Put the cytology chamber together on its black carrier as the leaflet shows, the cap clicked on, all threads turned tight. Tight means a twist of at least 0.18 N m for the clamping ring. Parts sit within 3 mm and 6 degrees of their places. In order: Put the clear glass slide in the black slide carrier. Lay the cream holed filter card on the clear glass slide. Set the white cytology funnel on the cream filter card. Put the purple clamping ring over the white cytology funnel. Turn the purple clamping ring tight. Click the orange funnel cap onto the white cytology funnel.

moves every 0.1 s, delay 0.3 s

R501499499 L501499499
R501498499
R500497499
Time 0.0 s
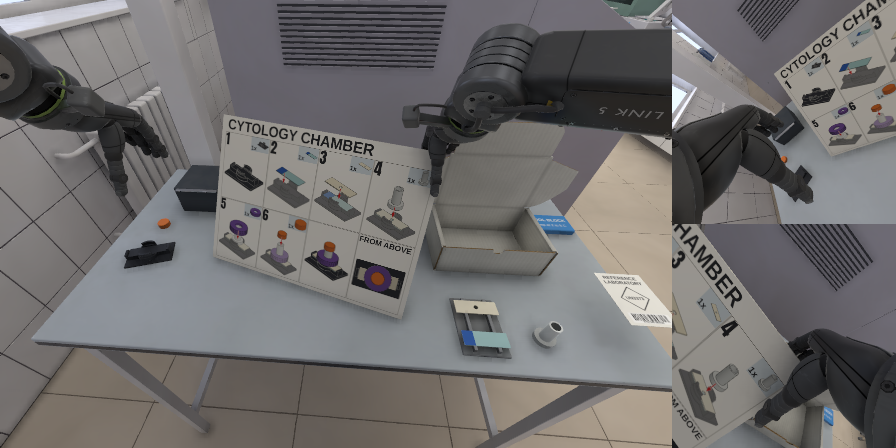C543 R535567351500600500508500600081t513490603i518589604m503590605r489590602l476588586e592518280 L425558339500600500492500400081t513510603i518411604m503410605r489410602l476412586e378519255 E505543

R500489499
R500479498
R501468499e494486494
R502461501e491479491
R506457506e489479492 L500499498
R510458512e487481494
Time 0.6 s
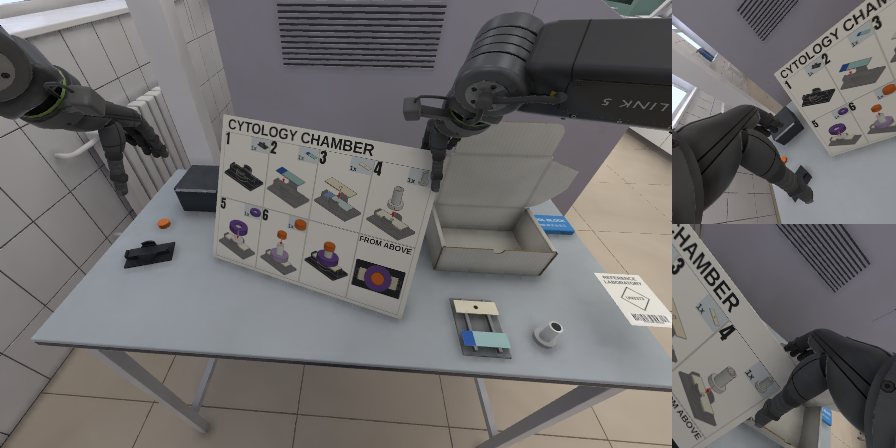C543 R534564351500600500508500600081t513490603i518589604m503590605r489590602l476588586e592517279 L425557339500600500492500400081t513510603i518411604m503410605r489410602l476412586e378519255 E505543

R513463517e487485497
R514469519
R511478515
R508487509
R504494504
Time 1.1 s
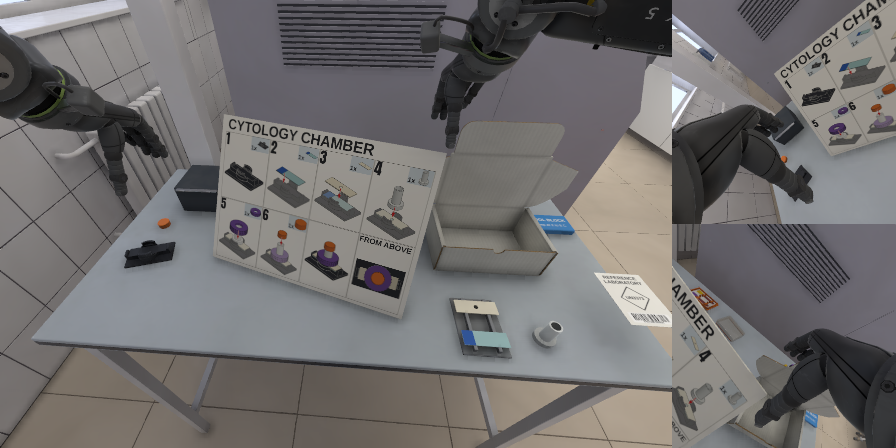C543 R537547355500600499508501600081t513490603i518589604m503590605r489590602l476588586e588509276 L425557339500600500492500400081t513510603i518411604m503410605r489410602l476412586e378519255 E505543

R502497500
hold
hold
hold
hold
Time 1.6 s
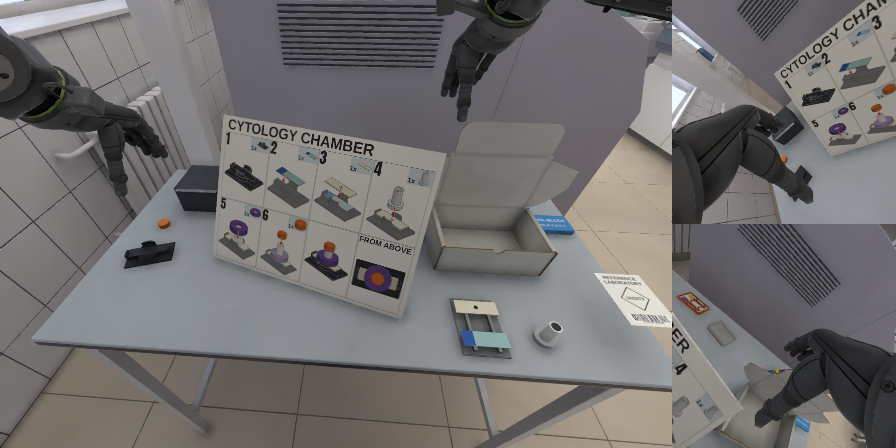C543 R540541360500600500508500600081t513490603i518589604m503590605r489590602l476588586e585508277 L425558339500600500492500400081t513510603i518411604m503410605r489410602l476412586e378519255 E505543

hold
R501499498
hold
R502499498
hold
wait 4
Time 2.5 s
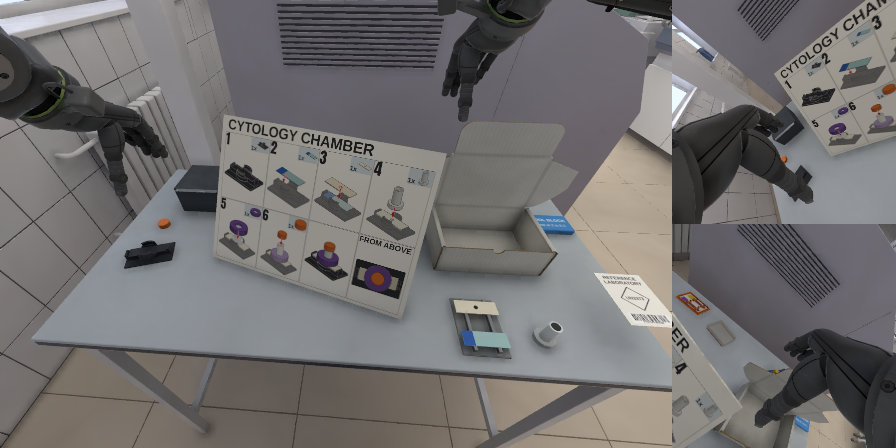C543 R540541359500600500508500600081t513490603i518589604m503590605r489590602l476588586e586508277 L425558339500600500492500400081t513510603i518411604m503410605r489410602l476412586e378519255 E505543

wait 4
B498499494
B495497484
B491494472
B488492461
R503499497 B485490450
B482488441
B479486433
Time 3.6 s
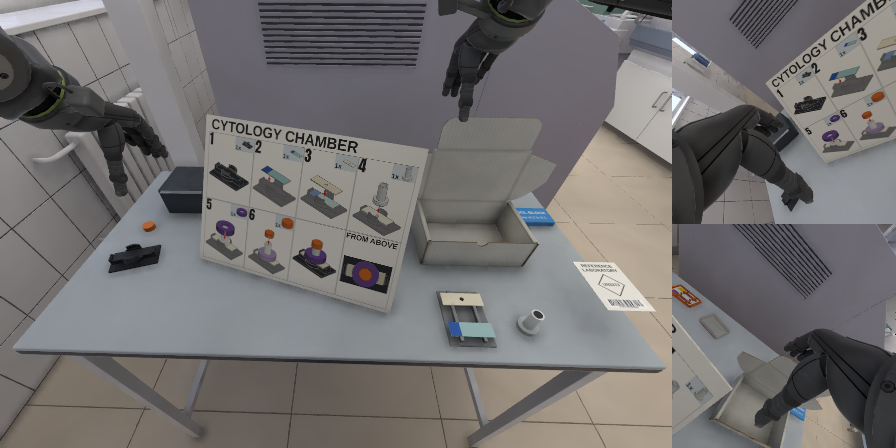C543 R541541359500600500508500600081t513490603i518589604m503590605r489590602l476588586e585508278 L425558339500600499492499400081t513510603i518411604m503410605r489410602l476412586e377519253 E505543

B477486427
B476485423
B475485421
B474484420
B475485421
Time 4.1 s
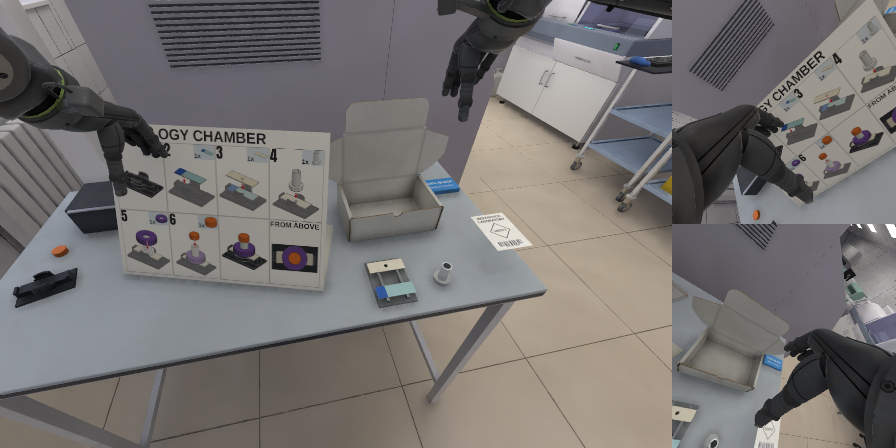C543 R540541359500600500508500600081t513490603i518589604m503590605r489590602l476588586e583508280 L425558339500600499492500400081t513510603i518411604m503410605r489410602l476412586e376519252 E505543

B476485424
B478486428
B480487435
B482489443
B485490452
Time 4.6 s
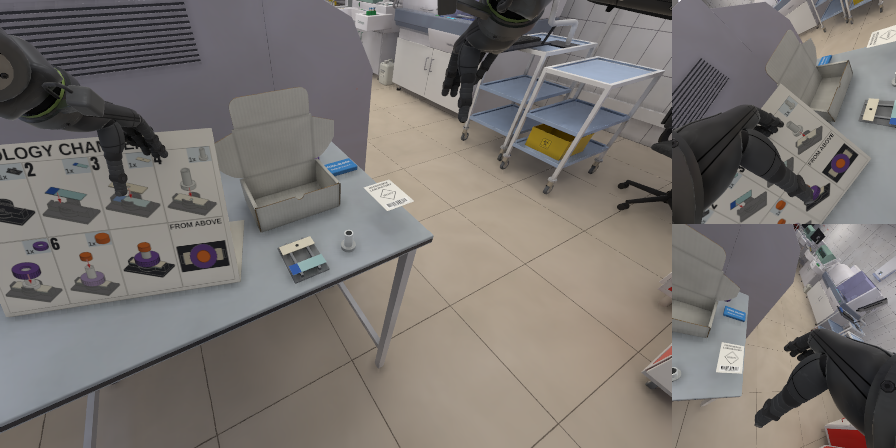C543 R540541359500600500508500600081t513490603i518589604m503590605r489590602l476588586e585508277 L424557339500600500492500400081t513510603i518411604m503410605r489410602l476412586e377519255 E505543

B488492462
B492495474
B496497486
hold
hold
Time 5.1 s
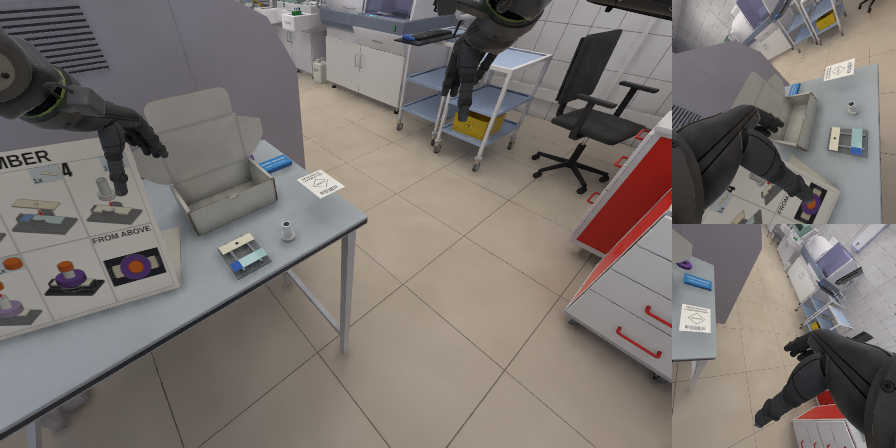C543 R540541360500600500508500600081t513490603i518589604m503590605r489590602l476588586e584508279 L424557339500600500492500400081t513510603i518411604m503410605r489410602l476412586e376519255 E505543

hold
hold
hold
hold
hold
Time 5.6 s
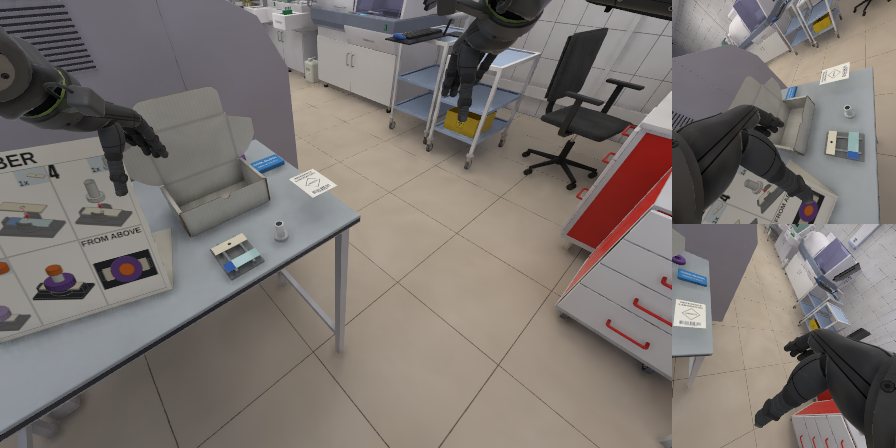C543 R540541359500600500508500600081t513490603i518589604m503590605r489590602l476588586e586508277 L425558339500600499492500400081t513510603i518411604m503410605r489410602l476412586e378519255 E505543

hold
E507500
E529498
E560497
E595495
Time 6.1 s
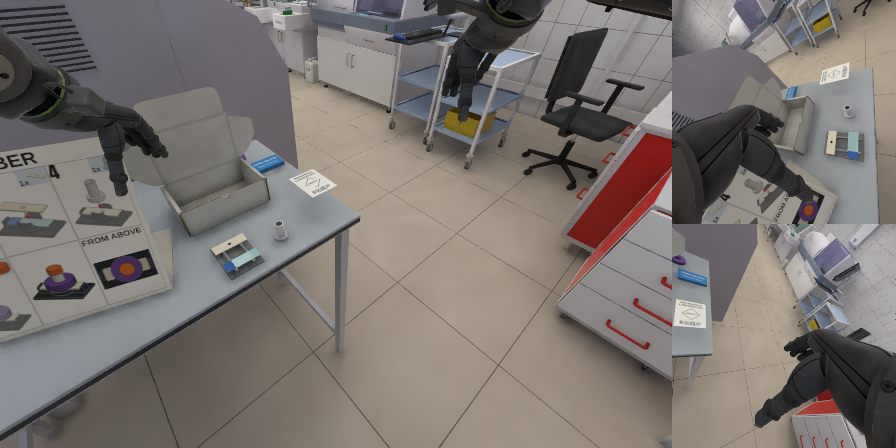C543 R540541359500600500508500600081t513490603i518589604m503590605r489590602l476588586e586508277 L425558339500600500492500400081t513510603i518411604m503410605r489410602l476412586e378519255 E505543

E623493
E640492
E644492
E634493
E612494
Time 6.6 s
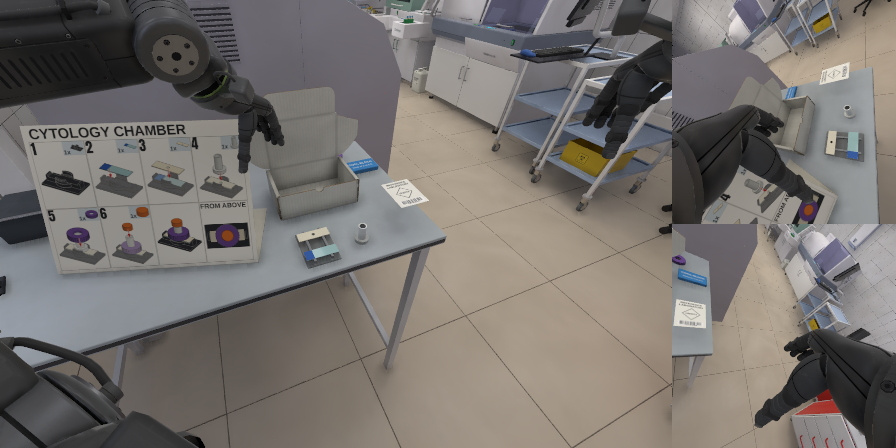C542 R589541330500600500547500588081t513490603i518589604m503590605r489590602l476588586e598509237 L475558358500600500453500412081t513510603i518411604m503410605r489410602l476412586e398520299 E528542

E579496
hold
hold
hold
hold
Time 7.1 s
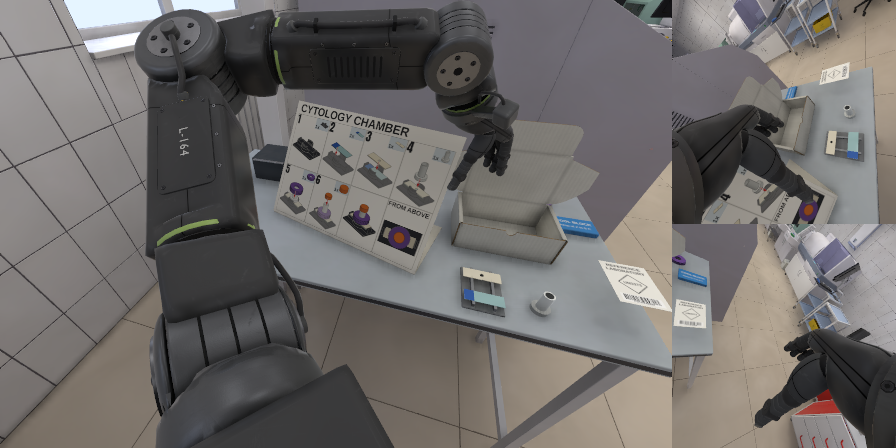C540 R631542257500600500590500545081t513490603i518589604m503590605r489590602l476588586e584509176 L553559346500600500411500455081t513510603i518411604m503410605r489410602l476412586e457520342 E564540

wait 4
Li499500500m500510501r500506501l500501500
Li497500500m500537490r500528499l501515506
Li496500500m501549469r501552479l504541500
Li496500500m502536462r502547457l506552478
Lm501515472r500525460l504535462
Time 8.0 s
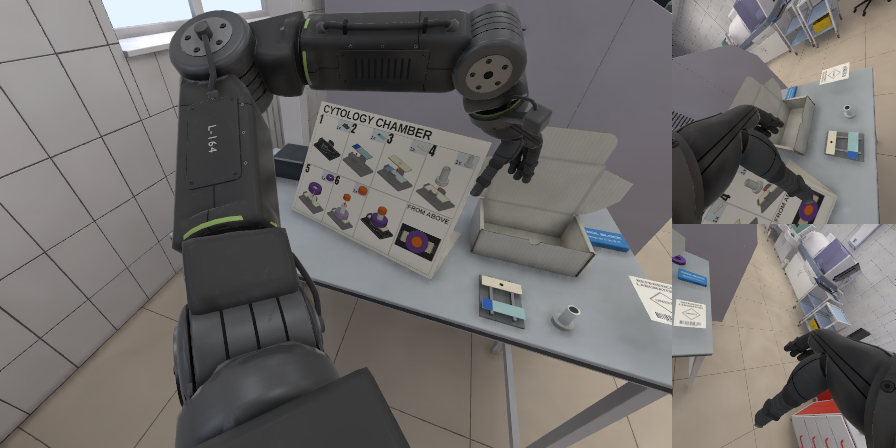C540 R632542252500600500591500541081t513490603i518589604m503590605r489590602l476588586e582509172 L558559343500600500409500459081t513510603i517411604m503418606r489414603l477414586e462520344 E566540

Lr500504479l502513468
Lm500502494r501500494l500500485
Lm500500496l500500495
L499500499t500495501i500505501r501499496l500500497
L498502500500499500500t500491500i500510496
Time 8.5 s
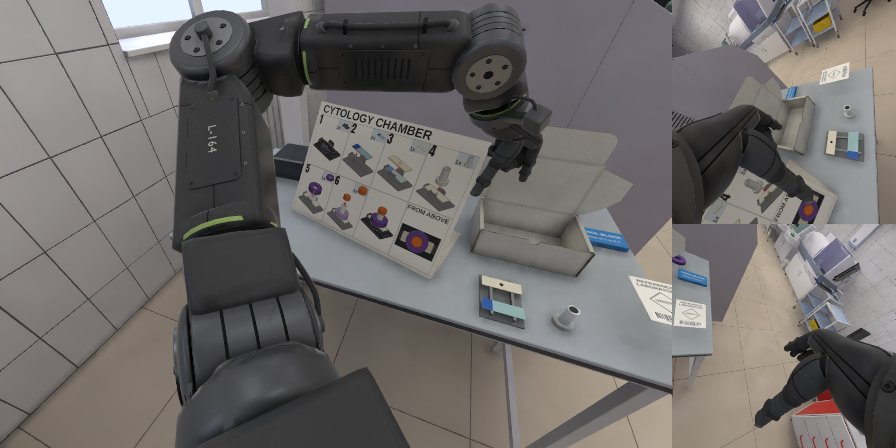C540 R632542252500600500591500541081t513490603i518589604m503590605r489590602l476588586e582509172 L558559343500600500409500459060t513510603i513412604m505463566r491467560l482468554e462521344 E566540

L494508502500497500500t500489496i500512491
L488518505500493500500t500488489i500509488
L484531505500488500500t500489493i500504497
L483542502500484500500t500488498i501509500m500500498r500500498l501499498
L485551496500482500500t500499496i500502496m501500500r499500500l500499500
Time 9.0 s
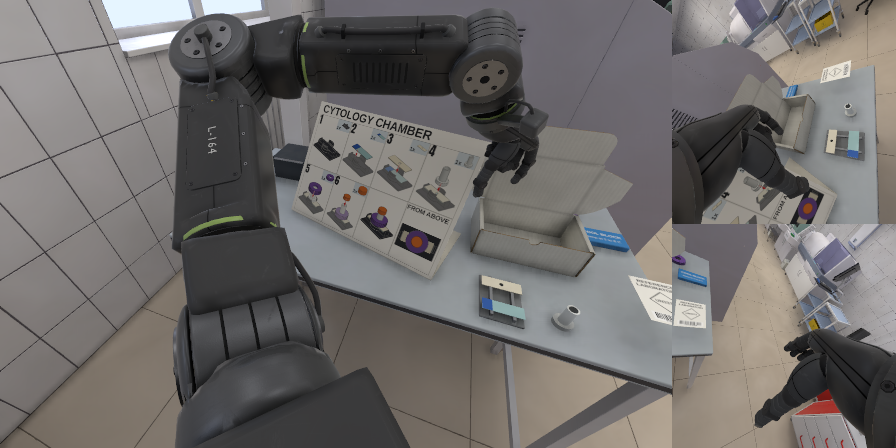C540 R632542252500600500591500541081t513490603i518589604m503590605r489590602l476588586e581509172 L557561344500600500410500457042t513499602i513426599m505463562r492466556l482468550e461521344 E566540

L488556488501481500500t500499498i500502499
L491558481501481500500t501491497i501508499m500500498r500500499l500500499
L494558477500480500500t500502498i500498498m500500501r501500500l501500500
L498555478500480500500t500499500i500501498m500501500
L506551480500480500500t500494498i501507496m500500498r500500498l500500498
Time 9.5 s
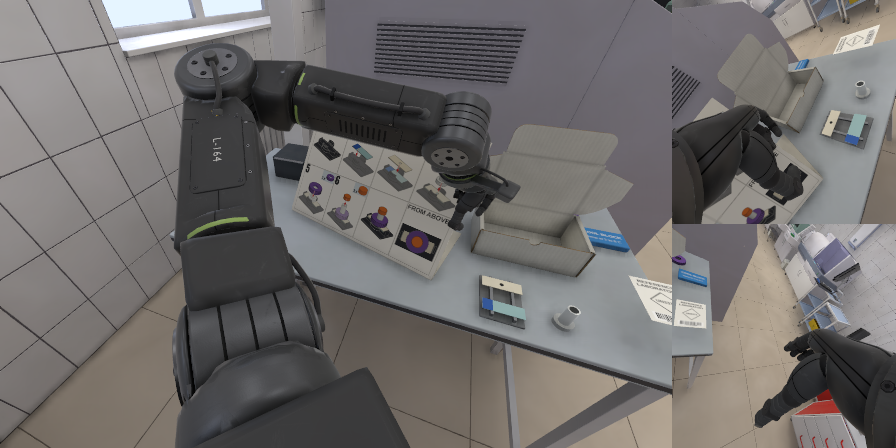C540 R632542252500600500591500541081t513490603i518589604m503590605r489590602l476588586e582509172 L551581343500600500423500436029t513490594i513432595m506463562r491466555l482467550e459528346 E566540

L518543482500481500500t500503499i500497500m500500501r499500501l500500501
L534535485500481499500i499493499l500500501
L544527488499482499500t500507499m500500502
L545520490499483499500
L537514492499487499500
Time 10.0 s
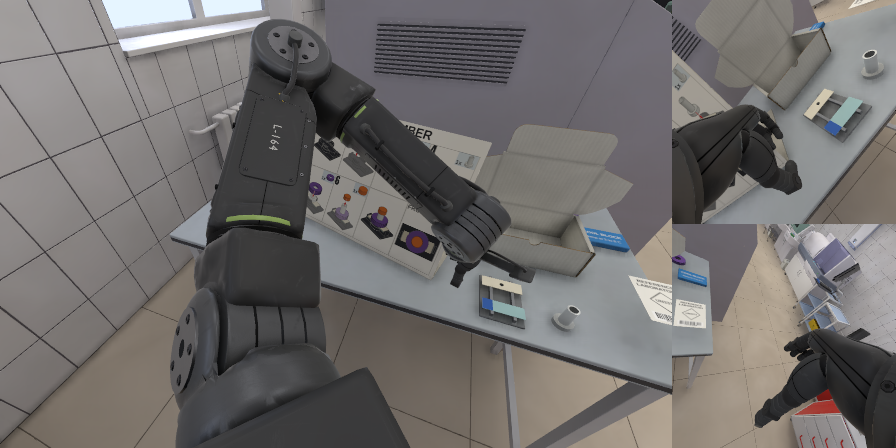C540 R632542252500600500591500541081t513490603i518589604m503590605r489590602l476588586e582509172 L553602336499600501444500417021t513484592i514438592m505463561r492466554l482467549e480523347 E566540

L523507495500492499500
L511503498500496499500
L504500499
hold
hold
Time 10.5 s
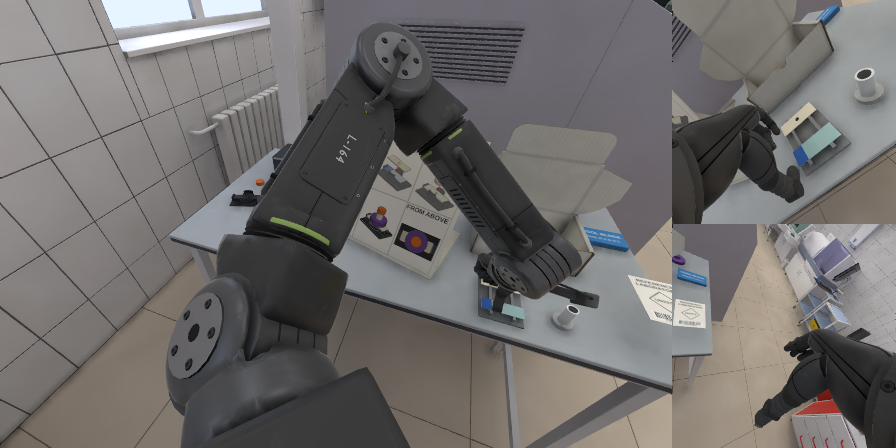C540 R632542252500600500591500541081t513490603i518589604m503590605r489590602l476588586e581509172 L569612332499600500464500407032t513491591i513430592m505463563r491466556l482467550e507523340 E566540

L499499500
hold
E493500
E471503
E439507
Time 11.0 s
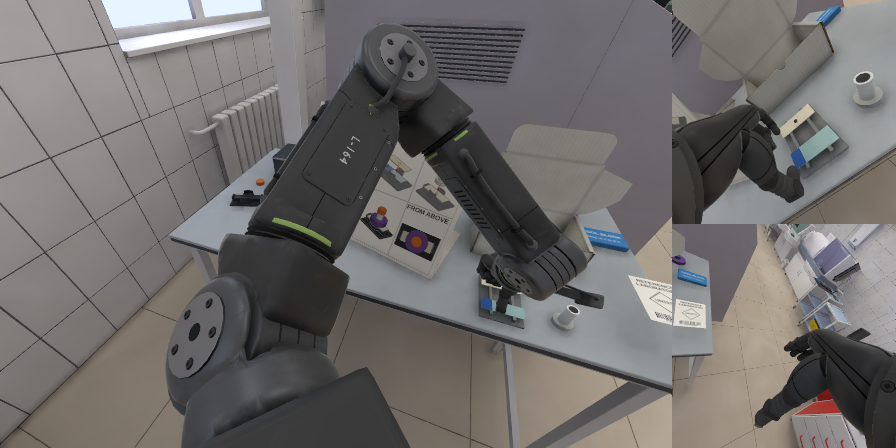C540 R632542252500600500591500541081t513490603i518589604m503590605r489590602l476588586e581509172 L570612332500600500465500406032t513491591i513430592m505463563r491466556l482467550e508523340 E566540

E408511
E390513
E392513
E414510
hold
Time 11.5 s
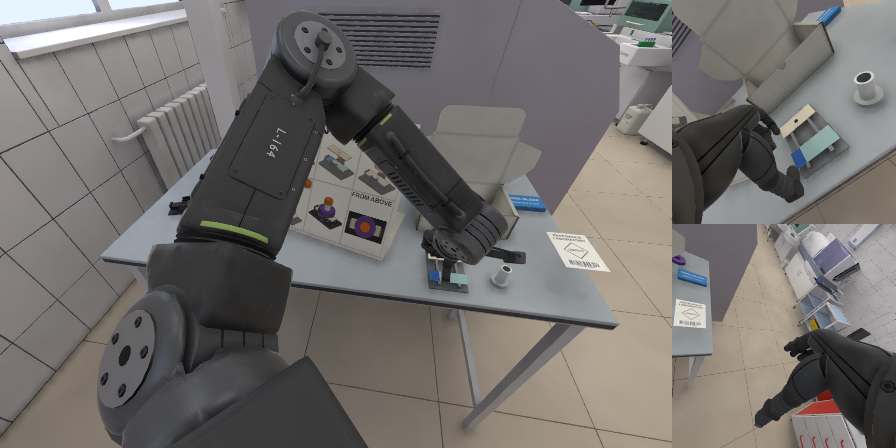C542 R621541286500600500578500563081t513490603i518589604m503590605r489590602l476588586e593509196 L541611348500600500490500401032t513491591i513430592m505463563r491466556l482467550e479523340 E551541

hold
hold
hold
hold
hold
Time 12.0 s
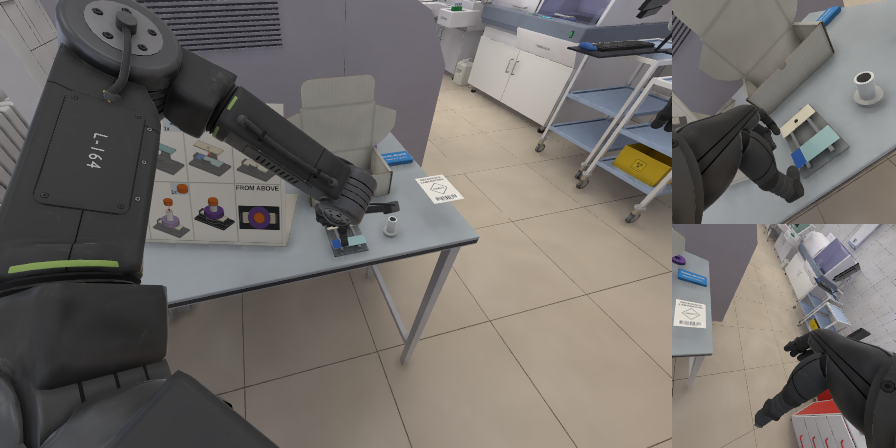C544 R593540327500600500551500586081t513490603i518589604m503590605r489590602l476588586e598508233 L496610357500600500525500403032t513491591i513430592m505463563r491466556l482467550e441522327 E530544

hold
L500500499t500497499i501504499
L500501499t500496499i501505499
L500503500
L500505500t500495500i500505501
L500508500t500497500i500502500r500500499
L500509500t500491499i501508498m500500498r500500498l500500498
L499513500t500498500i500501500m499500500r501500500l500501500
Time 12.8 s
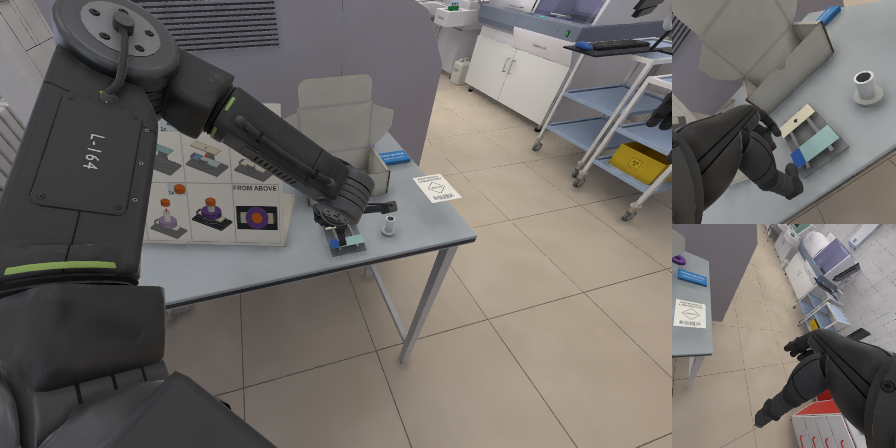C544 R592540327500600500550500586081t513490603i518589604m503590605r489590602l476588586e598508233 L496611357500600500526500403026t513488591i513434591m505463563r491466556l482467550e441522327 E530544

L499516500t501497499i501506499m500500499r500500499l500500499
L499517499t500503500i499498501m500500501r500500501l500500501
L500515499501499500500t500502500
L500510499
L500506499i500499500
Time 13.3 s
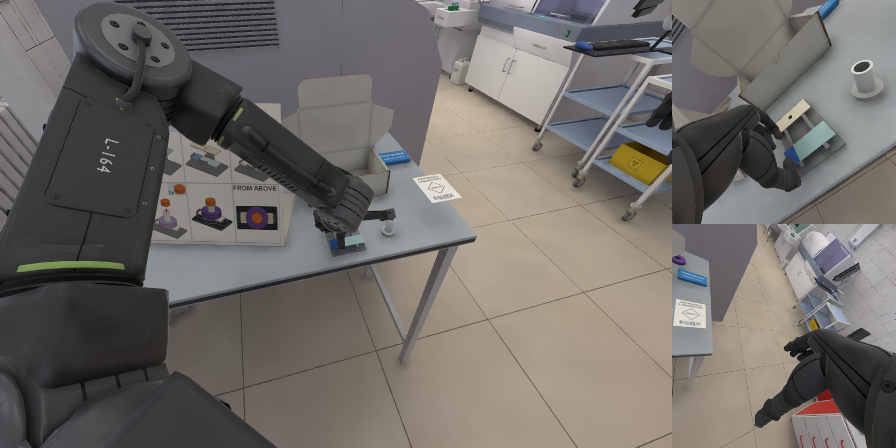C544 R592540327500600500550500586081t513490603i518589604m503590605r489590602l476588586e598508233 L496616357500600500526500403017t513481590i514440591m505463562r492466555l482467549e443525329 E530544

hold
hold
hold
hold
Lt500498500i500502500
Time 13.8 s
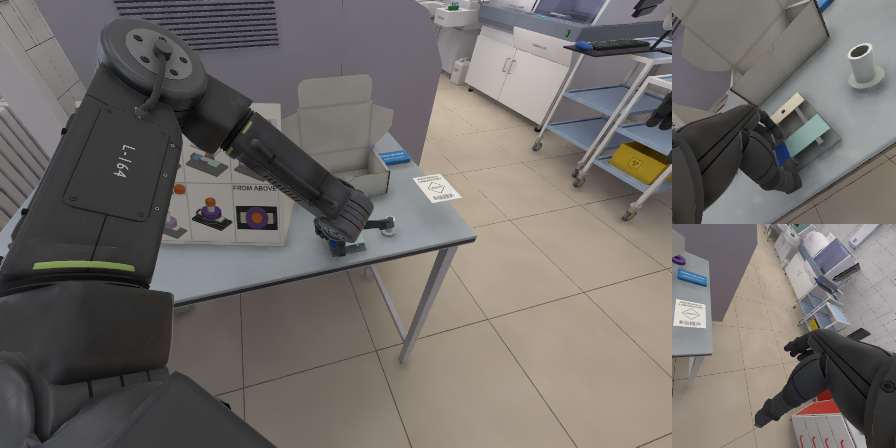C544 R592540327500600500550500586081t513490603i518589604m503590605r489590602l476588586e598508233 L496621357500600501527501404020t513483590i514438591m505463562r492466555l482467550e445527330 E530544

Lt501495500i501504500
Li501504500
Li500504500
Lt500498500i500504500
Li500504501
Li500500501
Lt500496498i501504498m500500499r500500499l501500499
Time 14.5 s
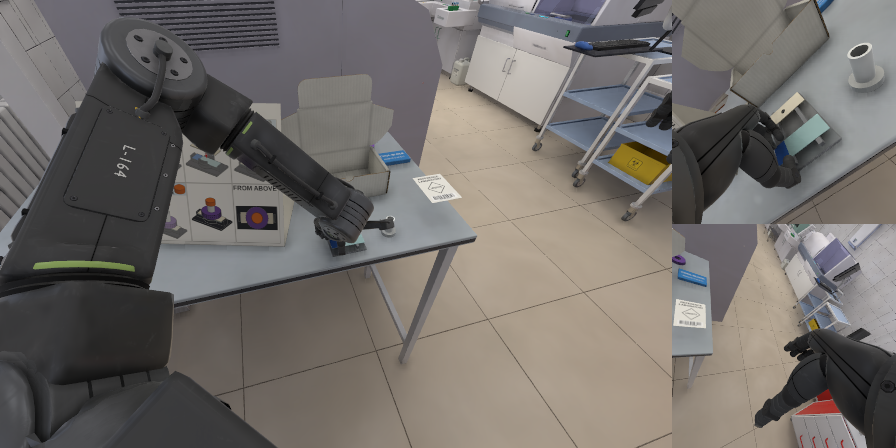C544 R592540327500600500550500586081t513490603i518589604m503590605r489590602l476588586e598508233 L496621357500600500527500404013t514478590i514443591m505463562r492466555l482467550e445527330 E530544

Lt501490496i502510495m500500497r500500497l501500498
Lt502486494i503514493
Lm500500497l501500498
Lt502484494i502515493m500500497r500500498l500500498
Lr500500498
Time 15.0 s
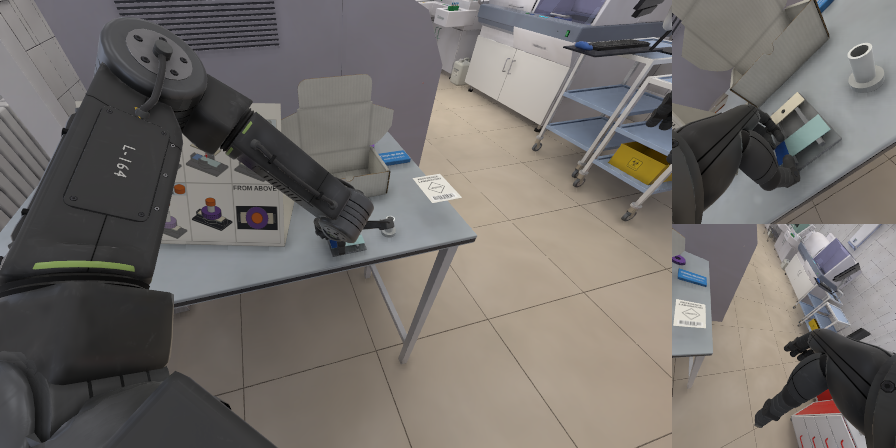C544 R592540327500600500550500586081t513490603i518589604m503590605r489590602l476588586e598508233 L496621357500600500527500404012t514478590i515444591m505463560r492466554l482467549e445527330 E530544

Lt501485494m500500497r500500498l500500498
hold
Lt502486494i502514493m500500498r500500498l500499498
Lt502487494i502513493m500500498r500500498
Li501513494m500500498r500499498l500499498
Li501512494m500499498
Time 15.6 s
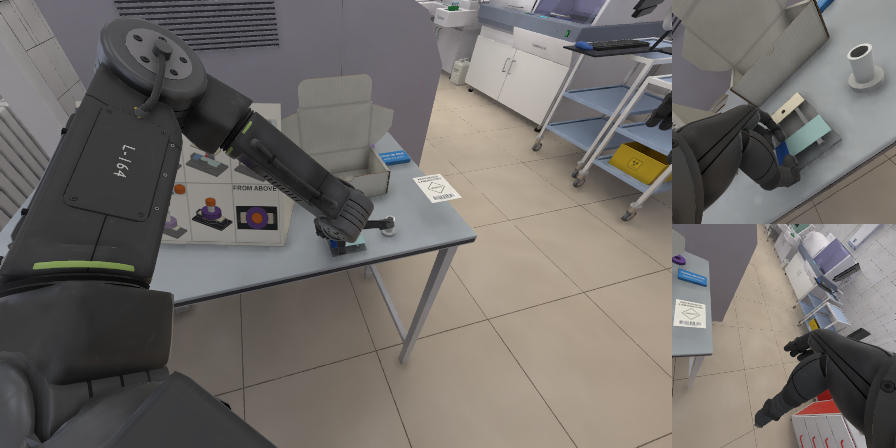C544 R592540327500600500550500586081t513490603i518589604m503590605r489590602l476588586e598508233 L496620357500600500527500404012t514478591i515444592m505463555r492466550l482467545e445527330 E530544

Lt501488495r500499499l500499499
L500499499r500499499
hold
L500498499
L500497499
L499495499
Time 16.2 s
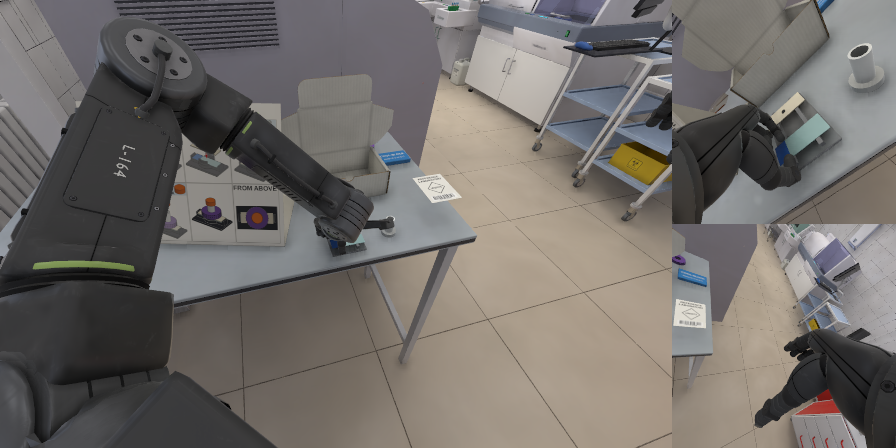C544 R592540327500600500550500586081t513490603i518589604m503590605r489590602l476588586e598508233 L496620357500600500527500404012t515478591i515444592m505462553r492465548l482465543e445527330 E530544

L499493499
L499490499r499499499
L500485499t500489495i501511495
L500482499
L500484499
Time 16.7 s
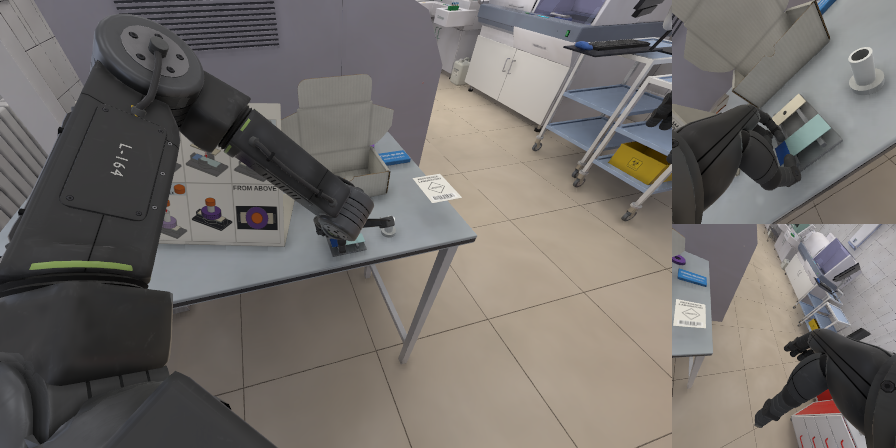C544 R592540327500600500550500586081t513490603i518589604m503590605r489590602l476588586e598508233 L496619357500600500527500404012t515478591i515444592m505462553r492465547l482465543e444526330 E530544

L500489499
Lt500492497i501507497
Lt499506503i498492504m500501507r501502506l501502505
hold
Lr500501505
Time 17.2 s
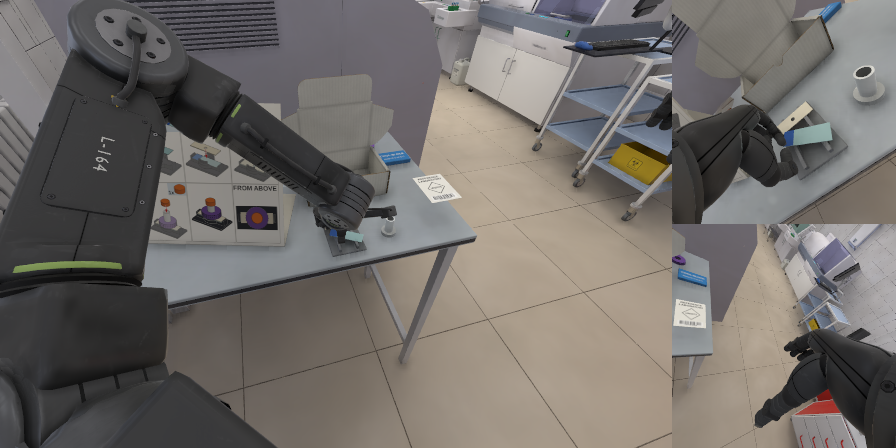C544 R592540327500600500550500586081t513490603i518589604m503590605r489590602l476588586e598508233 L496613357500600501527501404000t515469587i516454588m505462553r491464547l482465543e442523328 E530544

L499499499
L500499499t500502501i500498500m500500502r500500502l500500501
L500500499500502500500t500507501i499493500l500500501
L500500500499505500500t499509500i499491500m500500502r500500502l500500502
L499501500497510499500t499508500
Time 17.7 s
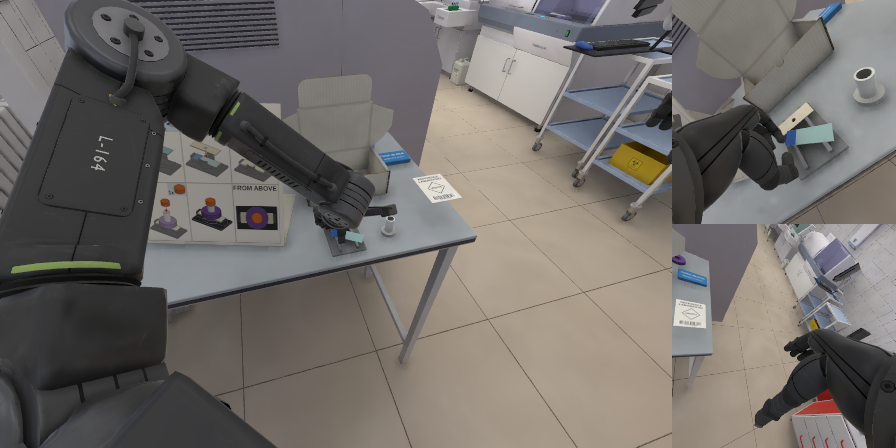C544 R592540327500600500550500586081t513490603i518589604m503590605r489590602l476588586e598508233 L496613357500600500527500404008t514475590i515446592m505463560r492466553l482467548e442523328 E530544

L498502501495516499500m500500501
L498503502494520499500
L497503503494521499500
L498503503494521500500
L498503502494521500500
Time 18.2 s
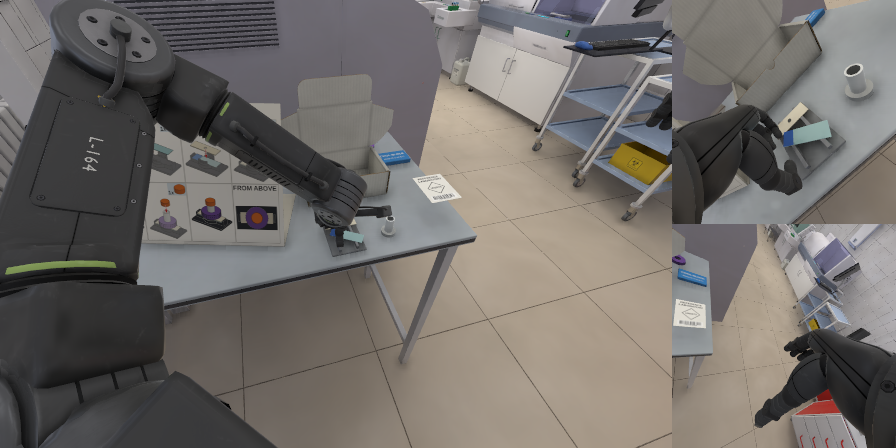C544 R592540327500600500550500586081t513490603i518589604m503590605r489590602l476588586e597508233 L496613357500600496513496401022t513485591i514437592m505463562r492466555l482467550e439523327 E530544

L499506502495517500500
L499510501497511500500
L499512500498505500500
L500511499
L500508498
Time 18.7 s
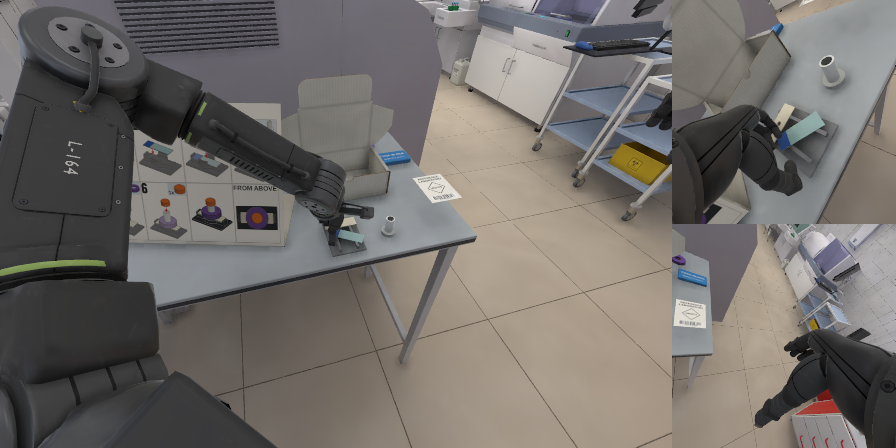C544 R592540327500600500550500586081t513490603i518589604m503590605r489590602l476588586e598508233 L495616359498599487483487402022t513485591i514437592m505463562r492466555l482467550e432525326 E530544

L500504498500499500500
L501501496500494500500
L501501494500489500500
L502501492500485500500
L502501491500484500500
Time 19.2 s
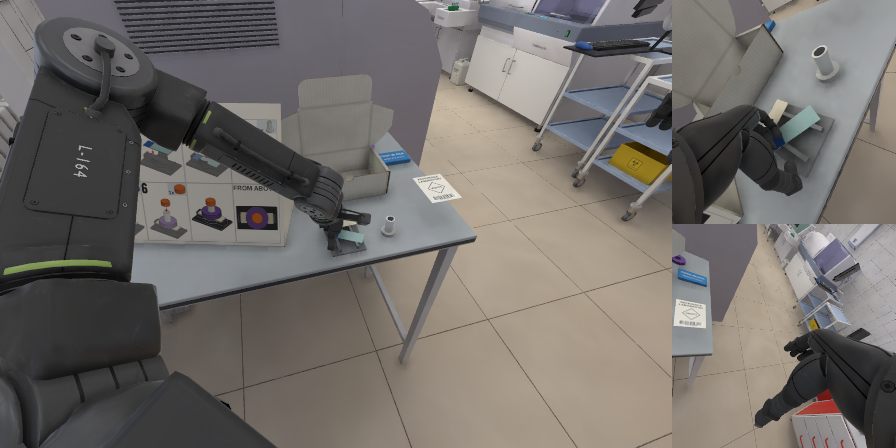C544 R592540327500600500550500586081t513490603i518589604m503590605r489590602l476588586e598508233 L495619359497599486481486403022t513485591i514437591m505463562r492466555l482467550e432527328 E530544

L502501491500483500500
L502501491500483500500i500500501
L502501491500482500500
L502501491499483501500
L502500492499485501500
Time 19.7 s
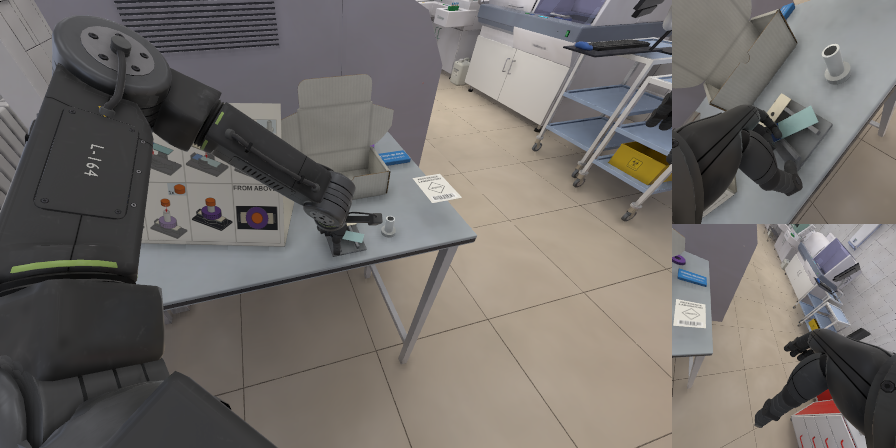C544 R592540327500600500550500586081t513490603i518589604m503590605r489590602l476588586e598508233 L496619356501599487503487401022t513485591i514437591m505463562r492466555l482467550e436527328 E530544

L502500494500489500500
L501496496500493500500
L500492498
L498485503504499501500
L496480510508501502500
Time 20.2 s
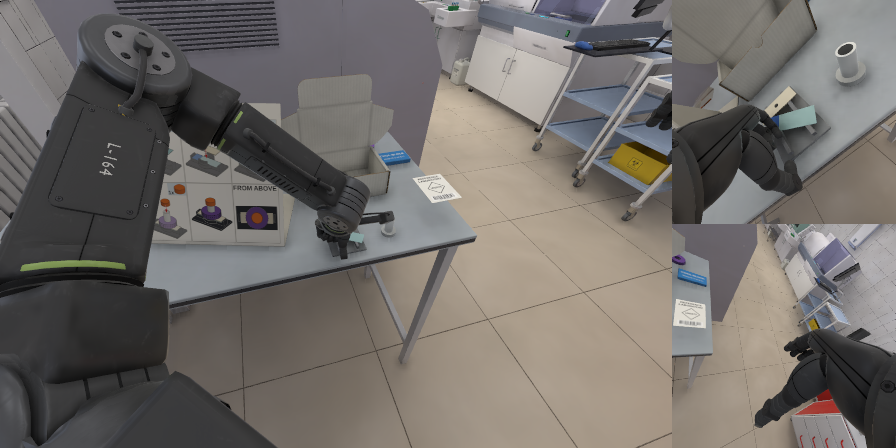C544 R592540327500600500550500586081t513490603i518589604m503590605r489590602l476588586e597508233 L497620353504599487525487404022t513485591i514437592m505463562r492466555l482467550e441527329 E530544

L496480513511501503500
L496484512510501503500
L497490508
hold
L500498501502500500500
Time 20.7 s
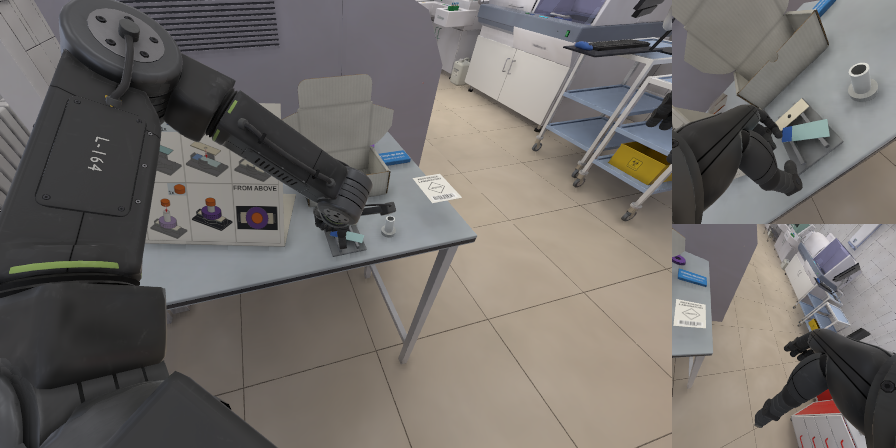C544 R592540327500600500550500586081t513490603i518589604m503590605r489590602l476588586e598508233 L496613357501600496525496403022t513485591i514437592m505463562r492466555l482467550e441523328 E530544

L500499499501500500500
hold
hold
hold
hold
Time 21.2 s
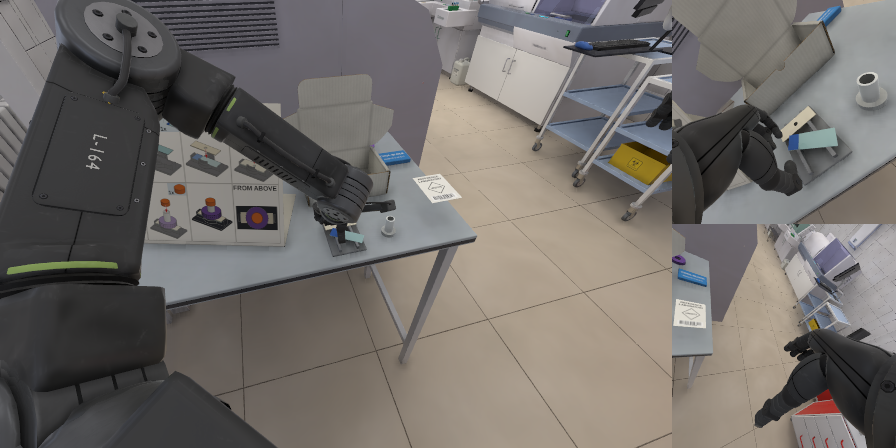C544 R592540327500600500550500586081t513490603i518589604m503590605r489590602l476588586e598508233 L496611358500600500525500403022t513485591i514437592m505463562r492466555l482467550e441522327 E530544

L499499498
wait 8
L499500499499503500500
L499501500498506500500
L499503500497512499500
L499504500495516499500
L499505500494520499500
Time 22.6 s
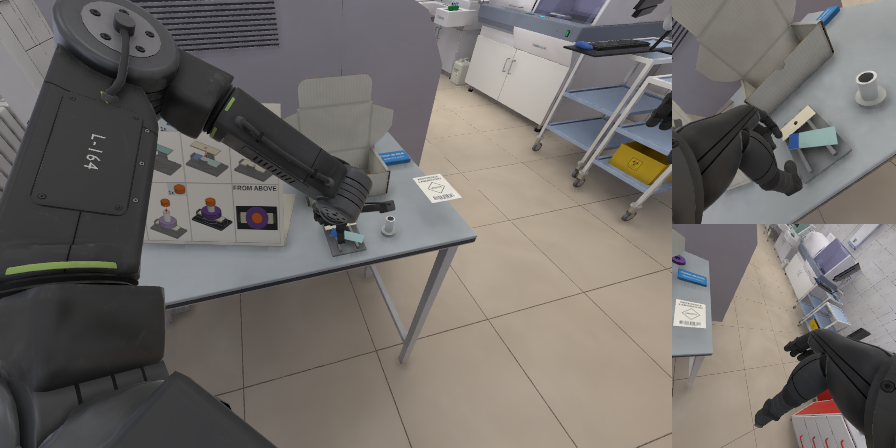C544 R592540327500600500550500586081t513490603i518589604m503590605r489590602l476588586e597508233 L495611358500600499523499403022t513485591i514437592m505463562r492466555l482467550e441522327 E530544

L499505501494521499500
L499505501494521500500
L499506501494519500500
L499509500496514500500
L499512499497509500500
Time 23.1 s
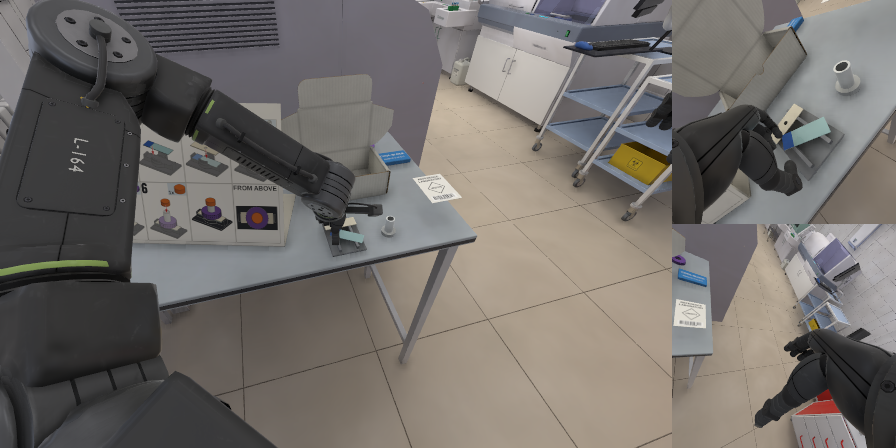C544 R592540327500600500550500586081t513490603i518589604m503590605r489590602l476588586e598508233 L495614358500600491497491400022t513485591i514437592m505463562r492466555l482467550e435523327 E530544

L500512499499505500500
L500510499
L500507499
L500504499
hold
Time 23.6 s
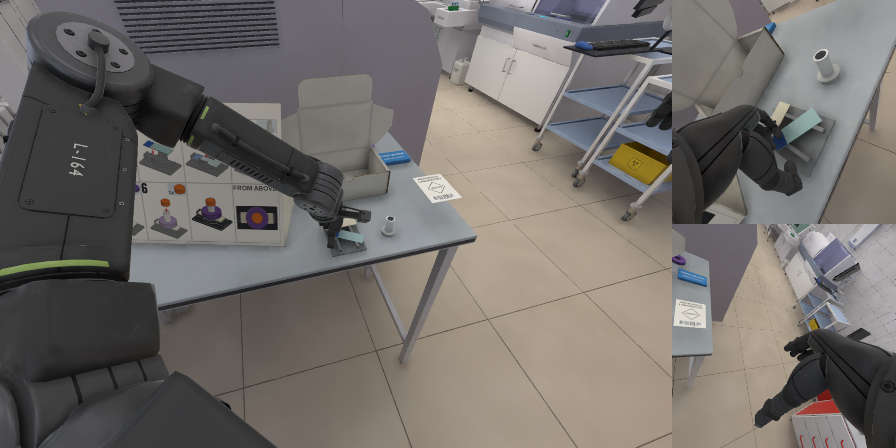C544 R592540327500600500550500586081t513490603i518589604m503590605r489590602l476588586e598508233 L495618359497599486481486403022t513485591i514437592m505463562r492466555l482467550e432526327 E530544

Li500499500
hold
hold
hold
L500501497499497500500i499498502
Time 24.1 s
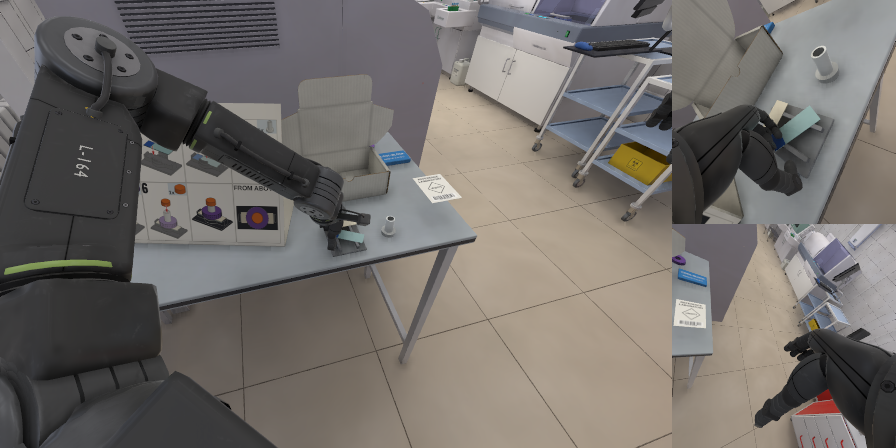C544 R592540327500600500550500586081t513490603i518589604m503590605r489590602l476588586e598508233 L495619359497599487480487403022t513485591i514438591m505463562r492466555l482467550e432527328 E530544

L500501496499494500500
L501501494499490500500
L501502492500487500500
L502502491500485501500
L502502491499484501500
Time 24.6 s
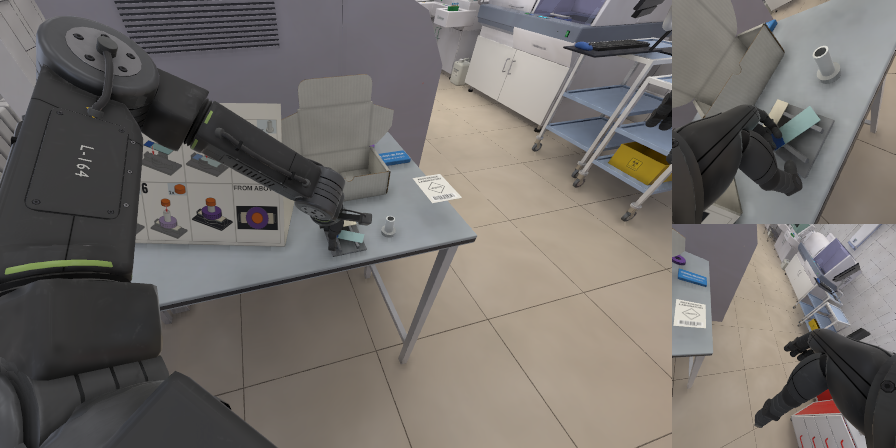C544 R592540327500600500550500586081t513490603i518589604m503590605r489590602l476588586e598508234 L495619359498599487484486402022t513485591i514437591m505463562r492466555l482467550e433527328 E530544

L502502492499484500500
L502502492499484500500
L502502492499485500500
L501502492499485500500
L501502493499487500500
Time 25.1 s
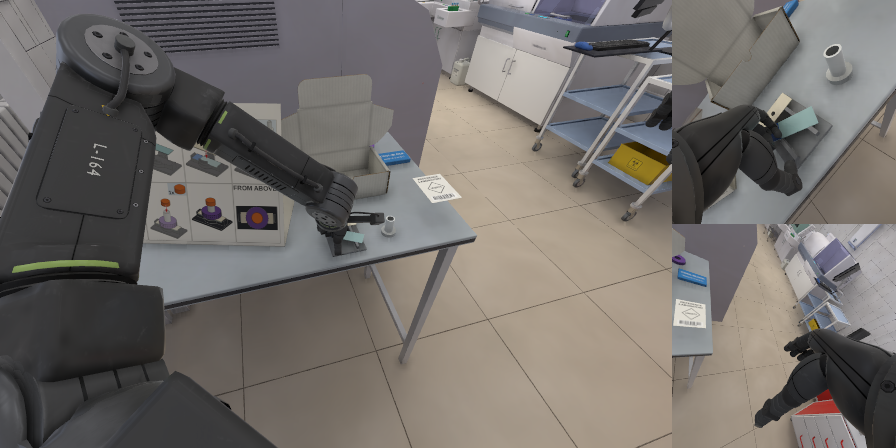C544 R592540327500600500550500586081t513490603i518589604m503590605r489590602l476588586e598508233 L496619356501599487506487401022t513485591i513436591m505463562r492466555l482467550e437527329 E530544

L501502494500490500500
L501502496500494501500i500500502
Li500500501
Li500501501
L499501498499499500500
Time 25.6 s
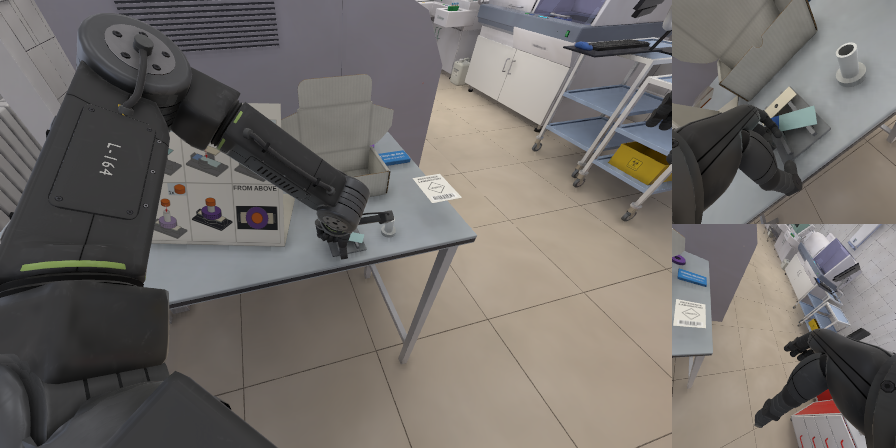C544 R592540327500600500550500586081t513490603i518589604m503590605r489590602l476588586e598508233 L497620353504599487525487404022t513485591i513436591m505463562r492466555l482467550e441526329 E530544

L499501498
hold
hold
L499498498
L499494499500501500500
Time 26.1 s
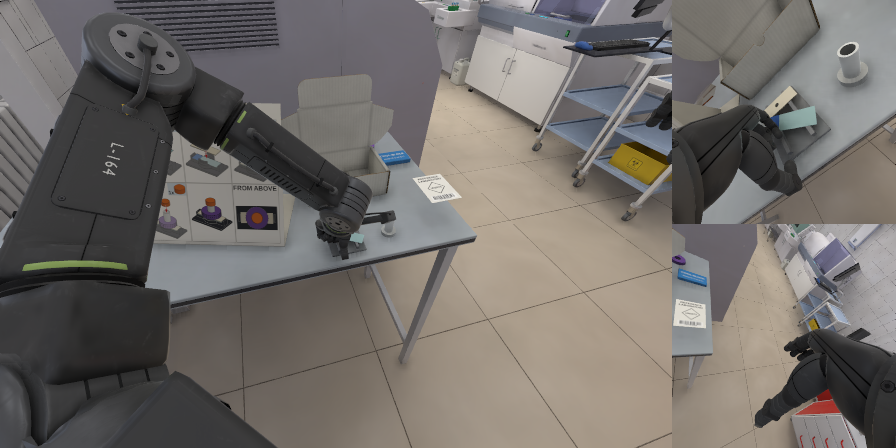C544 R592540327500600500550500586081t513490603i518589604m503590605r489590602l476588586e597508233 L497620353503599487526486404022t513485591i514437592m505463562r492466555l482467550e442526329 E530544

L500491501500504500500i499499501
L501489504500509500500i500499500
L502492507500515500500i500500499
L503496510501520500500
L503499512501523500500
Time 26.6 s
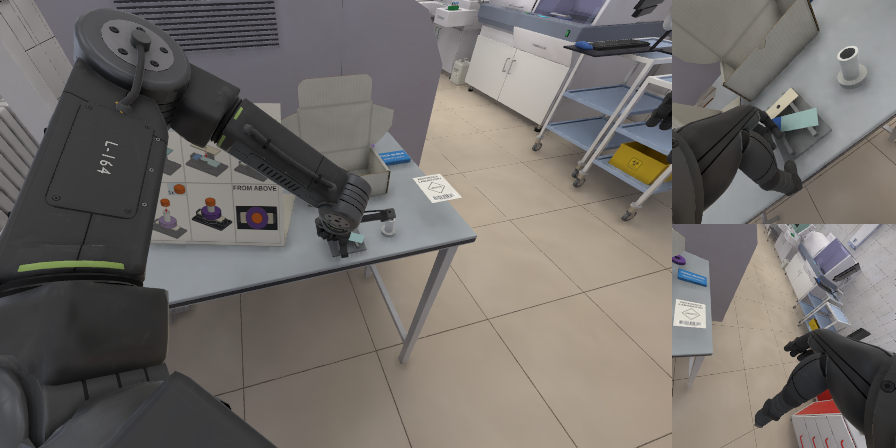C544 R592540327500600500550500586081t513490603i518589604m503590605r489590602l476588586e598508233 L497618353503599487524486404022t513485591i513437593m505463562r492466555l482467550e441526329 E530544

L503499512501524499500
L503499512501524499500
L503500512501523499500
L503501511501521500500
L502503509501519500500
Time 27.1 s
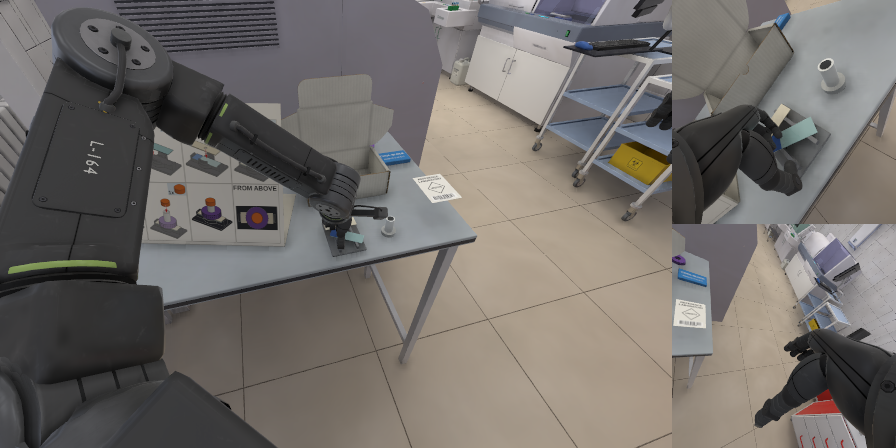C544 R592540327500600500550500586081t513490603i518589604m503590605r489590602l476588586e598508233 L499617358499599487493487401022t513485591i513437592m505463562r492466555l482467550e437525328 E530544

L501506506501513500500
L500508502
L500508500
L500506499
hold
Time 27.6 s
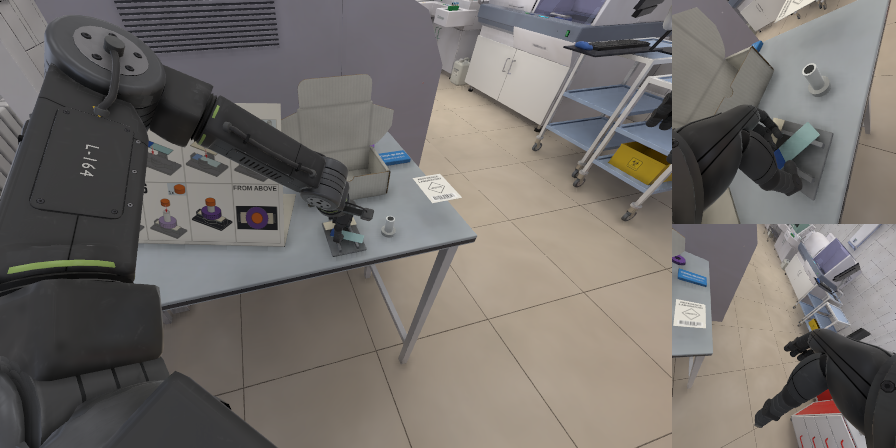C544 R592540327500600500550500586081t513490603i518589604m503590605r489590602l476588586e598508233 L500618363495599489466488407022t513485591i513437592m505463562r492466555l482467550e434527328 E530544

hold
L499501497
L499501496499499500500
L498501496499496500500
L498501495500492500500
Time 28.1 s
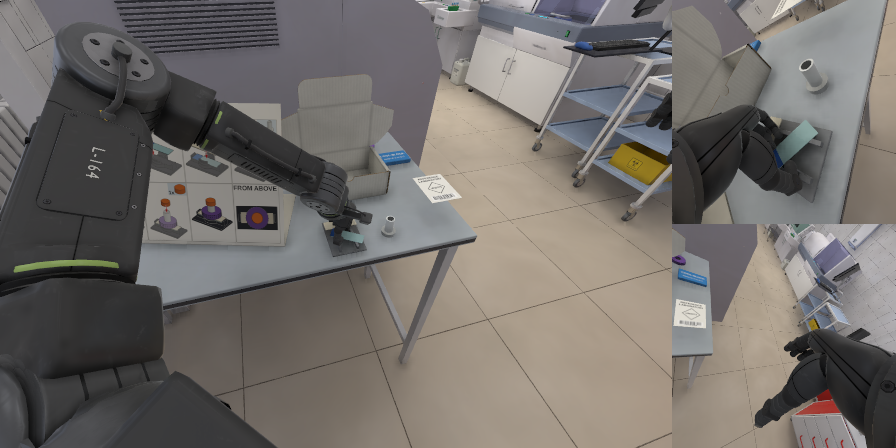C544 R592540327500600500550500586081t513490603i518589604m503590605r489590602l476588586e598508233 L500620363496599489465488407022t513485591i514437591m505463562r492466555l482467550e435528329 E530544

L497500495500488500500
L497500494500485500500
L498500494500484500500
L498500494500484500500
L499500494500484500500
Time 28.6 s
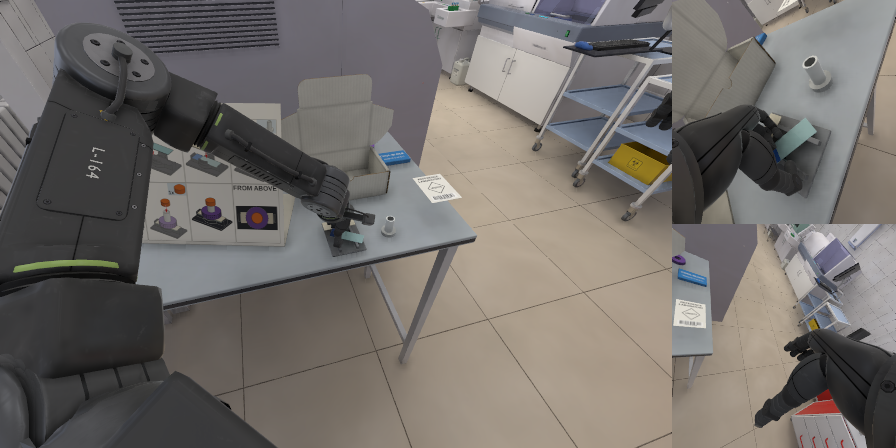C544 R592540327500600500550500586081t513490603i518589604m503590605r489590602l476588586e598508233 L499620361497599488475488404022t513485591i513437591m505463562r492466555l482467550e435528329 E530544

L499500494499484500500
L499500494499486500500
L499500495500488500500
hold
L500499499500496500500
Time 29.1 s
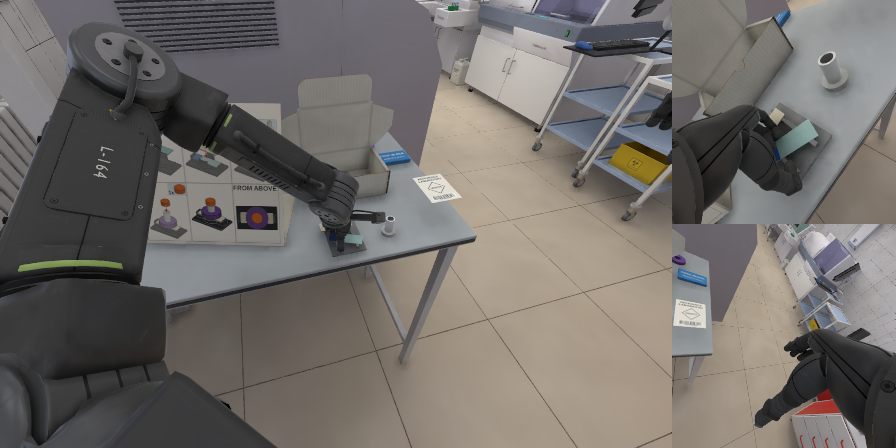C544 R592540327500600500550500586081t513490603i518589604m503590605r489590602l476588586e598508233 L498620359500599488497488401022t513485591i513437591m505463562r492466555l482467550e438528329 E530544

L499499501
L499497503
L499493502
L499488501501499501500
L497483498504494501500
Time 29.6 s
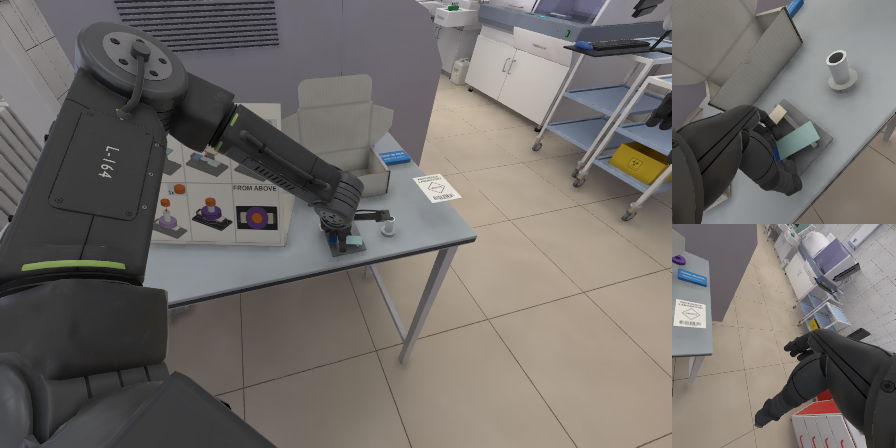C544 R592540327500600500550500586081t513490603i518589604m503590605r489590602l476588586e598508233 L498620359501599488508488401022t513485591i513437591m505463562r492466555l482467550e439528330 E530544

L495480497508489501500
L494482496509487501500
L494485497509488502500
L496491498506492502500
hold
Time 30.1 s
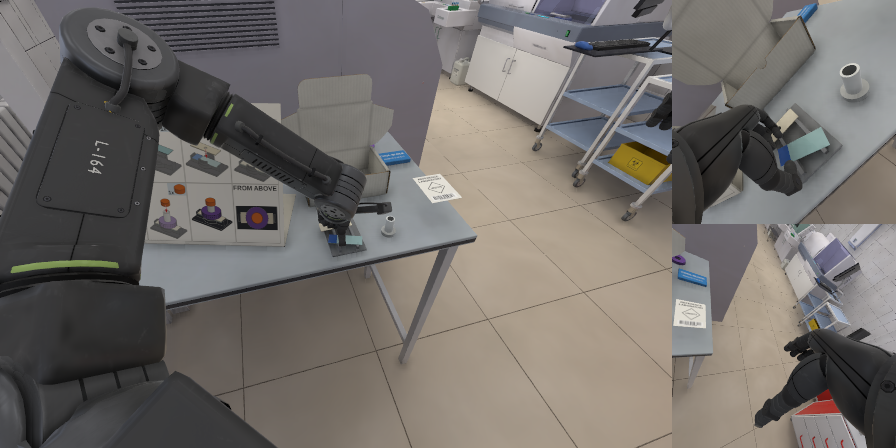C544 R592540327500600500550500586081t513490603i518589604m503590605r489590602l476588586e598508233 L497614359501600493516493402022t513485591i513437591m505463562r492466555l482467550e439525328 E530544

hold
hold
hold
hold
hold
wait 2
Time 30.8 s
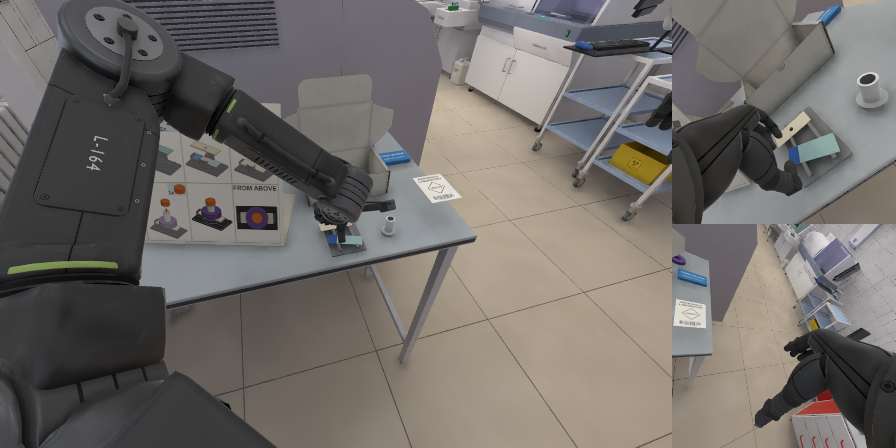C544 R592540327500600500550500586081t513490603i518589604m503590605r489590602l476588586e598508233 L496612359500600500525500403022t513485591i513437591m505463562r492466555l482467550e441523328 E530544

L500500499500501500500
L499501500500504500500
L499503500500509500500
L498504501500514499500
L497506502500516499500
L497508502500516499500
L498513501500513500500
L499516500500508500500
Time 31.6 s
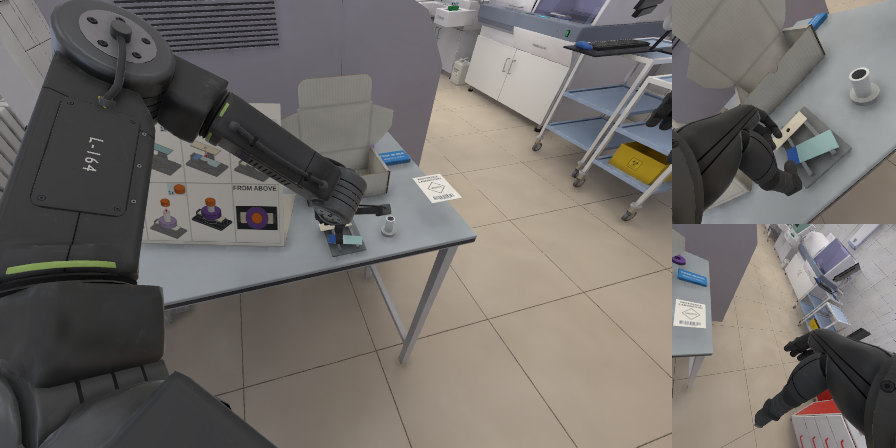C544 R592540327500600500550500586081t513490603i518589604m503590605r489590602l476588586e597508233 L495613360500600500513500401022t513485591i513437591m505463562r492466555l482467550e439523328 E530544

L499516499500504500500
L499514499
L500509499
L500505499
hold
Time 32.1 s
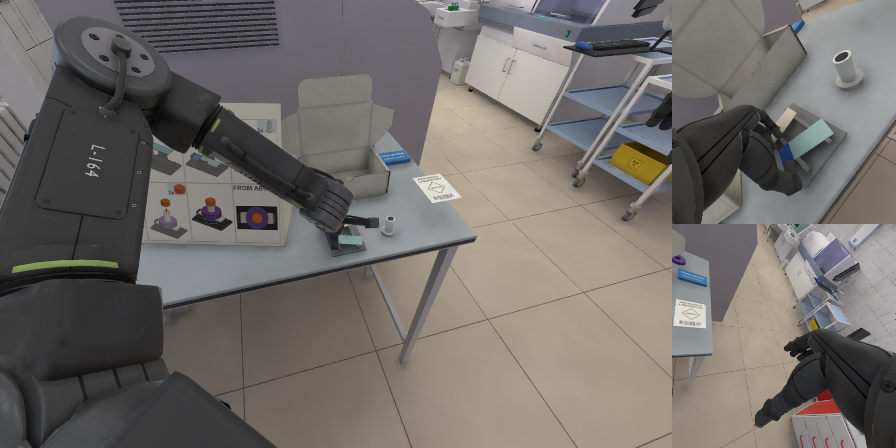C544 R592540327500600500550500586081t513490603i518589604m503590605r489590602l476588586e598508233 L495619360500600500499500400022t513485591i513437591m505463562r492466555l482467550e436527328 E530544

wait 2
Lt500497500i500502501
Lt501495500i501505501
hold
Lt501497500i501505500
Lt500498500i500505500
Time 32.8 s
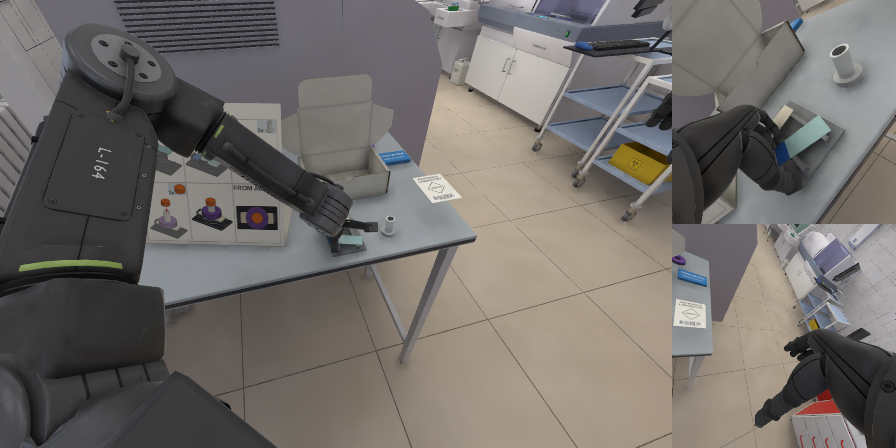C544 R592540327500600500550500586081t513490603i518589604m503590605r489590602l476588586e598508233 L495621360500600500498500400021t513484590i514437591m505463562r492466555l482467550e436528329 E530544

Lt500498500
Lt500498500
Lt500500499i500502500
Lt500494498i501508497m500500498r500500498l500500498
Lt501488495i502513494m500500497
Lt502486494i503514493r500500498l501500498
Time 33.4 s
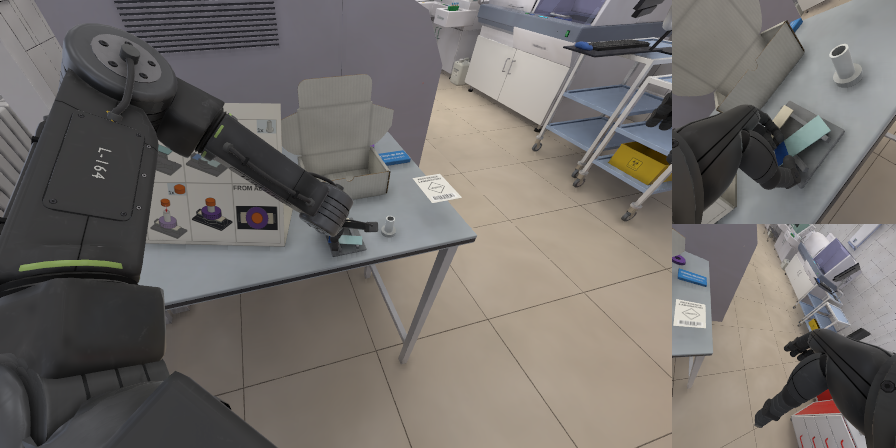C544 R592540327500600500550500586081t513490603i518589604m503590605r489590602l476588586e598508233 L495621360500600500498500400012t514479591i514444591m505463562r492466555l482467550e436528329 E530544

Lt502484494i503515493m500500497r500500498l501499498
Lr500500498
Lt501485494m500500497r500500498l500500498
Lt501486494r500500498l500500498
Li502514493m500500497r500500498
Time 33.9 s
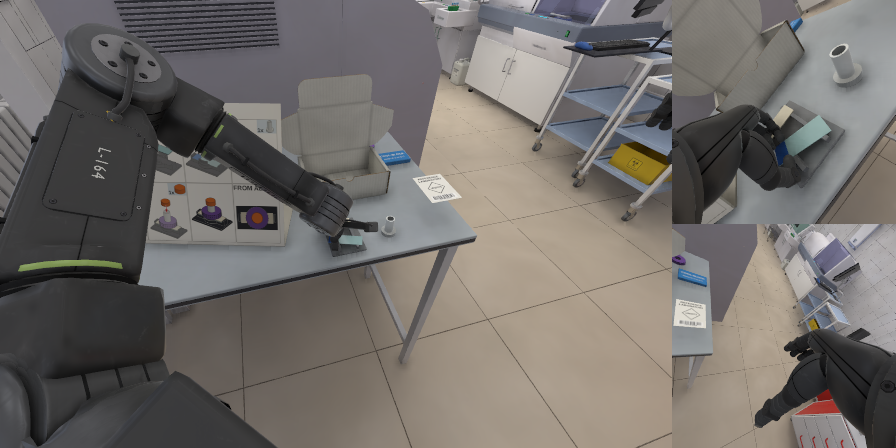C544 R592540327500600500550500586081t513490603i518589604m503590605r489590602l476588586e598508233 L495621360500600500498500400012t515479591i516445591m505463559r492466553l482467548e436528329 E530544

Lt501487494r500500498l500500498
Li501513494m500500498r500500498
Lt501488495m500499498r500499498l500499498
hold
L499500499
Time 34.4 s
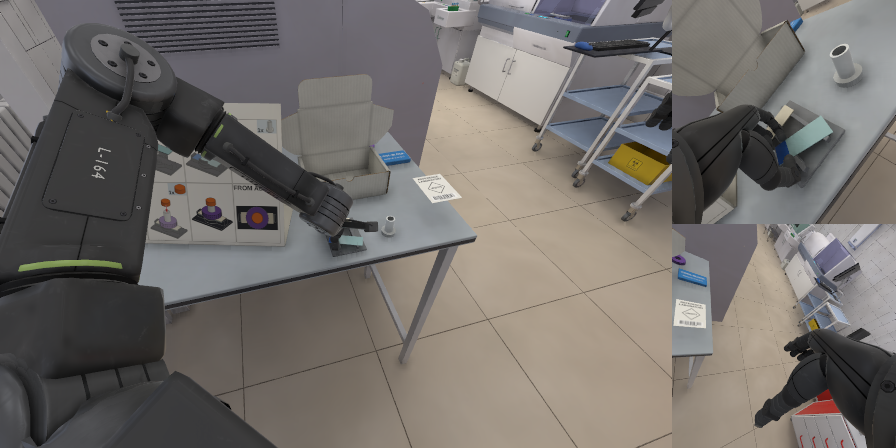C544 R592540327500600500550500586081t513490603i518589604m503590605r489590602l476588586e598508233 L495621360500600500498500400012t515478591i517445592m505463554r492466549l482466544e436528329 E530544

L499499499t501489495i501512494r500499499
hold
L500498499
L500496499
L500494499
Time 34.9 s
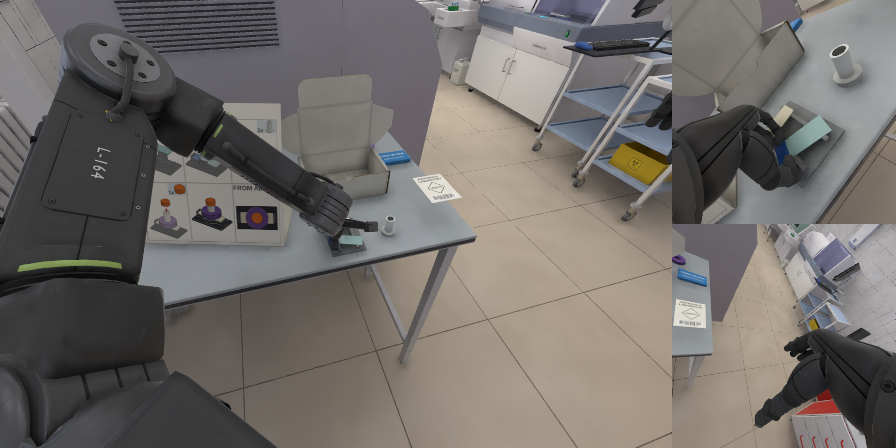C544 R592540327500600500550500586081t513490603i518589604m503590605r489590602l476588586e598508233 L495621360500600500498500400012t515478591i516445592m505462553r492465547l482465543e436528329 E530544

L500492499t501490496i501511495
L499488499
L499486499
L500487499
L500491499
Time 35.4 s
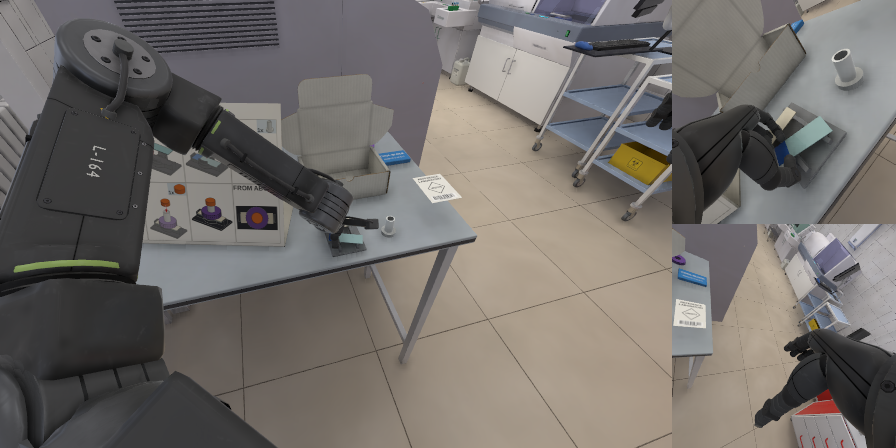C544 R592540327500600500550500586081t513490603i518589604m503590605r489590602l476588586e598508233 L495619360500600500499500400012t515479591i516445592m505462553r492464547l482465543e436527328 E530544

hold
Li501510495
hold
hold
L498499498
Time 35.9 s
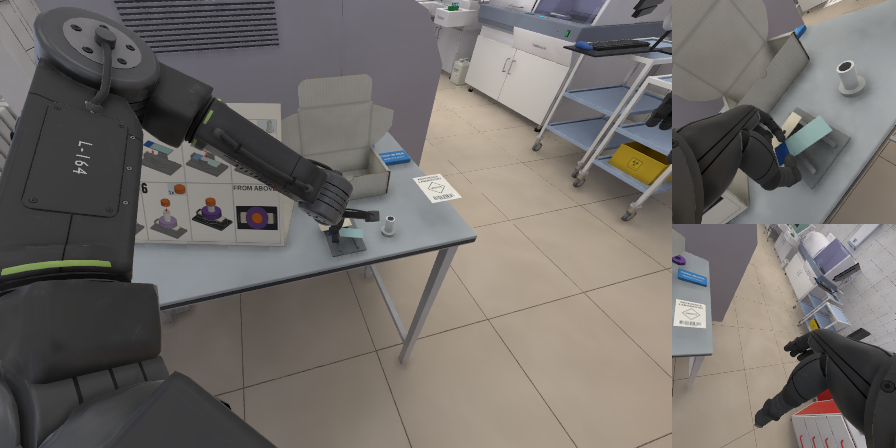C544 R592540327500600500550500586081t513490603i518589604m503590605r489590602l476588586e598508233 L495615360500600500499500400012t515479591i516445592m505462553r492464547l482465543e434525327 E530544

L494498496
L483495492500498500500
L470492488500497500500
L457488483500495500500
L447486480500494500500
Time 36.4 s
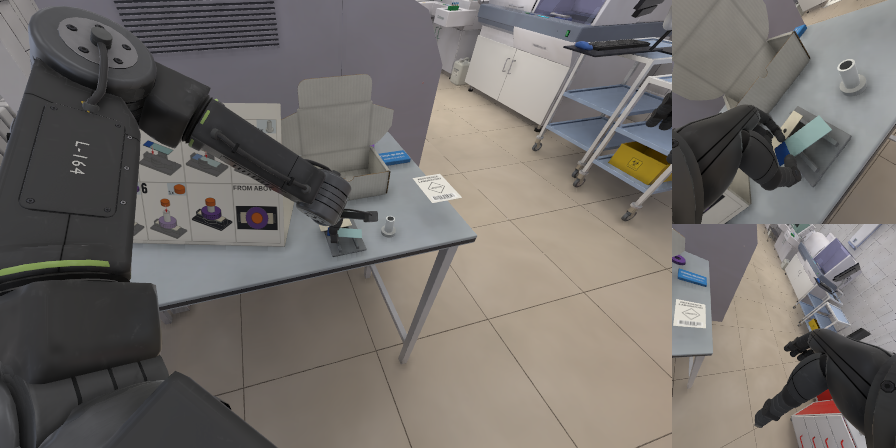C544 R592540327500600500550500586081t513490603i518589604m503590605r489590602l476588586e597508233 L494614360500600500499500400012t515479591i515445592m505462553r492464547l482465543e433525327 E530544

L442485479500493500500
L440487480500493501500
L441491484500494501500e437524456
L442495488499494501500e453507455
L441497493499494501500e473477455
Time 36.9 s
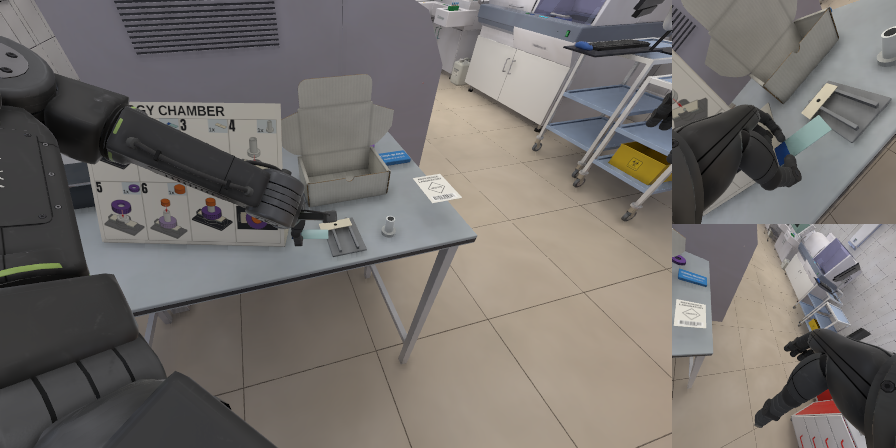C544 R592540327500600500550500586081t513490603i518589604m503590605r489590602l476588586e598508233 L473609353501600500507500400012t515479591i515445592m505462553r492464547l482465543e412526318 E530544

L437498496499494501500e488457456
L434498497500493501500e496455457
L432498498500492501500e499461461
L432499499500492501500e501469465
L433499499500493501500e502476470
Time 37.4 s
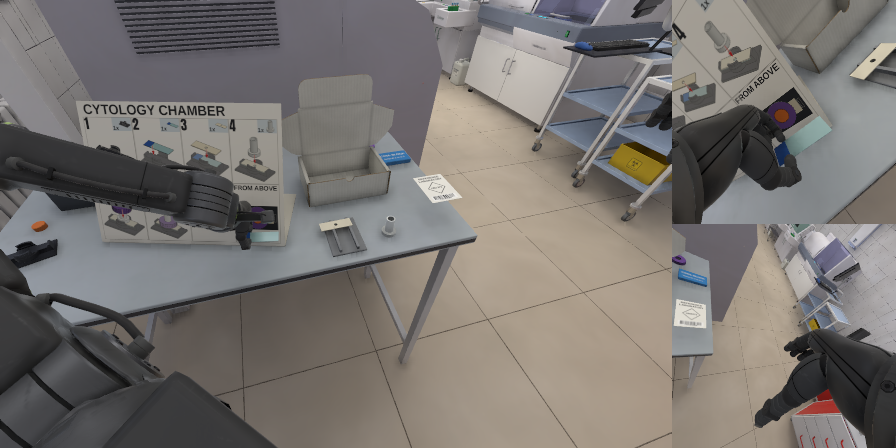C544 R593541327500600500550500586081t513490603i518589604m503590605r489590602l476588586e598508233 L448608349501600500515499401012t515479591i515445592m505462553r492464547l482465543e393525298 E530544

L434499499500493501500t499491496i501510496
L435498499500493501500
L435499499500493501500
L435499498500494501500
L435499498500494501500
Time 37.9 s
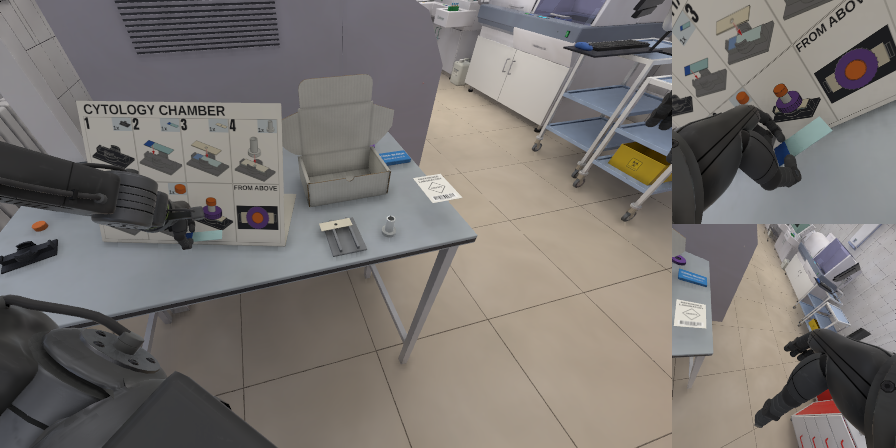C544 R593540327500600500550500586081t513490603i518589604m503590605r489590602l476588586e598508234 L421607349501600500524500403012t515479591i515445592m505462553r492464547l482465543e393511283 E530544

L436499499500493501500i501509495
L436499499500493501500t500492496
L436499499500493501500
L435499499500494501500
L436499499500494501500
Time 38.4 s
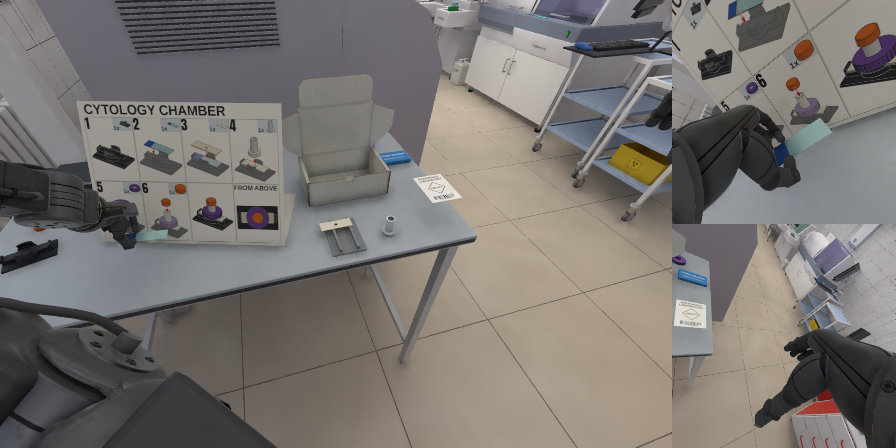C544 R593540328500600500550500586081t513490603i518589604m503590605r489590602l476588586e598508234 L390608349501600500535499406012t514478591i514445592m505462553r492464547l482465543e394508277 E530544

L436499499500493501500
L436499499500493501500t500491495i502510495
L436501498501493501500
L437504497501493501500e492526521
L437508495501493501500e487534518
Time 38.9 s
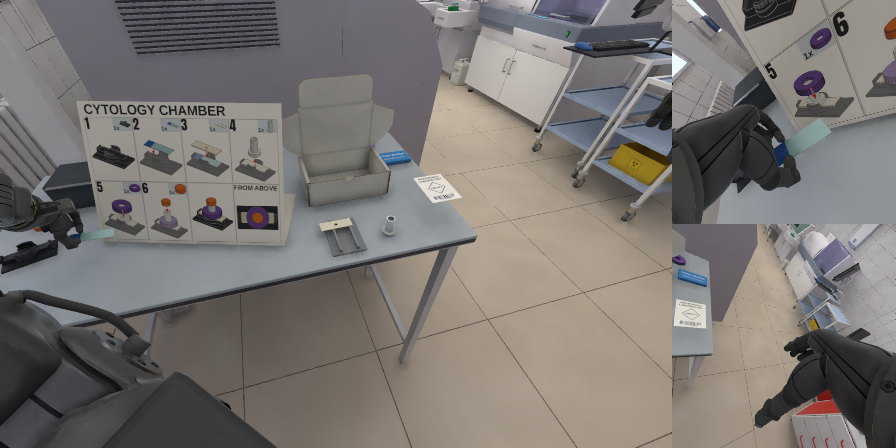C544 R593540328500600500550500586081t513490603i518589604m503590605r489590602l476588586e598508234 L361608349501600499543499410012t514478591i514445592m505462553r492464547l482465543e396508284 E530544

L438512494500494501500t500490496i502511495e486540517
L445514493500494501500
L454513494500495501500
L469509495
L482505497501498501500
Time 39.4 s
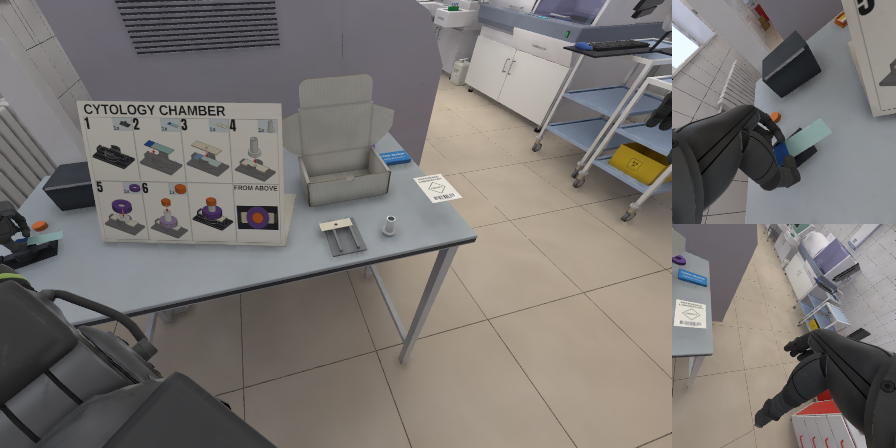C544 R593540327500600500550500586081t513490603i518589604m503590605r489590602l476588586e598508234 L333611348501600499552499414012t514478591i515445592m505462553r492464547l482465543e394520294 E530544

hold
hold
L500500499500499501500
hold
hold
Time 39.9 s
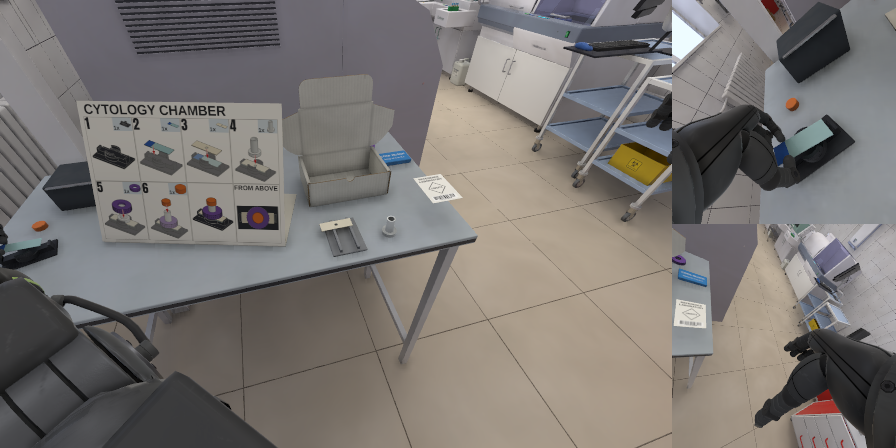C544 R593540327500600500550500586081t513490603i518589604m503590605r489590602l476588586e598508233 L323614347501600500555499416012t514478591i515445592m505462553r492464547l482465543e390532297 E530544

hold
E514496
E541489
E576481
E608473
E630467
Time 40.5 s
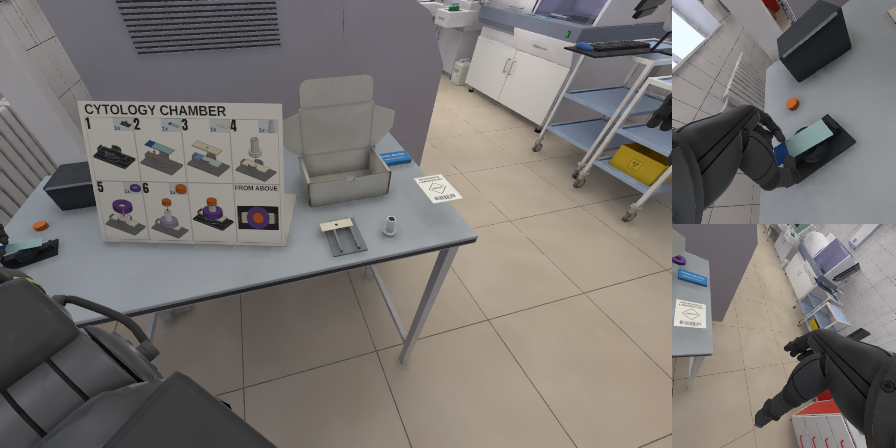C544 R594541326500600500551500586081t513490603i518589604m503590605r489590602l476588586e598508233 L324614349500600500555500416012t514478591i515445592m505462553r492464547l482465543e391532298 E531544

E638465
E631466
E610472
E576481
hold
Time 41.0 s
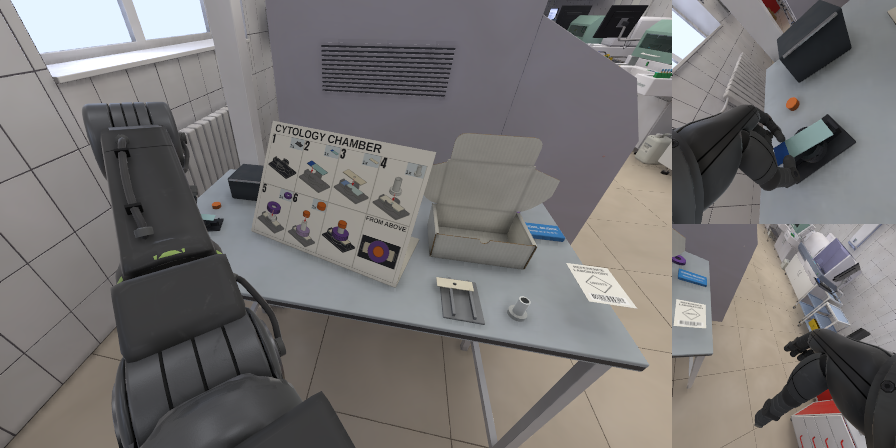C536 R630544261500600500588500548081t513490603i518589604m503590605r489590602l476588586e586511178 L409617418500600500504500400012t514478591i515445592m505462553r492464547l482465543e441535341 E562536

hold
hold
hold
hold
Lt501491496i501510495
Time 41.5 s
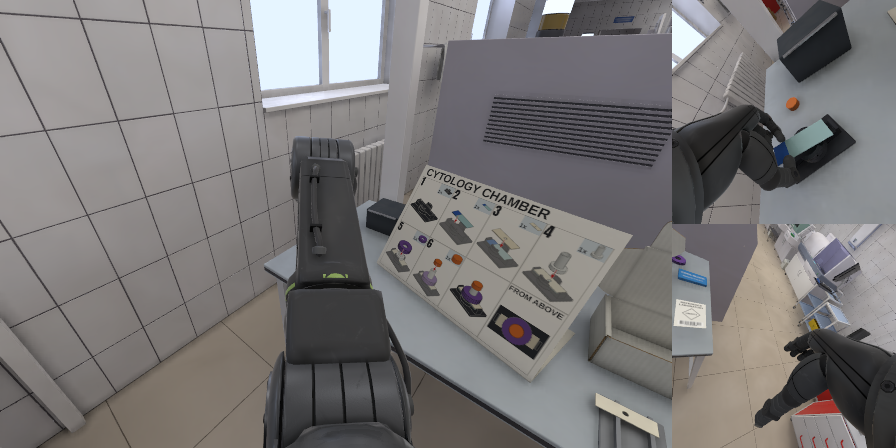C530 R633546205500600500600500509081t513490603i518589604m503590605r489590602l476588586e560513146 L491620436500600500465500406012t514478591i515445592m505462553r492464547l482465543e490537352 E585530

hold
L499499499499500499500
L499500499498499497500
L499502500497497494500
L500505500495495489500
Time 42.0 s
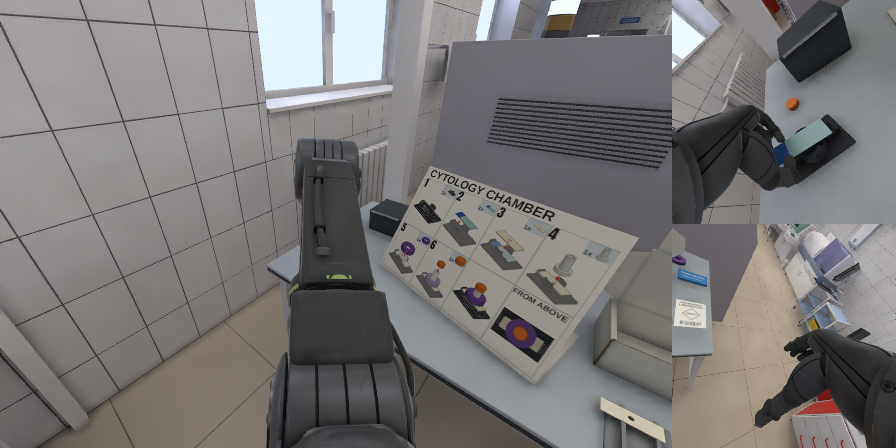C530 R633546204500600500600500509081t513490603i518589604m503590605r489590602l476588586e559513145 L492620436500600500464500407012t514478591i514445592m505462553r492464547l482465543e491537352 E585530

L500508500495495489500
L499509499496497492500
L499509499499498496500
L499508499500499498500
L499506499
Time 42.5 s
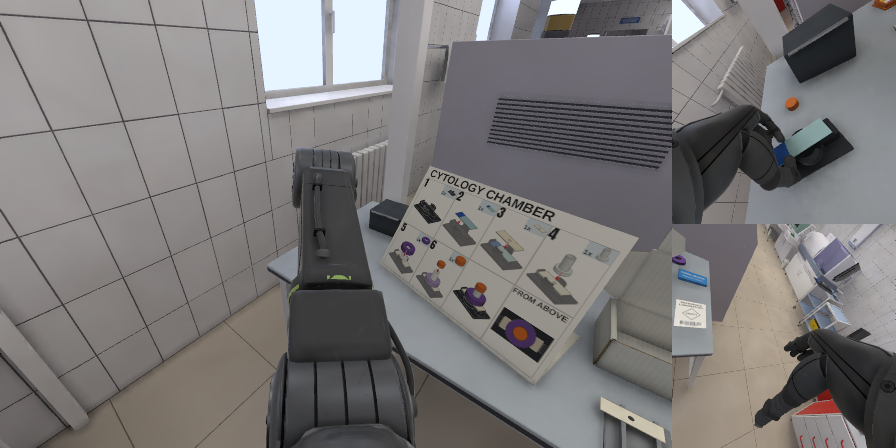C530 R633546204500600500600500509081t513490603i518589604m503590605r489590602l476588586e559513145 L493622436511599494469498405012t515478591i514445592m505462553r492464547l482465543e489542353 E585530

L499505499
L499505499t500489495i502511496
Li502511495
Lt501488494i502512495
hold
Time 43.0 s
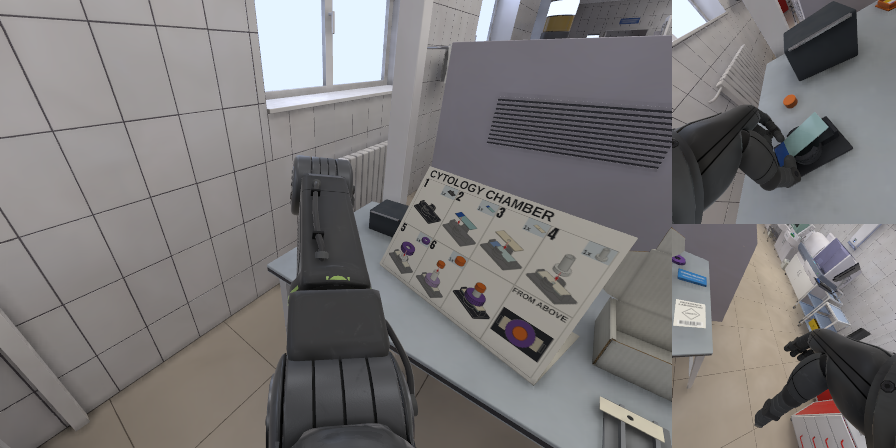C530 R633546204500600500600500509081t513490603i518589604m503590605r489590602l476588586e559514146 L493624437514599494470498405013t515479591i515445591m505462553r492464547l482465543e488545354 E585530

hold
L499502499t500487494
L499500499
L499498499500500501500
L499496499501501503500
L500495498502502505500
L500494498502502506500t501490495i502511496
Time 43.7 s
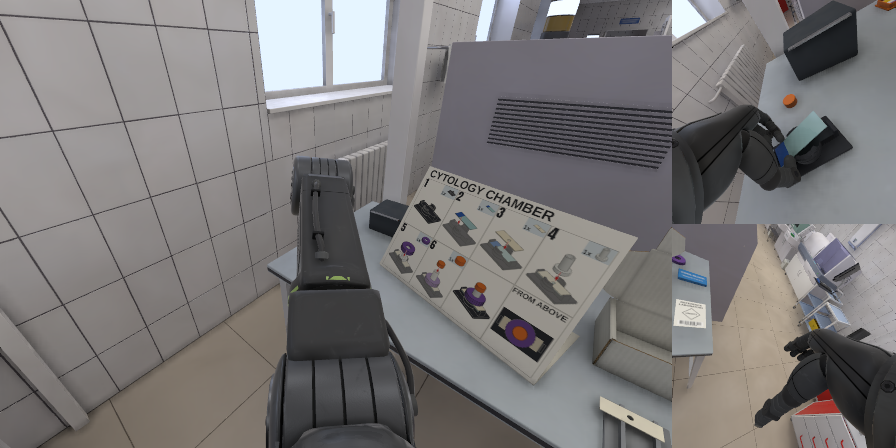C530 R633546204500600500600500509081t513490603i518589604m503590605r489590602l476588586e559513146 L493624437514599494470498405013t515479591i515445591m505462553r492464547l482465543e488545354 E585530

L500495498503502507500
L500496498503502507500i502510495
L500496498503502506500t500491496i502510495
L499497498502502505500t500492496i502509495
Li501509496
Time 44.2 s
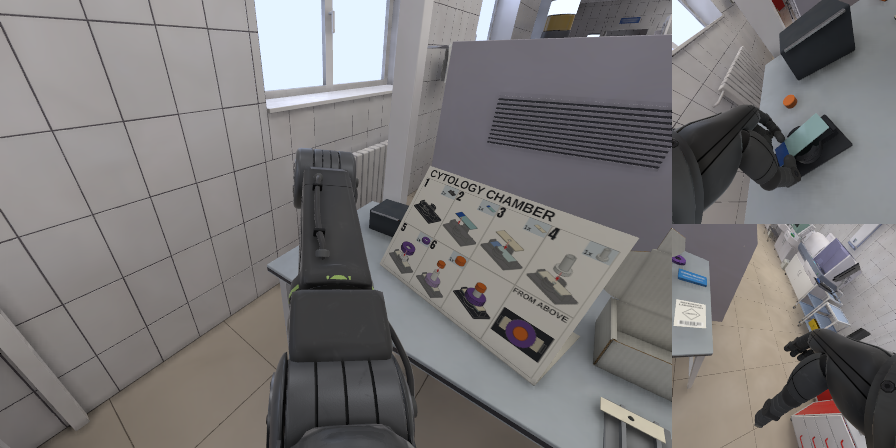C530 R633546204500600500600500509081t513490603i518589604m503590605r489590602l476588586e559513145 L493623436506600496468498405012t515478591i515445592m505462553r492464547l482465543e490542353 E585530

hold
hold
Lt500493497
hold
L499499498
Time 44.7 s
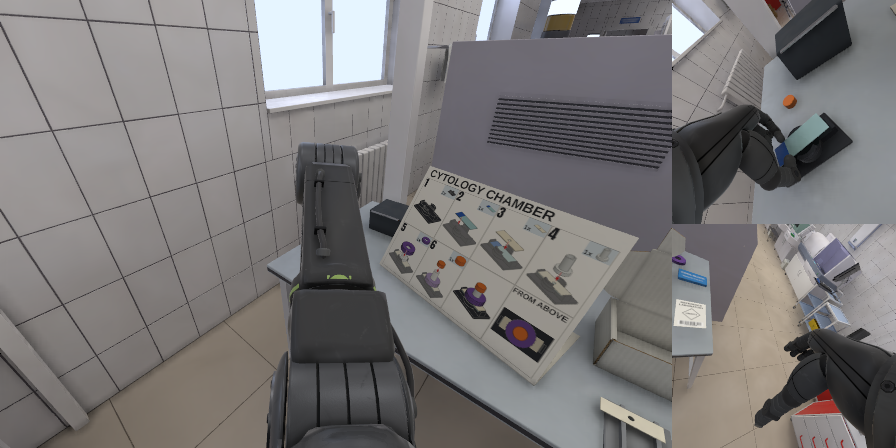C530 R633546204500600500600500509081t513490603i518589604m503590605r489590602l476588586e559513145 L493622436500600498466499406012t515478591i514445592m505462553r492464547l482465543e491539353 E585530

hold
Lt499493497
Li502508496
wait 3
L499498499500501501500
hold
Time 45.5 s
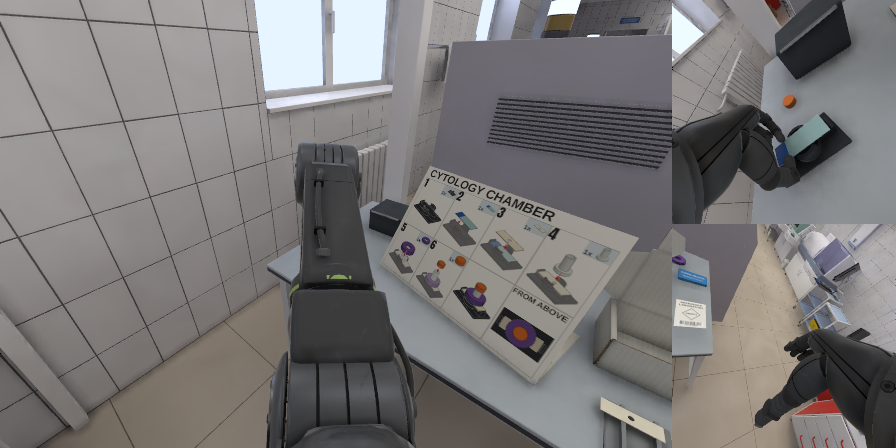C530 R633546204500600500600500509081t513490603i518589604m503590605r489590602l476588586e559513145 L493622436500600498466499406012t514478591i515445592m505462553r492464547l482465543e491539353 E585530

L499498499501502502500
hold
hold
L499501499
L499502499
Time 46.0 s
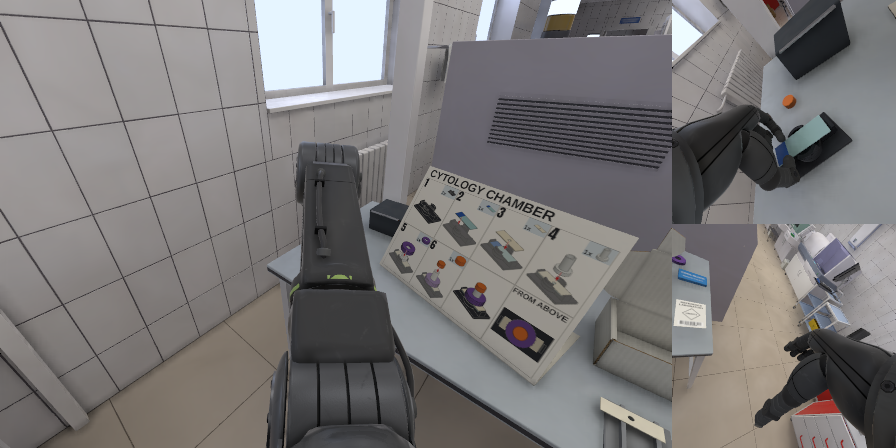C530 R633546204500600500600500509081t513490603i518589604m503590605r489590602l476588586e559513145 L493622436499600499465498406012t514478591i515445592m505462553r492464547l482465543e491539353 E585530

L499503499
L499504499
L499504498
L499505498
L499505499
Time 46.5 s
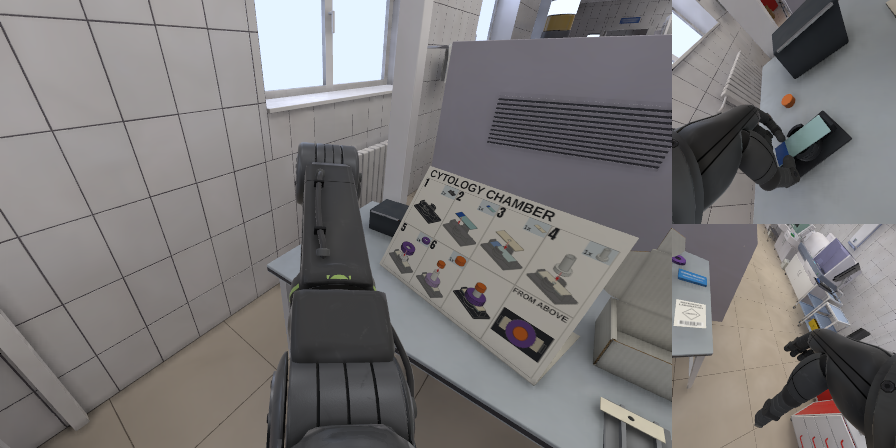C530 R633546204500600500600500509081t513490603i518589604m503590605r489590602l476588586e559513145 L493623436498600499464499407012t514478591i515445592m505462553r492464547l482465543e491540353 E585530

Lt501494498i500506498
L499501499t501502502i499494503m500501507r500502506l500502505
Lt501503501
Lt500504502i498492504
Lt500502501i498494503m500500504l500500502
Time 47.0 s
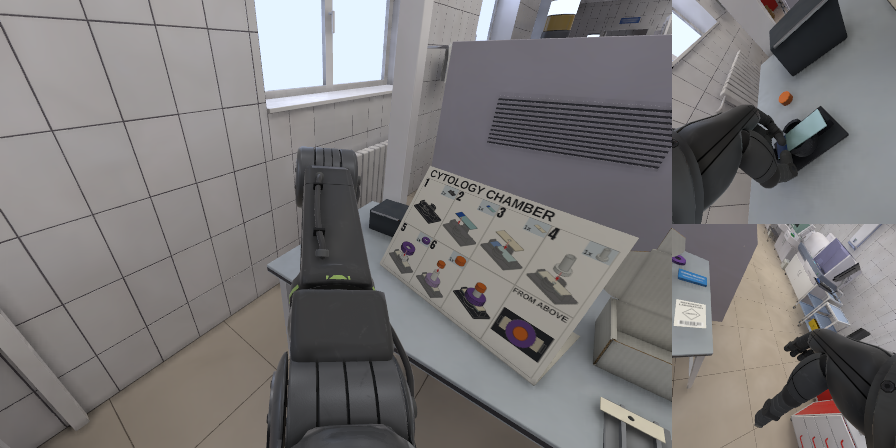C530 R633546204500600500600500509081t513490603i518589604m503590605r489590602l476588586e559513145 L493625436498600499464498407002t514472588i516453588m505462553r492464547l482465543e490541353 E585530

Li499494503m500500503r500500502
Li499495502l501500501
L499500499r500500502l501500501
Li499496503l500500502
Ll500500501
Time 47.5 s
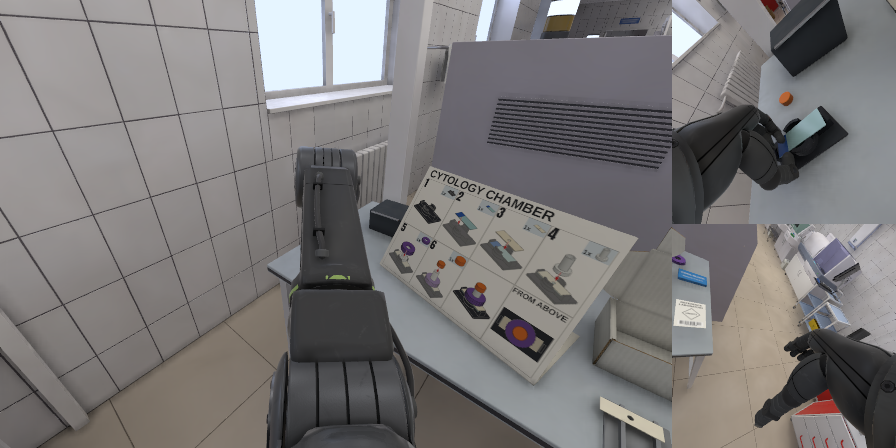C530 R633546204500600500600500509081t513490603i518589604m503590605r489590602l476588586e559513146 L493625436498600499464499407008t515475591i515446591m505464561r492466553l482467548e490541354 E585530

L499500499i499498502
hold
Li500499501
Li500500501
L499500499
L499499499t499505500i499494500
L499497498t499507501i498492500
L499494499t499506500i498492500
L499491501501501499500i500498499
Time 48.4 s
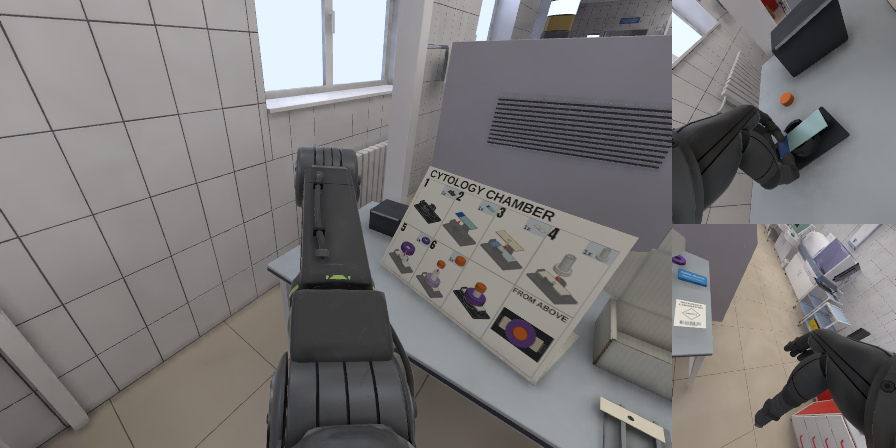C530 R633546204500600500600500509081t513490603i518589604m503590605r489590602l476588586e559513146 L493624436498600499464499407009t515476591i514444592m505463562r492466555l482467550e490541353 E585530

L499489503501502499500i500502499
L499490504501503499500
L499493503500503499500i500502500
L499496502
hold
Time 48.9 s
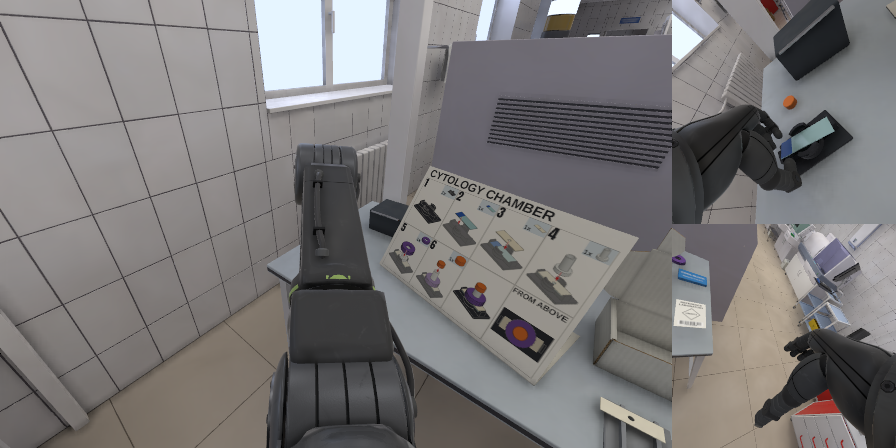C530 R633546204500600500600500509081t513490603i518589604m503590605r489590602l476588586e559513145 L493621437499600500463500407019t514482591i514438592m505463562r492466555l482467550e490540353 E585530

hold
hold
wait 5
L506498497502500499500t500502500i500498500
L514498494503500499500
L524496491505500498500
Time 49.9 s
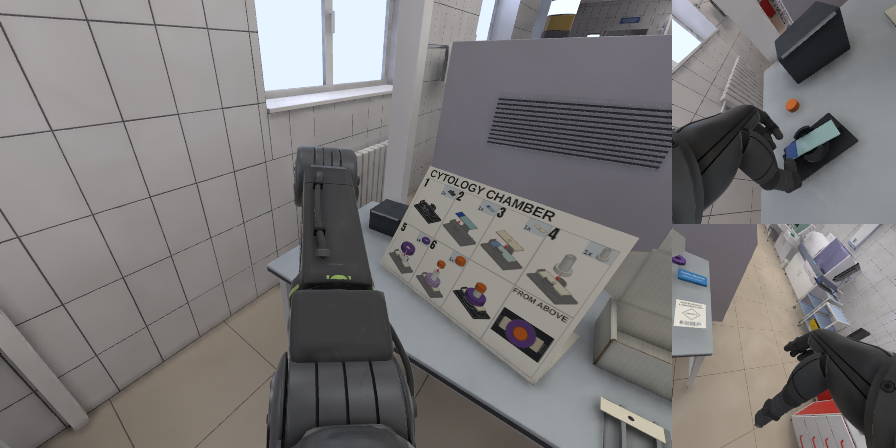C530 R633546204500600500600500509081t513490603i518589604m503590605r489590602l476588586e559513145 L493620438500600500461500408019t514483591i514439592m505463562r492466555l482467550e490541353 E585530

L531495488507500497500
L535495487507500496500
L535496487507500496500
L526501490505500497500
L516508493504500498500
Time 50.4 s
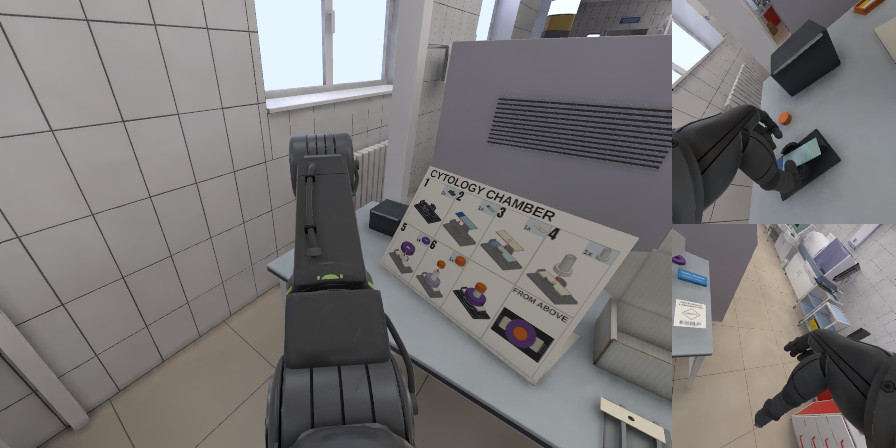C530 R633546204500600500600500509081t513490603i518589604m503590605r489590602l476588586e559513145 L502619435502600507461507408021t513484591i514437592m505463562r492466555l482467550e489536352 E585530

L507512497
L502513498
L499509499
L498504500
L497500500
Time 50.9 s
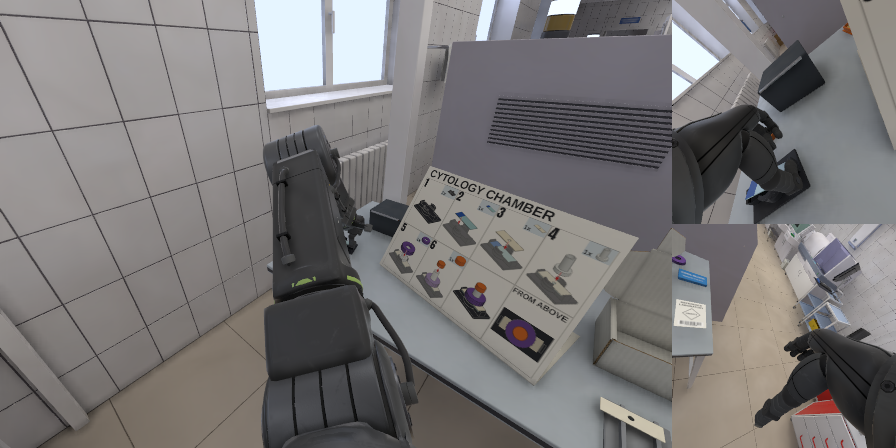C530 R633546204500600500600500509081t513490603i518589604m503590605r489590602l476588586e559513146 L511622433505599513461514409021t514484591i514437592m505463562r492466555l482467550e483535350 E585530

L496499500
L496499501
L496499501
L496499501
hold
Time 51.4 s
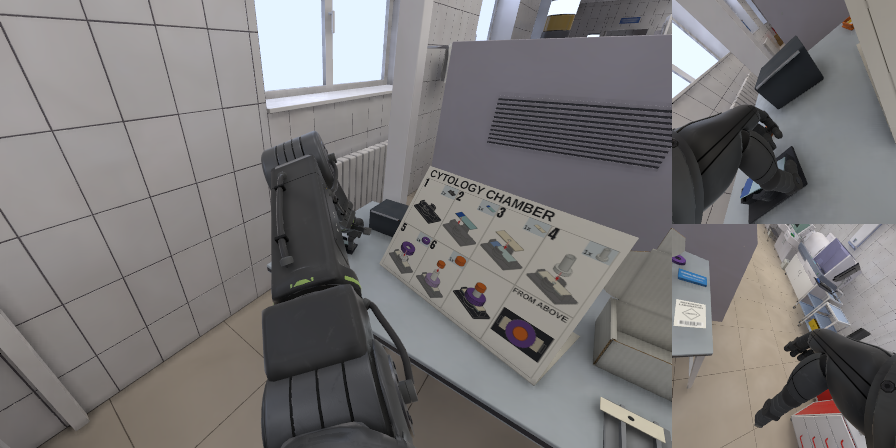C530 R633546204500600500600500509081t513490603i518589604m503590605r489590602l476588586e559513145 L510624433506599513461514409021t514484591i514437592m505463562r492466555l482467550e482537351 E585530

hold
L500498496
L499498492
L497498489
L492498490
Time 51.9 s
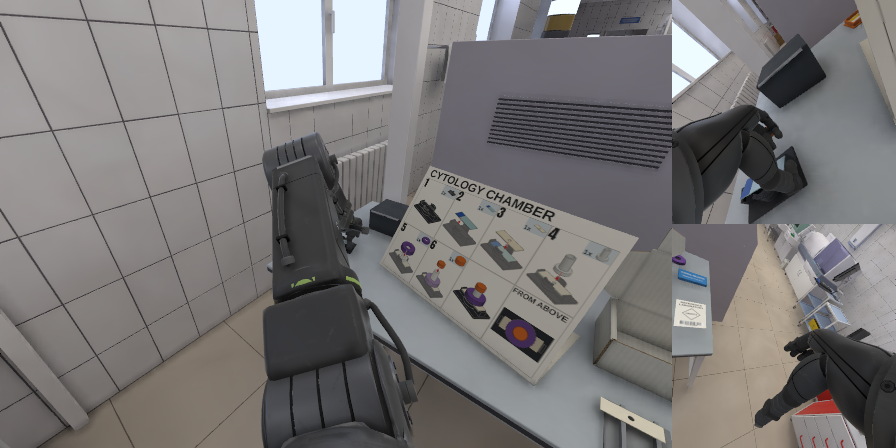C530 R633546204500600500600500509081t513490603i518589604m503590605r489590602l476588586e559513145 L509624434506599513461514409021t514484591i514437592m505463562r492466555l482467550e482537351 E585530

L489498493
L488499497
L489500500
L493499501
hold
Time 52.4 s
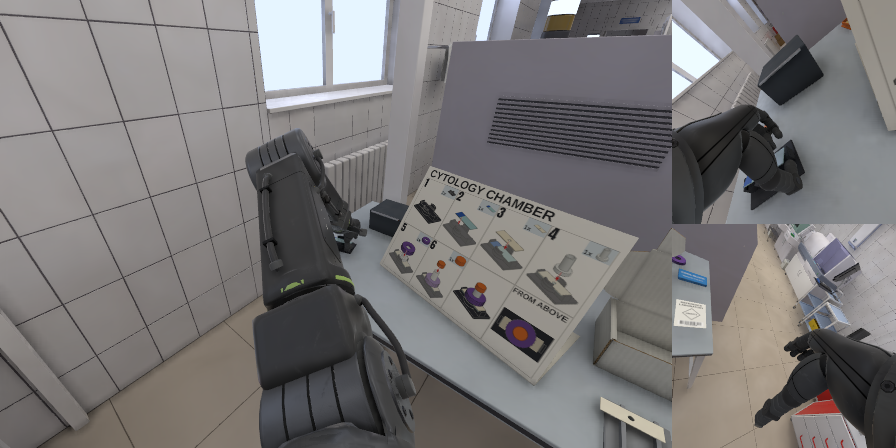C530 R633546204500600500600500509081t513490603i518589604m503590605r489590602l476588586e559513146 L507623431506599513461514409021t514484591i514437592m505463562r492466555l482467550e477536350 E585530

hold
hold
L497499500
L495499501
L493499503
L493499504
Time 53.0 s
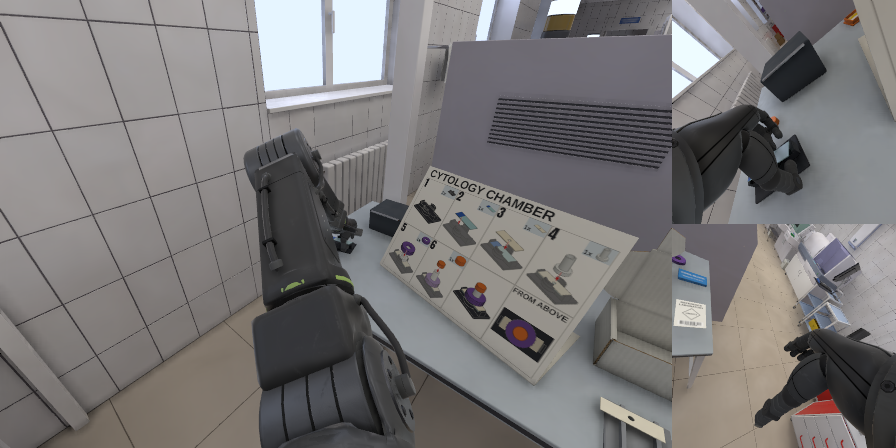C530 R633546204500600500600500509081t513490603i518589604m503590605r489590602l476588586e559513146 L505623431506599513461514409021t514484591i514437592m505463562r492466555l482467550e476536350 E585530

L495499504
L498499503
L500499502
L501499502
L501499503
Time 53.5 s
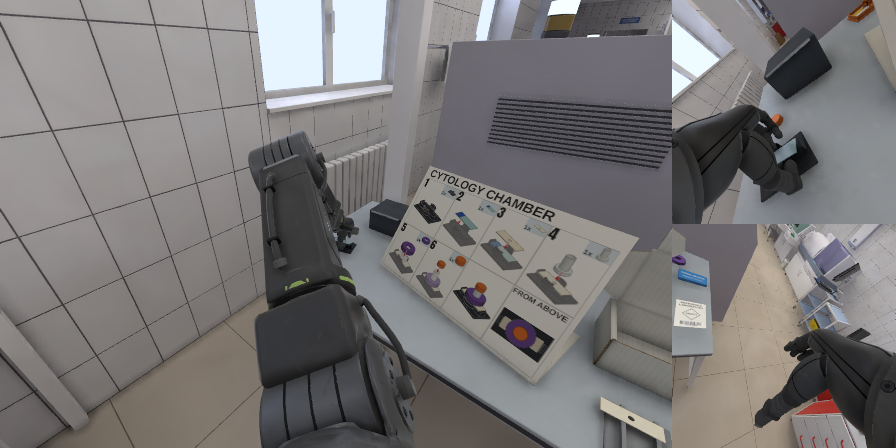C530 R633546204500600500600500509081t513490603i518589604m503590605r489590602l476588586e559513145 L503623433506599513461514409021t514484591i514437592m505463562r492466555l482467550e477537350 E585530

L501499503
hold
hold
L499499497
L497498495
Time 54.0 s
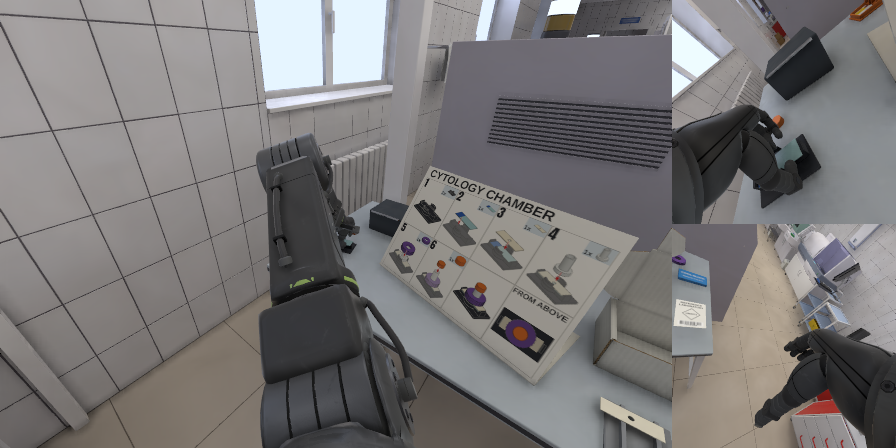C530 R633546204500600500600500509081t513490603i518589604m503590605r489590602l476588586e559513145 L503623434506599513461514409021t514484591i514437592m505463562r492466555l482467550e480537351 E585530

L496493495
L494488497
L491486501498501501500
L486488504496501502500
L480493508493500503500
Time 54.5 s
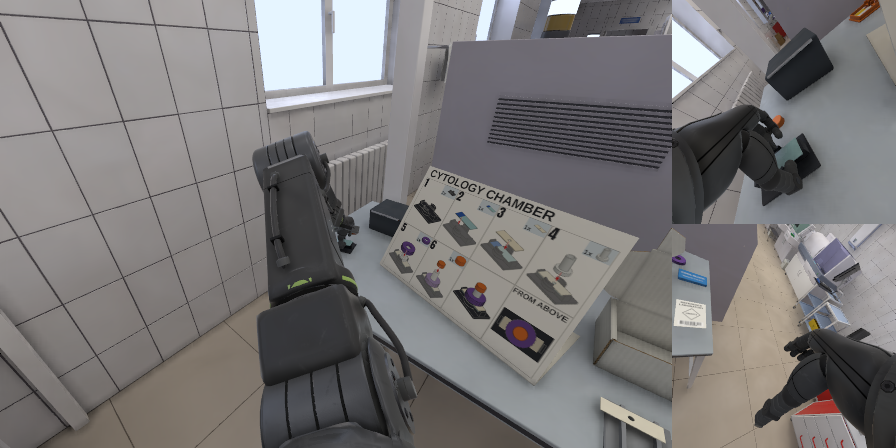C530 R633546204500600500600500509081t513490603i518589604m503590605r489590602l476588586e559513145 L503622434506599513461514409021t514484591i514437592m505463562r492466555l482467550e479537350 E585530

L475498511492500503500
L475501511492500504500
L479501508493500503500
L487500504
hold
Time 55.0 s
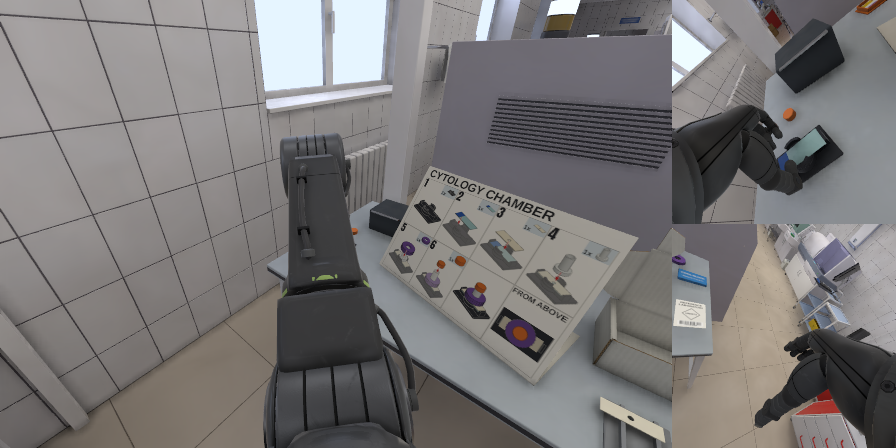C530 R633546204500600500600500509081t513490603i518589604m503590605r489590602l476588586e559513146 L495619437502600505460505408021t514484591i514437592m505463562r492466555l482467550e486536351 E585530

hold
hold
hold
hold
hold
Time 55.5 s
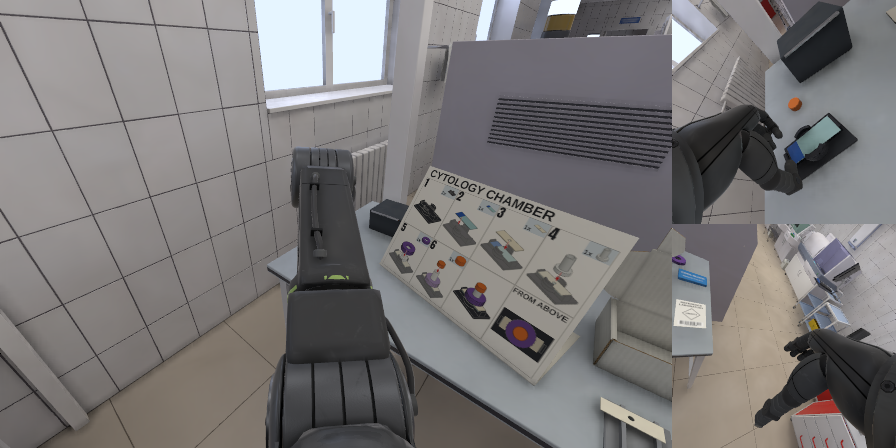C530 R633546204500600500600500509081t513490603i518589604m503590605r489590602l476588586e559513145 L491620438500600500460500408021t514484591i514437592m505463562r492466555l482467550e489541353 E585530

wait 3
L499502500
L498506500
L498509500
L498510500
L499510500
L499509499
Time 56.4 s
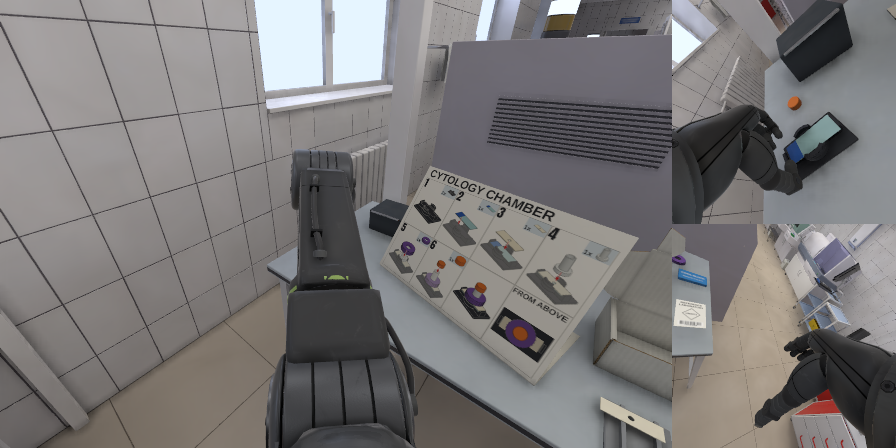C530 R633546204500600500600500509081t513490603i518589604m503590605r489590602l476588586e559513145 L491621439500600500460500408021t514484591i514437592m505463562r492466555l482467550e489542353 E585530

L499507499
L499505498
hold
hold
hold
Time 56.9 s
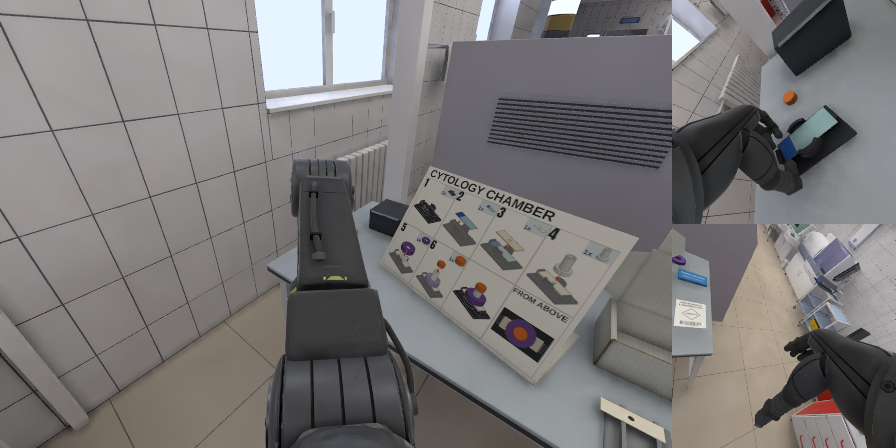C530 R633546204500600500600500509081t513490603i518589604m503590605r489590602l476588586e559513145 L491625439500600500460500408021t514484591i514437592m505463562r492466555l482467550e488546354 E585530

L499499499t500498500i500502500
Lt500497499i500503499r500500499
Lt500498500i500502500r499500500
Li500501500
Lt500497499i500503499m500500498r500500499l500500499
Lt500499500i500501500m500500501r501500500l500500501
Lt500498499i500503499m500500499l500500499
Lt500500501i500500501m500500501r500500501l500500501
Lt500499500i500502500r499500500l501500500
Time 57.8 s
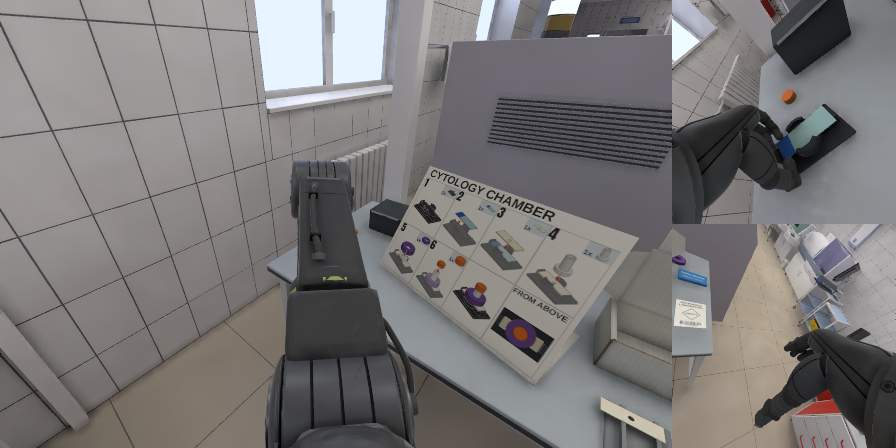C530 R633546204500600500600500509081t513490603i518589604m503590605r489590602l476588586e559513145 L491626439500600500460500408016t514481590i514441591m505463561r492466555l482467549e488546354 E585530

hold
Lt500499500
Lt501497499i501503499m500500498r500499498l500500498
Lt501500500i500501500m499500500r501500500l499500500
Lt500497499i500503499m500500499r500500499l500500499
Lm500500498r500500498l500499498
hold
Lt500498500m500500497r500500498l501500498
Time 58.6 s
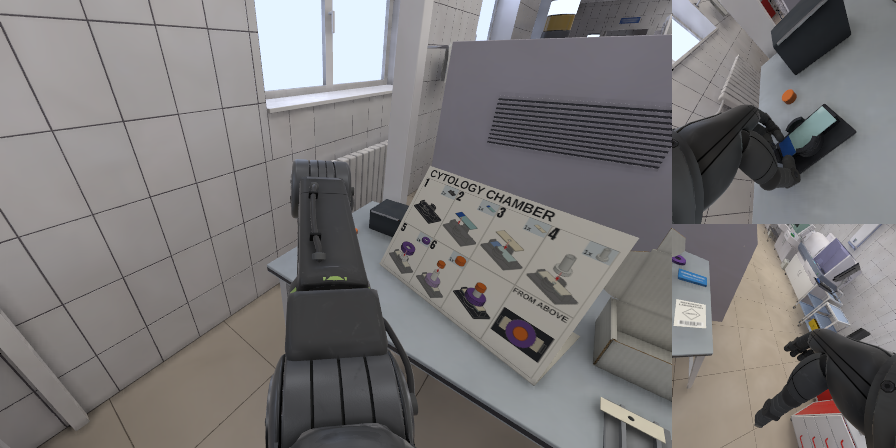C530 R633546204500600500600500509081t513490603i518589604m503590605r489590602l476588586e559513145 L491626439500600500460500408012t514479590i515444591m505464561r492466554l482467549e488546354 E585530

Lr500499498l500500498
Lt500499500i500502500l500500499
Li500501500r500499500
L499500499t500501500m500500501r500500501l501500501
L498500500m500500502r500501502l501500502
hold
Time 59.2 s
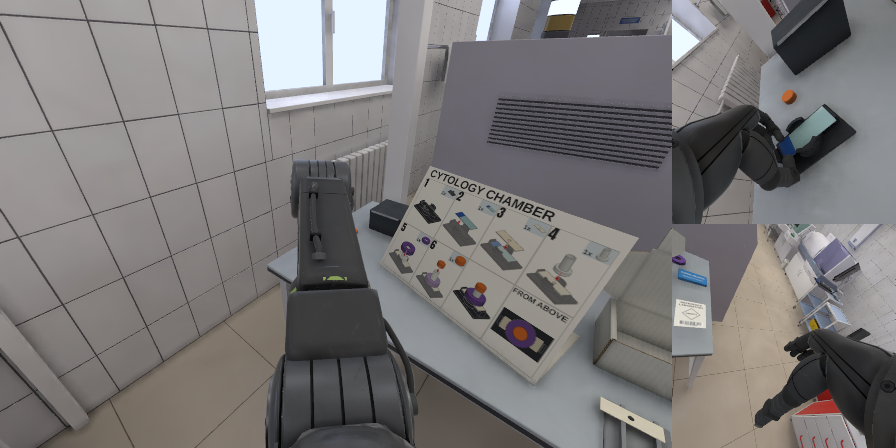C530 R633546204500600500600500509081t513490603i518589604m503590605r489590602l476588586e559513146 L491626439500600500460500408012t514478590i514444591m505463558r492465551l482466546e488546354 E585530

L497500500
Lt500499500
Lt500498500i500501500
hold
hold
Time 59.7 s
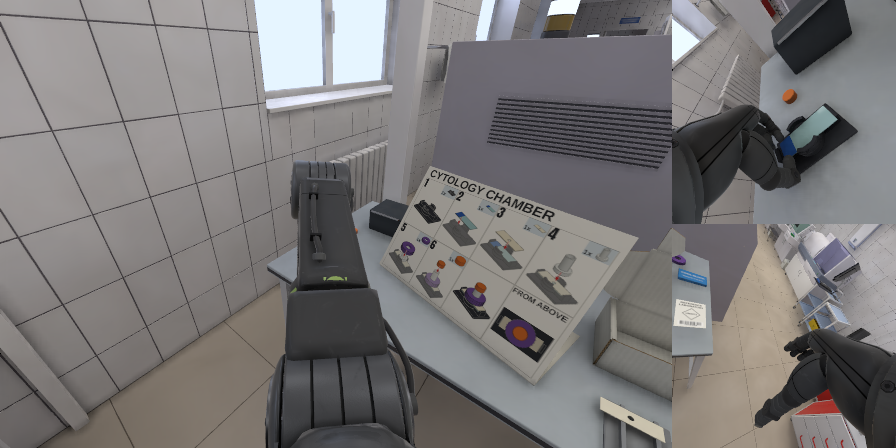C530 R633546204500600500600500509081t513490603i518589604m503590605r489590602l476588586e559513146 L490626439500600500460500408012t514479590i514444591m505464560r492466553l483467548e488547354 E585530

Lt500498499i501503499m500500499r500499499l500500499
Lt500497499m500500498r500499498
Ll500500498
Lm500500498r500500498
hold
hold
L498500499
hold
L498500500
L497500500
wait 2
L498500499
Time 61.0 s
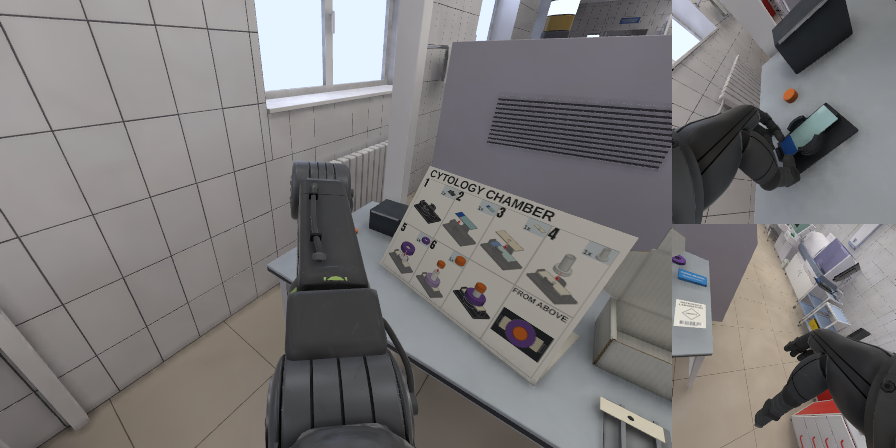C530 R633546204500600500600500509081t513490603i518589604m503590605r489590602l476588586e559513146 L490626439500600500460500408011t514478590i515444591m505463557r492465550l482466546e488547354 E585530

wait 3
L499499499
L499498499
L499497499
hold
L499497499
hold
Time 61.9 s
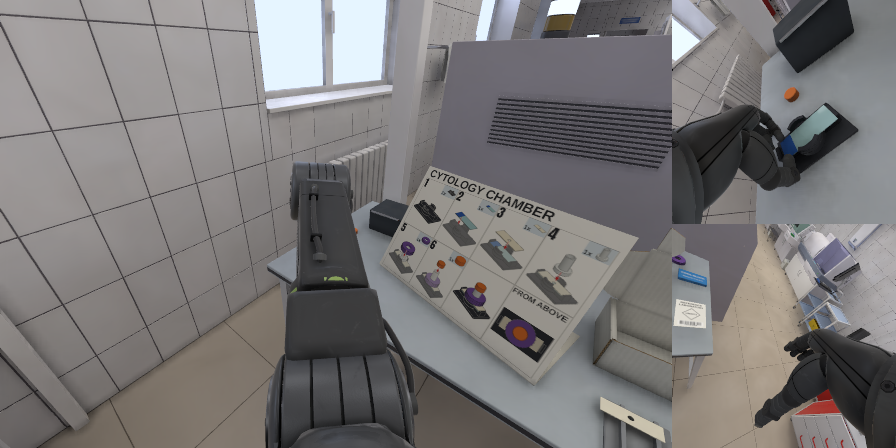C530 R633546204500600500600500509081t513490603i518589604m503590605r489590602l476588586e559513146 L489626439500600500460500408011t514478590i515444591m505463557r492465550l482466546e488547354 E585530

hold
L498498499
L498498500
L497499500
hold
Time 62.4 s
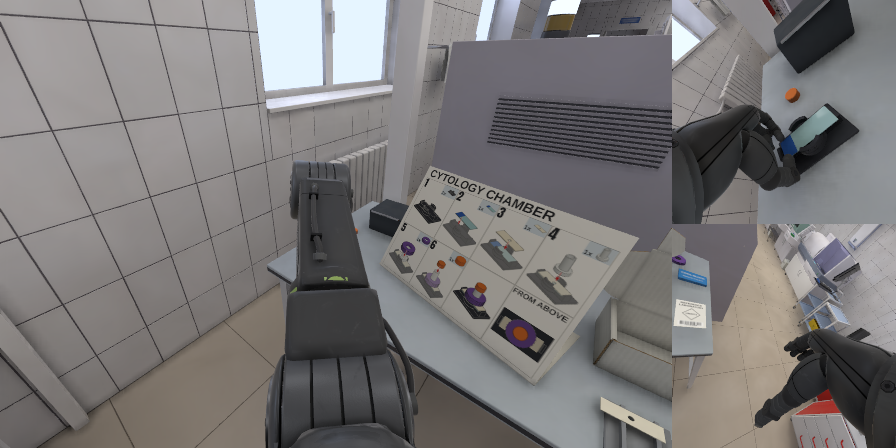C530 R633546204500600500600500509081t513490603i518589604m503590605r489590602l476588586e559513145 L489625439500600500460500408011t514478590i515444591m505463557r492465550l482466546e488547354 E585530

hold
hold
L499500499
hold
L499501499
hold
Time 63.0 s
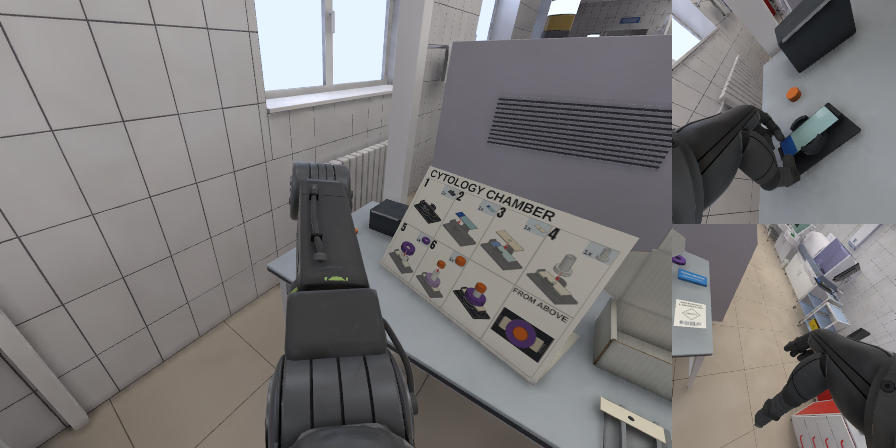C530 R633546204500600500600500509081t513490603i518589604m503590605r489590602l476588586e559513145 L489625440500600500460500408011t514478590i515444591m505463557r492465550l482466546e488547354 E585530

hold
hold
hold
hold
L499500499500500502500
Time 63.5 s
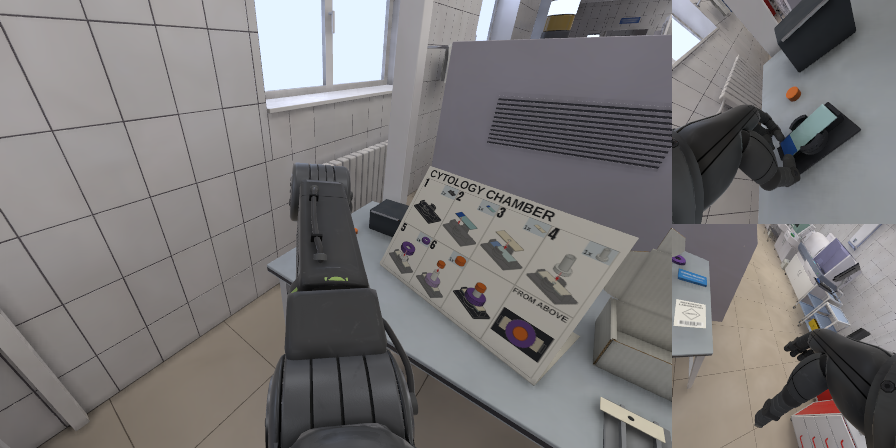C530 R633546204500600500600500509081t513490603i518589604m503590605r489590602l476588586e559513146 L489625440500600500460500408011t514478590i515444591m505463557r492465550l482466546e488548354 E585530

L499500498501500503500
L500500498501500503500
L500500499502500503500
L500500499502500503500
L499500499502500504500
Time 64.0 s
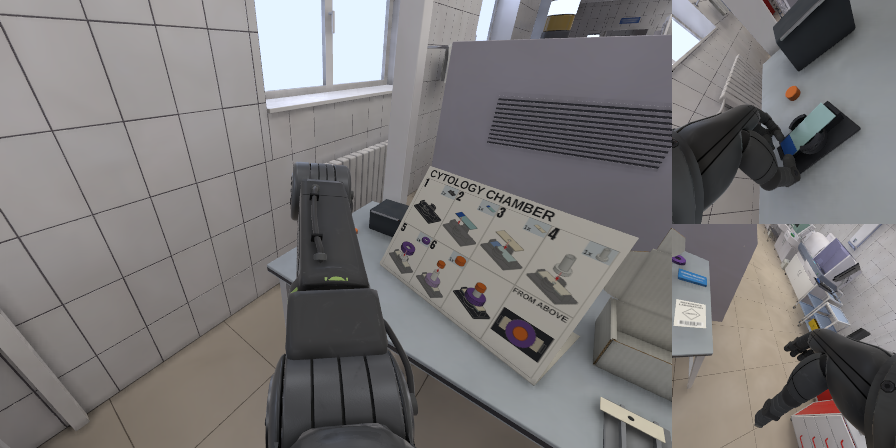C530 R633546204500600500600500509081t513490603i518589604m503590605r489590602l476588586e559513146 L489626440498600501460500408011t515478590i515444591m505463557r492465550l482466546e488548354 E585530

hold
L499500499
hold
hold
Lt499499500i500502500
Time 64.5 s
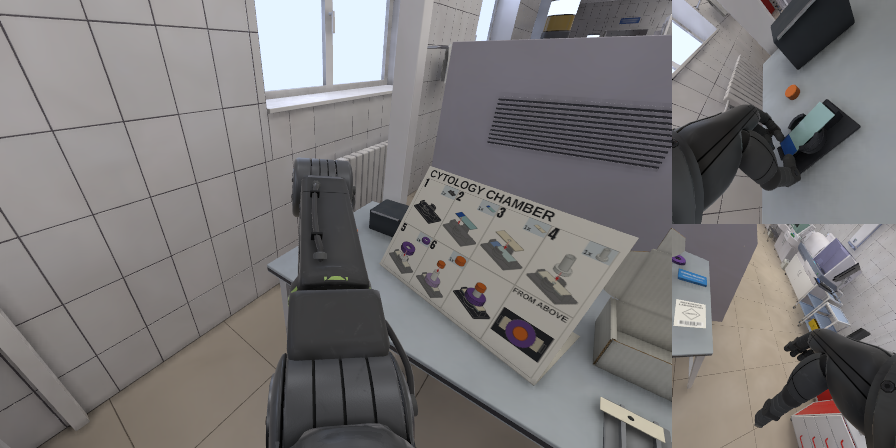C530 R633546204500600500600500509081t513490603i518589604m503590605r489590602l476588586e559513146 L489626440494600503460500408012t515478590i515444591m505463557r492465550l482466546e489546354 E585530

Lt500499500i500501500
Lt500501500i500499500
Lt500502500i500498500
Lt500503500i500497500
Lt500503500i500497500
Lt499504500i499496500m500500501r500500501l500500501
Lm500500503r500500502l500501502
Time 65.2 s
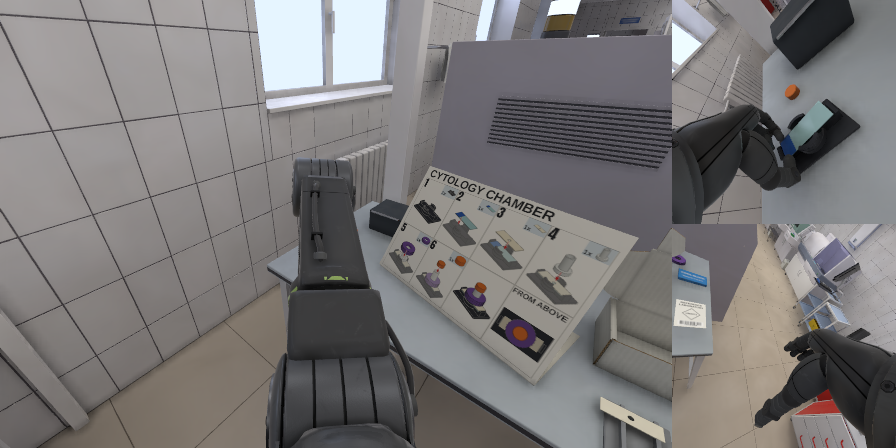C530 R633546204500600500600500509081t513490603i518589604m503590605r489590602l476588586e559513146 L489626440493600503460500408013t515479590i515443591m505463557r492465550l482466546e489546354 E585530

Lm500500504
Lm500500504r500500502l500501502
hold
Lr500500502l500500502
hold
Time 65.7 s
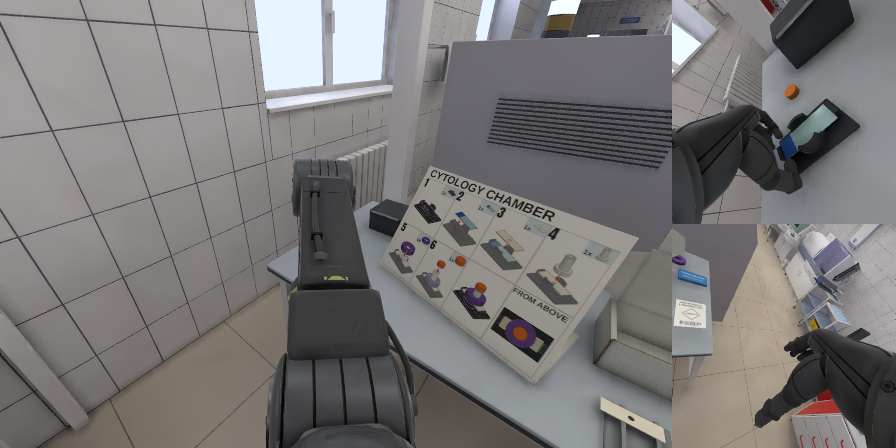C530 R633546204500600500600500509081t513490603i518589604m503590605r489590602l476588586e559513145 L489626440493600503460500408020t514484591i514438591m505464559r492466552l482467547e489546354 E585530

Lr500500502
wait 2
L499497499
L499494498
L501487498499500498500
L502480497498500496500
L503478497498500495500
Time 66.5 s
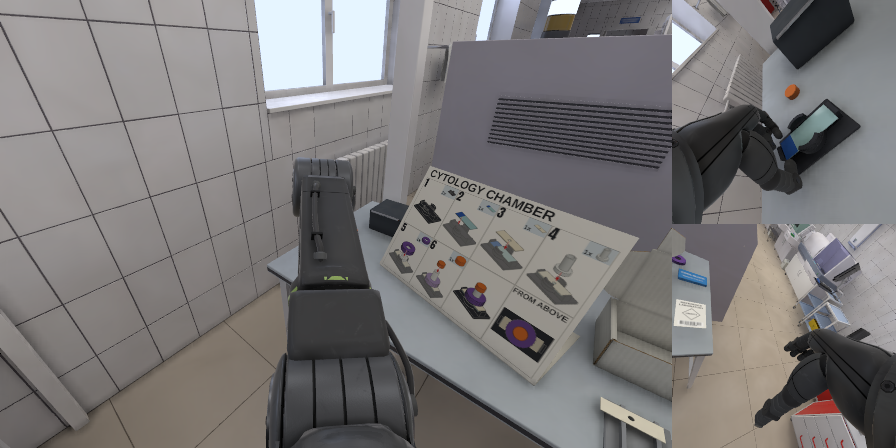C530 R633546204500600500600500509081t513490603i518589604m503590605r489590602l476588586e559513145 L489625440493600503460500408020t514484591i514438591m505464562r492466555l482468550e489546354 E585530

L503481497498500495500
L502488497
hold
hold
hold
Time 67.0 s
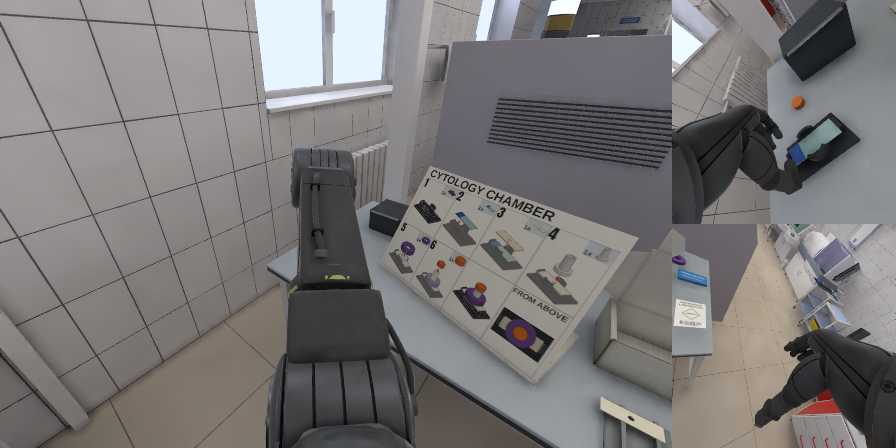C530 R633546204500600500600500509081t513490603i518589604m503590605r489590602l476588586e559513145 L490618439499600500460500408020t514484591i514438591m505464562r492466555l482468550e489541353 E585530

L501499497t500503500i500497500
L503497494t499508501i499492501
L509494484t499507501
L517490473500501500500
L525487459500502500500
L531484451500503500500
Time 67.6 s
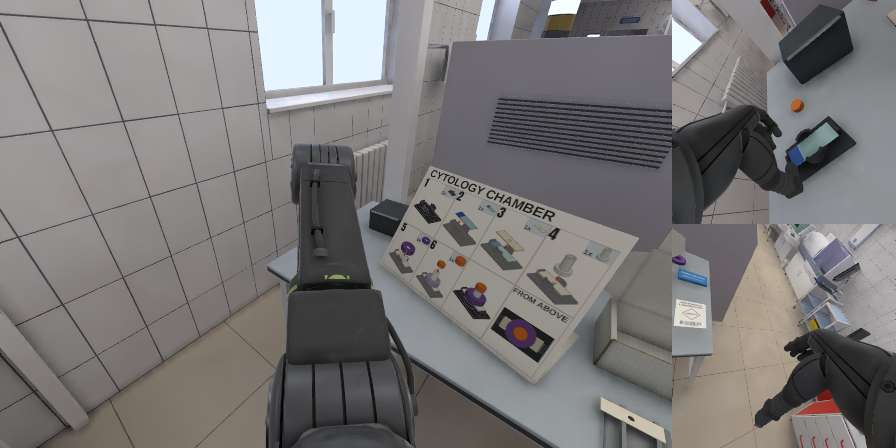C530 R633546204500600500600500509081t513490603i518589604m503590605r489590602l476588586e559513145 L491617438500600500460500408028t513489591i513433592m505464562r492466555l482468550e489539353 E585530

L535484446499503500500
L537486445499504499500
L538490445499504499500
L539494445
L539497445499503500500
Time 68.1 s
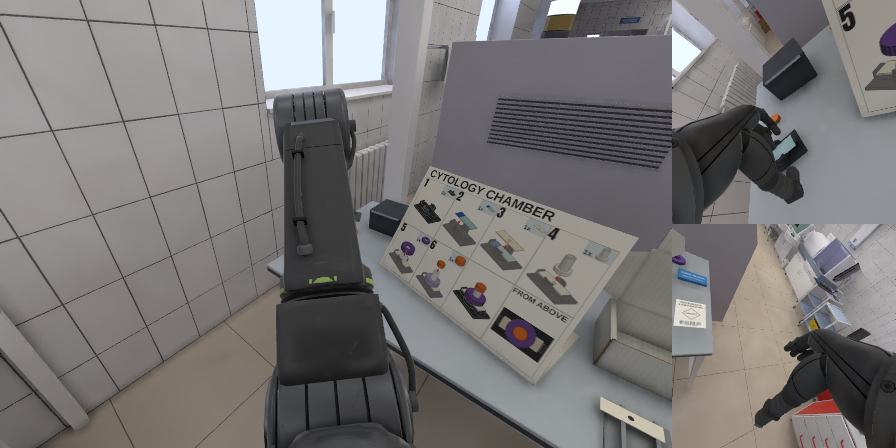C530 R633546204500600500600500509081t513490603i518589604m503590605r489590602l476588586e559513146 L504612420499600501458500409032t513491592i513430592m505464562r492466555l482468550e487521345 E585530

L540498445499503500500
L540499446499504500500
L541499446499504500500
L540499446
L540499446499503500500e502500501
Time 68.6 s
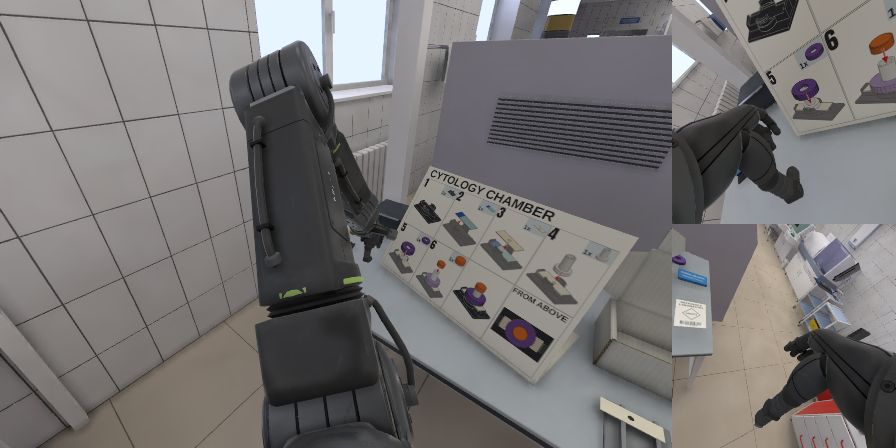C530 R633546204500600500600500509081t513490603i518589604m503590605r489590602l476588586e559513146 L521610397499600501454500411032t513491592i513430592m505464562r492466555l482468550e480511337 E585530

L540499446499503499500e506502504
L540500446500504499500e511505507
L540500446500504499500
L540500446
L540499446499503500500
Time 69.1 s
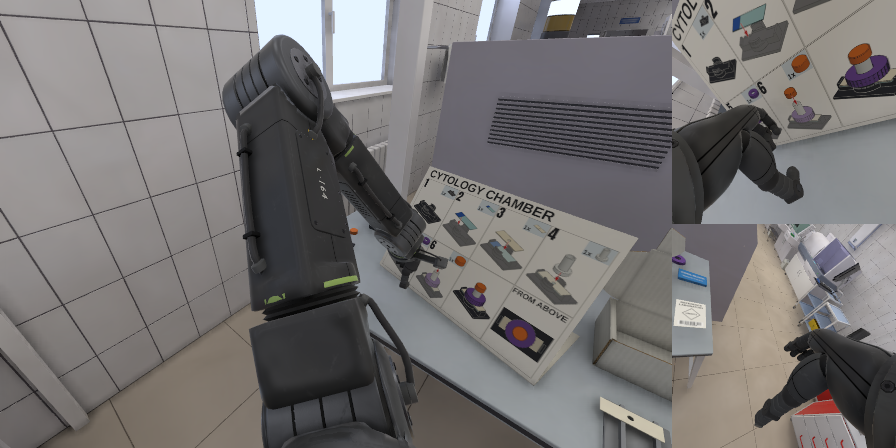C530 R633546204500600500600500509081t513490603i518589604m503590605r489590602l476588586e559513146 L539610373499600500450500413032t513491592i513430592m505464562r492466555l482468550e479511336 E585530

L540499446499503500500
L539499446499503500500e532522518
L539499446499503499500e537527519
L540499447500503499500e543530517
L540499447500503499500e550526511
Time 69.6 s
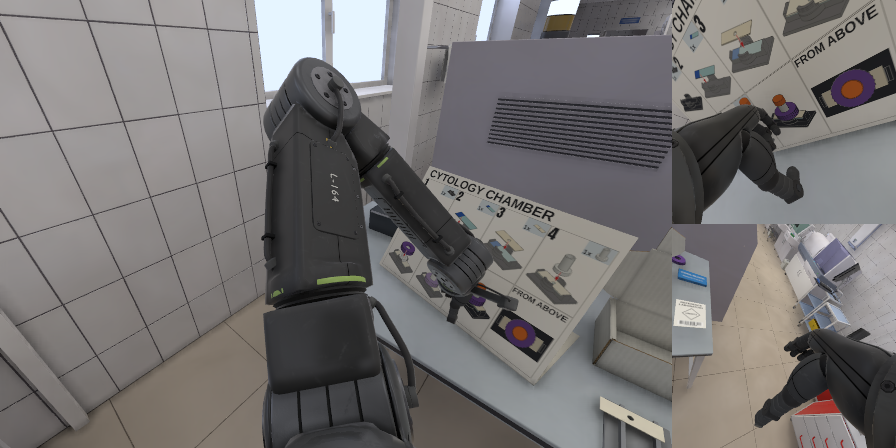C530 R632546204500600500600500509081t513490603i518589604m503590605r489590602l476588586e559513146 L557610350499600500446500416032t513491592i513430592m505464562r492466555l482468550e487516341 E585530

L540500448500503499500e559512498
L540500448499503499500e565497484
L543502452499504499500e566490474
L547504458499504499500
L552509471499504499500
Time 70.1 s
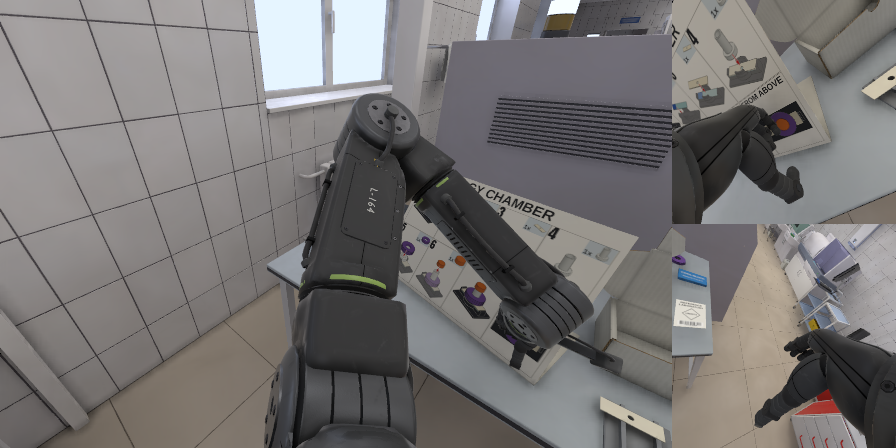C530 R632546204500600500600500509081t513490603i518589604m503590605r489590602l476588586e559513146 L573610329499600501443500418032t513491592i513430592m505464562r492466555l482468550e507525346 E585530

L556512483498504499500e548511477
L554513493e538519485
L547512498499503499500e530520488
L532508500
L518504500
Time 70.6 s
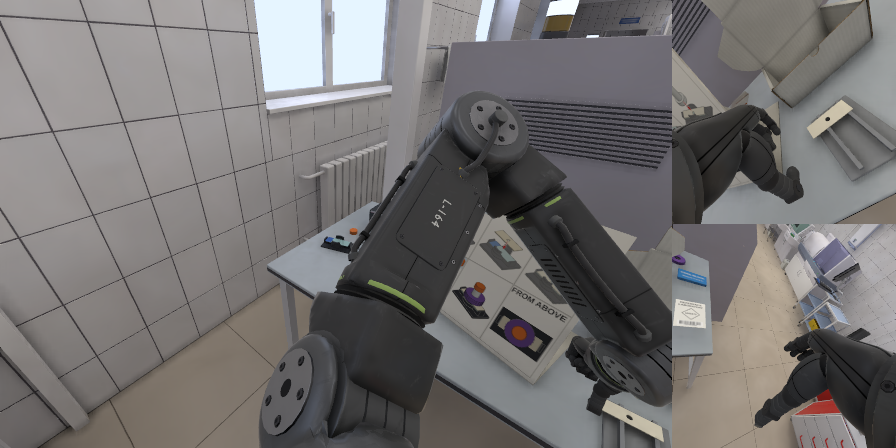C530 R632546204500600500600500509081t513490603i518589604m503590605r489590602l476588586e558513146 L597613314499600501439500421032t513491592i513430592m505464562r492466555l482468550e534524335 E585530

L507501500
hold
hold
hold
hold
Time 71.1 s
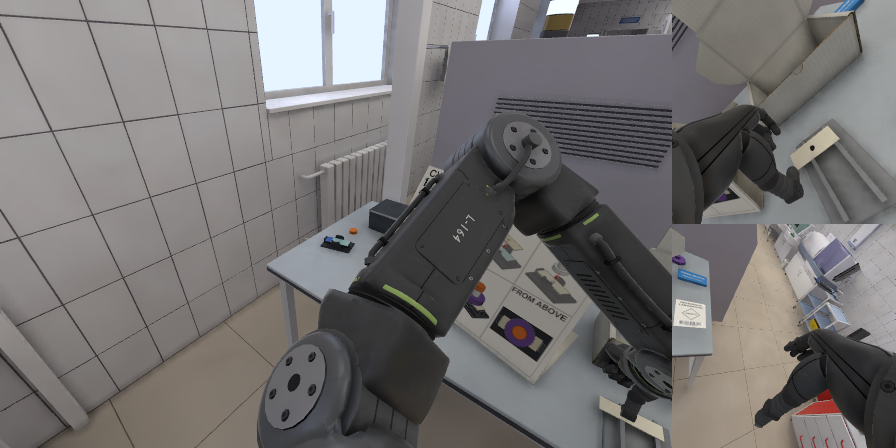C530 R632546204500600500600500509081t513490603i518589604m503590605r489590602l476588586e558513146 L608616313499600500437499422032t513491592i513430592m505464562r492466555l482468550e542528331 E585530

L500499500
L500499501
hold
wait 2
E498500
E483503
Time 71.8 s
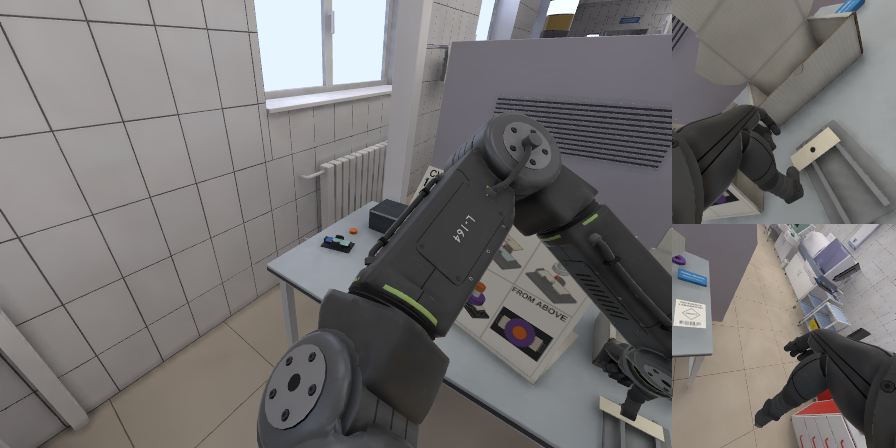C530 R632546204500600500600500509081t513490603i518589604m503590605r489590602l476588586e558513146 L608616314500600500437500422032t513491592i513430592m505464562r492466555l482468550e542529331 E585530

E455509
E420516
E390523
E370527
E366528
E377526
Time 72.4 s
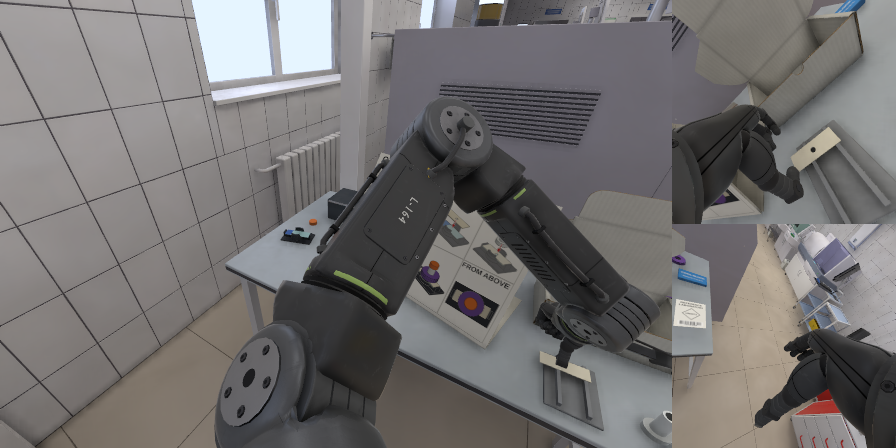C532 R634545233500600500596500529081t513490603i518589604m503590605r489590602l476588586e573512161 L588615335500600500455500411032t513491592i513430592m505464562r492466555l482468550e520528339 E573532

E403520
E439513
hold
hold
hold
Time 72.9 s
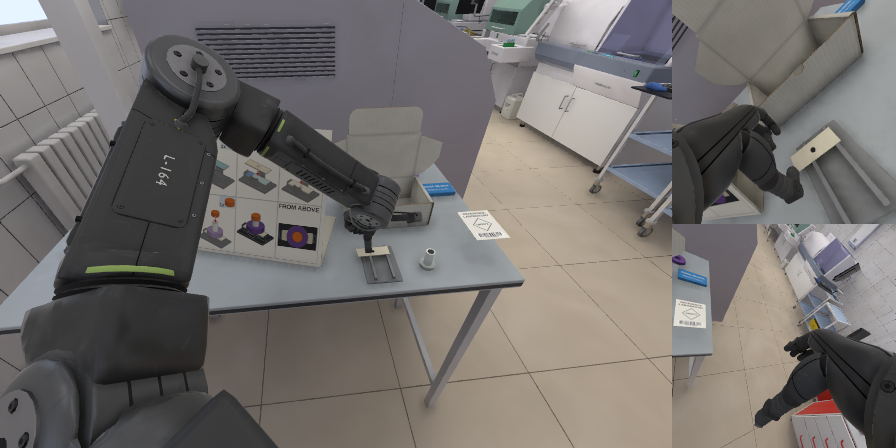C540 R606542310500600500563500578081t513490603i518589604m503590605r489590602l476588586e597509217 L511612369500600500512500401032t513491592i513430592m505464562r492466555l482468550e453525334 E539539

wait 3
L499500499t500498499i500502499
L499501498t500495499i500505499
L499504498
L499506498t501495500i501504500
L499508498t501496499i501503499
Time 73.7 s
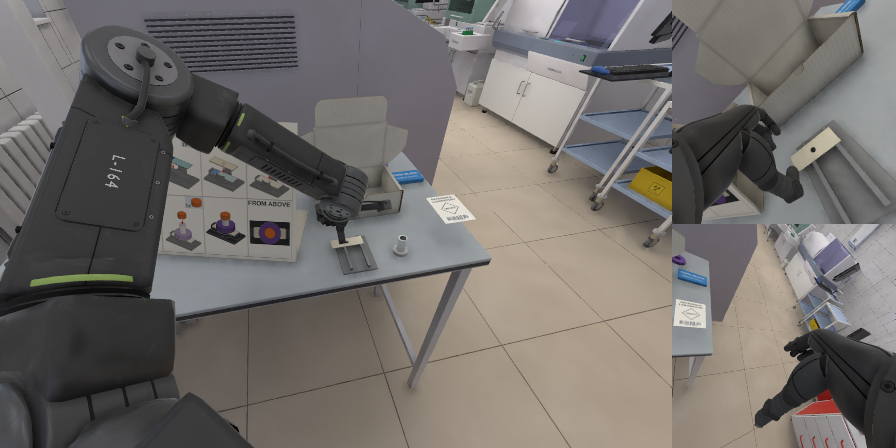C541 R597541322500600500554500584081t513490603i518589604m503590605r489590602l476588586e598509228 L496612371500600500523500403030t513490591i513431591m505464562r492466555l482468550e441524329 E533541

L499510497t501500500i500502500
L499514497t500499500i500503500
L500516498t500494499i501508498m500500498r500500498l500499498
L500516499t499500500i500501500m500500501r500501500l501500500
L500514499t500501500i499497501m500500501l500500501
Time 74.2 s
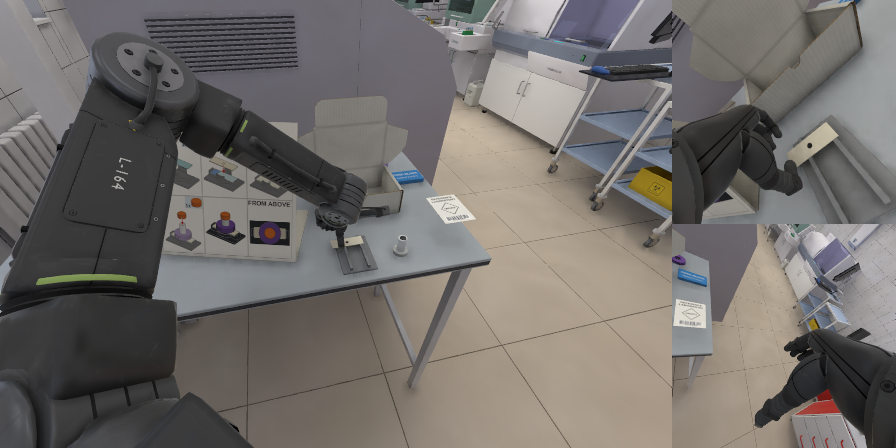C541 R597541322500600500554500584081t513490603i518589604m503590605r489590602l476588586e598509228 L496615370500600500523500403022t514485590i514437591m505464562r492466555l482468550e442526330 E533541

L500509499
L500504499501500499500
L500501499i500499500
hold
hold
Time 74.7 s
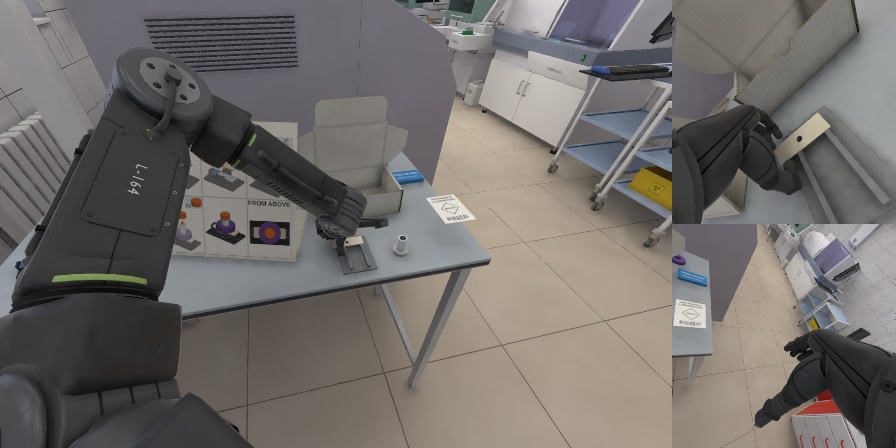C541 R597541322500600500554500584081t513490603i518589604m503590605r489590602l476588586e598509228 L496622370500600500523500403021t513484590i514437591m505464562r492467555l482467550e444529331 E533541

hold
Lt501495500i501505500
hold
Li501505500
Lt500498500i500505500
Li500504500
Lt500498500i500503500
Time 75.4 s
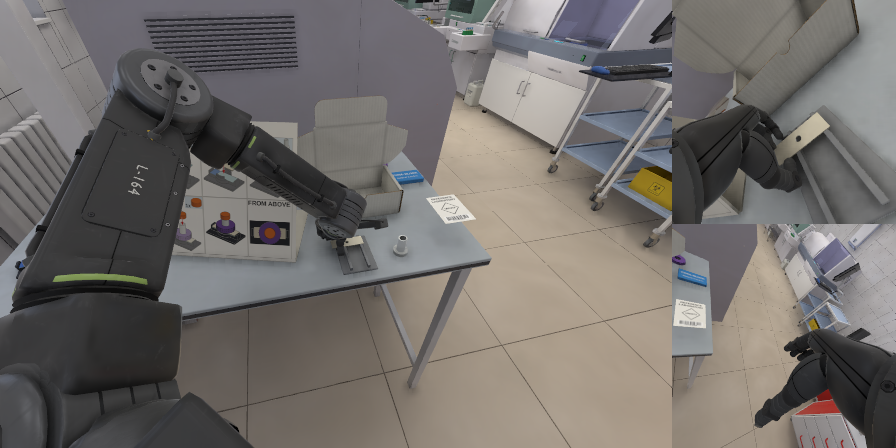C541 R597541322500600500554500584081t513490603i518589604m503590605r489590602l476588586e598509228 L496622370500600500523500403016t514481590i514441591m505464562r492467555l482467550e444530332 E533541

Li500501500
Lt500499499i500502499
Lt500497499i501505498m500500497r500500498l501500498
hold
Lt501495499i501506498m500500497r500500497
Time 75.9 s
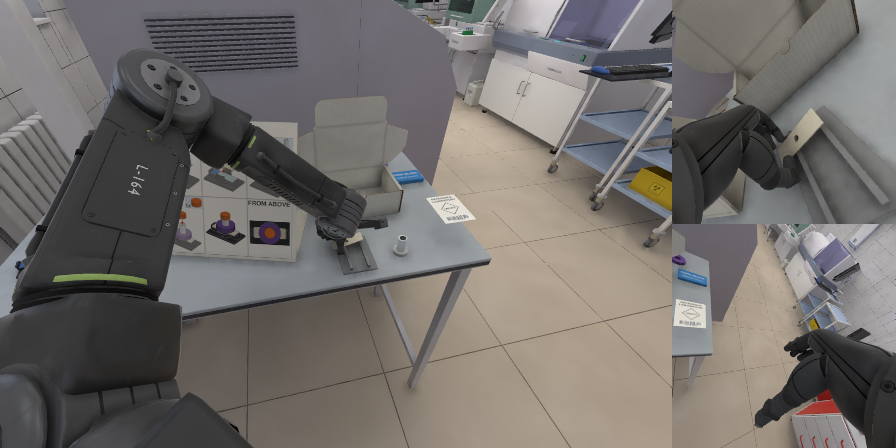C541 R597541322500600500554500584081t513490603i518589604m503590605r489590602l476588586e598509228 L496622370500600500523500403012t514479591i514445592m505464562r492467555l482467550e444530332 E533541

Lt501495498i501506498m500500497l501500498
Lr500500498
Lm500500497r500500498l500500498
hold
Lm500500498r500500498l500500498
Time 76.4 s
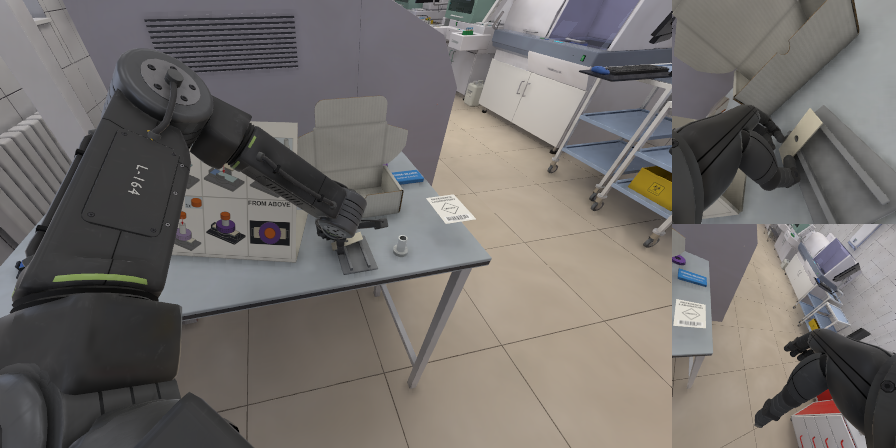C541 R597541322500600500554500584081t513490603i518589604m503590605r489590602l476588586e598509228 L496622370500600500523500403012t514479591i515445592m505463558r492467552l483467548e444529332 E533541

Lm500500498r500500498
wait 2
Lm500499499r499499499l500499499
L499498499
hold
L500497499
L500496499
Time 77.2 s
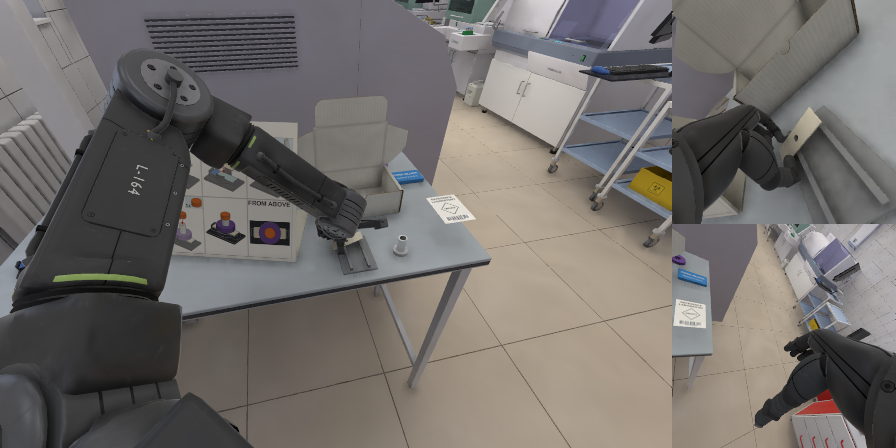C541 R597541322500600500554500584081t513490603i518589604m503590605r489590602l476588586e598509228 L496622370500600500523500403012t514478591i515445592m505463554r492467549l482467545e444529332 E533541

L500494499
L500492499
L500488499
L500484499
L499484499
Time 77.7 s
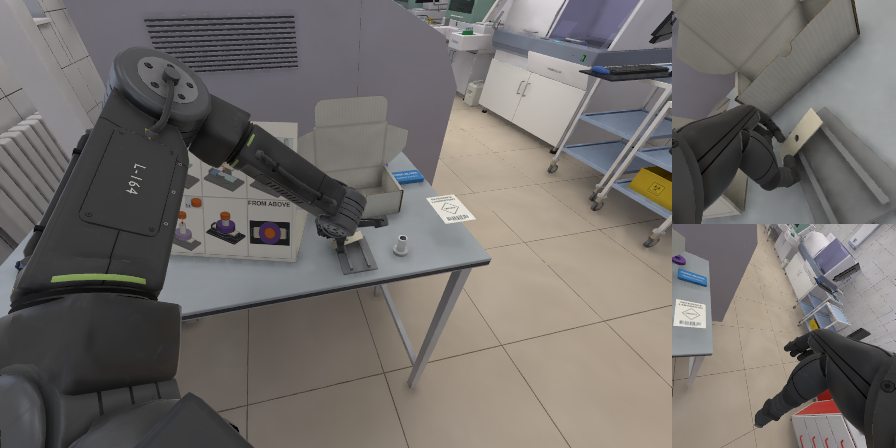C541 R597541322500600500554500584081t513490603i518589604m503590605r489590602l476588586e598509228 L496621370500600500523500403012t514478591i515445592m505462553r492466548l482466544e444529331 E533541

L499487499
hold
L500496499
hold
hold
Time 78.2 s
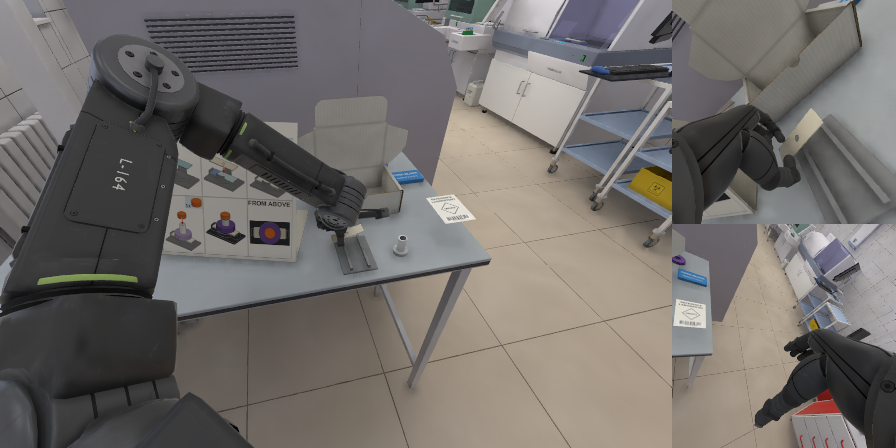C541 R597541322500600500554500584081t513490603i518589604m503590605r489590602l476588586e598509228 L496615370500600500523500403012t514478591i515445592m505462553r492466548l482466544e442526330 E533541

hold
L499498498
L497494496
L491484491
L484473485500499500500
L477461479500498500500
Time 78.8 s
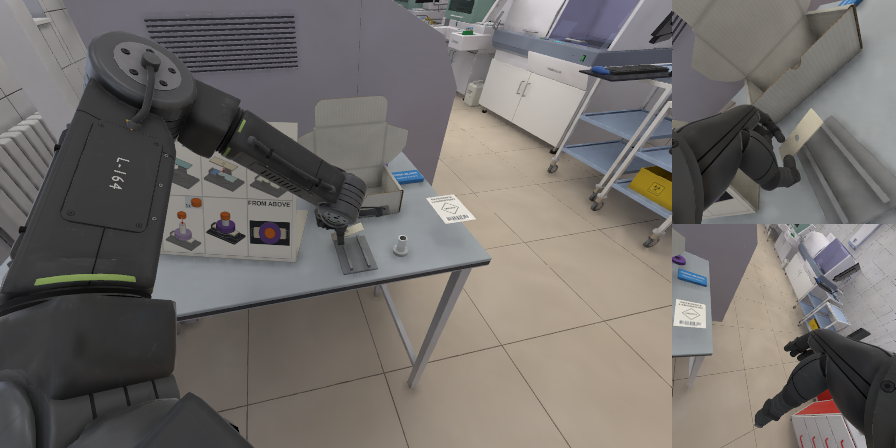C541 R597541322500600500554500584081t513490603i518589604m503590605r489590602l476588586e598509228 L496614370500600500523500403012t514478591i515445592m505462553r492466548l482466544e441525330 E533541

L472454474t500500501i499497502m500501509r500500507l500501506
L470449472499498501500i499496502r500498505e463472470
L469448471499498501500r500500506e467466463
L468450472499497501500i500499500r500500502e470465458
L475464479e478476466
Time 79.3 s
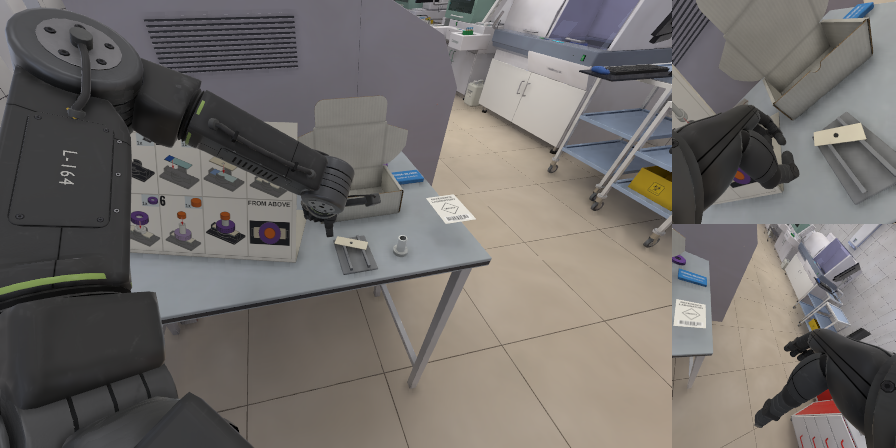C541 R597541322500600500554500584081t513490603i518589604m503590605r489590602l476588586e598509228 L489602364501600501524501403005t515474589i515450590m505463555r492467550l482467545e430520324 E533541

L485481488
hold
hold
hold
hold
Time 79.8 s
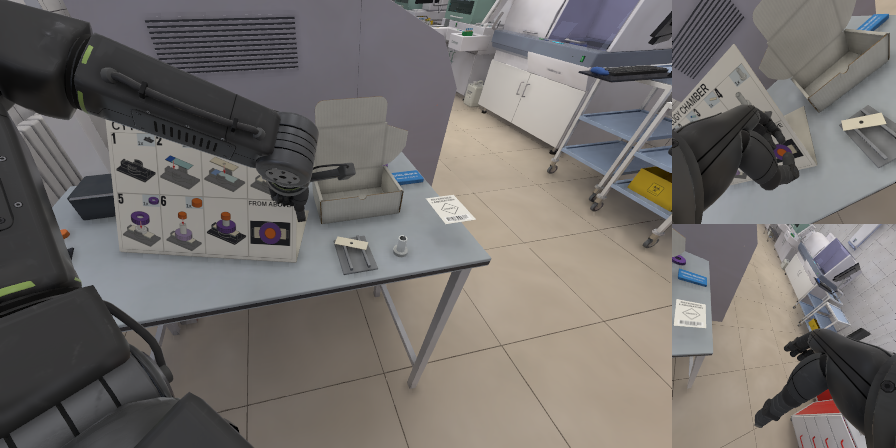C541 R597541322500600500554500584081t513490603i518589604m503590605r489590602l476588586e598509228 L477584354501600500527500404008t515475591i515446592m505464562r492466555l482467550e417509309 E533541

hold
hold
hold
hold
hold
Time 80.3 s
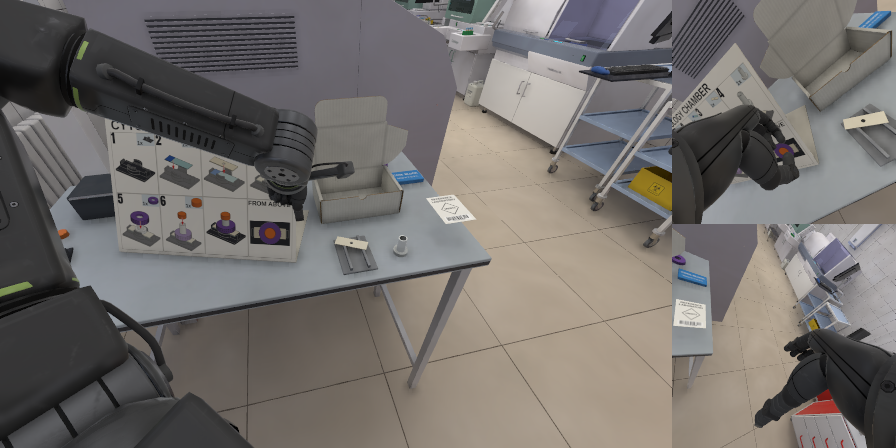C541 R597542322500600500554500584081t513490603i518589604m503590605r489590602l476588586e598509228 L477584354500600500527500404008t515475591i515446592m505464562r492466555l482467550e417509309 E533541

hold
L504504501500503500500t499505500i499495500
L510511504499507499500t499509501i499491500
L520521509497513499500
L528530514496517499500t499505500
L533535517495521499500
L535538517495522499500t500501499
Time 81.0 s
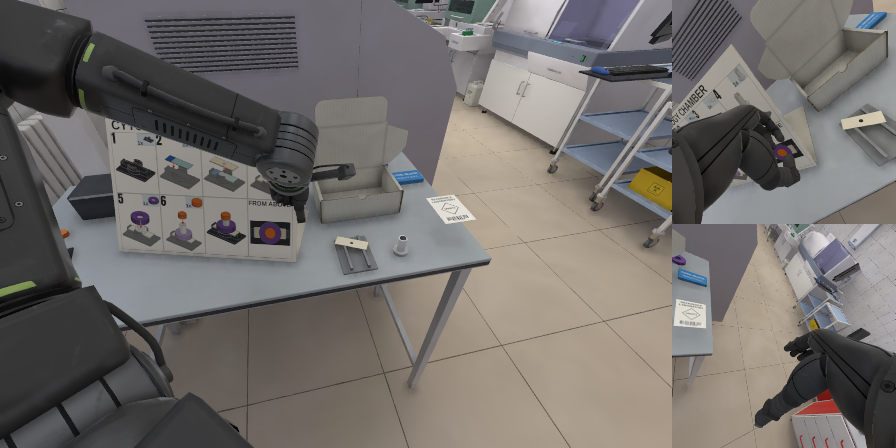C541 R597541322500600500554500584081t513490603i518589604m503590605r489590602l476588586e598509228 L478586355500600499524499403015t514480591i514442592m505463562r492466555l482467550e418509310 E533541

L533539516495522499500
L529541515496521500500e523529527
L522543513496518500500e518533525
L515544511496514500500
L508537507498509499500
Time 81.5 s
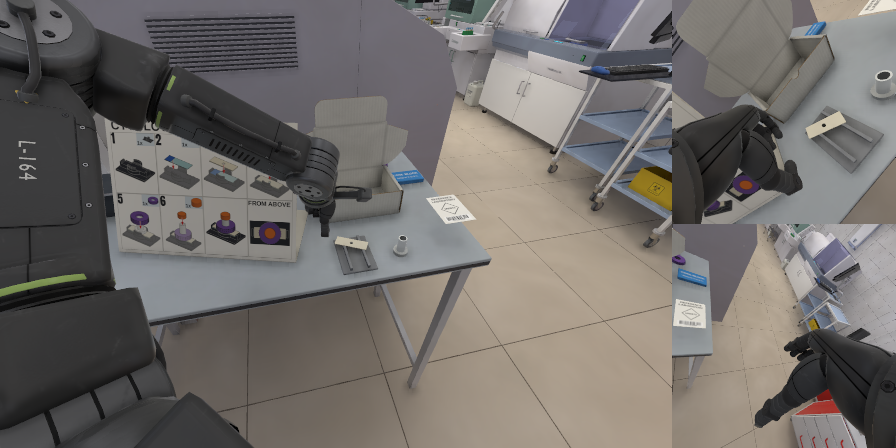C541 R597542322500600500554500584081t513490603i518589604m503590605r489590602l476588586e598509228 L492601361499600491495491400022t513485590i514437592m505463562r492466555l482467550e429515321 E533541

L504527503
L502517500
L500510499
L500505499
L500502498500498500500
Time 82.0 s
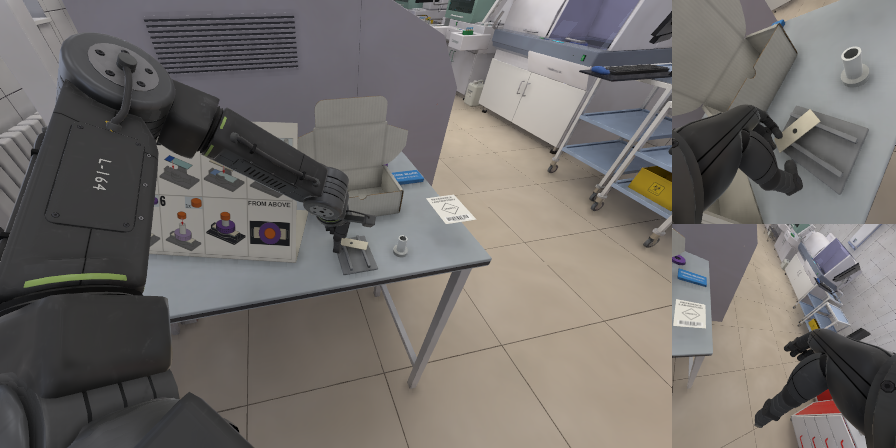C541 R597542322500600500554500584081t513490603i518589604m503590605r489590602l476588586e598509227 L498618366496599487476486404022t514485590i514437592m505463562r492466555l482467550e436526329 E533541

L502501496500494500500i500499500
L503501494499488500500
L504501493499484500500i499498501
L505501491500481500500
L506501491500481500500
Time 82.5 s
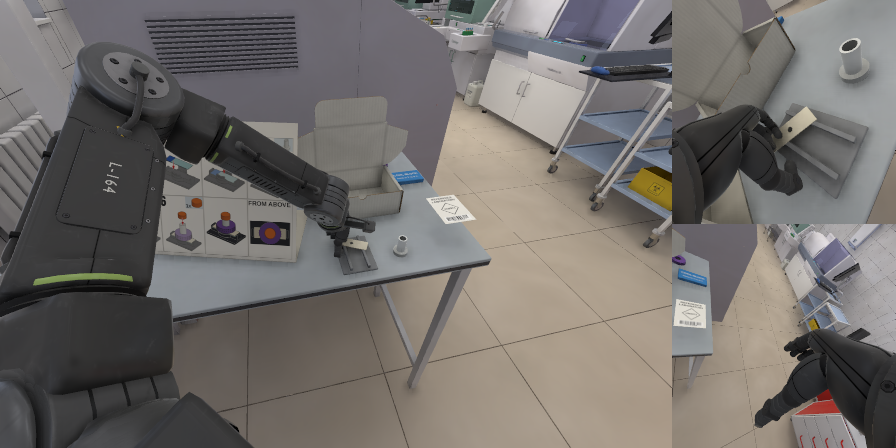C541 R597542322500600500554500584081t513490603i518589604m503590605r489590602l476588586e598509228 L499621366497599487478487403021t514485590i514438591m505463562r492466555l482467550e437528330 E533541

L506501491500480500500
L505501492499481500500
L505501492499482500500
L503501494499487501500
L502499496i500499502
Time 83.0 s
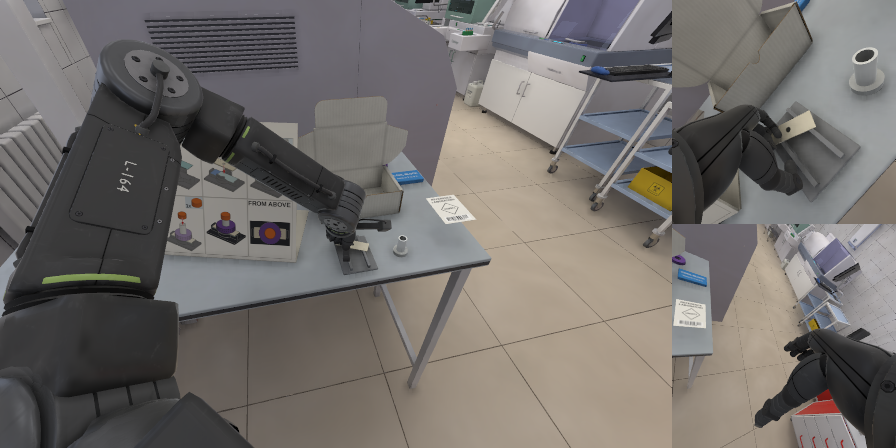C541 R597542322500600500554500584081t513490603i518589604m503590605r489590602l476588586e598509228 L501621363501599487504487401022t514485590i514437591m505463562r492466555l482467550e443527331 E533541

L500495498500497500500
L499490500501499500500
L496484505505500501500e493498498
L494480510509501502500i500501499e490500499
L494482512511501502500e492501499
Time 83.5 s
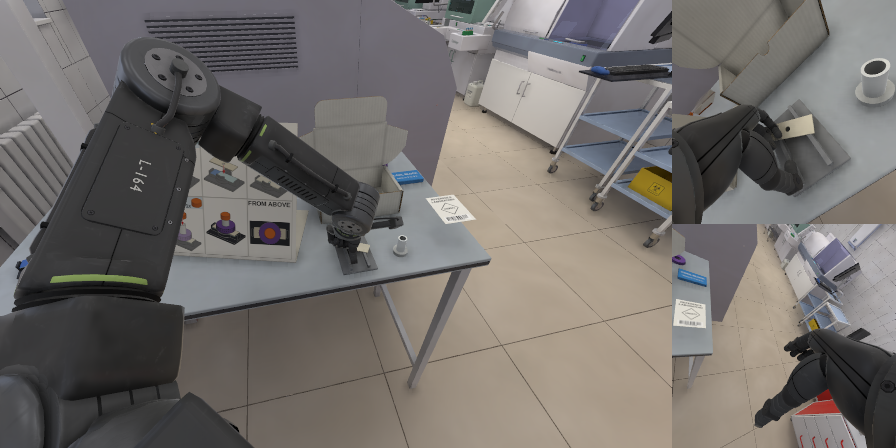C541 R597542322500600500554500584081t513490603i518589604m503590605r489590602l476588586e598509228 L503620361503599487521486403022t514485590i513436592m505463562r492466555l482467550e447527331 E533541

L495486511509500502500e497499499
L497492506506500502500
hold
hold
hold
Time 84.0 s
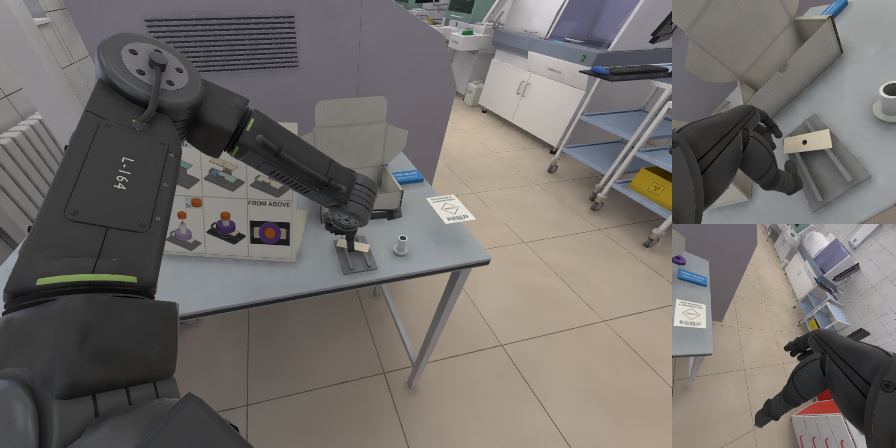C541 R597541322500600500554500584081t513490603i518589604m503590605r489590602l476588586e598509228 L501613366501600498521498402022t514485590i514437592m505463562r492466555l482467550e444526330 E533541

hold
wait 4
L499501501499503499500
L498503503497506499500
L496506505493512499500
L494508507491516499500
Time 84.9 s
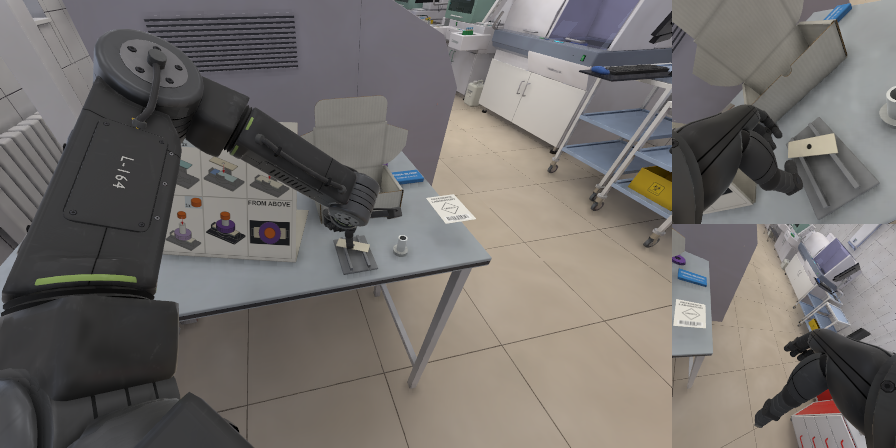C541 R597541322500600500554500584081t513490603i518589604m503590605r489590602l476588586e598509228 L500612366500600500521500402022t514485590i514437592m505463562r492466555l482467550e444525330 E533541

L494510508491517499500
L495512506492514499500
L497514503495509499500
L499514501
L500510499
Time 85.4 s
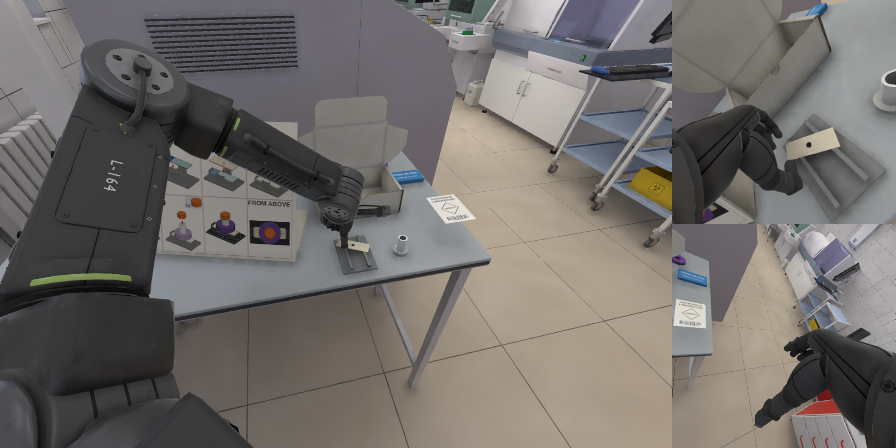C541 R597541322500600500554500584081t513490603i518589604m503590605r489590602l476588586e598509228 L499615369500600490504490401022t514485590i514437592m505463562r492466555l482467550e439528330 E533541

L500506499
L500502498500499500500
L501500497500497500500
L502500494500495500500
L502500492500493500500
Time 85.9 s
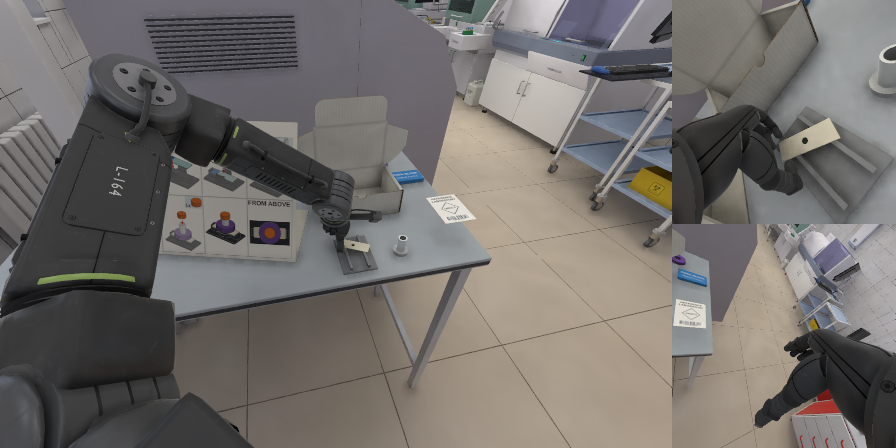C541 R597541322500600500554500584081t513490603i518589604m503590605r489590602l476588586e598509228 L498620370500599486496486401022t514485590i514437592m505463562r492466555l482467550e438531331 E533541

L503500491500492500500
L503500491500491500500
L503500491500491500500
L503500491500491500500
L503500491500491500500
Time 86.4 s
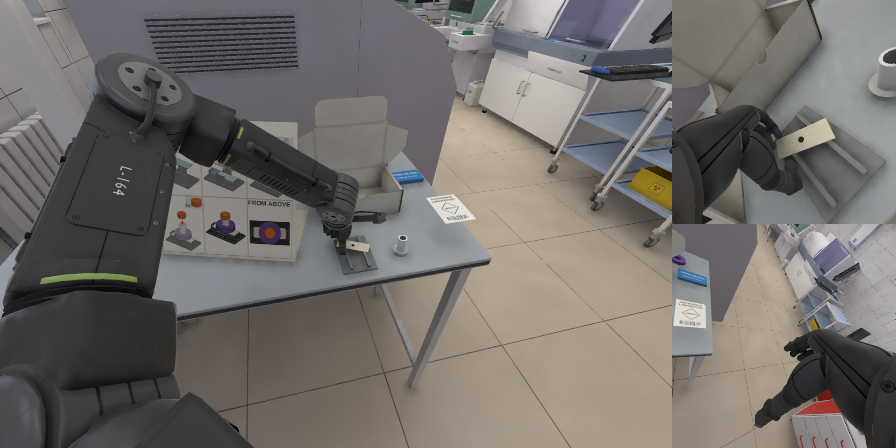C541 R597541322500600500554500584081t513490603i518589604m503590605r489590602l476588586e598509228 L499621368501599486504486401022t514485590i514437591m505463562r492466555l482467550e440530331 E533541

L503500491500492500500
L502500493500494501500
hold
L500500499499500500500
L499499501499503500500
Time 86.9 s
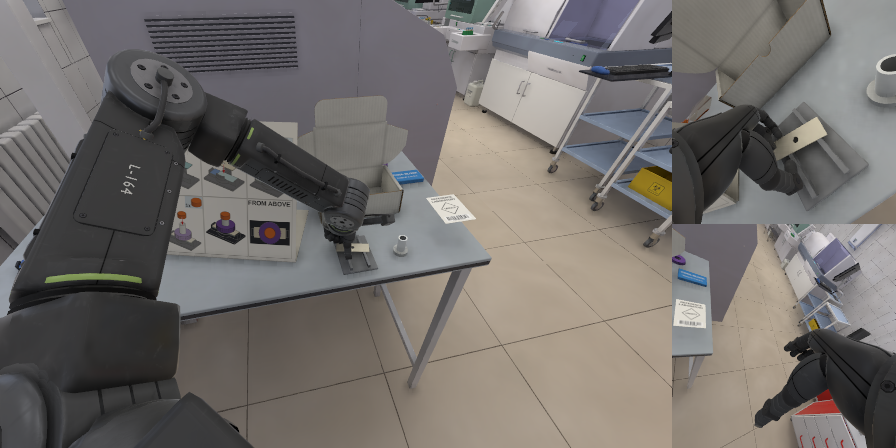C541 R597541322500600500554500584081t513490603i518589604m503590605r489590602l476588586e598509228 L501621364503599487517486402022t514485590i514437591m505463562r492466555l482467550e443530332 E533541

L498496502
L498492502501502500500i500499501
L498486500505500500500
L499481499508498501500
L499481498510497502500i500500499
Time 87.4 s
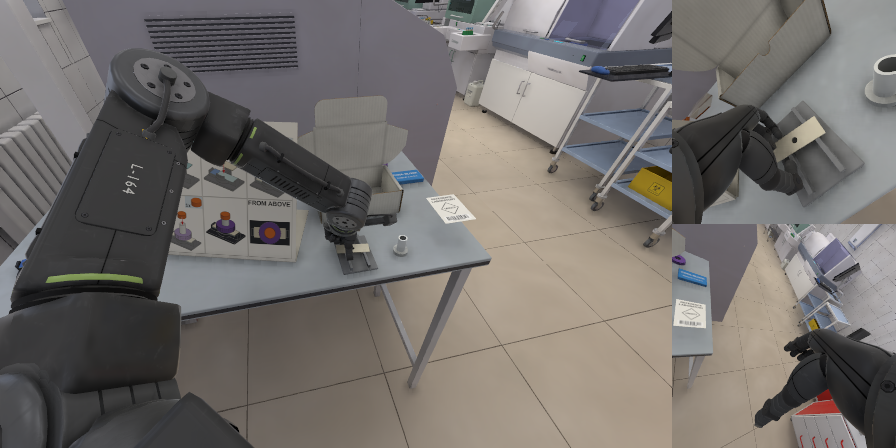C541 R597541322500600500554500584081t513490603i518589604m503590605r489590602l476588586e598509228 L501621364503599486518486403022t514485590i514437591m505463562r492466555l482467550e443529332 E533541

L499485498510496502500
L499491498507497502500
hold
L500498499
hold
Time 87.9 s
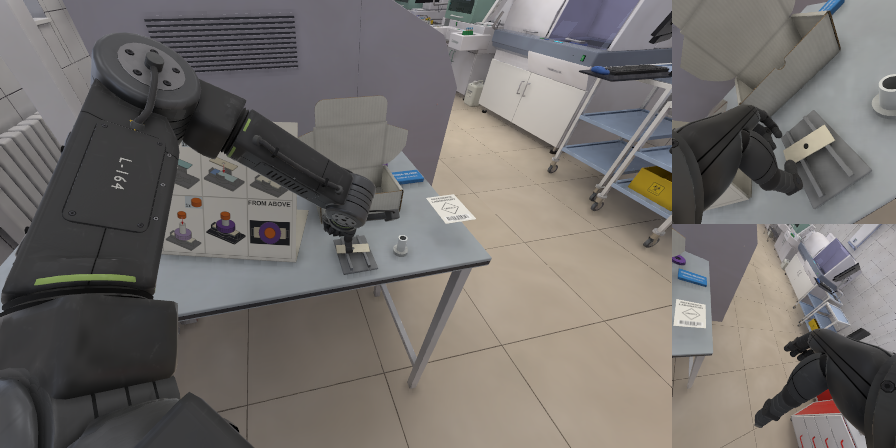C541 R597541322500600500554500584081t513490603i518589604m503590605r489590602l476588586e598509228 L500614365501600497520496402022t514485590i514437591m505463562r492466555l482467550e443526330 E533541

hold
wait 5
L499500500501502500500
L499502500501504500500
L498506501501507500500
L497510501500510500500
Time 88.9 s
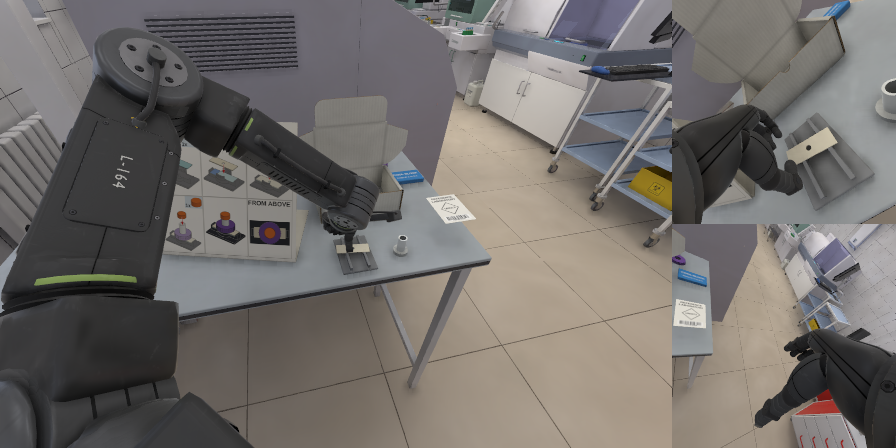C541 R597541322500600500554500584081t513490603i518589604m503590605r489590602l476588586e598509228 L500613365500600499521499402022t514485590i514436591m505463562r492466555l482467550e444525330 E533541

L497514501500509500500
L498517501
L499516500
L500513499
L500509499
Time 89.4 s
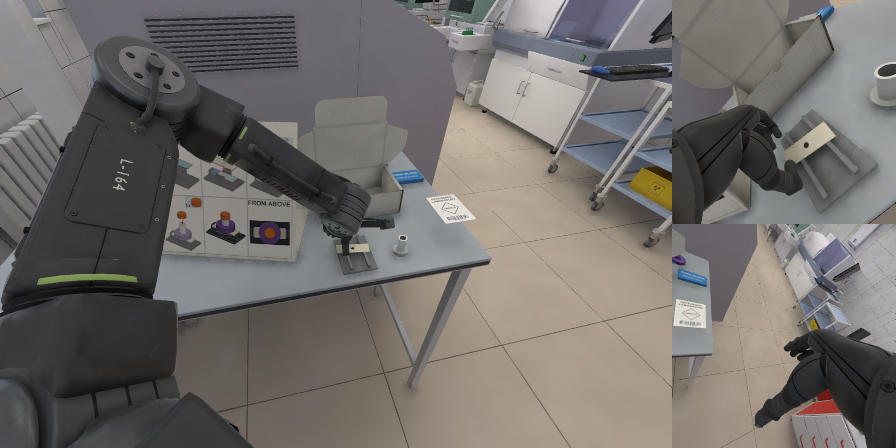C541 R597541322500600500554500584081t513490603i518589604m503590605r489590602l476588586e598509228 L499617365500600500510500401022t514485590i514436591m505463562r492466555l482467550e442527330 E533541

hold
hold
L499501499500501500500i500500501
hold
hold
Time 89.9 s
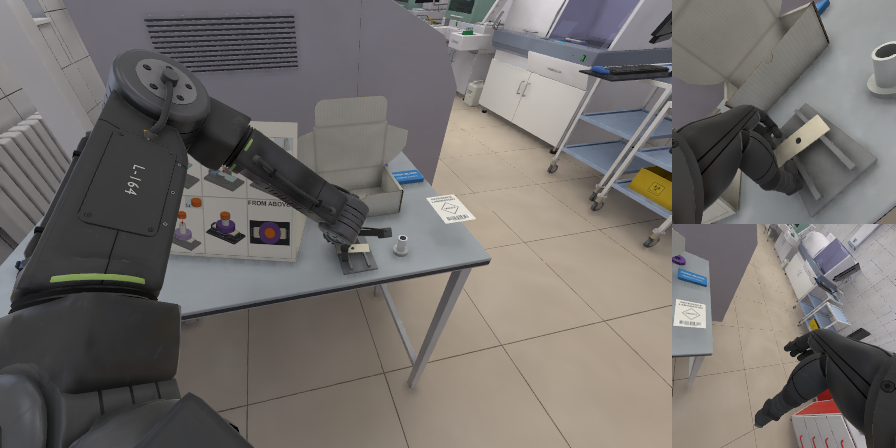C541 R597541322500600500554500584081t513490603i518589604m503590605r489590602l476588586e598509228 L499622366500600500510500400022t514485590i514437590m505463562r492466555l482467550e443530332 E533541

Li500500502
Lt500497500i500502501
Lt500495500i500504501
Li500505501
hold
Lt500498500i500504501
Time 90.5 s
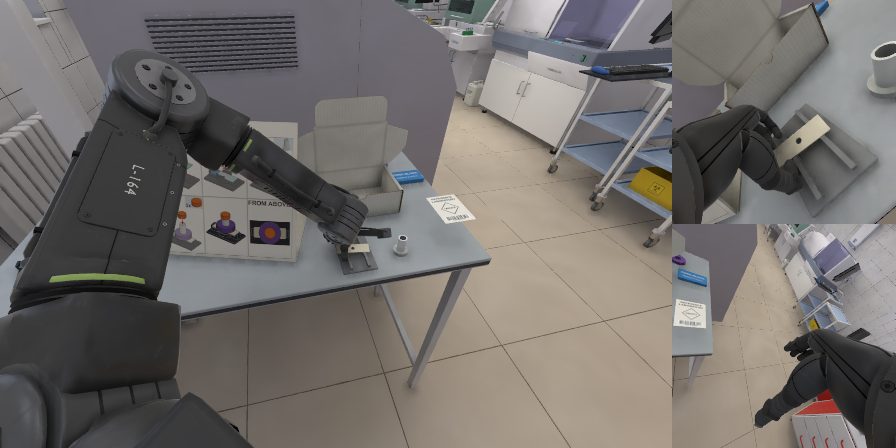C541 R597541322500600500554500584081t513490603i518589604m503590605r489590602l476588586e598509228 L499622366500600501509501400020t514483590i514438591m505463562r492466555l482467550e443530332 E533541

Li501504501
Lt501498500
Lt501497500i500502501
Lt500499500i500501500
Lt500497499i500504499m500500498r500500498l501500498
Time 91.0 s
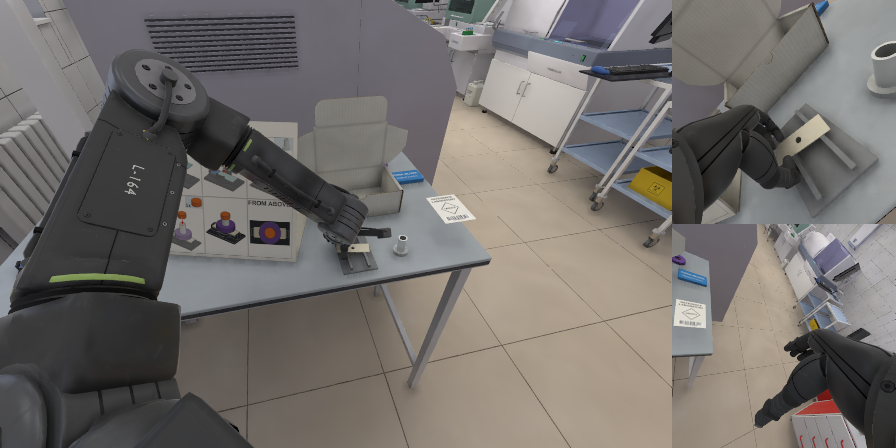C541 R597541322500600500554500584081t513490603i518589604m503590605r489590602l476588586e598509228 L499622366500600501509501400012t514479590i515444591m505463562r492466555l482467550e443530332 E533541

Lm500500497
Lt500496499i500505499r500500498
Lm500500497r500500498l500500498
Lt501495498i501506498r500500498
Lm500500497r500500498l500500498
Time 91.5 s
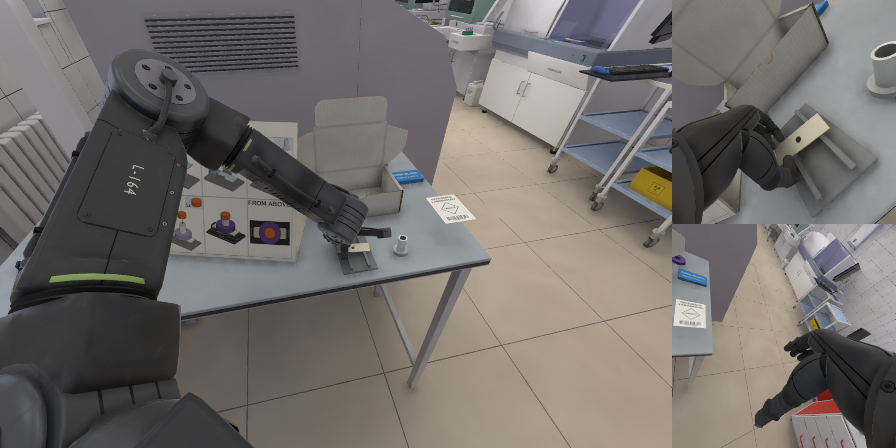C541 R597541322500600500554500584081t513490603i518589604m503590605r489590602l476588586e598509228 L499621366500600500509500400012t514478591i514444591m505463560r492466553l482467548e443530332 E533541

hold
Lt500495498m500500497r500500498l501499498
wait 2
Lm500499498r500499498l500499499
L500500499
L500499499
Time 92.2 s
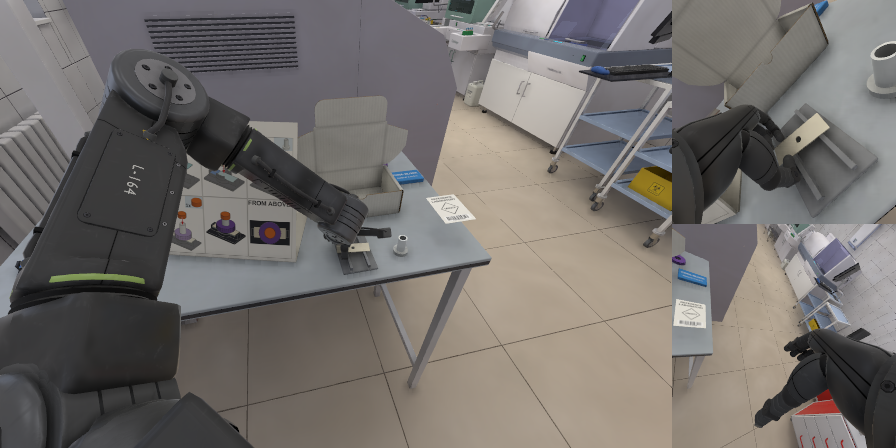C541 R597541322500600500554500584081t513490603i518589604m503590605r489590602l476588586e598509228 L499621366500600500509500400012t514478591i514444591m505463554r492466549l483466545e443530332 E533541

L500498499r500499499l500499499
L499497498
L499495498
L499492499
L500489499
L500487499
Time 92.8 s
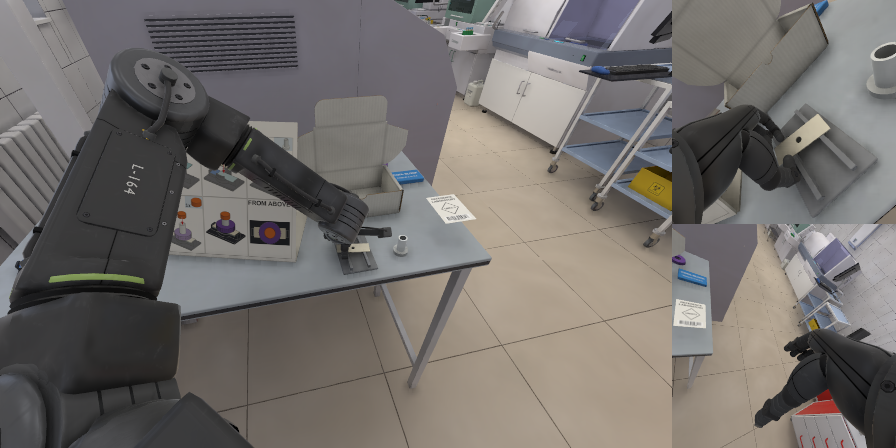C541 R597541322500600500554500584081t513490603i518589604m503590605r489590602l476588586e598509228 L499621366500600500509500400012t514478591i514444591m505462553r492465548l482465543e443529331 E533541

L500486499
L500489499
L500493499
hold
hold
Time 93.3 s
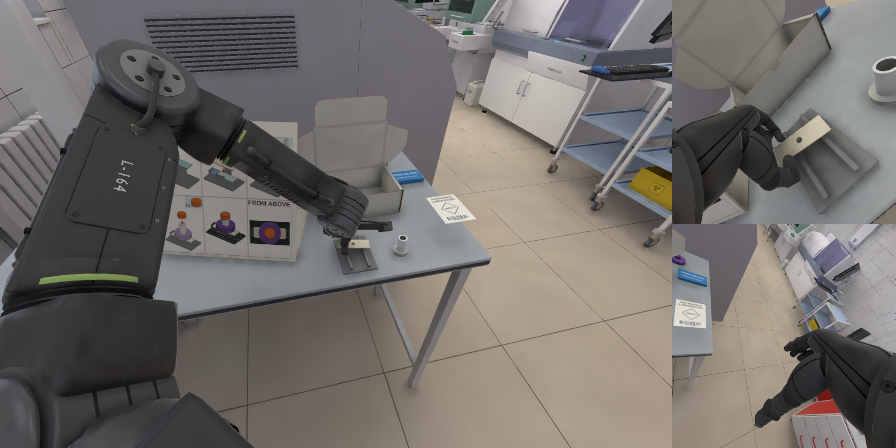C541 R597541322500600500554500584081t513490603i518589604m503590605r489590602l476588586e598509228 L499617366500600500509500400012t514478591i514444591m505462553r492465547l482465543e441527330 E533541

hold
L499499498
L498498497500499500500
L495496493500498500500
L491494488500497500500
L483492481500495500500
L475490475500493500500
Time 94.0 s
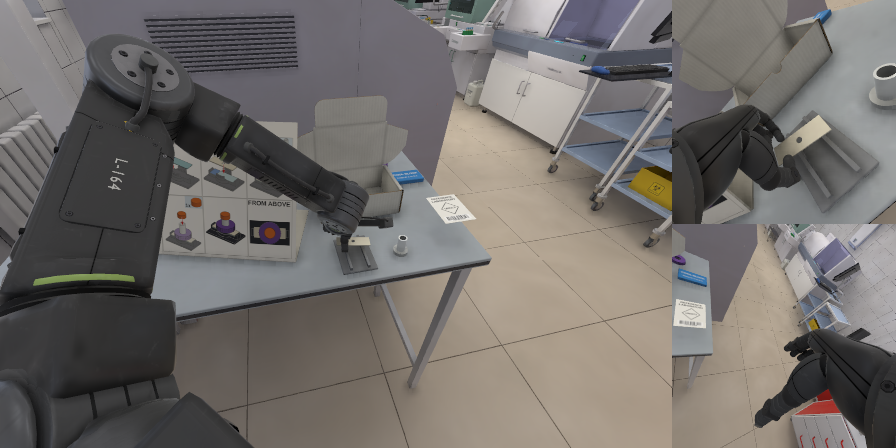C541 R597541322500600500554500584081t513490603i518589604m503590605r489590602l476588586e598509228 L499615365500600500509500400012t514478591i514444591m505462553r492465547l482465543e441526330 E533541

L465489471500492500500
L456489470500492500500e464489483
L447491473500493500500e456491478
L442493476500494501500e454489472
L439496481500495501500e448497468
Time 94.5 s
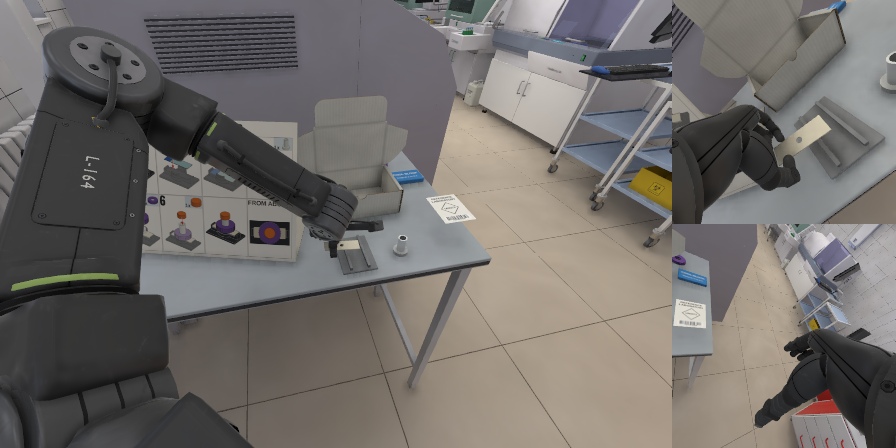C541 R597541322500600500554500584081t513490603i518589604m503590605r489590602l476588586e598509228 L493612359500600500516500401012t514478591i514444591m505462553r492465547l482465543e433524327 E533541

L437498485e445502461
L437499490499497501500e448502457
L437500493499497501500
L436500495499497501500
L435499496500497501500
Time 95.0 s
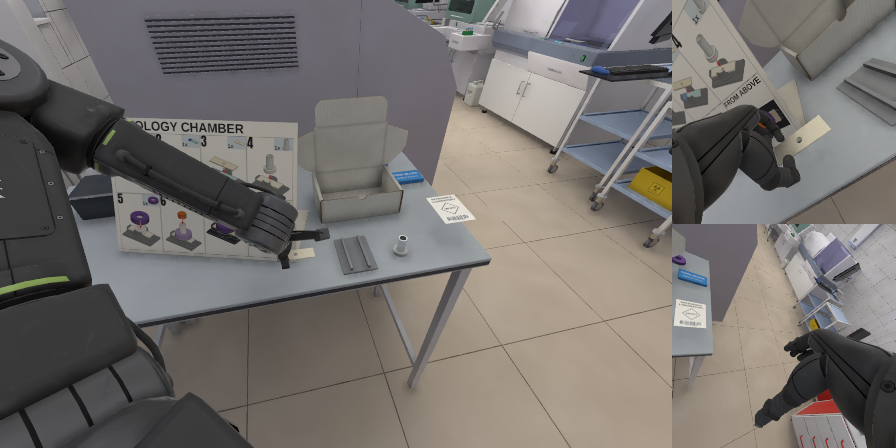C541 R597541322500600500554500584081t513490603i518589604m503590605r489590602l476588586e598509228 L466609348501600501525501403012t514478591i514444591m505462553r492465547l482465543e410522314 E533541

L434499497500497501500
L433498498500497501500
L433499498500497501500e500479468
L433499498500497501500
L434499498500497501500
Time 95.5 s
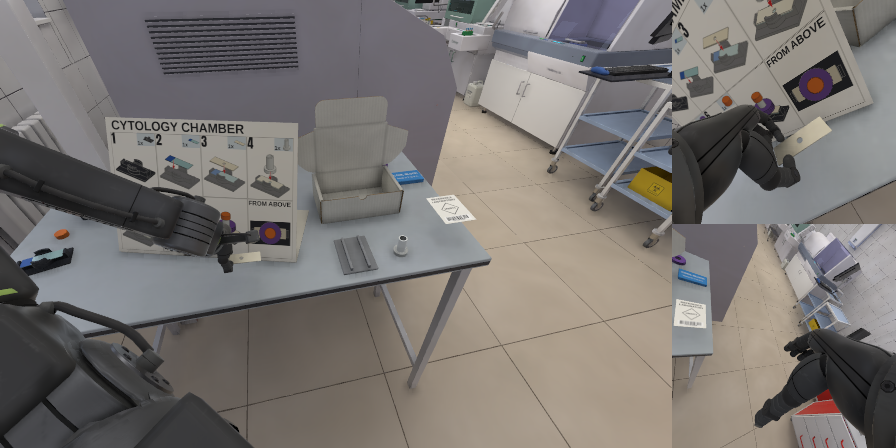C541 R597542322500600500554500584081t513490603i518589604m503590605r489590602l476588586e598509228 L442610347501600500528500404012t514478591i514444591m505462553r492465547l482465543e399514294 E533541

L435498498500497501500
L435498498500497501500
L435499498500497501500t499496498r499499499
L435499498500497501500
L436500499500497501500
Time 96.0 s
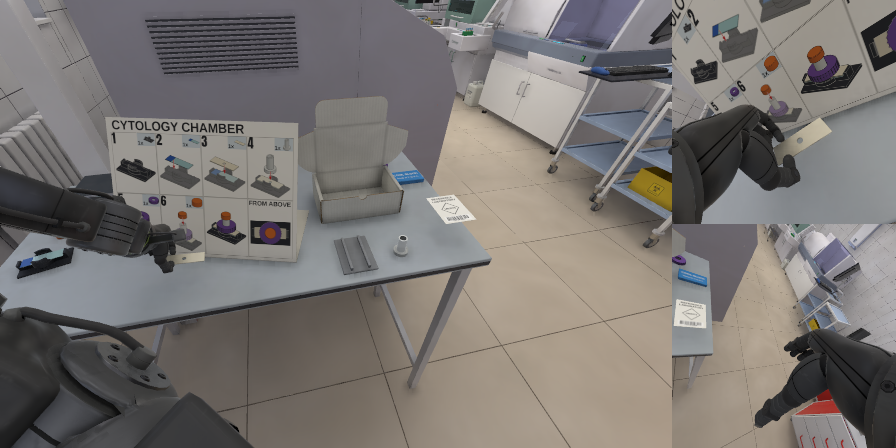C541 R597542322500600500554500584081t513490603i518589604m503590605r489590602l476588586e598509228 L410610346501600500532500405012t514478591i514444591m505462553r492465547l482465543e398507281 E533541

L436501501500496501500
L436502504500495501500
L436503506500495501500
L437505509501494501500
L438506510501494501500
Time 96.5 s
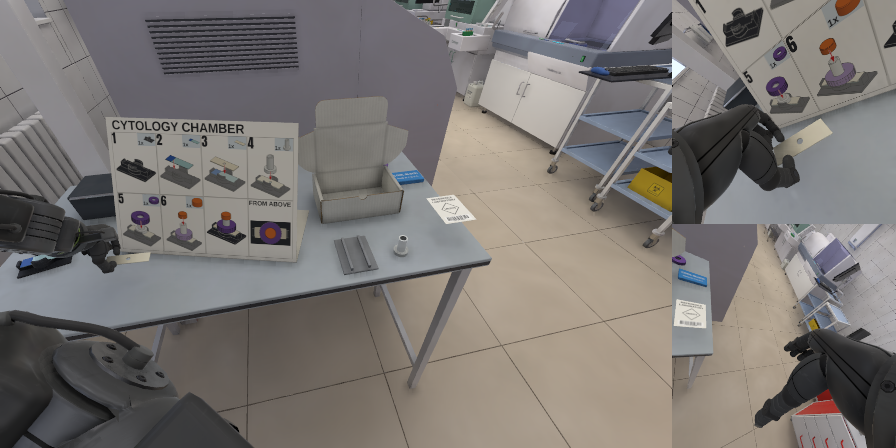C541 R597542322500600500554500584081t513490603i518589604m503590605r489590602l476588586e598509228 L381610347501600500536500407012t513478591i514444592m505462553r491464547l482464543e396508278 E533541

L438507512501494501500
L438506512500494501500
L440506512500494501500e493536527
L445506510e492539522
L452506508501496501500
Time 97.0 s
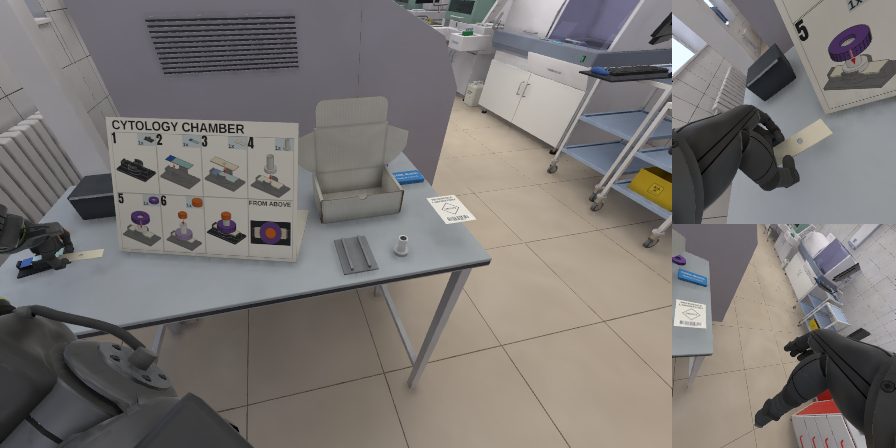C541 R597542322500600500554500584081t513490603i518589604m503590605r489590602l476588586e598509228 L353612351501600500543500410012t513478591i514444592m505462553r491464547l482464543e393516287 E533541

L463504506
L474502505501498501500
L486501503
L493501501
hold
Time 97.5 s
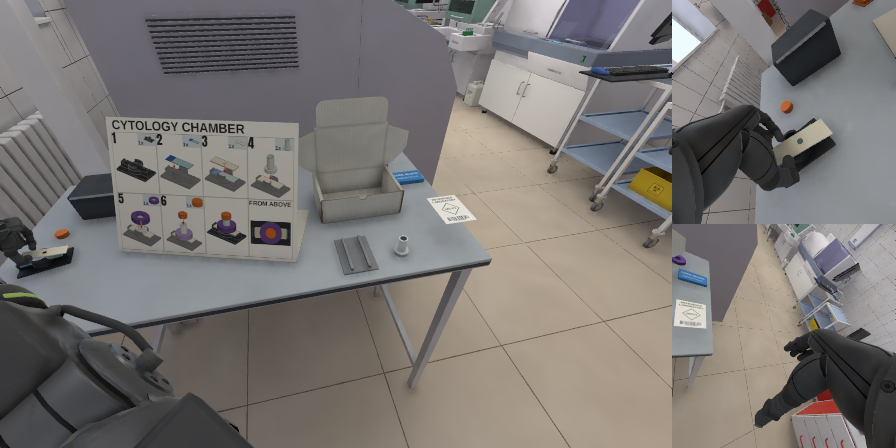C541 R597542322500600500554500584081t513490603i518589604m503590605r489590602l476588586e598509228 L330615355501600500549499413012t513478591i514444592m505462553r491464547l482464543e391532296 E533541

hold
hold
hold
hold
hold
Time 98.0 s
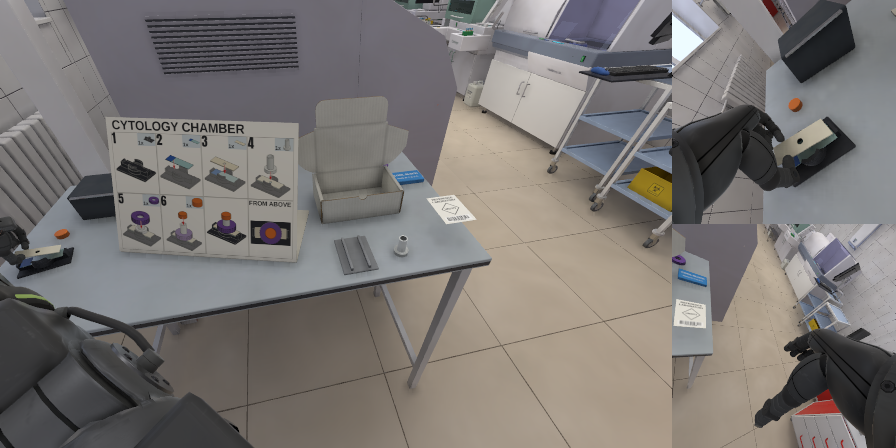C541 R598542322500600500554500584081t513490603i518589604m503590605r489590602l476588586e598509228 L326616356500600500549500413012t513478591i514444592m505462553r491464547l482464543e390537298 E533541

L501498498
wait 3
E501499
E517496
E545490
E580483
E610476
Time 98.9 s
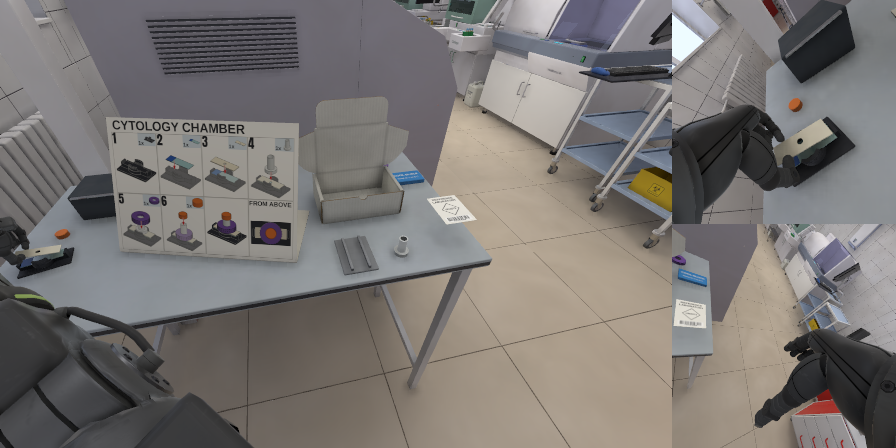C541 R598542322500600500555500584081t513490603i518589604m503590605r489590602l476588586e598509228 L326615356500600500550500413012t513478591i514444592m505462553r491464547l482464543e390537298 E533541

E629472
E634471
E623474
E598479
E562487
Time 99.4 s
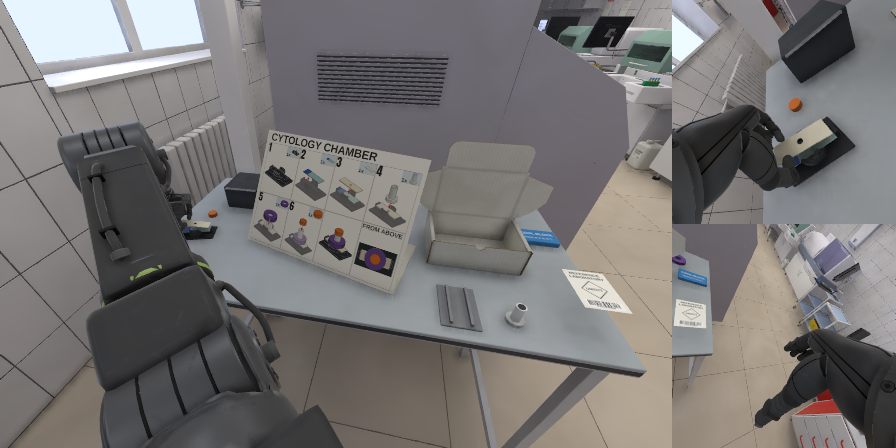C535 R630544263500600500587500549081t513490603i518589604m503590605r489590602l476588586e587512179 L405618419500600500503500400012t513478591i514444592m505462553r491464547l482464543e434539338 E561535

hold
hold
hold
hold
hold
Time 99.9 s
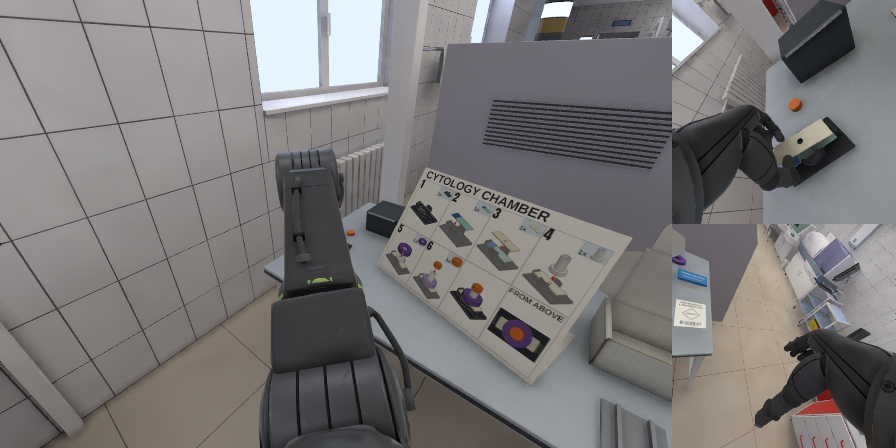C530 R633546206500600500599500510081t513490603i518589604m503590605r489590602l476588586e560514146 L489620439500600500463500407012t513478591i514444592m505462553r491464547l482464543e484541353 E584530

hold
L499499498499500499500
L499500499499499498500
L498501499498499495500
L497503499497499493500
L497504499496499492500
L497504499495499492500
L498502499496499493500
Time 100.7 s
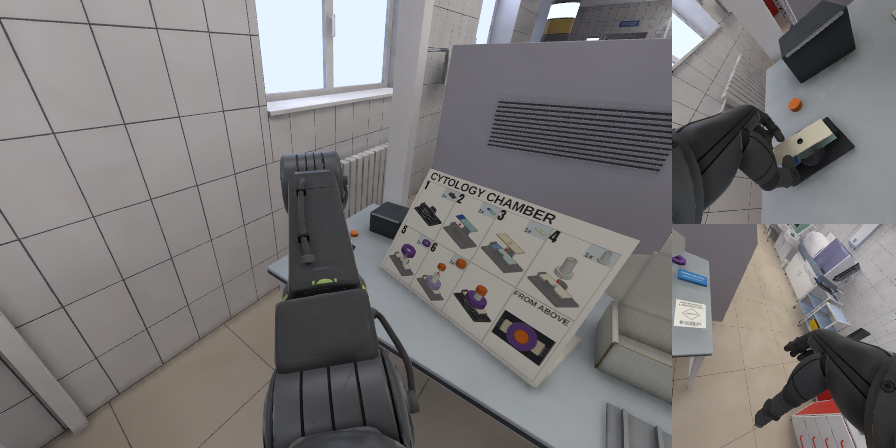C530 R633546204500600500600500509081t513490603i518589604m503590605r489590602l476588586e559514145 L492620439502600499463500407012t513478591i514444592m505462553r491464547l482464543e485542353 E585530

hold
hold
L499499498500500499500
hold
hold
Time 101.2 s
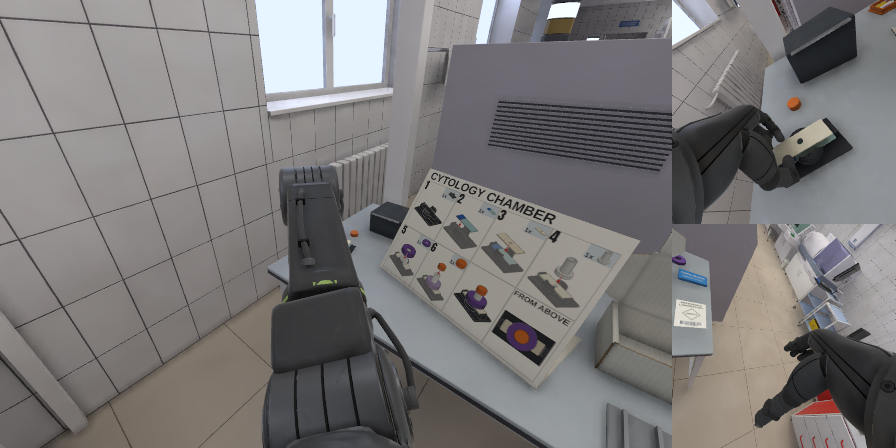C530 R633546204500600500600500509081t513490603i518589604m503590605r489590602l476588586e559514145 L492622438513599493464498407012t513478591i514444592m505462553r491464547l482464543e484548354 E585530

hold
L499500499
L499501499
L499502499
L499503499500500499500
L499503499
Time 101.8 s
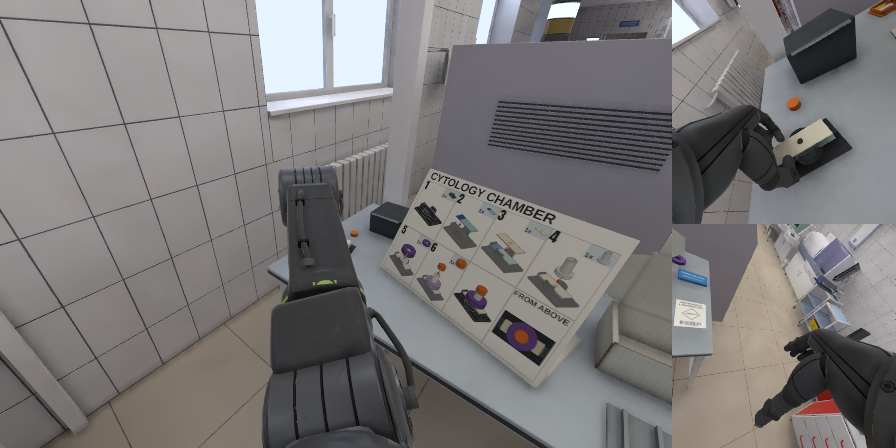C530 R633546204500600500600500509081t513490603i518589604m503590605r489590602l476588586e559514145 L492622438514599493464498407012t513478591i514444592m505462553r491464547l482464543e484548354 E585530

L500504499
L499504499
L499504498499499499500
hold
L499501499
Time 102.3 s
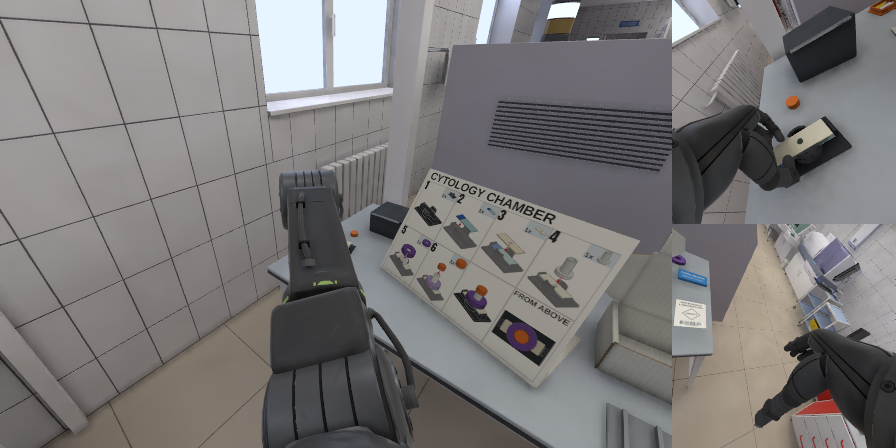C530 R633546204500600500600500509081t513490603i518589604m503590605r489590602l476588586e559514145 L492624438515599493464499407012t513478591i514444592m505462553r491464547l482464543e484550354 E585530

L499501499
hold
hold
Lt500498500i500503499
Lt500499500i500501500
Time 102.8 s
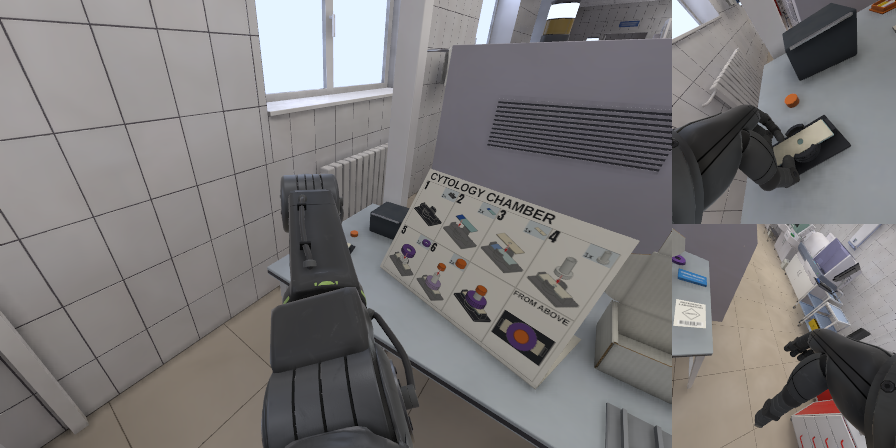C530 R633546204500600500600500509081t513490603i518589604m503590605r489590602l476588586e559514145 L492625438516598492465498407012t513478591i515444591m505462553r491464547l482464543e484551354 E585530

Lt500501500i500499500
Lt500502500i500498500
Lt500503500i500497500
Lt499505500i499495500m500501503r500500501l500501501
Lt500503500m500501506r500502505l500502504
Lm500501506r500501504l500501503
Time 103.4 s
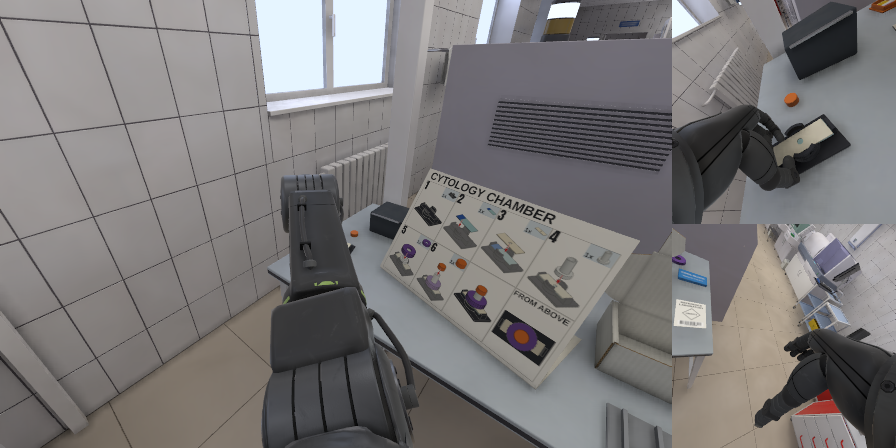C530 R633546204500600500600500509081t513490603i518589604m503590605r489590602l476588586e559514145 L492625438516598492465498407014t513479591i514443591m505462553r491464547l482464543e484551354 E585530

Li500499500m500500505r500502504l501501504
Lm500500504r500502503l501501503
Lr500501503l500501503
hold
Lr500500501l500500501
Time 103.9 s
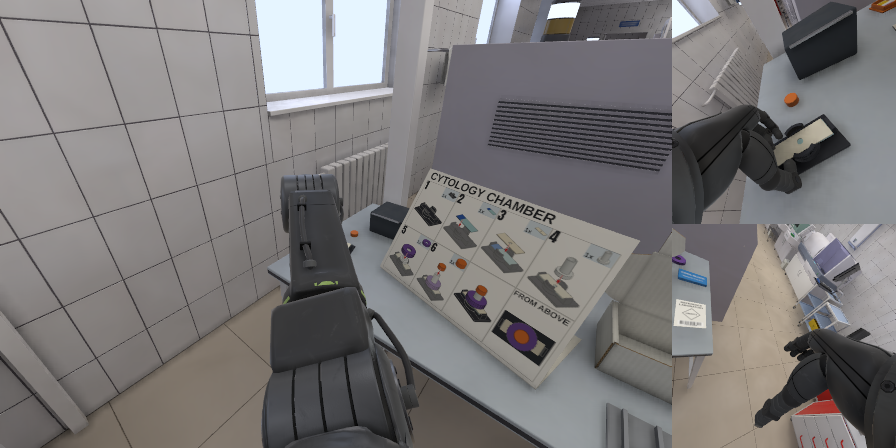C530 R633546204500600500600500509081t513490603i518589604m503590605r489590602l476588586e559514145 L492625438516598492465498407020t513483591i514438592m505464559r491466551l482466547e484551354 E585530

Lr500500501
hold
Lr500499501
hold
L500498499
L499494499
L499489499501500502500
L501482495502501504500t500505500i499495500
L504477490504502506500t499509502i499490502
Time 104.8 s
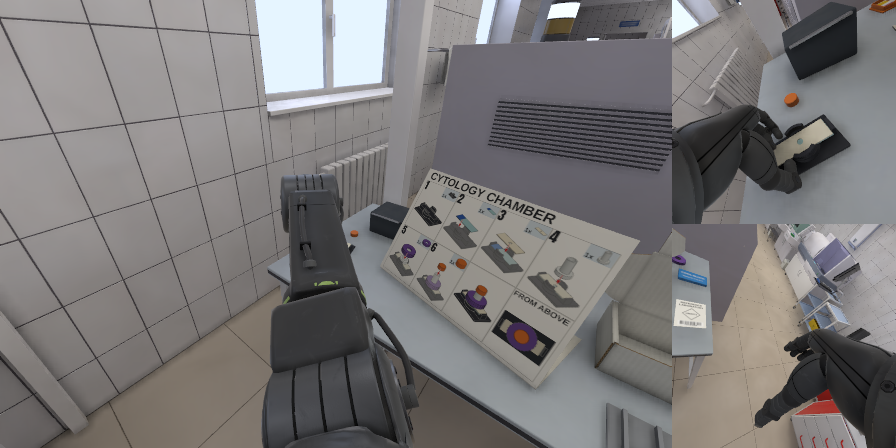C530 R633546204500600500600500509081t513490603i518589604m503590605r489590602l476588586e559514145 L492625438516598492464498407020t513483591i514438592m505464562r491466555l482467550e484551354 E585530

L512475479504504507500t499509502
L520478466503507506500
L527482454502509504500
L531485446501511502500
L532487442500512501500
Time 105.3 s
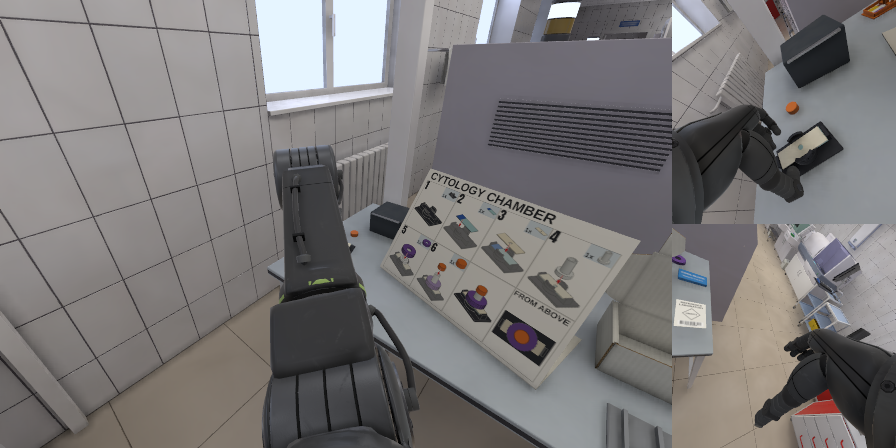C530 R633546204500600500600500509081t513490603i518589604m503590605r489590602l476588586e559514145 L494617434508600496462499407033t512492593i513429593m505464562r491466555l482467550e484539352 E585530

L533488441500513500500
L533489441499513500500
L534490441499512500500
L535491442499512500500
L537493443499512500500
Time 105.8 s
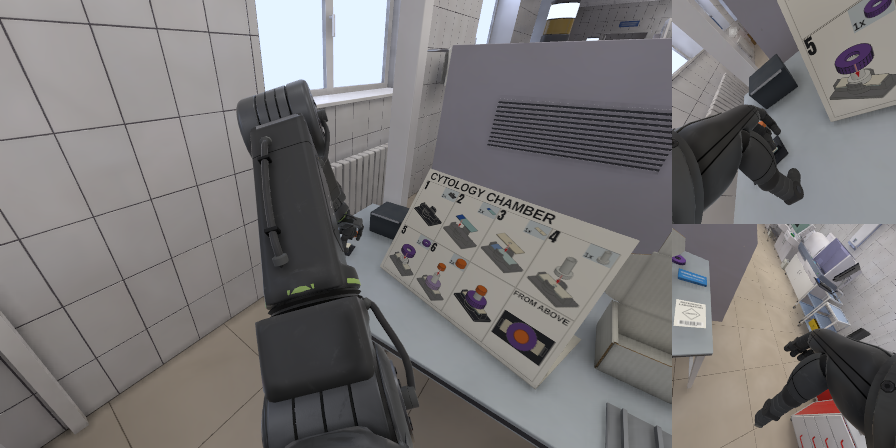C530 R633546204500600500600500509081t513490603i518589604m503590605r489590602l476588586e559514146 L508611411504600498447500415035t512493593i513428594m505464562r491466555l482467550e479519342 E585530

L539494445499512500500
L541495446499512500500
L542495446500512500500
L542496446500512499500
L542496447500512499500
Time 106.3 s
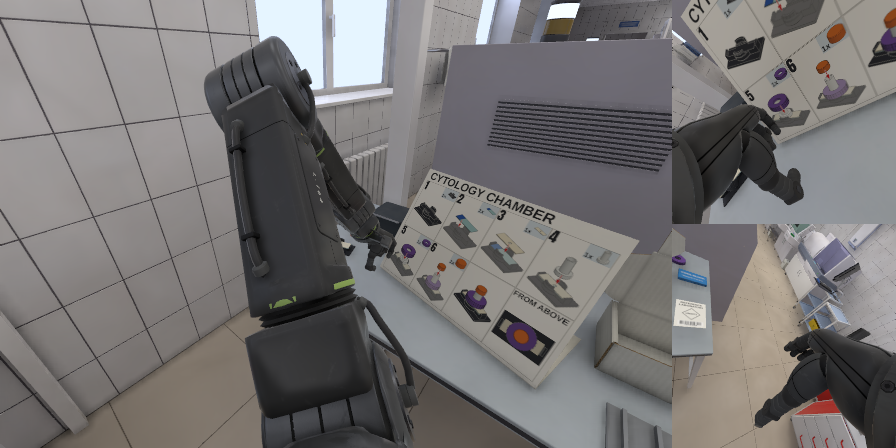C530 R633546204500600500600500509081t513490603i518589604m503590605r489590602l476588586e559514146 L522608389503600497434500424035t512493593i513428594m505464562r491466555l482467550e475510334 E585530

L541496447499512499500
L541496447499512500500e522493499
L542496447500512500500e526493500
L542496447500512500500
L542496447500512499500
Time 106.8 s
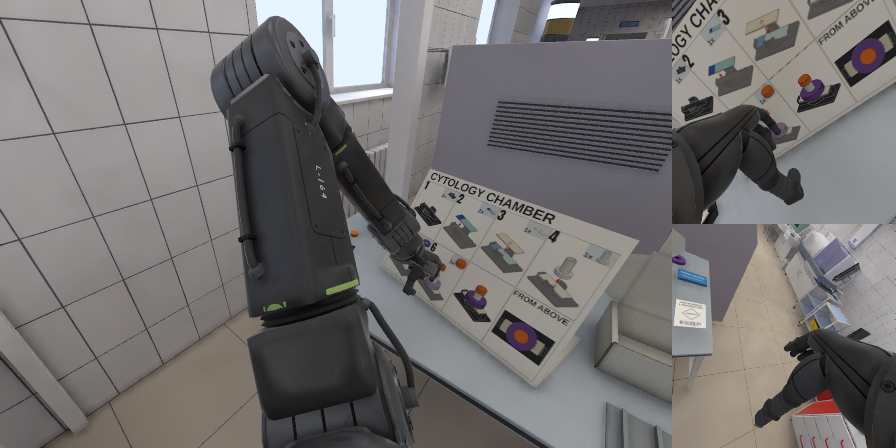C530 R632546204500600500600500509081t513490603i518589604m503590605r489590602l476588586e559514146 L543607364502600497421500439035t512493593i513428594m505464562r491466555l482467550e478506332 E585530

L542496447499512499500
L542496447500512499500e528506508
L542496446500511499500e526513513
L542496447500511499500e524521519
L542495447499512499500e530522518
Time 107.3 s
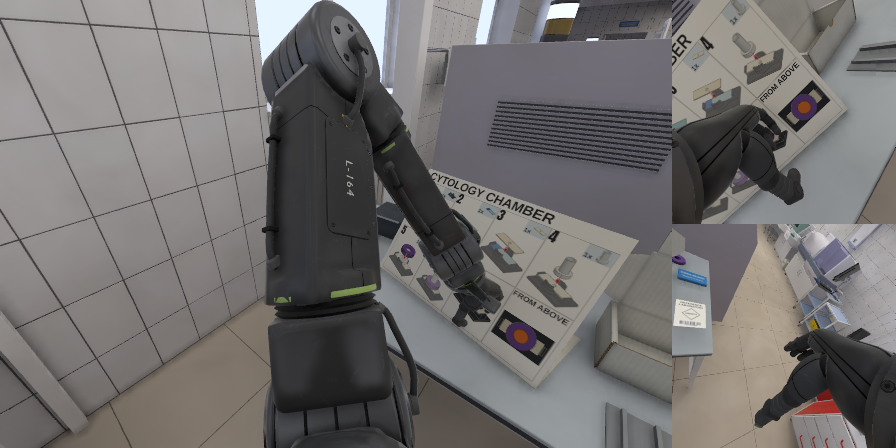C530 R632546204500600500600500509081t513490603i518589604m503590605r489590602l476588586e559514146 L562605341501600498411499454035t512493593i513428594m505464562r491466555l482467550e491504331 E585530

L542495448499512499500e538517511
L543495448500512499500e544516506
L543495447500511499500e547517501
L544496448499511499500e547521501
L546498451499512499500e548524499
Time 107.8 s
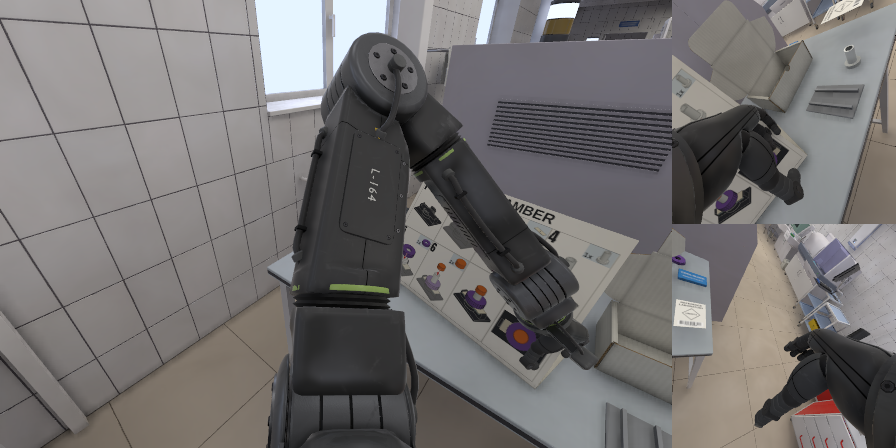C530 R632546204500600500600500509081t513490603i518589604m503590605r489590602l476588586e559514146 L580604318500600499404499471035t512493593i513428594m505464562r491466555l482467550e504510336 E585530

L549501456499512499500e549528497
L553505461499512499500e550531494
L556508466499511499500e550528486
L558510468499511498500e549527481
L555510471499511498500e544525478
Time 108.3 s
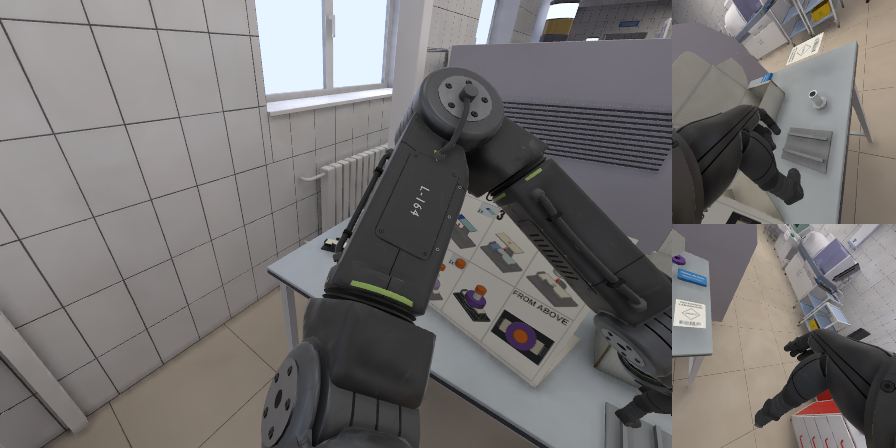C529 R632546204500600500600500509081t513490603i518589604m503590605r489590602l476588586e558513146 L600603297499600500401499488035t512493593i513428594m505464562r491466555l482467550e526517335 E585530

L549508475499510498500e538521477
L537506482499507498500e528515480
L523503489e518510486
L511501495
L504499499500501499500
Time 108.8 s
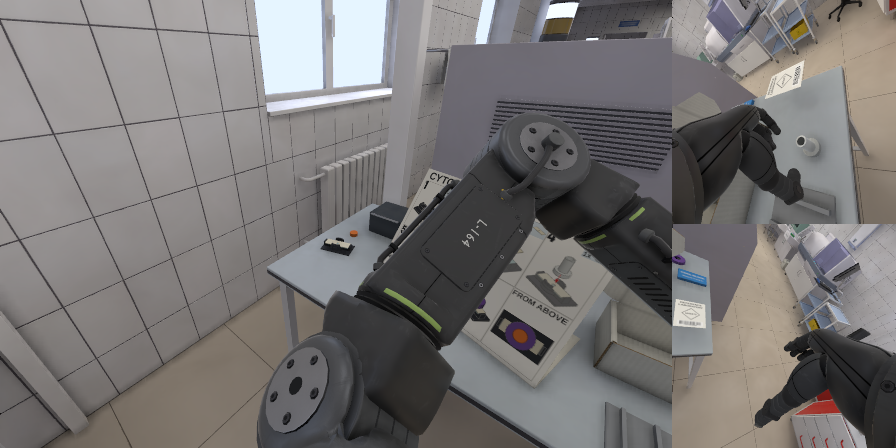C529 R632546204500600500600500509081t513490603i518589604m503590605r489590602l476588586e558513146 L623608284498600500400498505035t512493593i513428594m505464562r491466555l482467550e545527327 E585530

hold
L500499501500500499500
hold
hold
hold
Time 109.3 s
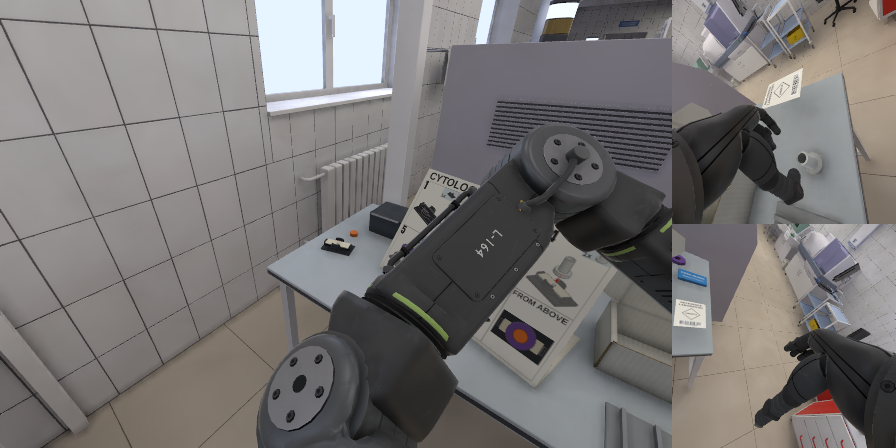C529 R632546204500600500600500509081t513490603i518589604m503590605r489590602l476588586e558513146 L628608282499600500400499508035t512493593i513428594m505464562r491466555l482467550e550530323 E585530

Li500499501m500500501
Lt502503505i501495506m499499510
Lt503508509i503489510m499491527
Lt501514510i505486509m499467539
Lt501513506i506492505m501450531
Lt499508501m501463514
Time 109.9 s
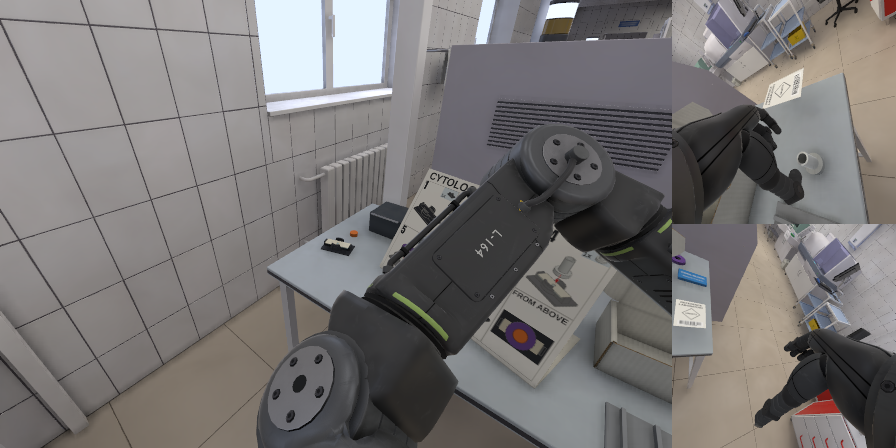C529 R632546204500600500600500509081t513490603i518589604m503590605r489590602l476588586e558513146 L628608282500600500400500507037t513494594i513426596m505464565r491466555l482467550e550530323 E585530

Lt498503499i502499500m501478501
Lm500491499
hold
Lt500501500
hold
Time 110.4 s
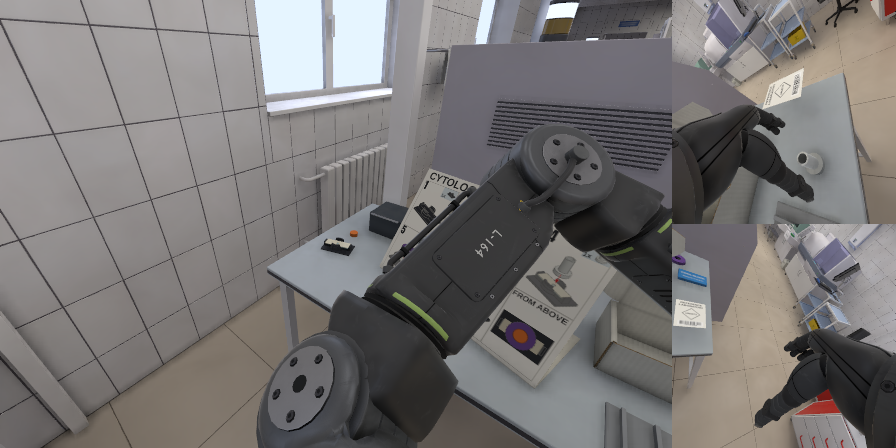C529 R632546204500600500600500509081t513490603i518589604m503590605r489590602l476588586e558513146 L628608282500600500400500507081t513510603i520412605m505414605r491466555l482467550e550530323 E585530

hold
L499502499t500489501i500505501m500506500
L498507499t500488501i500511501m500512500
L497515499t500489500i500513500m500512500
L496522500t500489500i500511500m500512500
L497523500t500487500i500511500m500512500
L498519500t500489500i500511500m500512500
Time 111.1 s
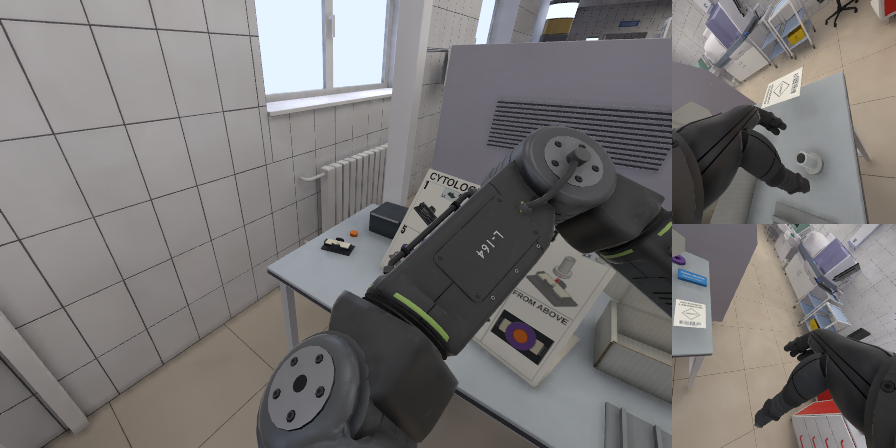C529 R632546204500600500600500509081t513490603i518589604m503590605r489590602l476588586e558513146 L628609282500600500400500507072t513502604i519418606m505417605r491466555l482467550e550530323 E585530

L499513500t500495500i500502500m500501500
L499506500500500500500t499500500i500501500m500501500
Lt500501500i500501500m500501500
Lt500496500i500505500m500505500r500500499
L498500499t500498500i500502500m500502500r500501500
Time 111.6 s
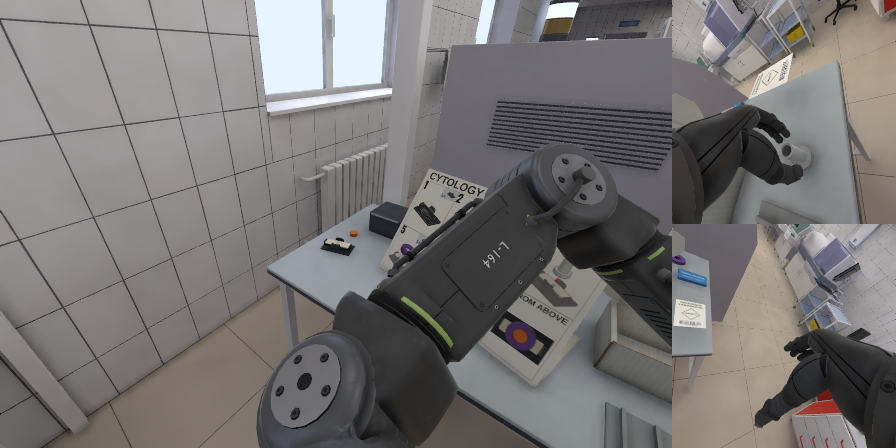C529 R632546204500600500600500509081t513490603i518589604m503590605r489590602l476588586e558513146 L628618282500600500400500507040t513487604i519434606m505434605r491466555l482467550e552534323 E585530

Lt500497500i500502500m500501500r500501500
Lt500499500i501500500r500500501
L499499500t500498500i500503500m500503500
Lt500496500i500506500m500505500
Lt500496500
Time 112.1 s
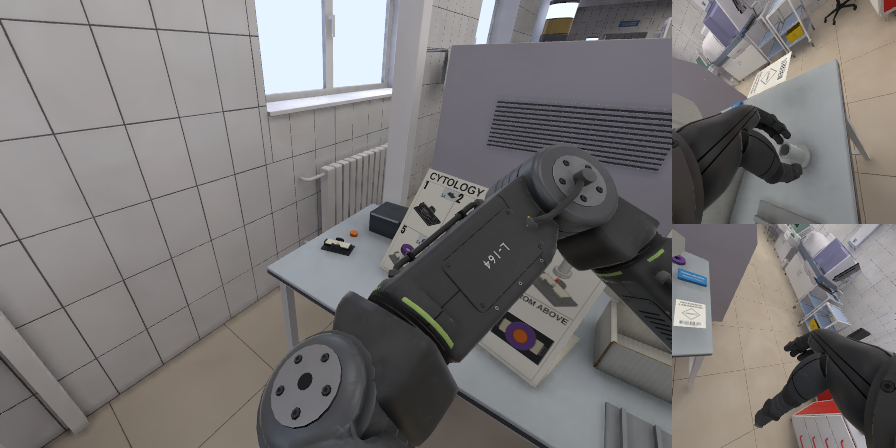C529 R632546204500600500600500509081t513490603i518589604m503590605r489590602l476588586e558513146 L627618282500600500400500507036t513485604i520437606m505436605r491467555l482467550e553535323 E585530

Lt500496500i500506500m500505500
Lt500496500i500506500m500505500
Lt500496500i500506500m500505500
Lt500496500i500506500m501505500
Lt500496500i500506500m501505500
Lt500496500i500507500m500505500
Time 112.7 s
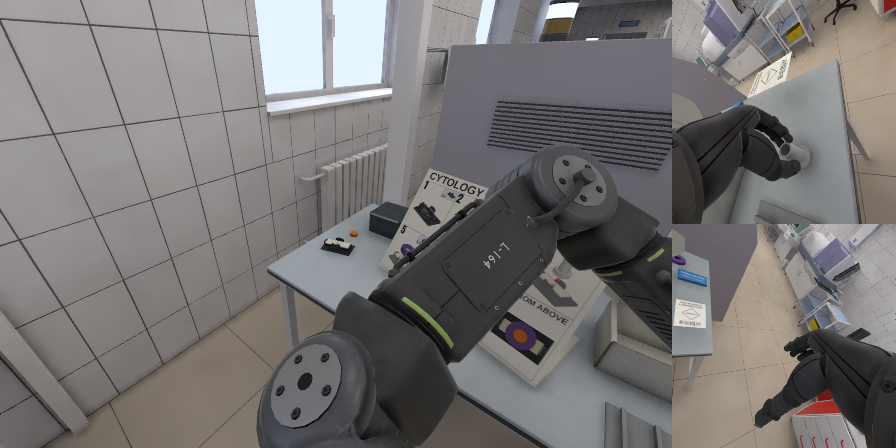C529 R632546204500600500600500509081t513490603i518589604m503590605r489590602l476588586e558513146 L627618282500600500400500507023t513480604i520445606m505443605r491466556l482467550e553535323 E585530

Lt500501500i500501499m500505500
Lt500495499i499504498m500501499r500500499
Lt501489497i499505498m500502498r500500498l501500499
Lt501486496m499503498r500500497l501500498
Li499506498
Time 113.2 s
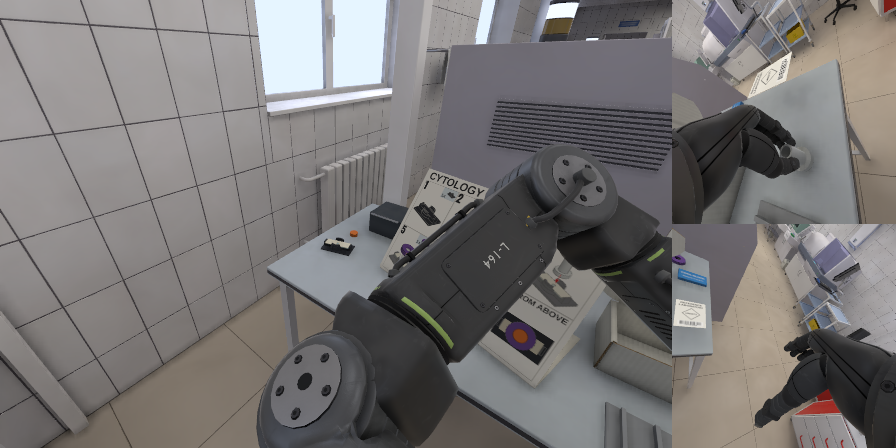C529 R632546204500600500600500509081t513490603i518589604m503590605r489590602l476588586e558513146 L628618282500600500400500507015t512478605i520451606m505449606r491466556l482467550e553535323 E585530

Li498507498m500505498r500500498l501500498
Lt502489497i498508497r500500498l500500498
Lr500500498
Lm499506498r500500498l500500498
Lt502488497r500500498
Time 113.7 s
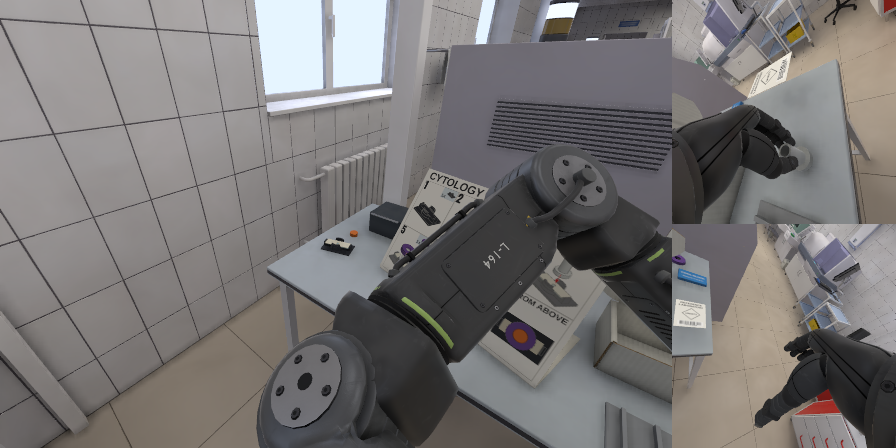C529 R632546204500600500600500509081t513490603i518589604m503590605r489590602l476588586e558513146 L627618282500600500400500507013t512475604i520451606m505449605r492466553l483467547e553535323 E585530

Lr500500498l500499498
Lt502487497r500499498
hold
L499500500
hold
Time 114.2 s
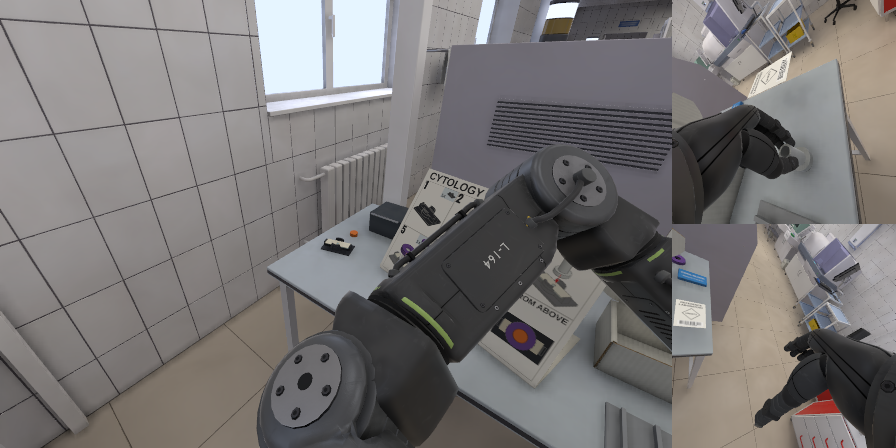C529 R632546204500600500600500509081t513490603i518589604m503590605r489590602l476588586e558513146 L627618282500600500400500507013t512476604i520452606m505450605r492467550l482467545e553535323 E585530

Lt502487496r500499499l500499499
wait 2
L499499500
L498498500r500499499
L498494500
L497489501
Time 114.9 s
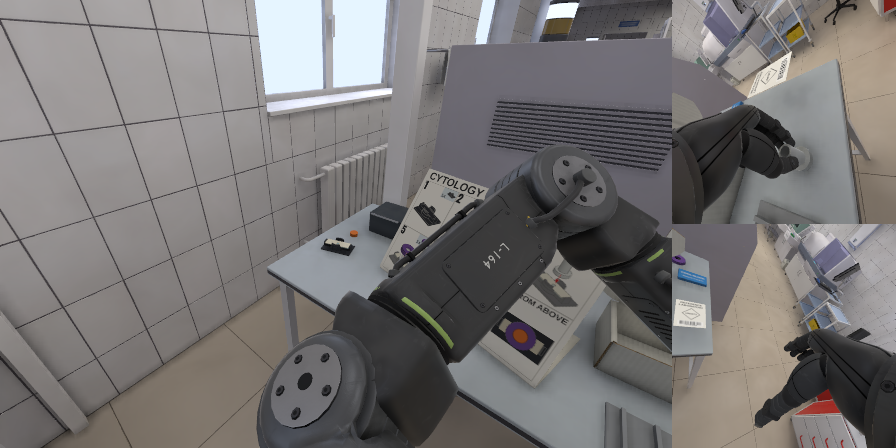C529 R632546204500600500600500509081t513490603i518589604m503590605r489590602l476588586e558513146 L628618282500600500400500507012t512476604i520452606m505450605r492465548l482465543e553535323 E585530

L494482504
L488476510
L477472519500501500500
L467472528
L458473535500502500500
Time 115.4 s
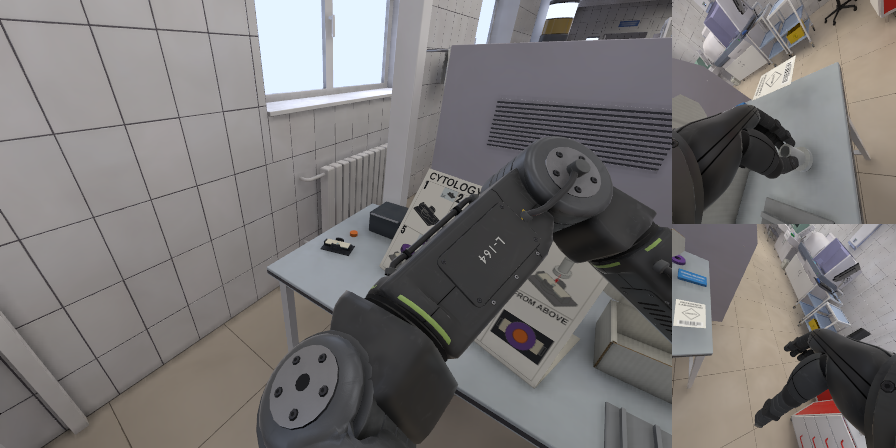C529 R632546204500600500600500509081t513490603i518589604m503590605r489590602l476588586e558513146 L626614283500600500400500507012t512476604i520452606m505450605r492464547l482465543e551533324 E585530

L454475539
L452476540500502501500
L452476540
L452477540
L453478540e434536533
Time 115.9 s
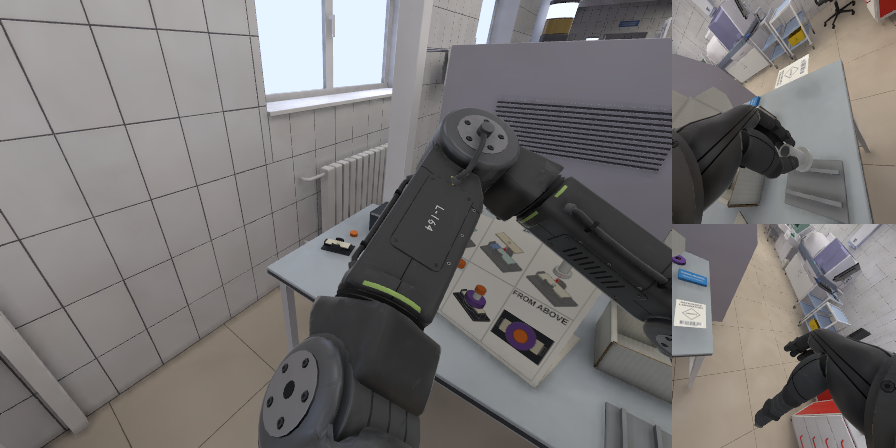C529 R632546204500600500600500509081t513490603i518589604m503590605r489590602l476588586e558513146 L613604295501600500400501509012t512476604i520452606m504450605r492464547l482465543e534527337 E585530

L453483542501497501500e436557530
L455489544501493501500e442588525
L457497544501489501500e455613512
L459503545500485501500e466609497
L458508548500481502500e464575489
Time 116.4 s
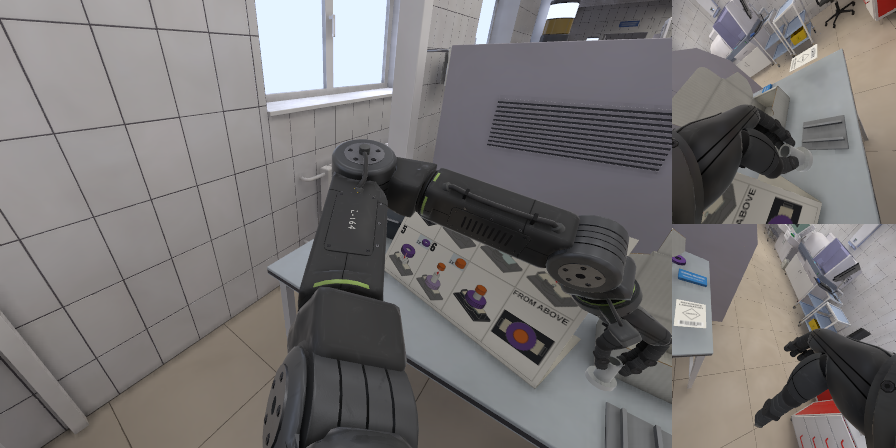C530 R632546204500600500600500509081t513490603i518589604m503590605r489590602l476588586e559513146 L591593315501600500400501508012t512475604i520452606m504450605r492464547l482465543e504540353 E585530

L457510551501478502500e456537488
L456509553502478502500e452513489
L457508553502478502500e453504489
L458508553501478502500e457504487
L458508553501478501500e461505485
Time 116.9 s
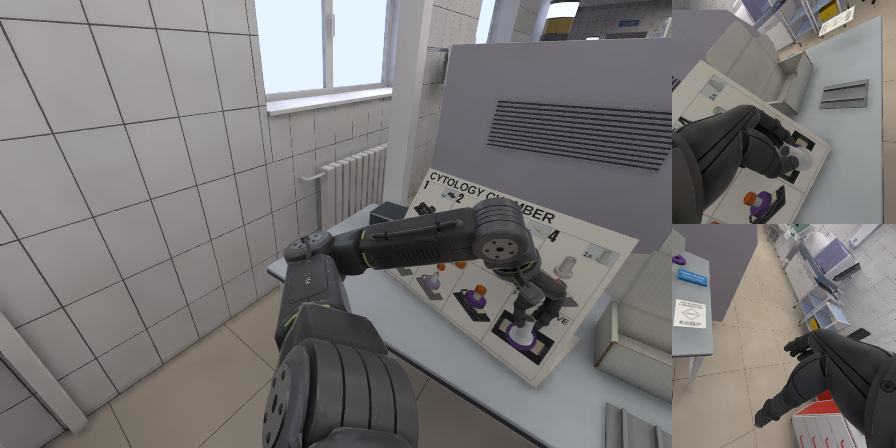C530 R632546204500600500600500509081t513490603i518589604m503590605r489590602l476588586e558514146 L573595335501600499401501483012t512475604i520452606m504450605r492464547l482465543e485580353 E585530

L458508552501478501500e466503485
L458508552501478501500e469505485
L458507551501478501500e474505485
L458508551501478501500e477504486
L458508552501479501500e479500488
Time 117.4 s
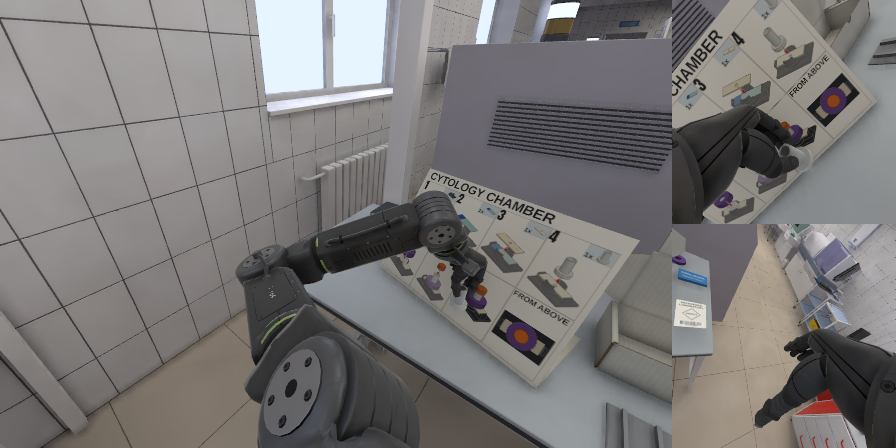C530 R632546204500600500600500509081t513490603i518589604m503590605r489590602l476588586e559514146 L556599359501600499412500453012t512475604i520452606m504450605r492464547l482465543e466583346 E585530

L458508552501479501500e483500490
L458507552501479501500e486501491
L458507552501479500500e491502493
L459506552501480500500e495501496
L459505552501482500500e498499499
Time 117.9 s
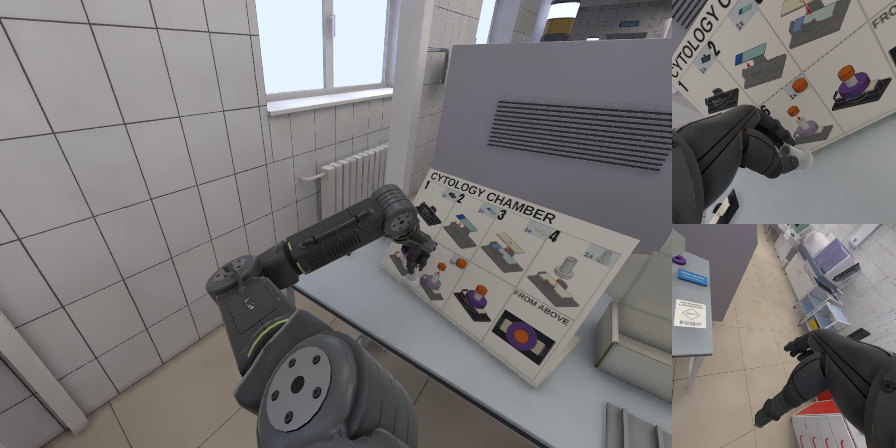C530 R633546204500600500600500509081t513490603i518589604m503590605r489590602l476588586e559514146 L538603381500600499431500428012t512475604i520452606m504450605r492464547l482465543e456585340 E585530

L459503553501484501500
L459502554501486501500
L460501554501487501500
L460501553501488500500
L460501553502488500500t500487496m501506497
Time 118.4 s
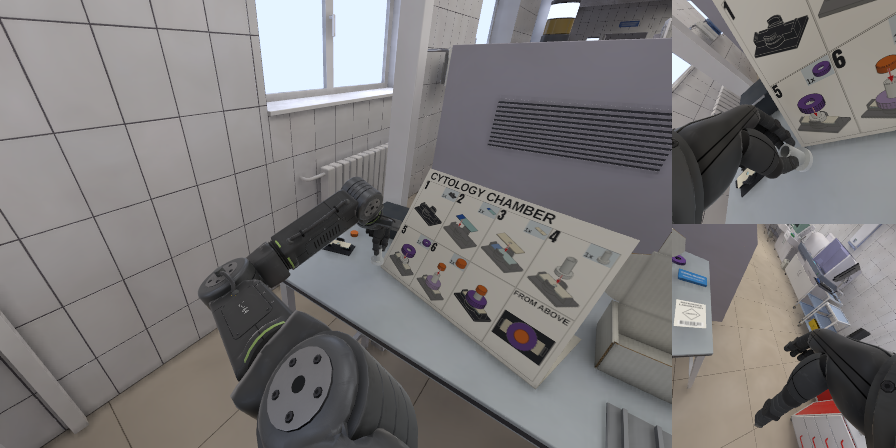C530 R633546204500600500600500509081t513490603i518589604m503590605r489590602l476588586e559514146 L521606404500600499453499412012t512475604i520452606m504450605r492464547l482465543e454585338 E585530

L461501552502488501500
L465501547502489501500
L470500539501490501500
L479500526
L487499515501496501500t503487497m499505498
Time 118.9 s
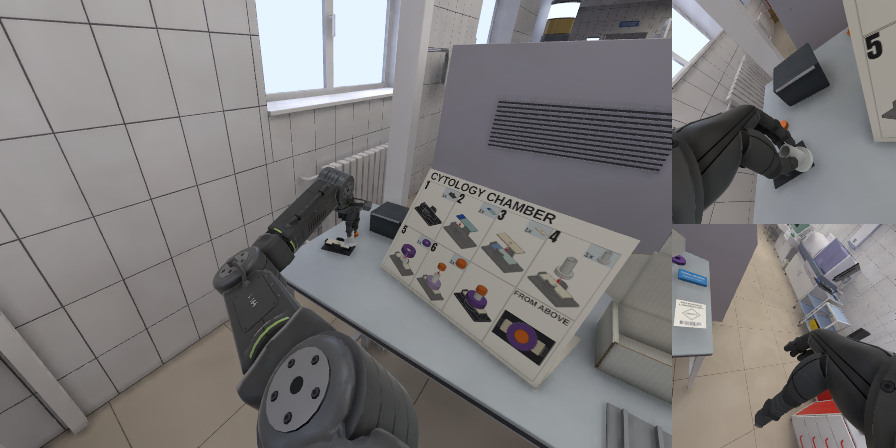C530 R633546204500600500600500509081t513490603i518589604m503590605r489590602l476588586e559514145 L504607427500600499469499405012t511476604i520452606m506449605r492464547l482465543e459582343 E585530

Le506501502
Lt503489497i499507498
L499498500501499500500
hold
L499499499
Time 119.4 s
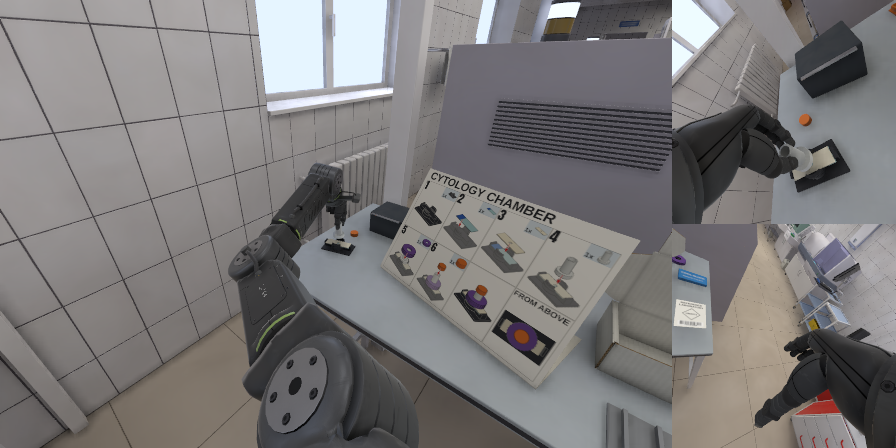C530 R633546204500600500600500509081t513490603i518589604m503590605r489590602l476588586e559514145 L497607437500600499476499403013t511476605i520452606m505449605r492464547l482465543e464579346 E585530

hold
hold
Lt502488496i498508497
hold
hold
L499500499
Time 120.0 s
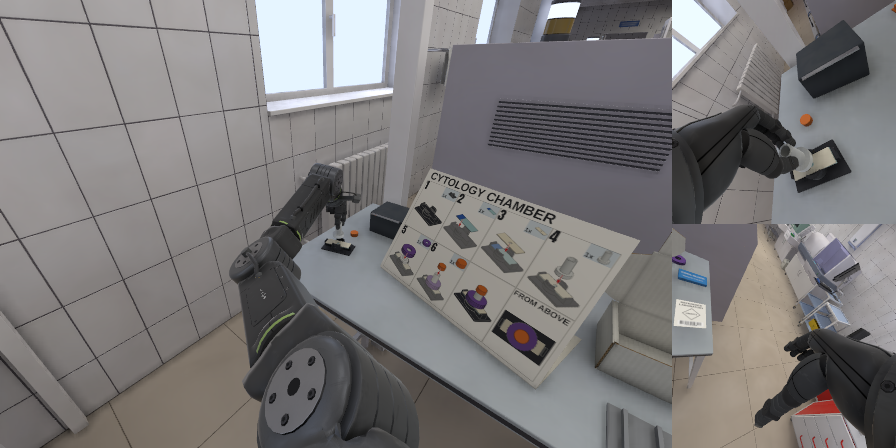C530 R633546204500600500600500509081t513490603i518589604m503590605r489590602l476588586e559514145 L497607437500600500477500403012t512476604i521452606m505449605r492464547l482465543e465580346 E585530

L499501498500500499500
L498505498500500498500
L498507497501500497500
L498508497501500497500
hold
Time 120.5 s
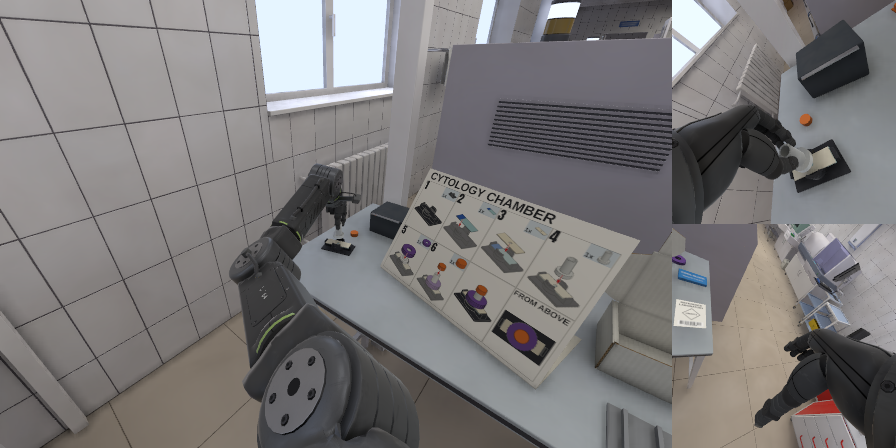C530 R633546204500600500600500509081t513490603i518589604m503590605r489590602l476588586e559514145 L497608437500600500477500403012t512475604i521452606m505449605r492464547l482465543e464580346 E585530

L499502498500500498500
hold
Lt503487497m500506497
hold
hold
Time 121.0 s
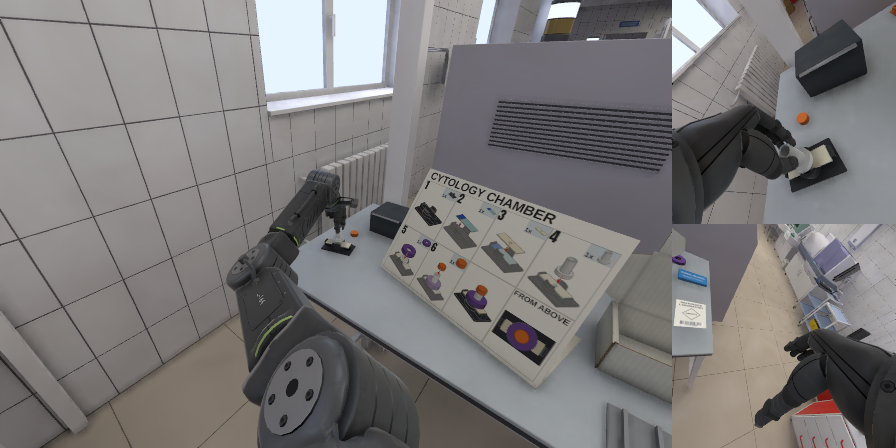C530 R633546204500600500600500509081t513490603i518589604m503590605r489590602l476588586e559514145 L497611436504600501477501403012t512475604i521452606m505449605r492464547l482465543e463582345 E585530

hold
hold
hold
hold
hold
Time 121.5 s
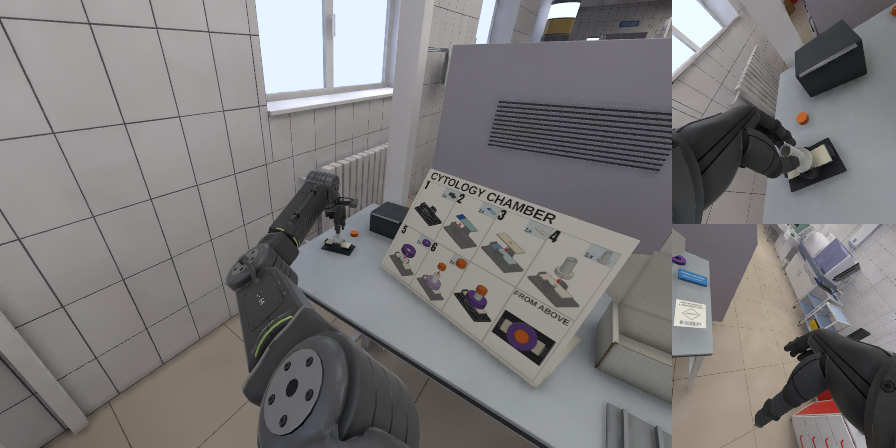C530 R633546204500600500600500509081t513490603i518589604m503590605r489590602l476588586e559514145 L497611436504600500477501403012t513476605i521452606m505450605r492464547l482465543e463583345 E585530

L499500498
L499502498
L499504499
L499505499t501487496m500504498
L499505499
L499504499
L499503499
hold
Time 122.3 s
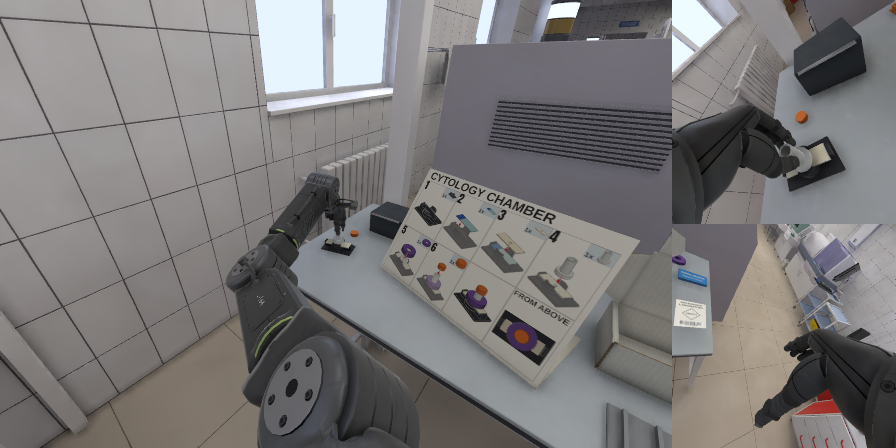C530 R633546204500600500600500509081t513490603i518589604m503590605r489590602l476588586e559514145 L497612436504600500477501403012t513476605i521452606m505450605r492464547l482465543e463583345 E585530

hold
hold
Lt501493498i499504498m500503499
L500499499t500501500i500501500m500501500
Li500499500m500499500
Lt500501500i500498500m500498500
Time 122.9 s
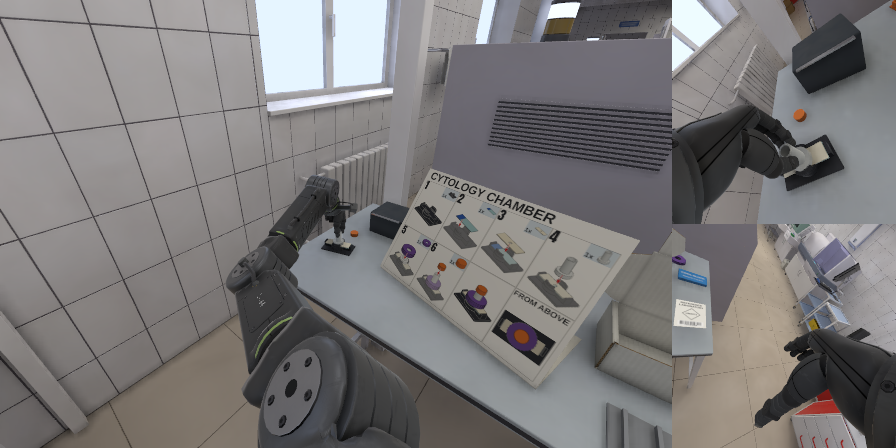C530 R633546204500600500600500509081t513490603i518589604m503590605r489590602l476588586e559514145 L497614436504600500477501403012t513475604i521452606m506449605r492464547l482465543e463584344 E585530

Lt500501500i500498500m500497500
Lt500502500i500497500m500497500
Lt500507500i499489500m500493500r500500502l500500502
Lt500505500r500501503l500501503
Lt500502500r500502506l501503504
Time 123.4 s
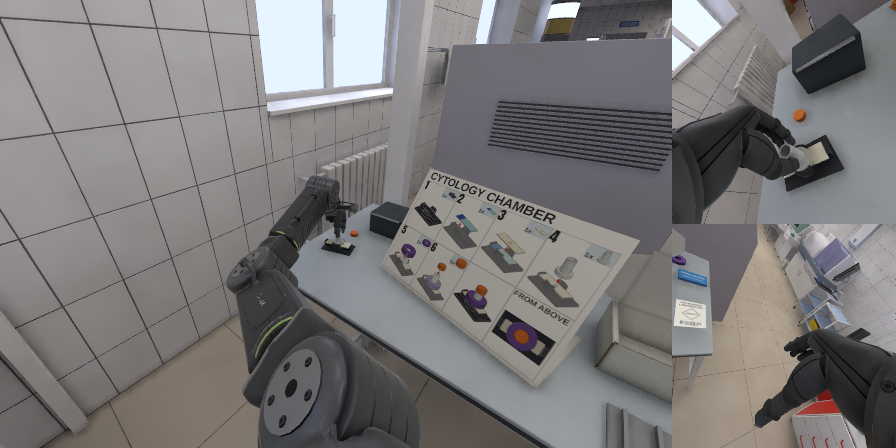C530 R633546204500600500600500509081t513490603i518589604m503590605r489590602l476588586e559514145 L497614436504600500477501403017t512478604i521450606m506447605r492464547l482465543e463584344 E585530

Ll501501504
Lr500500503l500500503
Li500500499r500500502l500500502
hold
Lr500500502l500500501
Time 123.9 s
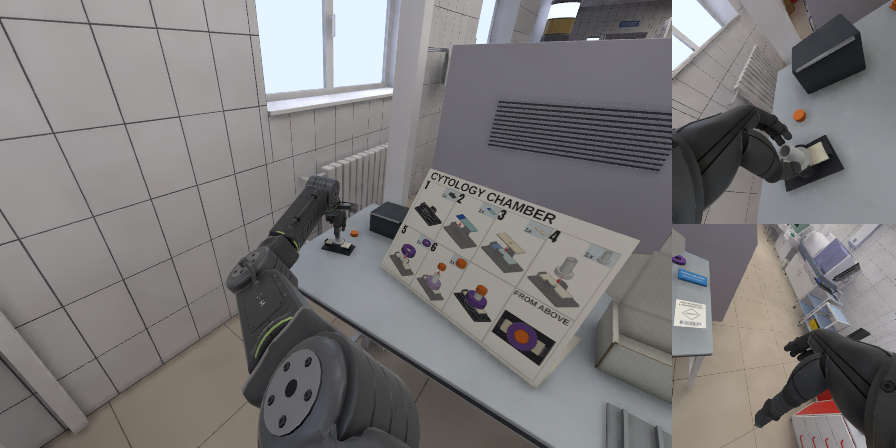C530 R633546204500600500600500509081t513490603i518589604m503590605r489590602l476588586e559514145 L497614436504600500477501403030t512482604i520439606m506440605r492466552l482467547e463584344 E585530

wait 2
R498502498 L499498499
R497506496500502500500 L499497499
R494517492500505500500 L499492499
R490529487500509500500 L499486499500500501500
R485543481500513500500 L501476500
R482552477500517500500 L503468501500500502500
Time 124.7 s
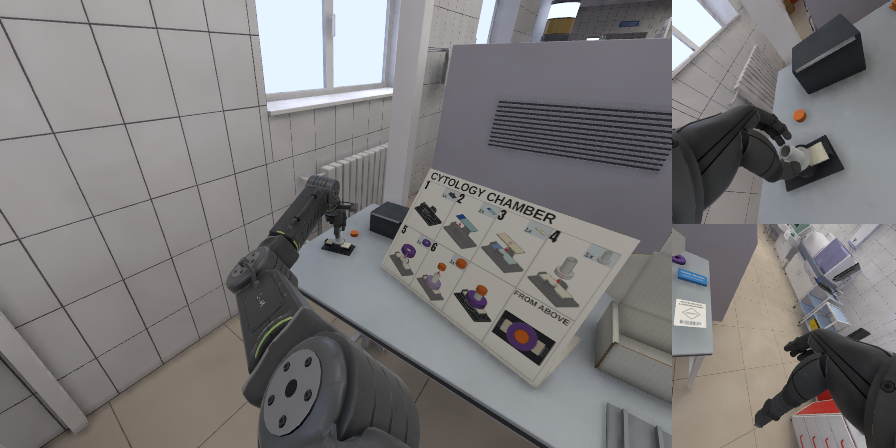C530 R632547204500600500600500508081t513490603i518589604m503590605r489590602l476588586e559514145 L497614436504600500477501403030t512482605i520439605m506440605r492466556l482467550e463584344 E585530

R481558475500518500500e496508483 L506465504500500503500
R480560475500519500500 L508466506
R480560475500518501500 L508476506500500502500
R480560475500519501500 L505485504
R480560475500519501500
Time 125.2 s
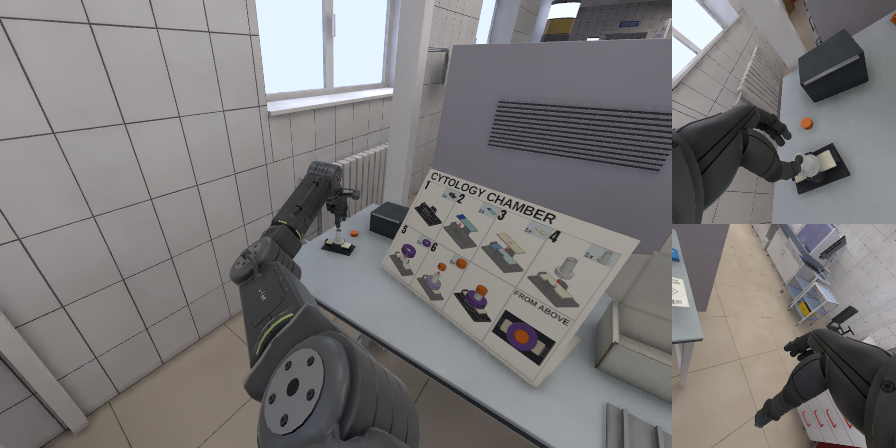C530 R627565196500600500599500488081t513490603i518589604m503590605r489590602l476588586e557517138 L498604437502600500477501403030t512482605i520439605m506440605r492466556l482467550e465579347 E585530

R480558475500518500500e507516495
R482552478500516500500
R485544481500513500500
R489530487500509500500
R493517492500506500500
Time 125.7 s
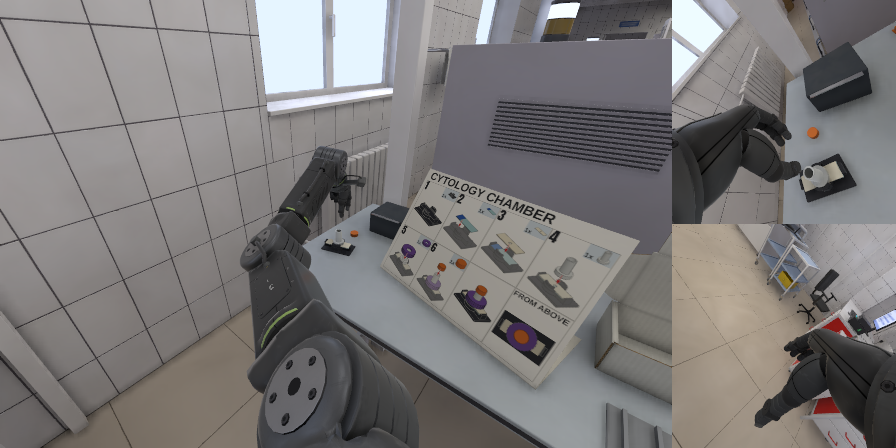C530 R618592186500600500592500461081t513490603i518589604m503590605r489590602l476588586e559524133 L500597439500600500477500403030t512482605i520439605m506440605r492466556l482467550e469575349 E585530

R497506496
hold
R499500499
hold
hold
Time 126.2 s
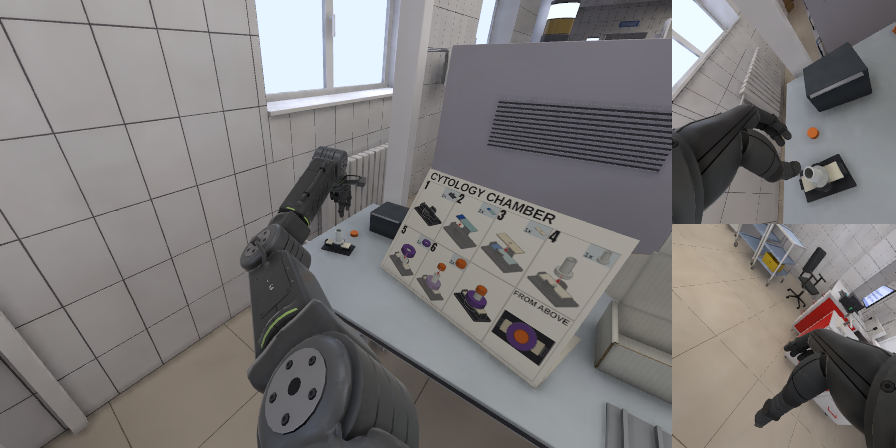C530 R614605181500600500586500448081t513490603i518589604m503590605r489590602l476588586e561528132 L500597439500600500477500403030t512482605i520439605m506440605r492466556l482467550e469575349 E585530

R499499499 L499498499
R499495499e501494502 L499495499e499494500
R499490499e501489502 L499489499e499488500
R499484499e501483502 L499483499e499482500
R499479499e501479501 L499478498e500479500
R499474499e500475501 L499473498e501475500
R499469499e499472500 L499469499e502472501
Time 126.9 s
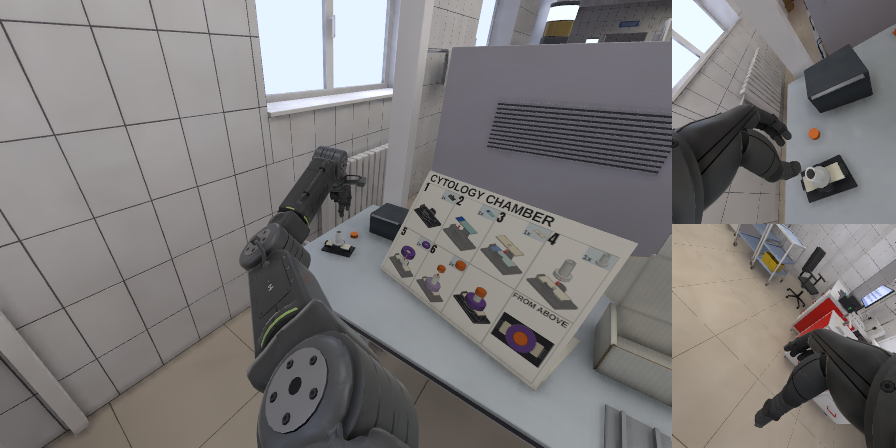C530 R614605181500600500586500448081t513490603i518589604m503590605r489590602l476588586e561528132 L500597439500600500477500403030t512482605i520439605m506440605r492466556l482467550e469576349 E585530

R499467499e498471500 L499466499e502470502
R499469499e499472500 L499468499e502472501
R499472499e500473501 L499471499e501473501
R499473499e500474501 L500473499e501474500
R499475499e501475501 L500475499e500475500
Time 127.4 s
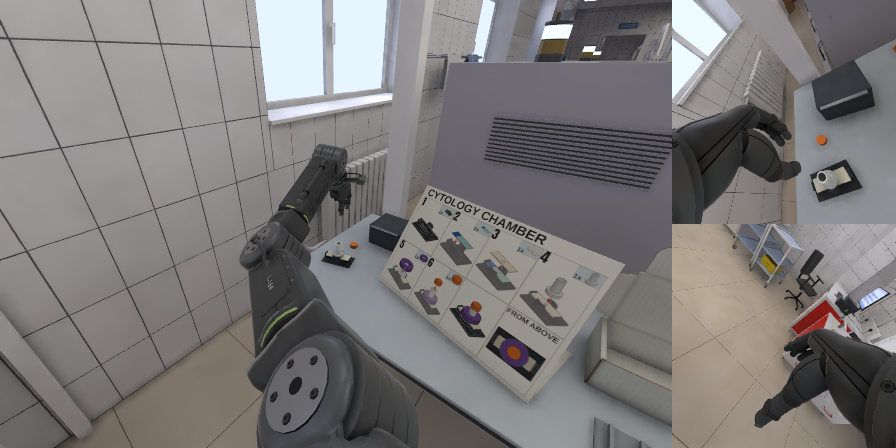C530 R614604181500600500586500448081t513490603i518589604m503590605r489590602l476588586e560527132 L500596439500600500477500403030t512482605i520439605m506440605r492466556l482467550e469574350 E585530

R499474499e501475500 L499474498e500475500
R499474498e501474500 L499473498e500473500
R499472498e501473501 L499472498e500472500
R499472499e501472501 L499471499e501471501
R499472499e501472501 L499471499e501472501
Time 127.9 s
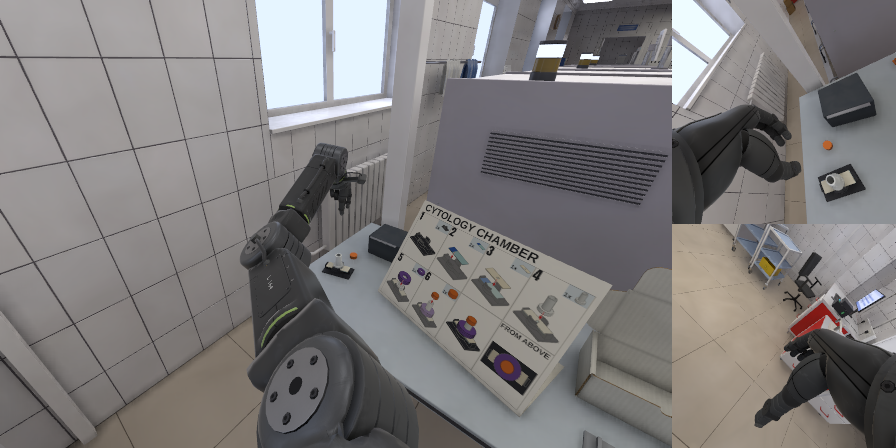C530 R614603181500600500586500448081t513490603i518589604m503590605r489590602l476588586e560528132 L500596439500600500477500403030t512482605i520439605m506440605r492466556l482467550e469575350 E585530

R499472499e501472501 L499471499e501472501
R499473499e501472501 L499472499e500472500
R499472499e500472501 L499471499e500472500
R499474499e501474501 L499473499e500474500
R499473499e500474501 L499473498e501474500
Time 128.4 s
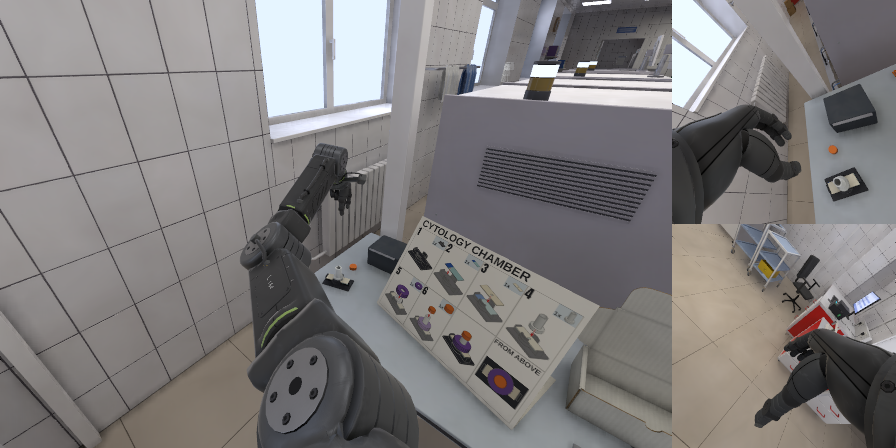C530 R614603181500600500586500448081t513490603i518589604m503590605r489590602l476588586e560528132 L500596439500600500477500403030t512482605i520439605m506440605r492466556l482467550e469576350 E585530

R499473499e501474501 L499473498e501474500
R499472498e500473501 L499472498e500473500
R499473498e500474501 L499472499e501473500
R499475498e501475501 L498474499e501474500
R499477499e502475501 L499475499e500474500
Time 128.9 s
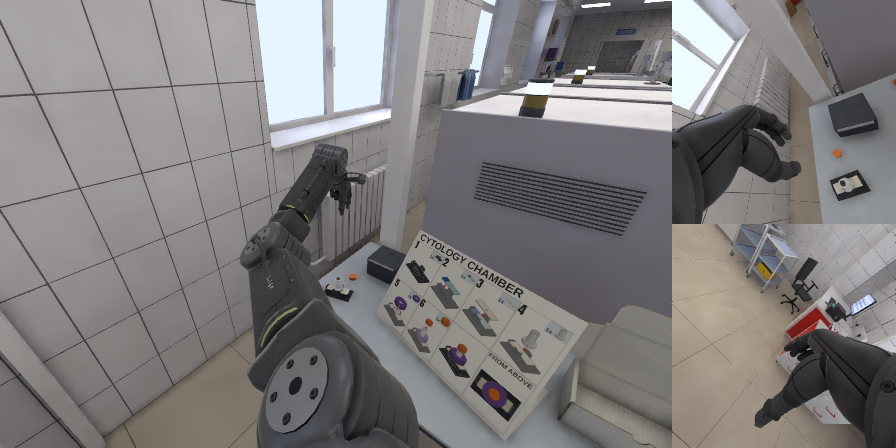C530 R614603181500600500586500448081t513490603i518589604m503590605r489590602l476588586e560528132 L500596439500600500477500403030t512482605i520439605m506440605r492466556l482467550e469576350 E585530

R499479499e503476502 L499478499e499475499
R499483499e503480502 L499483498e499479499
R499488499e502487501 L499488498e500486500
hold
hold
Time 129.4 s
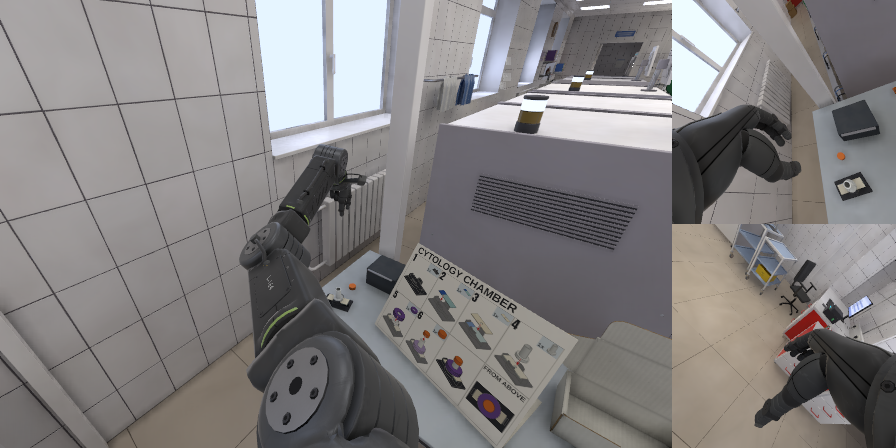C530 R614604181500600500586500448081t513490603i518589604m503590605r489590602l476588586e560529132 L500597439500600500477500403030t512482605i520439605m506440605r492466556l482467550e469576349 E585530

hold
hold
B504500504
B510501511
B516503518
B522504525
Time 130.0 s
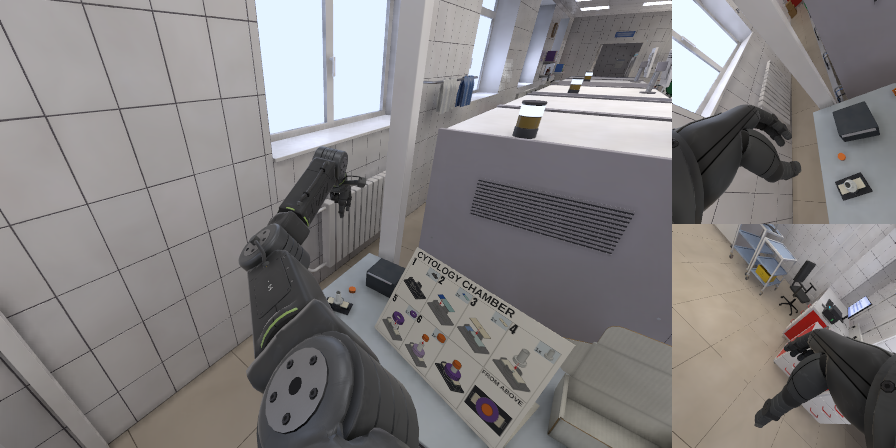C530 R614605181500600500586500448081t513490603i518589604m503590605r489590602l476588586e561528132 L500598439500600500477500403030t512482605i520439605m506440605r492466556l482467550e468575349 E585530

B529504531
B535505538
L501499499 B540507544
B545508549
B549508554
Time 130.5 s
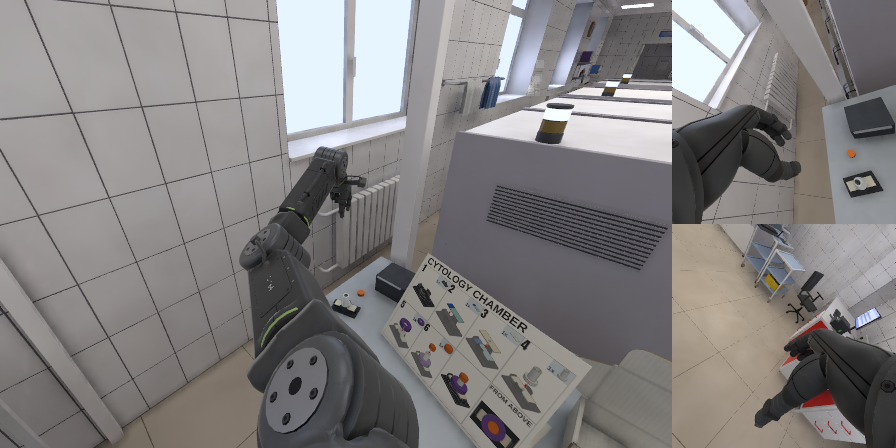C530 R615605181500600500586500448081t513490603i518589604m503590605r489590602l476588586e559528131 L501598439500600500477500403030t512482605i520439605m506440605r492466556l482467550e469575349 E585530

B553509559
B556511563
B559511565
B561511567
B562512569
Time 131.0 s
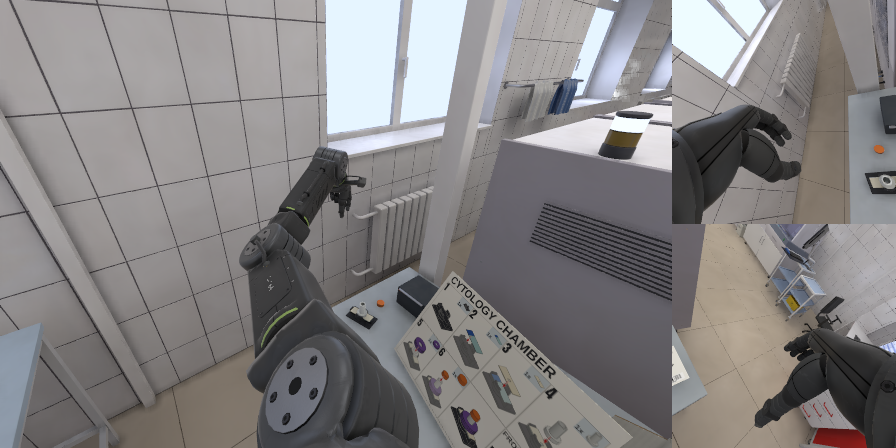C529 R614605181500600500586500448081t513490603i518589604m503590605r489590602l476588586e556528130 L500597439500600500477500403030t512482605i520439605m506440605r492466556l482467550e469575350 E585530

B562513569
B562512569
B562511568
B560511567
B558511564
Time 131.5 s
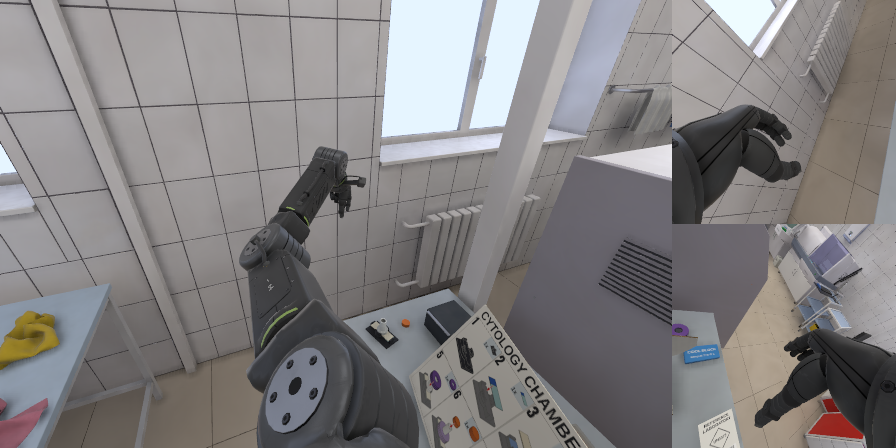C529 R614605181500600500586500448081t513490603i518589604m503590605r489590602l476588586e555528130 L500597439500600500477500403030t512482605i520439605m506440605r492466556l482467550e468575349 E585530

B555510561
B552509557
B548509553
R497499498500500500500 B543508548
B538506542
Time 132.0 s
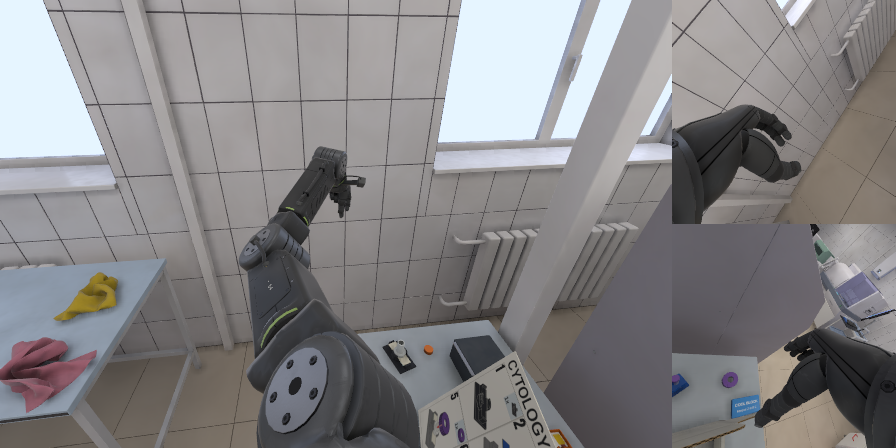C530 R614605181500600500586500448081t513490603i518589604m503590605r489590602l476588586e555528130 L500598439500600500477500403030t512482605i520439605m506440605r492466556l482467550e468575349 E585530

B533505536
B527504530
B520503523
B514502516
B508501508
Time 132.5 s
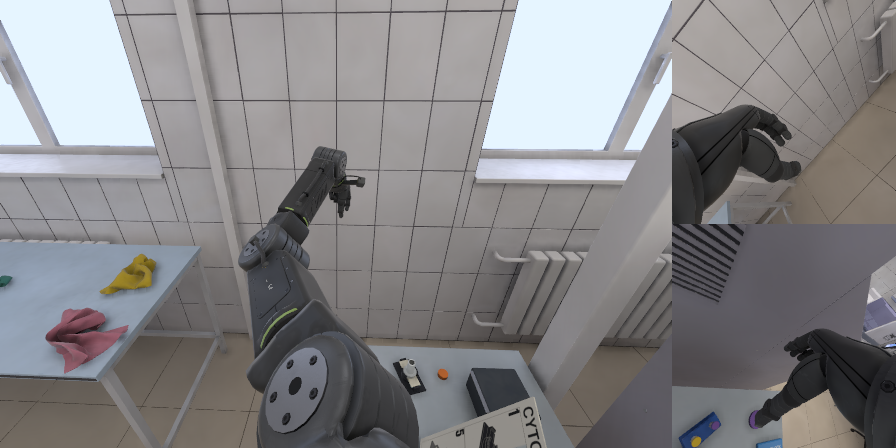C530 R614605180500600500586500448081t513490603i518589604m503590605r489590602l476588586e557528131 L500598439500600500477500403030t512482605i520439605m506440605r492466556l482467550e467575349 E585530

hold
hold
hold
R500500499
hold
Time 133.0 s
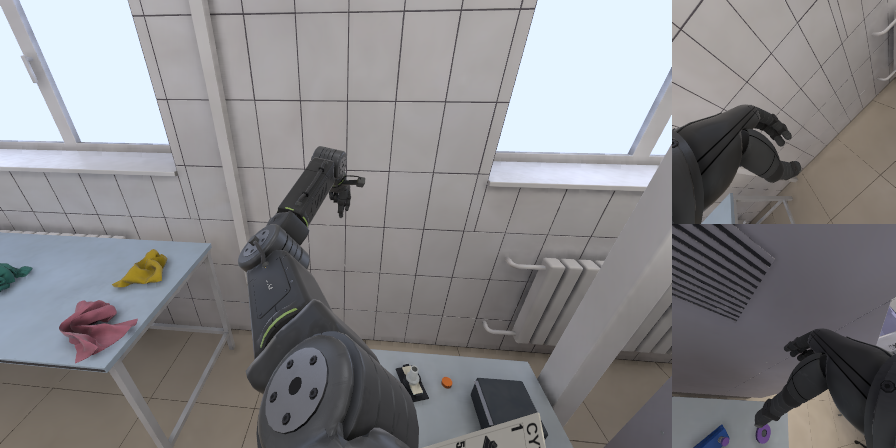C530 R614605180500600500586500448081t513490603i518589604m503590605r489590602l476588586e560528132 L500598439500600500477500403030t512482605i520439605m506440605r492466556l482467550e467575349 E585530

hold
hold
hold
hold
E494501
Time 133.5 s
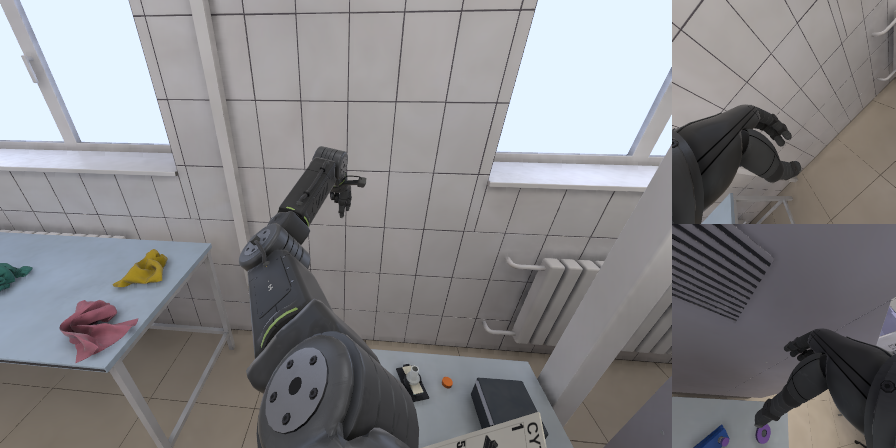C530 R614605181500600500586500448081t513490603i518589604m503590605r489590602l476588586e561528132 L500598439500600500477500403030t512482605i520439605m506440605r492466556l482467550e468575349 E585530

E479505
E455511
E427518
E399525
E374531
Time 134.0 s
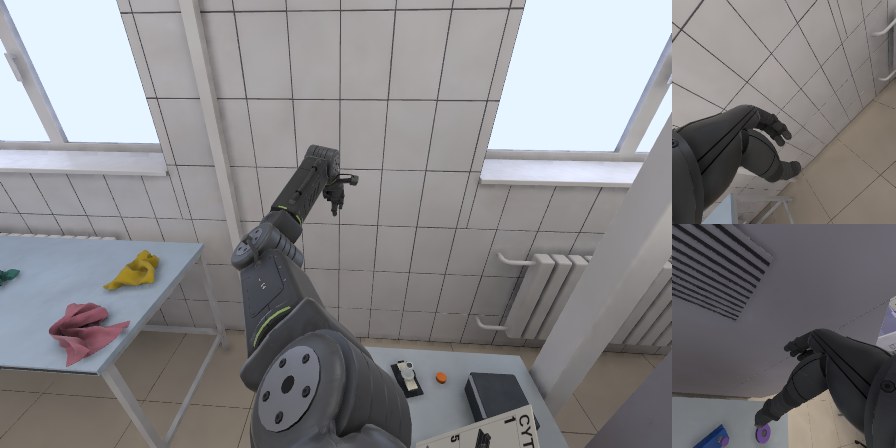C530 R616605186500600500588500452081t513490603i518589604m503590605r489590602l476588586e565528135 L491597439500600500481500402030t512482605i520439605m506440605r492466556l482467550e463575348 E583530

E353536
E337539
E328542
E324542
E327542
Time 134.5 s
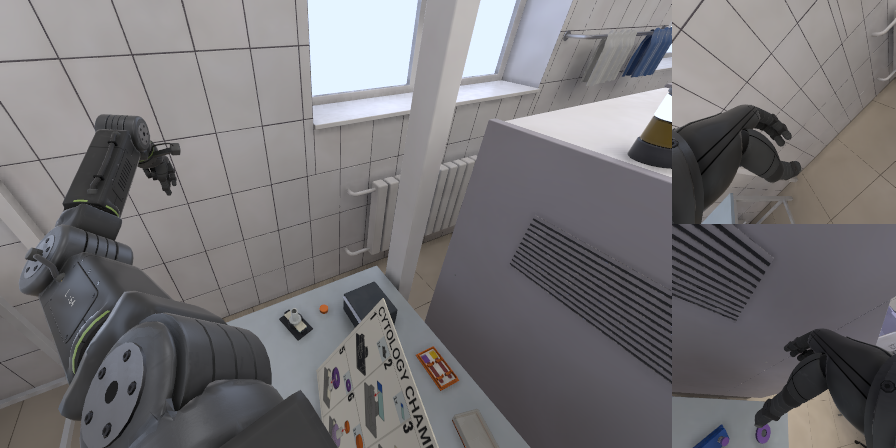C539 R618602262500600500600500510081t513490603i518589604m503590605r489590602l476588586e604524191 L372594401500600500540500408030t512482605i520439605m506440605r492466556l482467550e400571310 E548539

E336540
E351536
E371531
E396525
E424519
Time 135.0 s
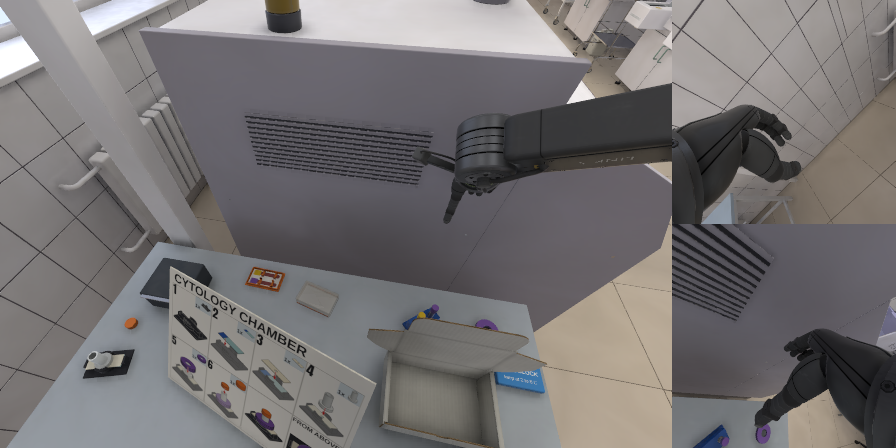C551 R543597348500600500553500585081t513490603i518589604m503590605r489590602l476588586e591520294 L283589238500600500597500475030t512482605i520439605m506440605r492466556l482467550e372567205 E496551

E454512
hold
hold
hold
hold
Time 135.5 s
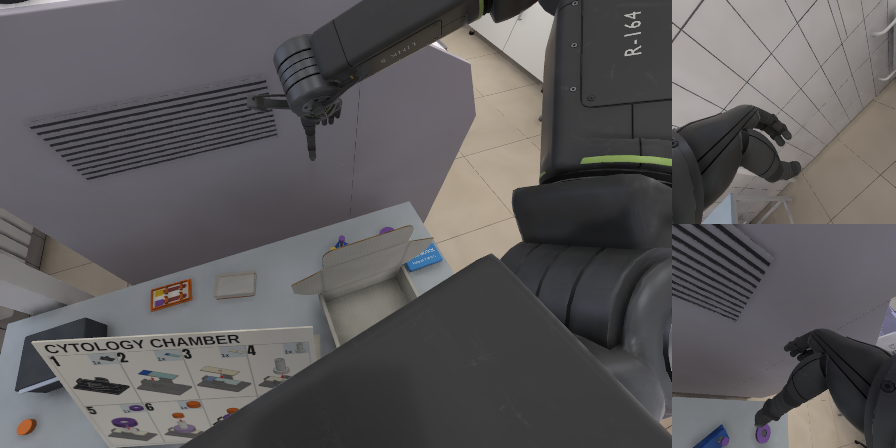C558 R484595358500600500509500600081t513490603i518589604m503590605r489590602l476588586e551517332 L302587143500600500598500522030t512482605i520439605m506440605r492466556l482467550e397564153 E469558

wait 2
R502502500500501500500
R504505500500502500500
R510516500500506500500
R516527500500511500500
R522540500500516500500
R526549500500519500500
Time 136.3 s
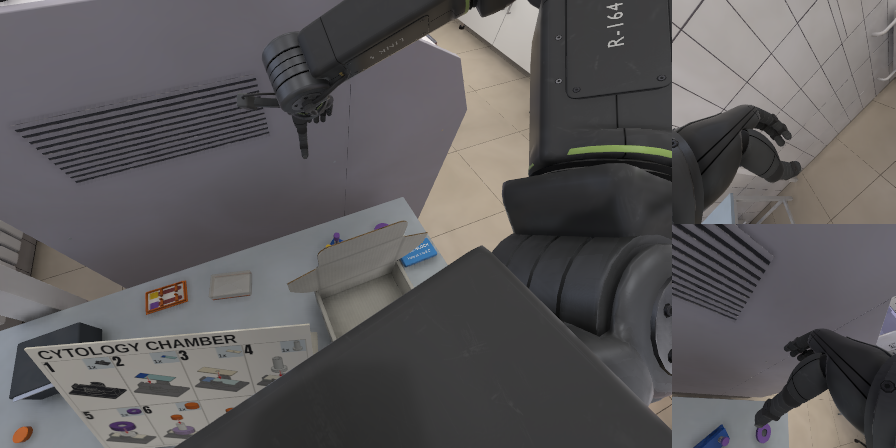C558 R482595358500600500508500600081t513490603i518589604m503590605r489590602l476588586e549518333 L304587139500600500597500524030t512482605i520439605m506440605r492466556l482467550e398564152 E468558

R529554500500521500500
R530555500500522500500
R530555500501522500500e491531509
R530555499501522500500e491533508
R530554500501522500500e491532506
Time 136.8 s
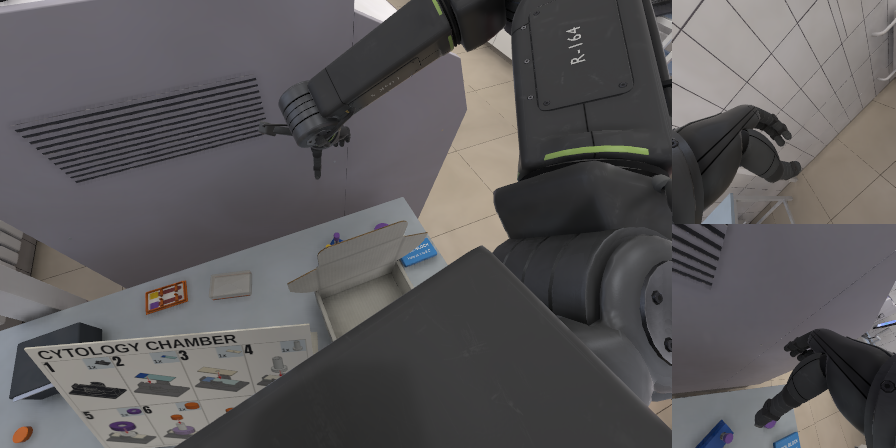C558 R490610359500600499528500596081t513490603i518589604m503590605r489590602l476588586e547527337 L304587140500600500597500524030t512482605i520439605m506440605r492466556l482467550e398564152 E468558

R530551500500522500500
R530542501500522500500
R531532502500522500500
R532522503500522500500
R532516503500522500500
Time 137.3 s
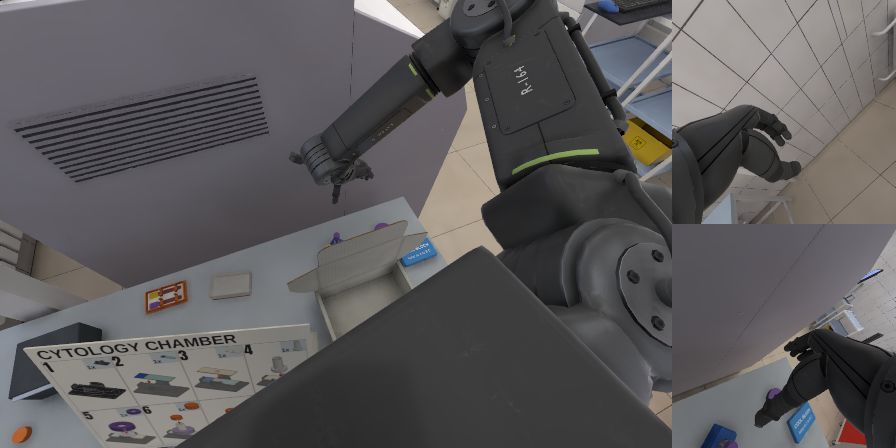C558 R504636359500600500561500579081t513490603i518589604m503590605r489590602l476588586e544541340 L304586139500600500597500524030t512482605i520439605m506440605r492466556l482467550e398564152 E468558

R532513504500522500500
R531513504500522500500
R530514503501522500500
R528516500501521500500
R523522494500521500500
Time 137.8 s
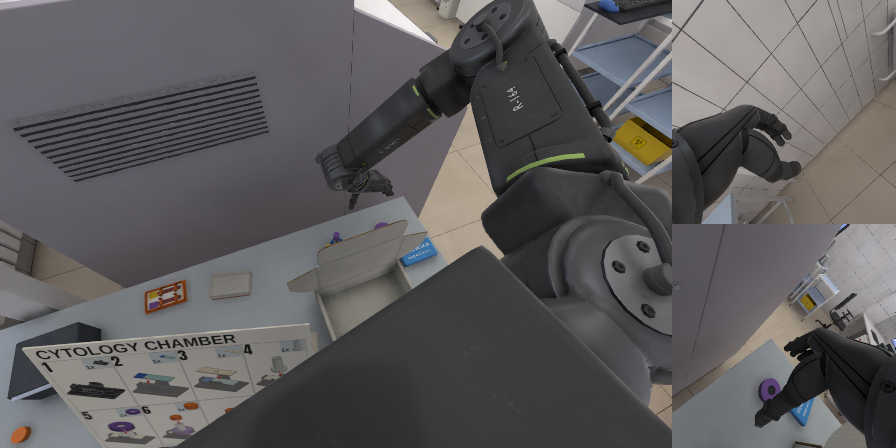C558 R517647360500600499584500555081t513490603i518589604m503590605r489590602l476588586e548548340 L304586139500600500597500524030t512482605i520439605m506440605r492466556l482467550e398564152 E468558

R517528487500521500500
R510532482500520500500
R506530481500516500500
R503522486500511500500
R502512492500506500500
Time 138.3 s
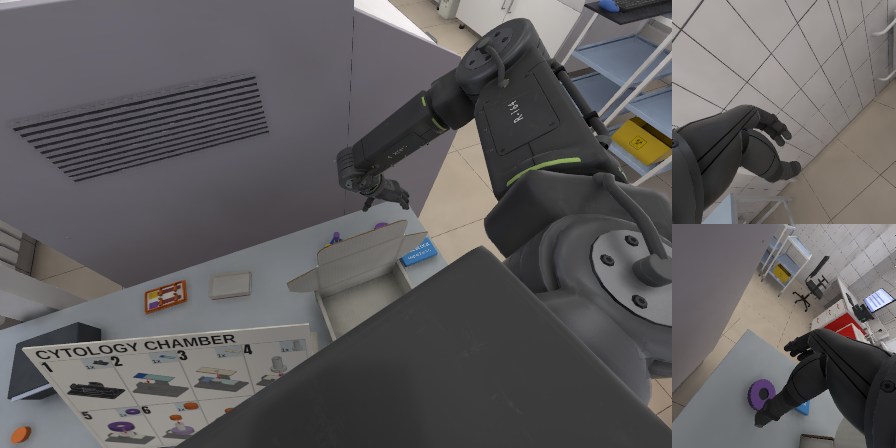C558 R527655359500600500597500524081t513490603i518589604m503590605r489590602l476588586e551555339 L304586139500600500597500524030t512482605i520439605m506440605r492466556l482467550e398564152 E468558

R501505496
hold
hold
hold
hold
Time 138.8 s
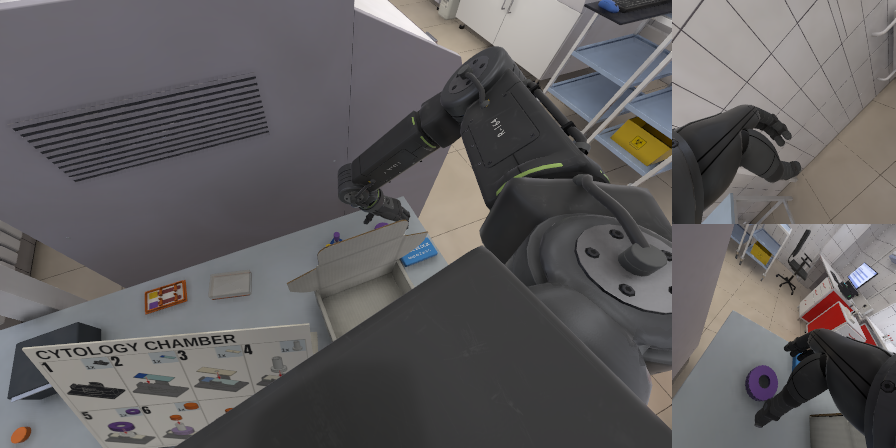C558 R529664354500600500600500508081t513490603i518589604m503590605r489590602l476588586e548562339 L304586139500600500597500524030t512482605i520439605m506440605r492466556l482467550e398564152 E468558

Rr500499500
Ri501500500m501500500r500483501l501493503
Ri502500500r501456489l503469505
Rm502500500r502448464l506449488
Rr502466456l505456464
Rr501489468l504479461
Rl500498478
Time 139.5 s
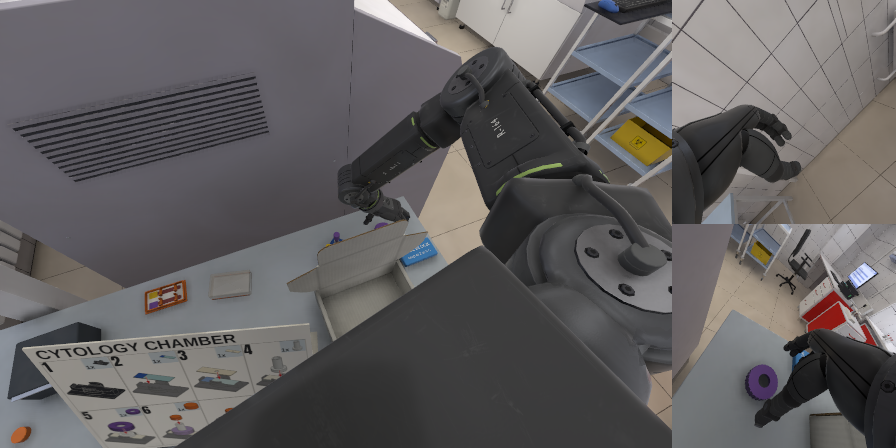C558 R529664354500600500600500508081t513490603i519589604m504590605r490555597l478566591e548562339 L304586139500600500597500524030t512482605i520439605m506440605r492466556l482467550e398564152 E468558

Rr500500496l500501493
Rt500502501i500495501m500497500r500500498l500500498
R502502500t500505501i500492501m500495500
R502506500t500504501m500495500
R503514500t500506501i500496500m500495500
R504521500t500505500m500495500
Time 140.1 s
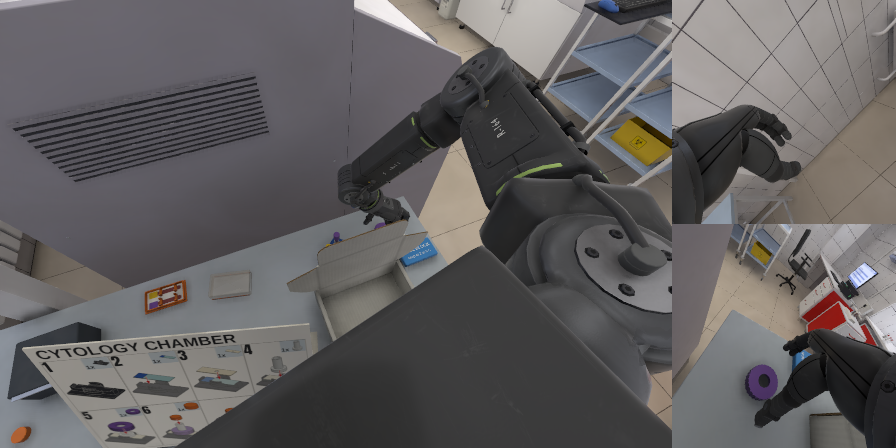C558 R529664354500600500600500508081t513489603i520589604m505590605r491534557l482533551e548562339 L304586139500600500597500524030t512482605i520439605m506440605r492466556l482467550e398564152 E468558

R504524500t500505501i500498500m500498500
R503524500t500514501i500493501m500494500r500501498l501501498
R502519500t500502500i500499500m500498500r500501500l501500500
R502514499t500508500i500496500m500495500r500500499l500500499
R501508499t500494499i500504499m500501500r500500501l500500501
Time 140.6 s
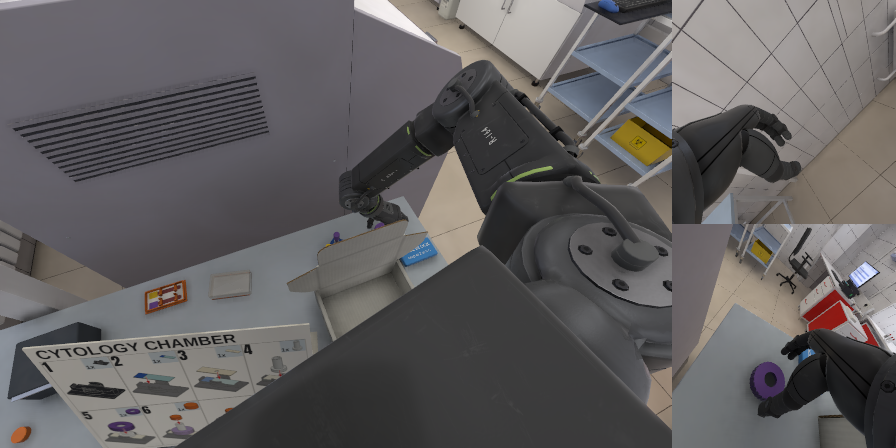C558 R529671354500600500600500508069t513498605i520579605m505581605r492533556l482533550e546567338 L304586139500600500597500524030t512482605i520439605m506440605r492466556l482467550e398564152 E468558

Rm500502500e502507497
R501502500
hold
hold
hold
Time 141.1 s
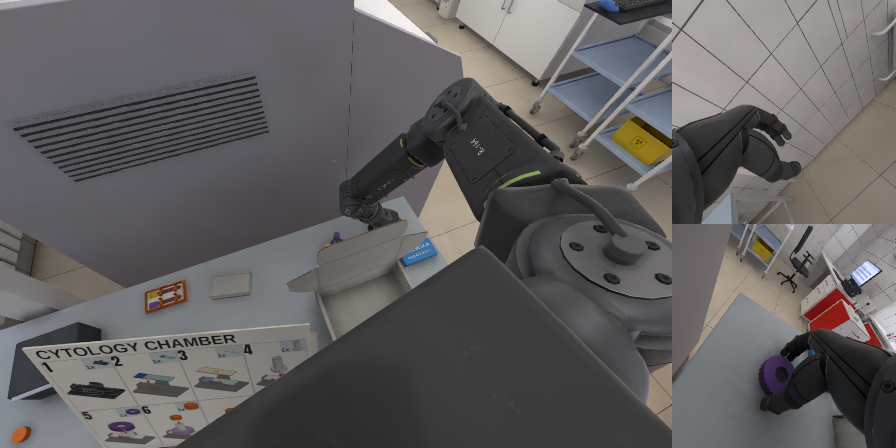C558 R530677354500600500600500508062t513503605i520577605m505578605r492534555l482533550e544571337 L304586139500600500597500524030t512482605i520439605m506440605r492466556l482467550e398564152 E468558

Rt500502500i500496500m500497500
Rt500508500i500490500m500491500
Rt500511500i500487500m500488500
Rt500511500i500487500m500488500
Rt500511500i500494500m500489500
Rt500506500i500498500m500499500r500500499l500500499
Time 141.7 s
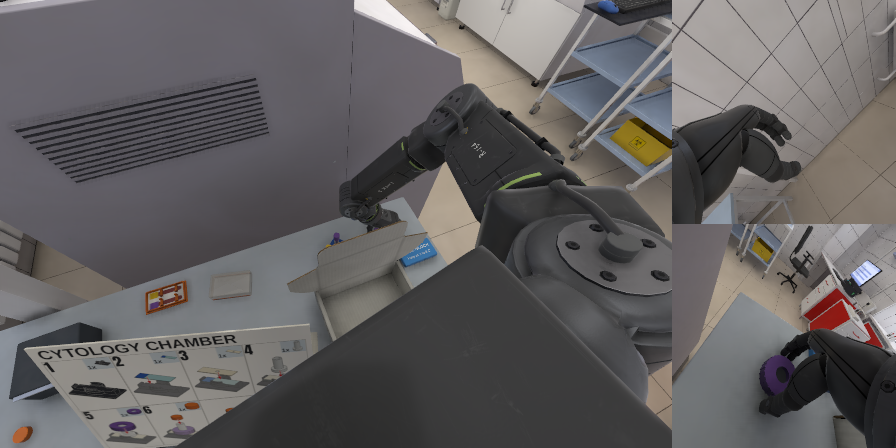C558 R530678354500600500600500508061t513502605i520575605m505576605r492534556l482533550e545573337 L304587139500600500597500524030t512482605i520439605m506440605r492466556l482467550e398564152 E468558

R501500500t501514499i499495500m500497499r500500497l500500498
Rt501521497i499492499m500494498
Ri499491499m500492498l501500498
Rt501520497i499488499m500489498r500500498l501501498
Rr500500498
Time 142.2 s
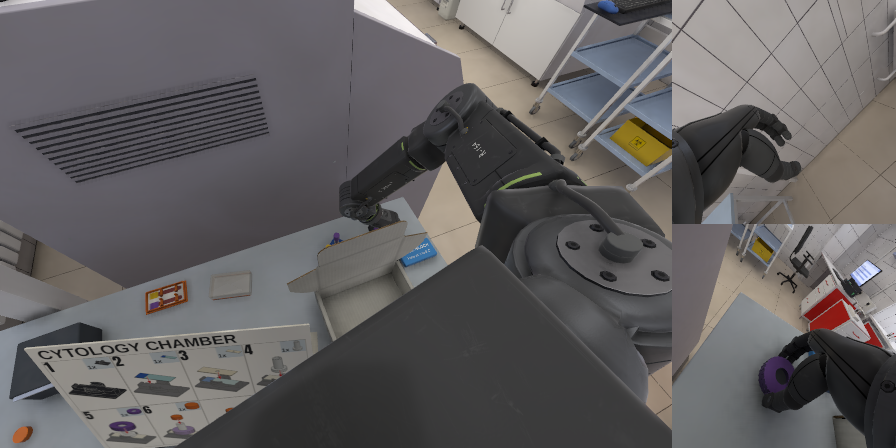C558 R530678354500600500600500508049t513507605i520568605m505569605r492534554l482533549e545573337 L304587139500600500597500524030t512482605i520439605m506440605r492466556l482467550e398564152 E468558

Rr500500498l500500498
hold
Rr500500498l500500498
hold
L503500501500501500500
R501498499t501521497r500501498l500501498 L505501503500502500500
R501495499 L511506510500505500500
R501490500 L518512517500509500500
R500480500 L526518525500514500500
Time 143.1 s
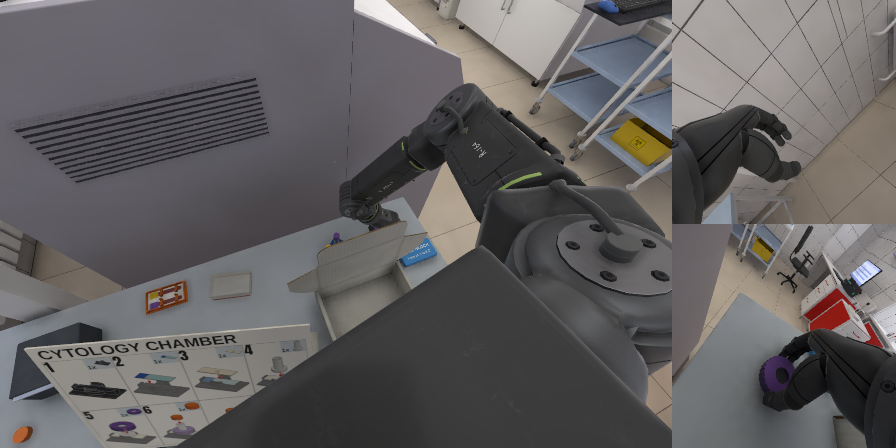C558 R530678354500600500600500508047t513509605i520568606m505569605r492534549l482534545e545573337 L304587140500600500597500523030t512482605i520439605m506440605r492466556l482467550e398564152 E468558

R497470500500498500500r500501499 L531521530501517500500
R490460501500494500500 L534524533501519500500
R482454501500489500500 L535525534501519500500e530523490
R474450502500485500500 L534526535501519500500e529520492
R469448502500483500500e490463506 L534526535501519499500
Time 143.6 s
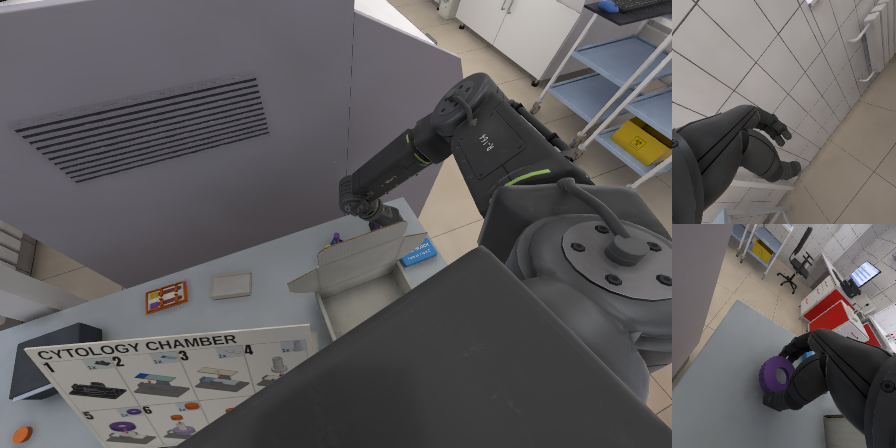C558 R529672354500600500600500509047t513509605i520568606m505569605r492535547l482535543e547568338 L311593147500600499600500509030t512482605i520439605m506440605r492466556l482467550e406572148 E468558

R466449502500482500500e482458506 L534525535501520499500
R464449500500482500500e477455503 L535525535501520499500
R463450496500483499500e473456501 L535525535501520499500e525515498
R462452492499484499500e471458498 L535525535501519499500e524513500
R461453490499485499500e470458496 L535525535501519499500e523510501
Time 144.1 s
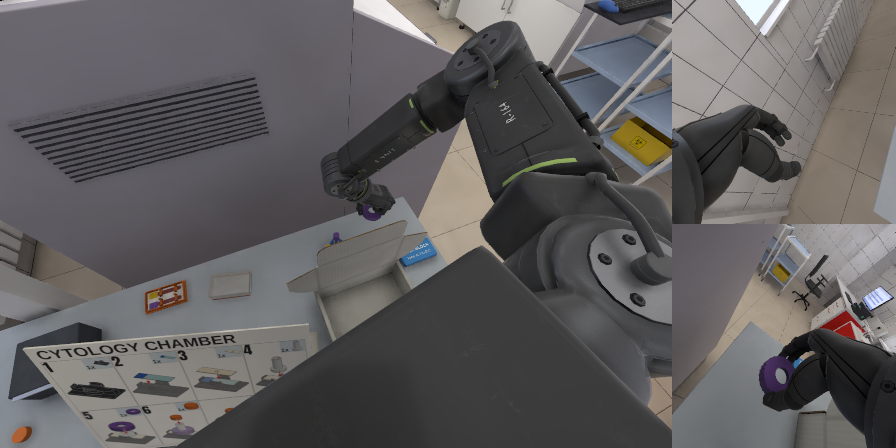C558 R517650355499600501595500530047t513509605i520568606m505569605r492536547l482535543e546553340 L325604163499600499598501481030t512482605i520439605m506440605r492466556l482467550e418581144 E468558

R461455490499486500500e469459492 L535526535501519500500e522512501
R463454494500487500500e468454487 L535526535501520500500
R465453498500488500500e468451482 L534525534501519500500
R470455502500490500500e474455481 L530522530501517499500
R476461503500493500500e479461481 L526518525501514499500
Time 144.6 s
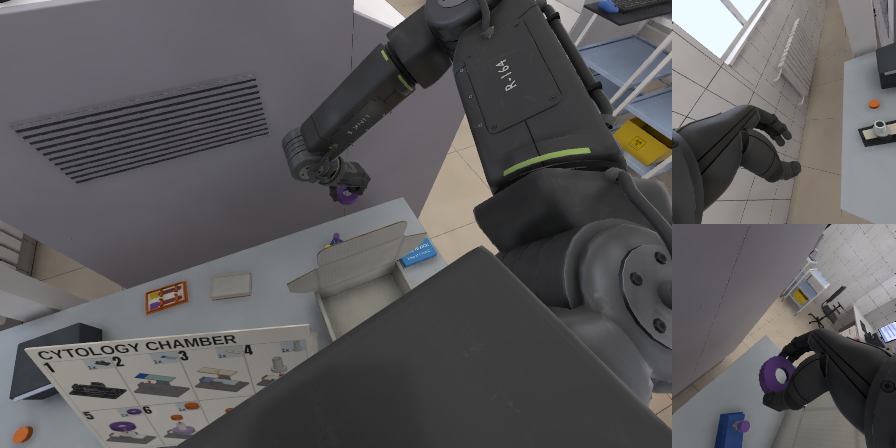C558 R500629352500600500585500552047t513509605i520568606m505569605r492536547l482535543e534535339 L340616178500600499588500453030t512482605i520439605m506440605r492466556l482467550e429588144 E468558

R485474503500496500500e487476487 L518512517501510499500
R493485502500498500500t502521497i498488498m500490498e493487493 L512506510500506500500
R498494501 L506502505
L503500502
hold
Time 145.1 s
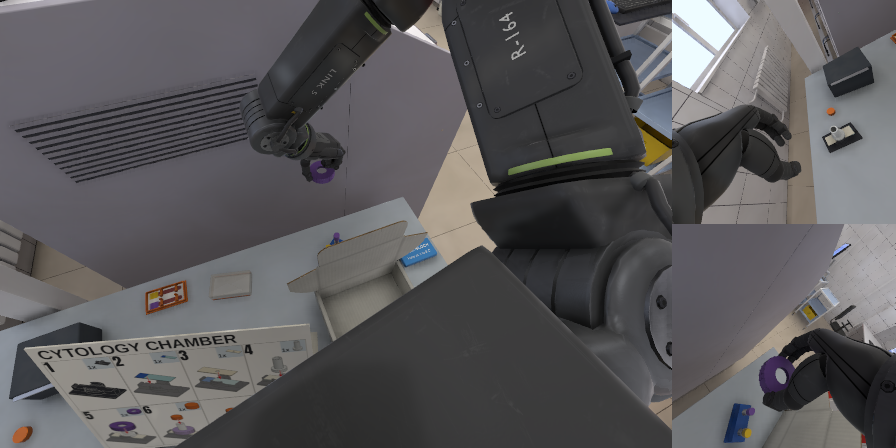C558 R488612352500600500578500563047t513509605i520568606m505569605r492536547l482535543e524516332 L351624190500600500576500435030t512482605i520439605m506440605r492466556l482467550e436591145 E468558

hold
hold
hold
B500502502
B501507507
B501514514
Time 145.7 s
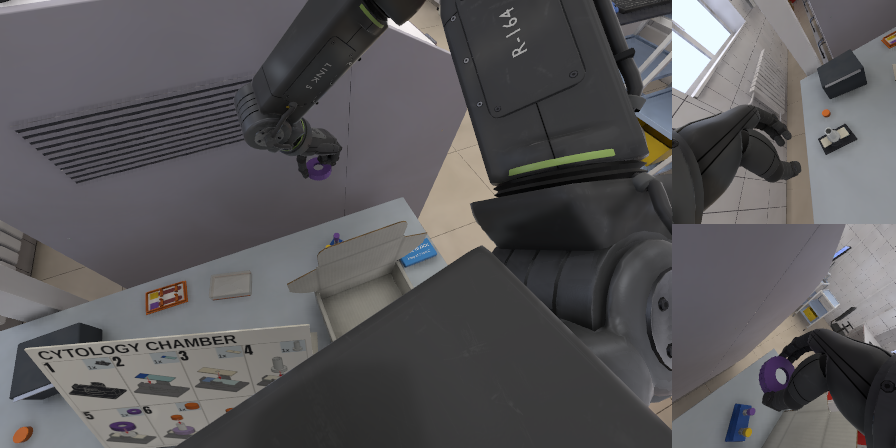C558 R486610352500600500577500564047t513508605i519568605m505569605r492536547l482535543e523515331 L353626192500600500574500432030t512482605i520439605m506440605r492466556l482467550e436592145 E468558

B501522522
B502530529
B503536536
B502542542
B502548548
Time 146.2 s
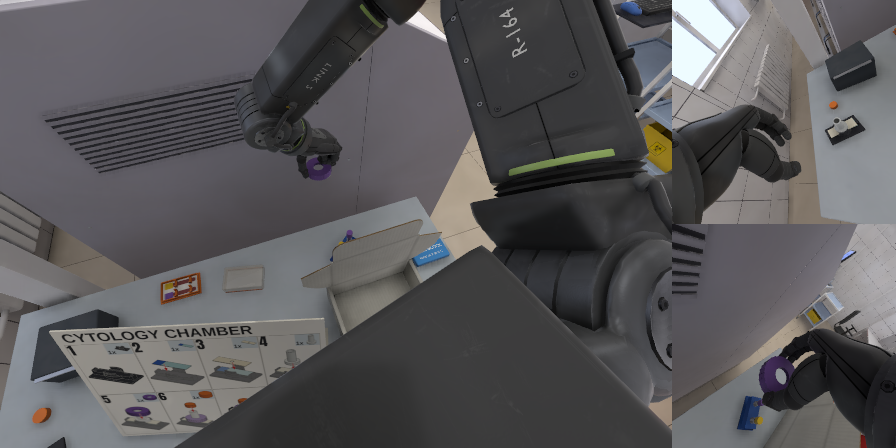C558 R486611352500600500577500564047t513508605i519568605m505569605r492536547l482535543e524515330 L353625191500600500574500432030t512482605i520439605m506440605r492466556l482467550e435591145 E468558

B502553553
B502557557
B502560559
B502562562
Rt500521497i499489498 B502563563
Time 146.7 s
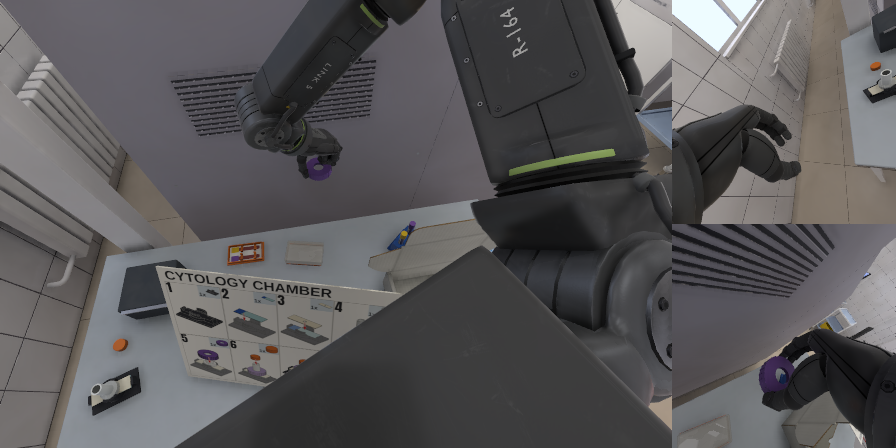C558 R486610352500600500577500564047t513508605i519568605m505569605r492536547l482535543e527515331 L353625191500600500574500432030t512482605i520439605m506440605r492466556l482467550e437592147 E468558

B502564563
B502563562
B502561561
B502558558
B502555554
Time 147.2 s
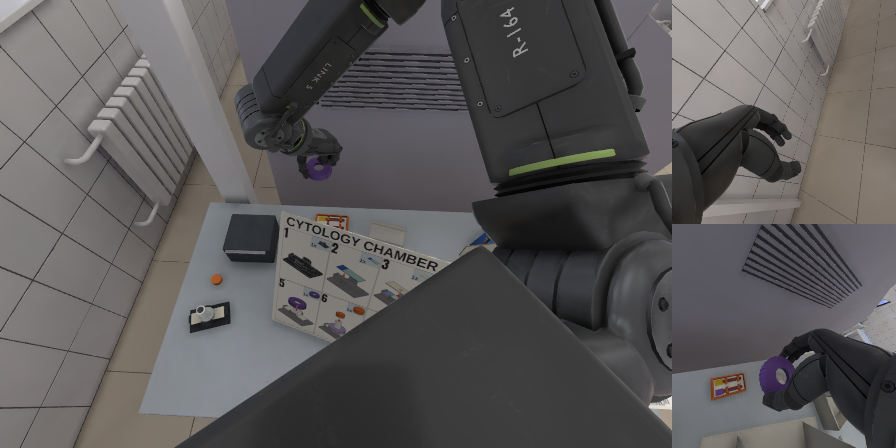C558 R487610352500600500577500564047t513509605i519568605m505569605r492536547l482535543e529515332 L353626192500600500574500432030t512482605i520439605m506440605r492466556l482467550e438592147 E468558

B502550550
B502544545
B502538539
B502532532
B502525525
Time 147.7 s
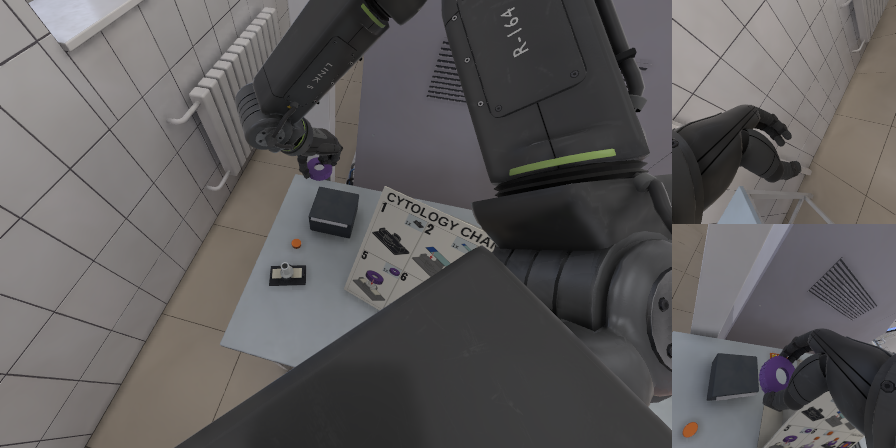C558 R487610352500600500577500564047t513509605i519568605m505569605r492536547l482535543e528515332 L354626192500600500574500432030t512482605i520439605m506440605r492466556l482467550e438592147 E468558

B502518517
R503500501 B501510510
hold
hold
hold
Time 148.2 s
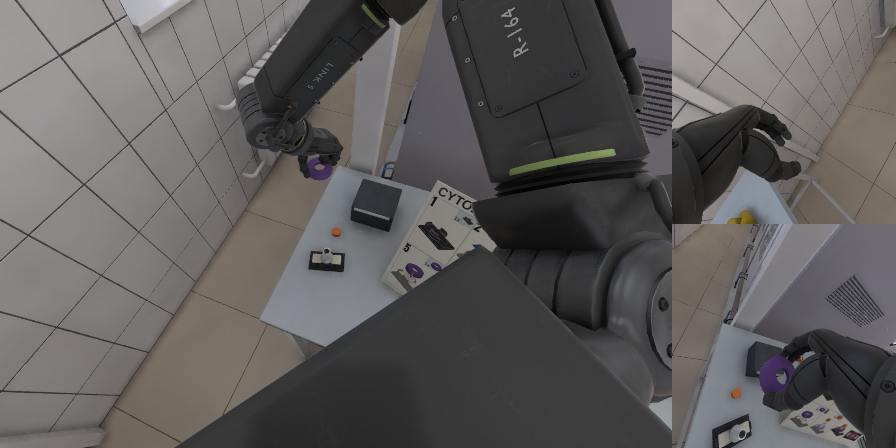C558 R487610353500600500577499564047t513509605i519568605m505569605r492536547l482535543e524516332 L354626192500600500574500432030t512482605i520439605m506440605r492466556l482467550e437592145 E468558

hold
hold
hold
hold
hold
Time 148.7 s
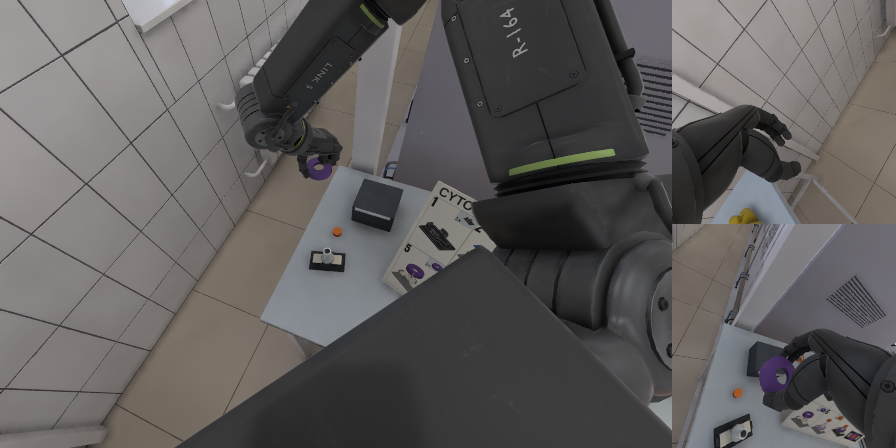C558 R486610352500600500577500564047t513509605i519568605m505569605r492536547l482535543e522515331 L353625192500600500574500432030t512482605i520439605m506440605r492466556l482467550e435592144 E468558

hold
Lt503499500i500498501m500499500
Lt522488499i501485500m500491502r500501504l500500501
Lt540471489i502464494m500472503r499497523l500500512
Lt540456475i502450480m499446491r496465544l495486532
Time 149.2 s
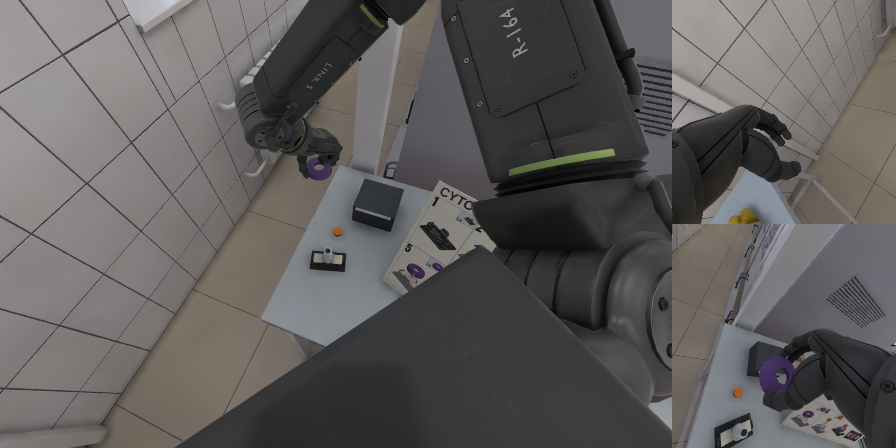C558 R486610352500600500577500564047t513509605i519568605m505569605r492536547l482535543e523516331 L353626192500600500574500432030t512482605i520439605m506440605r492466556l482467550e436592145 E468558

Lt519449464i501463482m498446481r492421527l486450532
Lt493455467i500481487m498464479r493419500l484432507
Lt489475481i500492493r498450482l489450492
Li500495494m499494494l497479489
Lt495498500i500496495r501495495l500494494
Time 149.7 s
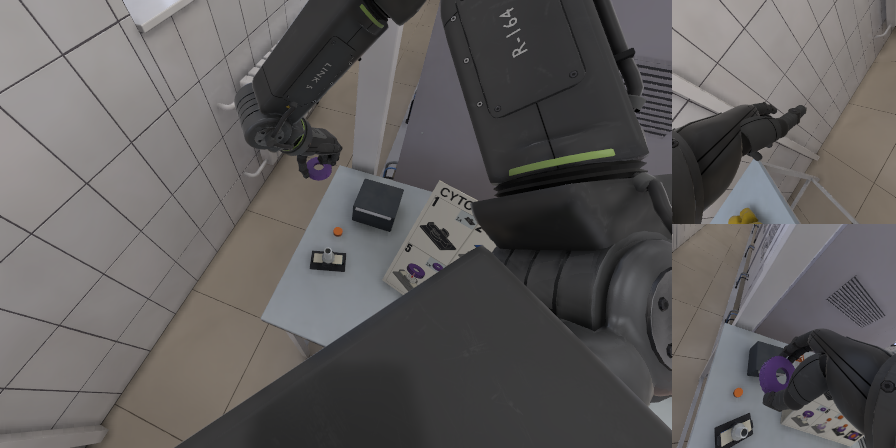C558 R486610352500600500577500564047t513509605i519568605m505569605r492536547l482535543e523516331 L353626192500600500574500432035t560431575i522387589m505381595r485410601l472436588e436592145 E468558

L502500500m500499499l500496496
R502501499 L503500502500501500500t498499500i500499499
R504504498500501500500 L508502507500503500500t499499499r500499499
R508509496500502500500 L517507516501507501500
R511514494500503500500 L526512527501512501500
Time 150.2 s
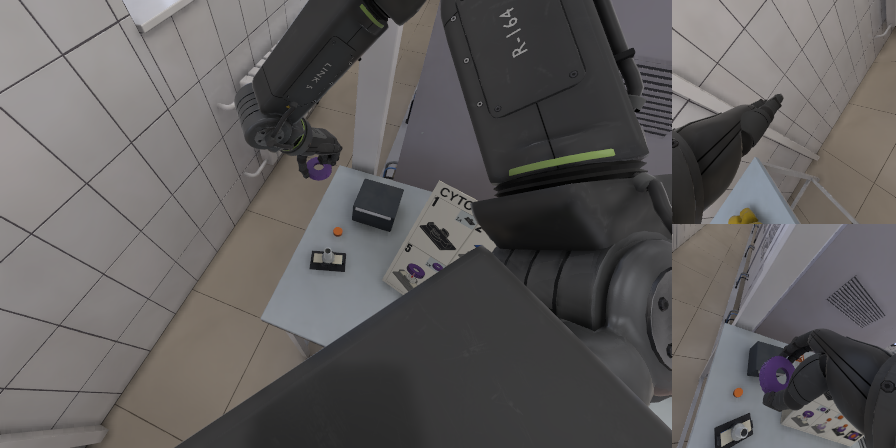C558 R486610352500600500577500564047t513509605i519568605m505569605r492536547l482535543e523516331 L353626192500600500574500432025t547413563i522380581m503371586r485379582l466397572e436592145 E468558

R514519492500504500500e504514507 L535516536502516502500
R516523491500505500500e505518509 L540518541502518501500
R517524491500506500500e505519509 L543520544502519501500
R517525490500506500500e506519509 L544521545502520501500
R516524490500506500500e505520508 L543521545503520501500
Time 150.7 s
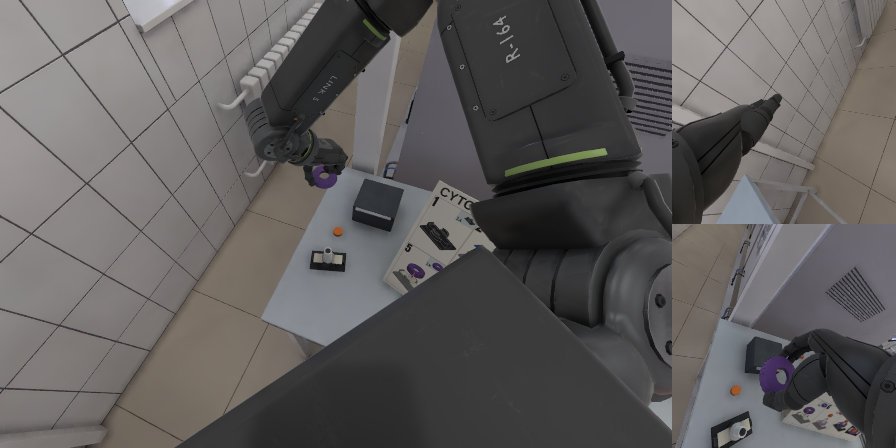C558 R490616350500600500579500561047t513509605i519568605m505569605r492536547l482535543e523518332 L362630202498600501562502422024t546412562i522380581m504371586r485378582l466397572e439593145 E468558

R512524488500507500500 L543521545503520501500
R507524487500508500500 L544520545503520500500
R500524485500509501500 L544520545503520500500
R495524484500510501500 L544519545503519500500
R491523484500511500500 L545519544502518500500
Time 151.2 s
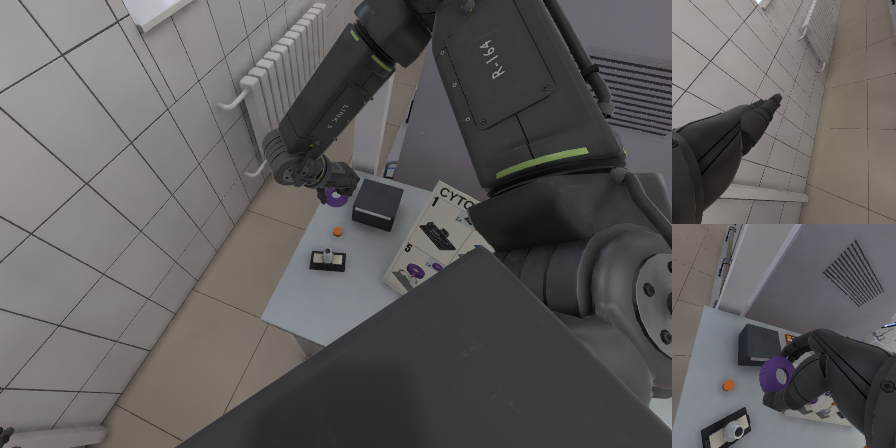C558 R496627346501600500585499553047t513509605i519568605m505569605r492536547l482535543e525527336 L380640222497600504537505407024t546412562i522380581m504371586r485378582l466397572e443597147 E468558

R490523484499511500500 L545518544502517500500
R490523483499511500500 L546518544502517500500e497520521
R491524483500511501500 L546518544502517499500e498522524
R492524484500510501500 L546518544502517499500
R495525485500510501500 L546517544502516499500
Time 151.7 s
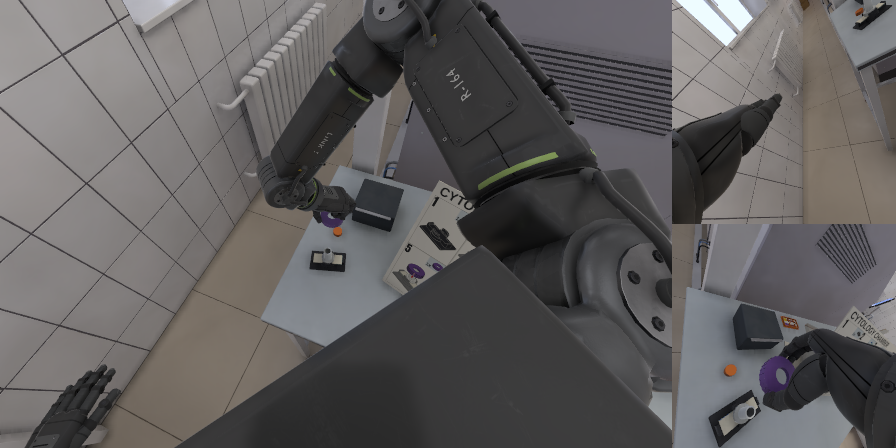C558 R493636340501600500591500540047t513509605i519568605m505569605r492536547l482535543e518536337 L397648240498600507512508401024t546412562i522380581m504371586r485378582l466397572e441603153 E468558

R497524486500508500500 L546517544503516500500
R500522488500507500500 L546518544503516499500e499522533
R501517491500505500500 L546518544502517499500e499522537
R502511495 L545518544502517499500e500521540
R502505498 L545518544502517499500e500519541
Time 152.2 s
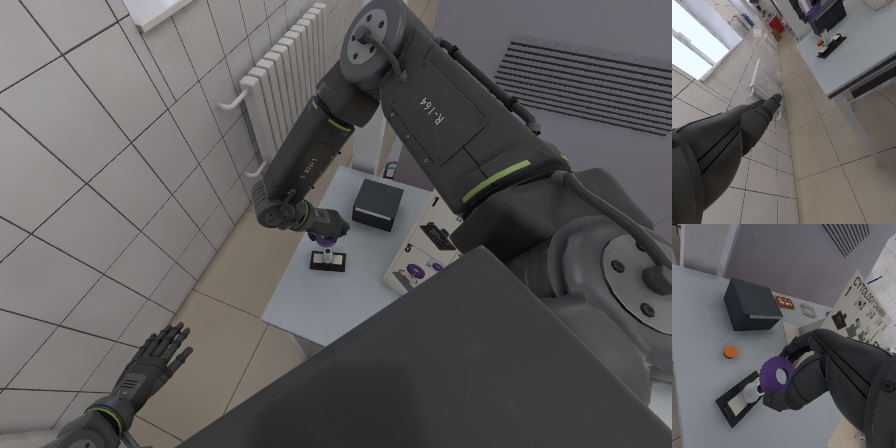C558 R490649333500600500597500525047t513509605i519568605m505569605r492536547l482535543e512547336 L419657261501599511485511402024t546412562i522380581m504371586r485378582l466397572e440612164 E468558

L545519544502517499500e500517543
L545520543502517499500e500515545
L544521543502517499500e500513547
L543522543502517499500e494510548
L543523543502517499500e487507551
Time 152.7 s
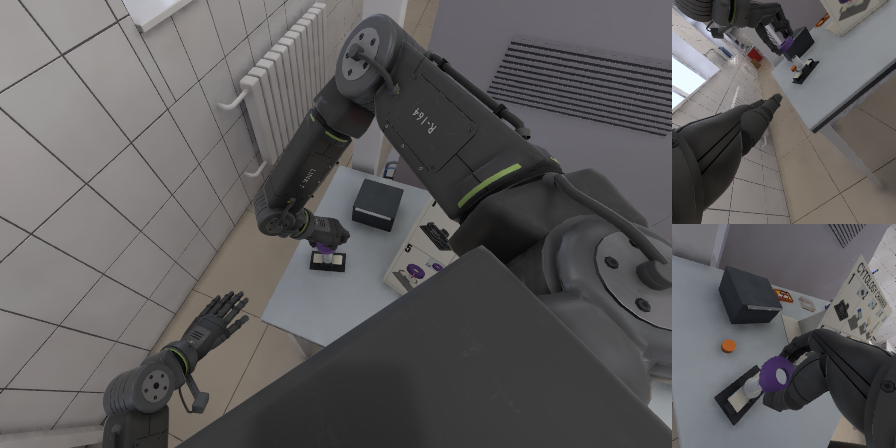C558 R490653331500600500598500521047t513509605i519568605m505569605r492536547l482535543e511551335 L439665281505599512461513409024t546412562i522380581m504371586r485378582l466397572e440621181 E468558

R500500499500501500500 L540523541502517499500e480503551
L535521536502515499500e477499549
L526516527502511499500e478496540
R501499498 L516510516501507499500e483495527
R501499498 L508505507e489496515
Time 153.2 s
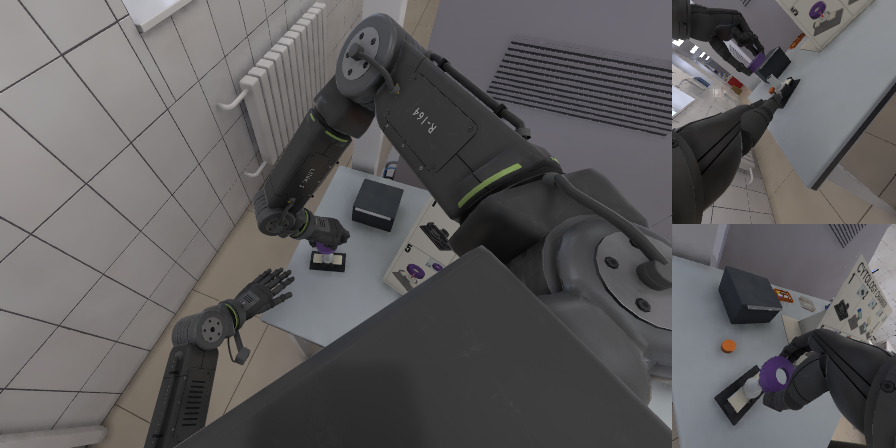C558 R490652331500600500598500521047t513509605i519568605m505569605r492536547l482535543e511551335 L457675300509599513439516422024t546412562i522380581m504371586r485378582l466397572e437625202 E468558

hold
hold
hold
hold
hold
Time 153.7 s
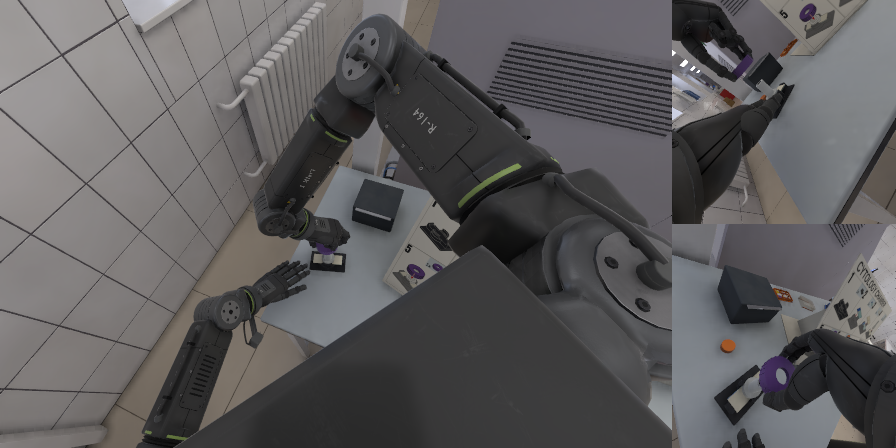C558 R490653331500600500598500521047t513509605i519568605m505569605r492536547l482535543e511551335 L463679306511599513433517428024t546412562i522380581m504371586r485378582l466397572e431624213 E468558

R500499499 L499500499
hold
R499499499 L499500499
hold
hold
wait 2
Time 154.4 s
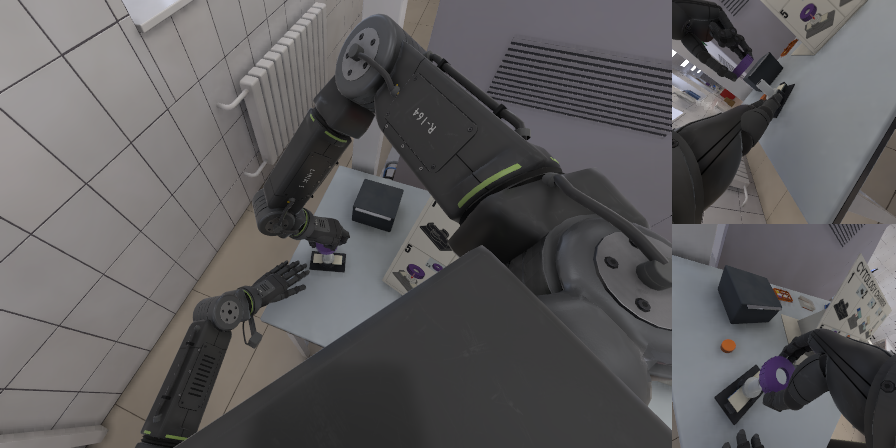C558 R490653331500600500598500521047t513509605i519568605m505569605r492536547l482535543e511551335 L463679306512599513433517428024t546412562i522380581m504371586r485378582l466397572e431624213 E468558

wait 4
R501501499500500502500
R502503499499500506500
R504508500497500512500
R505512501496500517500e533503510
R506515501495499519500e541512510
R505516501495499519500e546515509
R504515501496500514500e534515505
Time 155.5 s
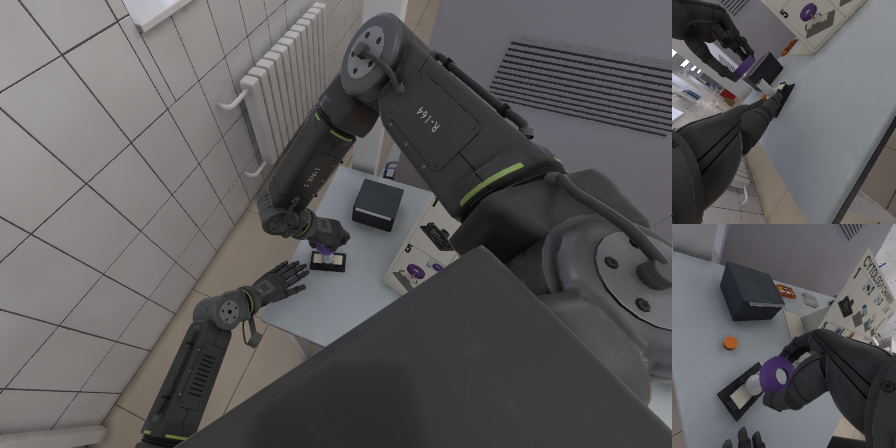C558 R490653331496600499598504521047t513509605i519568605m505569605r492536547l482535543e514551336 L463679306512599513433517428024t546412562i522380581m504371586r485378582l466397572e431624213 E468558

R503514500498500509500
R501510499
R499508498
R498505498
R497502498
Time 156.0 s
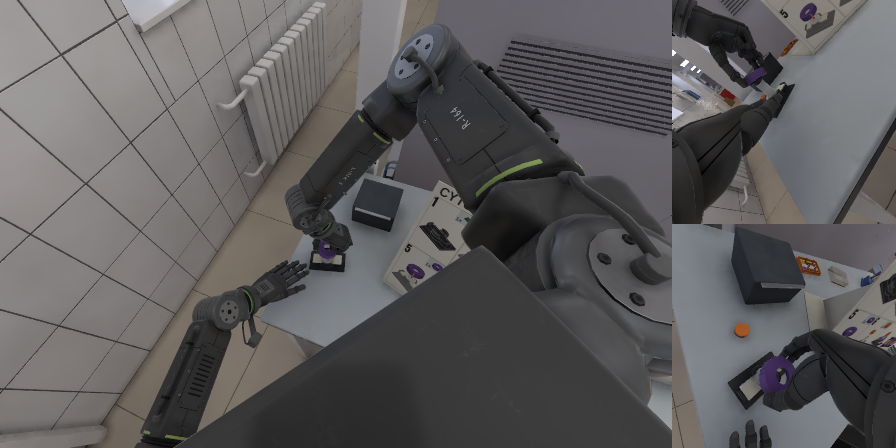C558 R491660331471595492593530520047t513509605i519568605m505569605r492536547l482535543e528556339 L462679306511599513433517428024t546412562i522380581m504371586r485378582l466397572e430624213 E468558

R497500499
R497499499501500499500
R497500498502500494500
R497500498502500489500
R497501498503500485500
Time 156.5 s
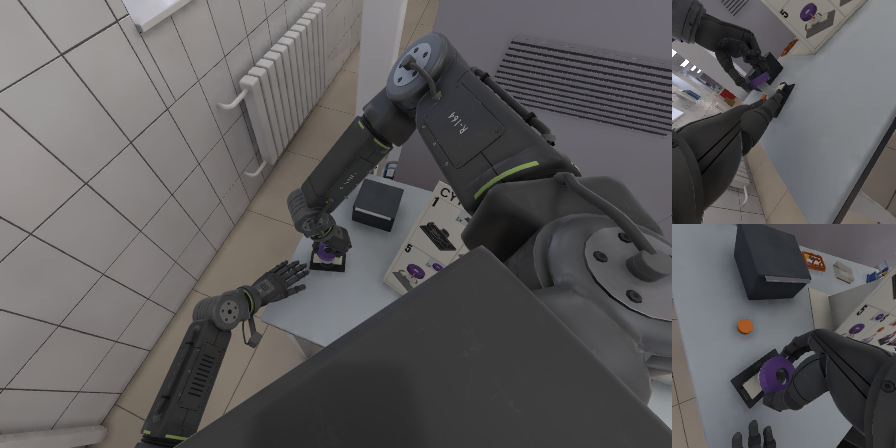C558 R490663331470595492593531520047t513509605i519568605m505569605r492536547l482535543e528558339 L463679306511599513433517428024t546412562i522380581m504371586r485378582l466397572e431624213 E468558

R497501498504500484500
R499502498504500485500
R500502499503500488500
hold
R502501499501500496500
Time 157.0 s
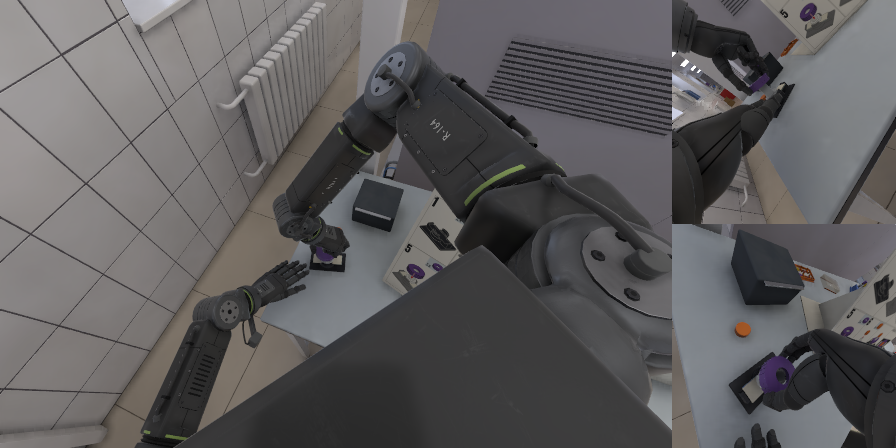C558 R489663331485599495596516521047t513509605i519568605m505569605r492536547l482535543e519560337 L463679306511599513433517428024t546412562i522380581m504371586r485378582l466397572e431624213 E468558

hold
hold
hold
L502501500
R500501500 L504503502
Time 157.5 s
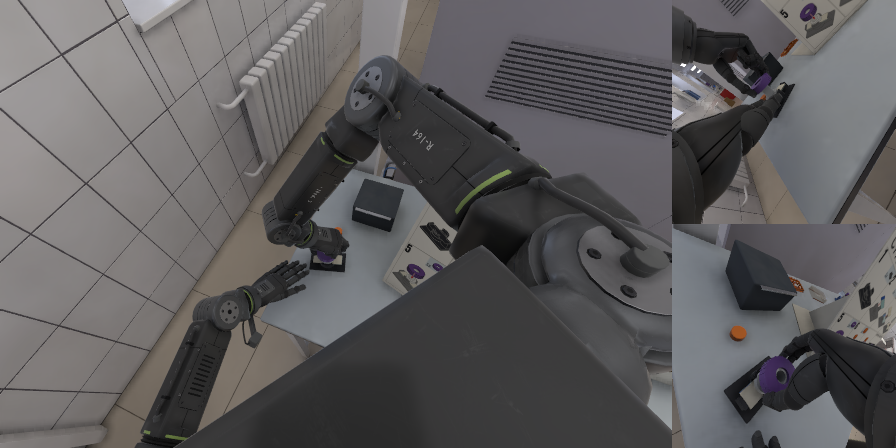C558 R490664331496600498598504521047t513509605i519568605m505569605r492536547l482535543e514562335 L463679306511599513433517428024t546412562i522380581m504371586r485378582l466397572e431624213 E468558

R501504500t502521497 L508507506
R501508500 L511510508500501500500
R501512499 L511513508
R501514499 L508513505
R501513499 L504513502
R500510498 L502512500
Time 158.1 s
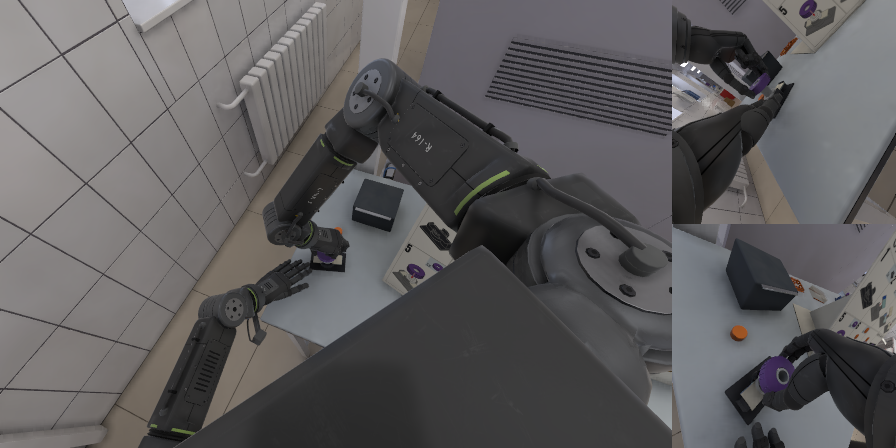C558 R490666331496600498598504521047t513509605i519568605m505569605r492536547l482535543e513564335 L465681308512599513433517428024t546412562i522380581m504371586r485378582l466397572e432624216 E468558

R500506498 L501511499
R500503499 L500510499
L500509499
L500507499m500503504
L501505499m500504505
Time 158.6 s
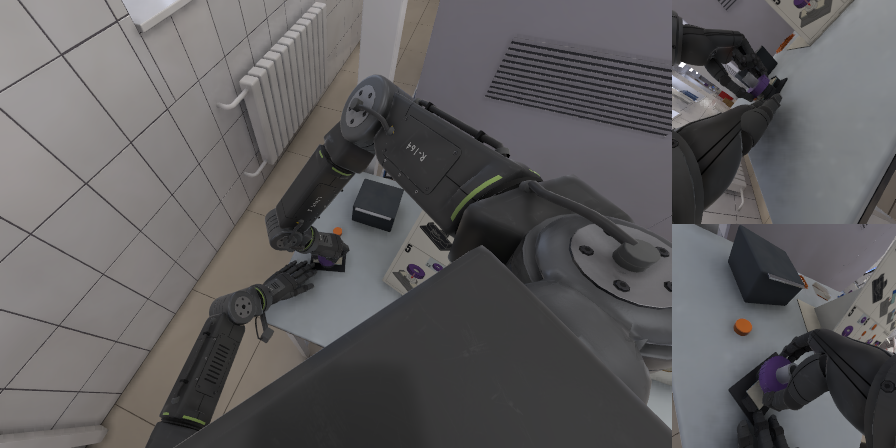C558 R490671331497600498598504521047t513508605i519568605m505569605r492536547l482535543e512568333 L467687309512598513433517428025t546412562i522380581m504370584r485378582l466397572e434624219 E468558

Lm500504505
Lm500505506
Lm500508509
Lm500509511r501501501
R500500499500502500500 Li500501501m500509511
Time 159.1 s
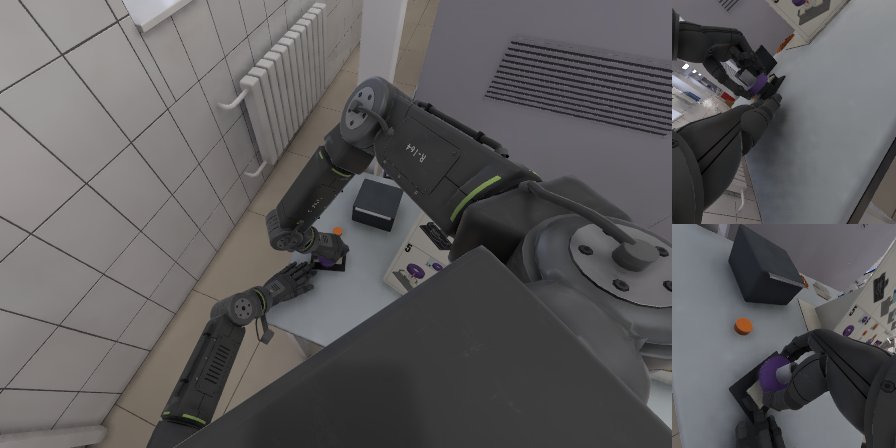C558 R490671332496600498598504521047t513509605i519568605m505569605r492536547l482535543e512568334 L467689310513598514433519428027t546412562i522379581m504366579r485378581l466397572e434624220 E468558

R500500499500508500500 Lm500510512
R500500499500518500500 Li500501501r500501501
R500500499500534501500 Lm500511512
R500499499500548501500t500521497 L500504499m500510511
R500499500500557501500 Li500501501m501510511
R500500499500560501500 Li500500501m501510511r500499500
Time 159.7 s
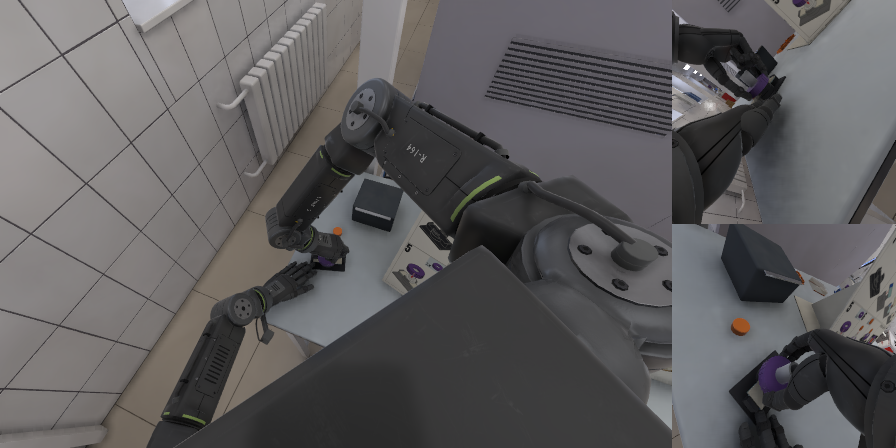C558 R490672331497600498599504513047t513509605i520568605m505569605r492536547l482535543e513569333 L467688310513598515433520428026t546412562i522380581m503367581r485378582l466397572e434624220 E468558

R500500499500560501500e526508503 Lm501511512
R500499499500560501500 Lm501511513
R500499500499560501500 Lm501512513r500500499
R499500500499561501500 Li500501500m501513514r500501500
R499500500500560501500 Lm501514515
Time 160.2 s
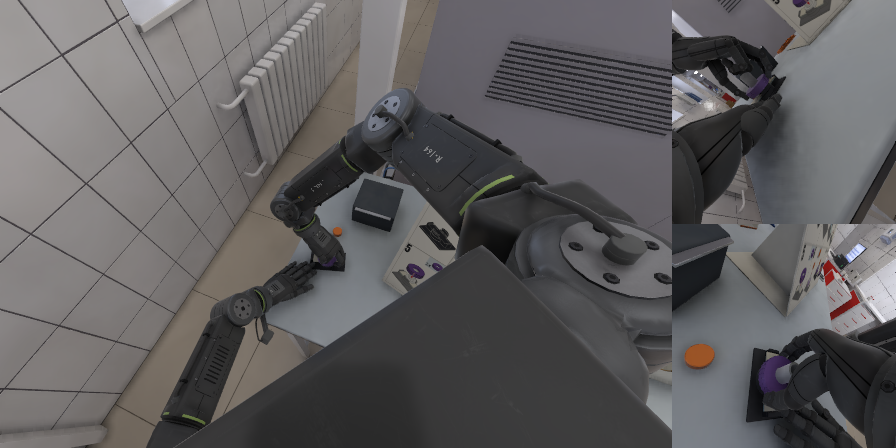C558 R490672331496600502583504444047t513509605i520568605m505569605r492536547l482535543e521574334 L467688310513598515433520429026t546412562i522379581m504368581r485378582l466397572e434624220 E468558

R499499500500560501500e541498502 Li500500499m501515515
R500499500500560501500 Lm501515515
R500500500500560501500 Lm501515515
R500500500500560501500 Li500498497m502516516
R500499500500558501500 Li500498497m502517516
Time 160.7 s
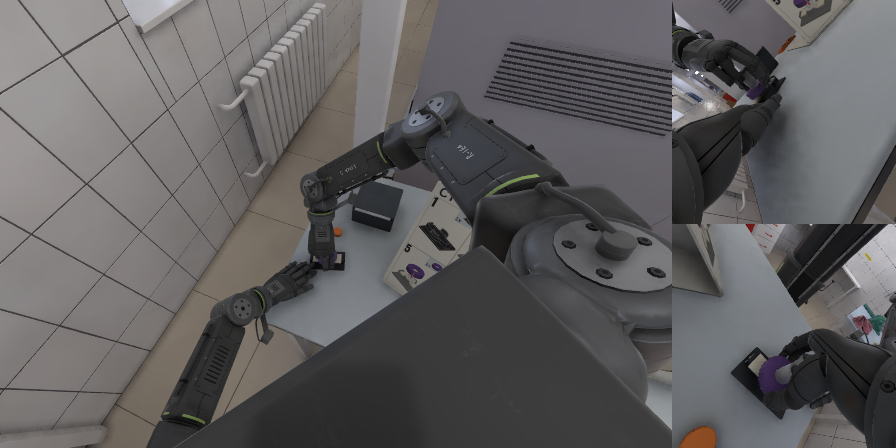C558 R490672331499600505496505400047t513509605i520568605m505569605r492536547l482535543e537575336 L467689310514598515433521428025t546412562i522381583m503368582r485379582l466397572e434624220 E468558

R501499500500548501500 Li500498497
R501499499500535501500 Li500498496
R501500499500519501500 Li500498496m502518517
Rt503519497i499488499 Li500498496
Li500497496m502519517
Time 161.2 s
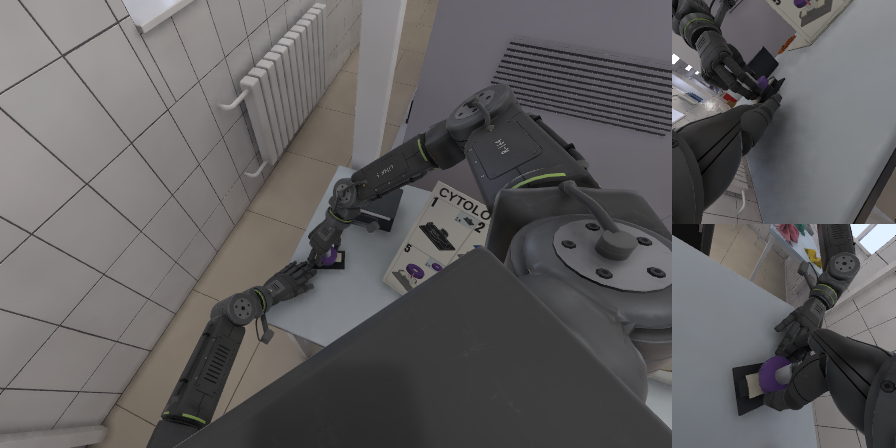C558 R490672332502600504420505440047t512509605i520568605m505569605r492536547l482535543e553572335 L467689310514598516433521428025t546412562i522381583m503369583r485379582l466397572e434624220 E468558

Li500499498m502520518
hold
Rt502515499i498491499m500492499 Lm502521518
R501500499500499500500t500505500i499497500m500497500
Rt500499500i500501500m500501500 Lm502522518
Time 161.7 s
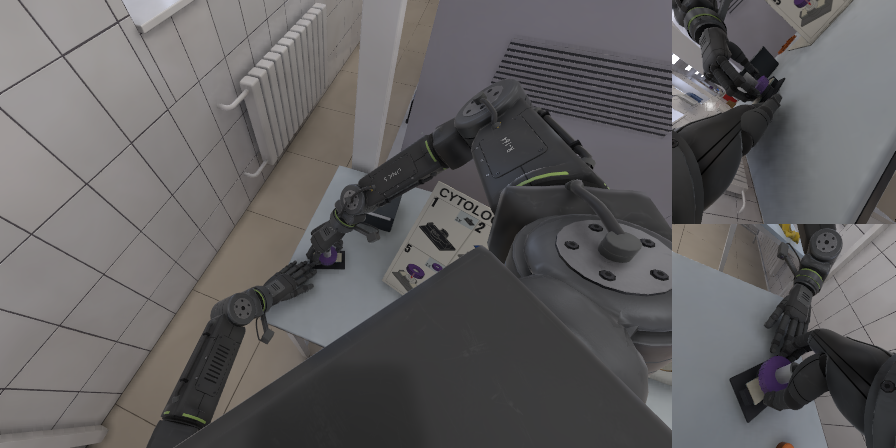C558 R490672332502600504411504455047t512510605i520568605m505569605r492536547l482535543e555571335 L467688310514598516433521428025t546412562i522380583m503369583r485379582l466397572e434624220 E468558

Rt500499500 Li500500499m502522518
R500500498500498500500t500498500i500501500m500501500
R500500498500491500500t500498500i500502500m500502500 Lm502522518
R500500498500482500500t500495500i500505500m500505500r500499501l500500501 Li501498497m502522518
R500500499500466500500t500493500i500508500m500508500r500498503l501498502
R499500499500452500500m500505500r500499505l500498504 Li501497496m502523519
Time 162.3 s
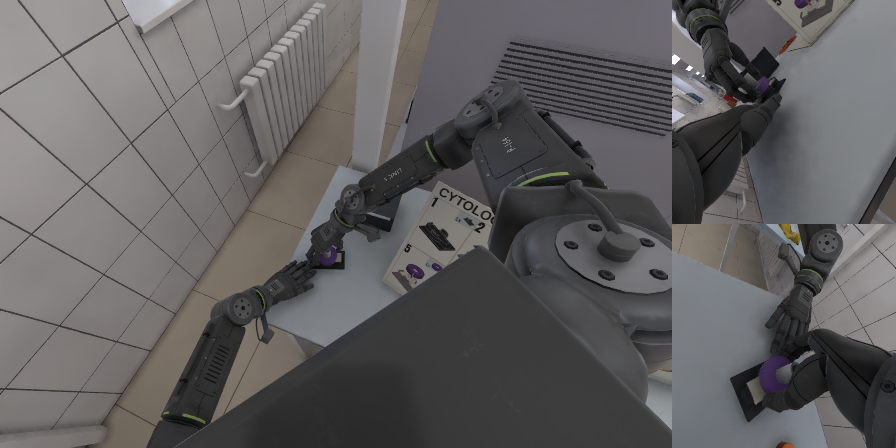C558 R490672331502600503412503453052t512507605i520571605m505572606r492536547l482535543e555571335 L467688310514598516433521428024t546412562i522382585m504370584r485379582l466397572e434624220 E468558

R499499499500443500500l500499503e463508504
R499499499500440499500r500500502 Li500497496
R499499499500439499500r500500502l500500501
R499499500500439499500l500500501 Lm502524519
R500499500499439498500r500500502l500500501
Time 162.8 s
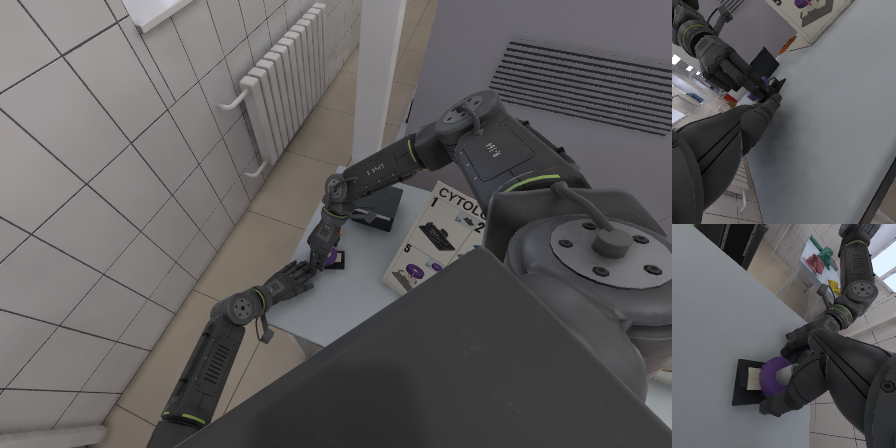C558 R490672331499600504454503411066t512500605i520579605m505579606r492534552l482533547e548575335 L467688310514598516433521428024t546412562i523381584m504370584r485379582l466397572e434624220 E468558

R500499500500439498500l501500501 Lm502524520
R500499500500439498500r500500502l501500502 Lm502525520
R499499500501439498500
R499499500501439498500
R500499499501439498500l500500501e467490495
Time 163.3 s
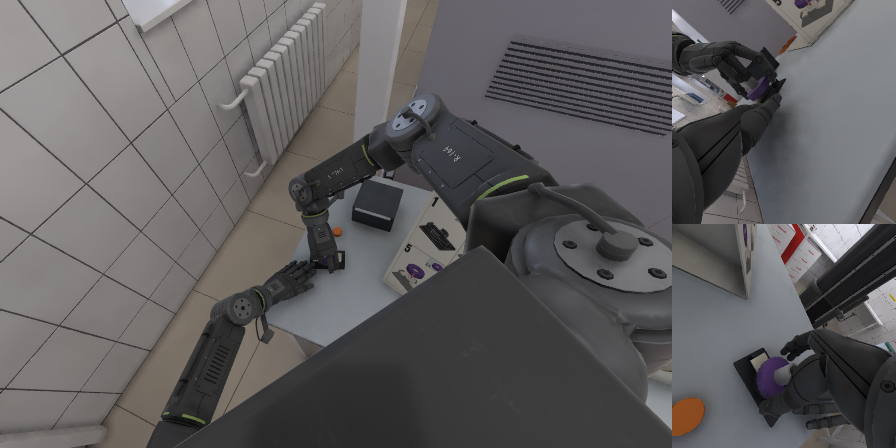C558 R490672331497600502535502406067t512500605i520579605m505579606r492534554l482533548e529576335 L467688310514598516433521428024t546412562i522381583m504370584r485379582l466397572e434624220 E468558

R500499499501439498500
R500499499501441498500t500501500i500498500m500498500 Lm502526520
R499500500501451499500t500507500i500492500m500493500
R500500500501465499500t500510500i500489500m500489500
R500500500501480499500t500510500i500489500m500488500
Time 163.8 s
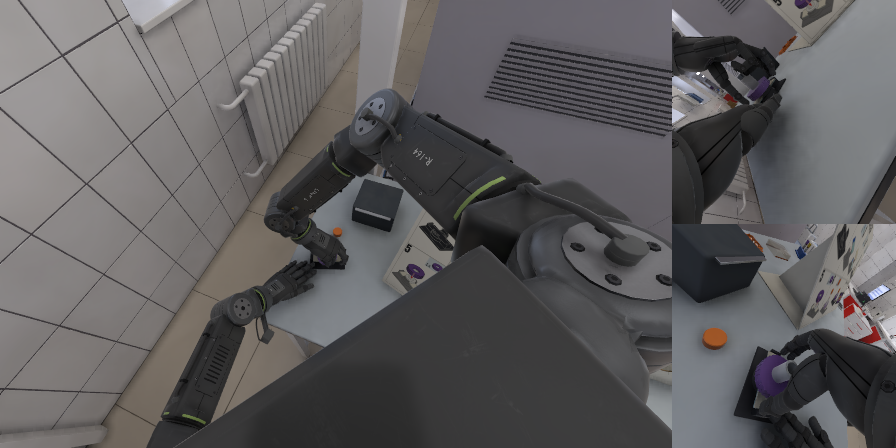C558 R490672331498600500598501480067t512500605i520579605m505579606r492534555l482533550e516573333 L467688310514598516433521428024t546412562i522381583m504370585r485379582l466397572e434624220 E468558

R500500499501490499500t500510500i500489500m500488500
Rt500503500i500499500m500500499 Lm502527520
Rt500511499i499496499m500498498r500500498l500500498
R499500500500501500500t501519498i499492499m500494498
R500500500500503500500i499490499m500492498r500500497
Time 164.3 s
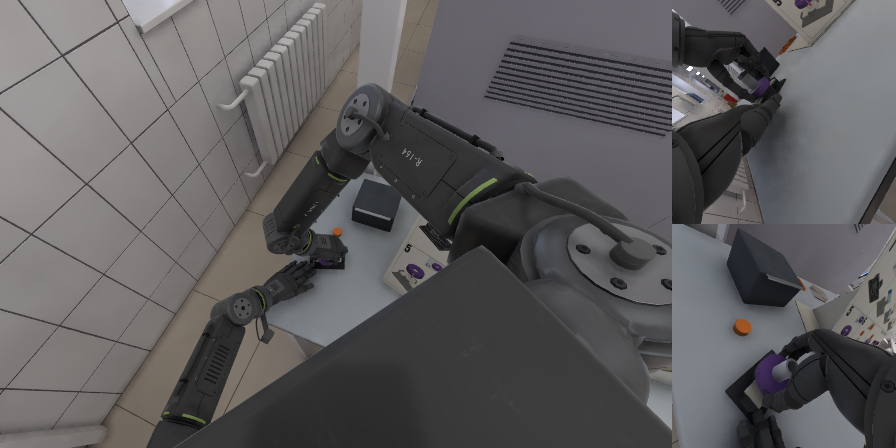C558 R490672331500600500598500522048t513507605i521569606m505567606r492534555l482533550e510570332 L467688310514598516433521428024t546412562i522381583m504371585r485379582l466397572e434624220 E468558

R501500500500509500500t500519497i499487499m500489498l501500498
R501500500500518500500t501519497r500500498
R500500499500534500500t502520497r500500498l501500498
R500500499500548501500m500491498r500500498l500500498
R500499499500558501500
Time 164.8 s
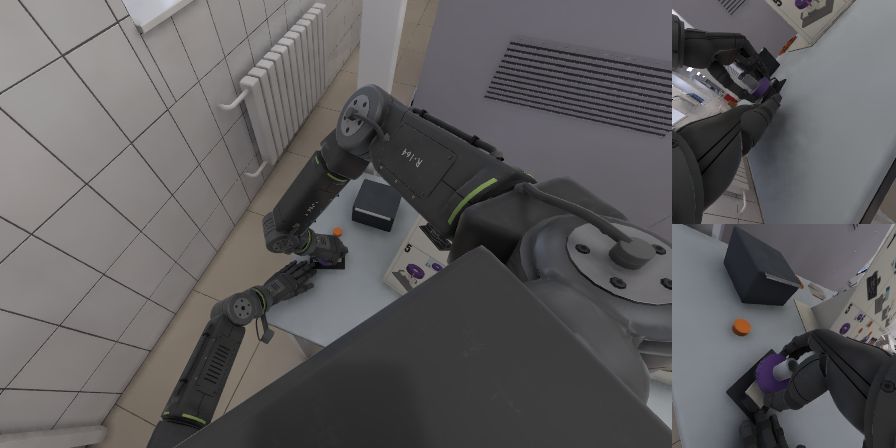C558 R490672331500600500598500518047t512509605i520569605m505568605r492534552l482533548e511570332 L467688310514598516433521429024t546412562i522381583m504371585r485379582l466397572e434624220 E468558

R500499500500561501500t503521497r499500498l500500498
R501500500499562500500e525509504 Lm501527520
R501500500499561500500
R501500500500561501500t504521497r500501499l500501499
R501499500500561501500
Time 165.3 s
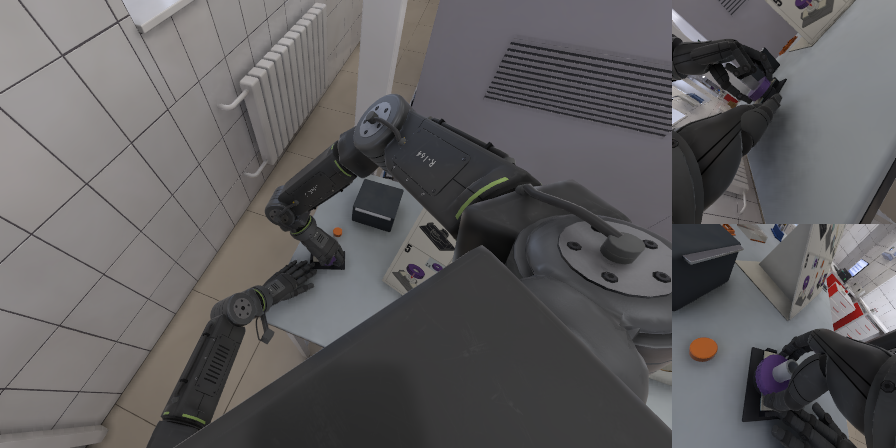C558 R490672331500600501582501443047t511508605i520568605m505567605r492534549l482533545e517575333 L467688310514598516433522429024t546412562i522381583m504371585r485379582l466397572e434624220 E468558

R502499500500561501500
R502499500499560501500
R502500500499560501500t506521497r500501499l500501499
R502499500500560501500
R502499499500560500500
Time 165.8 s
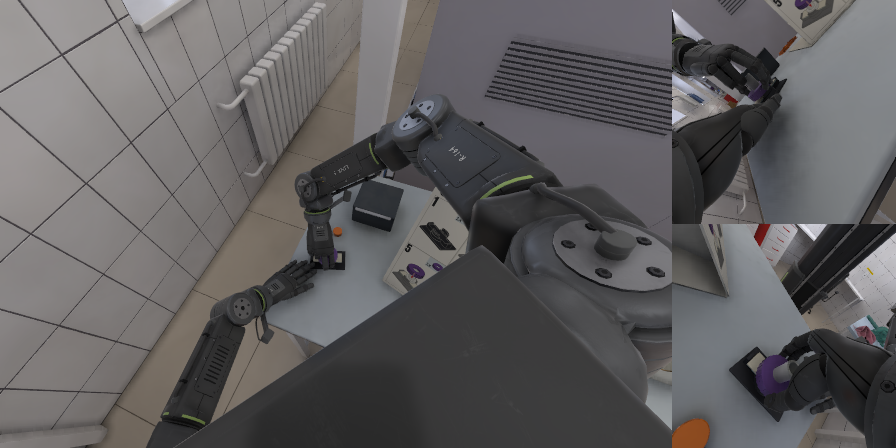C558 R489672331500600501504501400047t510508604i520568605m505567605r492535548l482534543e532576335 L467688310514598516433522429024t546412562i522381583m504371586r485379582l466397572e434624220 E468558

R502499499500558501500e539490497
R502499499499548501500
R502499499500535501500 Lm500526520
R501499499500520501500
Lm499526520
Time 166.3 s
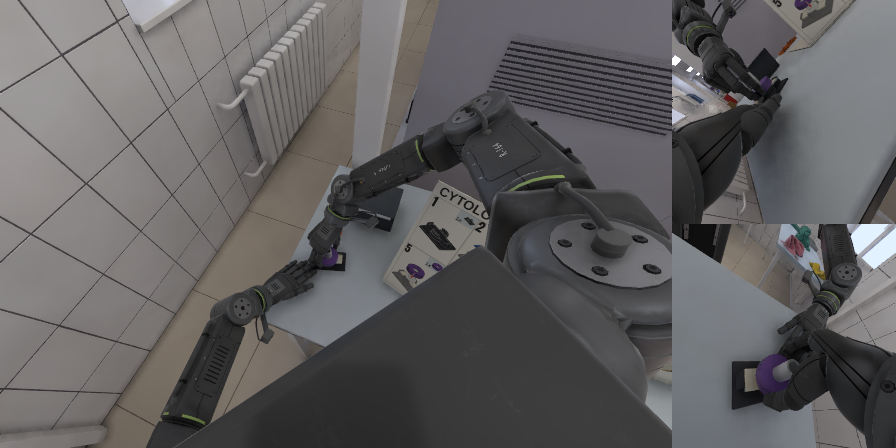C558 R489672331500600501425501434047t513509604i520569606m505567605r492535547l482535543e552574335 L467688310514598516433522429024t546412562i522381583m505371586r485379582l466397572e434624220 E468558

hold
hold
R500499499500500500500t501515499i499490499m500493499
R500499498t500505500i500497500m500498500 Lm498527520
R501499497t500499500i500501500m500501500
R502499496i500501500m500501500
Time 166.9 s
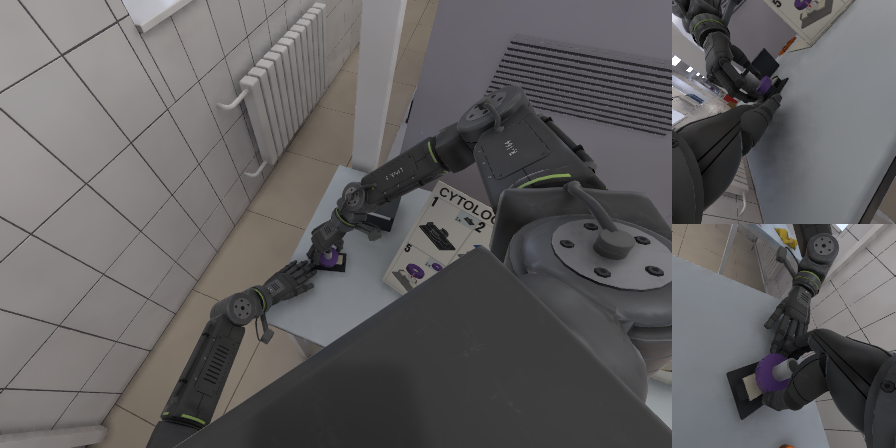C558 R490672332500600500411500454047t514509604i520569606m505567605r492535547l482535543e556572334 L467688310514598516433522429024t546412562i522381583m505371586r485379582l466397572e434624220 E468558

R502499496t501499500i500502500m500502500
R502499495500498500500t501498500i500502500m500502500
R501499496500492500500t500495500i500505500m500506500r500500501l500499501 Lm498526519
R500499498500482500500t500492500i500508500m500510499r500498503
R499500499500466500500t499493500m500508499r500499505l500499503
R499500500500452499500t499496500m500504500r500499503
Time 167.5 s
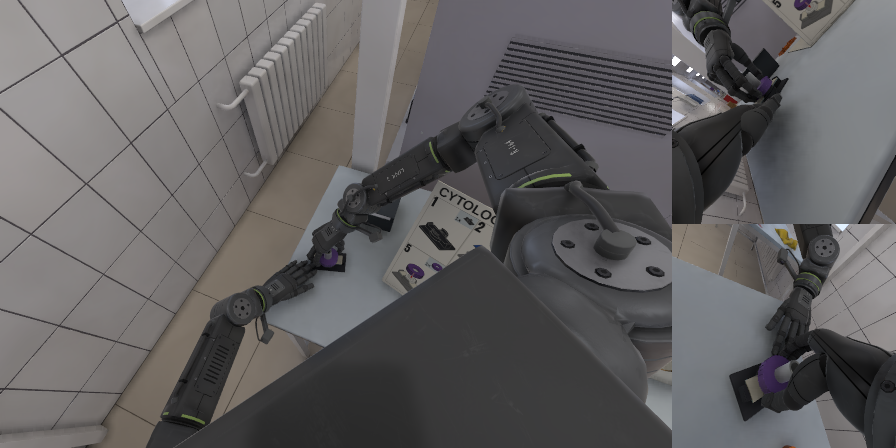C558 R490672331500600500411500454052t513507605i520572606m505571606r492536547l482535543e557572334 L467688310514598516433522429024t546412562i522381583m504371586r485379582l466397572e434624220 E468558

R499500499500443499500r500500502l501499505
R499499500500440499500m500499500r500500502
R499499499500440499500l500500503
R499499499500440499500t500501500r500500502 Lm498525518
R499500499501440499500r500500502l500500501
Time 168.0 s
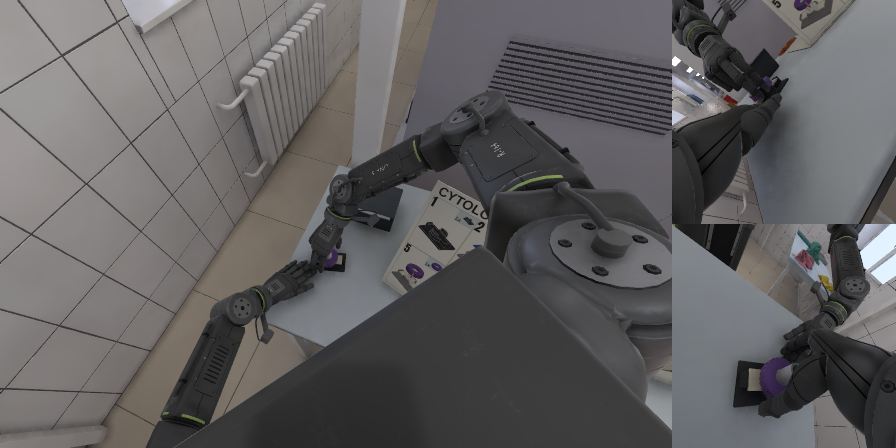C558 R490672330499600501447500415069t513498605i520580606m505581605r492534552l482533546e549575335 L467688310514598516433522429024t546412562i522381583m504372586r485379582l466397572e434624220 E468558

R499500500501440499500
R499499500501440499500
R499499500501439499500e460493496 Lm498525519
R499499500501438499500
R499500500501438499500
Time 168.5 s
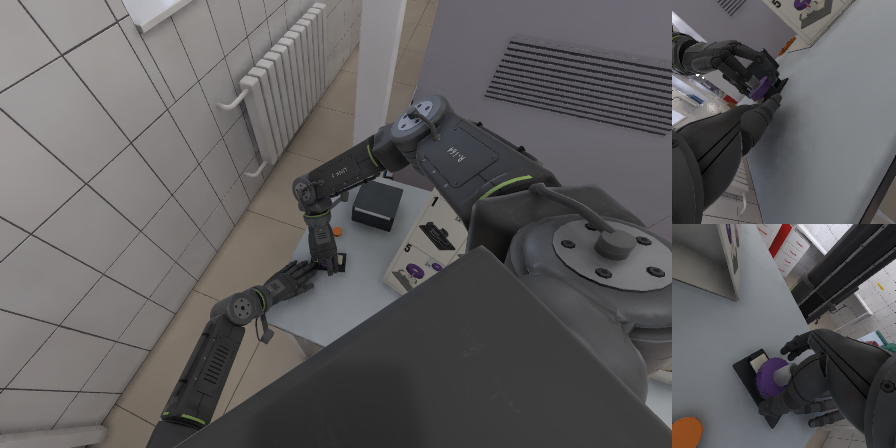C558 R490672330499600500534501406068t513499605i520580606m505579605r492534555l482533550e530576335 L467688310514598516433522429024t546412562i522381583m504371586r485379582l466397572e434624220 E468558

R500499500501439499500
R500500499501441499500
R500499499501451499500
R500500499501464499500
R500500500500480499500
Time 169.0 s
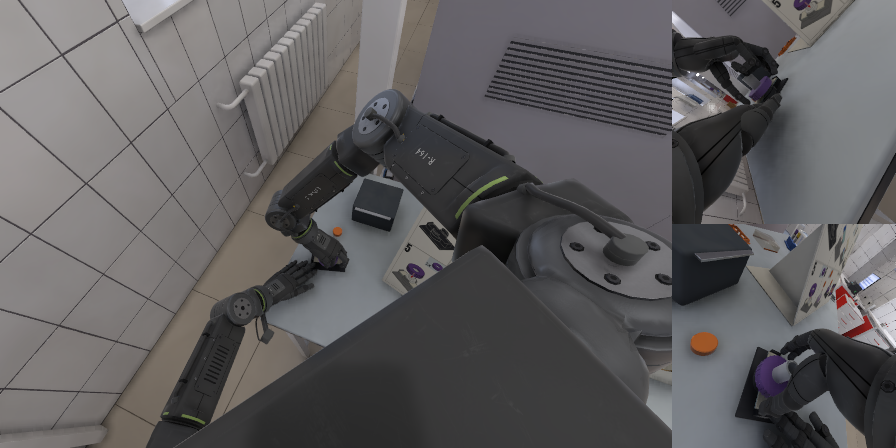C558 R491672330499600500593501462068t513499605i520580606m505579605r492534555l482533550e516573333 L467688310514598516433521429024t546412562i522381583m504371585r485379582l466397572e434624220 E468558

R500500500
R500499500500498500500
hold
R500500499
R500500500t500502500i499499500m500497500
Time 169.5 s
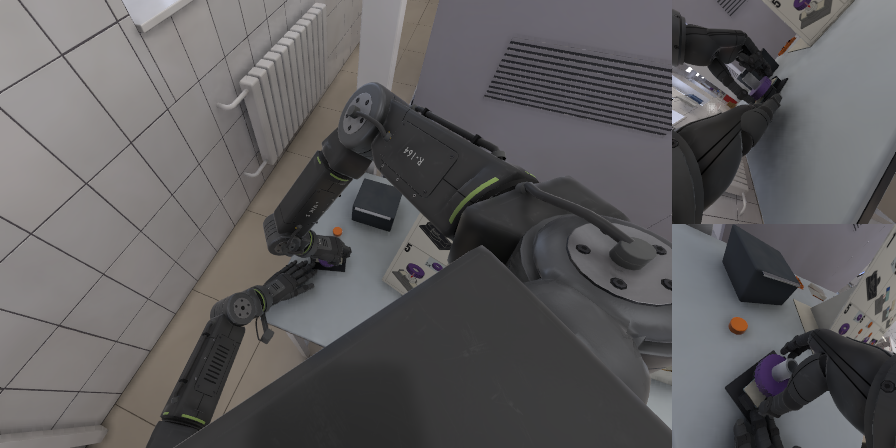C558 R491672330500600500598500521068t513499605i520580606m505579605r492534555l482533550e511570333 L467688310514598516433521429024t546412562i522381583m504371585r485379582l466397572e434624220 E468558

R499500501t500508500i499493500m500492500
R499500503t500511500i500489500m500488500
R499500503500499500500t500511500i500490500m500488500 Lm498525520
Rt500505500i500490500m500489500
Rt500501500i500501500m500499500
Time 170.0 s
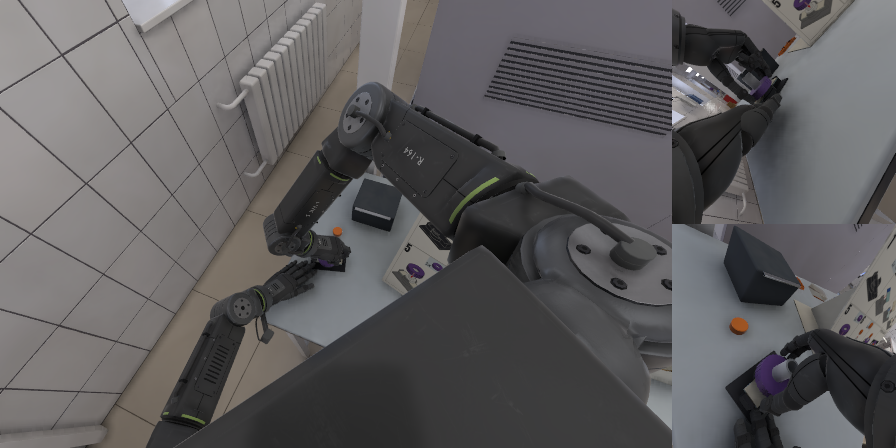C558 R490671330500600500598500521058t513504605i520575606m505574605r492534555l482533550e511570333 L467688310514598516433521429024t546412562i522381583m504371585r485379582l466397572e434624220 E468558

R500501500t501510499i500499499m500496498r500500499l500500499 Lm498524519
Rt501519498i499496499m500493498r500500497l501500498 Lm499524519
R500501500500502500500t501521497i499492499m500491498
R501501500500509500500t501521497i499490499m500489498r500500498l501500498
R501501500500518500500t501521497m500488498r500500498l500500498
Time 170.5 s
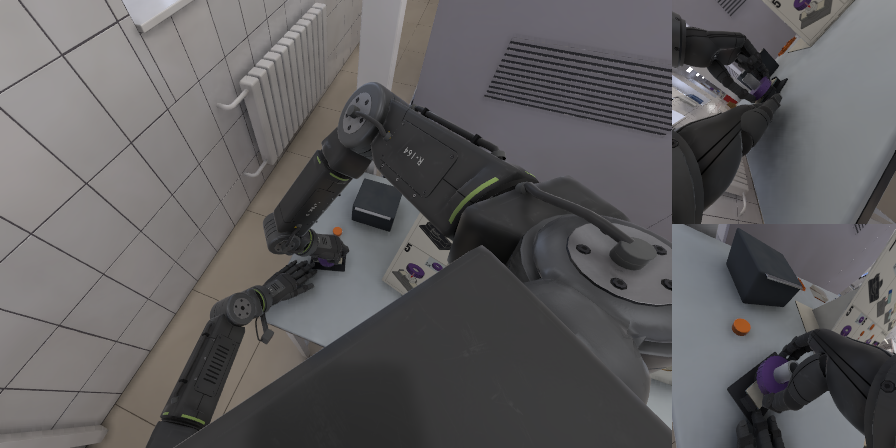C558 R490672331500600500598500522049t513507605i520569605m505568605r492534554l482533549e511570333 L467688310514598516433522429024t546412562i522381583m503371586r485379582l466397572e434624220 E468558

R501501500500534500500r500500498l500500498
R502501499500547500500r500500498l500500498e513510501
R502501499500556500500 Lm499524518
R502501499500559501500r500500498l500501498
R502500499500558501500
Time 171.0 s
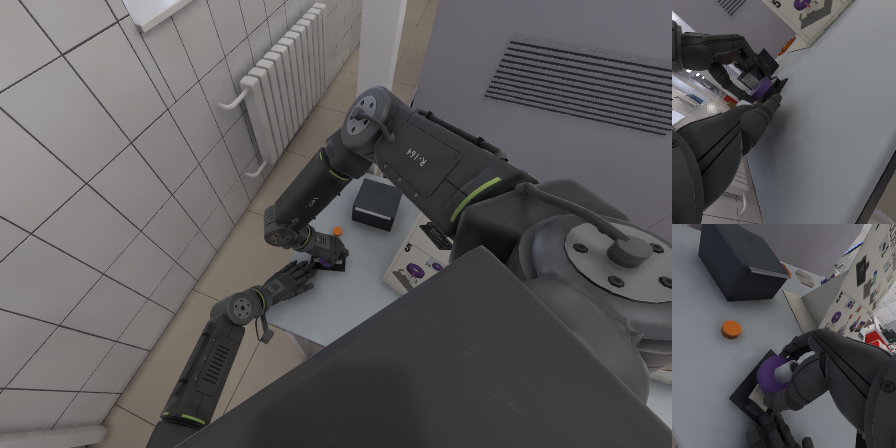C558 R490672331500600501600500495047t512508604i520568605m505568605r492534551l482533546e513571333 L467688310514598516433522429024t546412562i522381583m503371586r485379582l466397572e434624220 E468558

R502500499499556501500
R502501499499554500500r500501499l500501499
R502501499499552500500
R502500499500551500500
R502500499500551501500e536499503
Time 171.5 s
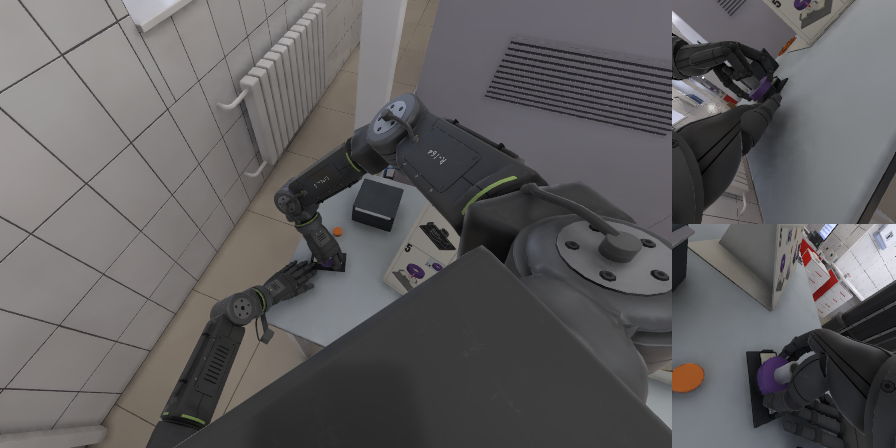C558 R491672331500600501562501421047t512508604i520567605m505568605r492534549l482534544e522575334 L467688310514598516433522429024t546412562i522381583m504371585r485379582l466397572e434624220 E468558

R502501499500551501500t504522497i499493499r499501499
R501500499499551501500
R501500498499551501500
R501500498499551501500
R502500498499551500500
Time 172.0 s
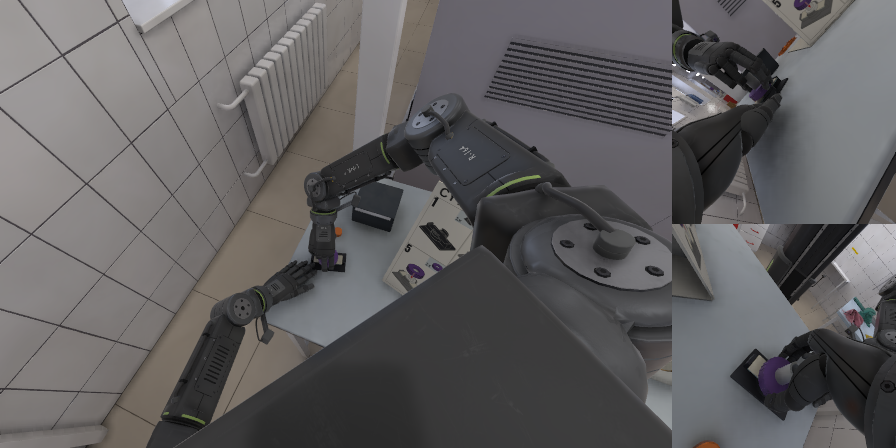C558 R491672330500600501489501401047t510508604i519567605m505568605r492535547l482535543e537576335 L467688310514598516433521429024t546412562i522381583m504371585r485379582l466397572e434624220 E468558

R501500499499550500500
R501500499500542501500t506522497i500492499r500501500
R501500499500532501500 Lm499525519
R501500499500519501500
hold
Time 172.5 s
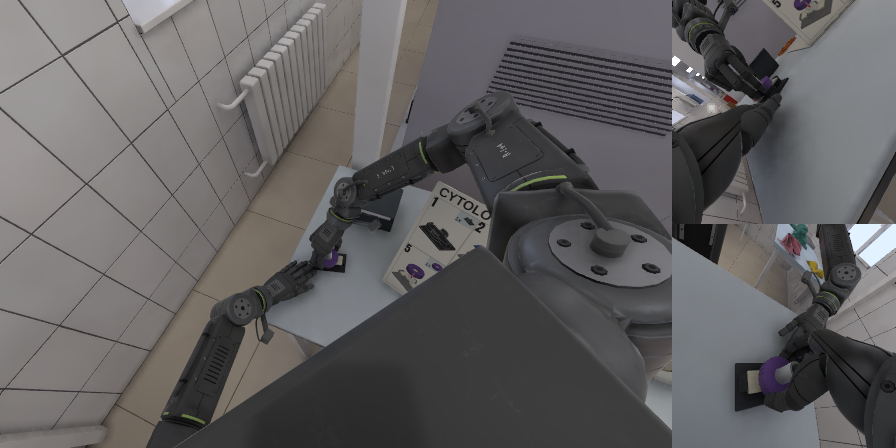C558 R490672330500600500424501435047t511509604i520568605m505569606r491535547l482535543e553575334 L467688310514598516433522429024t546412562i522381583m504371585r485379582l466397572e434624220 E468558

Li500498498
Rt502520497i499490499m500487497 Li500498497
Lm498525519
Rt501515498i499493500m500490498
Rt500505500i500498500m500497500
R501501499500501500500t500499500i500501500m500501500 Li501498498
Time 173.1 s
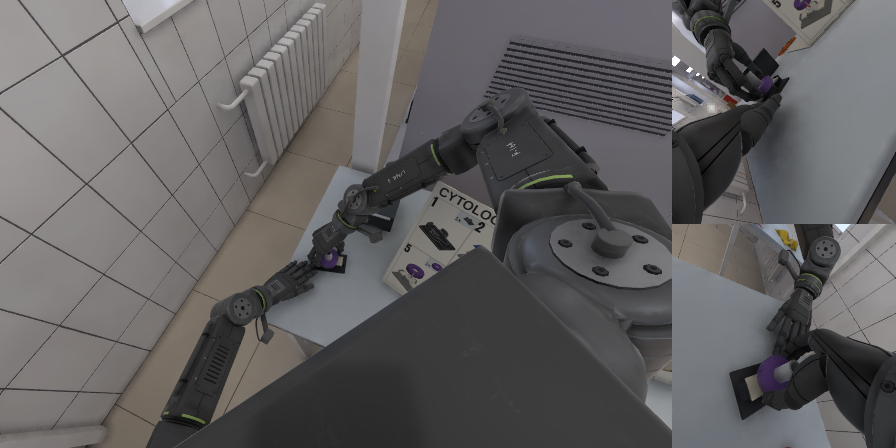C558 R490672330499600501411500454047t514509605i520569605m505569606r491536547l482535543e558573334 L467688310514598516433521429024t546412562i522380582m504371585r485379582l466397572e434624220 E468558

R501500498t500499500m500501500 Li501498497
R501499497500499499500t501498500i500501500m500501500
R501499497500491499500t501498500i500502500m500502500 Lm497525519
R500499498500482500500t500495500i500505500m500505500r500499501l500500501
R500499499500466500500t499493500i500508500m501508499r500500503l500499503
R500499500500452500500i500506500m501506499r500498505
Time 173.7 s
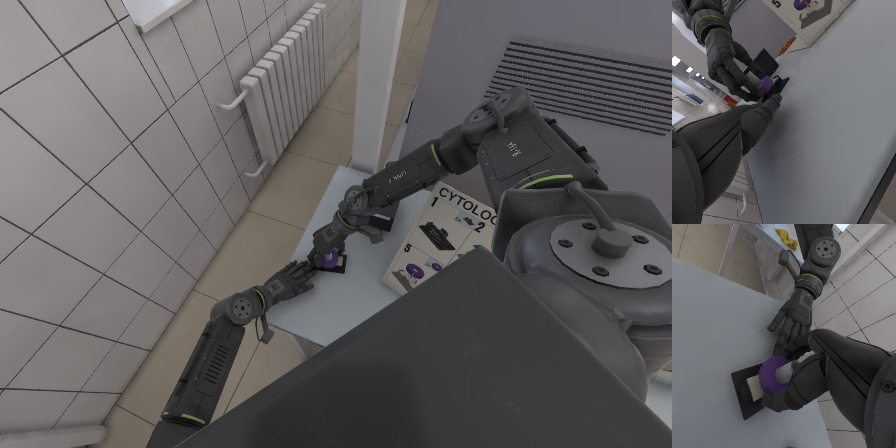C558 R491672330499600501411500454051t514507605i520571605m504571606r491536547l482535543e558573334 L467688310514598516433522429024t546412562i523380583m504371585r485379582l466397572e434624220 E468558

R499499501500443499500r500499503l501498503
R499500501500440499500r500498503l501499503
R499499501500440499500r500499503l501499502e450503504
R499499501500439499500m500499500
R499499501501439499500r500500502l500500501
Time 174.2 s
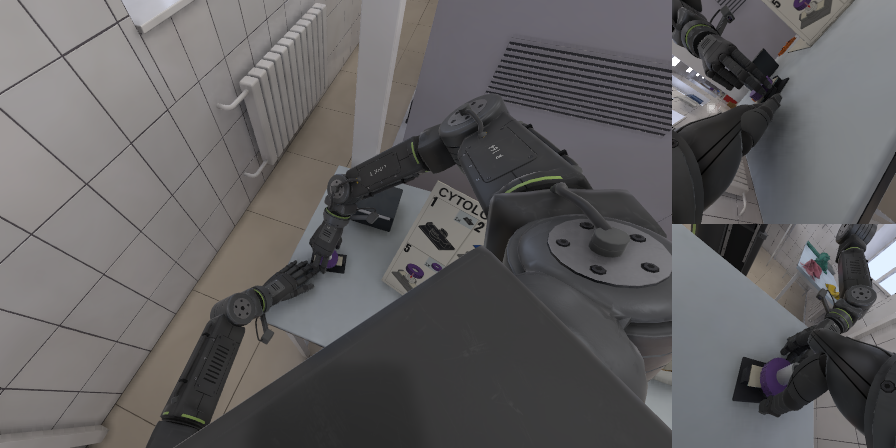C558 R491672330499600500455500411066t513500605i520579605m505579605r492534552l482533547e550576335 L467688310514598516433521429024t546412562i523381583m504371585r485379582l466397572e434624220 E468558

R499499501501439499500l500500501
R499499501501439499500l500500501
R499500500501439499500
R498500500501439499500
R498500500501439499500e467489495
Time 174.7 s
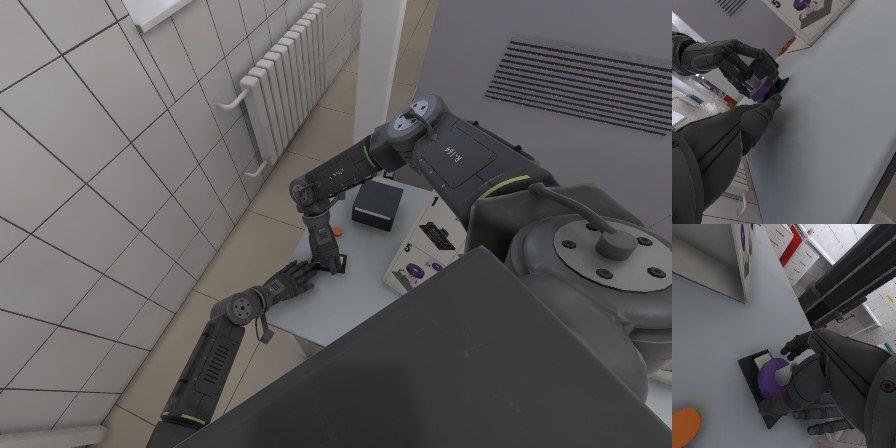C558 R491672330499600500543501410066t513500605i520579605m505578605r492533555l482532549e530576335 L467688310514598516433522429024t546412562i523381583m504371585r485379582l466397572e434624220 E468558

R498499501501439499500
R498499501501441499500t500502500i500497500m500497500
R499499500501451499500t500508500i500491500m500491500
R499500499500465499500t500511500i500488500m500488500
R499500499500480500500t500511500i500488500m500488500
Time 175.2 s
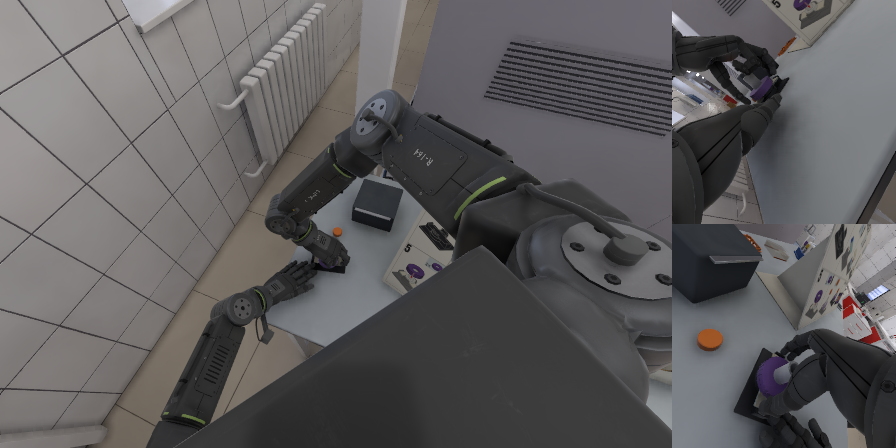C558 R491672331499600500598501480066t513500605i520579605m505578605r492533555l482532550e516573333 L467688310514598516433521429024t546412562i523381583m504371585r485379582l466397572e434624220 E468558

R500501500500490500500t500510500i500493500m500493500
Rt499503500i499499500m500499500
R499502500t500511499i499495500m500496499r500501498l500501499
R499502499500501500500t501519498i499492499m500492498r500500497l501500498 Lm498524519
R500502499500503500500t501519497i499490499m500491498l501500498
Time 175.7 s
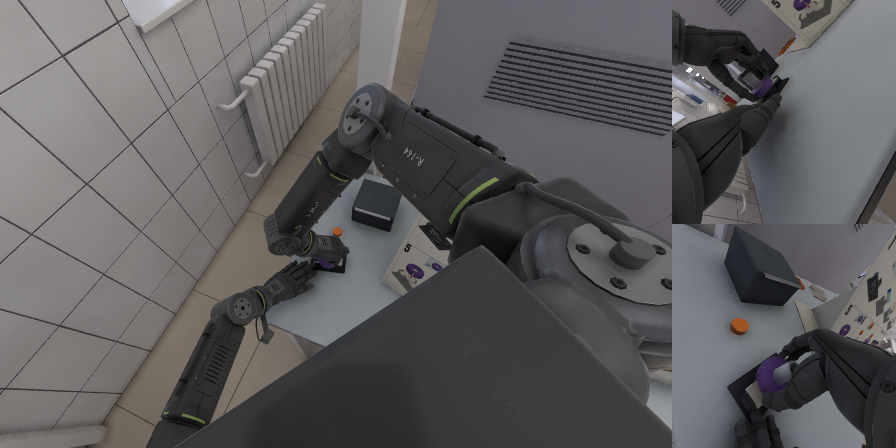C558 R490672331500600500598500522048t513508605i520568605m505568605r492533555l482532550e511570333 L467688310514598516433521429024t546412562i523381583m503371585r485379582l466397572e434624220 E468558

R500502499500510500500t501519497i499489499m500489498r500500498l501500498
R500503500500519500500t500512499i499492499m500492499r500500498l500500498
R501503500500534500500t500506500i500495500m500495500r500500498 Lm498525520
R501503499500548500500m499495499r500501499l500501499
R501502499500557500500
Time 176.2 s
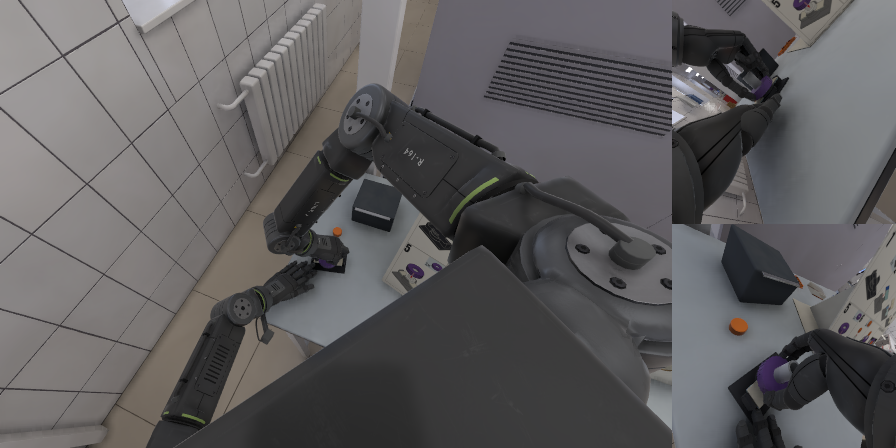C558 R490672331500600500599500516045t513510604i520568605m506568605r492534552l483533547e511570333 L467688310514598516433521429024t546412562i523381583m503371585r485379582l466397572e434624220 E468558

R501502499500559500500
R501502499499558501500
R501502499499556501500
R501502499499554501500e529505504 Lm498524519
R501502499500553500500
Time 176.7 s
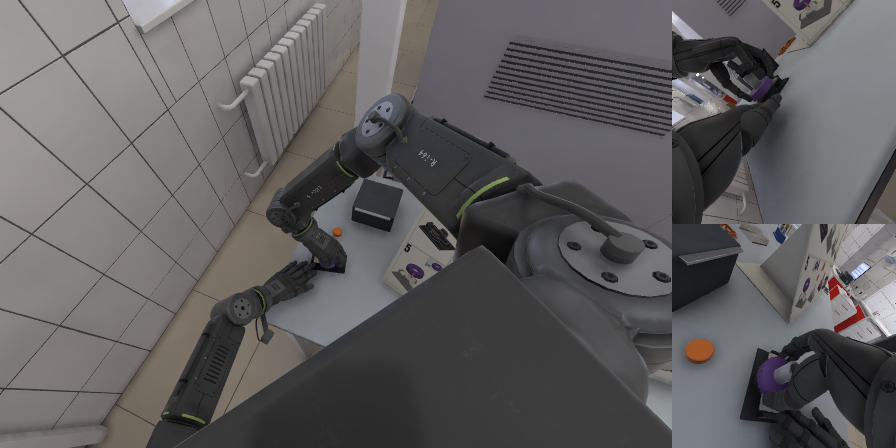C558 R491672331500600501584501446047t512508605i520568606m505568605r492534551l482534546e518575334 L467688310514598516433521429024t546412562i523381583m504371585r485379582l466397572e434624220 E468558

R500502499500552500500t502509500m500496500r500500501l500500501
R500502499499552500500
R501502499499551501500
R501502499499552501500i499497499
R501502499500552501500
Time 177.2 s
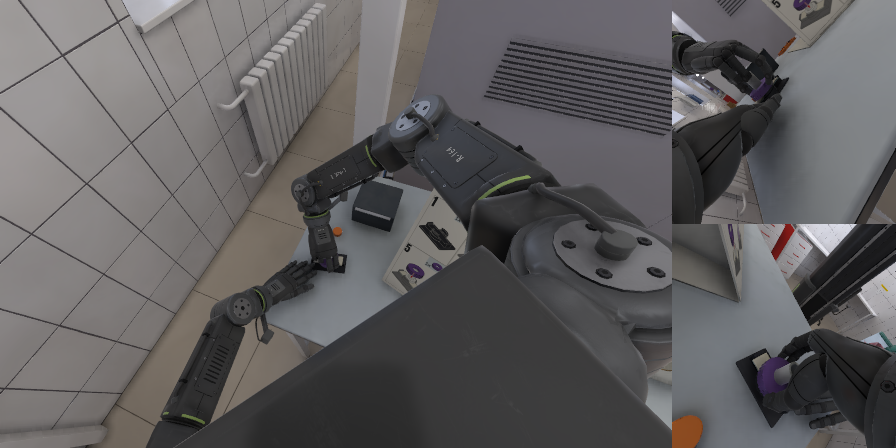C558 R491672330500600501520501402047t512508605i520567606m505568605r492534551l482534546e531576335 L467688310514598516433521429024t546412562i523381583m504371585r485379582l466397572e434624220 E468558

R501502499499552500500
R501502499499551501500
R501501499499550501500
R501501499499542501500 Lm498524518
R501501499499533501500t504509499
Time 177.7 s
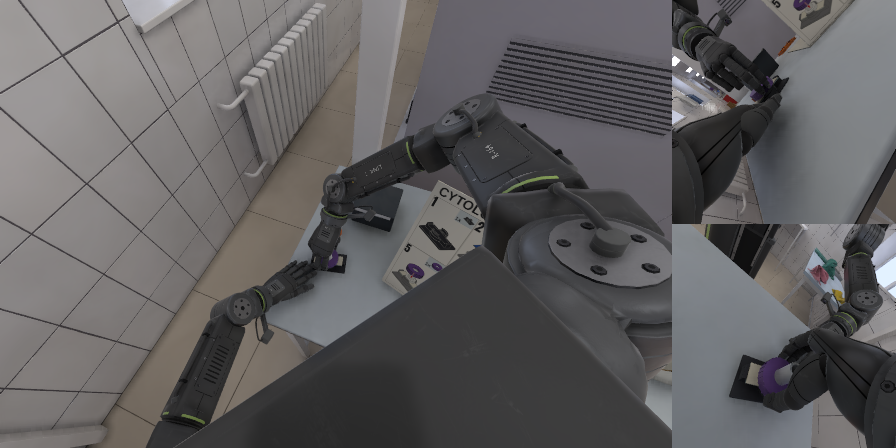C558 R491672330500600501453501412047t512508605i520567605m505568605r492534552l482534547e548576335 L467688310514598516433521429024t546412562i523381583m504371585r485379582l466397572e434624220 E468558

R501502499499520500500
hold
hold
R501501499500501500500
hold
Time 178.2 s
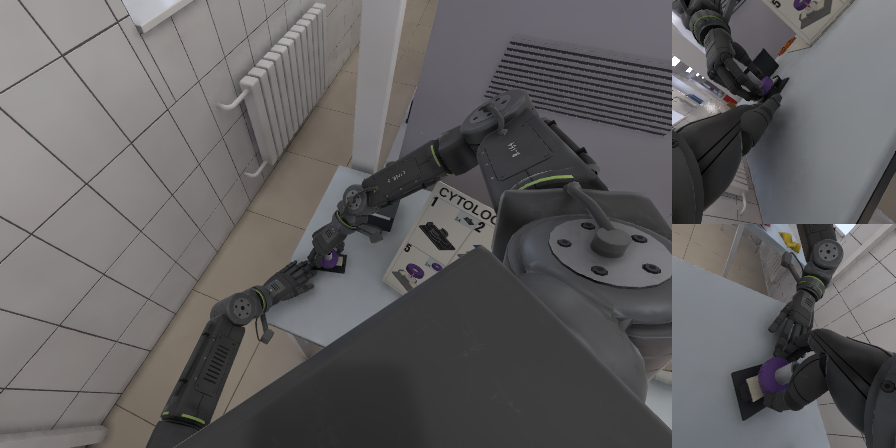C558 R490672330500600501413500452047t512509604i520568605m505569605r492534552l482534547e558573334 L467688310514598516433521429024t546412562i523381583m504371585r485379582l466397572e434624220 E468558

hold
Rt503505500m500496499
Rt501502500i500499500m500499500
Rt500499500i500501500m500501500 Lm498524519
R501500499500499500500t500499500i500501500m500501500
R501499499500492500500t500498500i500502500m500502500
R500499500500483500500t500497500i500502500m500502500
R500499500500467499500t500495500i500506500m500505500r500500501e482505503
R500499500500453499500t501493500i500508500m500508500r500500502l500500501
R499499500500443499500t501495500m501506500 Lm498524519
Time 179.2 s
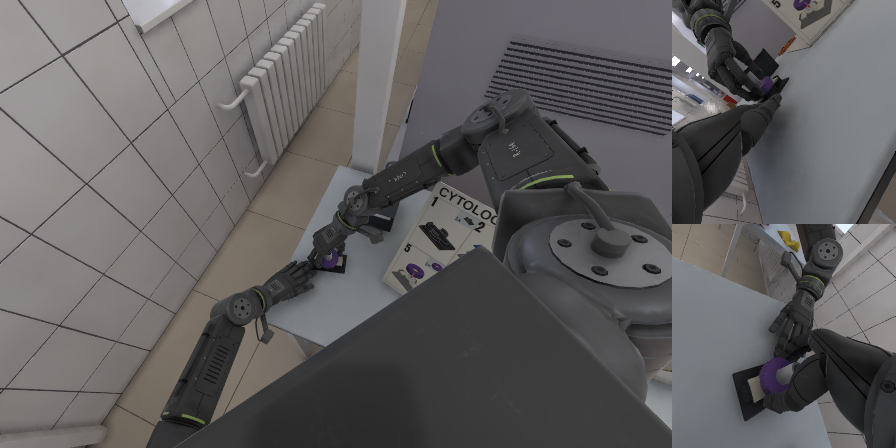C558 R491672329500600501413500451051t512507604i520570605m505571605r492534552l482534547e558573334 L467688310514598516433521429024t546412562i523381583m504371585r485379582l466397572e434624220 E468558

R499499501500440499500r500500502l500500501
R499499501500439499500l500500501
R499499501500439499500l500500501
R499500501500439499500r500500501l500500501
R499500501500440499500e454498497 Lm498525519
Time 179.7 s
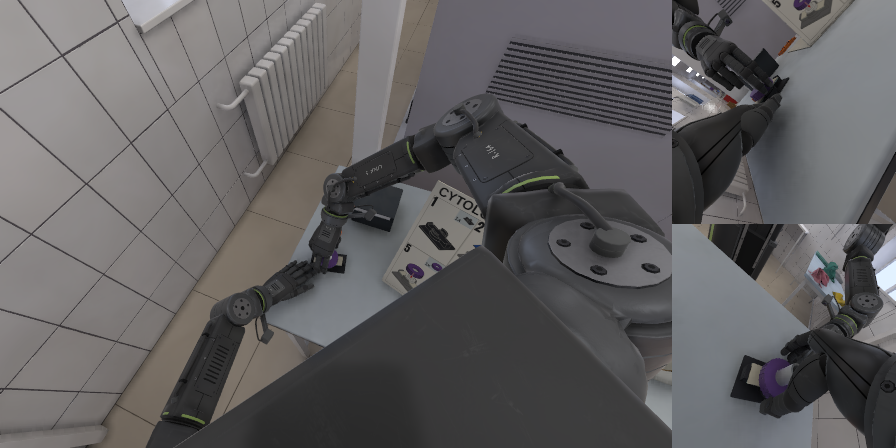C558 R491672330499600501463501407066t512500604i520578605m505579605r492534554l482534548e546576335 L467688310514598516433521429024t546412562i523381583m504371585r485379582l466397572e434624220 E468558

R499500501501440499500
R499499501501439499500l501499501
R499499501501439499500
R498499501501439499500 Lm497525519
R498500500501439499500
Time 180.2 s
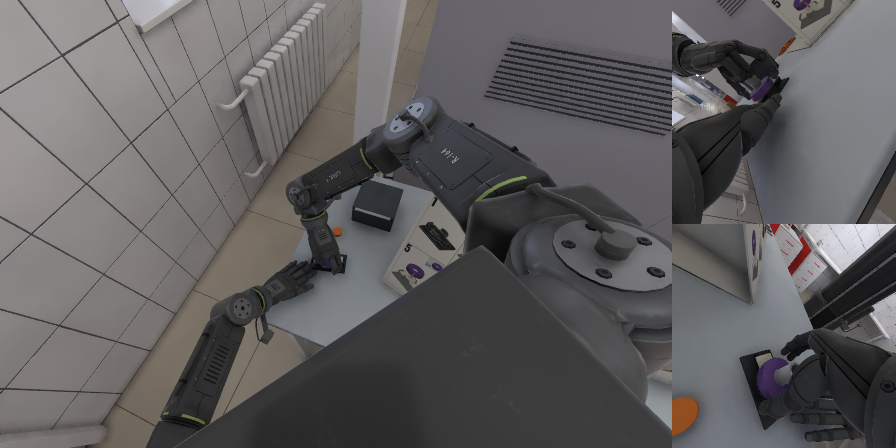C558 R491672330499600500551501414066t512500604i520579605m506579605r492534555l482534549e527577335 L467688310514598516433522429024t546412562i523381583m504371585r485379582l466397572e434624220 E468558

R498500500501441499500t500504500i500496500m500497500e476485497
R499500499501451499500t500510500i500491500m500492500
R499499500501465499500t500514500i500487500m500488500
R500500500501480500500t500513500i500487500m500488500
R501501500500490500500t500501500i500499500m500498500 Lm498525519
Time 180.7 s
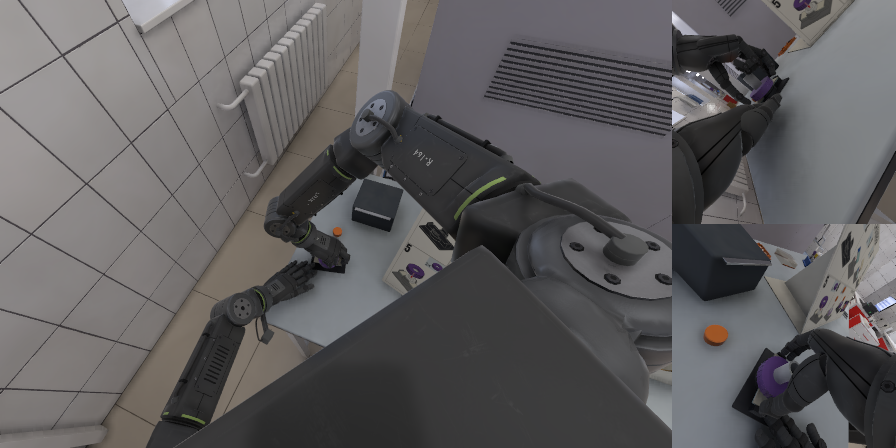C558 R490672330499600500599501489065t513501604i520578605m506578605r492534555l482533550e515573333 L467688310514598516433522429024t546412562i523381583m504371585r485379582l466397572e434624220 E468558

Rt500513499i500496500m500497499r500500499l500500499
R500502499500500500500t501526496i499491499m500492498r500500497l500500498
Rt502534492i499485498m499487496
R500502500500503500500t502532492l500500498
R501502500500509500500t504533491i499482497m500485496r500500498l501500498
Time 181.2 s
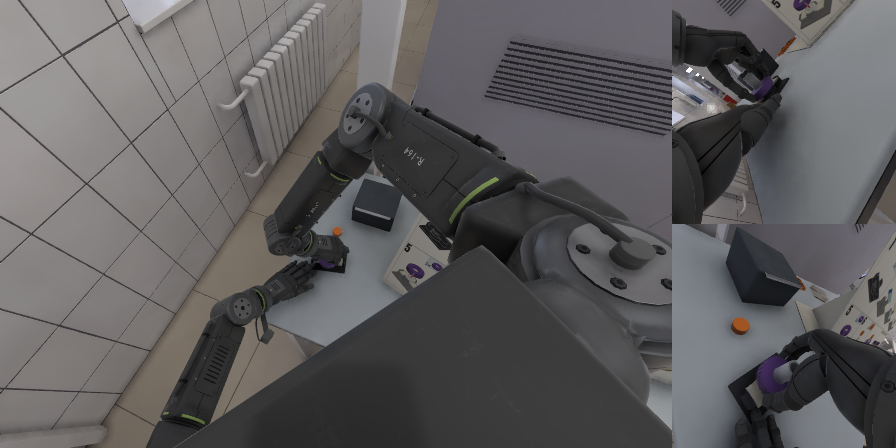C558 R490672331500600500597500522049t513508604i520569605m505569605r492534555l482533550e511570333 L467688310514598516433521429024t546412562i523381583m503371585r485379582l466397572e434624220 E468558

R501502500500518500500r500500498
R502503500500531501500r500500498l500500498
R502503500500541501500
R502502500500548501500i497483497r499500498l500500498
R502502500499550501500
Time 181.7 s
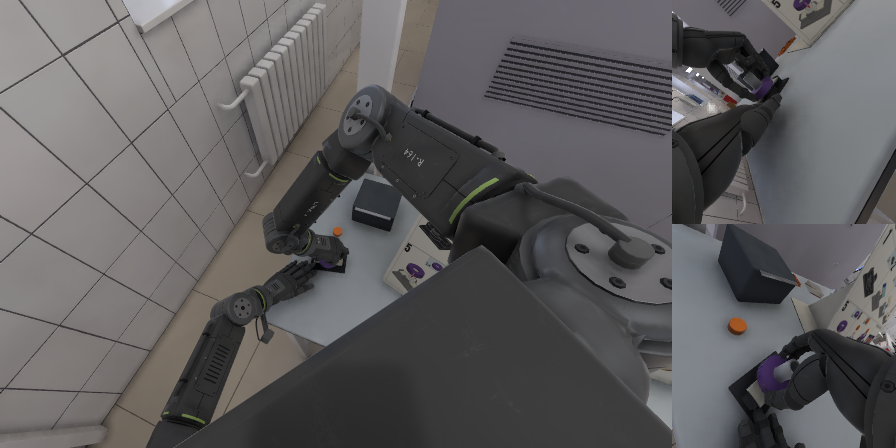C558 R490672331500600501599500513045t512511604i521568605m505568605r492534551l483533546e512571333 L467688311514598516433521429024t546412562i523381583m504371585r485379582l466397572e434624220 E468558

R502502500499551501500r500501498l500501499
R503502500499550501500
R503502499500548501500
R503502499500545501500
R502502499500539500500t505534491m500486497r499501499l500501499
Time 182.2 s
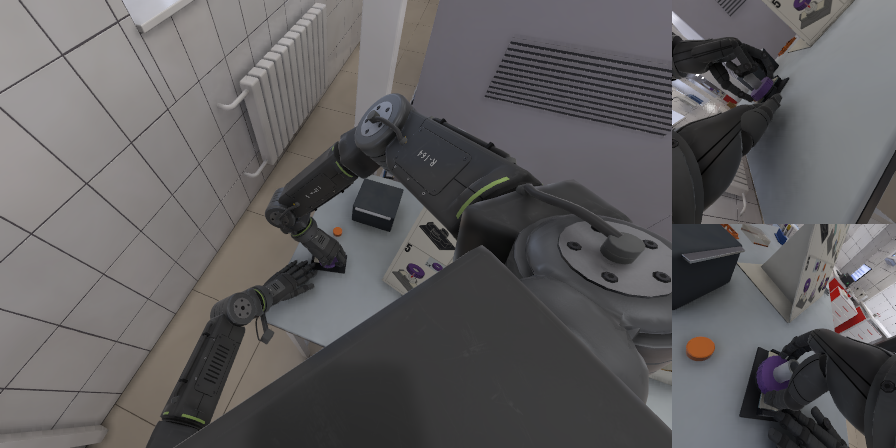C558 R490672330500600501585500448045t512510604i520568605m505568605r492534549l482533544e519575334 L467688310514598516433521429024t546412562i523381583m504371585r485379582l466397572e434624220 E468558

R502502499500531500500
R502502499500519500500
R502502499
hold
hold
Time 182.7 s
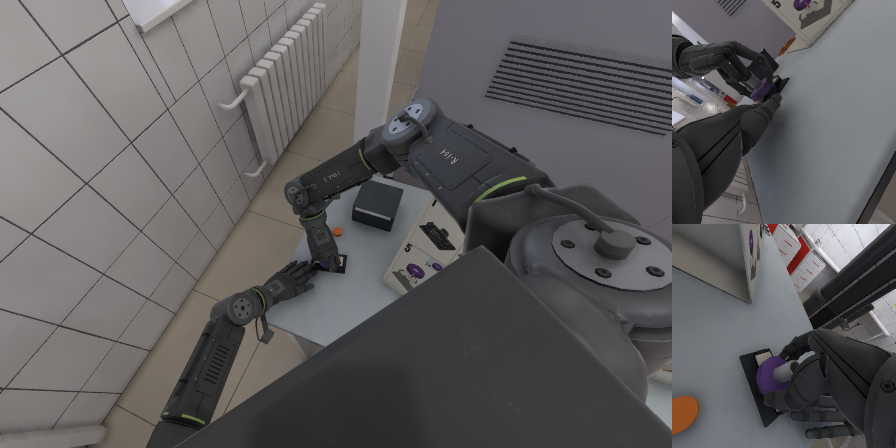C558 R491672330500600500538500408045t512510604i520567605m505568605r491536547l482535543e529577335 L467688310514598516433522429024t546412562i523381583m504371585r485379582l466397572e434624220 E468558

R502502499500509500500e504499501
R502502499500515500500 Lm497526519
R502502499500515500500
hold
hold
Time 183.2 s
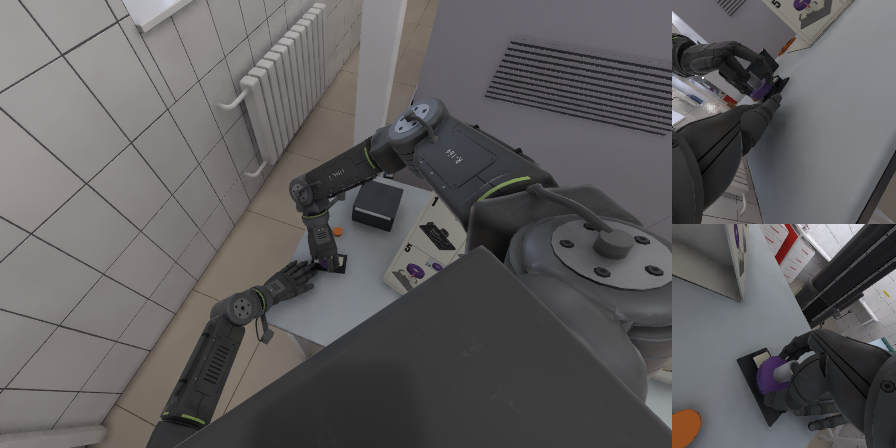C558 R491672330500600500530500404045t511510604i520567605m505568605r491536547l482535543e531577335 L467688310514598516433522429024t546412562i523381583m504371585r485379582l466397572e434624220 E468558

Rt508534491
Lm497525518
R501502499501502500500
R502502499501508500500
R502502499501515500500
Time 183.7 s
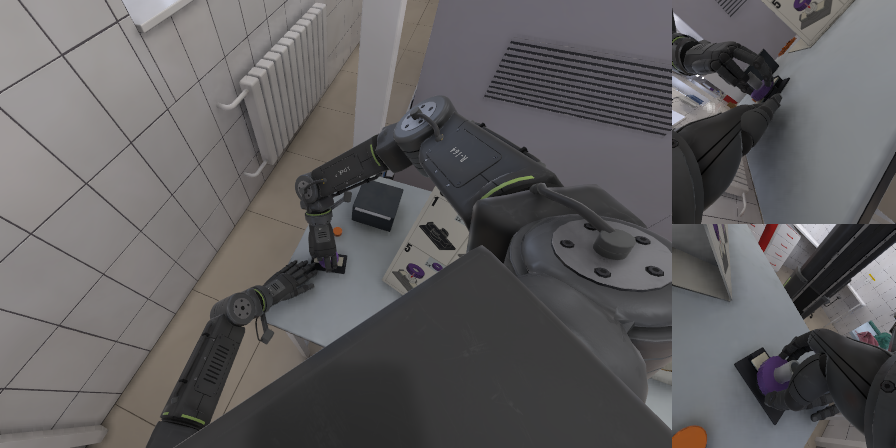C558 R491672330500600500517500402045t511510604i520567605m505568605r491536547l482535543e533577335 L467687310514598516433522429024t546412562i523381583m504372586r485379582l466397572e434624220 E468558

R502502499500514500500
hold
Lm498525519
hold
hold
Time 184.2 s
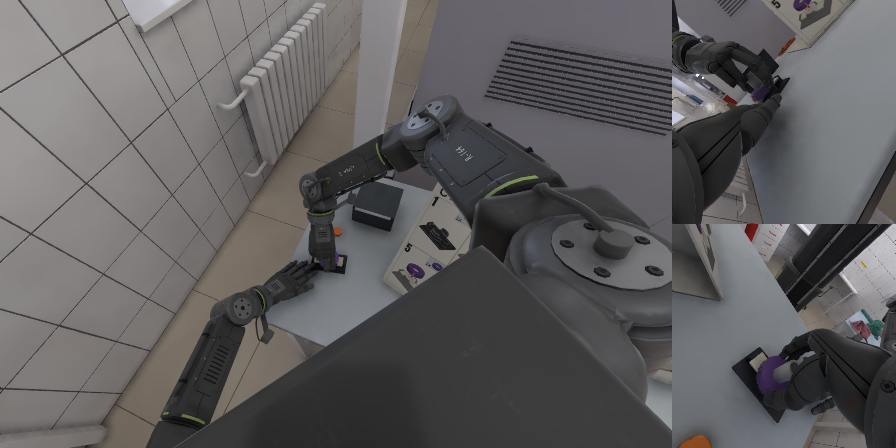C558 R491672330500600500505500400045t512510605i520567605m505568605r491536547l482535543e536577335 L467688310514598516433522429024t546412562i523381583m504371586r485379582l466397572e434624220 E468558

R502502499501509500500
R502502499500515500500 Lm497525519
R502502499500515500500
hold
hold
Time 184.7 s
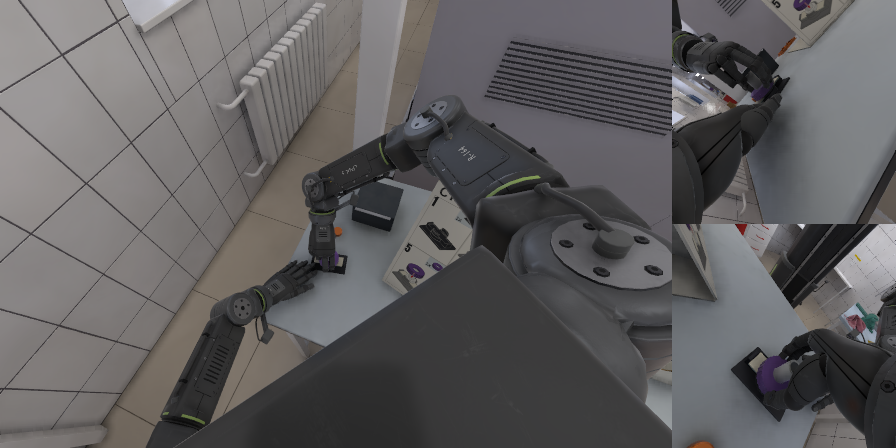C558 R491672330500600500499500400045t512510604i520567605m505568605r491536547l482535543e537577335 L467688310514598516433522429024t546412562i523381583m504371585r485379582l466397572e434624220 E468558

Lm497524519
Li500498498
R501502500501502500500 Li500498497
R501502500501509500500
R501502499501515500500
R502502499500514500500
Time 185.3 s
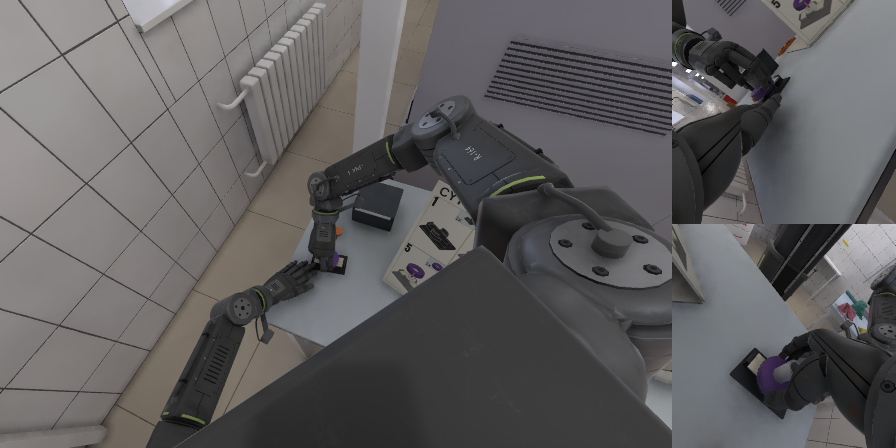C558 R491672330500600500489500401045t512510604i520567605m505568605r491536547l482535543e540577335 L467688310514598516433521429025t546412562i523380582m504371585r485379582l466397572e434624220 E468558

Li500498498
Rt509534490 Li500498497
hold
Lm498525519
hold
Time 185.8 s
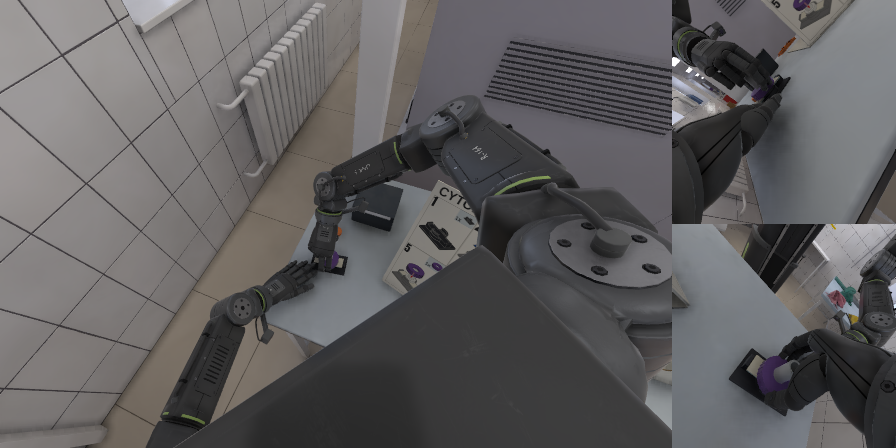C558 R491672330499600500476500403045t511510604i520567605m505568605r491536547l482535543e543577335 L467688310514598516433521429024t546412562i522380582m503371585r485379582l466397572e434624220 E468558

R501502500501503499500
R501502500501510499500
R501502500501516500500
R501502500500514500500 Lm497525519
hold
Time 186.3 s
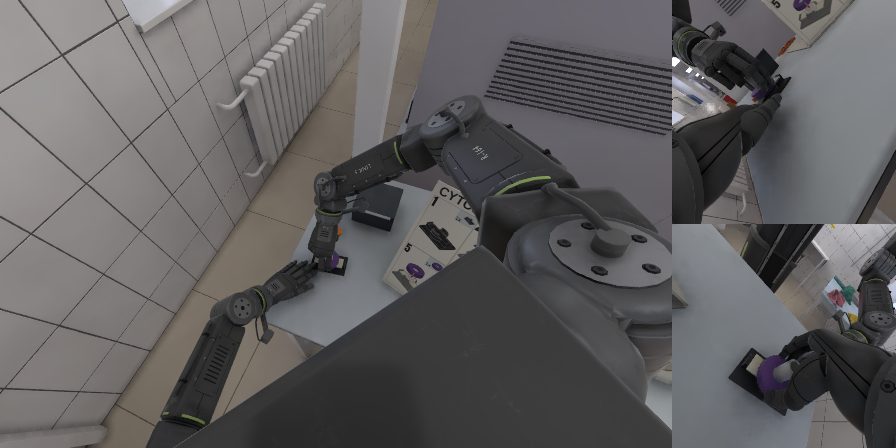C558 R491672330500600500474500403045t513510604i520568605m506568605r491536547l482535543e543577335 L467688310514598516433521429024t546412562i522381583m504371585r485379582l466397572e434624220 E468558

hold
R501502501
R501502501501499500500
R501502501501497500500t507532491i497481497m499485497
R501502501501495500500
R501502501501494499500 L498507498
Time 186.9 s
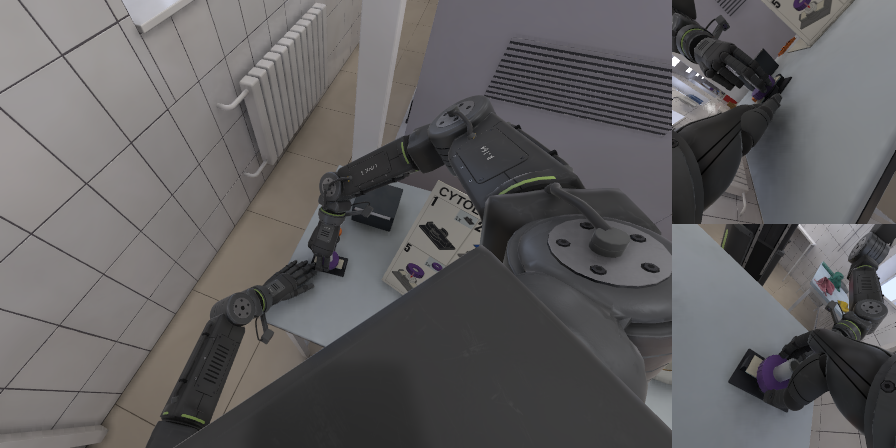C558 R491672330500600500462499407045t513511604i521568605m506569605r491536547l482535543e546577335 L467688310514598516433521429024t546412562i522381583m503371585r485379582l466397572e434624220 E468558

L498504498
L498501498
L498497498m498525519
L498494498
Rt503532491 L498493497
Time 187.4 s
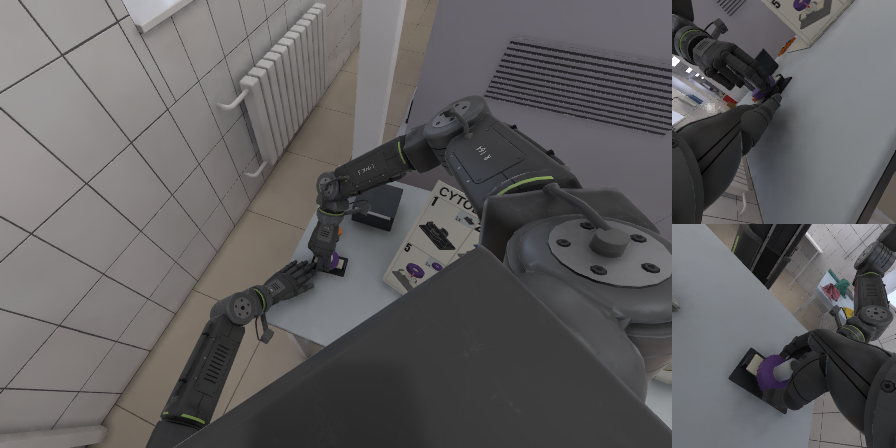C558 R491672330499600500469500405045t515511604i519569605m505569605r491536547l482535543e544577335 L467687310514598516433521429024t546412562i522381583m503371586r485379582l466397572e434624220 E468558

Rt502524495i498485498m501488498 L498494497m498518513
Rt501508499i499495500m500496500 Lm499515510
Rt501499500i500501500m500501500 Lm500512507
Rt501499500i500501500m500501500 Lm500509505
Rt501498500i500501500m500501500 Lm501505503
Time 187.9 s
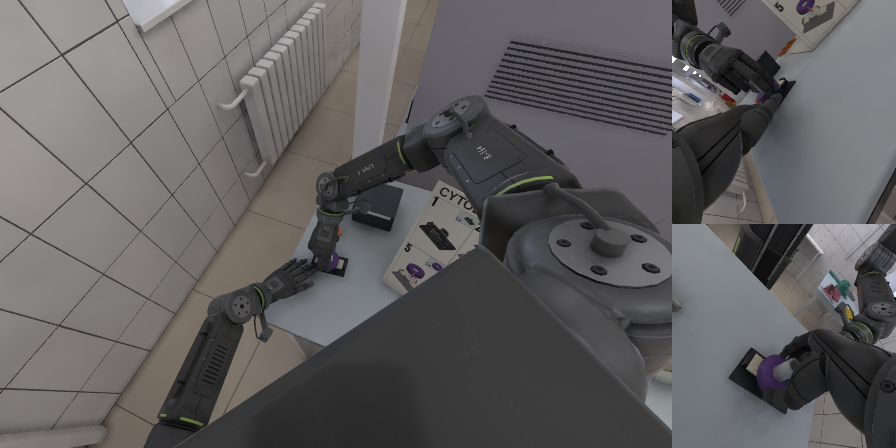C558 R491672329500600500470500405045t515511604i519569605m505569605r491536547l482535543e544576335 L467684310513598514433519429019t546412562i522381583m502382596r485379582l466397572e433624219 E468558

Rt500498500i500501500m500501500 Lm501504503
Rt500494500i500504500m500504500r500499501l500500501 Lm501502502
Rt499491500i500509500m501509500r500499504l501498502 Lm501501501
Rt498494500i500509500m501509500r500499503l500498504 Lm501503502
Ri500503500m501503500r500499506l500499503 Lm501501501
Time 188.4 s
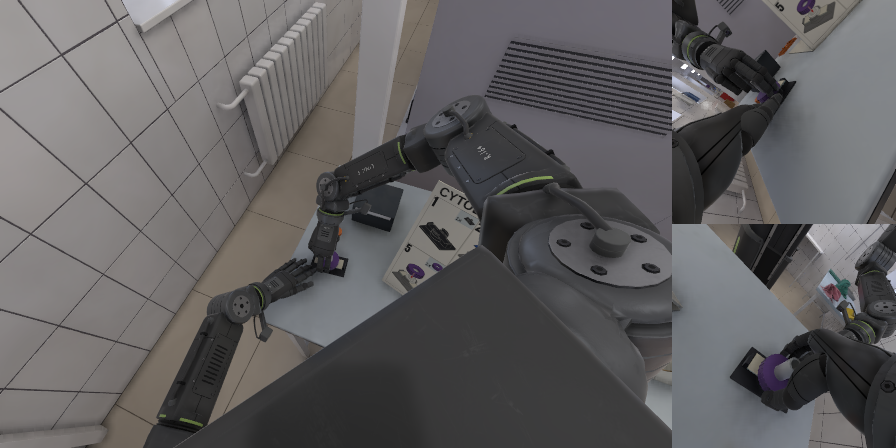C558 R491672329500600500469500405051t515509604i519573605m504572605r491536547l482535543e545576335 L467683310512598514433518428018t546412562i522381583m502382596r485379582l466397572e433624218 E468558

Ri500497500m500498500l500500502 Lm501501500
Ri500495500m500496500l501500501 Lm501497498
Rt499501500m500497500r500500502l501500501 Lm501499499
Rl500500501 Lm501498498
Rl500500501 Li500498498m501497497
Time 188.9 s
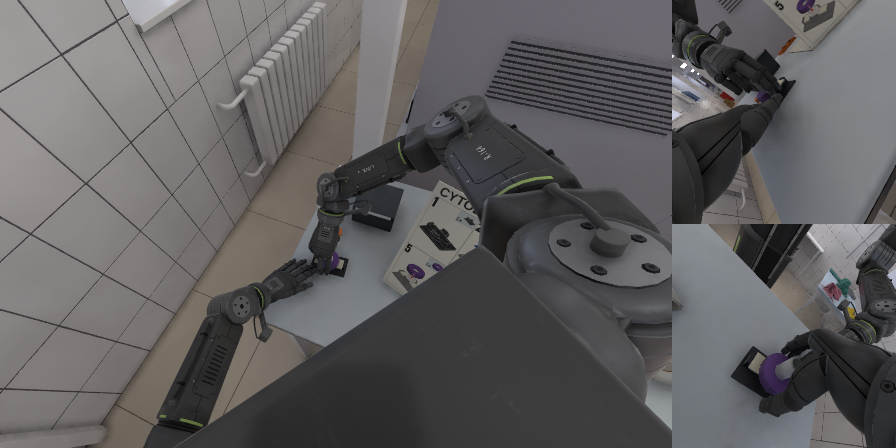C558 R491672329500600500469500405066t513501604i519580605m505580605r491534554l481533547e545576335 L467684309512598513433518428019t546412562i522381583m503380594r485379582l466397572e433624218 E468558

Rl500500501 Li500498497m501496496
Rt500498500i500502500m500502500l501500501 L500499499m500495495
R500499498l501500501 L499498498m499496496
R500497498l500500501 L497496496m499497497
R500491498l500500501 L493492492i500498498
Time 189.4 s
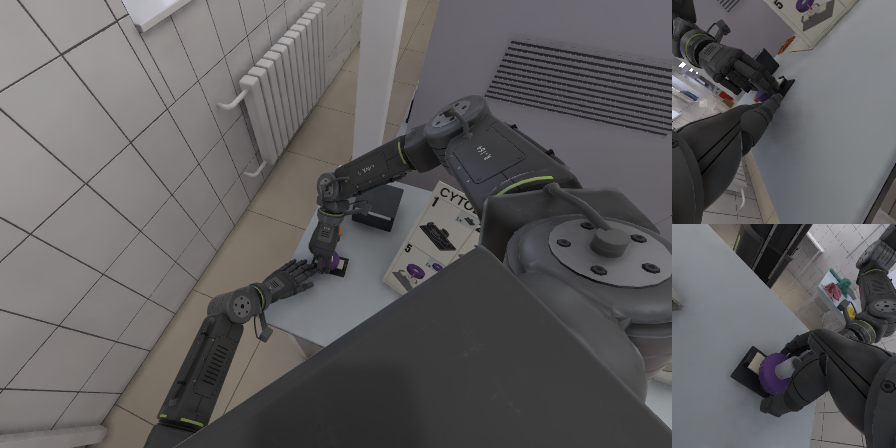C558 R491672329500600500469500405063t512502604i519577605m505577605r491534556l482533549e545576334 L467684309512599513433517428023t546412562i522380582m504375589r485379582l466397572e433624218 E468558

R500484499 L491489489i501498497
R500472499 L491490489e488497491
R500463501500501500500t500503500i500497500m500497500 L494493492
R502457507500504500500t500504501m500498500 L497496495
R504459514499508500500t501515500i500493500m500493499r500500498l500500499 L499498498
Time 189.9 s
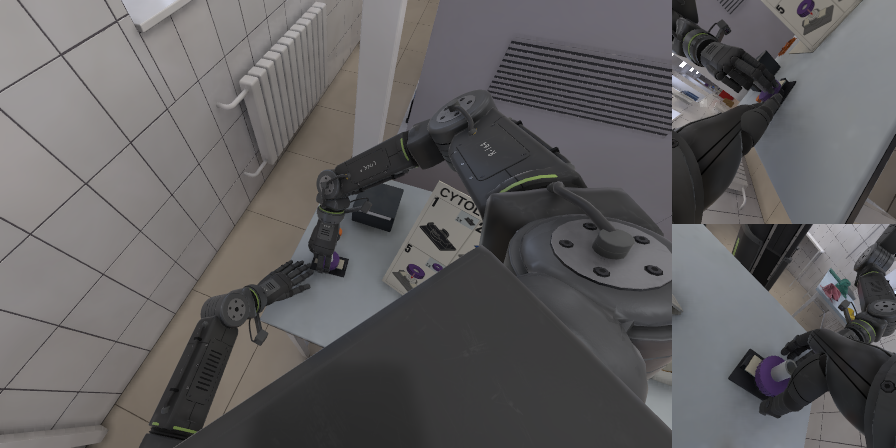C558 R491669329500600501469501405066t512500604i520579605m505579605r491534556l482533550e546575335 L464681307512599513433517428024t546412562i522380582m504371586r485379582l466397572e432624216 E468558

R507473524499512500500t500502500i500499500m500499500r501500500l501500500
R509490533499515500500t500510499i500494500m500494499r500500499l500500499
R511509539500517500500t500495499i500501500m500501500r500500501l500500501
R511521541500517500500t500495500
R510528535501516500500
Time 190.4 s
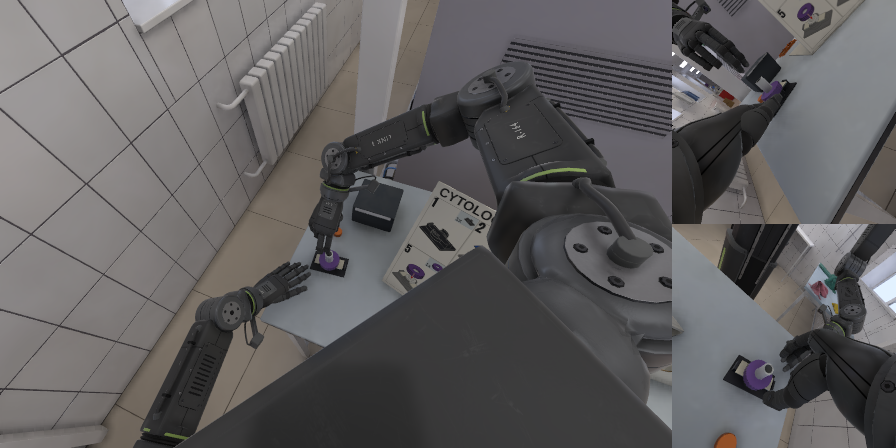C558 R492654334500600501461500408052t513509605i519573605m505574605r492534555l482533549e553565337 L463680306512599513433517428024t546412562i523381583m504371586r485379582l466397572e429624214 E468558

R507528527501513500500
R505521516501509500500
R502512508501505500500
hold
R500501500501501500500
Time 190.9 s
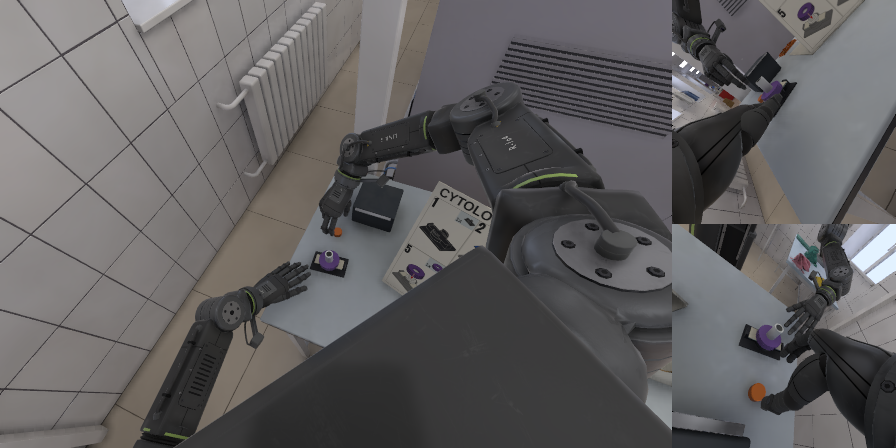C558 R497663351500600500439500421058t513504605i519574605m505575605r492534556l482533550e553571335 L463680305512599513433517428024t546412562i523381583m504371586r485379582l466397572e429624214 E468558

hold
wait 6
R499502498t500504500i500495500m500495500
R499506498
R499514498t500504500i500495500m500495500
R499520499t500504500i500496500m500496500
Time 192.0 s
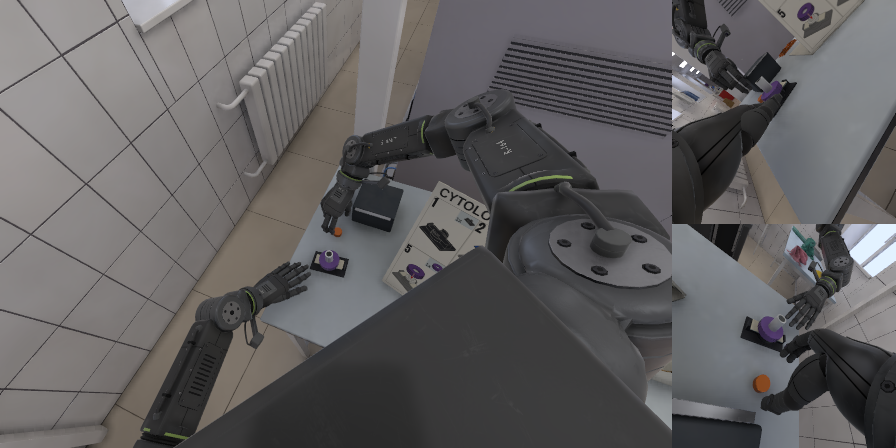C558 R497665353500600500437500423058t513504605i519574605m505575605r492534556l482533550e551574334 L463680306512599513433517428024t546412562i523381583m504371586r485379582l466397572e429624214 E468558

R499523498
R499522498500500500500t500503500
R500518498t500506500i500497500m500497500r500500499l501500499
R500513498t500501500i501500500m500499500r500500499l501500500
R499508499t500505499i500497500m500497500
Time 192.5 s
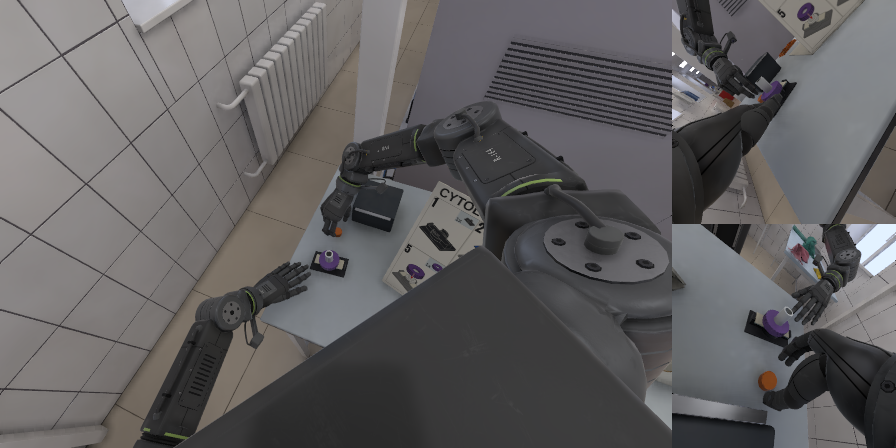C558 R497672353500600500437500423045t513510605i519567605m505568605r492534556l482533550e548579333 L463680306512599513433517428024t546412562i523381583m504371586r485379582l466397572e429624214 E468558

R499504499t500499500i500501500m500501500r500500501
hold
hold
hold
hold
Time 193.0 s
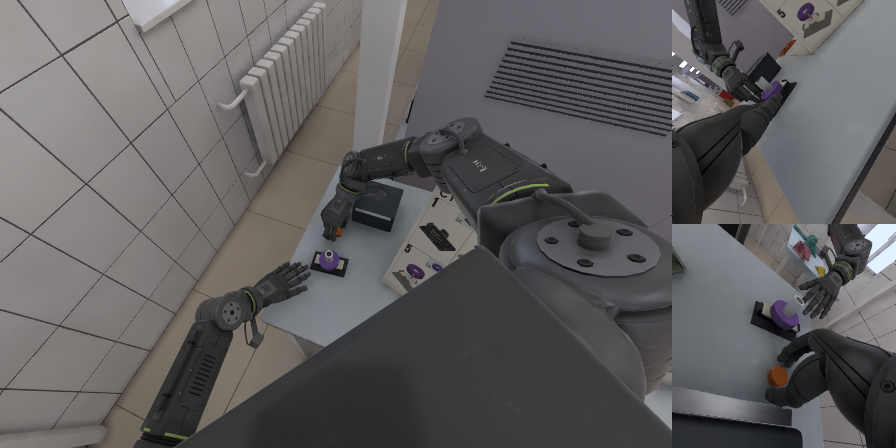C558 R497678353500600500437500423038t513515604i520565605m505565605r492534555l482533550e544584331 L463680306512599513433517428024t546412562i523381583m504371586r485379582l466397572e429624214 E468558

hold
hold
hold
R500498498
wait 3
Rt500503500i500497500m500498500
Rt500505500i500495500m500495500
Rt500505500i500495500
Rt500505500i500495500m500495500
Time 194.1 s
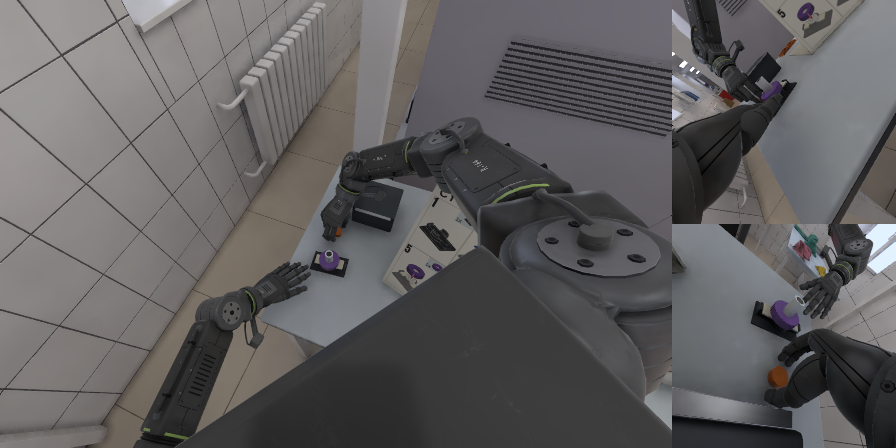C558 R497678353500600500437500423041t513513605i520566605m505567605r492534556l483533550e544583331 L463680306512599513433517428024t546412562i523381583m504371586r485379582l466397572e429624214 E468558

Rt500505500i500495500m500495500
Rt500505500i500495500m500495500
Rt500505500i500495500m500495500
Rt500505500i500495500m500495500
Rt500500499i500495500m500501500
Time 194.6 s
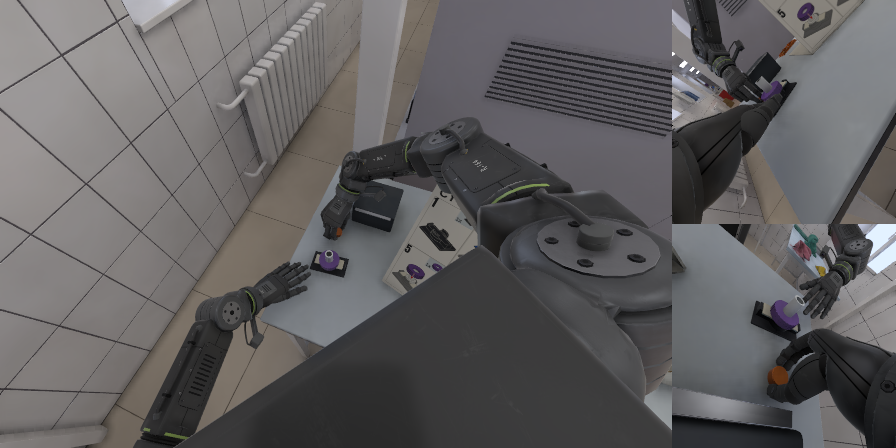C558 R497678353500600500437500423026t513520605i520558605m505559605r492534556l483533550e544583331 L463680306512599513433517428024t546412562i523381583m504371586r485379582l466397572e429624214 E468558

Rt500506498i500498499m500498499r500500499
Rt501513496i499496498m500495498r500500498l500500498
Rt501518495i499494498m500492497r500500497
Ri499493498l500500498
Rr500500498l501500498
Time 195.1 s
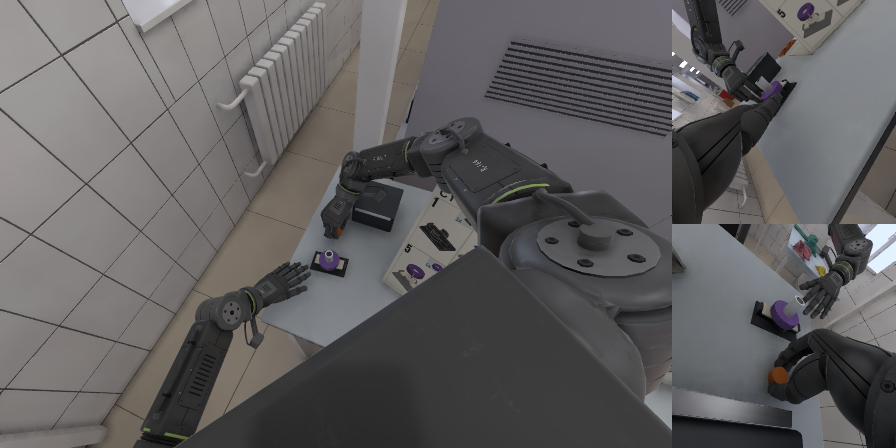C558 R497678353500600500437500423021t513522604i520554605m505557605r492534556l483533550e544583332 L463680306512599513433517428024t546412562i523381583m504371586r485379582l466397572e429624214 E468558

Ri499492498r500500498
Rm499491497r500500498l501500498
hold
Rt502517495r500500498l500500498
Rr500500498l500500498
Rr500500498
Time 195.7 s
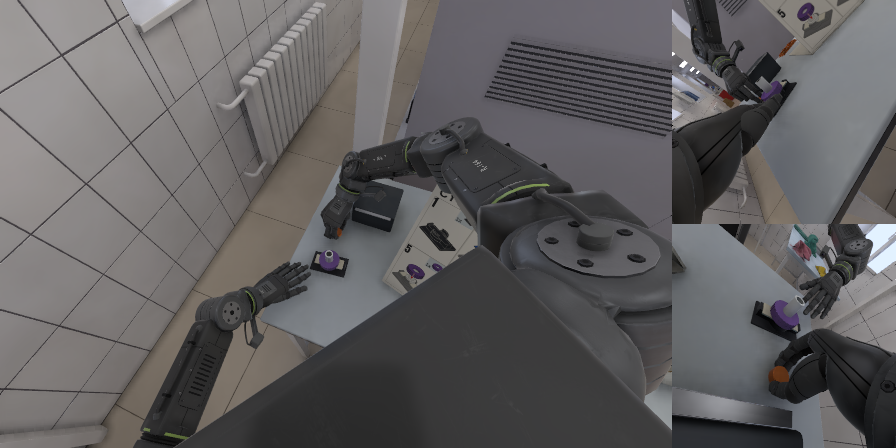C558 R497678353500600500437500423019t513523604i520554605m505557605r492534552l483533547e544583331 L463680306512599513433517428024t546412562i523381583m504371586r485379582l466397572e429624214 E468558

R500498499r500501498l500501499
R500495499
R500490498
R499482497
R499474495
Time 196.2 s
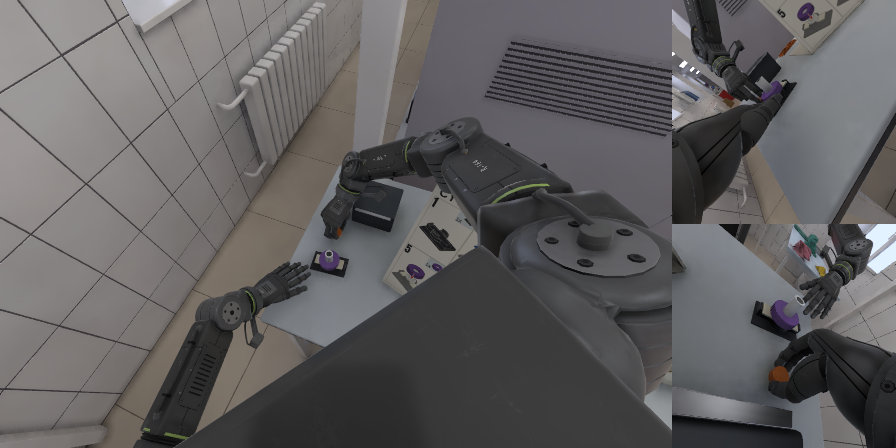C558 R497678353500600500437500423019t513524604i520554605m505556605r492533549l482533544e544583331 L463680306512599513433517428024t546412562i523381583m504371586r485379582l466397572e429624214 E468558

R498465489i498492497r499501499l500501499e518471509
R496459481499499500500e521467508
R493459470
R491463461499499500500
R490471456
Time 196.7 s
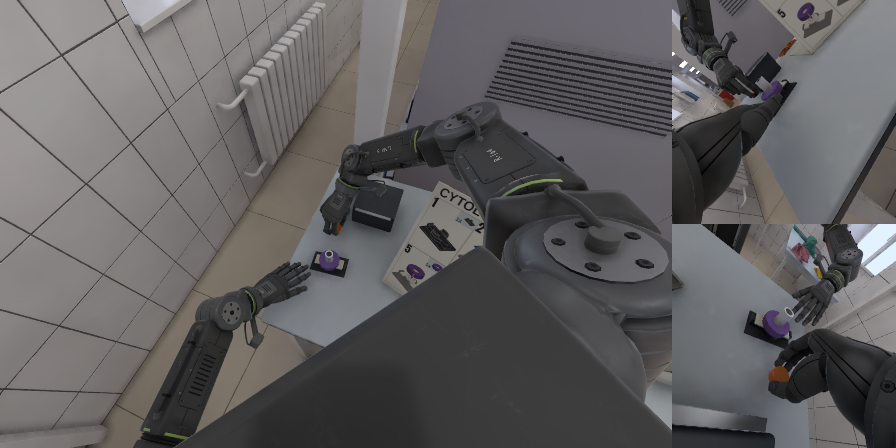C558 R497671352500600501437500423019t513524604i520554605m505556605r492534548l482534544e550576334 L463680305512599513433517428024t546412562i523381583m504371586r485379582l466397572e429624214 E468558

R491479455499498500500
R492493460
R493504468
R495509479
R497507488
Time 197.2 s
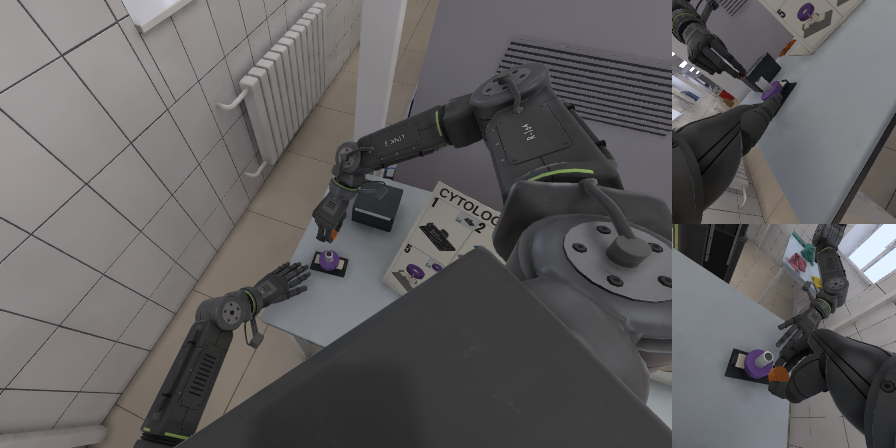C558 R493655336500600501438500422019t513524604i519554605m505556605r491535547l482535543e558564335 L463680306512599513433517428024t546412562i523381583m504371586r485379582l466397572e429624214 E468558

hold
Rt500517495r500501499
hold
hold
R500500499
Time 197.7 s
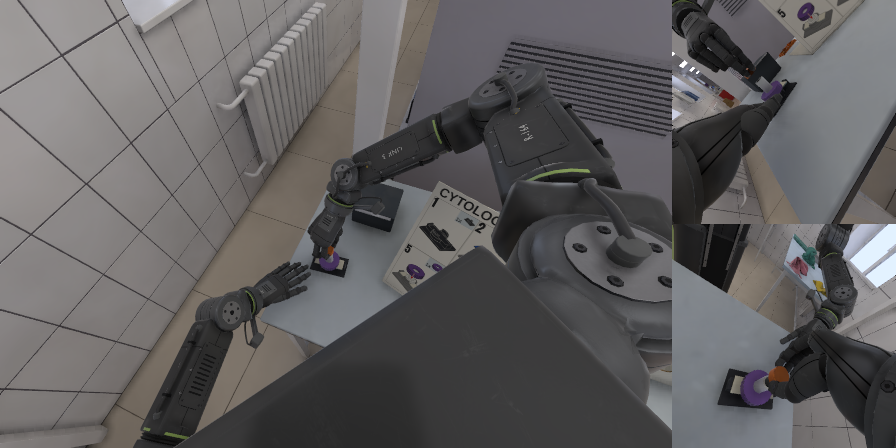C558 R491657328500600500439500421019t513524604i519554605m505556605r491535547l482535543e558565335 L463680306512599513433517428024t546412562i523381583m504371586r485379582l466397572e429624214 E468558

hold
hold
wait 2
R500501499
R500504499
R501508499
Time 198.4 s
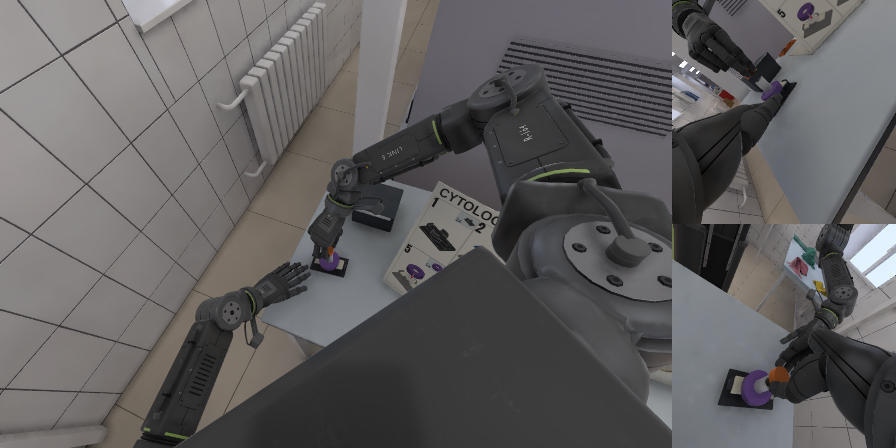C558 R491657328500600500439499421019t512523604i519554605m505556605r491536547l482535543e558565335 L463680306512599513433517428024t546412562i523381583m504371586r485379582l466397572e429624214 E468558

R501511499
R500511499
R500509499
R500506498
R500503499
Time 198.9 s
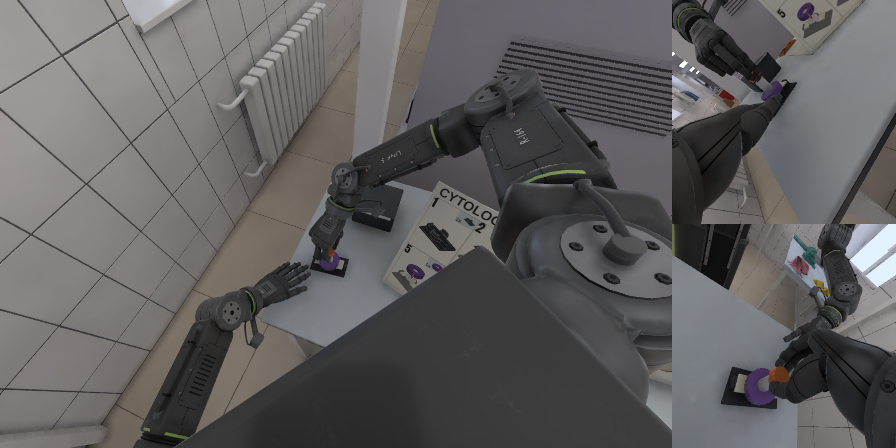C558 R492661328500600499439499421019t512523604i519554605m505556605r491536547l482535543e557567335 L463680306512599513433517428024t546412562i523381583m504371586r485379582l466397572e429624214 E468558

R500503499
hold
hold
hold
R500500499
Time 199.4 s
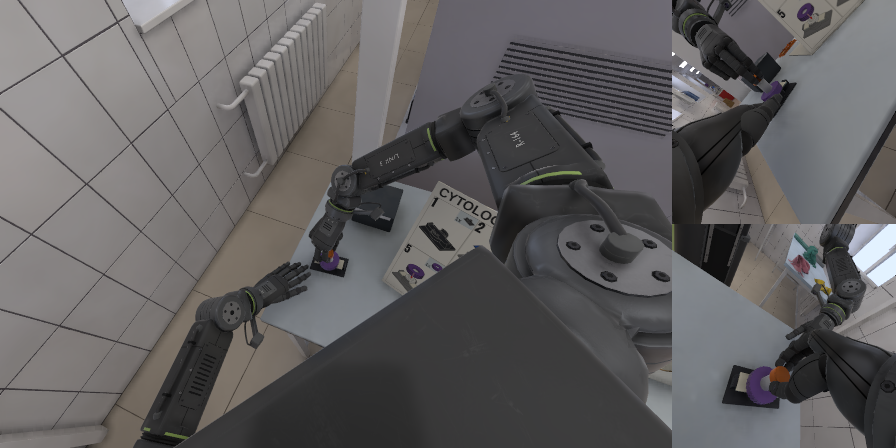C558 R491662328500600500439500421019t512523604i519554605m505556605r491536547l482535543e556569335 L463680306512599513433517428024t546412562i523381583m504371586r485379582l466397572e429624214 E468558

R500498499
R501497500
hold
hold
hold
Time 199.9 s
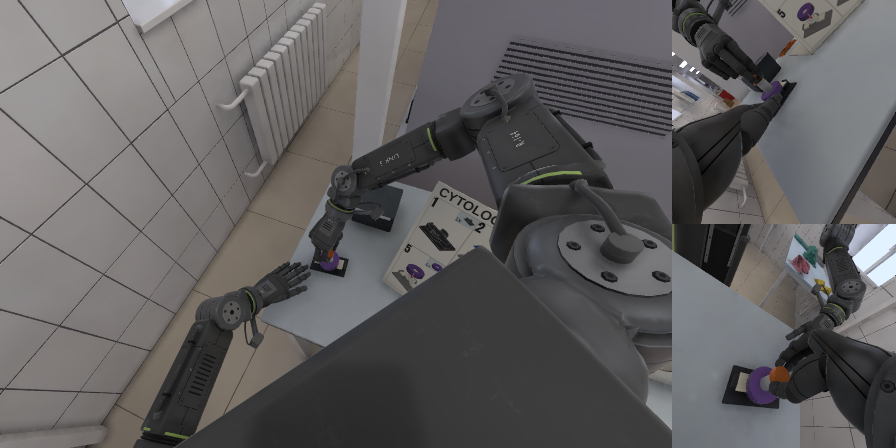C558 R491662328500600500439500421019t512523604i519554605m505556605r491536547l482535543e556569335 L463680306512599513433517428024t546412562i523381583m504371586r485379582l466397572e429624214 E468558

R500500499
R500502499
R500503499
Rt502517495m500491496
R500501499
hold
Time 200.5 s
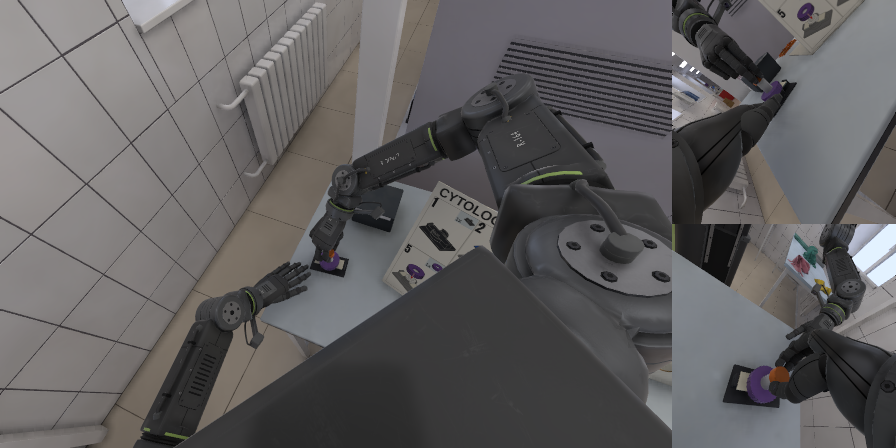C558 R492662328500600499439499421019t512523604i519554605m505556605r491536547l482535543e556569335 L463680306512599513433517428024t546412562i523381583m504371586r485379582l466397572e429624214 E468558

hold
hold
R500501498t502526490i499488496m500487495
R500502498t503530487i499485495m500485493
R500504499t503531487i498485495
R500505499m499484493
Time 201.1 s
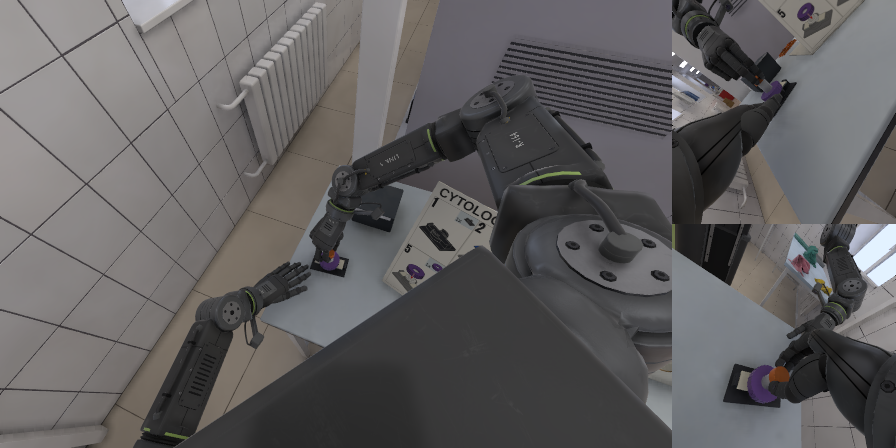C558 R492663328500600500439499421019t513523604i519554605m505556605r491536547l482535543e556569335 L463680306512599513433517428024t546412562i523381583m504371586r485379582l466397572e429624214 E468558

R500507499t502527489i498490496m499485494
R500508499t501523491i498491497m500488495
R500508499t502526489i498490496m501486494
R500508499t502529487i498488496m500485494
Rt502531486
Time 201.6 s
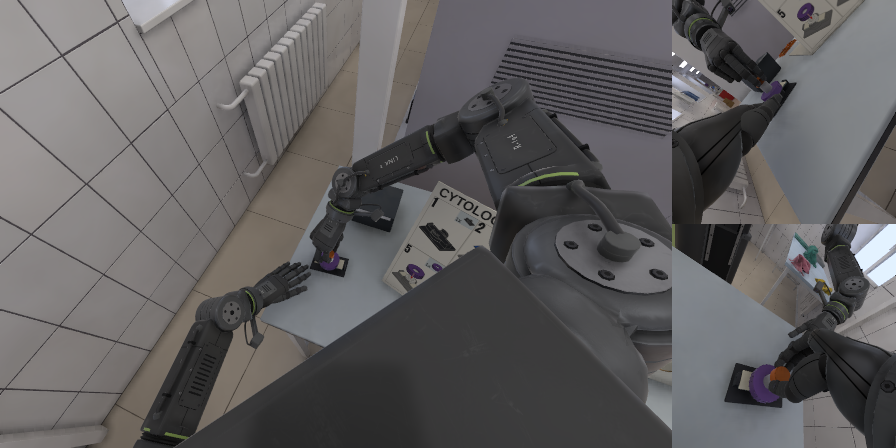C558 R492664328500600499439499421017t513524604i520552604m504556604r491536547l482535543e556570335 L463680306512599513433517428024t546412562i523381583m504371586r485379582l466397572e429624214 E468558

hold
Rt502530487m500484494
hold
hold
R499504499
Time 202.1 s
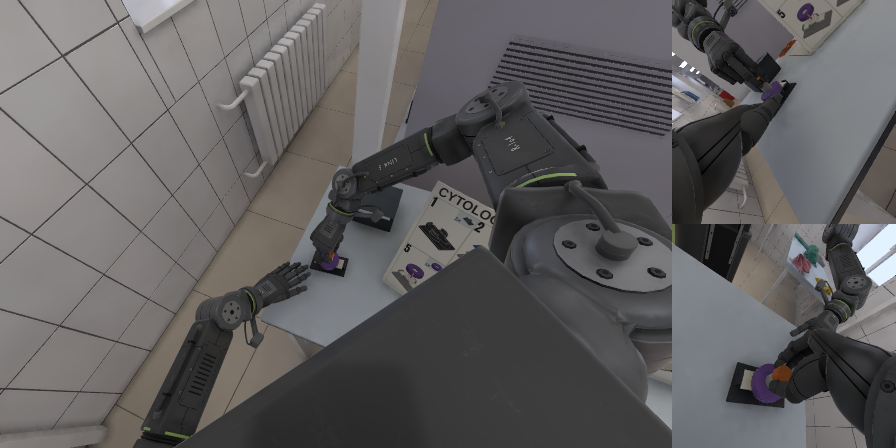C558 R492666329500600500439499421016t513524604i520551604m504556604r491536547l482535543e555571335 L463680306512599513433517428024t546412562i523381583m504371586r485379582l466397572e429624215 E468558

R499502499
R499499499
R499497499
R499496499
R499495499
hold
Ri497488495m501482492
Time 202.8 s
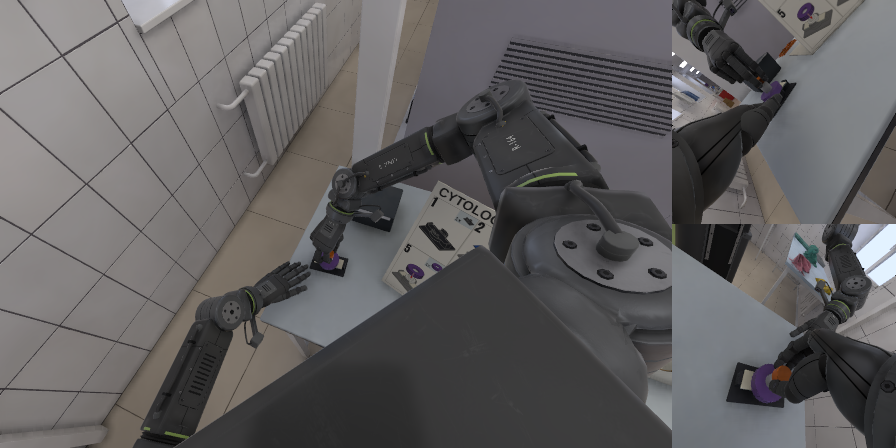C558 R492665328500600499439499421016t513525604i520551604m504556605r491536547l482535543e555571335 L463680306512599513433517428024t546412562i523381583m504371586r485379582l466397572e429624214 E468558

hold
hold
Rt501522492i499492497m499486494
Rt501520493
hold
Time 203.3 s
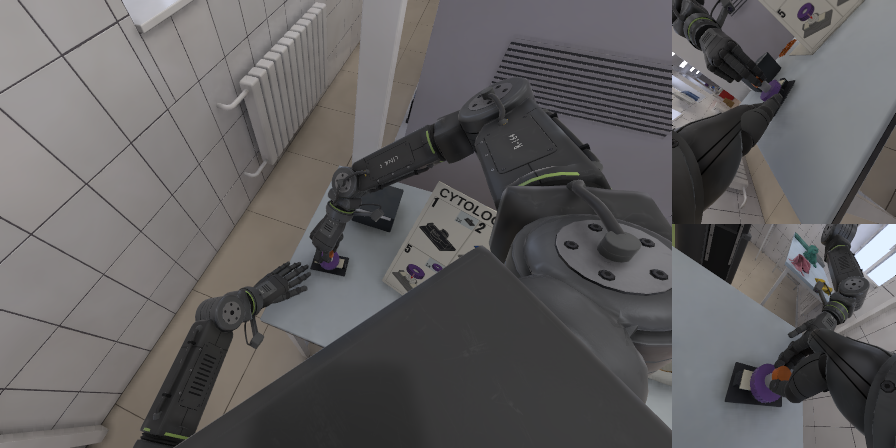C558 R492664328500600500439500421016t513525604i519551605m506557605r491536547l482535543e556570335 L463680306512599513433517428024t546412562i523381583m504371586r485379582l466397572e429624214 E468558

R500500498t502521492
R500501498
R500502499
R500502499
hold
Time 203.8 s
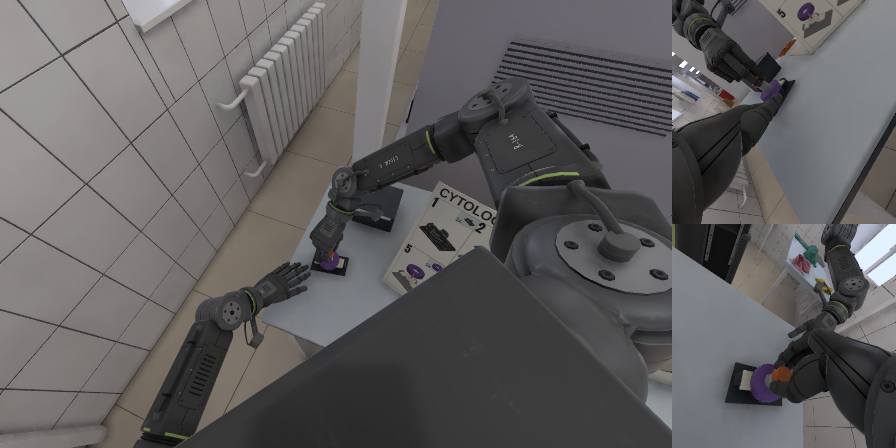C558 R492664328500600499439499421017t512524604i520551604m505557605r491536547l482535543e556570335 L463680306512599513433517428024t546412562i523381583m504371586r485379582l466397572e429624214 E468558

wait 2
Rt501511497i499497499m500493498
Rt500501500i500500501m500499500
Rt500499500i500501500m500501500
Rt500499500i500501500m500502500
Rt500499500i500502500m500502500
Rt500498500i500503500m500502500
Rt501491500i500511500m500508500r500499503l500500502
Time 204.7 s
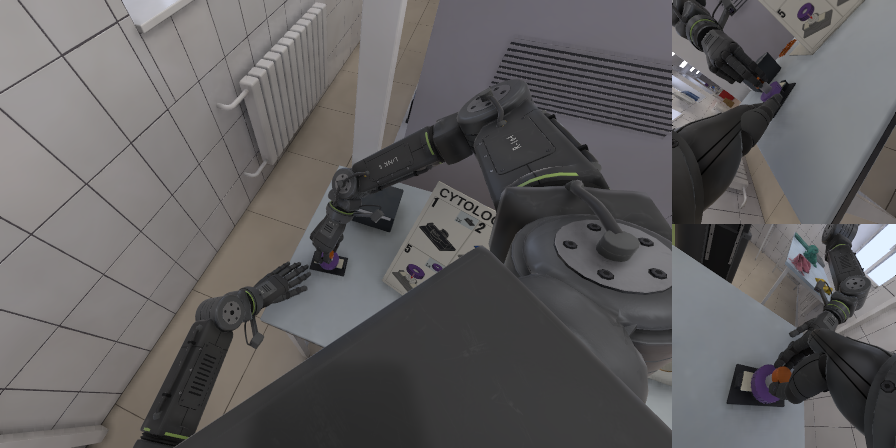C558 R492665328500600500439499421021t512522604i520553605m505558605r491536547l482535543e556570335 L463680306512599513433517428024t546412562i523381583m504371586r485379582l466397572e429624214 E468558

Rt501490500i500512500m500508500l500499503
Rm501505500r500499506l500498505
Rt500497500r500500504
Rr500500502l500500502
Rr500500502l501500501
Rl501500501
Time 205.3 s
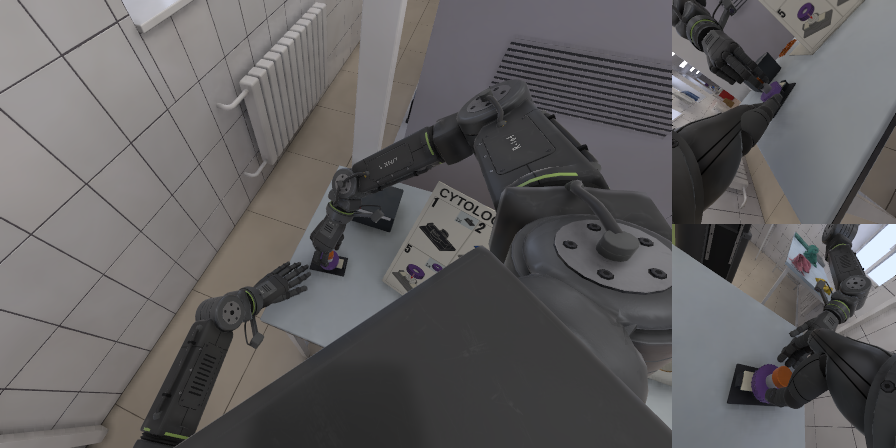C558 R492665328500600499439499421041t513513605i520565605m505567605r491535551l482534546e556571335 L463680306512599513433517428024t546412562i523381583m504371586r485379582l466397572e429624214 E468558

hold
Rr500500501l500500501
Rl500500501
hold
Rr500499501
L499498498
R500498499 L499497498
R500494499 L497492496
R500489499 L494485492
R500480498 L490476488
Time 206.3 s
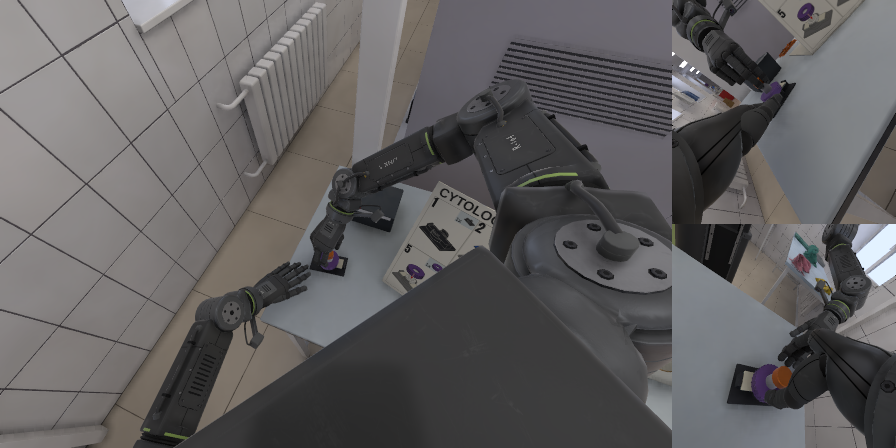C558 R492665328500600499439499421042t512512605i520566605m506567605r492534556l482533550e556570335 L463680305512599513433517428024t546412562i523381583m504371586r485379582l466397572e429624214 E468558

R500470497 L487468485
R500459494 L486466484
R500452490 L488468485
R500452486 L491475488
R501457483e512474499 L494484493
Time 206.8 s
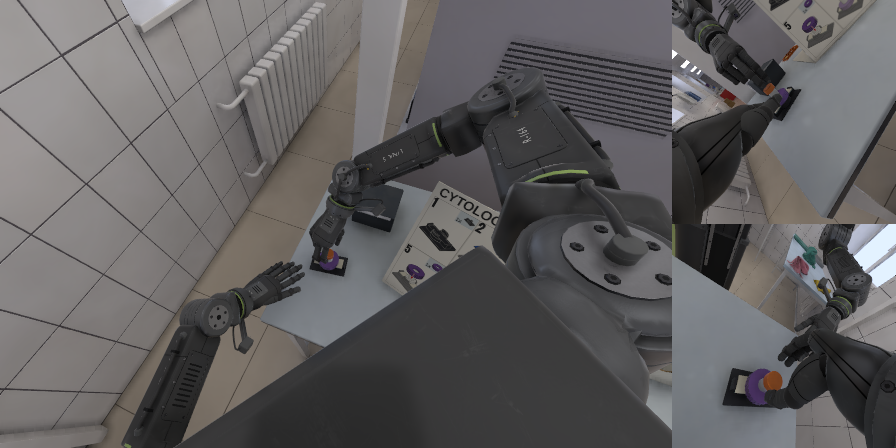C558 R492657328500600500439500421042t512512605i520566605m506567605r492534556l482533550e558567335 L460671302512598513433517428024t546412562i523381583m503371586r485379582l466397572e426623209 E468558

R501467485e508480499 L497493496
R501479490e505488499
R500490494
R500496497 L500499499
hold
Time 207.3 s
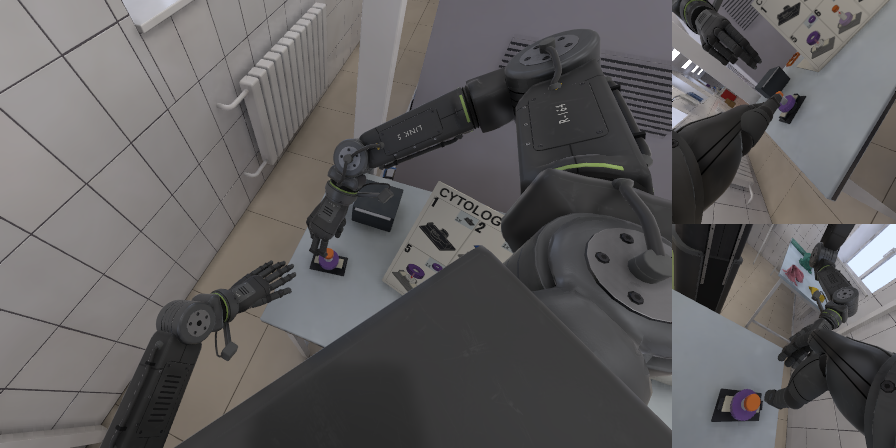C558 R492639323500600500439500421042t512512605i520566605m506567605r492534556l482533550e565555335 L456663298512599513433517428024t546412562i523381583m503371586r485379582l466397572e421621205 E468558

hold
hold
hold
hold
L500499498
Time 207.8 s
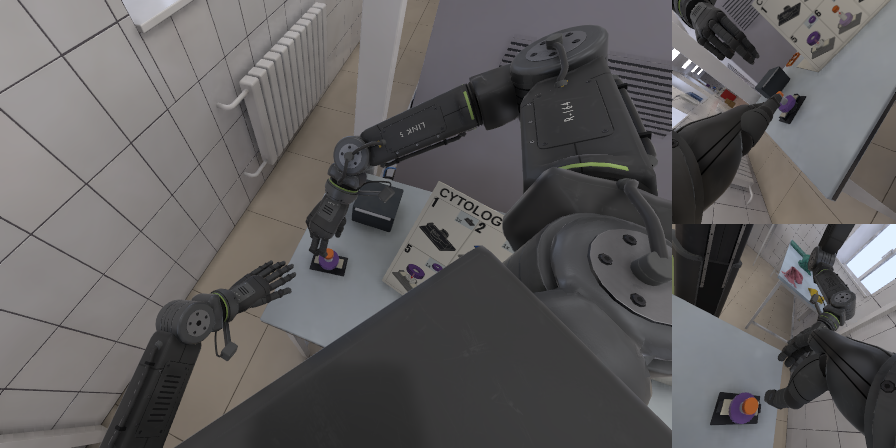C558 R492637322500600500439500421042t512512605i520566605m506567605r492534556l482533550e566553334 L457663298512599513433517428024t546412562i523381583m503371586r485379582l466397572e421621205 E468558

hold
hold
hold
hold
hold
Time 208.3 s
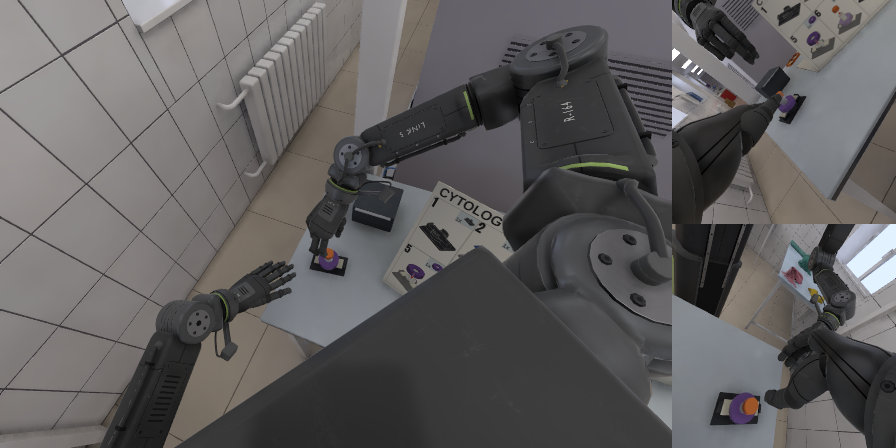C558 R492638322500600500439500421042t512512605i520566605m506567605r492534556l482533550e566553334 L457663298512599513433517428024t546412562i523381583m503371586r485379582l466397572e421621205 E468558

done
